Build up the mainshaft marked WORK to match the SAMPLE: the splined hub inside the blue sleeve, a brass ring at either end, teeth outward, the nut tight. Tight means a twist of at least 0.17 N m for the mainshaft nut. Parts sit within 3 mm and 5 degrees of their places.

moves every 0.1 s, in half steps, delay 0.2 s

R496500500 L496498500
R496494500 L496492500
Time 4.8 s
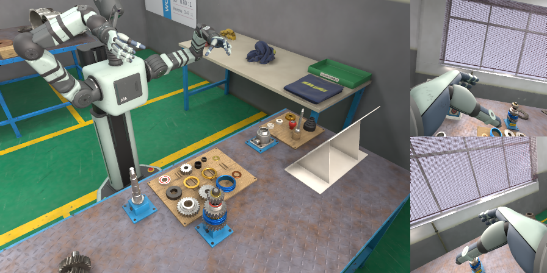C537 R445575466592536483488486402080t513490603i518589604m503590605r489590602e346581490 L511609557475535410413533537081t513510603i518411604m503411605r489410602e482647657

R496480500e500482500 L497478499e500480500
R497462499e502464499 L497462499e500464500
R496450500e503454501 L496450500e502452499
R496448500e502454503 L496446500e503452498
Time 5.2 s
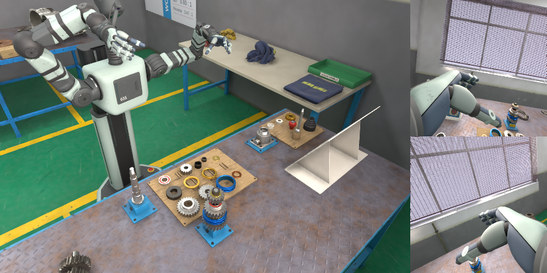C537 R445570466592536483488486402080t513490603i518589604m503590605r489590602e346577490 L511605557475535410413533537081t513510603i518411604m503411605r489410602e482642657

R496452500e501456502 L496450500e502454499
R497458499e502458499 L497460499e500458500
R497470499e499462494 L497472499e496468505
Re499478494
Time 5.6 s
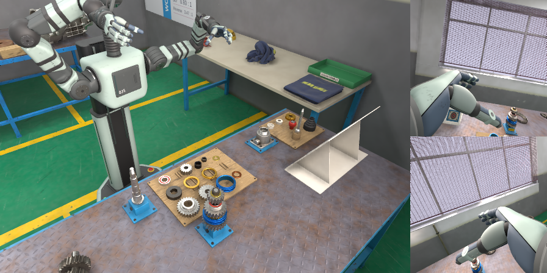C537 R445560466592536483488486402080t513490603i518589604m503590605r489590602e346568490 L511595557475535410413533538081t513510603i518411604m503411605r489410602e482633656

hold
hold
hold
hold
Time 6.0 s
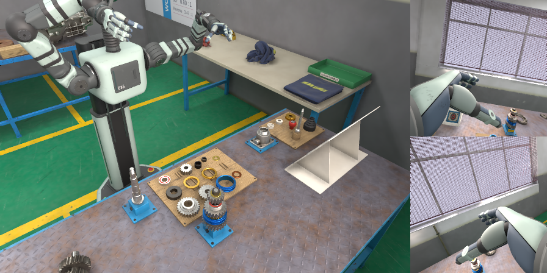C537 R445559466592536483488486402080t513490603i518589604m503590605r489590602e346565490 L511593557475535410413533537081t513510603i518411604m503411605r489410602e482631657

L496496500 B500501500
B501506500
B502514500
B503524500
B504534500
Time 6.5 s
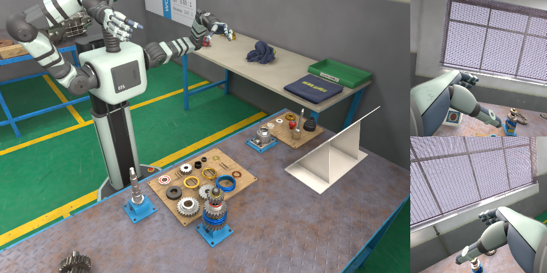C537 R445559466592536483487486402080t513490603i518589604m503590605r489590602e348565491 L511593558475536410413533538081t513510603i518411604m503411605r489410602e484631658

B506543500
B507550500
B507555500
B507559501
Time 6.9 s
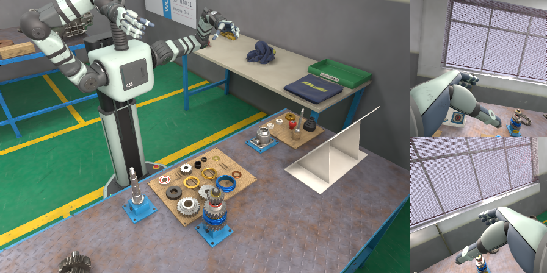C537 R457559476592536483488486402080t513490603i518589604m503590605r489590602e361565502 L523593568475536410413533537081t513510603i518411604m503411605r489410602e497631669

B508562501
B508563500
B508562500
B508560500
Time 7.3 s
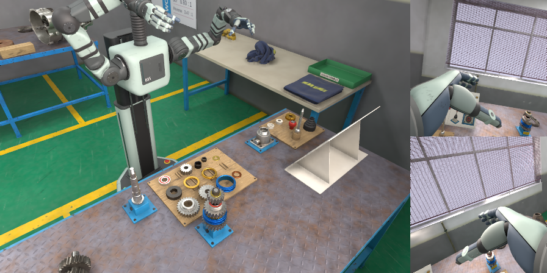C537 R477559493592536483488486402080t513490603i518589604m503590605r489590602e381565519 L543593584475535410413533537081t513510603i518411604m503411605r489410602e517631686

B507557500
B506551500
B506544500
L492496498 B505536500
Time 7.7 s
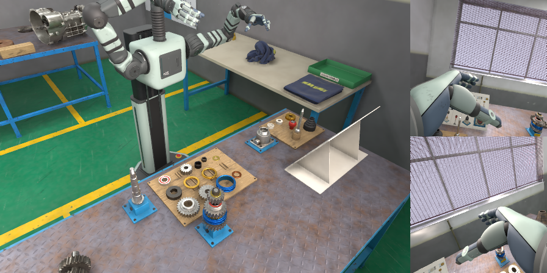C537 R497559509592536483488486402080t513490603i518589604m503590605r489590602e399565534 L563593601475535410413533537081t513510603i518411604m503411605r489410602e535631701

B504528500
B502518500
hold
hold
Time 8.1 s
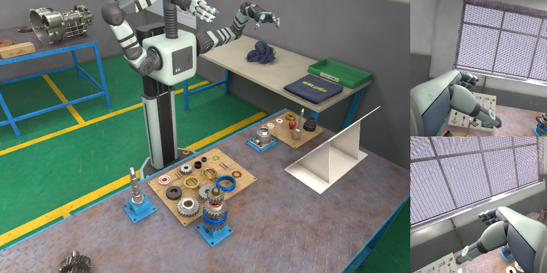C537 R508559518592536483488486402080t513490603i518589604m503590605r489590602e409566542 L574593610475535410413533537081t513510603i518411604m503411605r489410602e545630709

hold
hold
hold
hold
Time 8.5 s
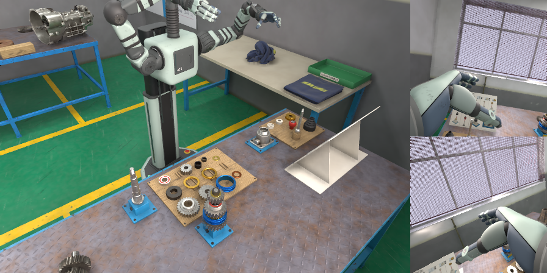C537 R507559518592536483488486402080t513490603i518589604m503590605r489590602e409565542 L573593609475536410414533538081t513510603i518411604m503411605r489410602e545631709

hold
hold
hold
hold
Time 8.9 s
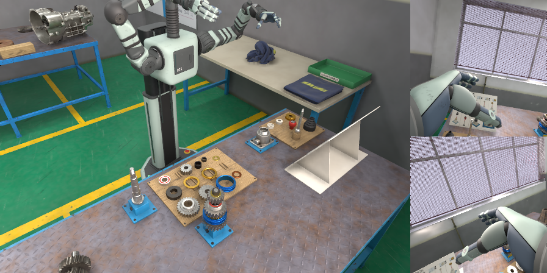C537 R509559519592536483488486402080t513490603i518589604m503590605r489590602e409565542 L575593610475535410413533537081t513510603i518411604m503411605r489410602e545631710

hold
hold
Ri499500500m500490501r500495501
Ri497500500m500463490r500472498
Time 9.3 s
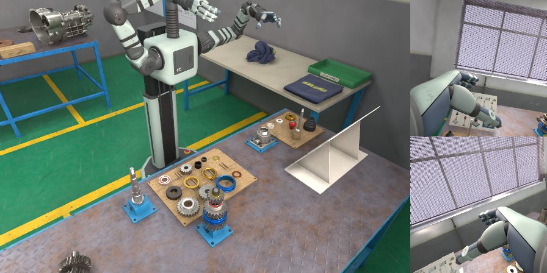C537 R508559519592536483488486402080t513490603i518589604m503590605r489590602e409565542 L574593610475535410413533537081t513510603i518411604m503411605r489410602e545631710

Ri496500500m501450470r501448478
Ri496500500m502462462r502453460
Rm502482470r501473458
Rr501493474
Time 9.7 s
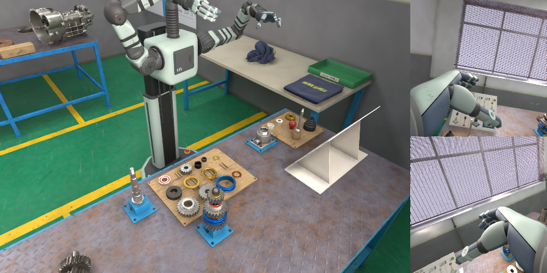C537 R508559519592536483488486402069t513490603i515589604m504554596r491561599e409565542 L574593610475535410413533537081t513510603i518411604m503411605r489410602e545631710

Rm500498494
Rm500500495r500500496
R497500499
R499506494501500502500m500500498
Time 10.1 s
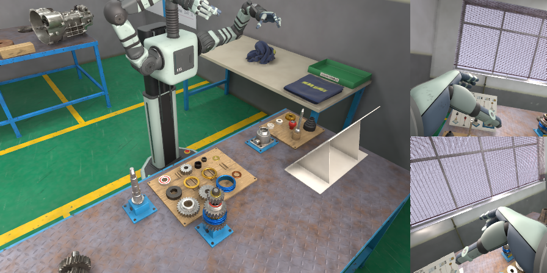C537 R508559519592536483488486402060t513489603i513588604m505536565r492534558e409565542 L574593610475535410413533537081t513510603i518411604m503411605r489410602e545631710

R505516484502502503500
R512530468501504506500e511500499
R517546453503506510500e513498499
R519558444504508511500e519498496
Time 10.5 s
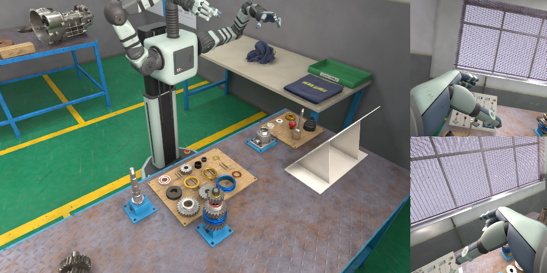C537 R509561516591538483487486402060t513489603i513588604m505537562r491534556e411566542 L574593610475535410413533537081t513510603i518411604m503411605r489410602e545631710

R519572432505510513500e524500493
R515586420504512516500e526502492
R507598411506512519500e529502490
R497608405507514521500e529502490
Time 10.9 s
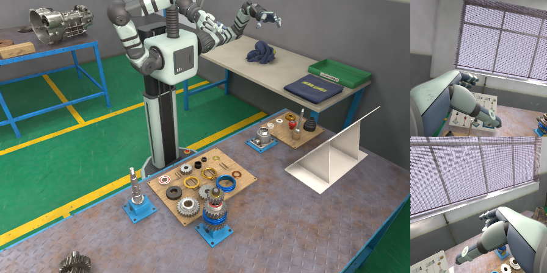C537 R514575503586547478482488402060t513489603i513588604m505537562r491534556e415566540 L574593610475535410413533537081t513510603i518411604m503411605r489410602e545631710

R482616400507516521500e531504489
R468618399505516520500e531506489
R455616399505516520500e530506488
R440612403505518520500e531506489
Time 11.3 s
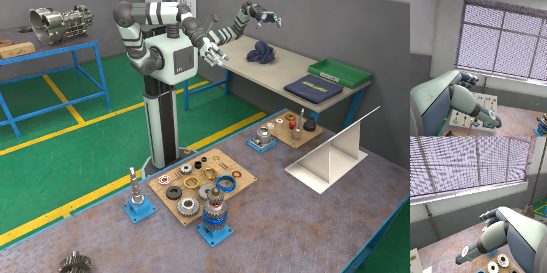C537 R513599483575560472474489404060t513489603i513588604m505537562r491534556e421566538 L574593610475535410413533537081t513510603i518411604m503411605r489410602e545631710

R425606409505518520500e529508490
R416598417504518519500e526508490
R409584425504516519500e525508491
R407572433501516518500e523506492
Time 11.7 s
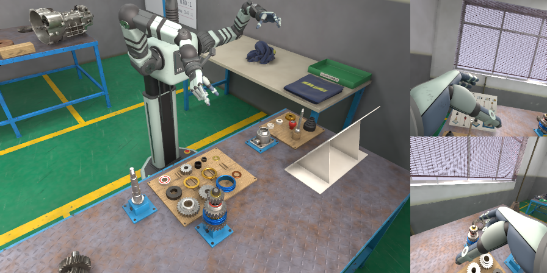C537 R499623463561571466464487408060t513489603i513588604m505537562r491534556e426568536 L574593610475535410413533537081t513510603i518411604m503411605r489410602e545631710

R408558444500514516500e521508493
R417548455501514513500e518506495
R425536464501512511500e516506496
R436526472499510507500e514504497
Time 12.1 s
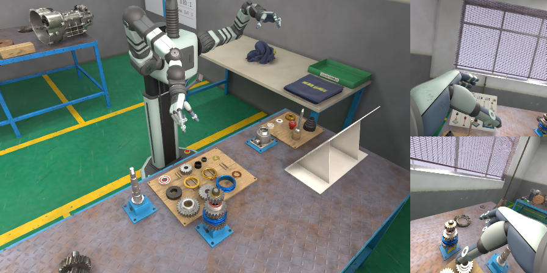C537 R480638449548579461456483412060t513489603i513588604m505537562r491534556e430569535 L574593610475535410413533537081t513510603i518411604m503411605r489410602e545631710

R450516480498506505500e511502499
R466510489498504505500
R484504495
hold
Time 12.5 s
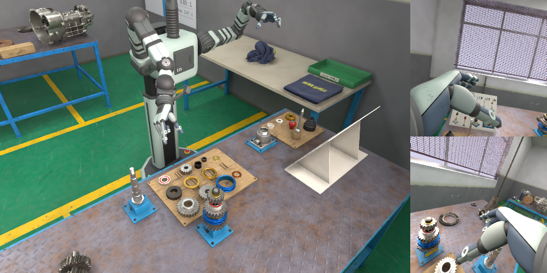C537 R468643444541581458452481415060t513489603i513588604m505537562r491534556e431569535 L574593610475535410413533537081t513510603i518411604m503411605r489410602e545631710

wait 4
R497498502
hold
hold
R496500500
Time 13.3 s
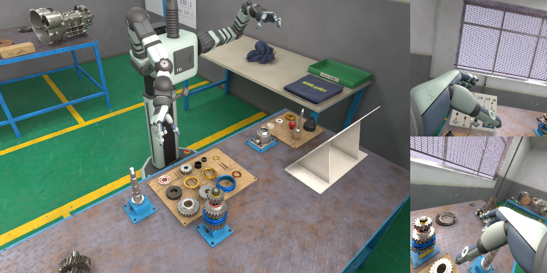C537 R467643444540581458451480415060t513489603i513588604m505537562r491534556e431569534 L574593610475535410413533537081t513510603i518411604m503411605r489410602e545631710

hold
hold
R500510500
R502524499
R503542498
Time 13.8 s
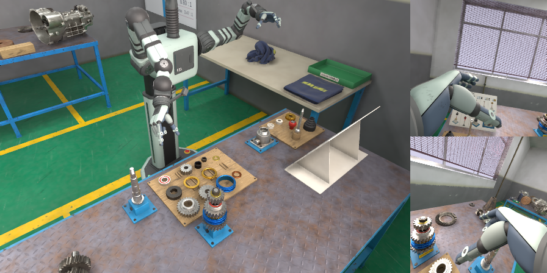C537 R467644444540581458451480415060t513489603i513588604m505537562r491534556e432570534 L574593610475535410413533537081t513510603i518411604m503411605r489410602e545631710

R506558494
R508578493
R510590494
R512596493
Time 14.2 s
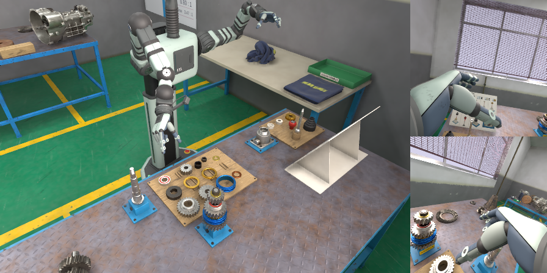C537 R469656443540581458451480415060t513489603i513588604m505537562r491534556e436575528 L574593610475535410413533537081t513510603i518411604m503411605r489410602e545631710

R512600493
R512602493
R512600493501500497500
R512598493
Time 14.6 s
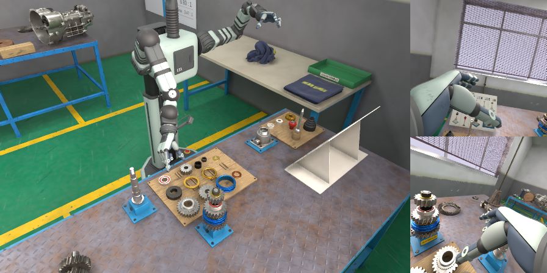C537 R472677441540581458451480415060t513489603i513588604m505537562r491534556e444588519 L574593610475535410413533537081t513510603i518411604m503411605r489410602e545631710

R512594493
R510582494
R507568496
R505548497
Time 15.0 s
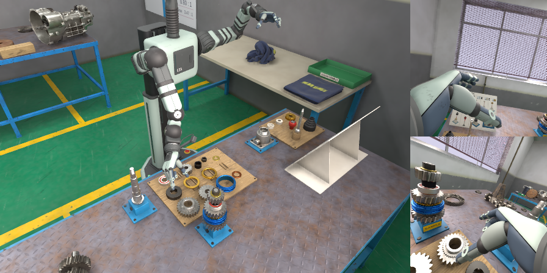C537 R475696439541581458451481415060t513489603i513588604m505537562r491534556e450604513 L574593610475535410413533537081t513510603i518411604m503411605r489410602e545631710

R502532499
R500516500
hold
hold
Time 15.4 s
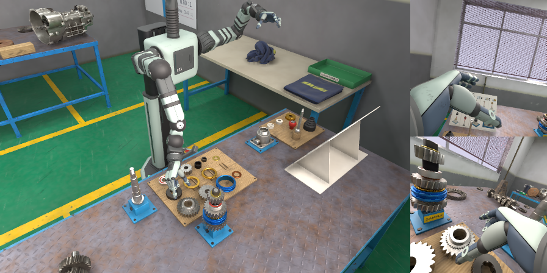C537 R476704439541581458451481415060t513489603i513588604m505537562r491534556e452612512 L574593610475535410413533537081t513510603i518411604m503411605r489410602e545631710

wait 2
R505506497
R514514492
R523526484501502502500
R529534482
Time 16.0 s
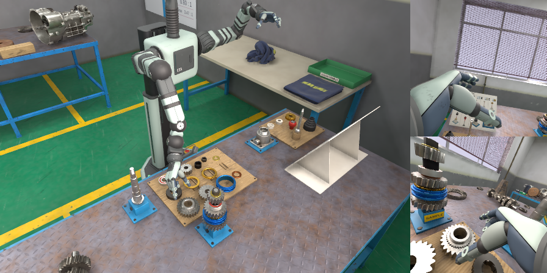C537 R477705438541581458451481415060t513489603i513588604m505537562r491534556e453614512 L574593610475535410413533537081t513510603i518411604m503411605r489410602e545631710

R523536484
R515532489
R507526496
R502522499
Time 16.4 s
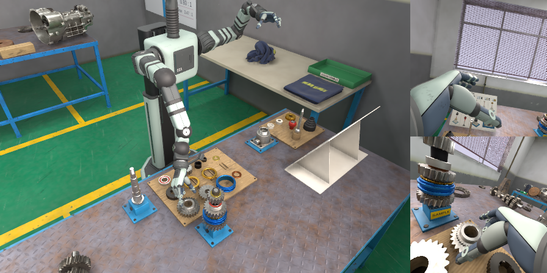C537 R482712435540582458451481415060t513489603i513588604m505537562r491534556e457623512 L574593610475535410413533537081t513510603i518411604m503411605r489410602e545631710

R498512501
hold
hold
hold
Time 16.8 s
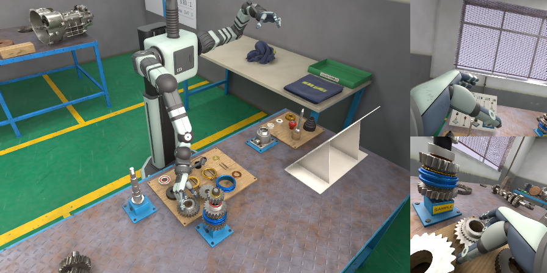C537 R483716435540582458451481415060t513489603i513588604m505537562r491534556e458627512 L574593610475535410413533537081t513510603i518411604m503411605r489410602e545631710

hold
Rt500502501i500498501
Rt500505501i500495501
hold
Rt500505501i500495500
Ri500495500
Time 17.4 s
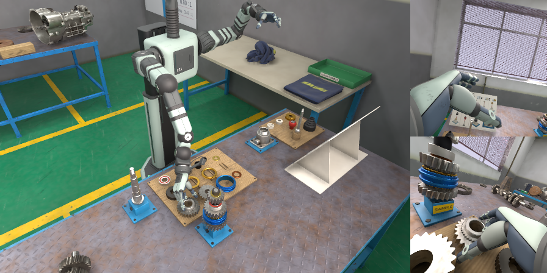C537 R483716435540582458451481415055t513493604i513583605m505537562r491534556e458626512 L574593610475535410413533537081t513510603i518411604m503411605r489410602e545631710

Ri500499500
Ri500501500
Rt500502500
hold
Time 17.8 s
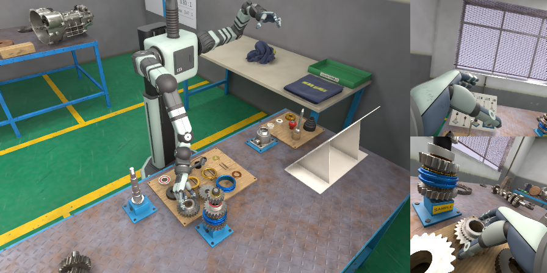C537 R483716434540582458451481415050t513496605i513582605m505537562r491534556e458626512 L574593610475535410413533537081t513510603i518411604m503411605r489410602e545631710

Rt500502499
Rt500503499
Rt500504500
Rt500505500
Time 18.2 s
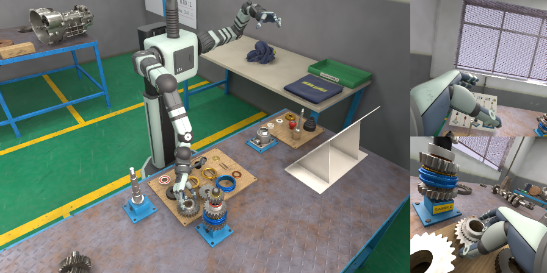C537 R483716434540582458451481415048t513499605i513582605m505537562r491534556e458626512 L574593610475535410413533537081t513510603i518411604m503411605r489410602e545631710

Rt500507501i500493501r500500499
Rt501519500i501480501m500500498r500500497
Rt501530497i501468499m500500497
Rt502534496i502466498
Rt502534495i502466497m500500497r500500498
Rr500500498
Rm500500497r500500498
Rr500500498
hold
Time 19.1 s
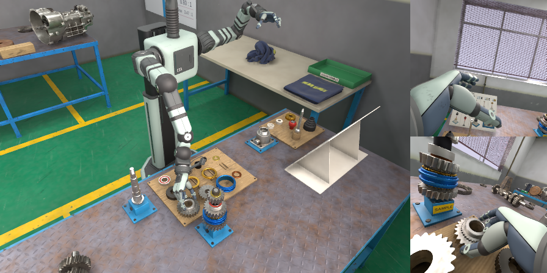C537 R483716435540582459451481415043t513502605i513579605m505537557r491534551e458626512 L574593610475535410413533537081t513510603i518411604m503411605r489410602e545631710

R497494499m500500498r500501498
R497484499
R496470500
R493454499m500501498r500501498
R483436503497502499500
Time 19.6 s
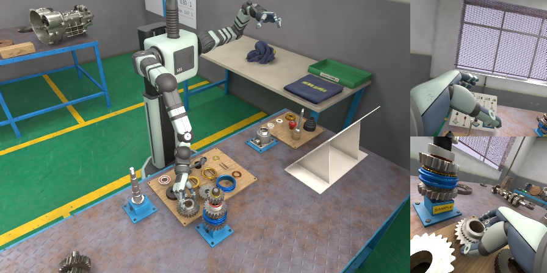C537 R483715434540582459451481415043t512502605i512579605m505537555r491535549e457624512 L574593609475536410413533537081t513510603i518411604m503411605r489410602e545631710

R471418505497506499500
R456406504498508501500
R446400503498508501500e468418509
R443398505500510500500e465418515
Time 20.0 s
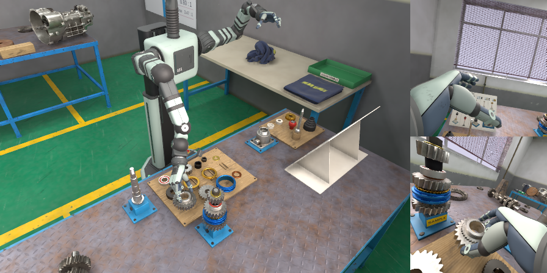C537 R477700434539582457448481417044t512502605i512579605m505538553r491536547e452610512 L574593610475535410413533537081t513510603i518411604m503411605r489410602e545631710

R445396504500510500500
R445394504500510500500
R445394504498510501500
R441398506498510501500
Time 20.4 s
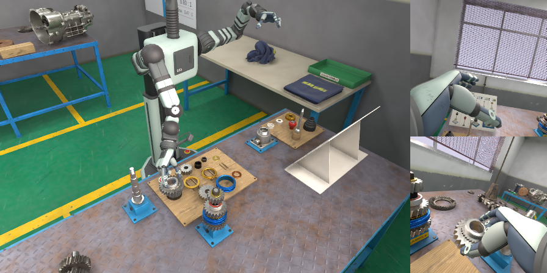C537 R466680435535582455442481421044t512502605i512579605m505538553r491536547e443593516 L574593610475536410413533537081t513510603i518411604m503411605r489410602e545631710

R436404504500510500500
R427420505500508500500
R420440504500506500500
R417466503
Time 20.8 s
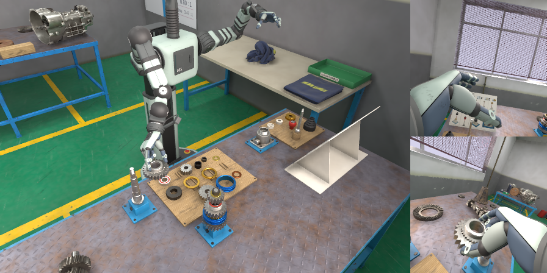C537 R452662435532582453437481425044t512502605i512579605m505538553r491536547e432580523 L574593610475535410413533537081t513510603i518411604m503411605r489410602e545631710

R424484504
R440496504498500501500
R461496504
R481496504
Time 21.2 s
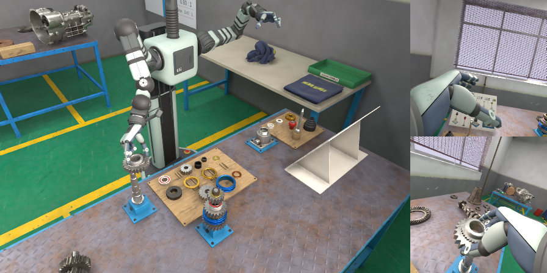C537 R437659435532582452436481426044t511502605i512579605m505538553r491536547e420577525 L574593610475536410413533537081t513510603i518411604m503411605r489410602e545631710

hold
hold
R498492505
hold
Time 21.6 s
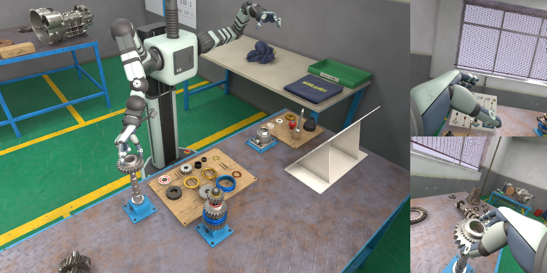C537 R435659435531582452436481426044t511502605i512579605m505538553r491536547e419577525 L574593610475536410413533537081t513510603i518411604m503411605r489410602e545631710

R498502504
R499512503500500500500
R500520504
R500522504
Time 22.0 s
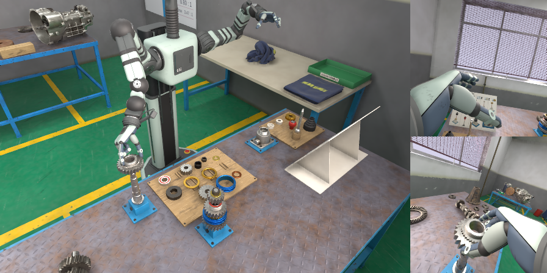C537 R435661435531582452436481426044t511502605i512579605m505538553r491536547e419578524 L574593610475536410413533537081t513510603i518411604m503411605r489410602e545631710

R500532504
R499544503
R498556504
R498560504
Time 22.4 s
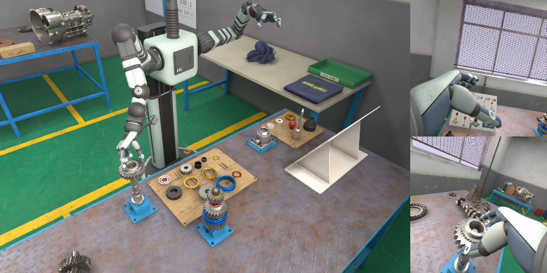C537 R435669435531582452436481426044t511502605i512579605m505538553r491536547e420582520 L574593610475536410413533537081t513510603i518411604m503411605r489410602e545631710

R499562503
R498560504
R498560505
R498560505
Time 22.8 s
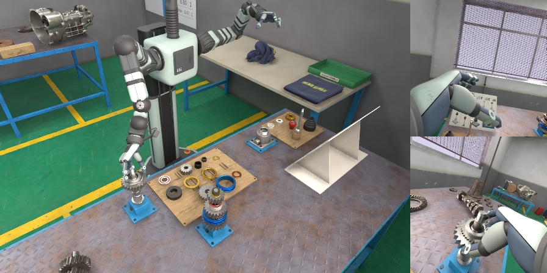C537 R435683435531582453436481425044t511502605i512579605m505538553r491536547e423592513 L574593609475536410413533537081t513510603i518411604m503411605r489410602e545631710

R500556504
R499548503
R498534504t505535495
R498524505
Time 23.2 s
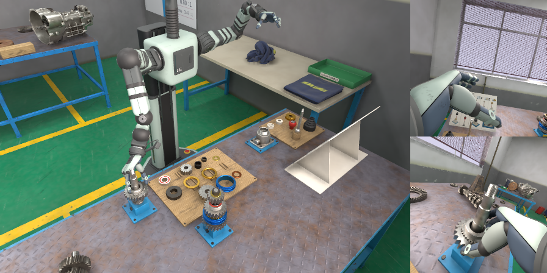C537 R435696435531582452436481426044t511502605i512579605m505538553r491536547e425601508 L574593610475536410413533537081t513510603i518411604m503411605r489410602e545631710

R498516505
R498512505
R499504503
hold
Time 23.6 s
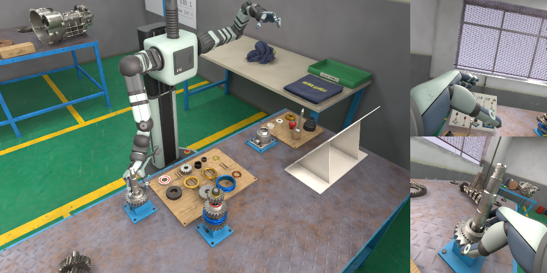C537 R435702435531582452436481426044t512502605i512579605m505538553r491536547e426605507 L574593610475536410413533537081t513510603i518411604m503411605r489410602e545631710

hold
hold
hold
R500492504
R501490506
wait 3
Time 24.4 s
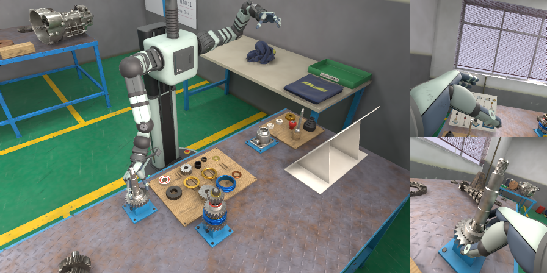C537 R435703435531582452436481426044t512502605i512579605m505538553r491536547e427606507 L574593609475536410413533537081t513510603i518411604m503411605r489410602e545631710

R502494503500500500500t502526498i502475500
Rt501509500i501491501
R502490503t500499500i500501500
R500490504
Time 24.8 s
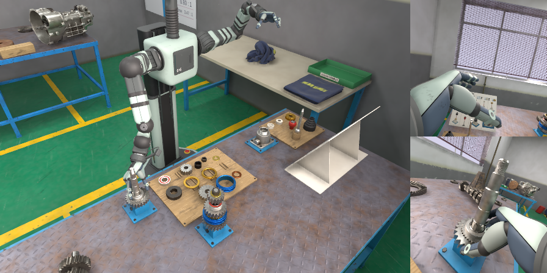C537 R435703435531582453436482426044t512502605i512580605m505538553r491536547e427606507 L574593610475536410413533537081t513510603i518411604m503411605r489410602e545631710

R493490511i500501500
R483496519t500499500i500501500
R467490528t500497500i500503500
R460480539t500493500i500506499m500499504r500499504
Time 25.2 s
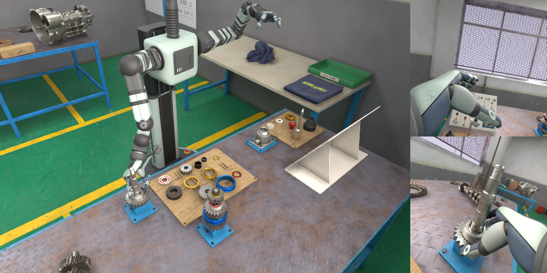C537 R434701437531582452436481426046t512501605i512581605m505538553r491536547e425605507 L574593610475535410413533537081t513510603i518411604m503411605r489410602e545631710

R469476554502498499500t501490499i501507499m500499506r500498505
R492480567503494498500m500499506r500498506
R533496559507490496500m500500505r500499504
R571512547510488497500r500500503
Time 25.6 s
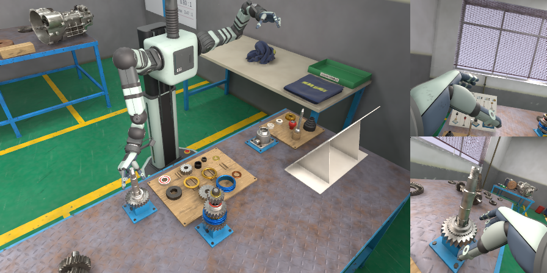C537 R429697447533582454437483424058t513491604i512588604m505537558r491534552e420597510 L574593610475535410413533537081t513510603i518411604m503411605r489410602e545631710

R588520538510486497500m500500502
R590522537508486498500
R588522538507488496500m500500501
R589520539509488495500
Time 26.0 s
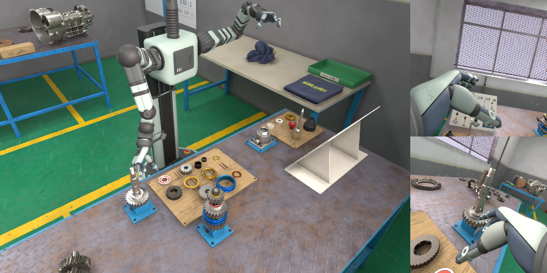C537 R445700456539584462444489418059t513490603i513587604m505537561r491534555e427597510 L574593610475536410413533537081t513510603i518411604m503411605r489410602e545631710

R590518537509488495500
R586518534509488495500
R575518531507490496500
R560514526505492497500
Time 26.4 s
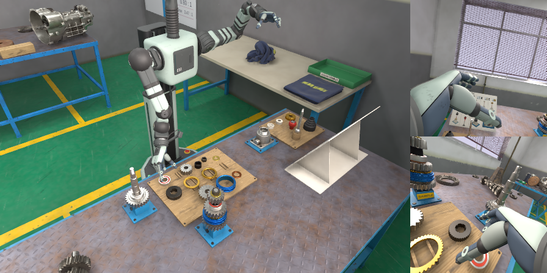C537 R465705464544585471451496413059t513490603i513587604m505537562r491534555e438601510 L574593610475535410413533537081t513510603i518411604m503411605r489410602e545631710

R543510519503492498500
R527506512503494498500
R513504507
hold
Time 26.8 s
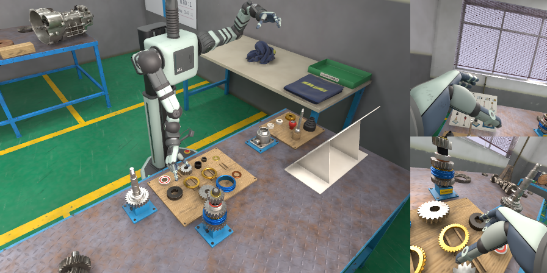C537 R475707468547585476456499410059t513490603i513587604m505537562r491534555e444603511 L574593610475535410413533537081t513510603i518411604m503411605r489410602e545631710

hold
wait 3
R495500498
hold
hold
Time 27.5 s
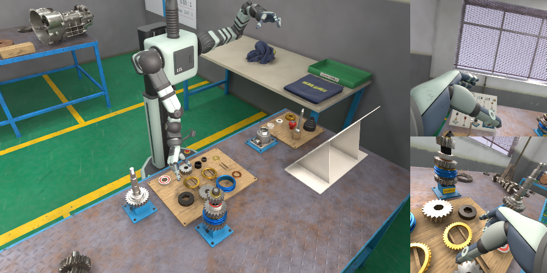C537 R476708468547585477456500410059t513490603i513587604m505537562r491534555e444603511 L574593610475535410413533537081t513510603i518411604m503411605r489410602e545631710

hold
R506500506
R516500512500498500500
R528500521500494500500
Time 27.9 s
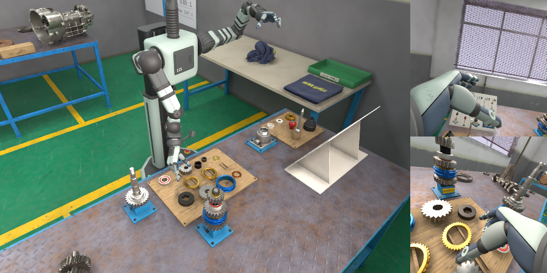C537 R476708468547585477456500410059t513490603i513587604m505537562r491534555e444603511 L574593610475535410413533537081t513510603i518411604m503411605r489410602e545631710

R536500528500492500500
R547500535500492500500
R555500540500492500500
R552500539500492500500
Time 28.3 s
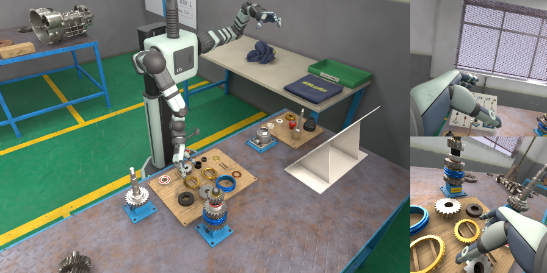C537 R484708474548585479461500408059t513490603i513587604m505537562r491534555e450604513 L574593610475535410413533537081t513510603i518411604m503411605r489410602e545631710

R544502533500492500500
R530502524500494500500
R521500516499496498500
R509498508
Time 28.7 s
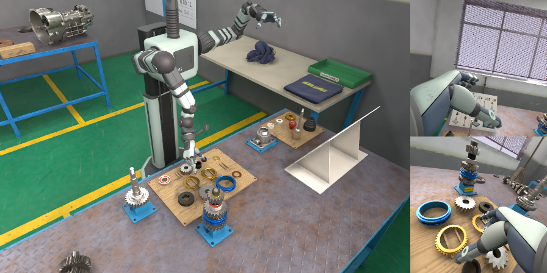C537 R493708480549585481465500406059t513490603i513587604m505537562r491534555e456605516 L574593610475535410413533537081t513510603i518411604m503411605r489410602e545631710

hold
hold
R505508497
R515516494
R525528491503498501500
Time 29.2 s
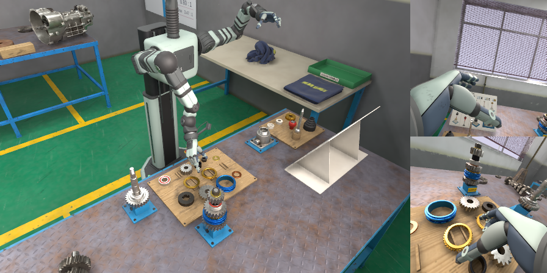C537 R495708482550585482466499406059t513490603i513587604m505537562r491534555e459606517 L574593610475535410413533537081t513510603i518411604m503411605r489410602e545631710

R529534490
R523534492
R515530494
R505526497
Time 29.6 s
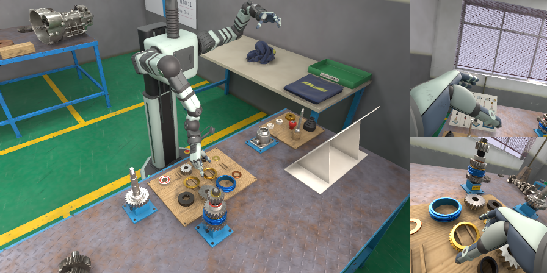C537 R501715480549585483467500406059t513490603i513587604m505537562r491534555e462612517 L574593610475535410413533537081t513510603i518411604m503411605r489410602e545631710

R502524499
hold
R498504501
hold
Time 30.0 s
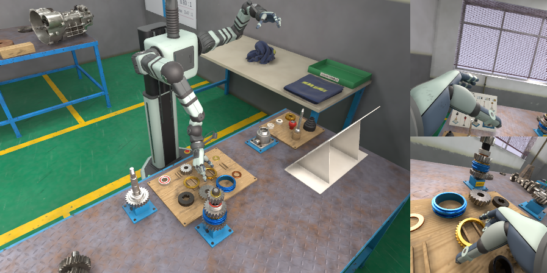C537 R502720479549585483467500406059t513490603i513587604m505537562r491534555e464617517 L574593610475535410413533537081t513510603i518411604m503411605r489410602e545631710

Ri500502499
Rt500501500i500498500
Rt500504501i500495501
Rt500505501i500494501
Rt500508501i499500500
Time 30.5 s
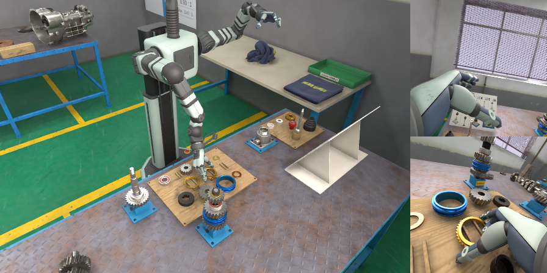C537 R502720479549585483467500406056t513491604i513584605m505537562r491534555e464617517 L574593610475535410413533537081t513510603i518411604m503411605r489410602e545631710

Ri500504499
Rt499501500i499504499
Rt499505501i500497501m500500499
Rt499508501i500492501m500500497r500500497
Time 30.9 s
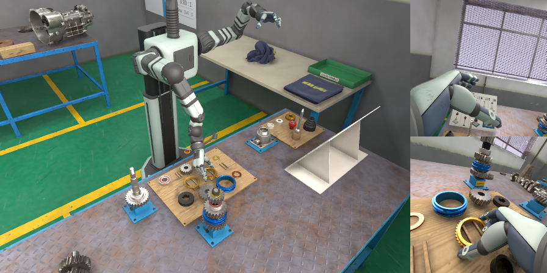C537 R502720480549585483467500406051t513497604i513584605m505537562r491534555e464616517 L574593610475535410413533537081t513510603i518411604m503411605r489410602e545631710

hold
Rm500500497
Rt499506501i499494501m500500497r500500498
Rt499507500i499493501r500500498
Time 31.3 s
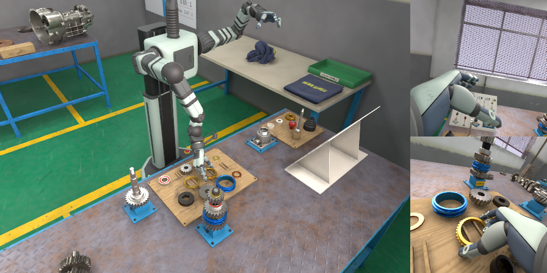C537 R502720480550585483467500406047t513499605i513581606m505537559r491534552e464616517 L574593610475535410413533537081t513510603i518411604m503411605r489410602e545631710

Ri500493501m500500497r500500498
Rt500505501i500495501
Rt500501500i500498500m500500501r500500501
R497500499t500499500i500501500
hold
R497498499t500499500i500502500
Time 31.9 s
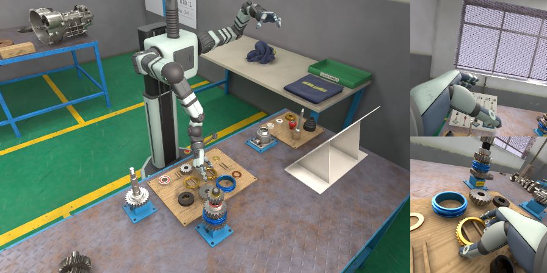C537 R502720479549585483467500406047t514499605i513581606m505537556r491534551e464616517 L574593610475535410413533537081t513510603i518411604m503411605r489410602e545631710

Rt500499501
R498500501t500497500i500503499
R498502501t500494499i500505499m500500501r500500501
Rt500494498m500500503r500500503
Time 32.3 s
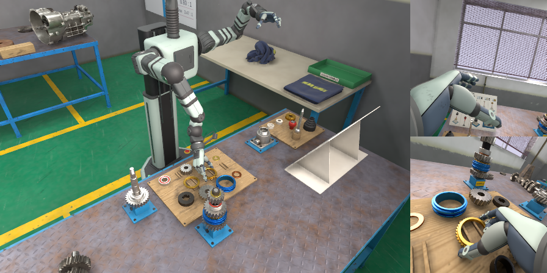C537 R502720479549585483467500406051t513497605i513583606m505537558r491534551e464616517 L574593610475535410413533537081t513510603i518411604m503411605r489410602e545631710

Ri500504499m500500504
R497500499r500500503
Rm500500502
hold
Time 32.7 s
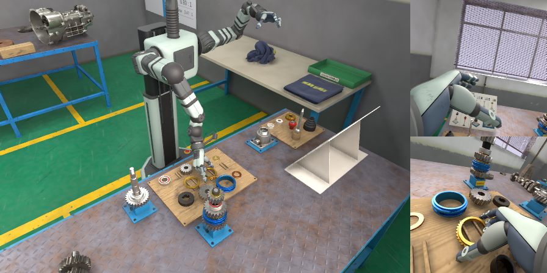C537 R502720480549585483467500406059t513491603i513589604m505537561r491534554e464617517 L574593610475535410413533537081t513510603i518411604m503411605r489410602e545631710

hold
Rt499507501i499499500
Rt499510501i499496501
Ri500496501
Rt499508501i500494501
Rt499507501i500493501
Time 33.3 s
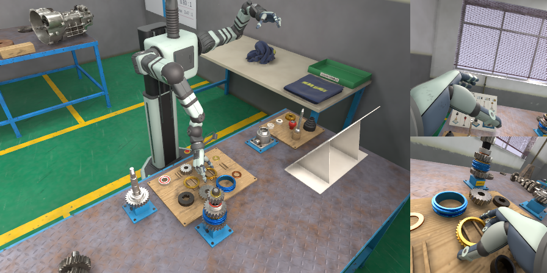C537 R502720480550585483467500406051t513498604i512586605m505537562r491534555e464616517 L574593610475535410413533537081t513510603i518411604m503411605r489410602e545631710

Rt499507500i500493500
Rt499501500i500496500
Rt499505500i500495501
Rt499509501i500492502m500500497r500500497
hold
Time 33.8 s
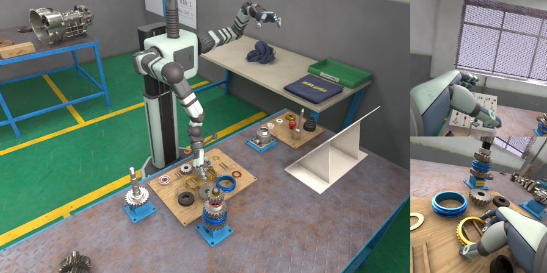C537 R502720479549585483467500406047t513500604i513582605m505537562r491534555e464616517 L574593610475535410413533537081t513510603i518411604m503411605r489410602e545631710

Rt500510501i500491501
Rm500500497r500500498
hold
Rm500500497r500500498
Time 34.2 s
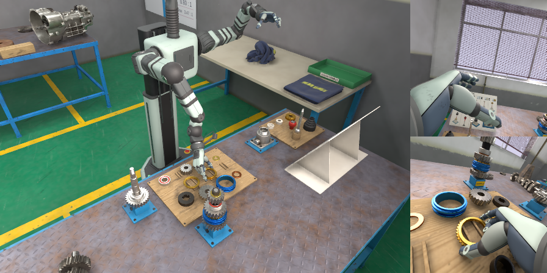C537 R502720479549585483467500406046t513500605i513581605m505537559r491534552e464616517 L574593610475535410413533537081t513510603i518411604m503411605r489410602e545631710

R498492501
R497480499m500500498r500500498
R493464495499502498500
R481454490499504498500
R463446480500506500500m500501499r500501499
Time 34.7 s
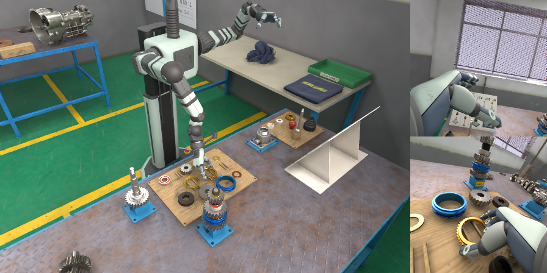C537 R502717479549585483467500406045t513501605i513581605m505537555r491534550e463613517 L574593610475535410413533537081t513510603i518411604m503411605r489410602e545631710

R446442466500510500500
R437438458500512500500
R430436454500512500500
R428434454500514500500
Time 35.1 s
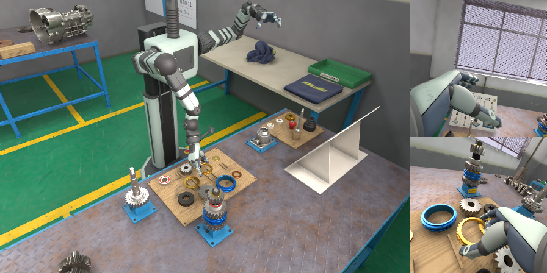C537 R494706474549585480462500408046t513501605i513581605m505538554r491535549e453603515 L574593610475535410413533537081t513510603i518411604m503411605r489410602e545631710

R428432454500514500500
R429432455500514500500
R428434454500514500500
R428434454500514500500
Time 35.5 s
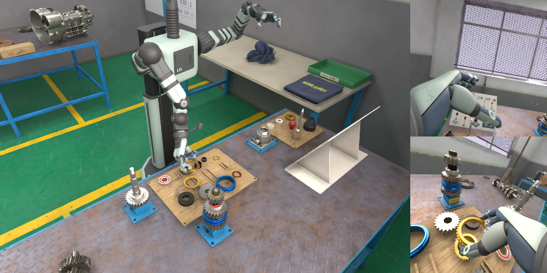C537 R479692464546585475453500412046t513501605i513581605m505538554r491535549e438592515 L574593610475535410413533537081t513510603i518411604m503411605r489410602e545631710

R428432454500514500500
R429432453500512500500
R428434454500512500500
R427438452500514500500
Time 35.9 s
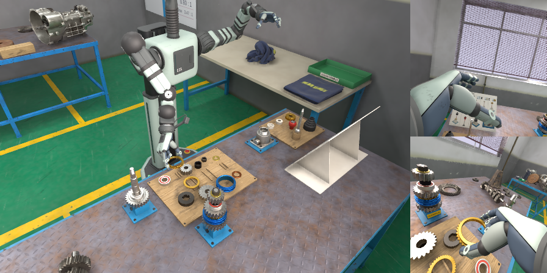C537 R464679454544585471444501417046t513501605i513581605m505538554r491535549e423585518 L574593610475535410413533537081t513510603i518411604m503411605r489410602e545631710

R424446451500514500500
R424460451500512500500
R424474451
R430488454
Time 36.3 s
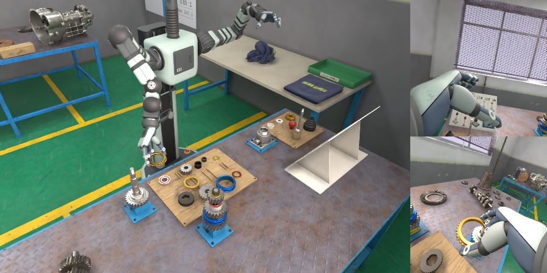C537 R449667444541585467437501423046t513501605i513581605m505538554r491535549e413582521 L574593610475535410413533537081t513510603i518411604m503411605r489410602e545631710

R438498459
R454502471
R467504482
R484500493
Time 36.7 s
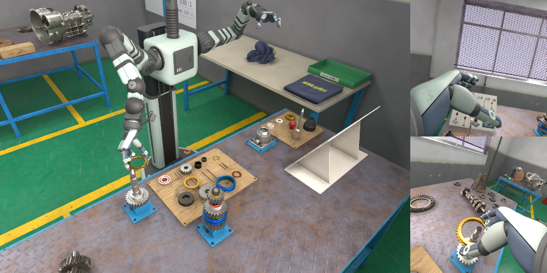C537 R435665434540585467435501424046t513501605i513581605m505538554r491535549e406584520 L574593610475535410413533537081t513510603i518411604m503411605r489410602e545631710

hold
hold
hold
hold
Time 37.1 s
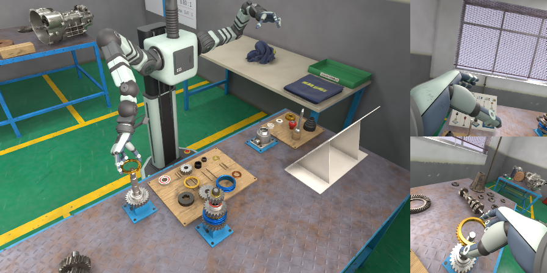C537 R433666433540585467435501424046t513501605i513581605m505538554r491535549e405585520 L574593610475536410413533537081t513510603i518411604m503411605r489410602e545631710

R499498503
hold
R499498503
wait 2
R500504504498502497500
R499512507496502493500
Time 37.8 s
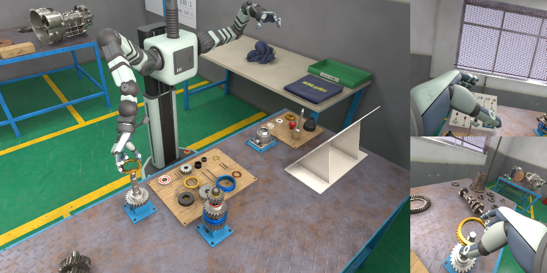C537 R433666433540585467435501424046t513501605i513581605m505538554r491535549e405585520 L574593610475535410413533537081t513510603i518411604m503411605r489410602e545631710

R498520505
R497526502
R498538501
R498550501
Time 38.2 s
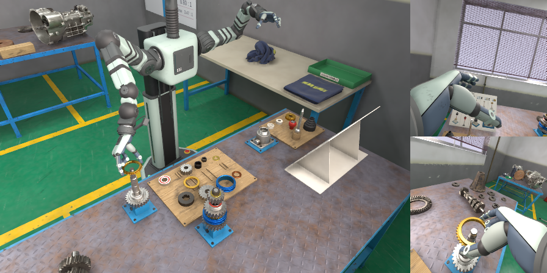C537 R433669434542584465435501424046t513501605i513581605m505538554r491535549e404586520 L574593610475535410413533537081t513510603i518411604m503411605r489410602e545631710

R499560503t502509500i500492501r500501499
R497566502
R498568501
R499568503
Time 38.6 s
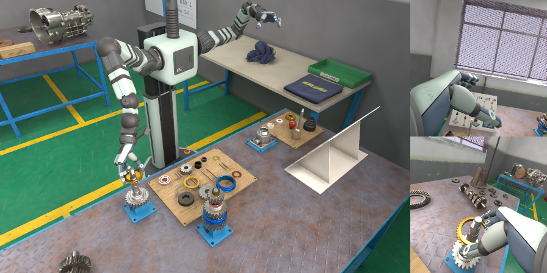C537 R433682433542584465435501424046t514501604i512581605m505538554r491536548e405594514 L574593610475536410413533537081t513510603i518411604m503411605r489410602e545631710

R499562503
R499554503
R499540503t499509501
R497528502
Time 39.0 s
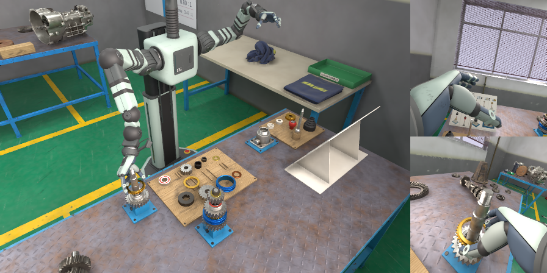C537 R433694434542584465435501424046t514501604i512581605m505538554r491536548e407600510 L574593610475536410413533537081t513510603i518411604m503411605r489410602e545631710

R498522501
R498518501
R499510503
hold
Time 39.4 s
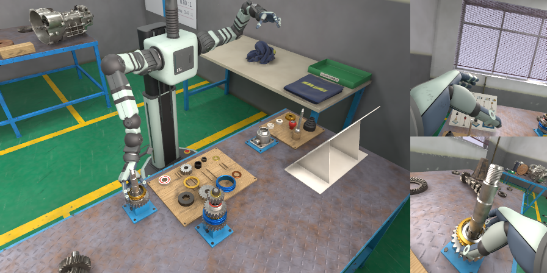C537 R433701433542584465435501424046t513501605i512581605m505538554r491536548e409606508 L574593610475536410413533537081t513510603i518411604m503411605r489410602e545631710

hold
hold
Rt500505501i500496501
Rt500499500i500499500
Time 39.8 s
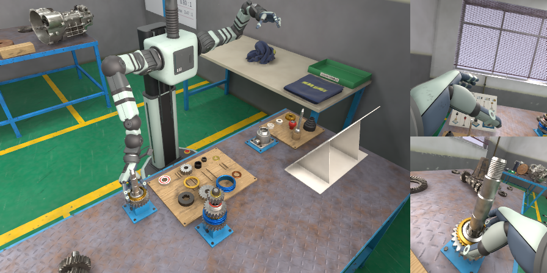C537 R433702434542584465435501424046t513501605i512581605m505538554r491536548e409607508 L574593610475535410413533537081t513510603i518411604m503411605r489410602e545631710

R498494501i500501500
Rt500499500
Rt500499500i500501500
R499498503t500498500i500501500
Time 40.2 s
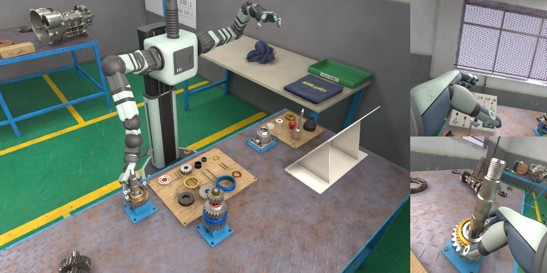C537 R433701433542584465435501424048t513499605i512582605m505538554r491536548e409606508 L574593610475535410413533537081t513510603i518411604m503411605r489410602e545631710

Rt500494500i500504500m500500501r500500501
Rm500499504r500499504
Rm500499506
Rm500499506r500499505
R492494507m500500504r500499504
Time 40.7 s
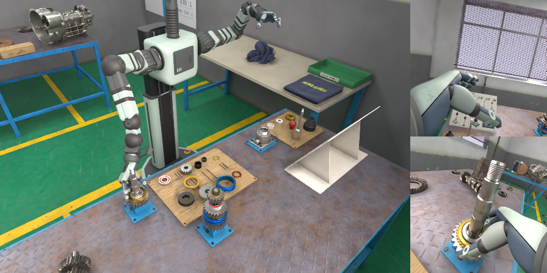C537 R433701434542584465435501424055t512494604i512586605m505537555r491535549e409606508 L574593610475535410413533537081t513510603i518411604m503411605r489410602e545631710

R483490514
R471482526m500500501
R461474536m500500501r500500501
R462468554
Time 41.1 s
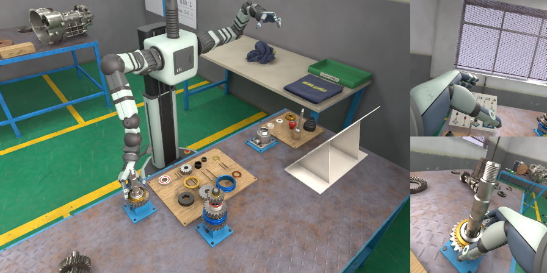C537 R431700435542584465435501424056t512493604i512586605m505537562r491534555e405604510 L574593610475536410413533537081t513510603i518411604m503411605r489410602e545631710

R474470572
R513482571
R555498561
R585514537500500500500
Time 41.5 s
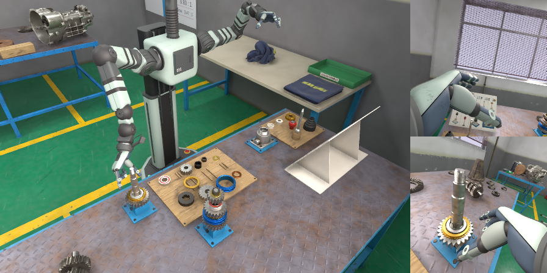C537 R425694447542583465435501424056t512493604i512586605m505537562r491534555e400595515 L574593610475535410413533537081t513510603i518411604m503411605r489410602e545631710

R595524510499500498500
R596528494497502499500
R596528487497502499500
R595528485
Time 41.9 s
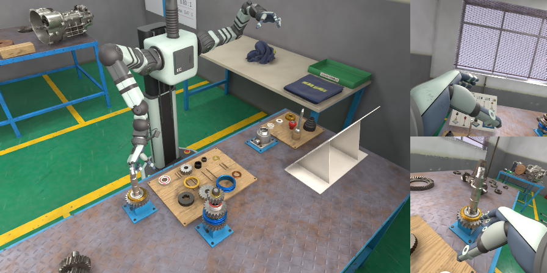C537 R442698453543583464435501424056t512493604i512586605m505537562r491534555e413600510 L574593610475536410413533537081t513510603i518411604m503411605r489410602e545631709

R593528486498502497500
R583526488
R570522490
R551516492497500499500
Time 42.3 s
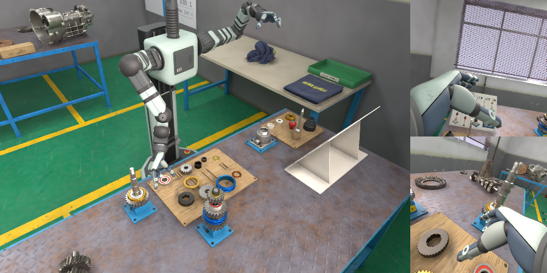C537 R462704450543582462434501425056t512493604i512586605m505537562r491534555e432608507 L574593610475535410413533537081t513510603i518411604m503411605r489410602e545631710

R534510495
R516504496
hold
hold
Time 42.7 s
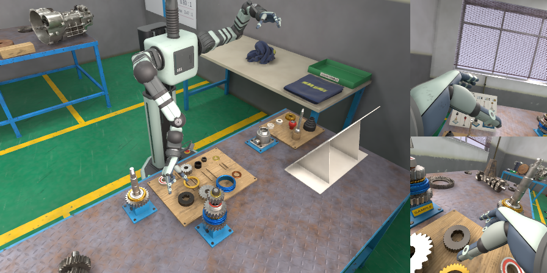C537 R473707448543581461434500425056t512493604i512586605m505537562r491534555e440612507 L574593610475535410413533537081t513510603i518411604m503411605r489410602e545631710

hold
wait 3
R496498500
hold
hold
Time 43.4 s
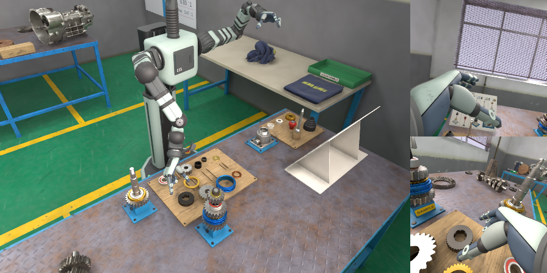C537 R473707448543581461434500425056t512493604i512586605m505537562r491534555e440612507 L574593610475535410413533537081t513510603i518411604m503411605r489410602e545631710

hold
R504508495
R512516489
R521526484
R525530479
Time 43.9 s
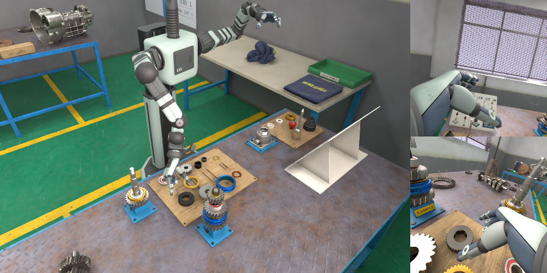C537 R473708447543581461434500425056t512493604i512586605m505537562r491534555e440612507 L574593610475535410413533537081t513510603i518411604m503411605r489410602e545631710

R521532484
R513530490
R504526495
R501522497
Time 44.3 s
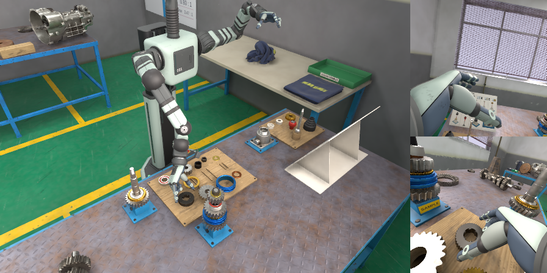C537 R478715443543581461434500425056t512493604i512586605m505537562r491534555e447621507 L574593610475535410413533537081t513510603i518411604m503411605r489410602e545631710

R500512500
hold
hold
hold
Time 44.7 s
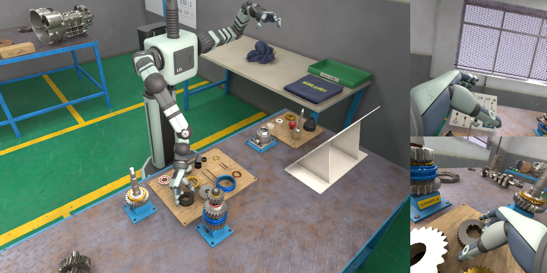C537 R479718442543581461434500425056t512493604i512586605m505537562r491534555e448624508 L574593610475535410413533537081t513510603i518411604m503411605r489410602e545631710

Rt500504500i500495501
Rt500505500i500494501
Rt500505500i500494500
Rt500504500i500496500
Rt500505500i500496500
Rt500505500i500495500
Rt500505500i500499500
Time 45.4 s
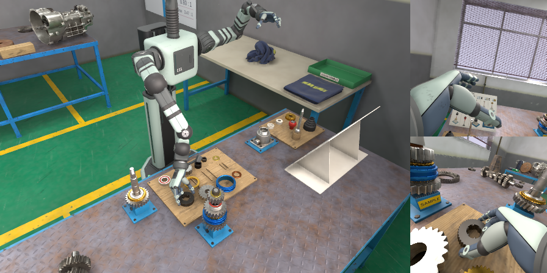C537 R479718442543581461434500425045t513500605i512578605m505537562r491534555e448624508 L574593610475535410413533537081t513510603i518411604m503411605r489410602e545631710

Ri500497500
Rt500511501i501490501m500500498r500500498
Rt501518500i502482500m500500497
Rt501519500i501480500r500500497
Rt501519499m500500497
Rt501519499i501480499m500500497r500500498
Rr500500498
Rm500500497r500500498
R498492501
R498480501m500500498r500501498
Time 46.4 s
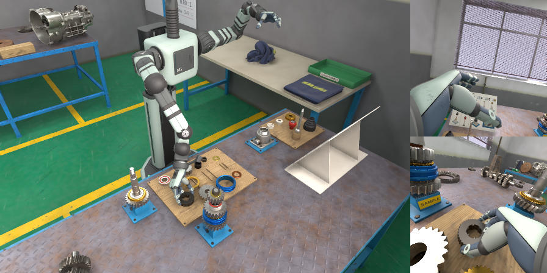C537 R479718442543581461434500425041t513503605i513576605m505537557r491534551e448624508 L574593610475535410413533537081t513510603i518411604m503411605r489410602e545631710

R492460498t501520499m500500498r500501498
R482440496499502498500
R468424495499506498500
R452412493500508500500t502520499m500501499r500501498
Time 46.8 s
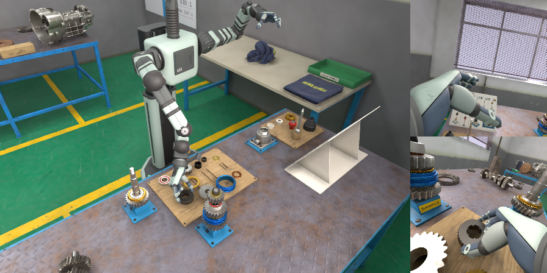C537 R477712442543581461433500426041t512503605i512576605m505537554r491535549e445618507 L574593610475535410413533537081t513510603i518411604m503411605r489410602e545631710

R444408490500508500500
R440406491500508500500
R440408491500508500500
R441406490500508500500
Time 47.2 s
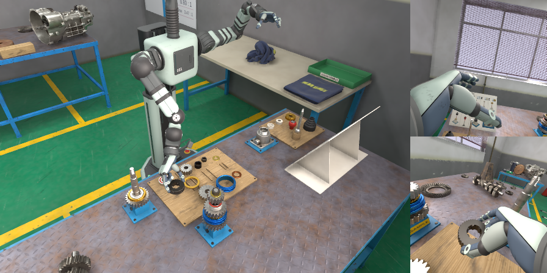C537 R467694440541581459429500430041t512503605i512576605m505538553r491536547e433604508 L574593610475535410413533537081t513510603i518411604m503411605r489410602e545631710

R441406490500510500500
R441406490500510500500
R434412489500510500500
R429422488498510501500
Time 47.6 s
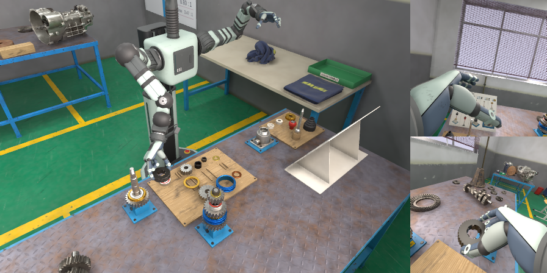C537 R456677438539581456425500434041t512503605i512576605m505538553r491536547e423595511 L574593610475535410413533537081t513510603i518411604m503411605r489410602e545631710

R424442488t503520499
R426464487
R436484488
R454494492
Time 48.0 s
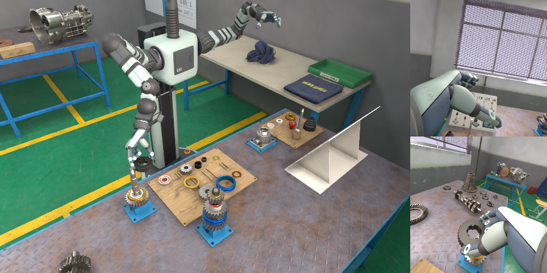C537 R439663434536581454422500438041t512503605i512576605m505538553r491536547e407588517 L574593610475535410413533537081t513510603i518411604m503411605r489410602e545631710

R473498497
hold
R497496502500502500500
R499496503
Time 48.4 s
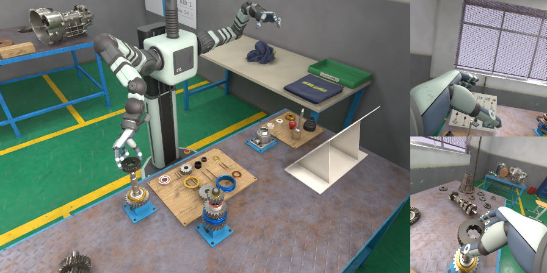C537 R433663433536581454422500438041t512503605i512576605m505538553r491536547e402589518 L574593610475536410413533537081t513510603i518411604m503411605r489410602e545631710

hold
R499500503
R498508504
R498518504
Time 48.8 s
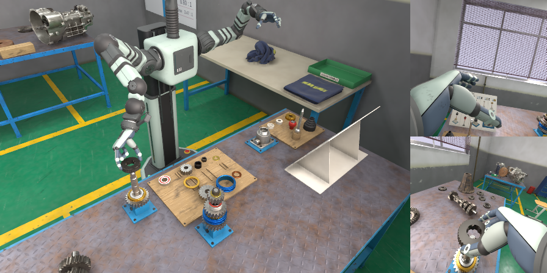C537 R433663433536581454421500438041t513503605i512576605m505538553r491536547e403589518 L574593610475536410413533537081t513510603i518411604m503411605r489410602e545631710

R498524504
R499534503
R501544502
R499554503
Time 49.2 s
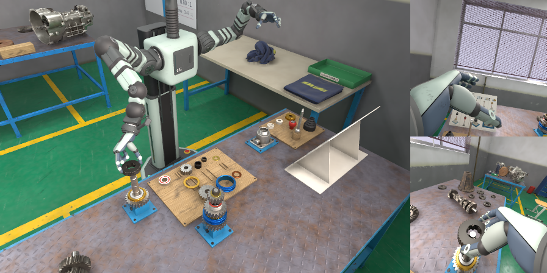C537 R432667433536581454421500438041t513503605i512576605m505538553r491536547e403591517 L574593610475536410413533537081t513510603i518411604m503411605r489410602e545631710

R499560503e506536478
R498562504
R499560503
R499556503
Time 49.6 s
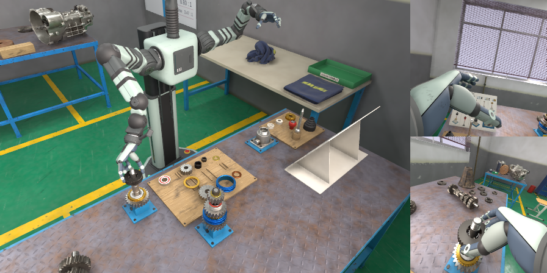C537 R433682433536581454421500438041t513503605i512576605m505538553r491536547e405599512 L574593610475536410413533537081t513510603i518411604m503411605r489410602e545631710

R499548503
R498538504
R499526503
R499520503
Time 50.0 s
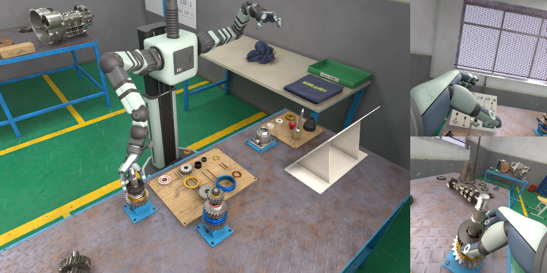C537 R433692433536581454421500438041t513503605i512576605m505538553r491536547e407604509 L574593610475536410413533537081t513510603i518411604m503411605r489410602e545631710

R499516503
R499510503
R499504503
hold
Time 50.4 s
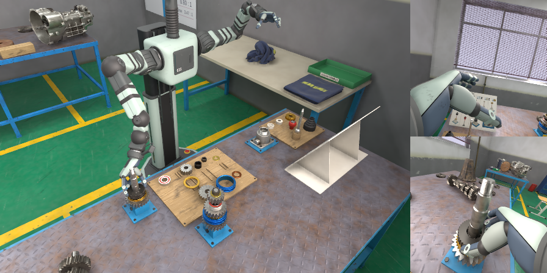C537 R433697433536581454421500438041t513503605i512576605m505538553r491536547e409607507 L574593610475536410413533537081t513510603i518411604m503411605r489410602e545631710

hold
hold
hold
R500498504
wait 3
Rt501510500i500490500
Rt500499500i500499500
R499498503i500501500
Rt500499500
Rt500499500
Rt500499500i500500501
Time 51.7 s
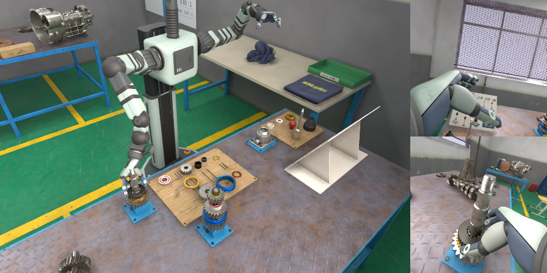C537 R433697433536581454421500438045t513501605i512580606m505538553r491536547e409607507 L574593610475535410413533537081t513510603i518411604m503411605r489410602e545631710

Rt500495500i500504500
Rt500495500i500505500m500499504r500499504
Ri500503500m500500505r500498505
Rt500498500m500500505r500498506
R496496505m500500505r500499505
R492492509m500499504r500500504
R485486518m500499503
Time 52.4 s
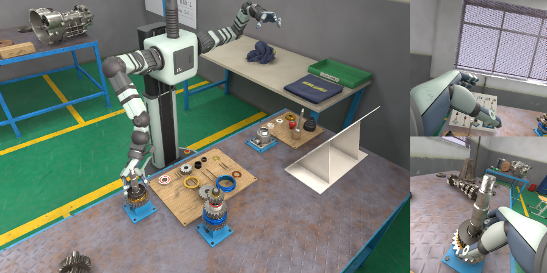C537 R433697433536581454421500438052t513496605i512584605m505537558r491534551e409607507 L574593610475535410413533537081t513510603i518411604m503411605r489410602e545631710

R478478526m500500502
R472474532
R471474535
R477478532
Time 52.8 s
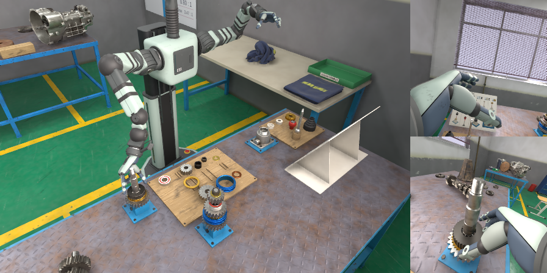C537 R430694437536581454421500438052t513495605i512583606m505536562r491534555e403604510 L574593610475535410413533537081t513510603i518411604m503411605r489410602e545631710

R483484523
R489490513
hold
hold
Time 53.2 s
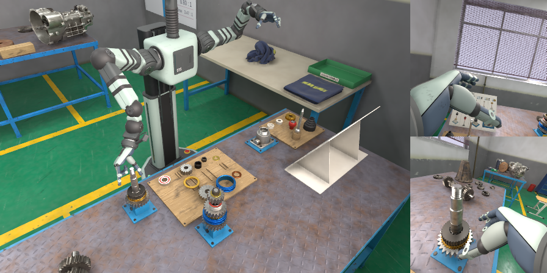C537 R425690443536581454421500438052t513495605i512583606m505537562r491534555e398600513 L574593610475535410413533537081t513510603i518411604m503411605r489410602e545631710

hold
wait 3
R498496501
hold
hold
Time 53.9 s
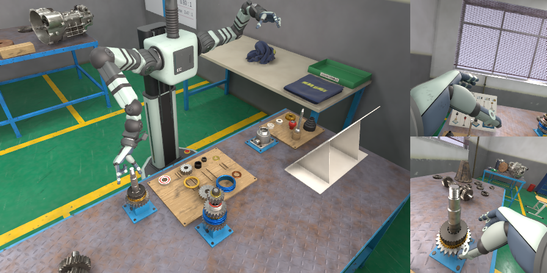C537 R425690443536581454421500438052t513495605i512583606m505537562r491534555e398600513 L574593610475536410413533537081t513510603i518411604m503411605r489410602e545631710

hold
Rm500500501
Rt500498500i502502500m499501510
Rt500496499i505504499m499512529
Rt500495499i506505499m499531539
Rt500496499i506505499m501548532
Ri503504499m501538515
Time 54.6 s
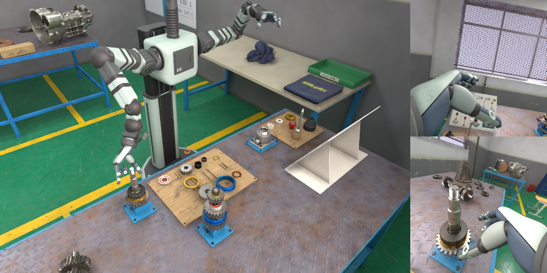C537 R425690443536581454421500438055t513494604i514584606m504537574r491534555e398600514 L574593610475535410413533537081t513510603i518411604m503411605r489410602e545631710

Rm501523502
Rm501511499
hold
R501498506t500503501i500497501m500495500
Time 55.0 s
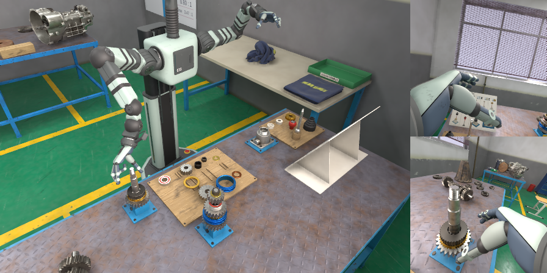C537 R425690443536581454421500438080t513490603i520589604m505584605r491534555e398600513 L574593610475535410413533537081t513510603i518411604m503411605r489410602e545631710

R510500517t500506501i500493501m500489500
R526500529501498502500t500509501i500490501m500488500
R542502538498494505500t500511500i500489500m500490500
R562506541497490511500t500511500i500490500m500490500
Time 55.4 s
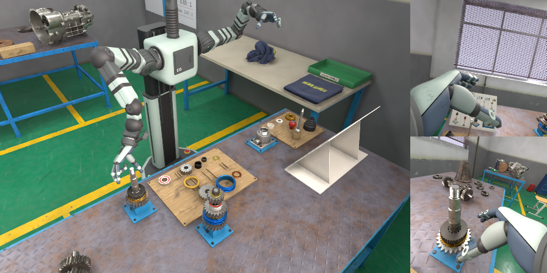C537 R427690445536581454421500438075t513494604i520583606m505580605r491534555e399600513 L574593610475536410413533537081t513510603i518411604m503411605r489410602e545631710

R584512542495482519500t500511500i500490500m500489500
R597514542493478525500t500511500i500489500m500489500
R602516539491476526500t500512500i500490500m500488500
R604518538493476525500t500511500i500490500m500495500
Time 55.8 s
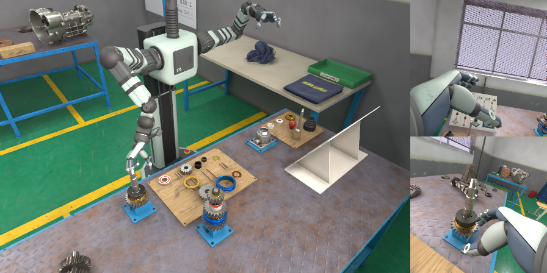C537 R441692453532584455428490431049t513507605i520571606m505568605r491534555e418599509 L574593610475536410413533537081t513510603i518411604m503411605r489410602e545631710

R602518539493476525500t500510500i500495500m500495500
R602516539493474525500t500503500i500494500m500497500
R604516538492474527500t500503500e612534527
R604516538492476527500t500503499i500496499m500498499e608536536
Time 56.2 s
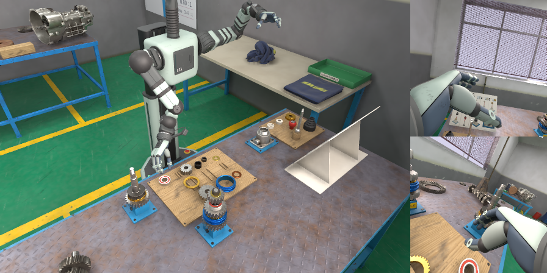C537 R463695461524586456445474421028t513519605i519560606m505559605r491534555e445604511 L574593610475536410413533537081t513510603i518411604m503411605r489410602e545631710

R602518539493476525500t500501500i500499500m500499500e614530555
R602518539493476525500t500501500
R601516537491476526500m500501500
R601516537491476526500
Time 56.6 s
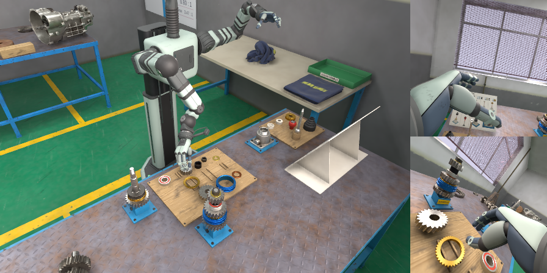C537 R485699469515588455466462414022t513521604i520556605m505557605r491534555e467610521 L574593610475535410413533537081t513510603i518411604m503411605r489410602e545631710

R600518535493474525500
R594516532494476522500
R581514530495480519500
R564510524495484516500
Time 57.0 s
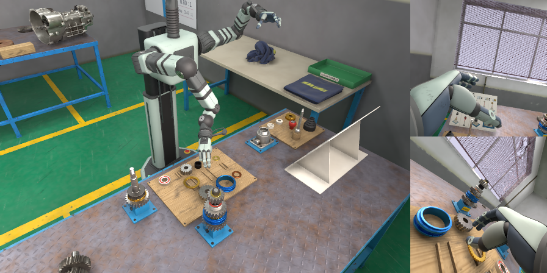C537 R507703476507588452490453412023t513521605i520557606m505557605r491534555e481618533 L574593610475535410413533537081t513510603i518411604m503411605r489410602e545631710

R544508517497488511500
R523504508498494505500
R506502503
hold
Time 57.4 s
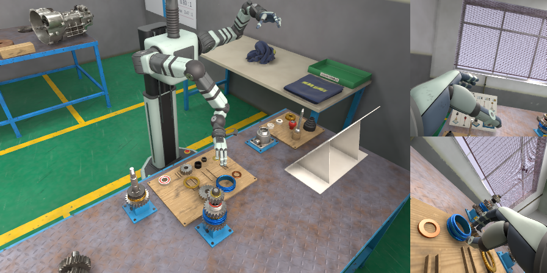C537 R519705481503587450503450413023t513521605i520557606m505557605r491534555e485622538 L574593610475535410413533537081t513510603i518411604m503411605r489410602e545631710

hold
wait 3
R496498498
hold
hold
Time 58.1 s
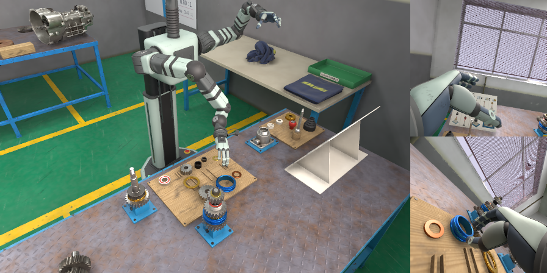C537 R520706481503587450504450413023t513521605i520557606m505557605r491534555e486623539 L574593610475535410413533537081t513510603i518411604m503411605r489410602e545631710

hold
R498506492500498500500
R497514483
R499526473
R500532468498500501500
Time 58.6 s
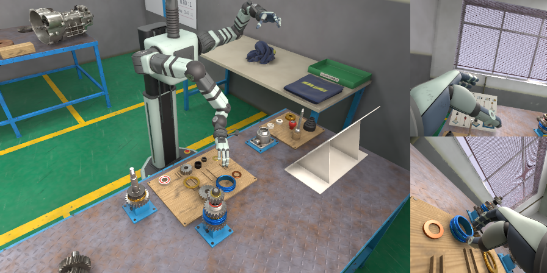C537 R520706480503587450505450414023t513521605i520557606m505557605r491534555e485624538 L574593610475535410413533537081t513510603i518411604m503411605r489410602e545631710

R501534474
R500530484
R498526492
R498522497
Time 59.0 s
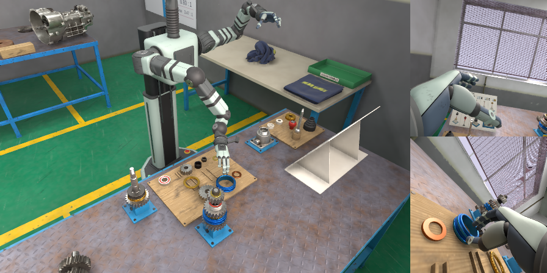C537 R521713474502586449505449414023t513521605i520557606m505558605r491534555e485632538 L574593610475535410413533537081t513510603i518411604m503411605r489410602e545631710

R497512499
hold
R497498499
hold
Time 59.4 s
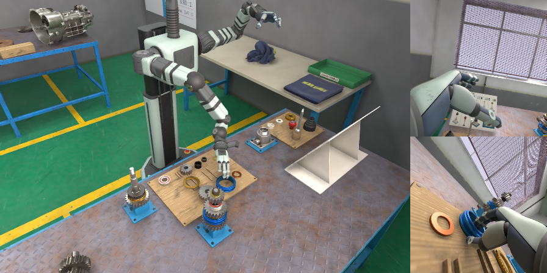C537 R521717473503586449505449414023t513521605i520557606m505558605r491534555e485636538 L574593610475535410413533537081t513510603i518411604m503411605r489410602e545631710

Rt500502500i500497500m500499501
Rt500505500i500494500m500496501
Ri500493499m500495500
Rt500505500i500493500m500494500
Rt500504500i500494500m500494500
Rt500504500i500496500m500495500
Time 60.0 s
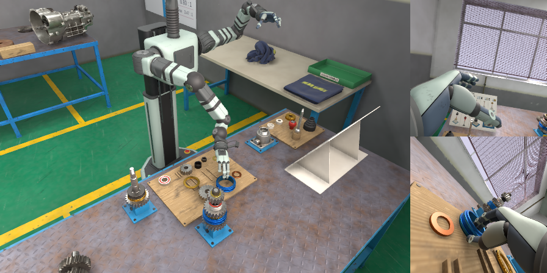C537 R521717473503586449505449414014t513526605i520551605m505554606r491534555e485636538 L574593610475535410413533537081t513510603i518411604m503411605r489410602e545631710

Rt499500500i500500499m500494500
Rt500502499i500497499m500498499
Rt500508498i499493498m500496498r500500499
Rt501515495i498490497m499494496r500500497
Rt502518494i498489496m499492496
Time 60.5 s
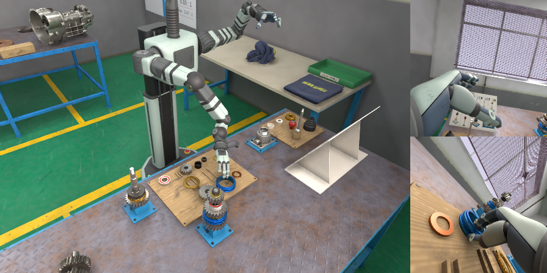C537 R521717473503586449505449414006t513529604i520548606m506548606r491534555e485636538 L574593610475535410413533537081t513510603i518411604m503411605r489410602e545631710

Rt502515494i498489496m499492496
Rm499491496r500500498
Rr500500498
Rr500500498
hold
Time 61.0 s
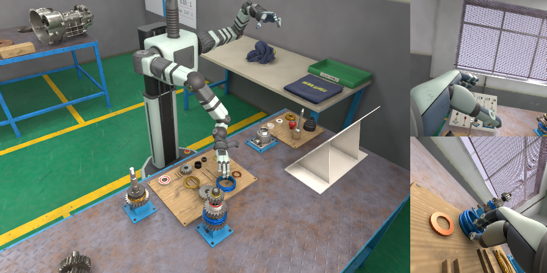C537 R521717473503586450505450414004t512531604i520547606m505548606r491534551e485635538 L574593610475535410413533537081t513510603i518411604m503411605r489410602e545631710

R497486502r500501498
R496472500
R485456494
R471446489499504498500r500501498
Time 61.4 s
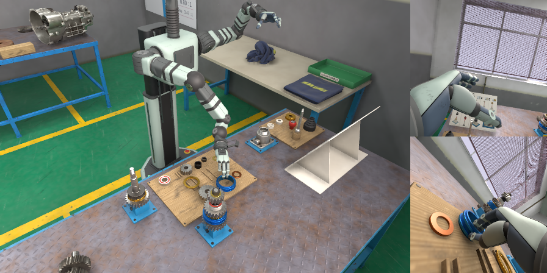C537 R521715473502587450506450414005t512530604i520546606m504548606r491535549e485633537 L574593610475535410413533537081t513510603i518411604m503411605r489410602e545631710

R449440483499508498500
R431440475497510499500
R419438470498512501500
R415436468500514500500
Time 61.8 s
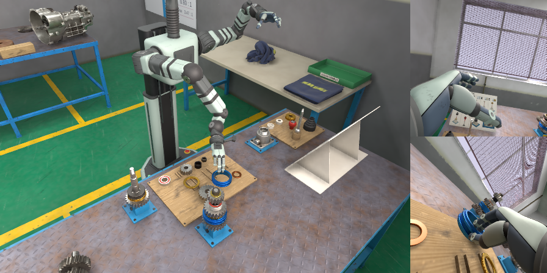C537 R511704470501586449502449414004t512530604i520546605m504548606r491536547e481621533 L574593610475535410413533537081t513510603i518411604m503411605r489410602e545631710

R413436469500514500500
R412436470500514500500
R414436470498512501500
R413436469498512501500
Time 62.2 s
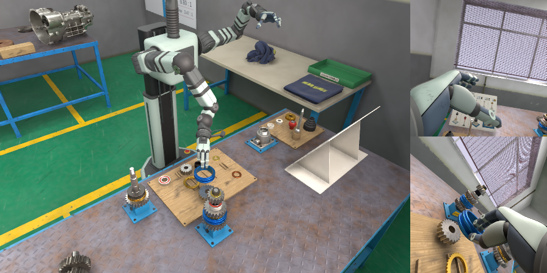C537 R494691463496587450493450414005t512530604i520546605m504548606r491536547e471606526 L574593610475535410413533537081t513510603i518411604m503411605r489410602e545631710

R415436468500514500500
R413436469499514498500
R414436470497514499500
R414436470498512501500
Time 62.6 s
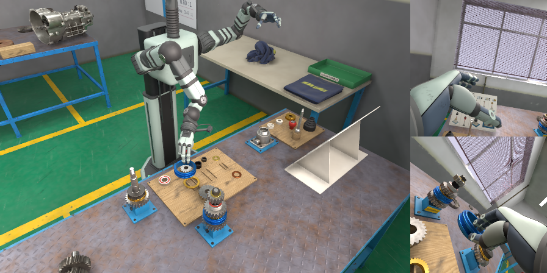C537 R476678456491587451485450415004t512530604i520546605m504548606r491536547e459594523 L574593610475535410413533537081t513510603i518411604m503411605r489410602e545631710

R415436468500512500500
R413440469500514500500
R411448468498514501500e428472495
R411458468498512501500e428482495
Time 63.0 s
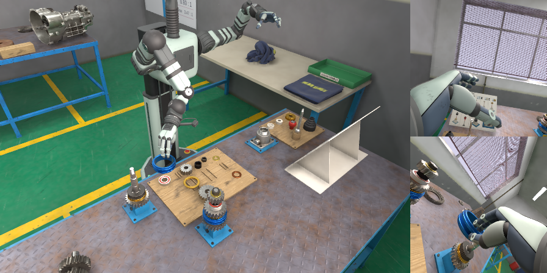C537 R460667451488587452478450416004t512530604i520546605m504548606r491536547e448586522 L574593610475535410413533537081t513510603i518411604m503411605r489410602e545631710

R419474470e435488495
R428488474
R446496482
R464500488
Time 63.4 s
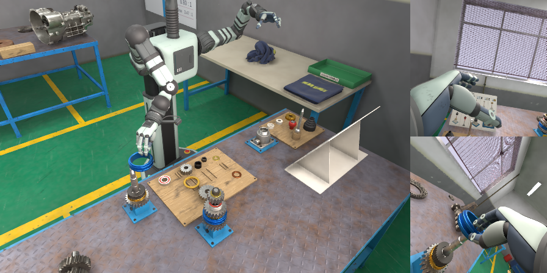C537 R441660443484587453473450418004t512530604i520546605m504548606r491536547e429581521 L574593610475535410413533537081t513510603i518411604m503411605r489410602e545631710

R484498495
R494496501
hold
Rt504516494m500491495
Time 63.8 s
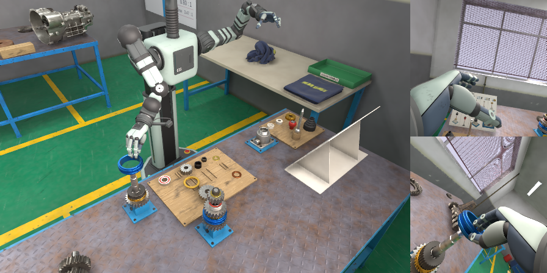C537 R436661441484586452473450418004t512529604i520546605m504548606r491536547e426581521 L574593610475536410413533537081t513510603i518411604m503411605r489410602e545631710

hold
hold
hold
R500496504
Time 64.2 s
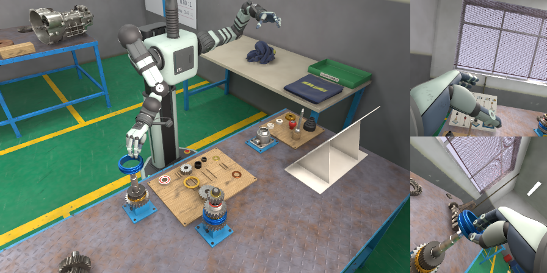C537 R436661442484586452473450418004t512529604i520546605m505547606r491536547e426581521 L574593610475536410413533537081t513510603i518411604m503411605r489410602e545631710

hold
hold
hold
R496504500497500499500
R493514499496500500500
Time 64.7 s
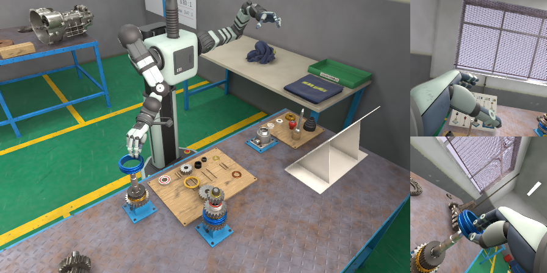C537 R436661442484586452473450418004t512529604i520546605m505547606r491536547e426581521 L574593610475535410413533537081t513510603i518411604m503411605r489410602e545631710

R493522499
R496524500
R498534501
R499546503
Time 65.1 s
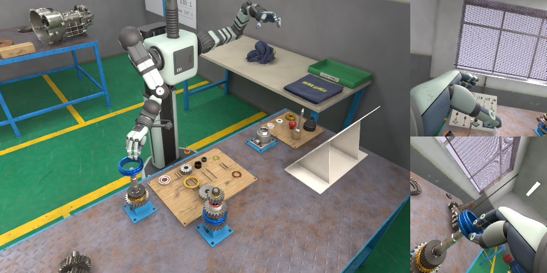C537 R435664441484586451473448419004t512529604i520546605m505547606r491536547e427584518 L574593610475536410413533537081t513510603i518411604m503411605r489410602e545631710

R499554503
R499558503
R498560501
R499560503
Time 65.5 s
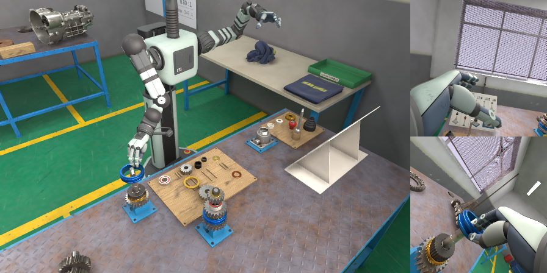C537 R435675441484586451473448419004t512529604i520546605m505547606r491536547e432592514 L574593610475536410413533537081t513510603i518411604m503411605r489410602e545631710

R499556503
R499548503
R498536501
R498524504
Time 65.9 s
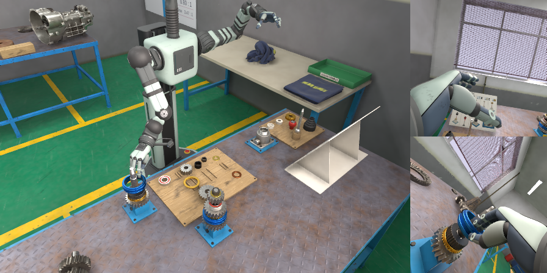C537 R436687441484586451473448419004t512529604i520546605m505547606r491536547e435599510 L574593610475536410413533537081t513510603i518411604m503411605r489410602e545631710

R499518503
R498520501
hold
R498500501
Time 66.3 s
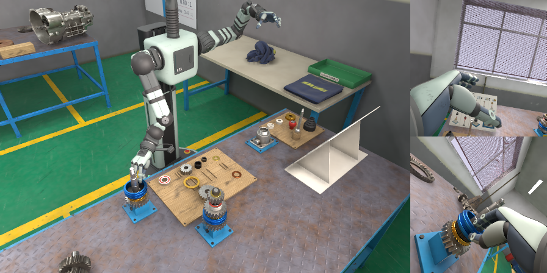C537 R436694442484586451473448419004t512529604i520546605m505547606r491536547e438606508 L574593610475535410413533537081t513510603i518411604m503411605r489410602e545631710

Rt505516494i497490496
hold
Rt504512496i498493497m500494496
R498498501t501504499i500497499m500498499
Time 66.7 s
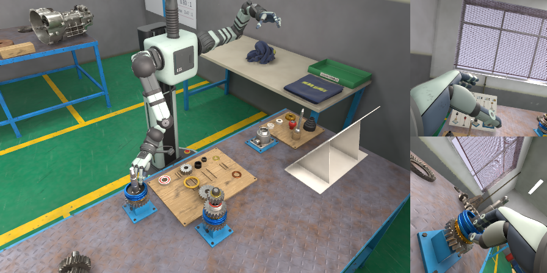C537 R436695441484586451473448419004t512529604i520546605m505547606r491536547e438606508 L574593610475536410413533537081t513510603i518411604m503411605r489410602e545631710

Rt499500500i501500500m500501500
Rt500499500i501501500
Rm500501500
Rt500500499i500501500m500501500
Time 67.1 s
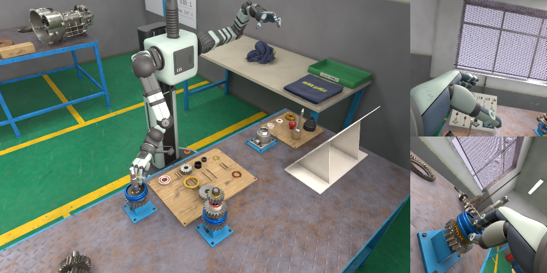C537 R436695441484586451473448419008t512527604i520547606m505549606r491536547e438606508 L574593610475535410413533537081t513510603i518411604m503411605r489410602e545631710

Rt500499500i500503500m500503500
Rt500496499i500508499m500507499r500499502
Rt501496500i500507500m500506500r500499504
Ri500505500m500504500r500499504
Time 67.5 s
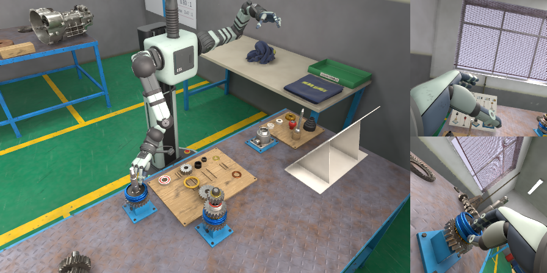C537 R436695441484585451473448419013t512524604i520549606m505551606r491536547e438606508 L574593610475535410413533537081t513510603i518411604m503411605r489410602e545631710

Rt501499500r500499505
Rt500502500r500499504
Rm500503500r500499504
Rm501504500r500500502
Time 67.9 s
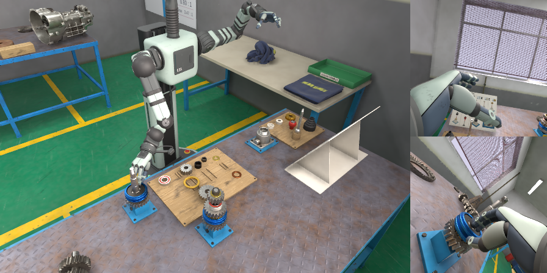C537 R436695442484585451473448419020t513521604i520555605m505553605r491534553e438606508 L574593610475535410413533537081t513510603i518411604m503411605r489410602e545631710

hold
R497496499
R498486501m500505502
R500474504m500505502
R508468523m500505502
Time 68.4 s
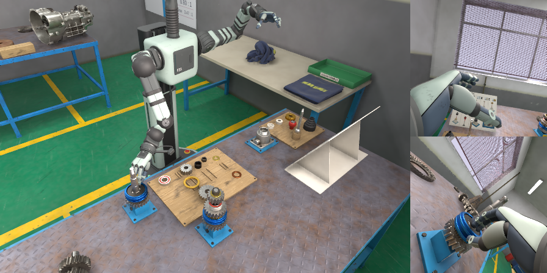C537 R435694442484585451473448419018t513523604i520555605m505554604r491534555e438606508 L574593610475535410413533537081t513510603i518411604m503411605r489410602e545631710

R518472545501500497500
R533488555504500491500m500499500
R543504552508500482500m500497499
R551518542511498471500e488494500
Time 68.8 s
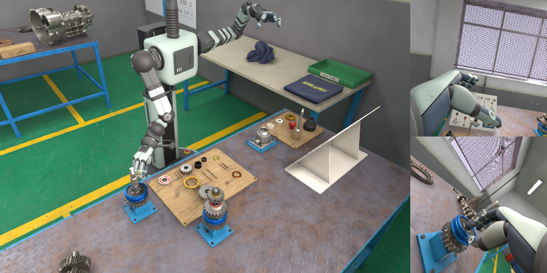C537 R438689446485586451473448419021t513523604i520555605m505558606r491534555e438601510 L574593610475536410413533537081t513510603i518411604m503411605r489410602e545631710

R554526534513498465500e481500495
R553530529514498464500e483506494
R555532529514498464500e487510493
R558532529514498464500e486514492
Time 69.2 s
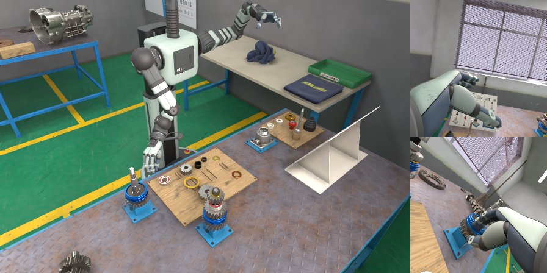C537 R449692455501590457465460415019t513523604i520555605m505556605r491534555e437600511 L574593610475535410413533537081t513510603i518411604m503411605r489410602e545631710

R560532528514498464500
R559532527514498464500
R556532526513498465500
R549528525510498469500
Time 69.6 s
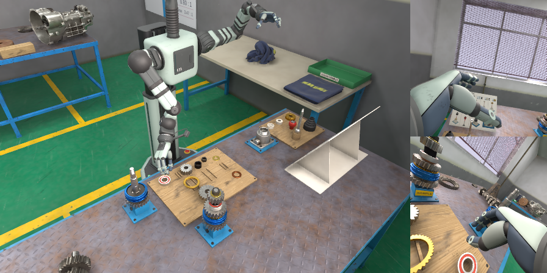C537 R464700462528590467457481412019t513523604i520555605m505556605r491534555e434603509 L574593610475535410413533537081t513510603i518411604m503411605r489410602e545631710

R540522521509498474500
R529516516507498480500
R519510510506500485500
R507506505
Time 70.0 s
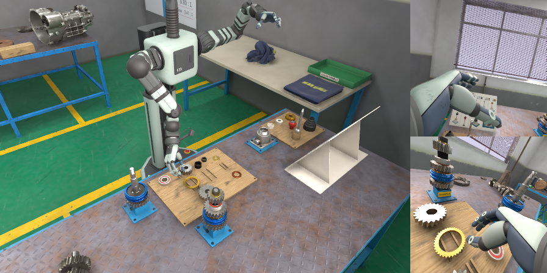C537 R473705467545585473456495410019t513523604i520555605m505556605r491534555e433606507 L574593610475535410413533537081t513510603i518411604m503411605r489410602e545631710

hold
R498498501
hold
hold
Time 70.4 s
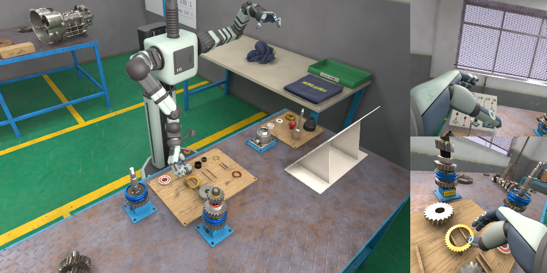C537 R476707468550583475456500410019t513523604i520555605m505556605r491534555e432608507 L574593610475535410413533537081t513510603i518411604m503411605r489410602e545631710

Rt500496501i500505501m500497498
Rt500486502i498516502m499487488
Rt500475501i495526500m499483474
Rt500473499i495526498m500484466
Rt500478497i495519496m501494471
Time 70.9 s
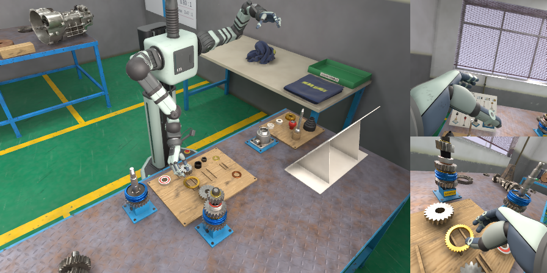C537 R476707468550583475456500410033t512511606i518570607m504543593r491534555e432608507 L574593610475535410413533537081t513510603i518411604m503411605r489410602e545631710

Rm501498485
Ri498504499m500499495
Rm500500497
hold
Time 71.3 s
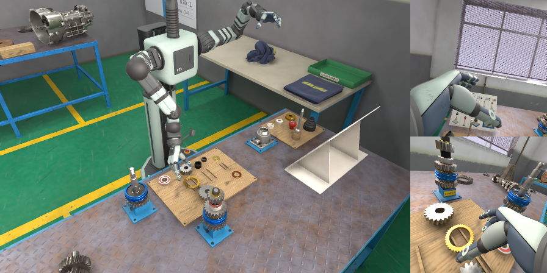C537 R476707468550583475456500410060t512490603i514589604m505536565r491534555e432608507 L574593610475535410413533537081t513510603i518411604m503411605r489410602e545631710

R503506498
R511514496
R520522491
R527532487
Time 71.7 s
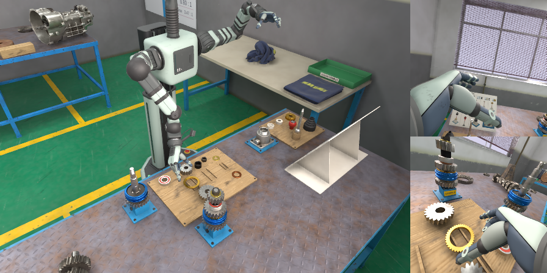C537 R478708467550583475456500410061t512489603i513589604m505537563r491534555e434609507 L574593610475535410413533537081t513510603i518411604m503411605r489410602e545631710

R525534488
R517532493503498501500
R507526496
R502524499500500500500
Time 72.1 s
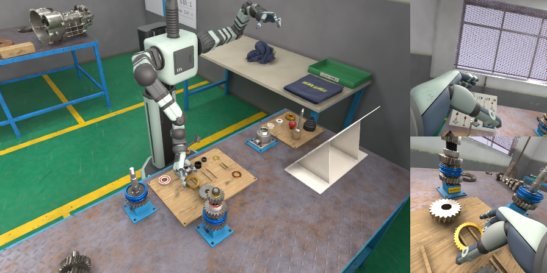C537 R483714465550583476456500410061t512489603i513589604m505537563r491534555e439613506 L574593610475535410413533537081t513510603i518411604m503411605r489410602e545631710

R500516500
hold
hold
hold
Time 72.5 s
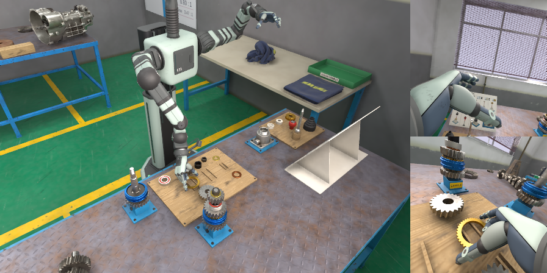C537 R483718465550583476456500410061t512489603i513589604m505537563r491534555e442618506 L574593610475535410413533537081t513510603i518411604m503411605r489410602e545631710

hold
hold
R497500499
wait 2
R497498499
hold
Rt501501500i500499500
Rt500504501i499496501
Rt500505501i499494501
Rt500508501i500492501
Rt500507501i500493501
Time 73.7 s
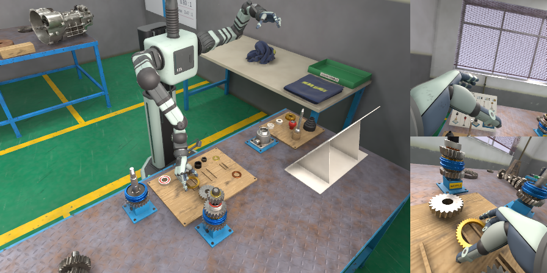C537 R483718464550583476456500410057t513492604i513587604m505537563r491534555e441618506 L574593610475535410413533537081t513510603i518411604m503411605r489410602e545631710

Rt500506500i500494500
Rt500501500i500499500
Rt500504501i500495501m500500499
Rt500509501i500490501m500500497r500500498
Rt500510501
Rt500510501m500500497r500500497
Ri501491501m500500497
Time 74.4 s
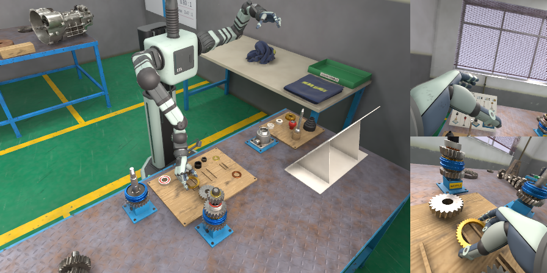C537 R483718464550583476456500410046t513498605i512578605m505537560r491534554e442618506 L574593610475535410413533537081t513510603i518411604m503411605r489410602e545631710

Rr500500498
Rm500500497r500500498
hold
Rm500500497r500500498
R498492501
R498482501m500500498r500501498
R494466497
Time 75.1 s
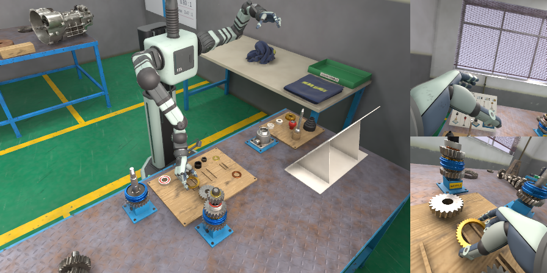C537 R483718464550583476456500410046t512498605i513578605m505537555r491534550e441617506 L574593610475535410413533537081t513510603i518411604m503411605r489410602e545631710

R485454494500502500500
R473442485500504500500t501510501m500501499r500501498
R458434475500508500500
R445428467500510500500
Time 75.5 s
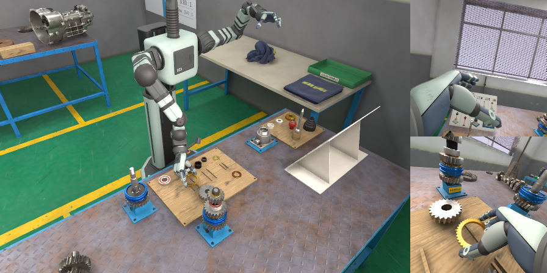C537 R481711464549583476455500411046t512498605i513578605m505537554r491535548e436610507 L574593610475535410413533537081t513510603i518411604m503411605r489410602e545631710

R438424464500510500500
R437422462500510500500
R436420460500512500500
R436420460500512500500
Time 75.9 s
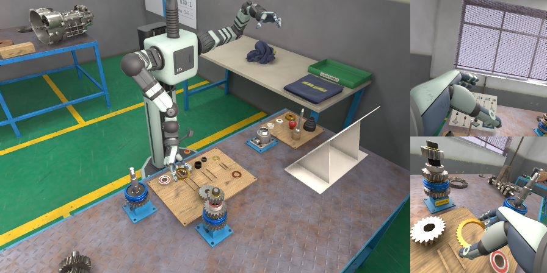C537 R472698457548583473450500413047t512498605i513578605m505538553r491536547e426603508 L574593610475535410413533537081t513510603i518411604m503411605r489410602e545631710

R436418460500512500500
R437420462500512500500
R434420461500512500500
R433428460498512501500e448488522
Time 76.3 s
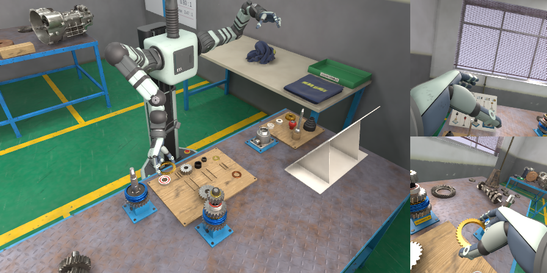C537 R459682449546583469443501418047t512498605i513578605m505538553r491536547e411594512 L574593610475535410413533537081t513510603i518411604m503411605r489410602e545631710

R430438457498512501500e455494518
R430460457500508500500e462500514
R433476460
R447492468
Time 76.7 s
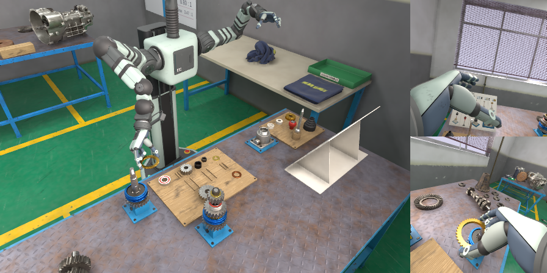C537 R443666439542583465436500424047t512498605i513578605m505538553r491536547e398591518 L574593610475535410413533537081t513510603i518411604m503411605r489410602e545631710

R464498477
R480502489
hold
R497498502
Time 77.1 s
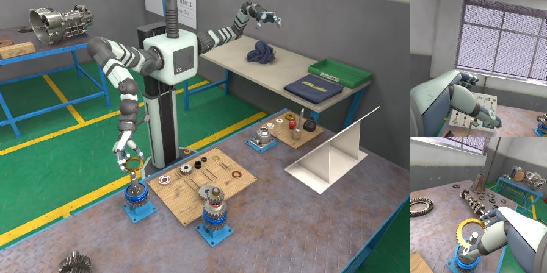C537 R433665432542584465435501424047t512498605i513579605m505538553r491536547e394593519 L574593610475536410413533537081t513510603i518411604m503411605r489410602e545631710

Rt502510501i500490501r500501500
hold
hold
hold
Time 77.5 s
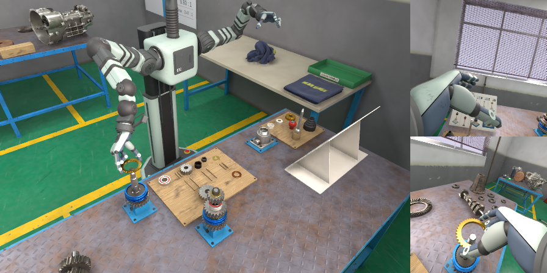C537 R433665432542584465435500424047t513498605i512578606m505538553r491536547e394593519 L574593610475536410413533537081t513510603i518411604m503411605r489410602e545631710

R502496503
hold
hold
hold
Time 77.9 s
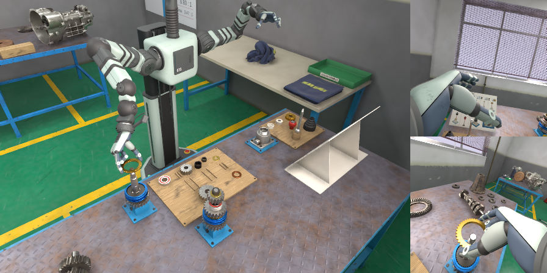C537 R433665432542584465435500424047t514498605i512578606m505538553r491537547e394593519 L574593610475536410413533537081t513510603i518411604m503411605r489410602e545631710

R495508503
R493518504499500503500
R493524504
R497528502t499510501
R498540501
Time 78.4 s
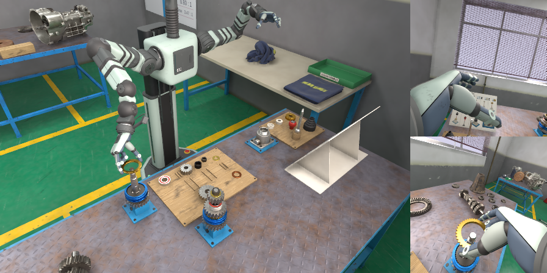C537 R432667433541584465435500424047t514498605i512578606m505538553r491537547e394594518 L574593610475535410413533537081t513510603i518411604m503411605r489410602e545631710

R501552502
R500560500
R498564501
R499562503
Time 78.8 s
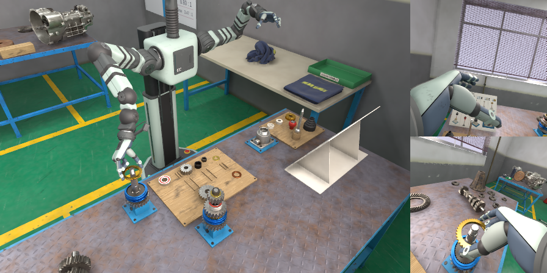C537 R432677433541584465435499424047t512498605i512578606m505538553r491537547e396599515 L574593610475536410413533537081t513510603i518411604m503411605r489410602e545631710

R499552503
R499540503
R498528501
R499522503
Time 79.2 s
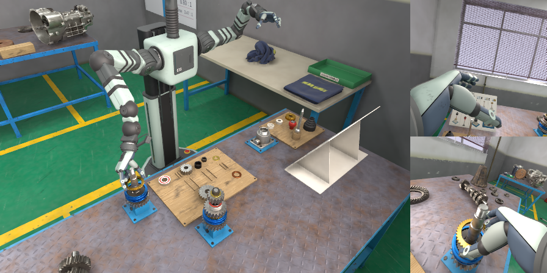C537 R432688433541584465435499424047t512498605i512578606m505538553r491537547e397604512 L574593610475536410413533537081t513510603i518411604m503411605r489410602e545631710

R499518503
hold
R498502501
hold
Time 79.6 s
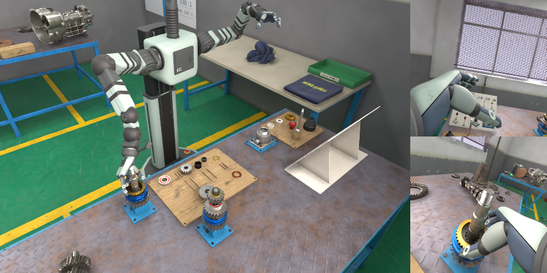C537 R432694433541584464435499424047t512498605i512578606m505538553r491537547e399607510 L574593610475536410413533537081t513510603i518411604m503411605r489410602e545631710

hold
Rt501508501i500493501
R498498501t500503500i500498500
R498496501t500499500i500501500
hold
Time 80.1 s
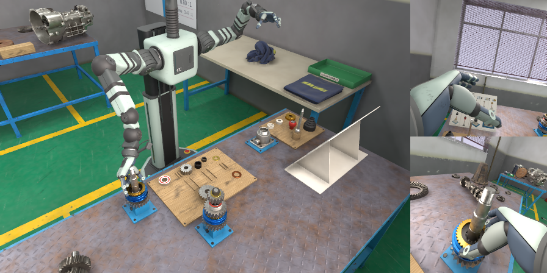C537 R432694433541584464435499424047t513498605i512579606m505538553r491537547e399607510 L574593610475535410413533537081t513510603i518411604m503411605r489410602e545631710

R498496501t500499500
R499496503t500499500i500501500
Rt500497500i500503500
Rt500496500i500504500
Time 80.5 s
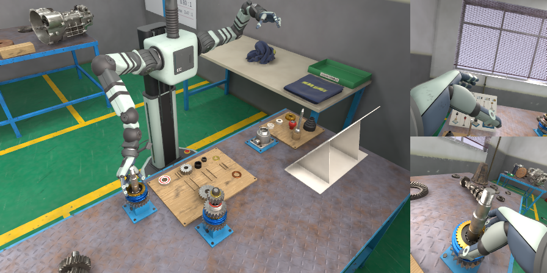C537 R432694432541584464435499424049t512497604i512580605m505538553r491537547e399607510 L574593610475536410413533537081t513510603i518411604m503411605r489410602e545631710

Ri500503500m500499502r500499502
R497498502t501500500m500500505r500499504
R489492509t500498499i500503499m500500505r500499504
R479486519t500497499i500504499m500500505r500499505
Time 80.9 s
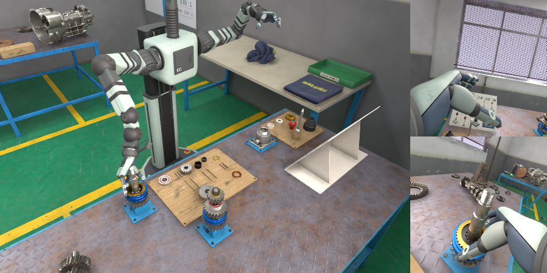C537 R432694433541584464435499424055t512493604i512585605m505537555r491536549e398607510 L574593610475536410413533537081t513510603i518411604m503411605r489410602e545631710

R464476534t500496499m500500504r500499504
R456470548m500499504r500499504e460464534
R472470569e494436533
R501476582e537420525
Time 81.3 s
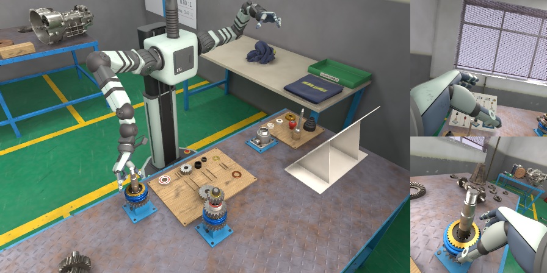C537 R427690437541584465435499424060t512490603i512588604m505537560r491535553e393605513 L574593610475536410413533537081t513510603i518411604m503411605r489410602e545631710

R545492571501498502500e580434503
R583510549501496502500e600468482
R603524524501492502500e596502471
R607528506503488501500
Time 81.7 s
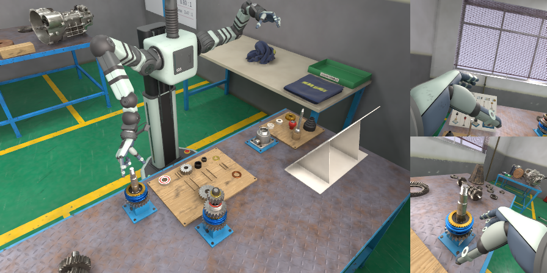C537 R431687452541584465436499423060t513489603i512588604m505536562r491534555e399591518 L574593610475535410413533537081t513510603i518411604m503411605r489410602e545631710

R606530497503486501500
R607528494501488502500
R607528494501488502500
R609530494501488502500
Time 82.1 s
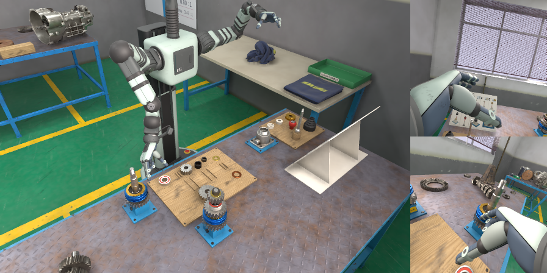C537 R456694453543585470443499418060t513489603i512588604m505536562r491534555e423595511 L574593610475536410413533537081t513510603i518411604m503411605r489410602e545631710

R607530494503488501500
R604528496503488501500
R592524496501488502500
R579522497500490500500
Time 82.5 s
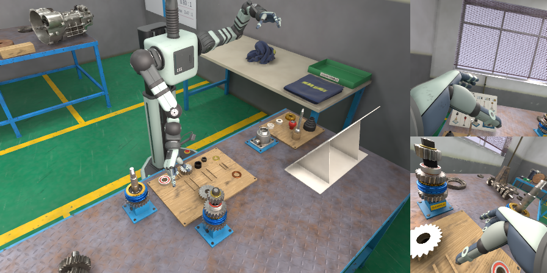C537 R479700451544586475450500413060t513489603i512588604m505536562r491534555e440603510 L574593610475535410413533537081t513510603i518411604m503411605r489410602e545631710

R557516495500494500500
R536510498500496500500
R516502500
R503500501
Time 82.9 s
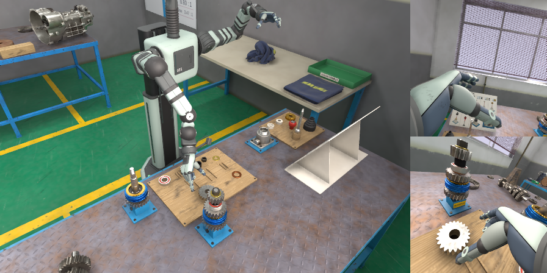C537 R493704451545586477455500411060t513489603i512588604m505536562r491534555e450609511 L574593610475535410413533537081t513510603i518411604m503411605r489410602e545631710

hold
hold
R497498499
hold
R496498498
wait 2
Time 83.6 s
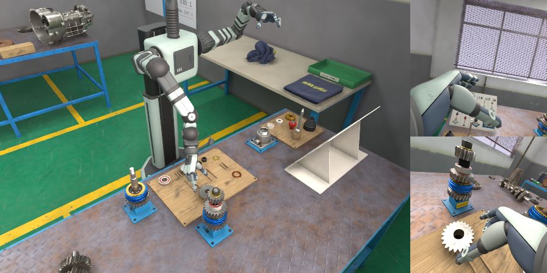C537 R494704451545586477455500410060t513489603i512588604m505536562r491534555e451609511 L574593610475535410413533537081t513510603i518411604m503411605r489410602e545631710

hold
R505506497500502500500
R514514492500506500500
R524524489500510500500
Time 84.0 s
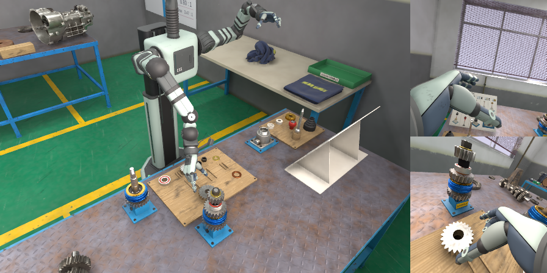C537 R494705450545586477455500411060t513489603i512588604m505536562r491534555e451610512 L574593610475535410413533537081t513510603i518411604m503411605r489410602e545631710

R531532489501512502500
R525534491501510502500
R516530496500506500500
R505524497
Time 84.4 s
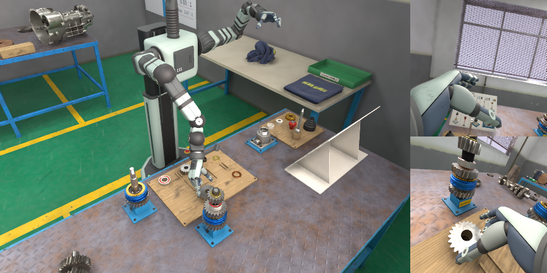C537 R499710448543587475449500414060t513489603i512588604m505536562r491534555e457616513 L574593610475535410413533537081t513510603i518411604m503411605r489410602e545631710

R502520499
R500512500
hold
hold
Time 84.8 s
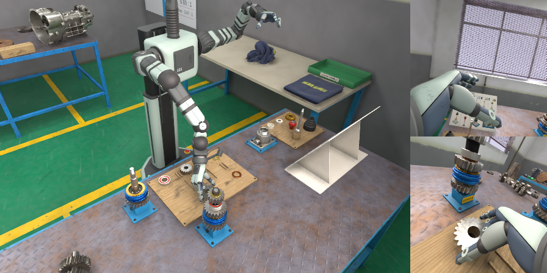C537 R501715447542587474448500415060t513489603i512588604m505536562r491534555e461624514 L574593610475535410413533537081t513510603i518411604m503411605r489410602e545631710

hold
R496500500t500503501i500497501
Rt500505501i500496501
R497502499i500496501
R498502501t500502501i500494501
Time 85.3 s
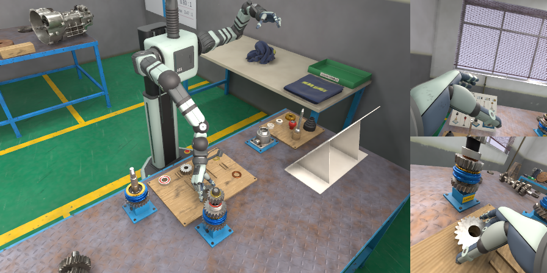C537 R501716447542587474448500415057t513491604i512586605m505536562r491534555e461624514 L574593610475535410413533537081t513510603i518411604m503411605r489410602e545631710

R498502501i500494500
R497502499t500503501i500498501
R498502501t500516502i500490502m500500499r500500499
R498502501t500529502i501478502m500500497r500500498
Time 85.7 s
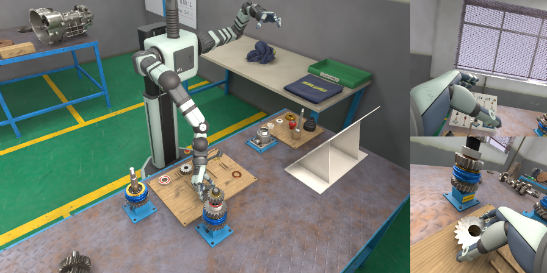C537 R501716447542587474448500415054t513492604i512582605m505536562r491534555e461624514 L574593610475535410413533537081t513510603i518411604m503411605r489410602e545631710

R498504501t501536500i502467499
R497506499i502467499m500500497r500500498
Ri502469499m500500497r500500498
Rr500500498
Rm500500497r500500498
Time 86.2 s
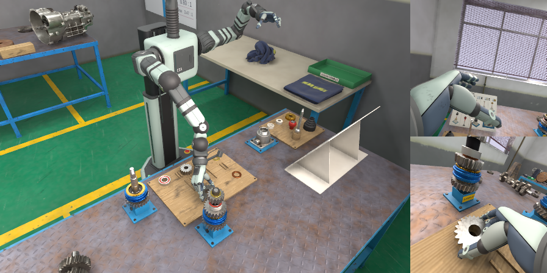C537 R501716447542587473448499415049t513496605i513579606m505536559r491534553e461625514 L574593610475535410413533537081t513510603i518411604m503411605r489410602e545631710

hold
R497504499m500500497r500500498
R497498499
R497490499
R495476498m500501499r500501498
R489458497
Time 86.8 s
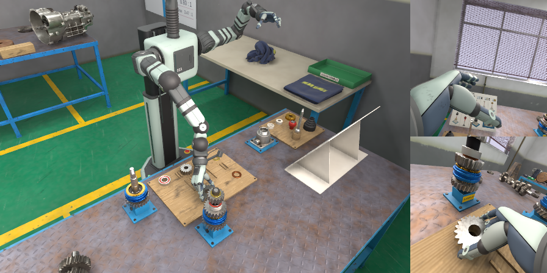C537 R501716447542587474448500415050t513496605i513580606m505536554r491534550e461624514 L574593610475535410413533537081t513510603i518411604m503411605r489410602e545631710

R474440494499502498500
R453430494499504498500
R434424489499506498500t504533500m500501499r500501499
R425420485500506500500
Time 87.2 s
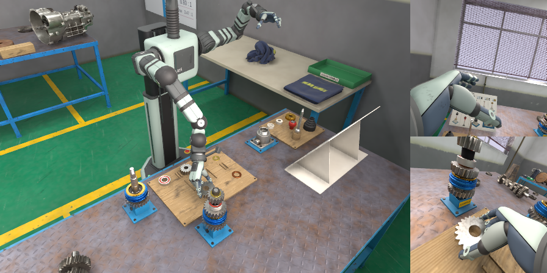C537 R497709446542587474447500415050t511496605i512580606m505537553r491535548e458618513 L574593610475535410413533537081t513510603i518411604m503411605r489410602e545631710

R419420484500506500500
R418420485500506500500
R418420485500506500500
R418420485500506500500
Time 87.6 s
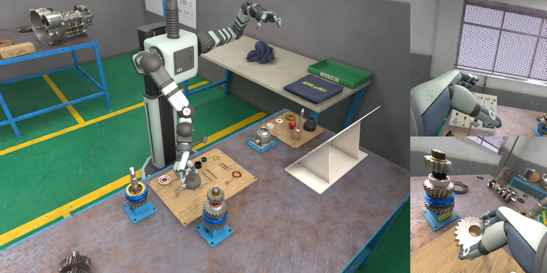C537 R480691443541587471443500418050t511496605i512580606m505538552r491536547e441601511 L574593610475536410413533537081t513510603i518411604m503411605r489410602e545631710

R418418485500508500500
R418418485500508500500
R419418486498506501500t505533500
R418422485498506501500
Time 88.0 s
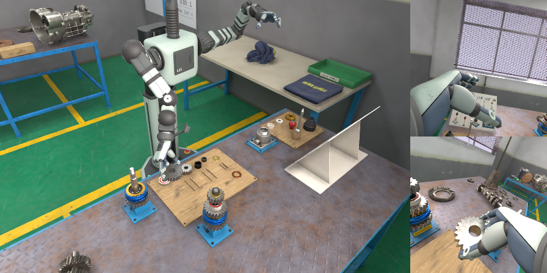C537 R463676439539587470439500421050t511496605i512580606m505538552r491536547e425590514 L574593610475536410413533537081t513510603i518411604m503411605r489410602e545631710

R415430484500506500500
R412442483499506498500
R416462486
R424478488
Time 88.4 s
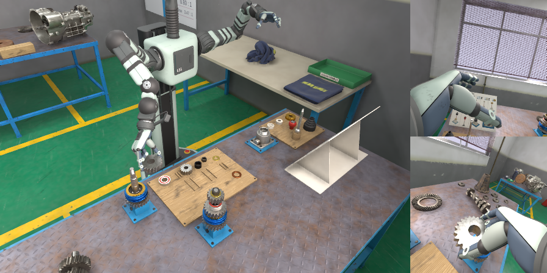C537 R445662435538587468435500424050t513496605i512580606m505538552r491536547e410585519 L574593610475535410413533537081t513510603i518411604m503411605r489410602e545631710

R444490490
R462496494
R483496498
hold
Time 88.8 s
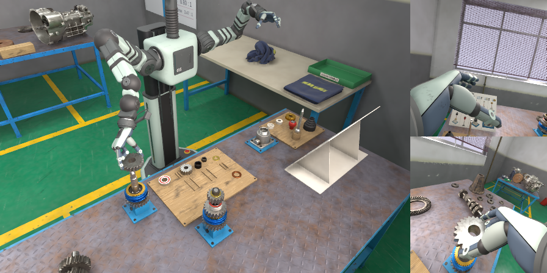C537 R433661432538587468435500424050t513496605i512580606m505538552r491536547e402586521 L574593610475536410413533537081t513510603i518411604m503411605r489410602e545631710

hold
R498492505
R498494505498500501500
R498496508496500500500
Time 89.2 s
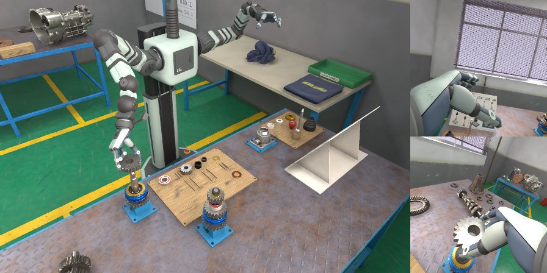C537 R432661432538587467435500424050t513496605i512580606m505538552r491536547e402586521 L574593610475536410413533537081t513510603i518411604m503411605r489410602e545631710

R499500510492500498500
R499506510
R498514505
R500524504
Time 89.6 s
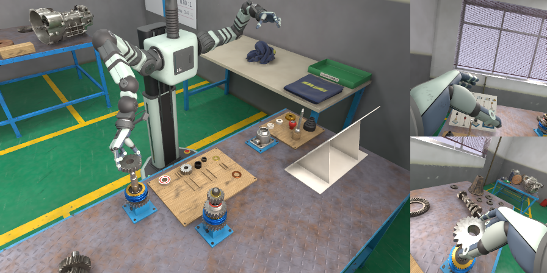C537 R432662433538585464435497424050t513496605i512580606m505538552r491536547e400586521 L574593610475536410413533537081t513510603i518411604m503411605r489410602e545631710

R499532503
R498534504
R498530504
R500526504
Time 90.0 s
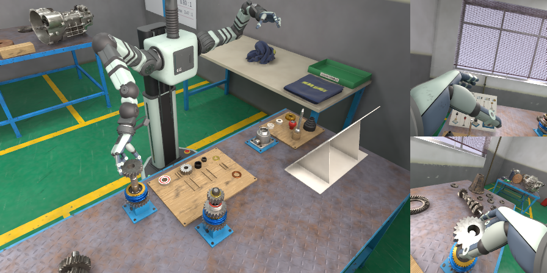C537 R432670433538585464435497424050t513496605i512580606m505538552r491536547e401590518 L574593610475536410413533537081t513510603i518411604m503411605r489410602e545631710

R498526505
R498532504
R498542504
R499544503
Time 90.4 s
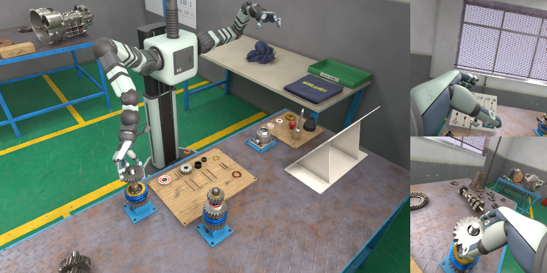C537 R432677433539585464435497424050t513496605i512580606m505538552r491536547e401593516 L574593610475536410413533537081t513510603i518411604m503411605r489410602e545631710

R499540503
R498530504
R498520504
R498514504
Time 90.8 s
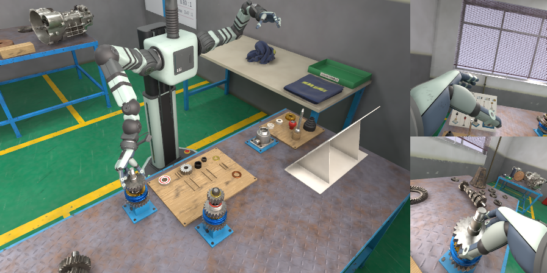C537 R432687433539585464435497424050t513496605i512580606m505538552r491536547e403599512 L574593610475536410413533537081t513510603i518411604m503411605r489410602e545631710

R498512504
R497508502
Rt502533500
hold
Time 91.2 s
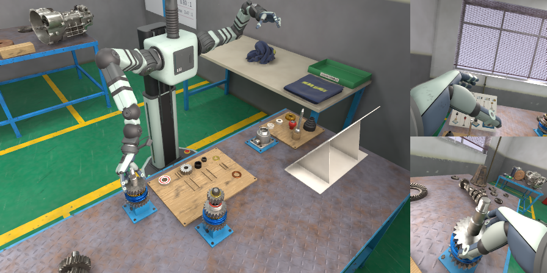C537 R432690433539585464435497424050t513496605i512580606m505538552r491536547e404601511 L574593610475536410413533537081t513510603i518411604m503411605r489410602e545631710

R498496501
R498500501t502528501i502473500
Rt501526501i501477501m500500501
Rt502518502i501488502m500499503r500499501
Rt501503501i501502500m500498506r500499504
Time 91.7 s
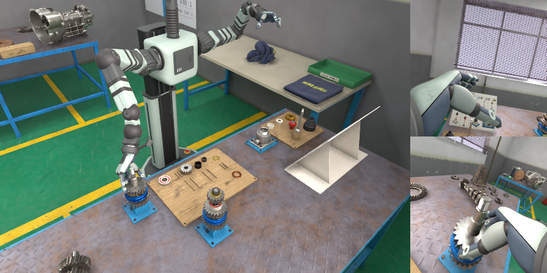C537 R432690433538585464435497424051t512496605i512580606m505538552r491536547e404601511 L574593610475535410413533537081t513510603i518411604m503411605r489410602e545631710

R498498501t501495499i501507498m500500506
Rt500494499i500507498m500500505r500499505
Rm500500505r500499505
Ri500503499
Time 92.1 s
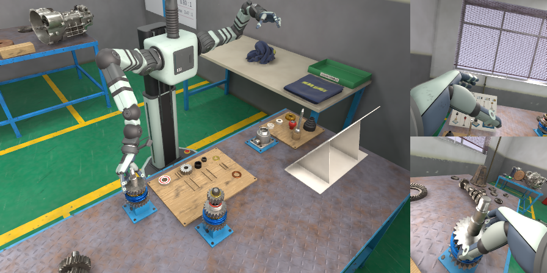C537 R432690433538585464435497424057t513492604i513586605m505537559r491535551e404601511 L574593610475535410413533537081t513510603i518411604m503411605r489410602e545631710

hold
R498498504
R490494510
R480488518
R467480530
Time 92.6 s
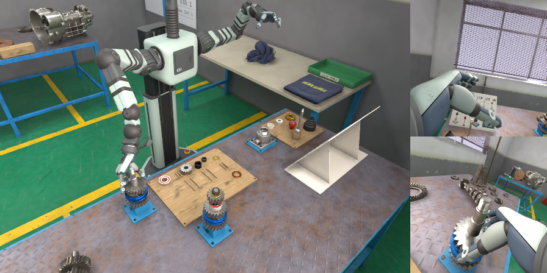C537 R432690433539585464435497424061t512489603i513589604m505537563r491534555e403601511 L574593610475536410413533537081t513510603i518411604m503411605r489410602e545631710

R457472542
R466470563e487446535
R489472578e530428533
R528486578e572436517
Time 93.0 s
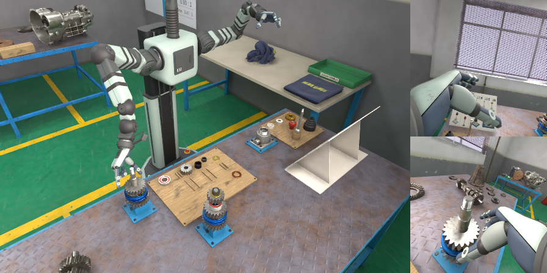C537 R425686440539585464435497424061t512489603i513589604m505537563r491534555e397593517 L574593610475535410413533537081t513510603i518411604m503411605r489410602e545631710

R564504569500498500500e581466500
R587520552501492502500e573496486
R592526540501488502500
R594528532501486502500
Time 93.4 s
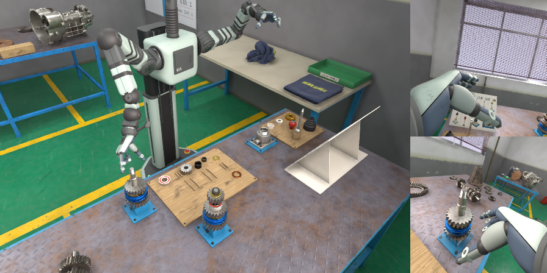C537 R433684455539585464436497423061t512489603i513589604m505537563r491534555e411585519 L574593610475535410413533537081t513510603i518411604m503411605r489410602e545631710

R595528529503486501500
R596528528503486501500
R596528528503486501500
R598530527501486502500
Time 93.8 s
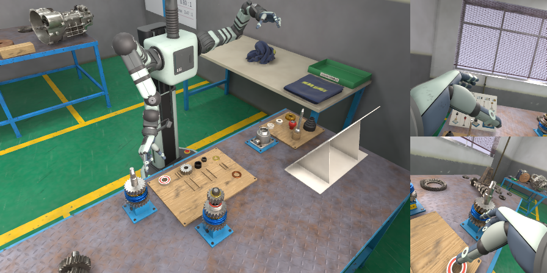C537 R451689461541586469443497418061t512489603i513589604m505537563r491534555e423588516 L574593610475536410413533537081t513510603i518411604m503411605r489410602e545631709

R596530528500486500500
R596528528500486500500
R596528528503486501500
R596528528503486501500
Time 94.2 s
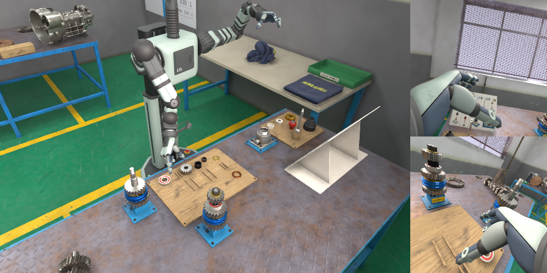C537 R474697467544586474453497412061t512489603i513589604m505537563r491534555e444595515 L574593610475535410413533537081t513510603i518411604m503411605r489410602e545631710

R595528526503486501500
R595530526501486502500
R596530528500486500500
R594528527500486500500
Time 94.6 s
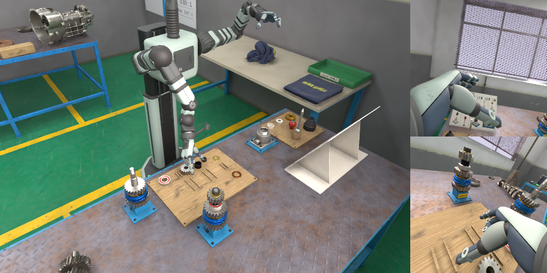C537 R495703473545587480462499408061t512489603i513589604m505537563r491534555e459602519 L574593610475535410413533537081t513510603i518411604m503411605r489410602e545631710

R591526527503488501500
R580524524503488501500
R568520519502490499500
R548514512500492500500
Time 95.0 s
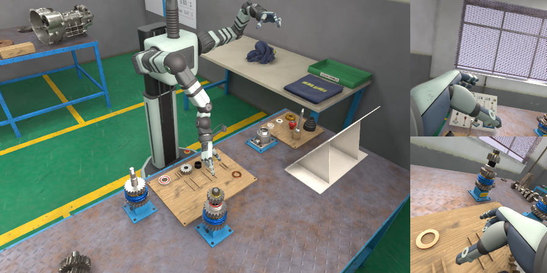C537 R513708478546588484470499405061t512489603i513589604m505537563r491534555e468608522 L574593610475535410413533537081t513510603i518411604m503411605r489410602e545631710

R530510508
R515504506
hold
hold
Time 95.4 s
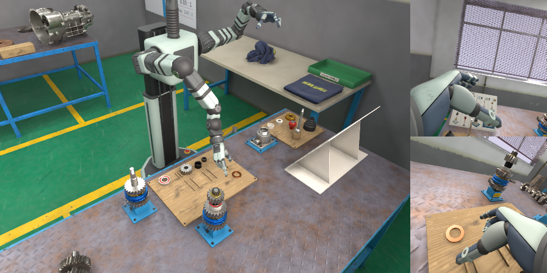C537 R525712482546588488475499403061t512489603i513589604m505537563r491534555e474615526 L574593610475535410413533537081t513510603i518411604m503411605r489410602e545631710

hold
R503504498t500507501i500492501
R511508496499498498500t501510499i500488497
R516512496t500512494i500487492
R516512496t500511491i500494494
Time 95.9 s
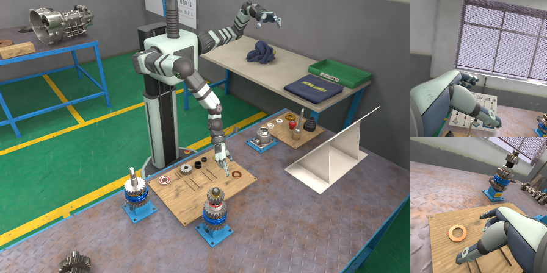C537 R526713481546588488475499403055t512493604i513585604m505537563r491534555e475616526 L574593610475535410413533537081t513510603i518411604m503411605r489410602e545631710

R517514497502500499500t500504495i500496494
R515514498t500504494i500497496
R514514497t500503499i500497499m500500499
R512518498t500501498i500500499m500500499
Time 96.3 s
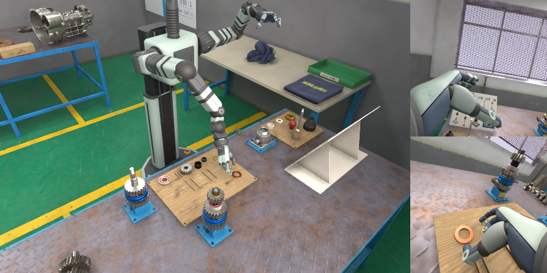C537 R530716481547588488476500403038t513505597i513573597m505537563r491534555e477620527 L574593610475535410413533537081t513510603i518411604m503411605r489410602e545631710

R511520496t500501500i500499499
R508520498t500504500i500495499m500500499r500500499
R503520498t500499500i499500500m500500501r500500501
R502520499t500499499i500502500
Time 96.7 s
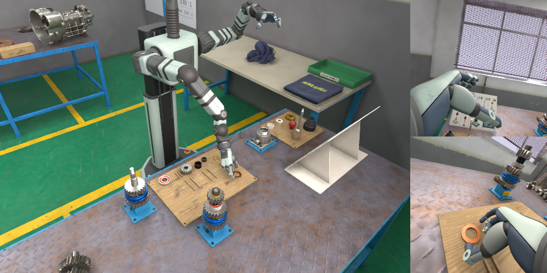C537 R534720480547588488476500403034t513507595i513571595m505537562r491534555e478626529 L574593610475535410413533537081t513510603i518411604m503411605r489410602e545631710

R500514500t500498498
hold
R498510501t500498499
R498508501502500499500
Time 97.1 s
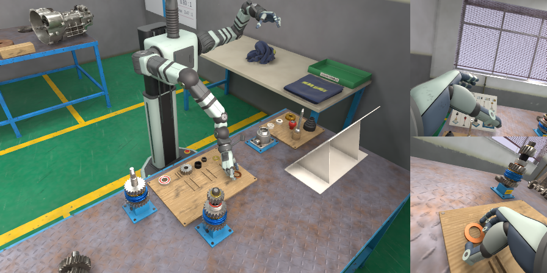C537 R534722480547587488476499403033t514508593i513571594m505537563r491534556e479628529 L574593611475535410413533537081t513510603i518411604m503411605r489410602e545631710

Ri499502501
Rt499499501i499503501
hold
R498508504
R499508503i499504502
R499508503
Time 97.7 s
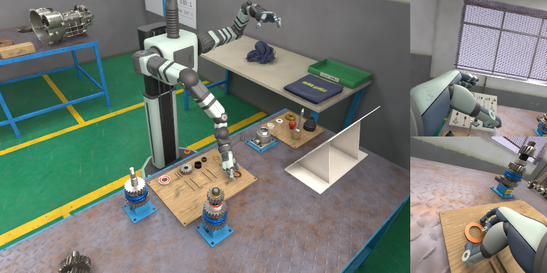C537 R534722480548587488476499403034t514507593i513571593m505537563r491534556e479628529 L574593610475535410413533537081t513510603i518411604m503411605r489410602e545631709

hold
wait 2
Rt499504498i500497498
Rt499506498i500495498
hold
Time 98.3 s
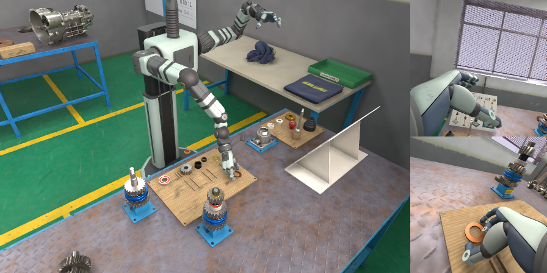C537 R534722480548587487476499403035t514507593i513572594m505537563r491534556e479628529 L574593610475535410413533537081t513510603i518411604m503411605r489410602e545631709

Ri501495499
Rt500503499i501495500
Rt500506499i501495500
Ri500495500
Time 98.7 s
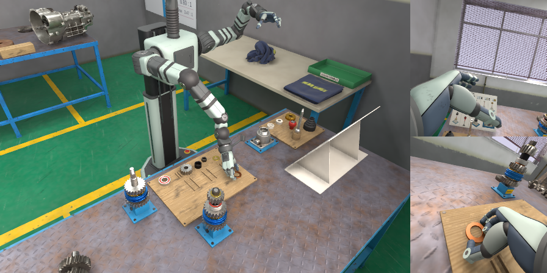C537 R535723480548587488476500403027t514512591i513567591m505537563r491534556e479629529 L574593610475535410413533537081t513510603i518411604m503411605r489410602e545631710

Rt499500500i499499500
Rt499502500i500497500m500500499r500500499
Rt499503499i500496499m500500497r500500497
Rt500504499
Rm500500497
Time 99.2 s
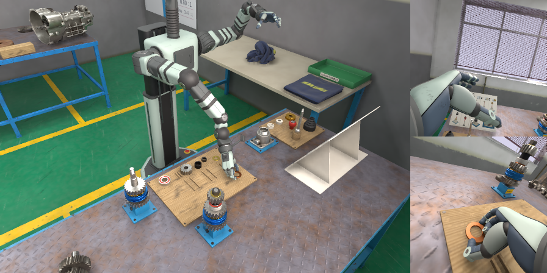C537 R535723480548587488476500403025t514513591i513564591m505537562r491534555e479629529 L574593610475535410413533537081t513510603i518411604m503411605r489410602e545631710

Rm500500497r500500498
Rt500504499i501495499r500500498
hold
R495496503t500506499i501493499m500500497r500500498
R497484502
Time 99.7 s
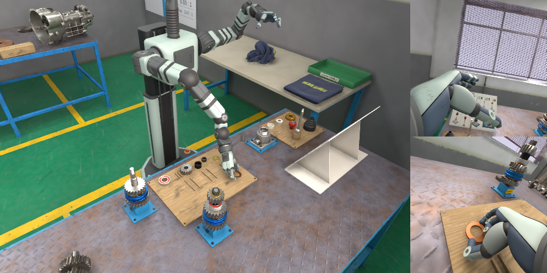C537 R535723480548587488476500403024t514514590i514565591m505537557r492534551e479629529 L574593610475535410413533537081t513510603i518411604m503411605r489410602e545631710

R490470499i500494499r500500498
R479458491500502500500t500503499i500496499m500501498r500501498
R461452483500506500500i500497499m500501499
R440452472500508500500m500500501r500501500
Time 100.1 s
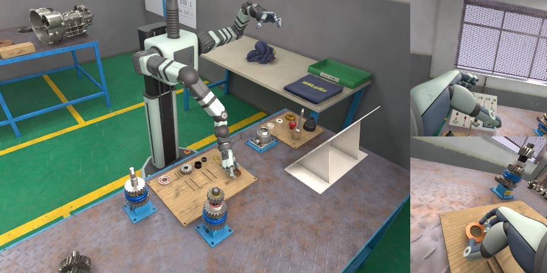C537 R533718479547587488476500403024t514514591i513564592m505537555r492535549e477623528 L574593610475535410413533537081t513510603i518411604m503411605r489410602e545631710

R425452464500510500500
R416452460500512500500t500502500r500500501
R414450461499514498500
R411450461500514500500
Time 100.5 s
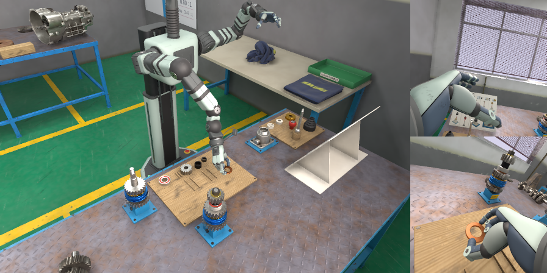C537 R519708472546587485469500405024t514514591i513565592m505537555r491535549e469611522 L574593610475535410413533537081t513510603i518411604m503411605r489410602e545631710

R411448461500512500500
R413450460500512500500
R413450460500512500500
R413450460500514500500
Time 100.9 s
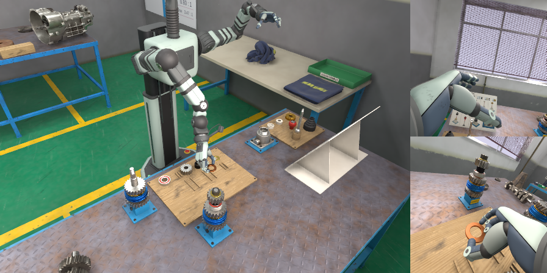C537 R501697464545587480460500408024t514514591i513564591m505537556r492535550e456601518 L574593610475535410413533537081t513510603i518411604m503411605r489410602e545631710

R413448460500514500500
R413450460500512500500
R413450460500512500500
R413450460500512500500
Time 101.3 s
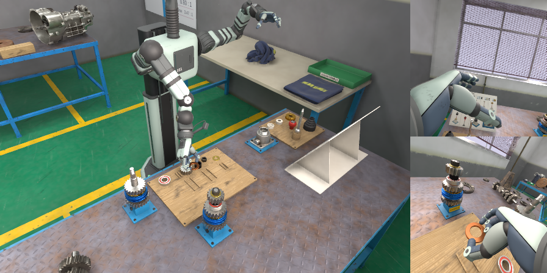C537 R483687456543587476451500413024t514514591i513564591m505537556r492535550e441592516 L574593610475535410413533537081t513510603i518411604m503411605r489410602e545631710

R413448460500514500500
R413448460500514500500
R413450460500514500500
R414452461500512500500
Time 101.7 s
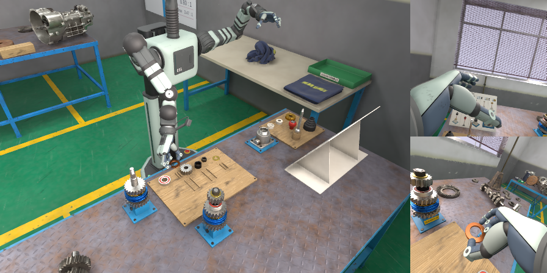C537 R465676447541587472443500418024t514514591i513564591m505537556r492535550e427586517 L574593610475535410413533537081t513510603i518411604m503411605r489410602e545631710

R413456460500512500500
R413464460499512498500
R418478461500508500500
R426490466500504500500
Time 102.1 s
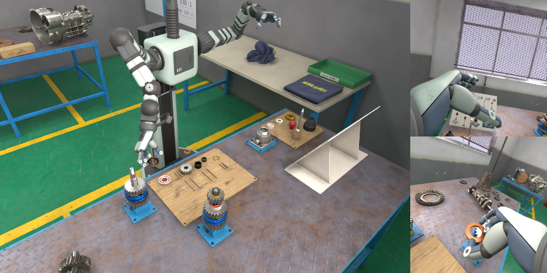C537 R447668438538587469436500423024t514514591i513564591m505537556r492535550e415584519 L574593610475535410413533537081t513510603i518411604m503411605r489410602e545631710

R441498473
R458502482
R475502489
hold
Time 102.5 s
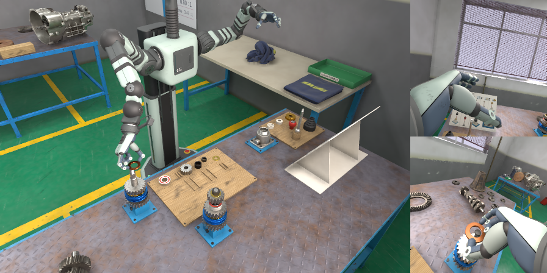C537 R434667432538587468435501424024t514514591i513564591m505537556r492535550e408586519 L574593610475535410413533537081t513510603i518411604m503411605r489410602e545631710

hold
R499498503
hold
hold
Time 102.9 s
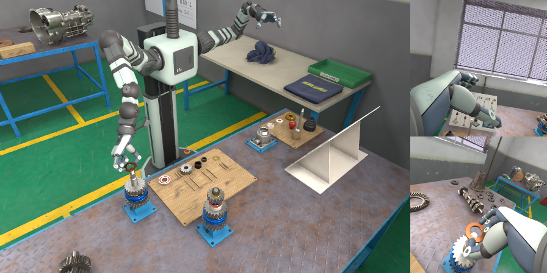C537 R433667432538587468435500424024t514514591i513564591m505537556r492535550e407586519 L574593610475535410413533537081t513510603i518411604m503411605r489410602e545631710

hold
R500498504
hold
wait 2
R498504501495500498500
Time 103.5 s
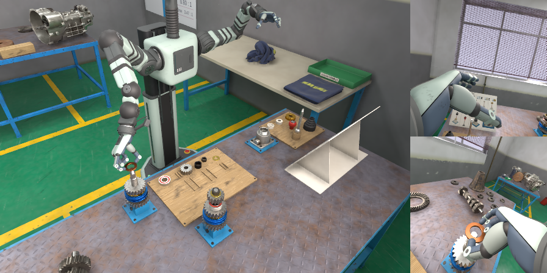C537 R433667432538587468435500424024t514514591i513564591m505537556r492535550e407586519 L574593610475535410413533537081t513510603i518411604m503411605r489410602e545631710

R499508503492500498500
R499516503494500497500
R499520503
R499530503497500499500
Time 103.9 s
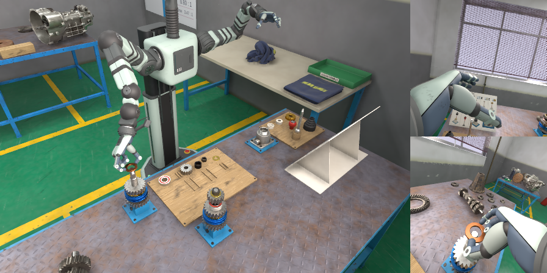C537 R433668432539585465435498424024t514514591i513564591m505537556r492535550e407587519 L574593610475535410413533537081t513510603i518411604m503411605r489410602e545631710

R498534501
R498538501
R498534501
R499530503
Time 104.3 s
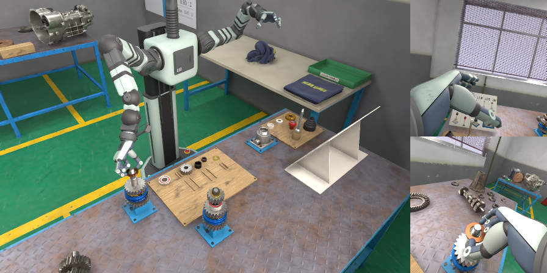C537 R433676432539585464435497424024t514514591i513564591m505537556r492535550e407591516 L574593610475535410413533537081t513510603i518411604m503411605r489410602e545631710

R498524504
R498512501
R498502501
R498498501t499503499m500500501
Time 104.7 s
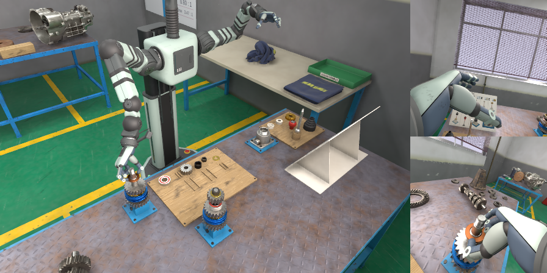C537 R433681432539585464435497424024t514513591i513564591m505537556r492535550e408594514 L574593610475536410413533537081t513510603i518411604m503411605r489410602e545631710

Ri501497499
R498500501
R498506501501500497500
R498512501500500496500t500503499
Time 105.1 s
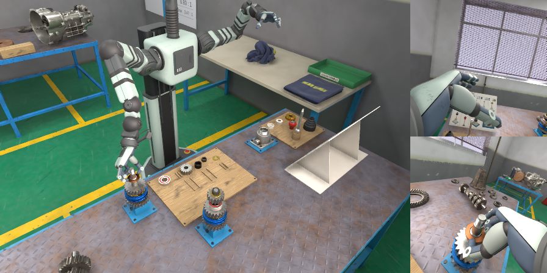C537 R433681432539585464435497424024t513513591i514564591m505537556r492535550e408594514 L574593610475535410413533537081t513510603i518411604m503411605r489410602e545631710

R498520501
R498524501
R498524501
R498518501
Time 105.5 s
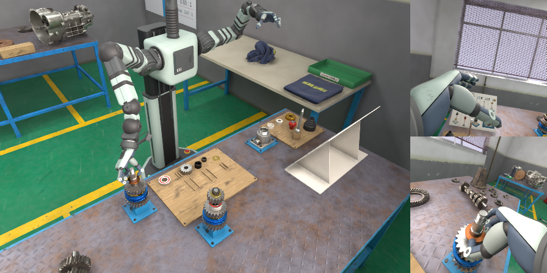C537 R433685432541584464435499424024t513513591i514564591m505537556r492535550e407596512 L574593610475535410413533537081t513510603i518411604m503411605r489410602e545631710

R498516501
R498514501
R498510501
hold
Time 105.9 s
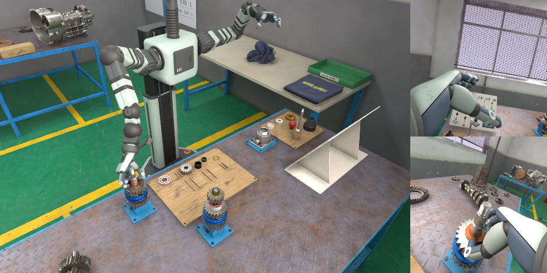C537 R433689432541584464435499424024t513514591i514564591m505537556r492535550e408599511 L574593610475535410413533537081t513510603i518411604m503411605r489410602e545631710

hold
Rt501503500i500497500
Rt500501500i500499500
Rt500499500i500501500
hold
Rt498499500i500502500
Rt499498500
Rt498496501i499503500
Rt499492503i499505502m500500502r500499502
Rt499492503m500500504r500499504
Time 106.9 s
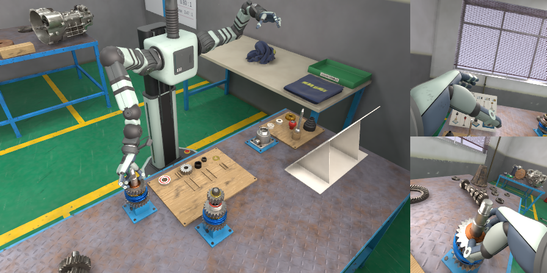C537 R433689432541584464435499424027t513512591i514566591m505537556r492535550e408599511 L574593610475535410413533537081t513510603i518411604m503411605r489410602e545631709

Rt500492503m500500504r500499504
R499502503t499493502i500502501m500500504r500499503
R492498509r500500502
R481492520
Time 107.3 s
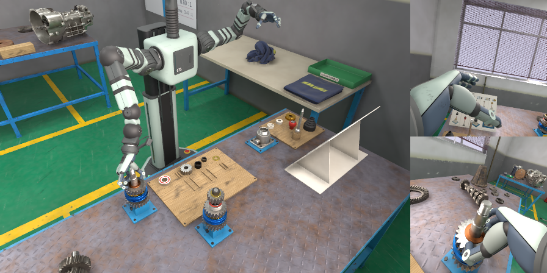C537 R433689432541584463435499424035t514506593i513571593m505537561r492534554e408599511 L574593610475535410413533537081t513510603i518411604m503411605r489410602e545631709

R464482534r500500501
R457476550t498501500
R478492570499496498500t499504499
R508518583499494498500t500505499e504476511
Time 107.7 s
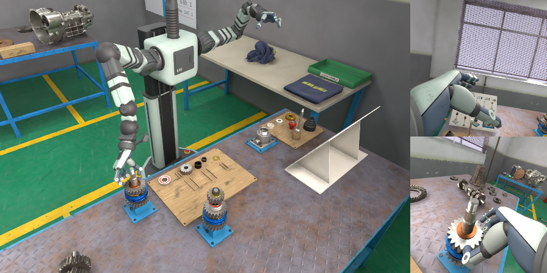C537 R427686438541584464435499424039t513502594i513572594m505537562r492534555e402594515 L574593610475536410413533537081t513510603i518411604m503411605r489410602e545631710

R534544584499492498500e527496491
R551558577499492498500
R559562572500492496500
R557560571500492496500
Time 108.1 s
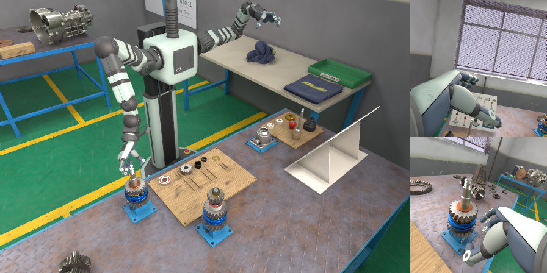C537 R433693455544583465439499421034t513507593i513572594m505537562r492534555e404593515 L574593610475535410413533537081t513510603i518411604m503411605r489410602e545631710

R548552565499492498500
R542544554499492498500
R533534541
R520522528501498497500
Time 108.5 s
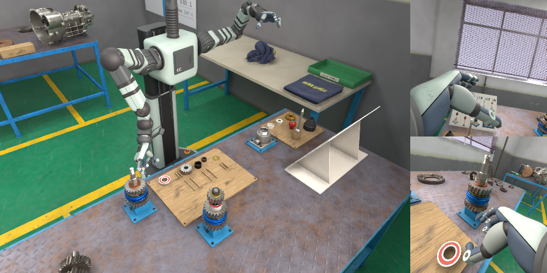C537 R444705468547582467444499417034t513507593i513572594m505537562r492534555e410602509 L574593610475535410413533537081t513510603i518411604m503411605r489410602e545631710

R510510513
hold
hold
R498498501
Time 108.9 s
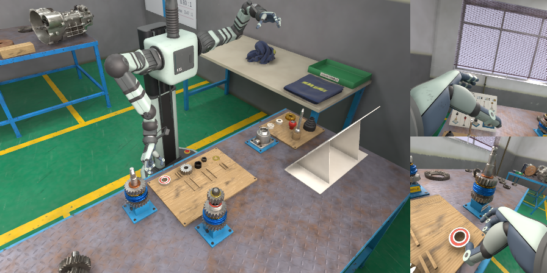C537 R447708472548582468444500417034t513507593i513572594m505537562r492534555e412605508 L574593610475535410413533537081t513510603i518411604m503411605r489410602e545631710

hold
Rt500499502i499502503
Rt501494508i499508509
Rt501488510i500513510
Rt500485508i501511507
Rt500488503
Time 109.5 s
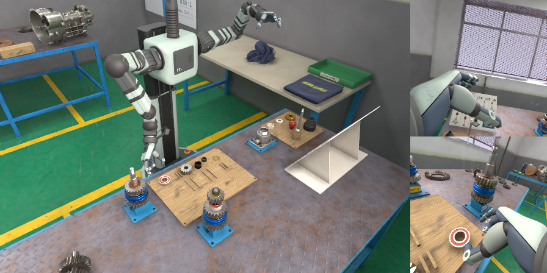C537 R447708472548582468444500417041t513504598i512578600m505537562r492534555e412605508 L574593610475535410413533537081t513510603i518411604m503411605r489410602e545631710

Rt499494500i500504500
hold
hold
R505506497500496500500t500505501i500499500
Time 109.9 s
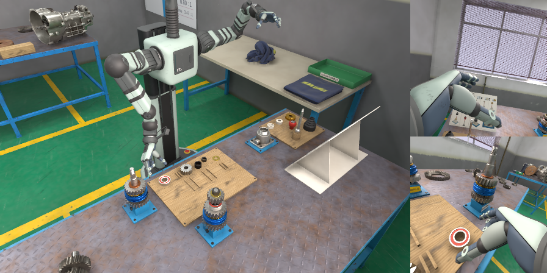C537 R447708472548582468444500417060t513490603i513589604m505537562r492534555e412605508 L574593610475535410413533537081t513510603i518411604m503411605r489410602e545631710

R514516492500492500500t500509501i500496501
R520526486499486503500i500495501
R525532483498484501500i500495500
R521532488500488500500t500501500i500498499
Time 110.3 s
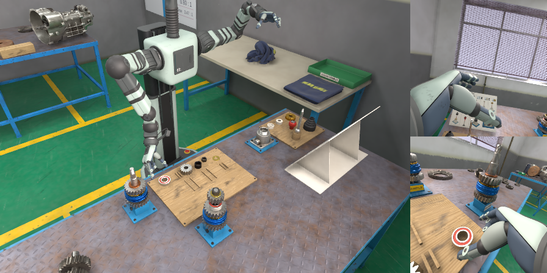C537 R449710471549582470447500415051t513496604i513584606m505537562r492534555e413606507 L574593610475535410413533537081t513510603i518411604m503411605r489410602e545631710

R514530492502494499500i500501499
R507526496i500503498
R502520499500498500500i500503498
R498512501i500503498
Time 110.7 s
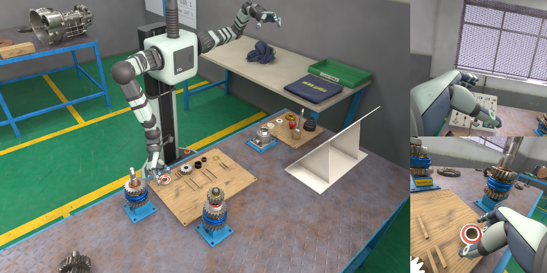C537 R453717468551582474454500411046t513498604i513577607m505537562r492534555e419612505 L574593610475536410413533537081t513510603i518411604m503411605r489410602e545631710

Rt500503501i500506499
R498500501t500509501i500499500m500500499r500500499
Rt499500500i500505499m500500501r500500501
Rt500497499i500502498
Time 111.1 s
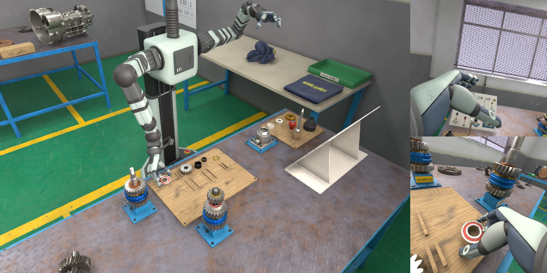C537 R453719468551582474455500411044t513501605i513579607m505537562r492534555e420614505 L574593610475535410413533537081t513510603i518411604m503411605r489410602e545631710

Rt500497499i500504498m500500501r500500501
Rt500502500i500501499
Rt500505500i500497500
Rt500505500i500495500
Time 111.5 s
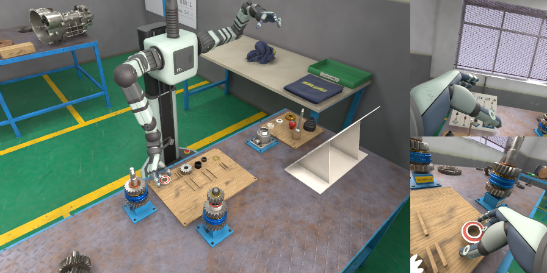C537 R453719468551582474454500411045t513501605i513580605m505537563r492534556e420614505 L574593610475535410413533537081t513510603i518411604m503411605r489410602e545631710

Ri500496500
Rt500503500i500496500
Rt500503500i500496500
Rt500503500
Rt500503500i500496500
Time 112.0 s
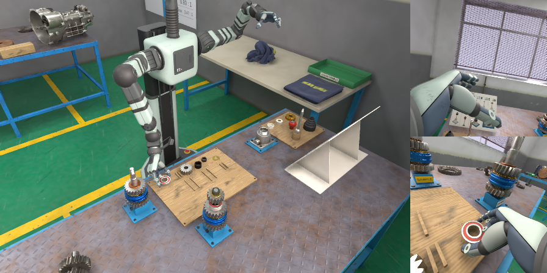C537 R453719468551582474454500411037t513506605i513575606m505537563r492534556e420614505 L574593610475535410413533537081t513510603i518411604m503411605r489410602e545631710

Rt500503500i500496500
Rt500503500i500496500
Rt500499500i500501500
Rt500506500i500494500m500500499r500500499
Rt501513499i501487499m500500497r500500497
Rt501518498i501482498
Rm500500497
Rt501518497i501482497m500500497r500500498
Rr500500498
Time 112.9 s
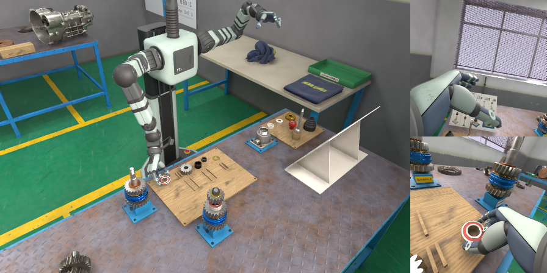C537 R453719468551582474454500411030t513510605i513569606m505537559r492534553e420614505 L574593610475535410413533537081t513510603i518411604m503411605r489410602e545631710

Rm500500497r500500498
R498496501r500500498
R498486501
R497472499m500500498r500500498
R494452494500502500500
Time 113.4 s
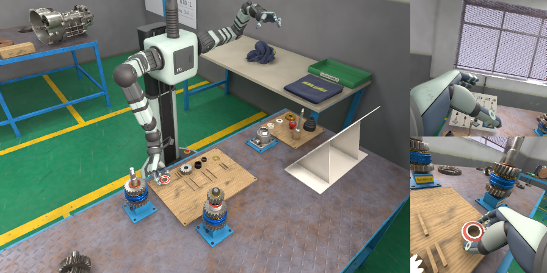C537 R453718468551582474455500411030t512510604i512569605m505537556r492534550e419613505 L574593610475535410413533537081t513510603i518411604m503411605r489410602e545631710

R489436485500504500500
R482420473498508501500m500501498r500501498
R478412464500510500500
R475408459500512500500
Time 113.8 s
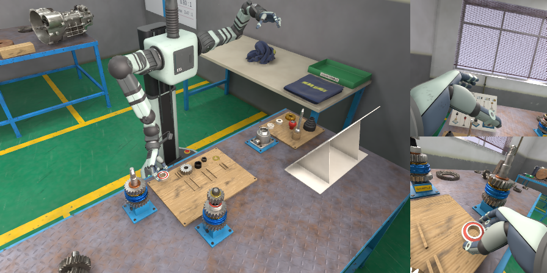C537 R451706465550582472452500412030t512510604i512569605m505537554r492534549e414603508 L574593610475535410413533537081t513510603i518411604m503411605r489410602e545631710

R472406458500512500500
R472406458500512500500r500501499
R475406459500512500500
R474406457498512501500e484456537
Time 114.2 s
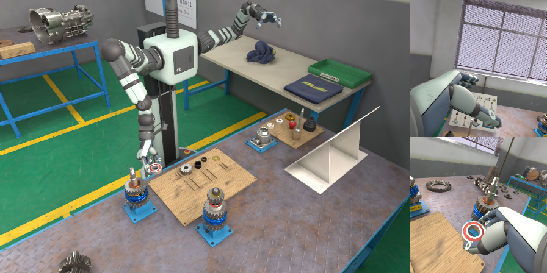C537 R446687456548582469445500417030t512510604i512569605m505538553r492535547e408590516 L574593610475535410413533537081t513510603i518411604m503411605r489410602e545631710

R473408456498512501500
R469420449500512500500
R466432444499512498500
R464458440
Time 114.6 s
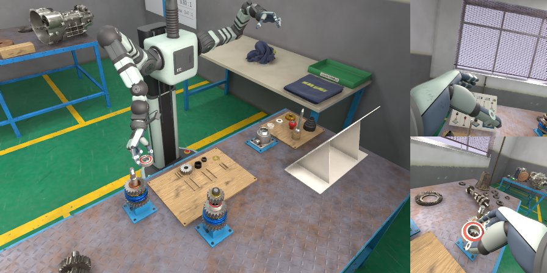C537 R440669446545582464438500422030t512510604i512569605m505538553r492536546e405582523 L574593610475535410413533537081t513510603i518411604m503411605r489410602e545631710

R466478444
R472494458
R481498474t500518497r500501500
R491500489
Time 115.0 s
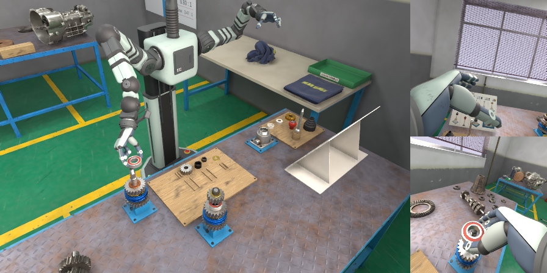C537 R434663435544582463435500424030t512510604i512569605m505538553r492536546e404583522 L574593610475536410413533537081t513510603i518411604m503411605r489410602e545631710

hold
R499498503
hold
R497500502
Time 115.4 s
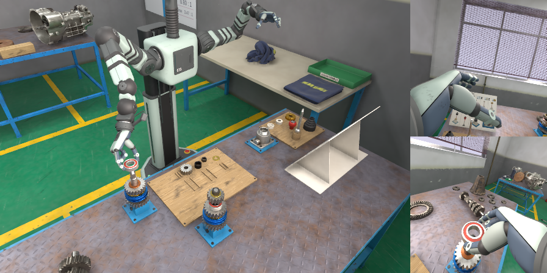C537 R433663433544582463435500424030t511510604i512569605m505538553r492537546e404584522 L574593610475535410413533537081t513510603i518411604m503411605r489410602e545631710

R497510502499500498500
R497518502500500496500
R498526501
R498528501
R499534503
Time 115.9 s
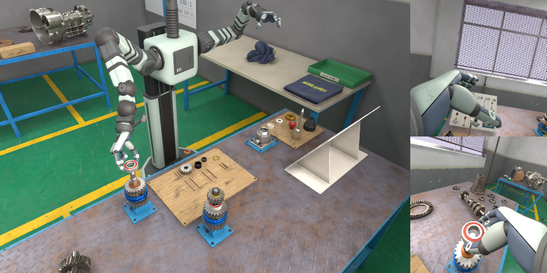C537 R432666433545581462435501424030t511510604i512569605m505538553r492537546e403586520 L574593610475535410413533537081t513510603i518411604m503411605r489410602e545631710

R499536503
R498534501
R498530501
R499530503
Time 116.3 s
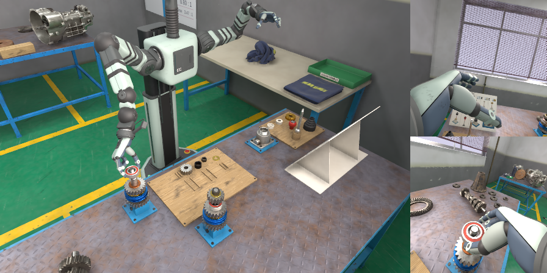C537 R432674433545581463435501424030t511510604i512569605m505538553r492537546e403590517 L574593610475536410413533537081t513510603i518411604m503411605r489410602e545631710

R499530503
R498528501
R498524501
R498520501
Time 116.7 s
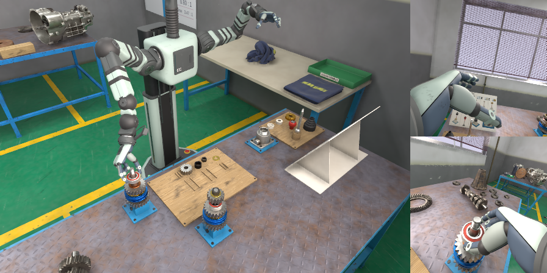C537 R433680433545581463435501424030t511510604i512569605m505538553r492537546e404594515 L574593610475536410413533537081t513510603i518411604m503411605r489410602e545631710

R498518504
R498510504
hold
hold
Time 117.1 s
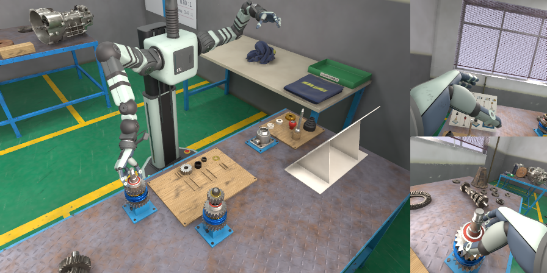C537 R432684433545581462435501424030t511510604i512569605m505538553r492537546e404596513 L574593610475536410413533537081t513510603i518411604m503411605r489410602e545631710

Rt502517498i502483498
R498502501t501508499i501492499
Rt499500500i499500500
Rt499500500i499501500
Rt500499500
Rt500499500i500501500
Rt500499500
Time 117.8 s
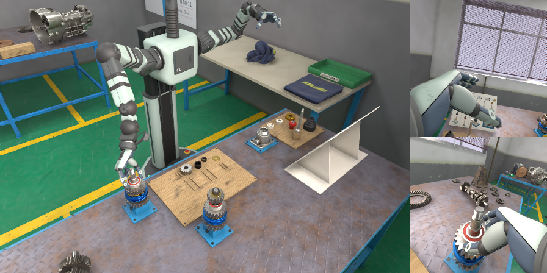C537 R432685433545581462435501424033t512508604i512571605m505538553r492537546e404596513 L574593610475535410413533537081t513510603i518411604m503411605r489410602e545631710

Rt500495500i501505500m500500501r500500501
Rt500492500i500507500m500499504r500499504
Rt501494500i501505500m500500505r500499504
Rt501497500m500500505r500499504
Rm500500505r500499504
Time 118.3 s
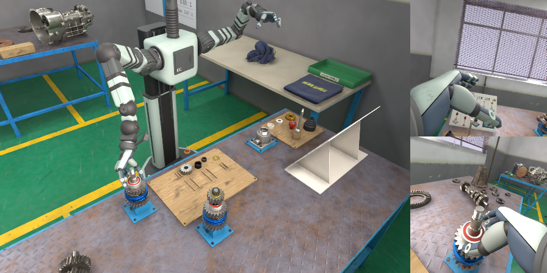C537 R432685433545581462435501424042t511503604i512576605m505537555r492536549e404596513 L574593610475536410413533537081t513510603i518411604m503411605r489410602e545631710

Rm500499504r500499504
R494494506m500499503r500499504
R486488512
R474482524
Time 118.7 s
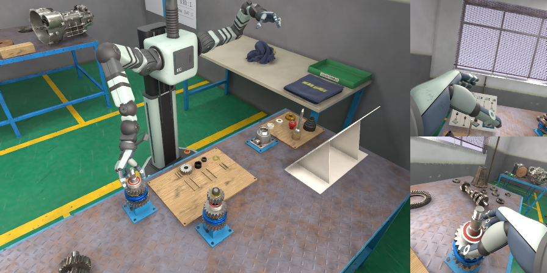C537 R432685433545581462435501424043t513501604i513577605m505537561r492535554e404596513 L574593610475535410413533537081t513510603i518411604m503411605r489410602e545631710

R462474535
R471478555500498500500e493456532
R494490575500496500500e525448527
R525506580501494502500e561456514
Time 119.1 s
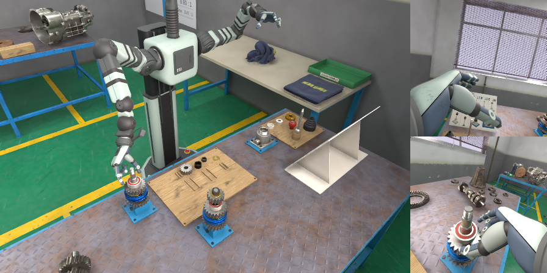C537 R427681438545581462435501424043t513501604i513577605m505536562r492534555e400590519 L574593610475535410413533537081t513510603i518411604m503411605r489410602e545631710

R553522573501492502500e571476499
R571534568501490502500e564498487
R572538567500490500500
R570536566500492500500
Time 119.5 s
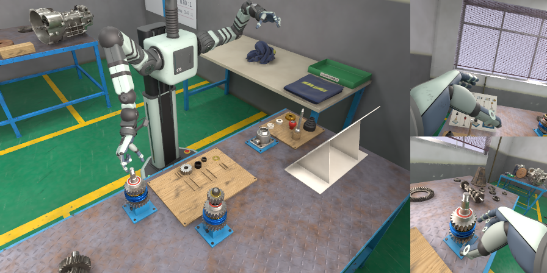C537 R434684454546581465439500421043t513501604i513577605m505536562r492534555e412584519 L574593610475535410413533537081t513510603i518411604m503411605r489410602e545631710

R570536566500492500500
R572534567501492502500
R574536566501490502500
R574536566500490500500
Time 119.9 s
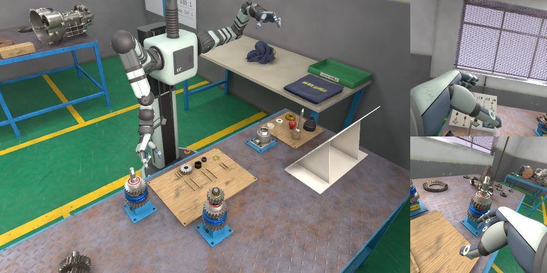C537 R449691468548581468444500417043t513501604i513577605m505536562r492534555e426588516 L574593610475536410413533537081t513510603i518411604m503411605r489410602e545631710

R571536565500492500500
R570534566500492500500
R570534566500492500500
R564532560500494500500
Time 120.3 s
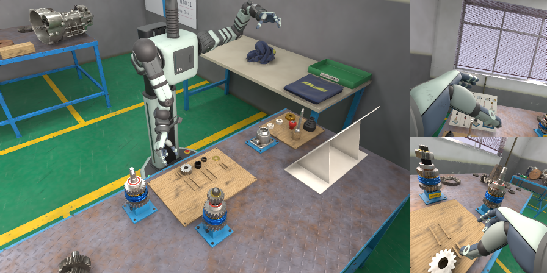C537 R463698480549582471449500414043t513501604i513577605m505536562r492534555e442593515 L574593610475536410413533537081t513510603i518411604m503411605r489410602e545631710

R554528550500494500500
R540520537
R526514526500496500500
R515508514
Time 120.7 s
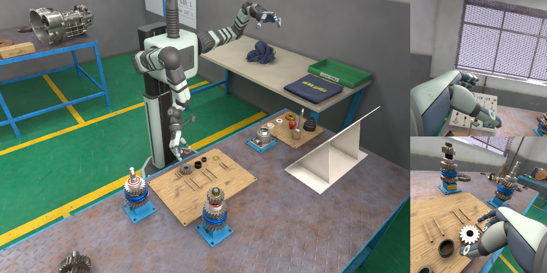C537 R478705494551582474455500411043t513501604i513577605m505536562r492534555e466604523 L574593610475535410413533537081t513510603i518411604m503411605r489410602e545631710

hold
hold
hold
hold
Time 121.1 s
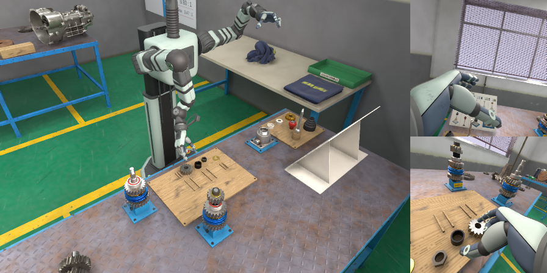C537 R481707496551582475456500410043t513501604i513577605m505536562r492534555e469606524 L574593610475535410413533537081t513510603i518411604m503411605r489410602e545631710

hold
R497500499
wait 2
R497500499i500499500
R501502497502496499500t500504500i500496500
R505504497502492499500t500505500i500495500
R509508495500486500500i500495500
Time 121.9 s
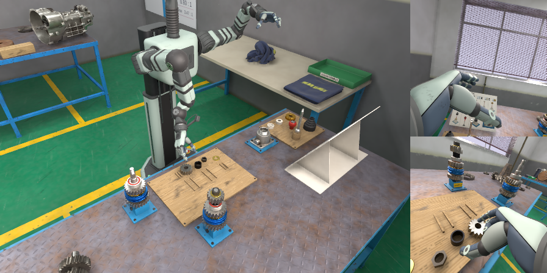C537 R482707496551582476457500410042t513502604i513576605m505536562r492534555e468605524 L574593610475535410413533537081t513510603i518411604m503411605r489410602e545631710

R512512493500480500500t500501500i500499500
R518518492502474499500t500505500i500494500r500500499
R522518490502472499500t500501500i500499500r500499500
R517516490499474498500t500501500i500498500
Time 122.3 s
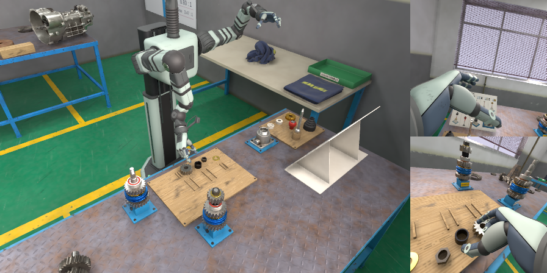C537 R485710495554582483469501405035t512506604i513571605m505536562r492534555e464606520 L574593610475535410413533537081t513510603i518411604m503411605r489410602e545631710

R514514492499478498500i499502500
R510516497500484500500i500502500
R508518498500490500500
R504522500r500501500
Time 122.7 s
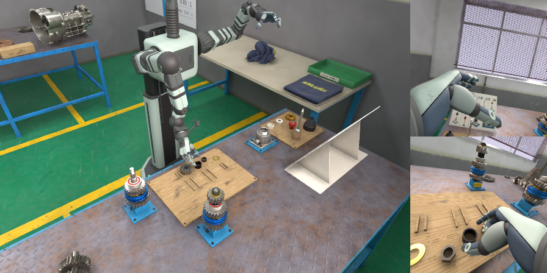C537 R489714493556582491484500401034t512507604i512571605m505536562r492533555e461606518 L574593610475535410413533537081t513510603i518411604m503411605r489410602e545631710

R502522499
R498514501502500499500
hold
hold
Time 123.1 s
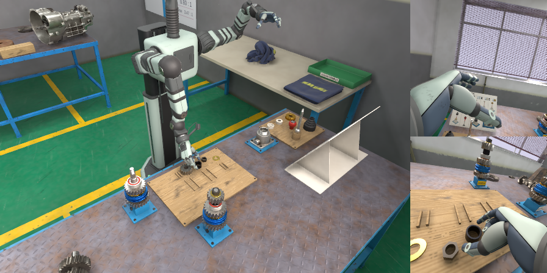C537 R490717493557582492486500401034t512507604i513571605m505536562r492534555e462610517 L574593610475535410413533537081t513510603i518411604m503411605r489410602e545631710

hold
Rt500502500i500498500
Rt500505500i500495500
hold
Rt500505500i500495500
Rt500504500i500495500
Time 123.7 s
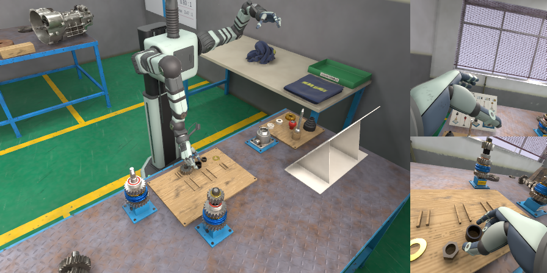C537 R490717493557582493486500401029t513510604i513568605m505536562r492534555e462610517 L574593610475535410413533537081t513510603i518411604m503411605r489410602e545631710

Rt500504500i500495500
Rt500504500i500495500
Rt500504500i500495500
Rt500504500i500495500
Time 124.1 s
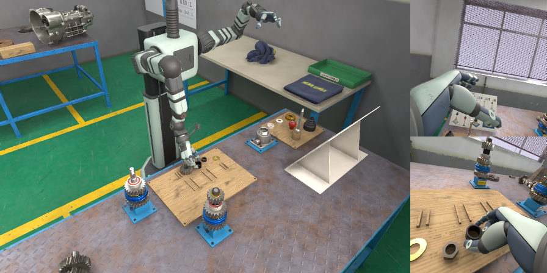C537 R490717493557582492486500401022t513515605i513562605m505536562r492534555e462610517 L574593610475535410413533537081t513510603i518411604m503411605r489410602e545631710

Rt500504500i499500500
Ri500496499
Rt501509498i501491498m500500498r500500498
Rt501513497i502485496m500500497
Rt501513497r500500497
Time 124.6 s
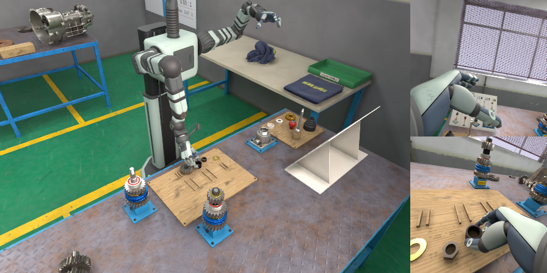C537 R490717493557582493486500401019t513517605i513560605m505536562r492534555e462610517 L574593610475535410413533537081t513510603i518411604m503411605r489410602e545631710

Rt501514497i502485496m500500497
Rm500500497r500500498
Rr500500498
Rm500500497r500500498
hold
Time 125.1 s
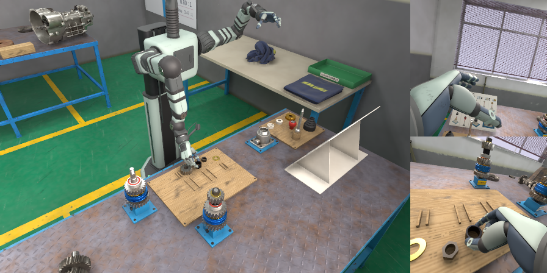C537 R489717493556582493486501401017t513518604i513559605m505537557r491534552e462610517 L574593610475535410413533537081t513510603i518411604m503411605r489410602e545631710

R497498499m500500498r500500498
R497488499
R495472496t500512497i501488497m500501498r500501498
R485454486500504500500t500508499i501492499r500501498
R472442475500510500500t500506499i501493499m500501499
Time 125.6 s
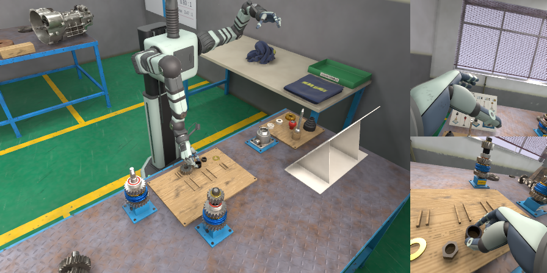C537 R489716493556582493486501401017t513518604i513559605m505537554r491534550e461607518 L574593610475535410413533537081t513510603i518411604m503411605r489410602e545631710

R457436456500514500500i501493499m500500501
R444436442499518498500t500507499
R437436437500520500500t501509498i501491498
R436434435500522500500t501511498i501489498m500500499r500501500
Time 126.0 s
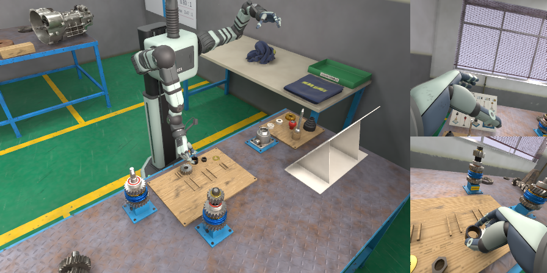C537 R483704486556582488479501402018t512517605i513559605m505538554r491535548e451595518 L574593610475535410413533537081t513510603i518411604m503411605r489410602e545631710

R438432434500522500500t501512497i501488497r500501499
R436432435500522500500t501513497i501486496
R436432435500520500500t501515497i502485496
R436434435500520500500
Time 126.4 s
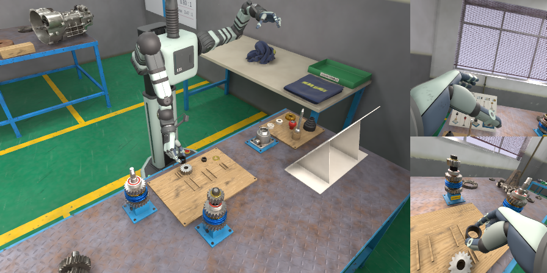C537 R470691472553582480464501407018t512518604i513559605m505537553r491536547e438584521 L574593610475535410413533537081t513510603i518411604m503411605r489410602e545631710

R438434436500522500500
R438434436500522500500
R438434434500522500500
R436436435500522500500
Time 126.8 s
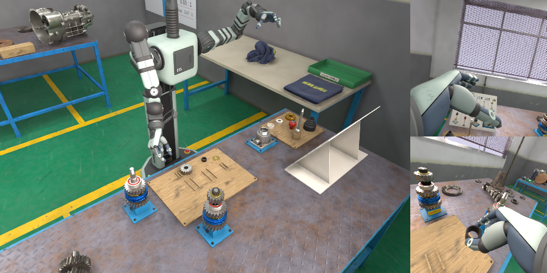C537 R457677458550582472450501414018t512518604i513559605m505537553r491536547e428577525 L574593610475535410413533537081t513510603i518411604m503411605r489410602e545631710

R435444433498520501500
R435456433498518501500
R437474437500512500500
R445486444
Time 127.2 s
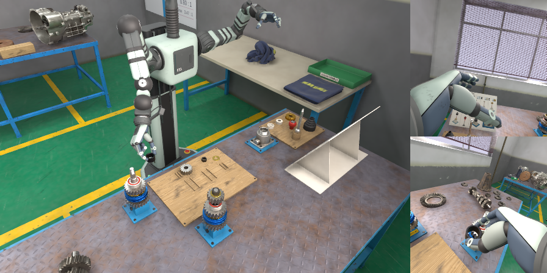C537 R443665444545582465438501422018t512518604i513559605m505537553r491536547e423575527 L574593610475535410413533537081t513510603i518411604m503411605r489410602e545631710

R458498457
R471502473
R486502487
hold
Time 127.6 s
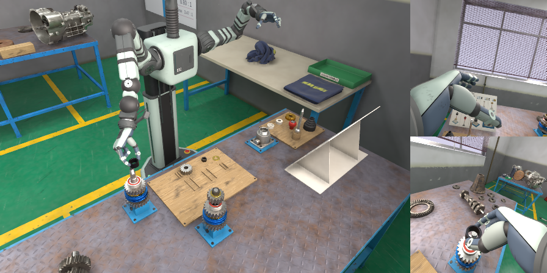C537 R433663433544582464435502424018t512518604i513559605m505537553r491536547e418578523 L574593610475536410413533537081t513510603i518411604m503411605r489410602e545631710

hold
hold
hold
hold
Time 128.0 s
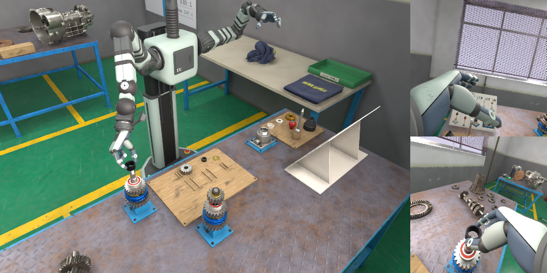C537 R432663432544582464435501424018t512518604i513559605m505537553r491536547e418579523 L574593610475535410413533537081t513510603i518411604m503411605r489410602e545631710

R499498503
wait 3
R499506503
R499516503
R498526501
R498532501
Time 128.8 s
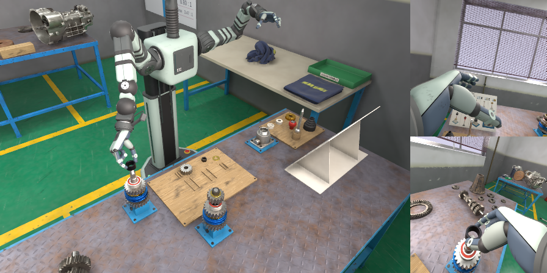C537 R432663433544582464435501424018t512518604i513559605m505537553r491536547e418579523 L574593610475535410413533537081t513510603i518411604m503411605r489410602e545631710

R498534501
R498536501t501513497i501488497
R498532501t501508499i501493499
R498528504t501507499i501494499
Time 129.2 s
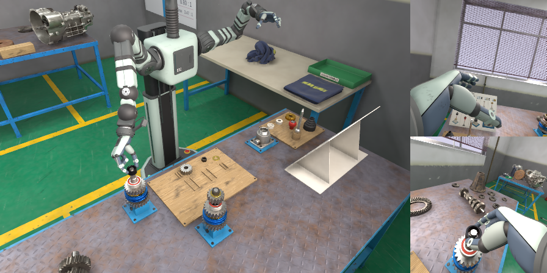C537 R432671432544582464435501424018t512518604i513559605m505537553r491536547e419583519 L574593610475535410413533537081t513510603i518411604m503411605r489410602e545631710

R498522504m500500501r500500501
R498520501r500499501
R498518501
R498518501
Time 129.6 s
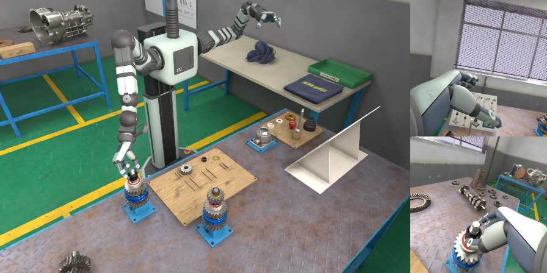C537 R432677433544582464435501424018t513517605i513559605m505537553r491536547e419586517 L574593610475536410413533537081t513510603i518411604m503411605r489410602e545631710

hold
hold
Rt500509498i500492498
R498502501t500507499i500493499
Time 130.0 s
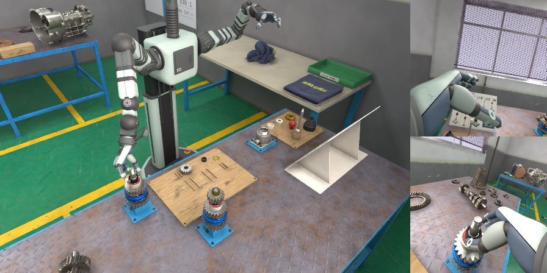C537 R432679433544582463435501424018t513517605i513559605m505537554r491535548e419588516 L574593610475535410413533537081t513510603i518411604m503411605r489410602e545631710

Rt500505499i500495499
Rt500502500i501498500
Rt500499500i501500500
Ri500501500
Rt500499500i500501500
Rt500499500i500501500
Rt500497500i500503500
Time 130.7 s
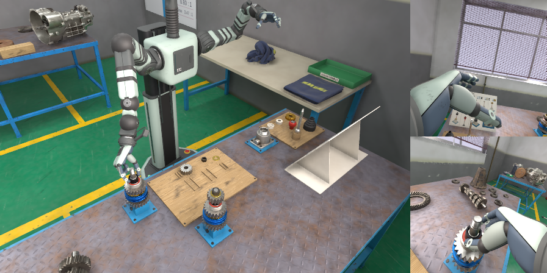C537 R432680433544582464435501424021t513515605i513561606m505537554r491535548e420588516 L574593610475535410413533537081t513510603i518411604m503411605r489410602e545631710

Rt500494500i500507500m500499502r500499502
Rt500491500i500510500m500500505r500499504
Rt500490500i500511500m500500505r500499505
Rt500489500i500511500m500500505r500499505
Rt500489500i500511500m500500504
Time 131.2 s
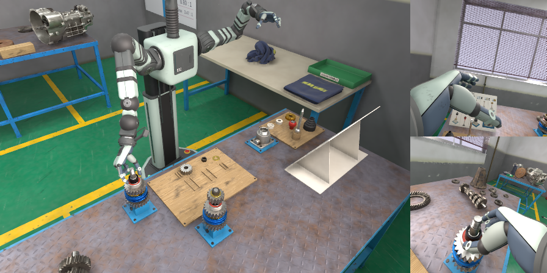C537 R432680433544582464435501424031t513509605i513569606m505537557r491534551e419588516 L574593610475535410413533537081t513510603i518411604m503411605r489410602e545631710

Rt500493500r500500502
Rm500500502r500500501
R498498504
R492494509
R484488516
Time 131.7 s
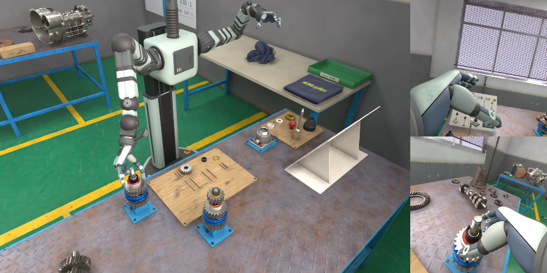C537 R432680433544582464435501424050t513497605i513582606m505537562r491534555e419588516 L574593610475535410413533537081t513510603i518411604m503411605r489410602e545631710

R472478527
R469474543
R489488561500496500500
R515508574500492500500
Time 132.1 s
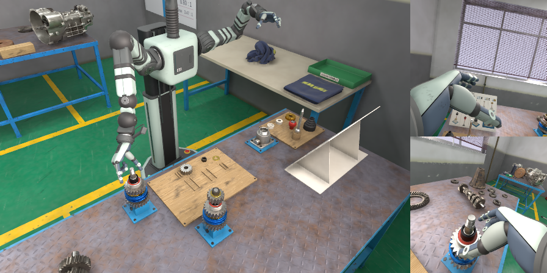C537 R428677437544582464435501424050t513497605i513582606m505537562r491534555e416583520 L574593610475536410413533537081t513510603i518411604m503411605r489410602e545631710

R541528576500488500500
R556540570500488500500
R561548567500488500500
R561548567500490500500
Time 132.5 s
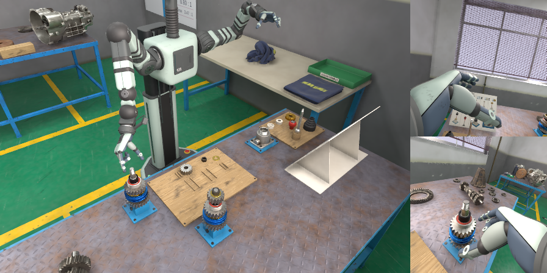C537 R431678450545582466439501421050t513497605i513582606m505537562r491534555e416580522 L574593610475535410413533537081t513510603i518411604m503411605r489410602e545631710

R561546567500490500500
R561546567500488500500
R561546567500488500500
R561546567500490500500
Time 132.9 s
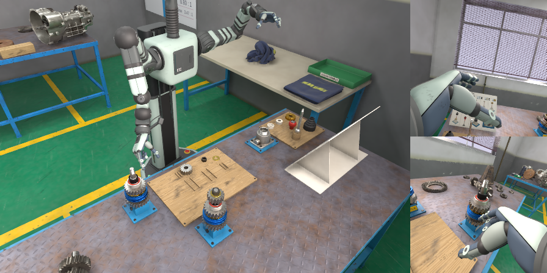C537 R446689465548582470446501416050t513497605i513582606m505537562r491534555e427585518 L574593610475536410413533537081t513510603i518411604m503411605r489410602e545631710

R561544567500490500500
R559544563500490500500
R550538557500490500500
R542532545500492500500
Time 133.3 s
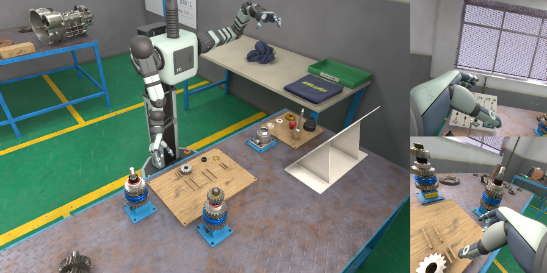C537 R460699479550582474453501412050t513497605i513582606m505537562r491534555e443593516 L574593610475536410413533537081t513510603i518411604m503411605r489410602e545631710

R529522534499494498500
R517514522
R507508512
hold
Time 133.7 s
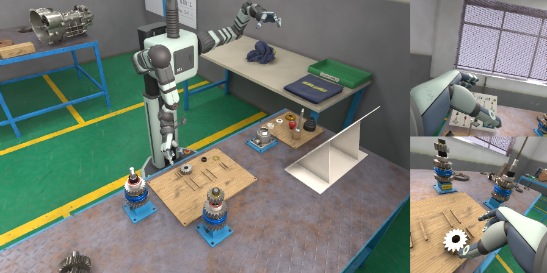C537 R468705487552582476457500410050t513497605i513582606m505537562r491534555e453599517 L574593610475535410413533537081t513510603i518411604m503411605r489410602e545631710

hold
hold
hold
hold
R496500498
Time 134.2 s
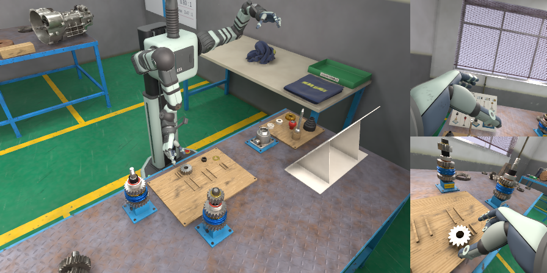C537 R469706489552582476458500409050t513497605i513582606m505537562r491534555e456601517 L574593610475535410413533537081t513510603i518411604m503411605r489410602e545631710

R495500496
hold
R497498499500500500500
hold
R500500500
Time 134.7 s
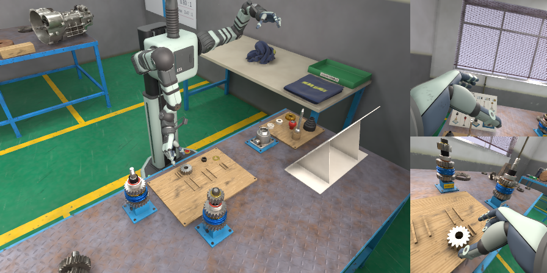C537 R469706488552582476458500409050t513497605i513582606m505537562r491534555e455601517 L574593610475535410413533537081t513510603i518411604m503411605r489410602e545631710

R506508499
R515516494
R525524491
R530530488
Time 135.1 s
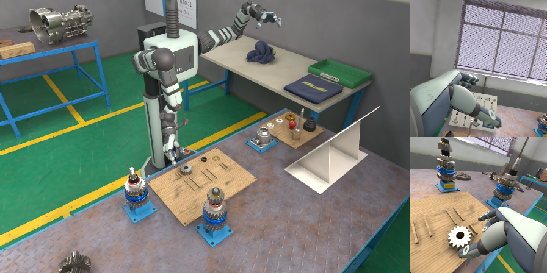C537 R470708488552582476458500409050t513497605i513582606m505537562r491534555e456603517 L574593610475535410413533537081t513510603i518411604m503411605r489410602e545631710

R525532491500498500500
R515530494
R507526496
R502522499
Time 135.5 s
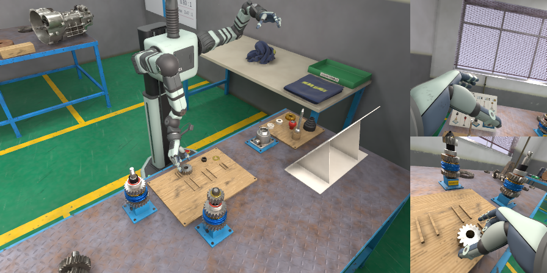C537 R476714486552582476458500409050t513497605i513582606m505537562r491534555e460609517 L574593610475535410413533537081t513510603i518411604m503411605r489410602e545631710

R500514500
hold
hold
hold
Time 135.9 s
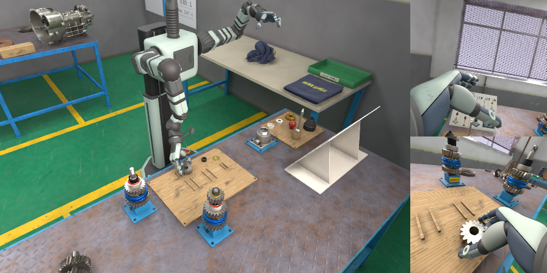C537 R476717485552582476458500409050t513497605i513582606m505537562r491534555e461612516 L574593610475535410413533537081t513510603i518411604m503411605r489410602e545631710

hold
Rt500501500i500499500
Rt500504500i500496500
hold
Rt500504500i500497500
Rt500503500i500497500
Rt500503500i500497500
Rt500503500i500497500
Rt500503500i500497500
Rt500503500i500497500
Rt500503500i500497500
Rt500503500i500501500
Rt500503500
Rt500499500i500501500
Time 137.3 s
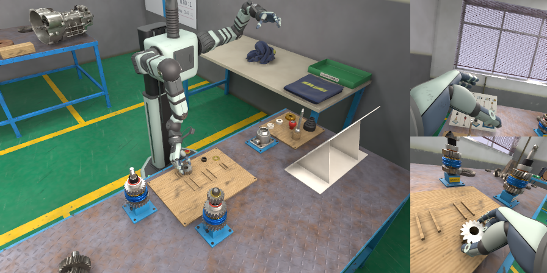C537 R476717485552582476458500409036t513507605i513574606m505537562r491534555e461612516 L574593610475535410413533537081t513510603i518411604m503411605r489410602e545631710

Rt500507500i500491500m500500499
Rt501515499i501483499m500500497r500500498
Rt501521497i501478497
Rm500500497r500500497
Rt501522497i501478497m500500497
Ri502478497r500500498
Rm500500497r500500498
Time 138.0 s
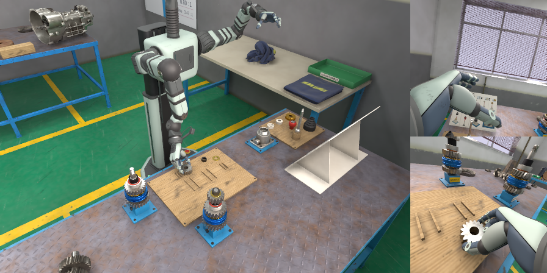C537 R476717485552582476458500409033t513509605i512571605m505537558r491534552e461612516 L574593610475535410413533537081t513510603i518411604m503411605r489410602e545631710

Rr500500498
hold
Rm500500498r500501498
hold
hold
Rm500501498r500501498
R499500503
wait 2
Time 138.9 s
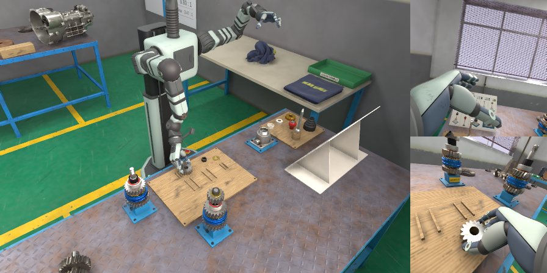C537 R476717485552582476458500409033t513509605i513571606m505538553r491535547e461612516 L574593610475535410413533537081t513510603i518411604m503411605r489410602e545631710

R497486499
R496470498
R488450486498502501500
R477436476498506501500
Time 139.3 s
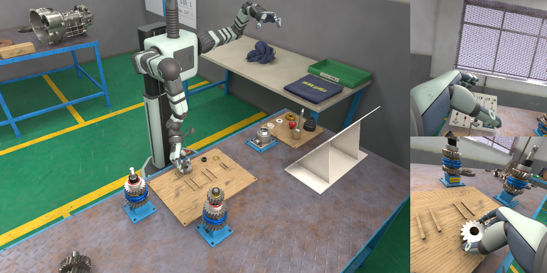C537 R476715485552582477458500409033t512509605i513571606m505538553r491535547e460609516 L574593610475535410413533537081t513510603i518411604m503411605r489410602e545631710

R463426459500508500500
R452424447500510500500
R445422439500512500500
R446422437499512498500e424434516
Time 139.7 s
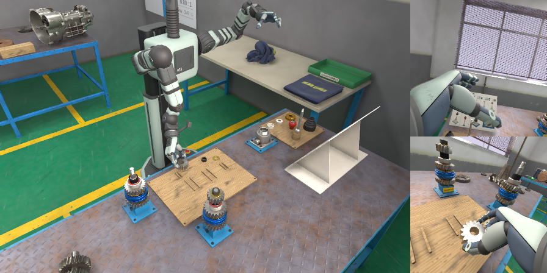C537 R470701477550583473453499412033t512509605i513571606m505538553r491535547e449595517 L574593610475535410413533537081t513510603i518411604m503411605r489410602e545631710

R448420437499512498500
R447420438500512500500
R448420440500512500500
R447420438500512500500
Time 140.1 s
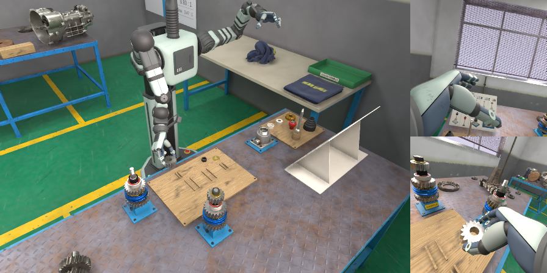C537 R460687466548582469447500415033t512509605i513571606m505538553r491535547e437585520 L574593610475535410413533537081t513510603i518411604m503411605r489410602e545631710

R447422438500510500500
R447424438500512500500
R445432435498512501500
R441442432498512501500
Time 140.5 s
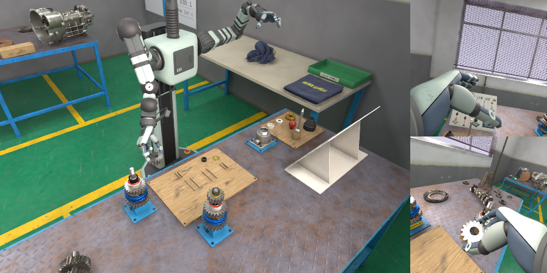C537 R448669451545582466439500421033t512509605i513571606m505538553r491535547e422575526 L574593610475535410413533537081t513510603i518411604m503411605r489410602e545631710

R443462436
R450480443
R462494457t503522496r500501500
R474500471
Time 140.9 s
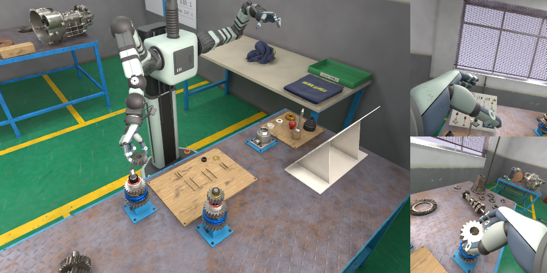C537 R436661437543583463435500424033t512509605i513571606m505538553r491535547e417576526 L574593610475535410413533537081t513510603i518411604m503411605r489410602e545631710

R486498487
hold
hold
hold
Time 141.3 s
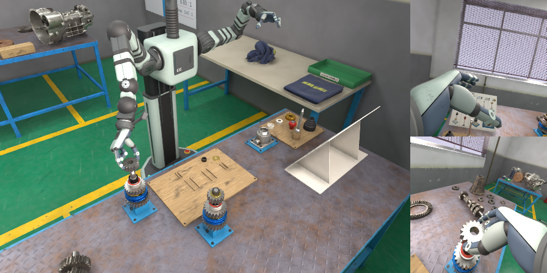C537 R433662433543583463435499424033t512509605i513571606m505538553r491536547e415578524 L574593610475536410413533537081t513510603i518411604m503411605r489410602e545631710

hold
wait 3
R500496504
hold
R499496503
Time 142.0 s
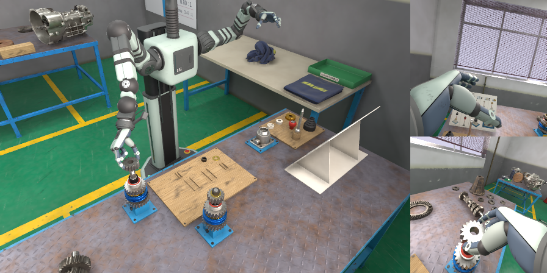C537 R433662433543582463435499424033t512509604i513571606m505538553r491536547e415578524 L574593610475536410413533537081t513510603i518411604m503411605r489410602e545631710

hold
R497502499
R495510498
R495518498
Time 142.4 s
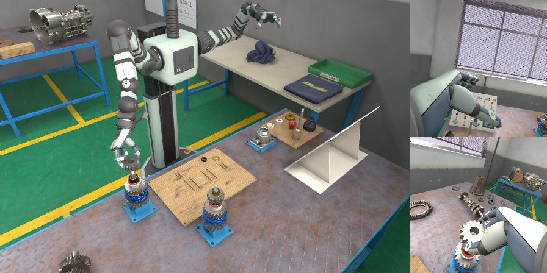C537 R433662433543582463435499424033t512509604i513571606m505538553r491536547e415579524 L574593610475535410413533537081t513510603i518411604m503411605r489410602e545631710

R496520500
R498524501
R498530504
R498530504
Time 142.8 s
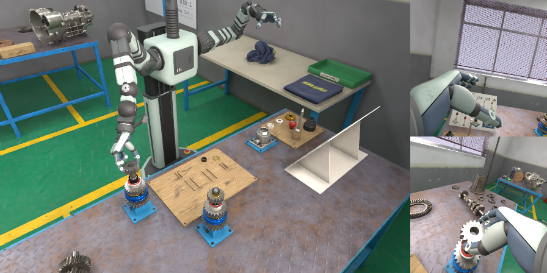C537 R433667432543583463435499424033t512509604i513571606m505538553r491536547e415581521 L574593610475536410413533537081t513510603i518411604m503411605r489410602e545631710

R499524503
R498522501
R498518501
R498512501
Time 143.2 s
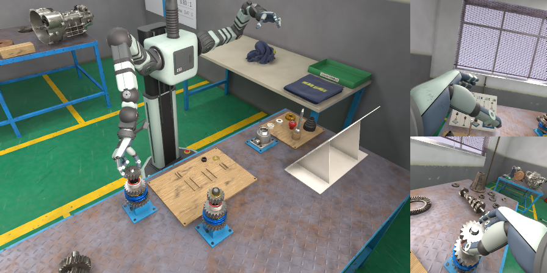C537 R433673433542583463435499424033t513508604i512570606m505538553r491536547e416584519 L574593610475535410413533537081t513510603i518411604m503411605r489410602e545631710

hold
hold
hold
R498502501t501520498i502481498
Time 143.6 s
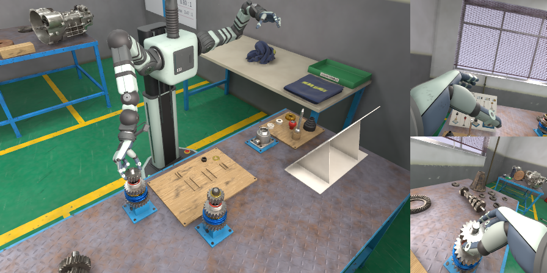C537 R433674433543582463435499424033t513508605i513571606m505538553r491536547e416585518 L574593610475535410413533537081t513510603i518411604m503411605r489410602e545631710

Rt501517498i501485499
Rt500506501i500497501m500499503r500499501
Rt500495502i500508501m500498506r500499504
Rt500485499i500517498m500500506r500499504
Rt500486499m500500505r500499505
Rt500486497i500510497m500500505r500499505
hold
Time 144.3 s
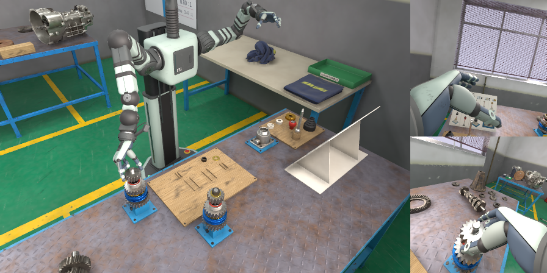C537 R433675433543583463435499424051t513497605i512585605m505537559r491535551e416586518 L574593610475536410413533537081t513510603i518411604m503411605r489410602e545631710

Rt500496499r500499503
hold
R494496506t500508501i500491499
R486490512t500511498i500487495
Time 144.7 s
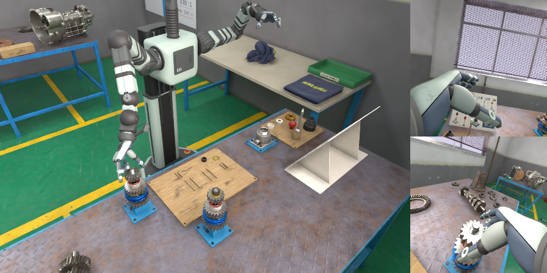C537 R433675433543582463435499424060t513489603i512588603m505536562r491534555e416586518 L574593610475535410413533537081t513510603i518411604m503411605r489410602e545631710

R473482525t500512494i500486490
R461472541t500510490i500493493
R472478560t500508490i500496494e502458536
R504496576t500504494i500497496e529462532
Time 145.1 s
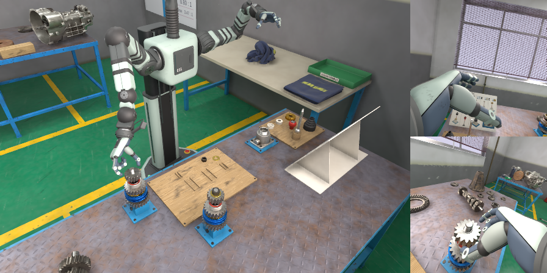C537 R429672436542582463435499424040t513502601i513573597m505536563r492533556e414583520 L574593610475536410413533537081t513510603i518411604m503411605r489410602e545631710

R539516581501500502500t499501499i500498499
R566532575504502502500t500505500i501494499m500500498r500501498
R576540570504502502500t500501498i500501500m500501500r500501500
R577544567504502502500t500504499i500497499m500500499r500500499
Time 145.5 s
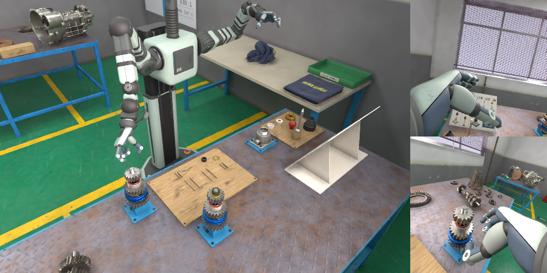C537 R434674453542583463435499424032t513508594i513569593m505536562r491534555e420576526 L574593610475535410413533537081t513510603i518411604m503411605r489410602e545631710

R577542567502500503500t500498499i500502499m500500501r500500501
R577540567502500503500t500499499i500501499
R578542569
R578542569503502501500
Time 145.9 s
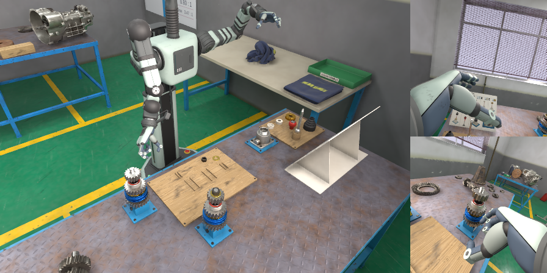C537 R451683467540585464434499425031t513509592i513569592m505537562r491534555e439579526 L574593610475536410413533537081t513510603i518411604m503411605r489410602e545631710

R577542567
R578540564503502501500
R579542566502500503500
R577542567502500503500
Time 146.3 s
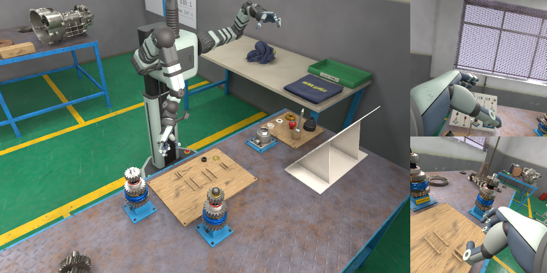C537 R468692481539585466434500425031t513509591i513569592m505537562r491534556e461586531 L574593610475535410413533537081t513510603i518411604m503411605r489410602e545631710

R578542569
R577540567503502501500e558546534
R577540567e551546533
R576542565503502501500e544550525
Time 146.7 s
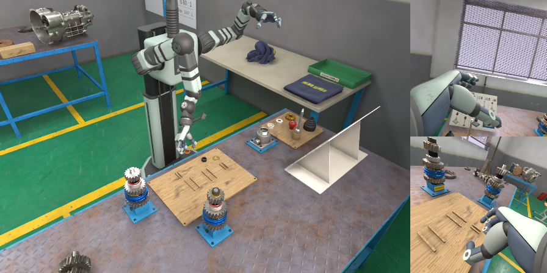C537 R485700495537587467433500425031t513509591i513569592m505537562r491534556e477596540 L574593610475535410413533537081t513510603i518411604m503411605r489410602e545631710

R571540561503500501500e533552514
R562532552503500501500e526550509
R549526541501500502500e518544504
R535518529e513534502
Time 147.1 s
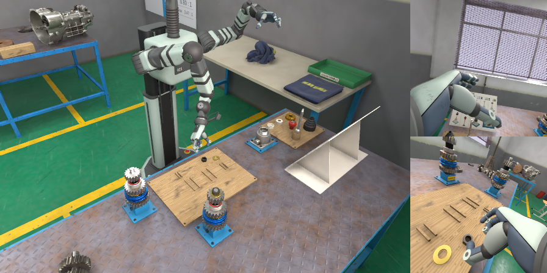C537 R500709508536588468433500426031t513509591i513569592m505537562r491534556e484606543 L574593610475535410413533537081t513510603i518411604m503411605r489410602e545631710

R519510517
hold
R499500503
hold
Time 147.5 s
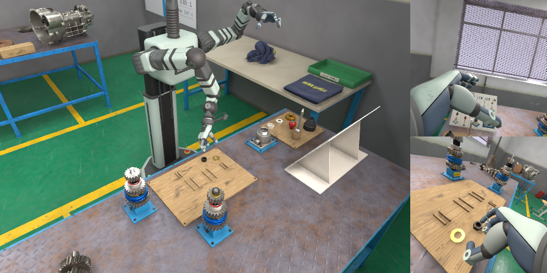C537 R505711512535588468433500426031t513509591i513569592m505537562r491534556e486611544 L574593610475535410413533537081t513510603i518411604m503411605r489410602e545631710

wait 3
R496500498
hold
hold
R497498499
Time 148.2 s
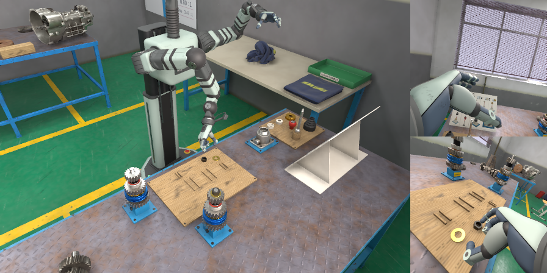C537 R505711512535588468433500426031t513509591i513569592m505537562r491534556e486611544 L574593610475535410413533537081t513510603i518411604m503411605r489410602e545631710

hold
R497500499
R503506494500496500500
R512516489503492501500
R522526483503488501500e498526485
R526534481500486500500e497538479
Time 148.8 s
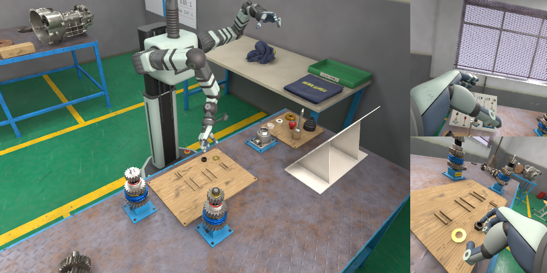C537 R506712511536588469434500425031t513509591i513569592m505537562r491534556e486611544 L574593610475535410413533537081t513510603i518411604m503411605r489410602e545631710

R521534484500490500500e500540484
R513530490500494500500
R506528494
R502524499
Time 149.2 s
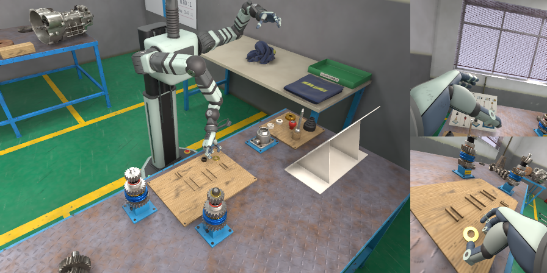C537 R511720508537589472440500420031t513509591i513569592m505537562r491534556e486620541 L574593610475535410413533537081t513510603i518411604m503411605r489410602e545631710

R500512500
R498506501502498499500
hold
Rt499499500
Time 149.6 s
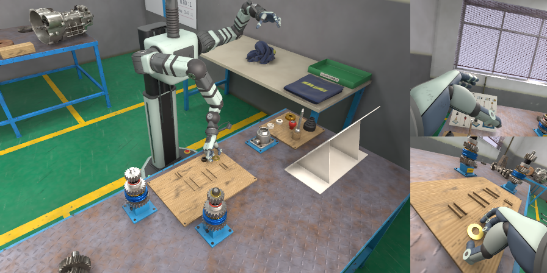C537 R512723507538588472441500419031t514509591i513569592m505537562r491534556e487622541 L574593610475535410413533537081t513510603i518411604m503411605r489410602e545631710

Rt499501499i500498500
Rt499504499i500495500
hold
Rt500505500i501495501
Rt500505500i501495501
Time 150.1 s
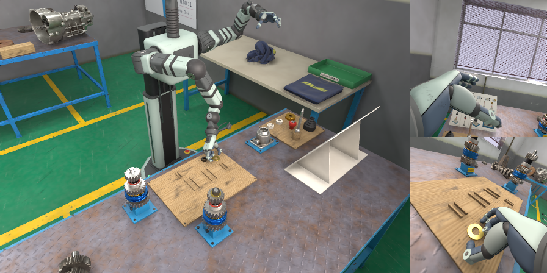C537 R512723507538588473442500419028t514511591i513567591m505537562r491534556e487622541 L574593610475535410413533537081t513510603i518411604m503411605r489410602e545631710

hold
Ri500495500
Rt500502500i500495500
Ri500495500
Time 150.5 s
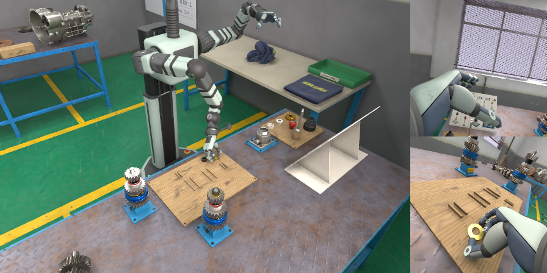C537 R512723507538588473442500419021t514516590i514562591m505537562r491534556e487622541 L574593610475535410413533537081t513510603i518411604m503411605r489410602e545631710

Rt499498500i500499500
Rt499501499i500497499m500500499r500500499
Rt499503499i500496498m500500497r500500497
Ri500497500
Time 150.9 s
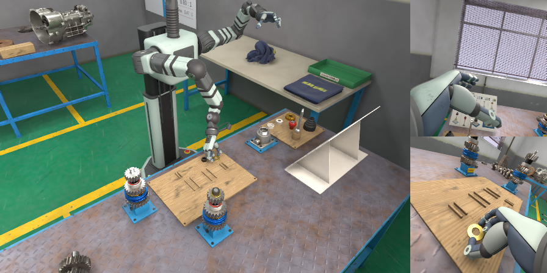C537 R512723507538588473442500419020t514515590i514559591m505537562r491534555e487622541 L574593610475535410413533537081t513510603i518411604m503411605r489410602e545631710

Rt500504499i501495499m500500497
Rt500504499i501493498m500500497r500500498
Rt500505499r500500498
hold
R497500502i501492498m500500497r500500498
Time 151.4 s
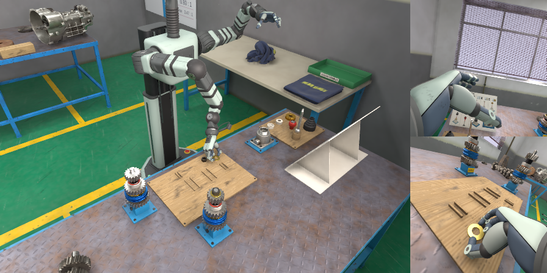C537 R512723507538588473442500419019t514517591i514560591m505537558r491534552e487622541 L574593610475535410413533537081t513510603i518411604m503411605r489410602e545631710

R496490500
R495476498
R486460487t499503498i501495498m500500498r500501498
R473450476500502500500t499502499i501496499m500501499
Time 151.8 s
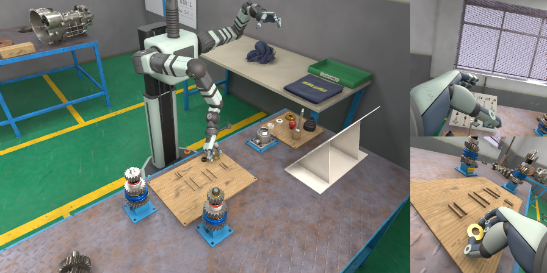C537 R512721507538589473442501419019t514516591i514560592m505537555r492534550e486620540 L574593610475535410413533537081t513510603i518411604m503411605r489410602e545631710

R454448459m500501500r500501499
R439450445500502500500m500500501r500500501
R430448434500502500500m500500502
R427446431500504500500
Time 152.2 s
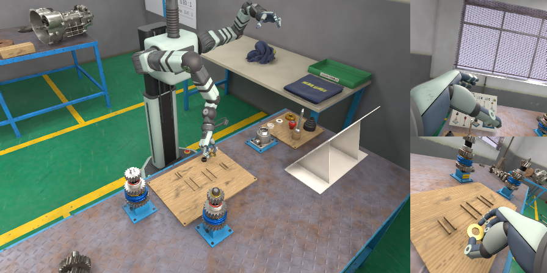C537 R504711500538589473441500419019t514517591i514560592m505537554r491535548e479609534 L574593610475535410413533537081t513510603i518411604m503411605r489410602e545631710

R427444431
R427446431500502500500
R427446431500502500500
R427446431500502500500
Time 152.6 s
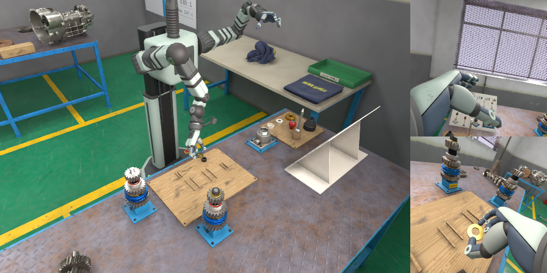C537 R490701487537589472439500421019t514517591i514560592m505537556r491535549e469600527 L574593610475535410413533537081t513510603i518411604m503411605r489410602e545631710

R425446432500502500500
R425446432500502500500
R427444431500504500500
R427444431
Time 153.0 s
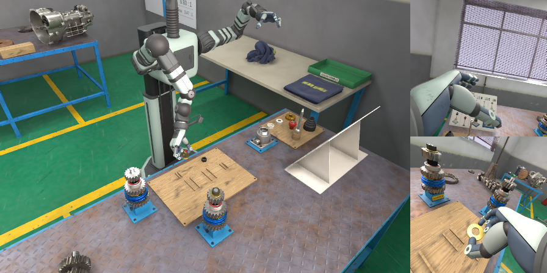C537 R473688471536589471438500422019t514517591i514560592m505537556r491535549e446588520 L574593610475535410413533537081t513510603i518411604m503411605r489410602e545631710

R428446433
R427446431500502500500
R427446431
R427446431499504498500
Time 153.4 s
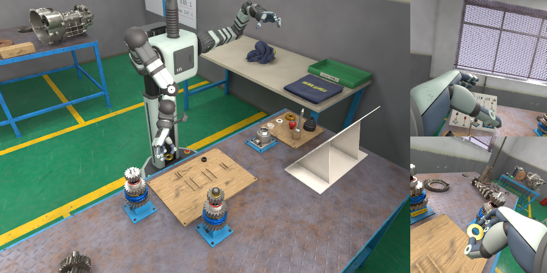C537 R458677456536589471436500423019t514517591i514560592m505537556r491535549e427582520 L574593610475535410413533537081t513510603i518411604m503411605r489410602e545631710

R427454431
R427464431500502500500
R432480437
R442492446
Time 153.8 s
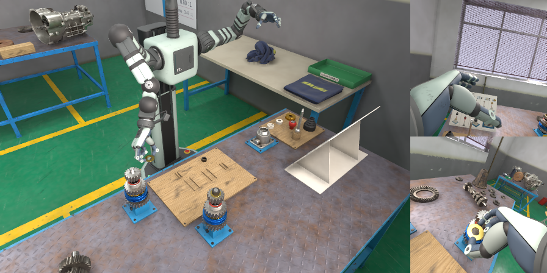C537 R443668442535589471435501424019t514517591i514560592m505537556r491535549e415582521 L574593610475535410413533537081t513510603i518411604m503411605r489410602e545631710

R455500461
R469502474
R484500488
hold
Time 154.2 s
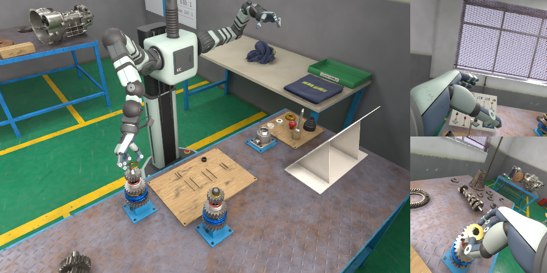C537 R433667432535589471435501424019t514517591i514560592m505537556r491535549e410585519 L574593610475536410413533537081t513510603i518411604m503411605r489410602e545631710

hold
hold
R498500501
R498502501499500498500
R499504503497500495500
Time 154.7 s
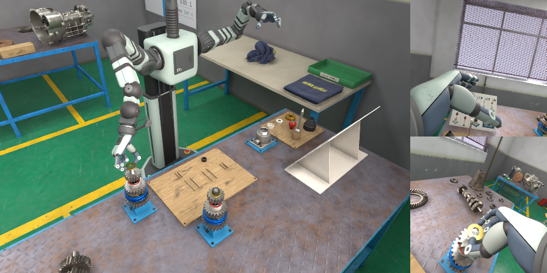C537 R433667432535589470435500424019t514517591i514560592m505537556r491535549e410585519 L574593610475535410413533537081t513510603i518411604m503411605r489410602e545631710

R499508503494500494500
R498514504495500496500
R498518501
R498520501499500498500e494516490
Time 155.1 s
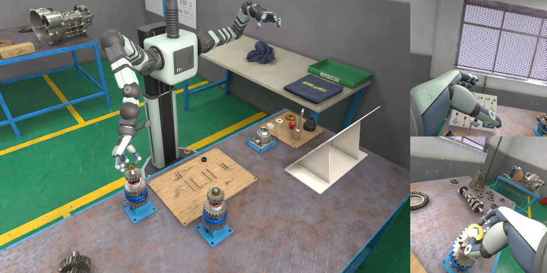C537 R433669432538587468435500424019t514517591i514560592m505537556r491535549e408586518 L574593610475535410413533537081t513510603i518411604m503411605r489410602e545631710

R498520501
R498518501
R498514501
hold
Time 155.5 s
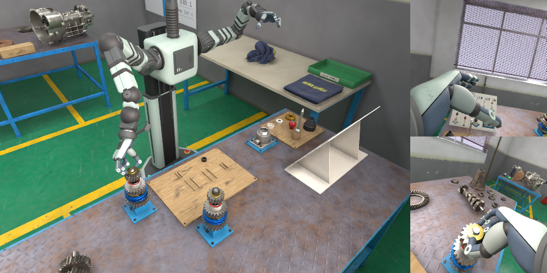C537 R433673432538586468435501424019t514517591i514560592m505537556r491535549e407589516 L574593610475535410413533537081t513510603i518411604m503411605r489410602e545631710

Rt501502499i500496499
R498502501
hold
Rt500501499i500498499
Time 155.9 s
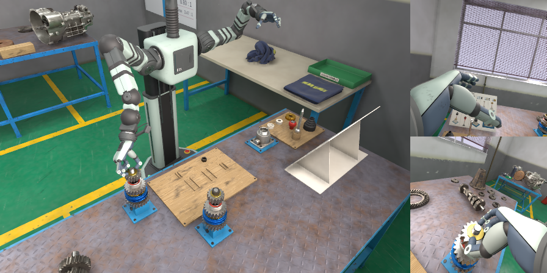C537 R433674432539586468435500424019t514517591i514560592m505537556r491535549e408590516 L574593610475535410413533537081t513510603i518411604m503411605r489410602e545631710

Rt499500500i501500500
Rt499499500i500501500
hold
Rt499498500i499502500
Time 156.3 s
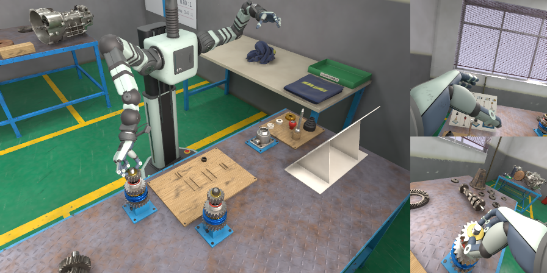C537 R433674432539586467435500424019t514516591i515560591m505537556r491535549e408590516 L574593610475535410413533537081t513510603i518411604m503411605r489410602e545631710

hold
Rt498494500i499507500
Rt500491500i499511500m500499503r500499503
Rt499491500i499511500m500500504r500499504
Rt499493500i499508500m500500505r500499504
R494498506t497496499i499503500m500500504r500500503
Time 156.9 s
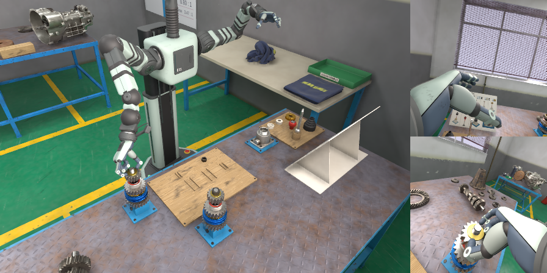C537 R433674432539586467435500424027t513512591i514565591m505537556r492535550e408590516 L574593610475535410413533537081t513510603i518411604m503411605r489410602e545631710

R488490511t499500499i500498500r500500502
R482478524t500504499i500496500
R477472541500498500500r500500501
R486476552499490503500e489462534
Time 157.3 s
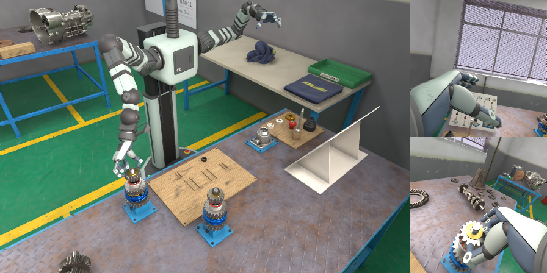C537 R432673433539586468435501424035t512506591i513571591m505537562r492534555e405588518 L574593610475536410413533537081t513510603i518411604m503411605r489410602e545631710

R504490551498476508500e510462529
R524508546498468513500e529470518
R540520546498464513500e544478509
R547526547498464513500e546484504
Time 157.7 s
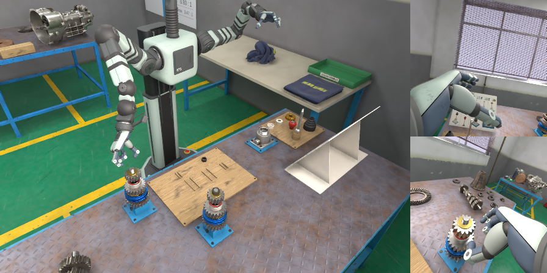C537 R430670443539588471444497417030t512510591i513569591m505537562r492534555e405580524 L574593610475535410413533537081t513510603i518411604m503411605r489410602e545631710

R548526549498464513500e531494498
R548526549497464511500
R548526549497464511500
R548528549498464513500
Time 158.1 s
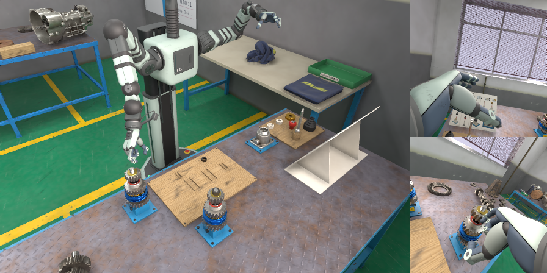C537 R441676453536591480467492406030t512510591i513569591m505537562r492534555e412578524 L574593610475535410413533537081t513510603i518411604m503411605r489410602e545631710

R550528548498464513500
R551526549499464510500
R548526549499464510500
R548526549498462513500
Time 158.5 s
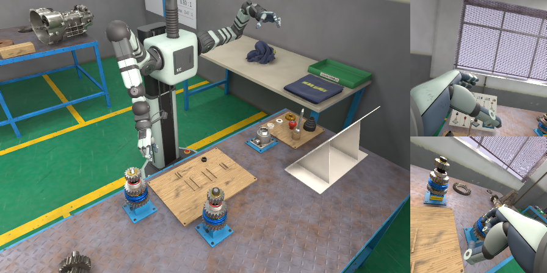C537 R451682463532594487494488401030t512510591i513569591m505537562r492534555e416579523 L574593610475535410413533537081t513510603i518411604m503411605r489410602e545631710

R548528549498462513500
R551526549497464511500
R550526548497466511500
R548526549498464513500
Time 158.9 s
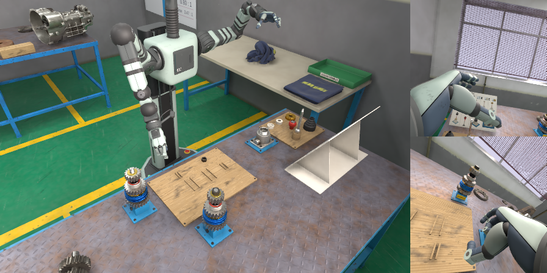C537 R462687474526596494521488403030t512510591i513569591m505537562r492534555e421582520 L574593610475535410413533537081t513510603i518411604m503411605r489410602e545631710

R549528550498464513500
R549526550499464510500
R549526550497464511500
R550526548498464513500
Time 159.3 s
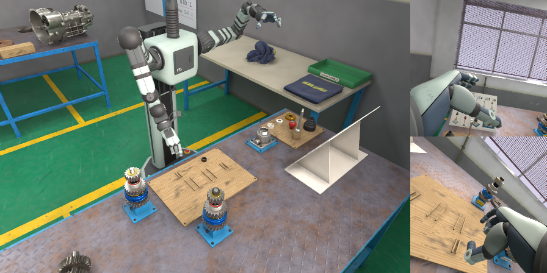C537 R472693484519598498546489412030t512510591i513569591m505537562r492534555e429584519 L574593610475535410413533537081t513510603i518411604m503411605r489410602e545631710

R550528548498464513500
R548528549498464513500
R546526550500464512500
R544524546499466510500
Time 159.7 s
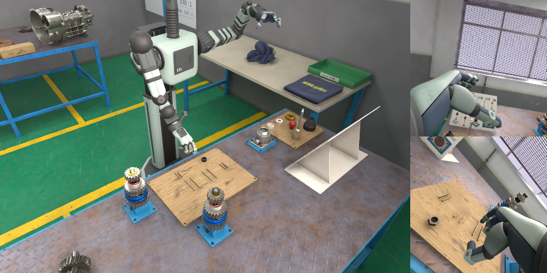C537 R483699494510600500568493427030t512510591i513569591m505537562r492534555e440587518 L574593610475535410413533537081t513510603i518411604m503411605r489410602e545631710

R539520540498472508500
R529516532499478507500
R521512520498484505500
R511506512499490503500
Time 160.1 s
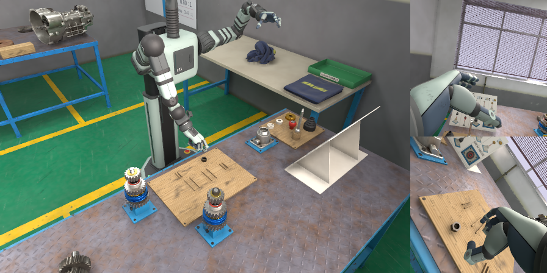C537 R491704502503600500582498443030t512510591i513569591m505537562r492534555e447590520 L574593610475535410413533537081t513510603i518411604m503411605r489410602e545631710

hold
hold
hold
Rt501500501i500500502
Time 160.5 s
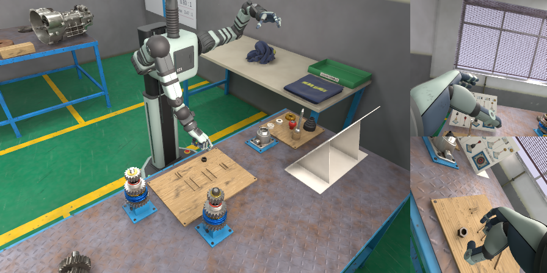C537 R494706505500600500587500450030t512510591i513569591m505537562r492534555e451591521 L574593610475535410413533537081t513510603i518411604m503411605r489410602e545631710

Rt501497506i499505508
Rt502490511i499513512
Rt499484511i500516510
Rt499484507i501512505
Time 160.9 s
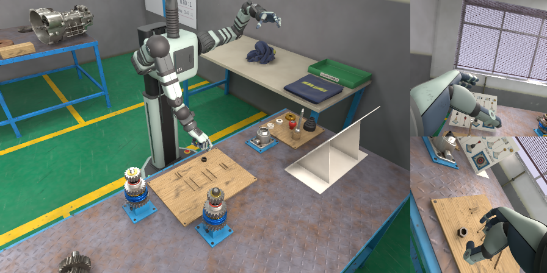C537 R494706505500600500587500450037t514507597i512575599m505537562r492534555e451591521 L574593610475535410413533537081t513510603i518411604m503411605r489410602e545631710

Rt499490503
Ri501503500
Rt500498500
hold
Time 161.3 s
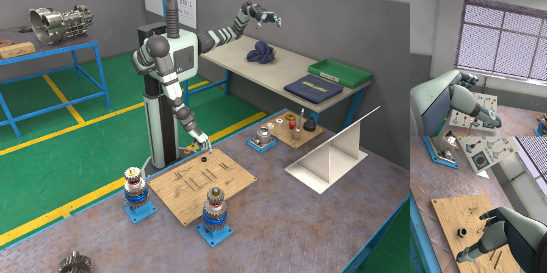C537 R494706505500600500587500450059t513491604i513589604m505537562r492534555e451591521 L574593610475535410413533537081t513510603i518411604m503411605r489410602e545631710

R500502500t500504501i500493502
R502508499500496500500t500508501i500489501
R502516496500488500500t500511501i500489501
R506526494500482500500t500510501i500491500
R508532493500478500500t500507500i500492500
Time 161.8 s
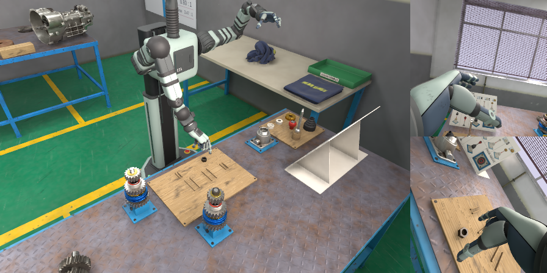C537 R495707505500600500588500453049t513496604i513578605m505537562r492534555e451592520 L574593610475535410413533537081t513510603i518411604m503411605r489410602e545631710

R507532496502478499500t500504499i500495500
R504528495501482497500t500503498i500495500
R502524496499490498500t500506499i500496500
R502524499500496500500t499500500i500497500
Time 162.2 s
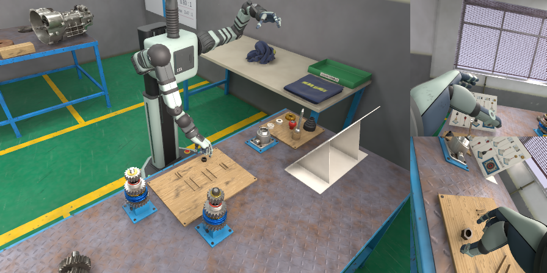C537 R497714504500600500594500467037t513504605i513571605m505537562r492534555e452600516 L574593610475535410413533537081t513510603i518411604m503411605r489410602e545631710

R501522502t500506500i500492499m500500499r500500499
R500518500t500501500i499499500m500500501r500500501
R497510499t500504500r500500501
Ri500503500m500500501r500500501
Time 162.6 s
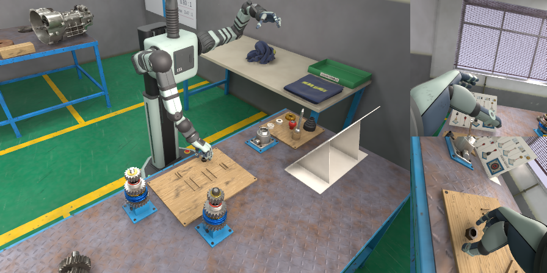C537 R497718504500600500595500469030t512508605i513565605m505537562r492534555e453603515 L574593610475535410413533537081t513510603i518411604m503411605r489410602e545631710

Ri500501500
Rt500501500
Rt500502500i500497500
Rt500505500i500495500
Ri500495500
Rt500505500i500495500
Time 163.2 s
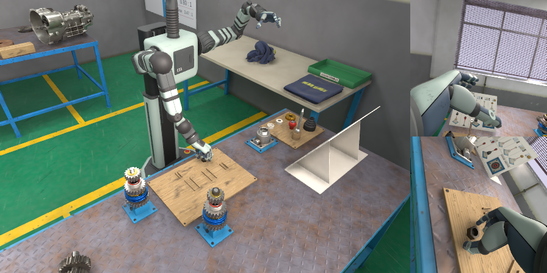C537 R497719504500600500595500469027t512511605i513566605m505537563r492534556e453605514 L574593610475535410413533537081t513510603i518411604m503411605r489410602e545631710

Rt500504500i500495500
Rt500504500i500495500
Rt500504500i500495500
Rt500505500i500495500
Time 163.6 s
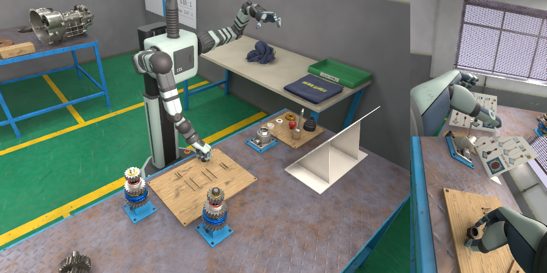C537 R497719504500600500595500469019t513517605i513560605m505537563r492534556e453605514 L574593610475535410413533537081t513510603i518411604m503411605r489410602e545631710

Rt500505500i500495500
Rt500505500i500495500
Rt500502499i500498499
Rt500509498i501491498m500500498r500500498
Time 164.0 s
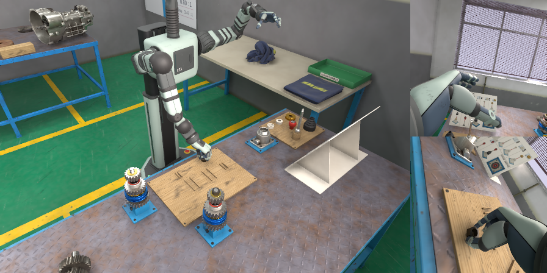C537 R497719504500600500595500469012t513521605i513555606m505537563r492534556e453605514 L574593610475535410413533537081t513510603i518411604m503411605r489410602e545631710

Rt501515495i502486495m500500497
Rt502517495i503483494r500500497
Rt502518495i503483494m500500497
Rm500500497r500500498
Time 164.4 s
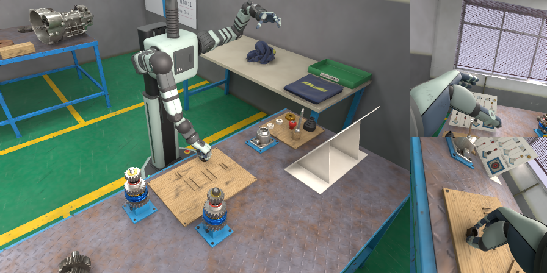C537 R497719504500600500595500469010t512523604i513554605m505537561r492534554e453605514 L574593610475535410413533537081t513510603i518411604m503411605r489410602e545631710

Rr500500498
Rm500500497r500500498
hold
R498494501m500500497r500500498
R497482499
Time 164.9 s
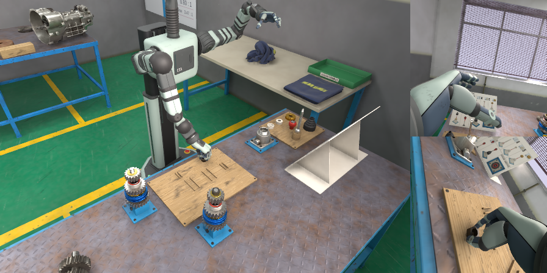C537 R497719504500600500595500469010t513523604i513554605m506537557r492534551e453605514 L574593610475535410413533537081t513510603i518411604m503411605r489410602e545631710

R493468495
R480454481500502500500m500501498r500501498
R467444466500504500500
R450440448500508500500
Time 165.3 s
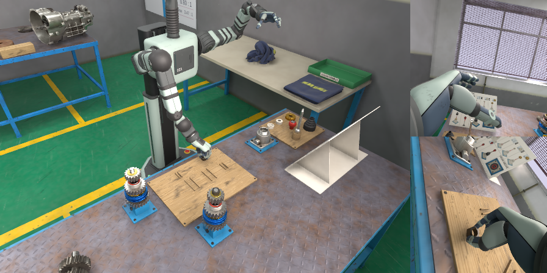C537 R496715503500600500595500468010t513523604i513554605m506537554r492534549e451599515 L574593610475535410413533537081t513510603i518411604m503411605r489410602e545631710

R440440435499510498500
R435442429499510498500r500501499
R435442429500510500500
R435440429500510500500
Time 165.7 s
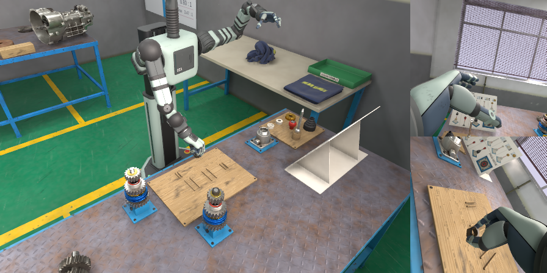C537 R486702491501600500593499463010t513523604i513554605m506538553r492535548e438590516 L574593610475535410413533537081t513510603i518411604m503411605r489410602e545631710

R436440431500510500500
R436440431500510500500
R436440431500510500500
R435440429500510500500
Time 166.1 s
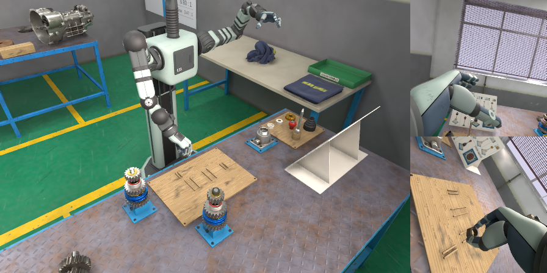C537 R473690477501600500590499456010t513523604i513554605m506538553r491536547e427584518 L574593610475535410413533537081t513510603i518411604m503411605r489410602e545631710

R435442429500510500500
R436442431500510500500
R436440431500512500500
R436440431500512500500
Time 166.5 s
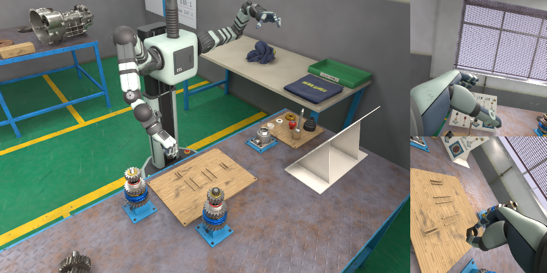C537 R459678462501600500587499450010t513523604i513554605m506538553r491536547e418582520 L574593610475535410413533537081t513510603i518411604m503411605r489410602e545631710

R433444430500510500500
R435454429498510501500
R436468431498508501500
R441482437
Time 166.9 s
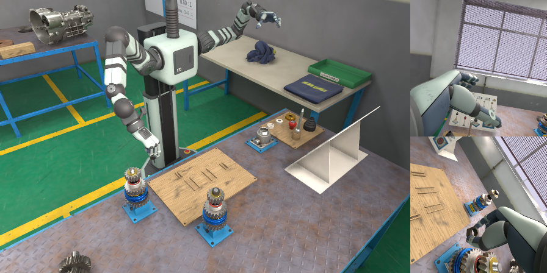C537 R446666447501600500583499444010t513523604i513554605m506538553r491536547e411585519 L574593610475535410413533537081t513510603i518411604m503411605r489410602e545631710

R449494446
R462500462
R477502479
R492500493
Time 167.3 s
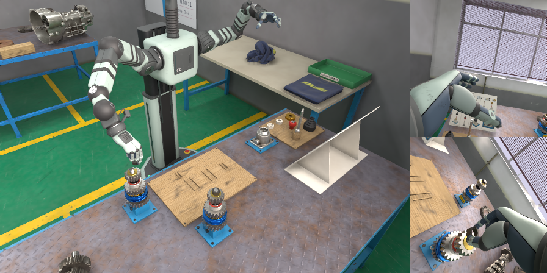C537 R434663434500600500581500441010t513523604i513554605m506538553r491536547e406594514 L574593610475536410413533537081t513510603i518411604m503411605r489410602e545631710

R498498501
hold
hold
R498498501
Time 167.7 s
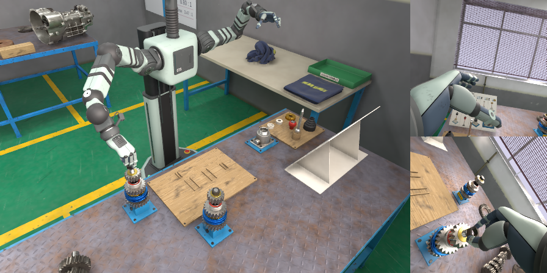C537 R433664432500600500581499441010t513523604i513554605m506538553r491536547e406596513 L574593610475536410413533537081t513510603i518411604m503411605r489410602e545631710

hold
R501504502
R505510502499500498500
R504516500
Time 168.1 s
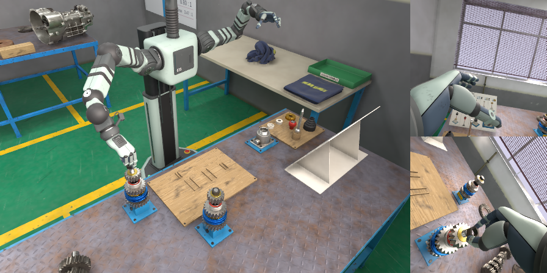C537 R433664432500600499581499441010t513523604i513554605m506538553r491536547e406596513 L574593610475536410413533537081t513510603i518411604m503411605r489410602e545631710

R503516501
R499514503
R499514503
R498512501
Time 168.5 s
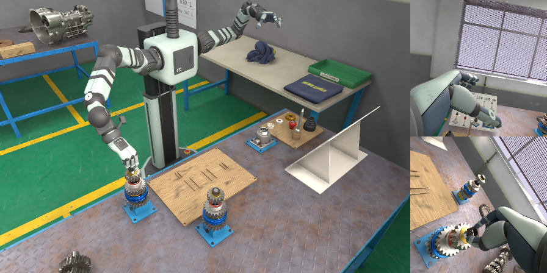C537 R433667432501600499581499441010t513523604i513554605m506538553r491536547e406598512 L574593610475535410413533537081t513510603i518411604m503411605r489410602e545631710

R500504500500504500500
R500502500502538499500
R500502500502580499500
R500502500500604500500e546432533
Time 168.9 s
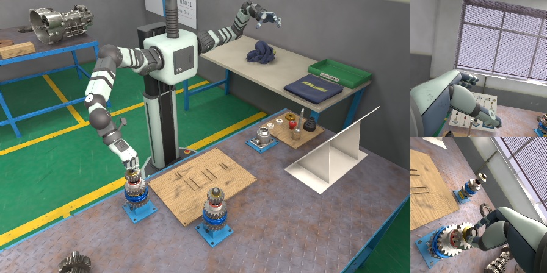C537 R433669432501600500575499434011t513522605i513553605m506538553r491536547e407596513 L574593610475535410413533537081t513510603i518411604m503411605r489410602e545631710

R498502501501612502500
R498502501503612501500
R498502501503610501500
R499502503500576500500t504518495i502485495
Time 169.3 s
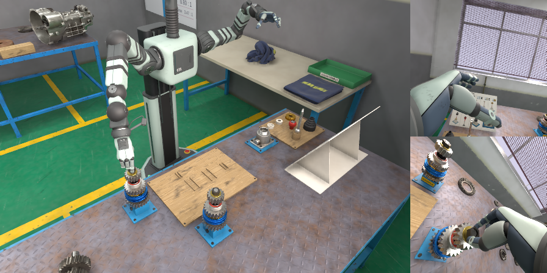C537 R433668432501600500508500400010t511522605i513553605m506538553r491536547e419585518 L574593610475535410413533537081t513510603i518411604m503411605r489410602e545631710

R499502503498534501500
Rt506518495
R498502501500502500500
hold
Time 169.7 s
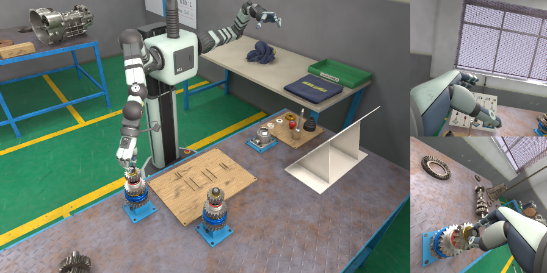C537 R433668432501600499474499403010t511523605i513553605m506538553r491536547e427585518 L574593610475535410413533537081t513510603i518411604m503411605r489410602e545631710

Rt503516496i502486496
Rt501507499i501494499
Rt499500500i500501500
Rt500499500
hold
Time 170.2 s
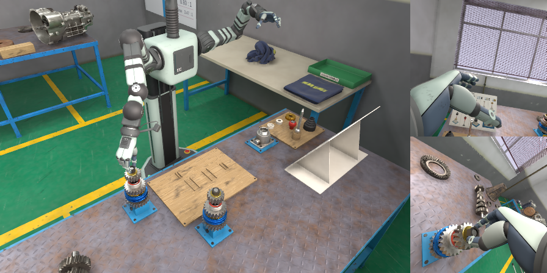C537 R433668432501600499474499403012t512522605i513554606m506538553r491536547e427585518 L574593610475535410413533537081t513510603i518411604m503411605r489410602e545631710

Rt501499500i500501500
Rt501498500i500502500
Rt501494500i500507500m500499502r500499502
Rt500492500i500509500m500499505r500499504
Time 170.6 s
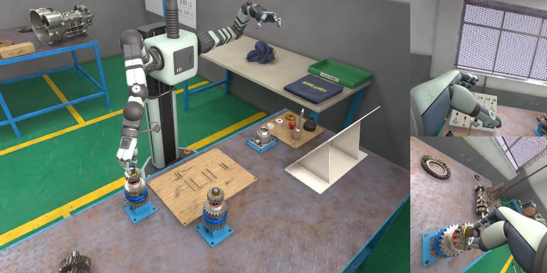C537 R434669432501600499474500403014t512520605i513556605m506538553r491536547e427585518 L574593610475536410413533537081t513510603i518411604m503411605r489410602e545631710

Rt500492500i500510500r500499504
Rm500500505r500499505
Rm500500505r500499504
Rr500499504
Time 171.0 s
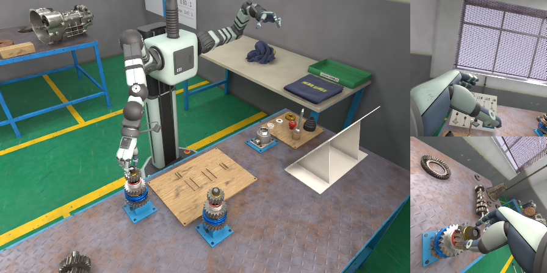C537 R434669432501600499474500403026t512512605i512566605m506537557r492535551e427585518 L574593610475535410413533537081t513510603i518411604m503411605r489410602e545631710

Rm500500503
hold
R494498490
R488496475501500502500
R497498470503496501500
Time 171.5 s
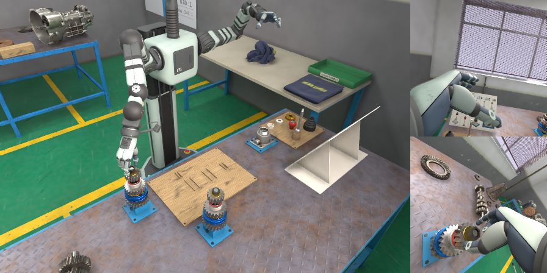C537 R434669432501600499474499403029t512511605i512568605m506537562r492534555e427586517 L574593610475535410413533537081t513510603i518411604m503411605r489410602e545631710

R511500471502492499500
R514500467500488500500t501505500
R503500461498488501500t502509500
R486500467498488501500t500511499
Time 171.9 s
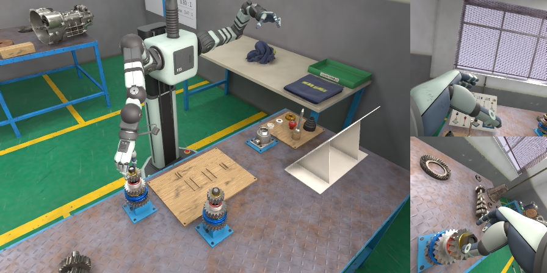C537 R434668426501600501478501402036t512503605i512568605m506537562r492534555e429591514 L574593610475535410413533537081t513510603i518411604m503411605r489410602e545631710

R471500477499488498500t498511499
R466500496499488498500t497507499
R473498513499488498500t499500500
R486498528500488500500t500497501
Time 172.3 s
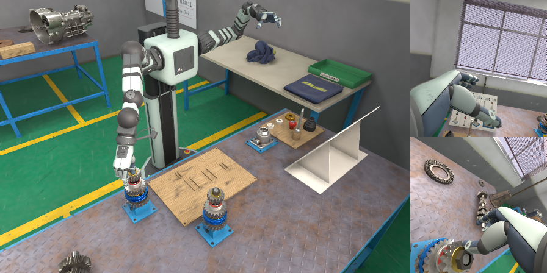C537 R432669420500600500486500401026t513514604i513568605m506537562r492534555e425594512 L574593610475536410413533537081t513510603i518411604m503411605r489410602e545631710

R500498537500488500500t500496501
R515500535500488500500
R527500528500488500500t502493501
R536500512500488500500t504492500
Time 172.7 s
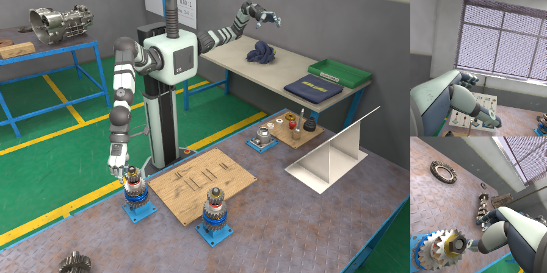C537 R429669425500600500495500400023t510517604i513568605m506537562r492534555e421589515 L574593610475536410413533537081t513510603i518411604m503411605r489410602e545631710

R541498495499488498500t507493500
R536498478499488498500t510498500
R521498465499488498500t512505501
R503498461497490499500t509511501
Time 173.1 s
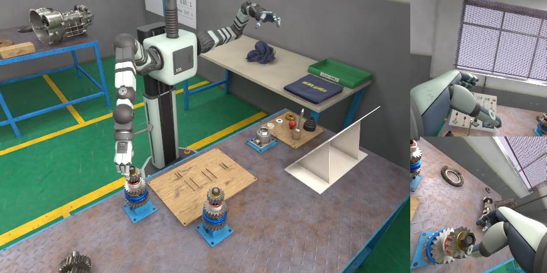C537 R434669427500600500502500400036t505503603i513568605m506537562r492534555e423589515 L573593610475535410413533537081t513510603i518411604m503411605r489410602e545631709

R481502470500490500500t503512500
R471500489500488500500t498507500
R468498509500488500500t496502500
R480496525499488498500t495500500
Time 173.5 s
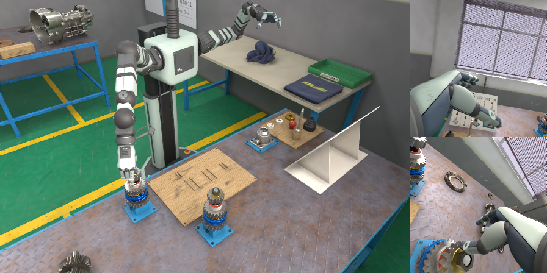C537 R436669420500600500511500401030t518509605i513568605m506537562r492534555e423594512 L575593610475536410413533537081t513510603i518411604m503411605r489410602e545631710

R490498535500488500500t496498500
R506500538500488500500t497494500
R520500535500488500500t500492501
R533500522500488500500t503491501
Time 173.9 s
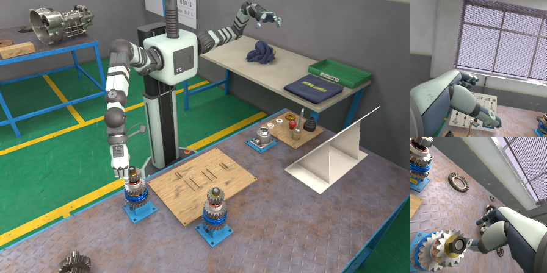C537 R431669423500600500519500402022t511517604i513568605m506537562r492534555e418592513 L574593610475536410413533537081t513510603i518411604m503411605r489410602e545631710

R542498506500488500500t507493501
R539498487500488500500t509498501
R530498472499488498500t511505501
R510498465499488498500t507511500
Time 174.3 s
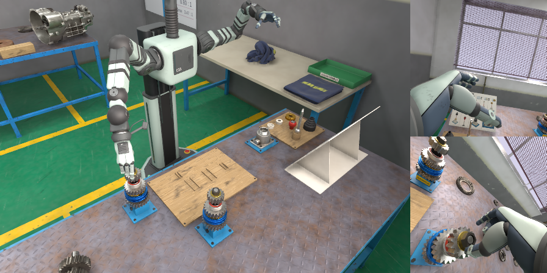C537 R436669428500600500529500404038t507501604i513568605m506537562r492534555e419591514 L573593610475535410413533537081t513510603i518411604m503411605r489410602e545631710

R490500466500490500500t502513500
R476500482500490500500t498510499
R469500499499488498500t496504500
R471498518499488498500t495500500
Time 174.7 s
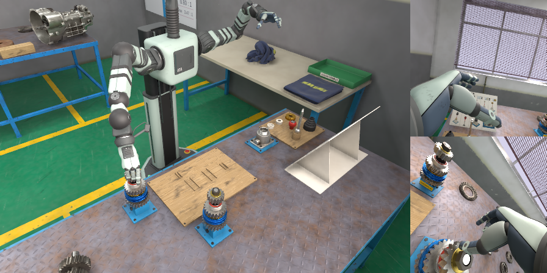C537 R438669421500600500536500407030t517510604i513568605m506537562r492534555e418597511 L574593610475536410413533537081t513510603i518411604m503411605r489410602e545631710

R482498533500488500500
R497500539500488500500t498495501
R511500540500488500500t501493501
R514498529500492500500t503492501
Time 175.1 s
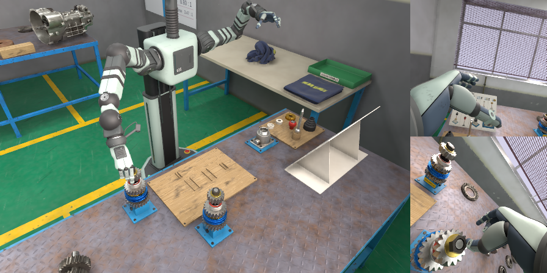C537 R433669423501600500543500410023t511517604i513568605m506537562r492534555e414595512 L574593610475536410413533537081t513510603i518411604m503411605r489410602e545631710

Rt507494501
Rt508498500
R506498503t507500500
Rt506502500
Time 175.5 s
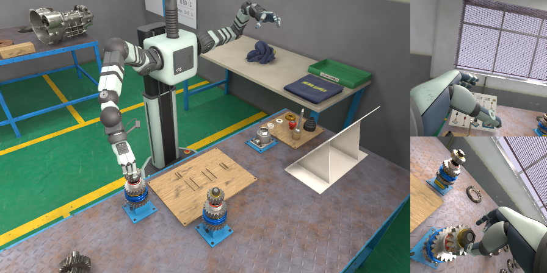C537 R434669428500600500548500412032t509507605i513568605m506537562r492534555e413592514 L574593610475535410413533537081t513510603i518411604m503411605r489410602e545631710

Rt505504500
Rt504506500
R512498500t504507500
R526498497t503507500
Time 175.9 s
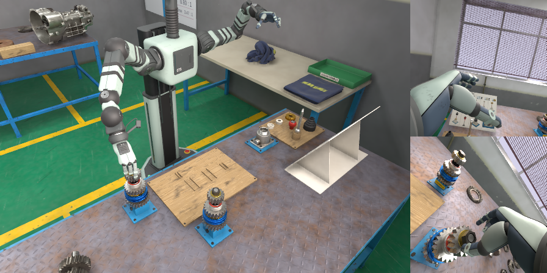C537 R435669429500600500548500413034t513506604i513568605m506537562r492534555e413591514 L574593610475536410413533537081t513510603i518411604m503411605r489410602e545631710

R534498490t503508500
R530498476t501511500
R515498466t499511500
R495500464t497509499
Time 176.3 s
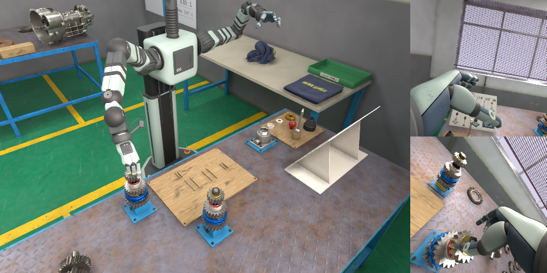C537 R439669428501600500549500413033t517507605i513568605m506537562r492534555e417594512 L574593610475535410413533537081t513510603i518411604m503411605r489410602e545631710

R479500475t497500500
R468498493t497496500
R469496511
R474498526
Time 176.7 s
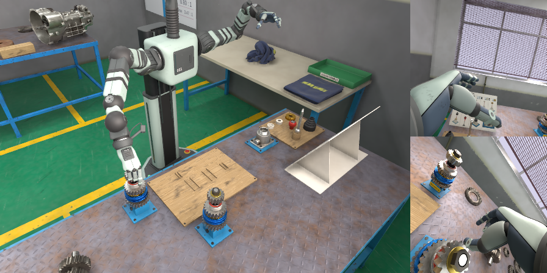C537 R438670421500600500548500412024t514515604i513568605m506537562r492534555e416599510 L574593610475536410413533537081t513510603i518411604m503411605r489410602e545631710

R486500536t499496500
R503500537t501495500
R519500530t503494501
R533498518t507494501
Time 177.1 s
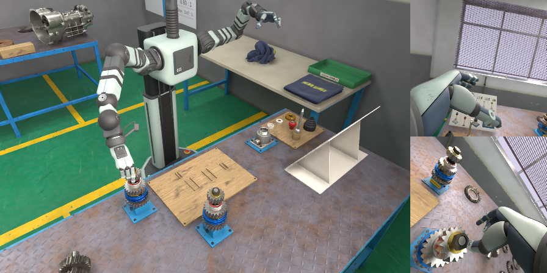C537 R433670425500600500548499412024t508515604i513568605m506537562r492534555e413593513 L574593610475536410413533537081t513510603i518411604m503411605r489410602e545631710

R539496501t510498501
R538496481t512504501
R525496467t510510501
R501498461t503514500
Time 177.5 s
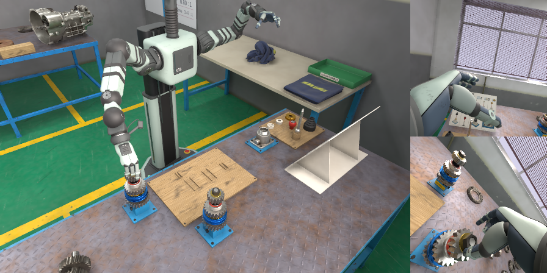C537 R438670428500600500548500412040t511499604i513568605m506537562r492534555e417594512 L573593610475535410413533537081t513510603i518411604m503411605r489410602e545631710

R480502472t499511500
R466500489t496504500
R466496510t495500500
R472498527t496498500
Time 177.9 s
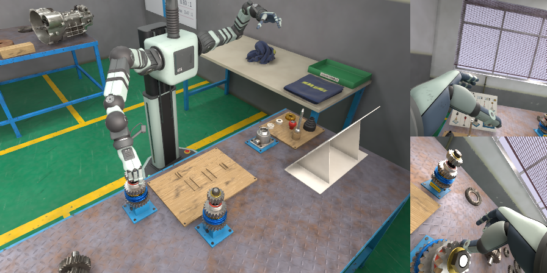C537 R439670421500600500548500412027t517513605i513568605m506537562r492534555e416599510 L574593609475536410413533537081t513510603i518411604m503411605r489410602e545631710

R487500537
R502500540t500493500
R512500533t503491501
Rt507492501
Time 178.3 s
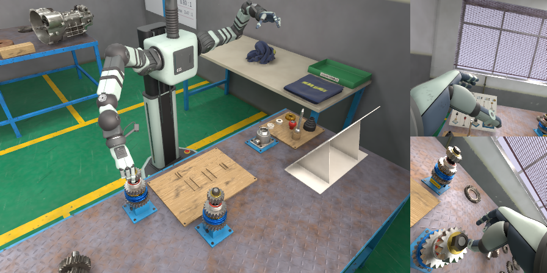C537 R434670425500600500548499412023t508517604i513568605m506537562r492534555e413594513 L574593610475536410413533537081t513510603i518411604m503411605r489410602e545631710

Rt509496501
Rt508499500
R504498502t507502500
Rt506504500
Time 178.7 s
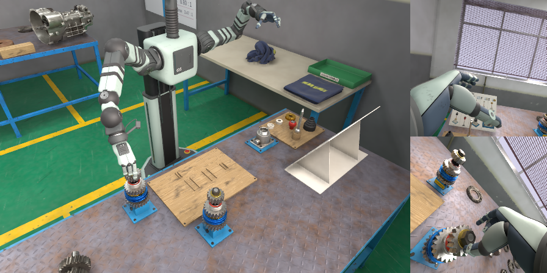C537 R435670428500600500548500412034t510506605i513568605m506537562r492534555e414592514 L574593610475535410413533537081t513510603i518411604m503411605r489410602e545631710

R504498502t505506500
R519498501t504507500
R534496499t503508500
R536496487t502510500
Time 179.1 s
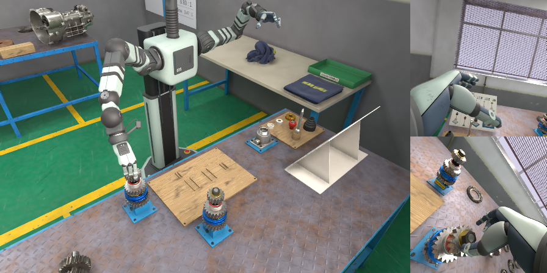C537 R435670428500600500548500412034t514505604i513568605m506537562r492534555e414592514 L574593610475536410413533537081t513510603i518411604m503411605r489410602e545631710

R528498473t500511500
R508500466t498510500
R488500467t497503500
R474498483t497498500
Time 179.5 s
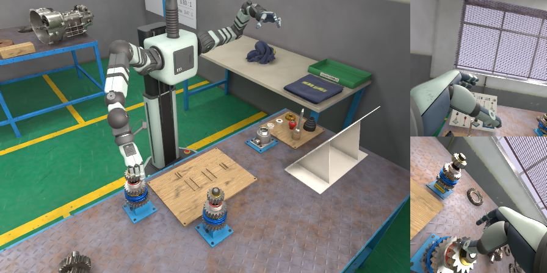C537 R441670426500600500548500412028t517511604i513568605m506537562r492534555e417594512 L574593610475535410413533537081t513510603i518411604m503411605r489410602e545631710

R467498498t497496500
R470498517
R478500531
R492500539t501495500
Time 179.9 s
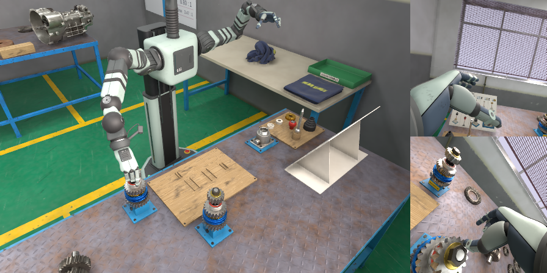C537 R436670421501600500548499412025t513514604i513568605m506537562r492534555e415598510 L574593610475536410413533537081t513510603i518411604m503411605r489410602e545631710

R507498537
R512498530t505493501
Rt509494501
Rt510498501
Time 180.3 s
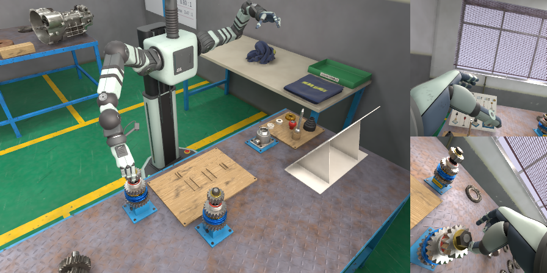C537 R434670427500600500548500412028t506512604i513568605m506537562r492534555e414592513 L573593609475536410413533538081t513510603i518411604m503411605r489410602e545631709

Rt509501500
Rt507503500
R503498501t505505500
R503498501500498500500t500501500i500497500
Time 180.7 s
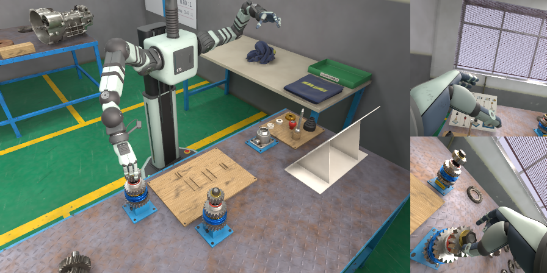C537 R435670429500600500548500412035t514505604i513568605m506537562r492534555e414592514 L574593610475535410413533537081t513510603i518411604m503411605r489410602e545631710

R502498503500494500500t498501500i500495500
R499498507500488500500i500495500
R495498512500482500500i500495500
R492498514499476498500t499501500i500494500
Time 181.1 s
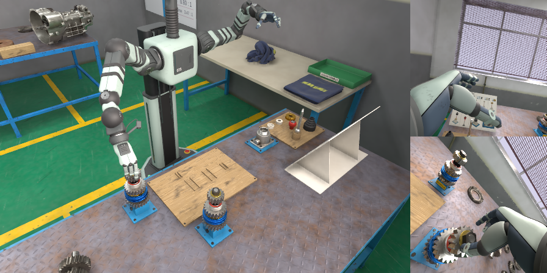C537 R435670429500600500551500414033t514505604i513564605m506537562r492534555e413592514 L574593610475536410413533537081t513510603i518411604m503411605r489410602e545631710

R490498515499474498500i500494500
R492498514500476500500i500494500
R494498510500482500500i500494500
R497498506500490500500i500494500
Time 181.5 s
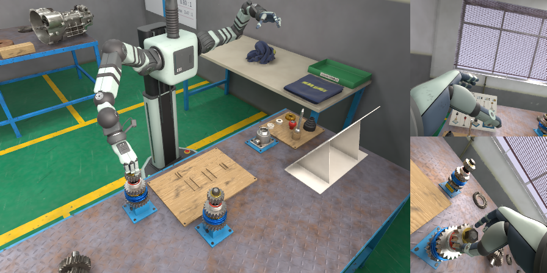C537 R434670431501600500565500424029t513506604i513558606m506537562r492534555e410594513 L574593610475536410413533537081t513510603i518411604m503411605r489410602e545631710

R498498504500496500500i501494500
Rt500504500i501496499
Rt501513499i502488496m500500499r500500499
R498500504500512500500t502524497i504479491m500500497r500500497
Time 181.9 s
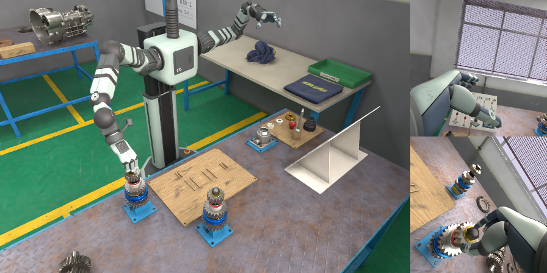C537 R434670432500600500570500428026t513506604i513553606m506537562r492534555e409594513 L574593610475536410413533537081t513510603i518411604m503411605r489410602e545631710

R498500505500546500500t502531493i505471485
R498498508503576501500t501523494m500500497
R498498508503588501500t504526491i500470484m500500497r500500498
R497498506501590502500t507525492r500500498
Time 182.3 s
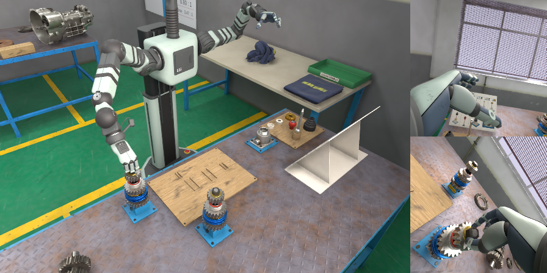C537 R434670431501600500559500420011t512519604i519549605m506537560r492534553e411591514 L574593609475536410413533537081t513510603i518411604m503411605r489410602e545631710

R495498507501590502500t508525491m500500497r500500498
R495500507501576502500t509524491r500500498
R496500509501544502500
Rm500500498r500501498
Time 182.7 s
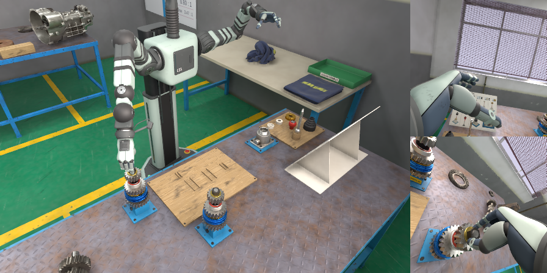C537 R434670431501600500494500400010t509520604i514550606m506537556r492534551e425585518 L574593610475536410413533537081t513510603i518411604m503411605r489410602e545631710

hold
hold
R499500507501536502500t506524492m500501498r500501499
R500500509503570501500
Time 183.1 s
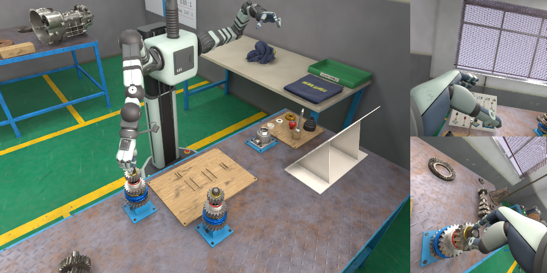C537 R433670431501600500482500402011t512520604i514550606m506537554r492534549e427585518 L574593610475536410413533537081t513510603i518411604m503411605r489410602e545631710

R500500509503584501500
R502502508503580501500
R501502511502554499500r500501499
hold
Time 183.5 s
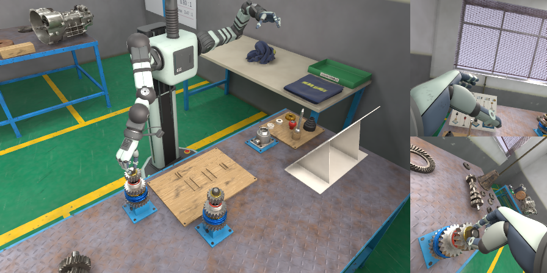C537 R433670431500600500441500419011t510520604i514550606m506538553r492535548e439591516 L574593609475536410413533537081t513510603i518411604m503411605r489410602e545631710

Rt511525492
R501502511503502501500
hold
hold
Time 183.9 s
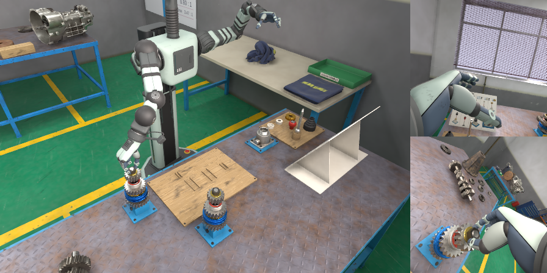C537 R433670431501600499429500430011t508520604i515549606m506538552r492536547e441593515 L574593609475536410413533537081t513510603i518411604m503411605r489410602e545631710

R500502509503540501500
R500502509504580500500t512525491
R505502509502572499500e558590481
R508502509502534499500e527546494
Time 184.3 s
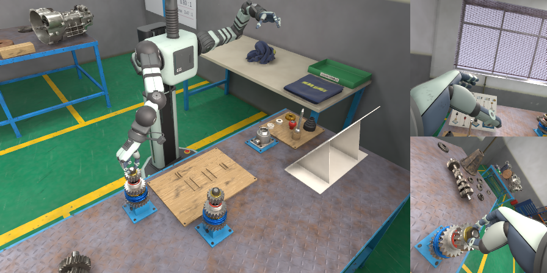C537 R433670431500600499417500444011t509519604i515549606m506538552r492536547e447602513 L573593610475536410413533537081t513510603i518411604m503411605r489410602e545631710

Rt515526491i505470483
hold
Rt517526490
R504502511502518499500
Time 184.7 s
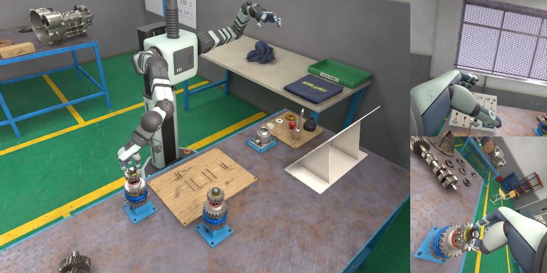C537 R433670431500600499407500464011t506520603i515549606m506538552r492536547e450607512 L573593609475536410413533537081t513510603i518411604m503411605r489410602e545631710

R503502510502540499500e511564487
R505502509502554499500e501582481
R507502508503556498500t519527490i505471484e471590473
R506500510502544499500e461578476
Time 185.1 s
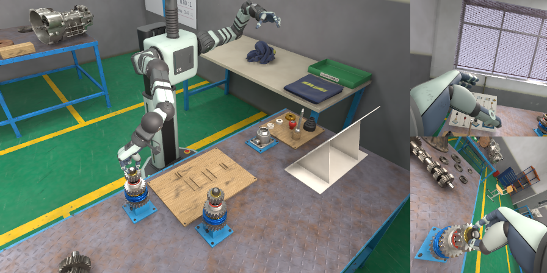C537 R432670431500600499403500475011t506520603i515548605m506538552r492536547e451612511 L574593610475536410413533537081t513510603i518411604m503411605r489410602e545631710

R504500511503524501500t523527490e471544484
R507500517t498520493e491514496
Rt492502500i505479486
Rt491498502i504481487
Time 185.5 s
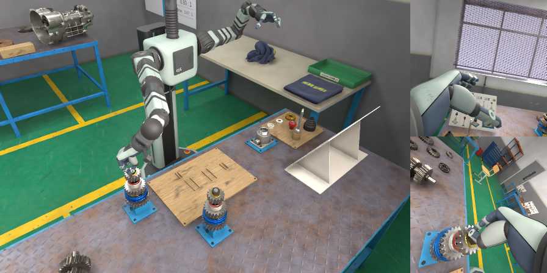C537 R431670430500600500400500505000t525542596i515540603m506538552r492536547e444626506 L573593609475536410414533538081t513510603i518411604m503411605r489410602e545631709

hold
Rt495496502i504483489m500500501
Rt493487505i500498497m500499504r500499503
Rt491476507i498518502m500499507r500500505
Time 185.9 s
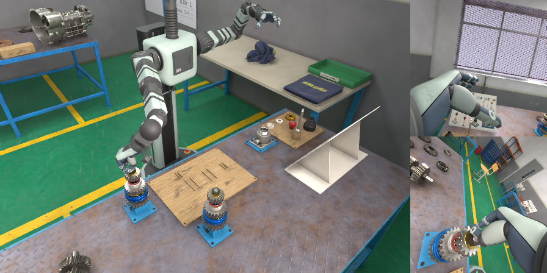C537 R431670431500600499400500505000t523542596i515540603m506538552r492536547e444626506 L573593609475536410413533538081t513510603i518411604m503411605r489410602e545631710

Rt491472507i498526502m500499507r500498508
Rt488468507i498526501r500498506
Rt487470503i499519499m500499503
Rt495488501i500506500m499500502
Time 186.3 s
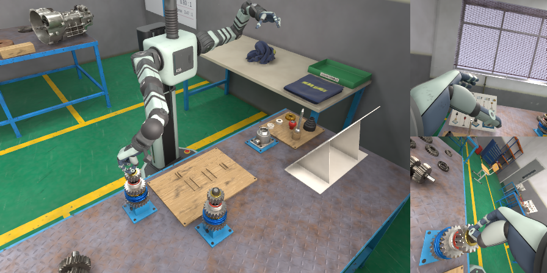C537 R433670431500600500400500505002t522531601i513556605m506537559r492535552e445626506 L574593610475536410413533537081t513510603i518411604m503411605r489410602e545631710

Rt499499500i500499500
R497502499499490498500t501505501i500496501
R498500501499468498500i500497500
R500496504499452498500t501502500e538432522
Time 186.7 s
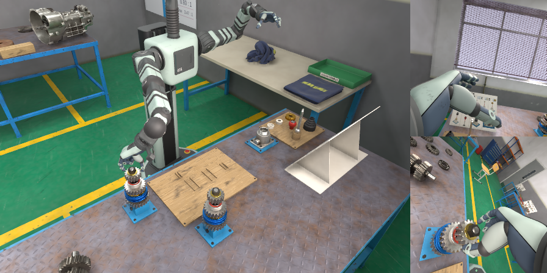C537 R434670432501600500400501504033t511508604i513570605m505536562r492534555e446625507 L574593610475536410413533537081t513510603i518411604m503411605r489410602e545631710

R499496507498444501500i500499500
R496498505499436503500
R497498502499422503500
R497498502498410501500
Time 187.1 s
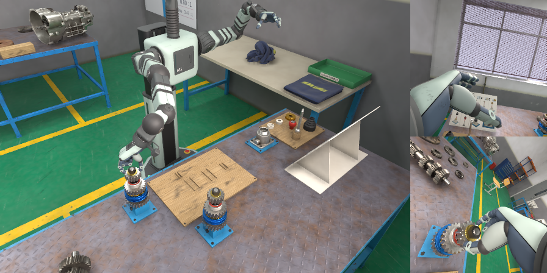C537 R434670432501600500405501470029t512511604i513568605m505536562r492534555e450607512 L574593610475535410413533537081t513510603i518411604m503411605r489410602e545631710

R499498503497398499500
R499500503499390498500
R500500500499388498500
R497500499499388498500
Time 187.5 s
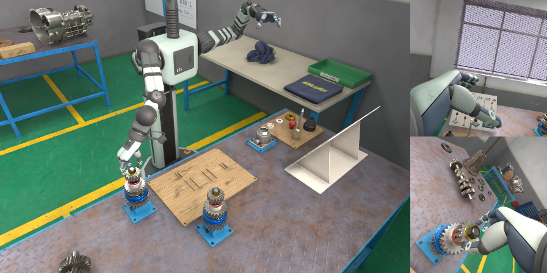C537 R433670432500600500444500417029t512511604i512568605m505536562r492534555e435588517 L574593610475535410413533537081t513510603i518411604m503411605r489410602e545631710

R497500499499388498500
R496500500499394498500
R496500500497432499500
R496500500499474498500
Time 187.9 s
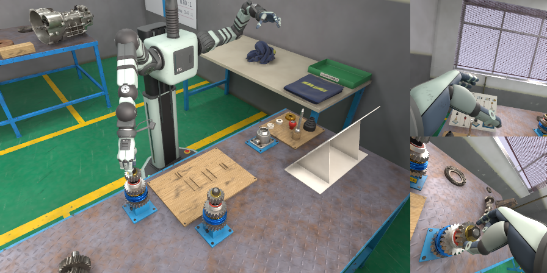C537 R434670432500600500522500402029t512511604i512568605m505536562r492534555e417586517 L574593610475535410413533537081t513510603i518411604m503411605r489410602e545631710

R498498501500496500500
hold
Rt500502500i500498500
R497500502500504500500t500505500i500495500
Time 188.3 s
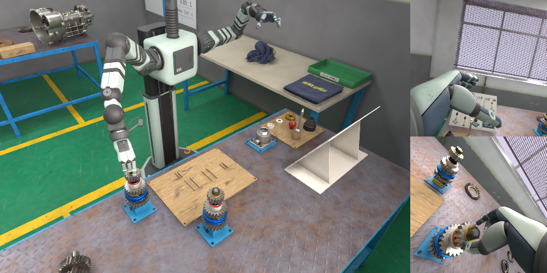C537 R434670432500600500541499409029t512511604i512568605m505536562r492534555e415587516 L574593610475536410413533537081t513510603i518411604m503411605r489410602e545631710

R497500502500510500500
R498498501500516500500t500505500i500495500
R498498501500522500500t500504500i500495500
R499500503500524500500t500504500i500495500
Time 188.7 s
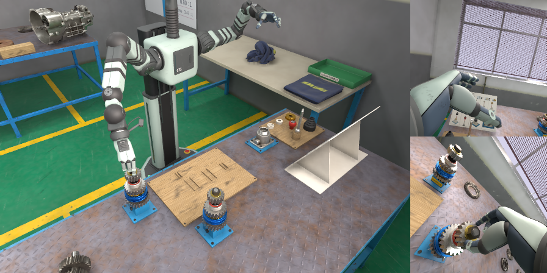C537 R433670432500600500537500407023t512515604i513564605m505536562r492534555e416587517 L574593610475536410413533537081t513510603i518411604m503411605r489410602e545631710

R499500503500524500500t500504500i500495500
R498498501500520500500t500504500i500495500
R498498501500514500500t500504500i500495500
Rt500504500i500495500
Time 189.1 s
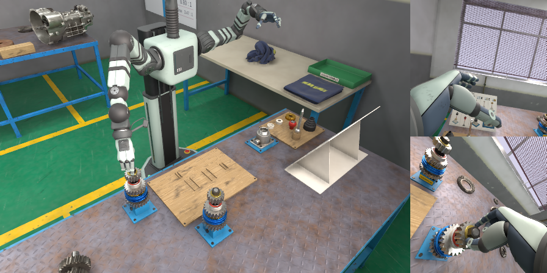C537 R433670432501600500521500402016t513519604i513559605m505536562r492534555e419585518 L574593610475535410413533537081t513510603i518411604m503411605r489410602e545631710

Rt500504500i500495500
Rt500505499i500495499
R498500501500506500500t502516495i503484494m500500498r500501498
R498500501502536499500t503526490i505474488m501500497r500500497
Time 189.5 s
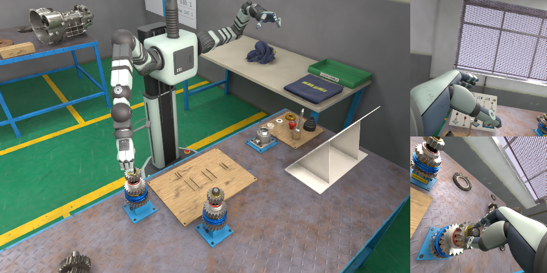C537 R433670432500600500516500401012t513522605i513556606m505536562r492534555e420585518 L574593610475535410413533537081t513510603i518411604m503411605r489410602e545631710

R499500503503568501500t503529488i505471486
R499500503501586502500t504530487m500500497r500500498
R498500504501590502500t508530487m500500497r500500498
R495500503501590502500t512529488r500500498
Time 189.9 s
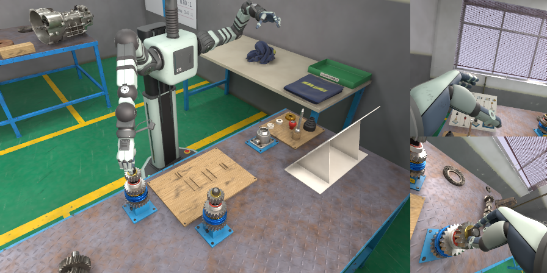C537 R434670432501600500485500401009t507524604i514553605m506536559r492534553e429585518 L574593610475536410413533537081t513510603i518411604m503411605r489410602e545631710

R493500504500584500500t516529488m500500497r500500498
R494500506500556500500
Rt523529488m500500498r500501498
Rt526529488m500500498r500501498
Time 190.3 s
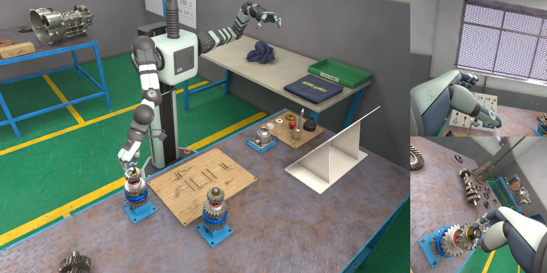C537 R434670431501600499432500427005t498526602i517550604m505537556r492534550e441592515 L574593609475536410413533537081t513510603i518411604m503411605r489410602e545631710

hold
Rt518524492i500479490
Rt508508500i499493498m500500501
Rt500499500i500501500r500500501
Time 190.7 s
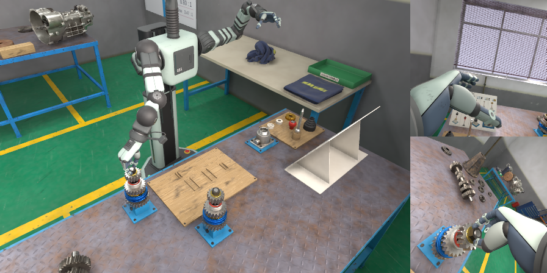C537 R434670431501600498429499429004t497527602i517550605m505537554r492535548e441593515 L574593610475536410413533537081t513510603i518411604m503411605r489410602e545631710

hold
Rt501498500i500501500
Ri499500500
R492500507t500496500i499502500
Rt505491501i498507500m500500502r500499502
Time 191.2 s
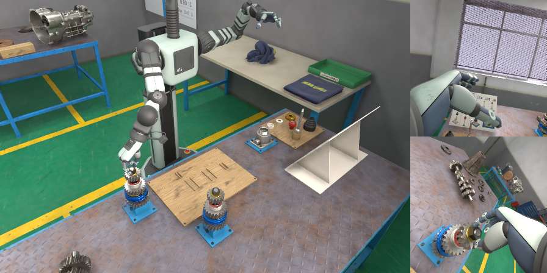C537 R434670432501600499429500430007t497525602i518553605m505537555r492535549e442593515 L574593610475535410413533537081t513510603i518411604m503411605r489410602e545631710

Rt510489502i498514500m500500505r500499504
Rt512489502i495518499m500500505r500499505
Rt509493502i495512500m500500505
Rt506497501i497503500r500500503
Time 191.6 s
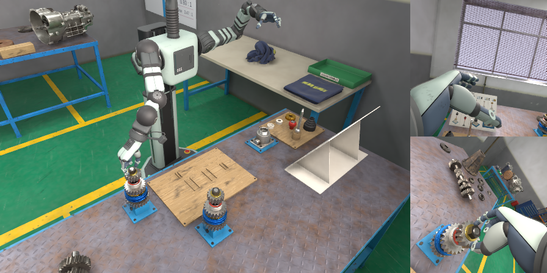C537 R433670433500600500428500430021t504516603i516563605m505536558r492534552e442593515 L574593610475535410413533537081t513510603i518411604m503411605r489410602e545631710

R500498500i499497500m500500502
R498488501t502500500i500496500
R497474502m500500501
R496462509500498500500t501500500
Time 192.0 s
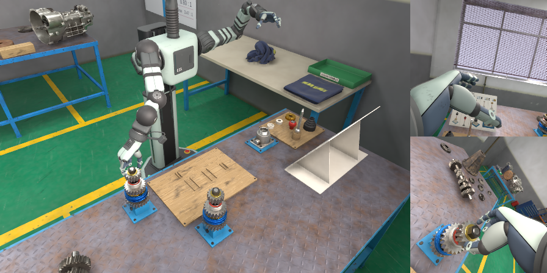C537 R434669432500600500429500430029t511511604i513569605m505536562r492534555e442593516 L574593610475535410413533537081t513510603i518411604m503411605r489410602e545631710

R495456516496494500500
R496456530491486500500
R496460541488478502500
R495462551483472503500
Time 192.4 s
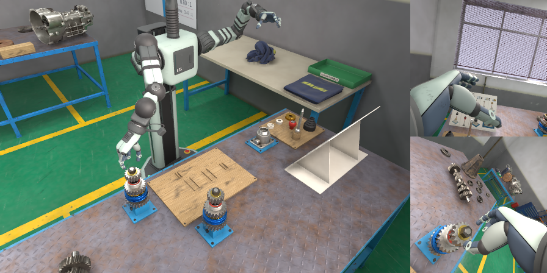C537 R433661435500600497432498427028t512511604i513568605m505536562r492534556e439585520 L574593610475535410413533537081t513510603i518411604m503411605r489410602e545631710

R493462557481470504500
R493464557483470503500
R494466554483472503500
R494472547485476502500
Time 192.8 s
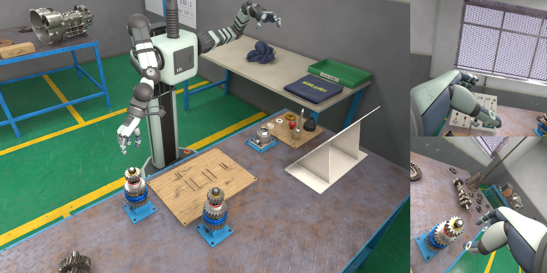C537 R432654445500599486447488416028t512511604i513568605m505536562r492534556e433574529 L574593610475535410413533537081t513510603i518411604m503411605r489410602e545631710

R497476539488480500500e479472544
R497482527491486500500e491480533
R496488518494490501500e499488523
Re502494512
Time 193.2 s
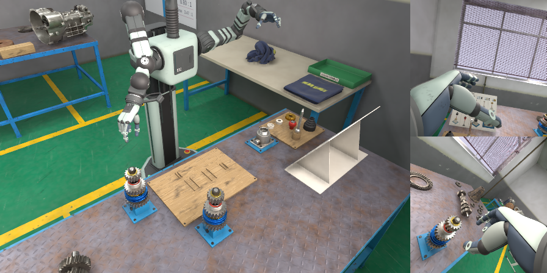C537 R432648454502597475462478410028t512511604i513568605m505536562r492534556e426564542 L574593610475535410413533537081t513510603i518411604m503411605r489410602e545631710

hold
hold
R497500502
hold
hold
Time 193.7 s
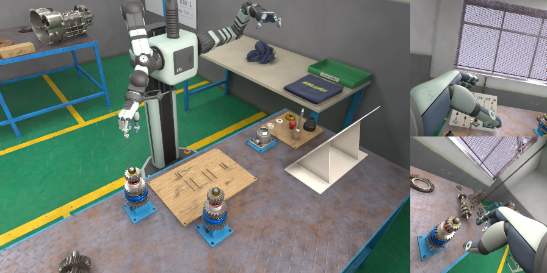C537 R432648455502597474464476410028t512511604i513568605m505536562r492534556e426564544 L574593610475535410413533537081t513510603i518411604m503411605r489410602e545631710

hold
hold
hold
hold
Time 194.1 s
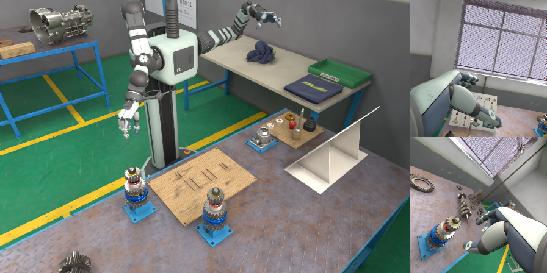C537 R432648455502597474464476410028t512511604i513568605m505536562r492534556e426563544 L574593610475535410413533537081t513510603i518411604m503411605r489410602e545631710

hold
hold
hold
hold
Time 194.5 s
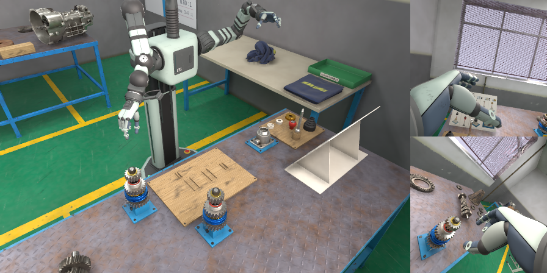C537 R432648455502597474464476410028t512511604i513568605m505536562r492534556e426563544 L574593610475535410413533537081t513510603i518411604m503411605r489410602e545631710

hold
hold
hold
hold
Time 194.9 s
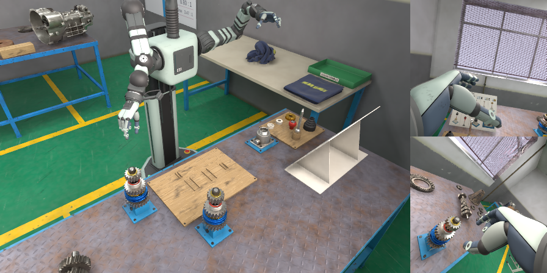C537 R432648455502597474464476410028t512511604i513568605m505536562r492534556e426563544 L574593610475535410413533537081t513510603i518411604m503411605r489410602e545631710

done
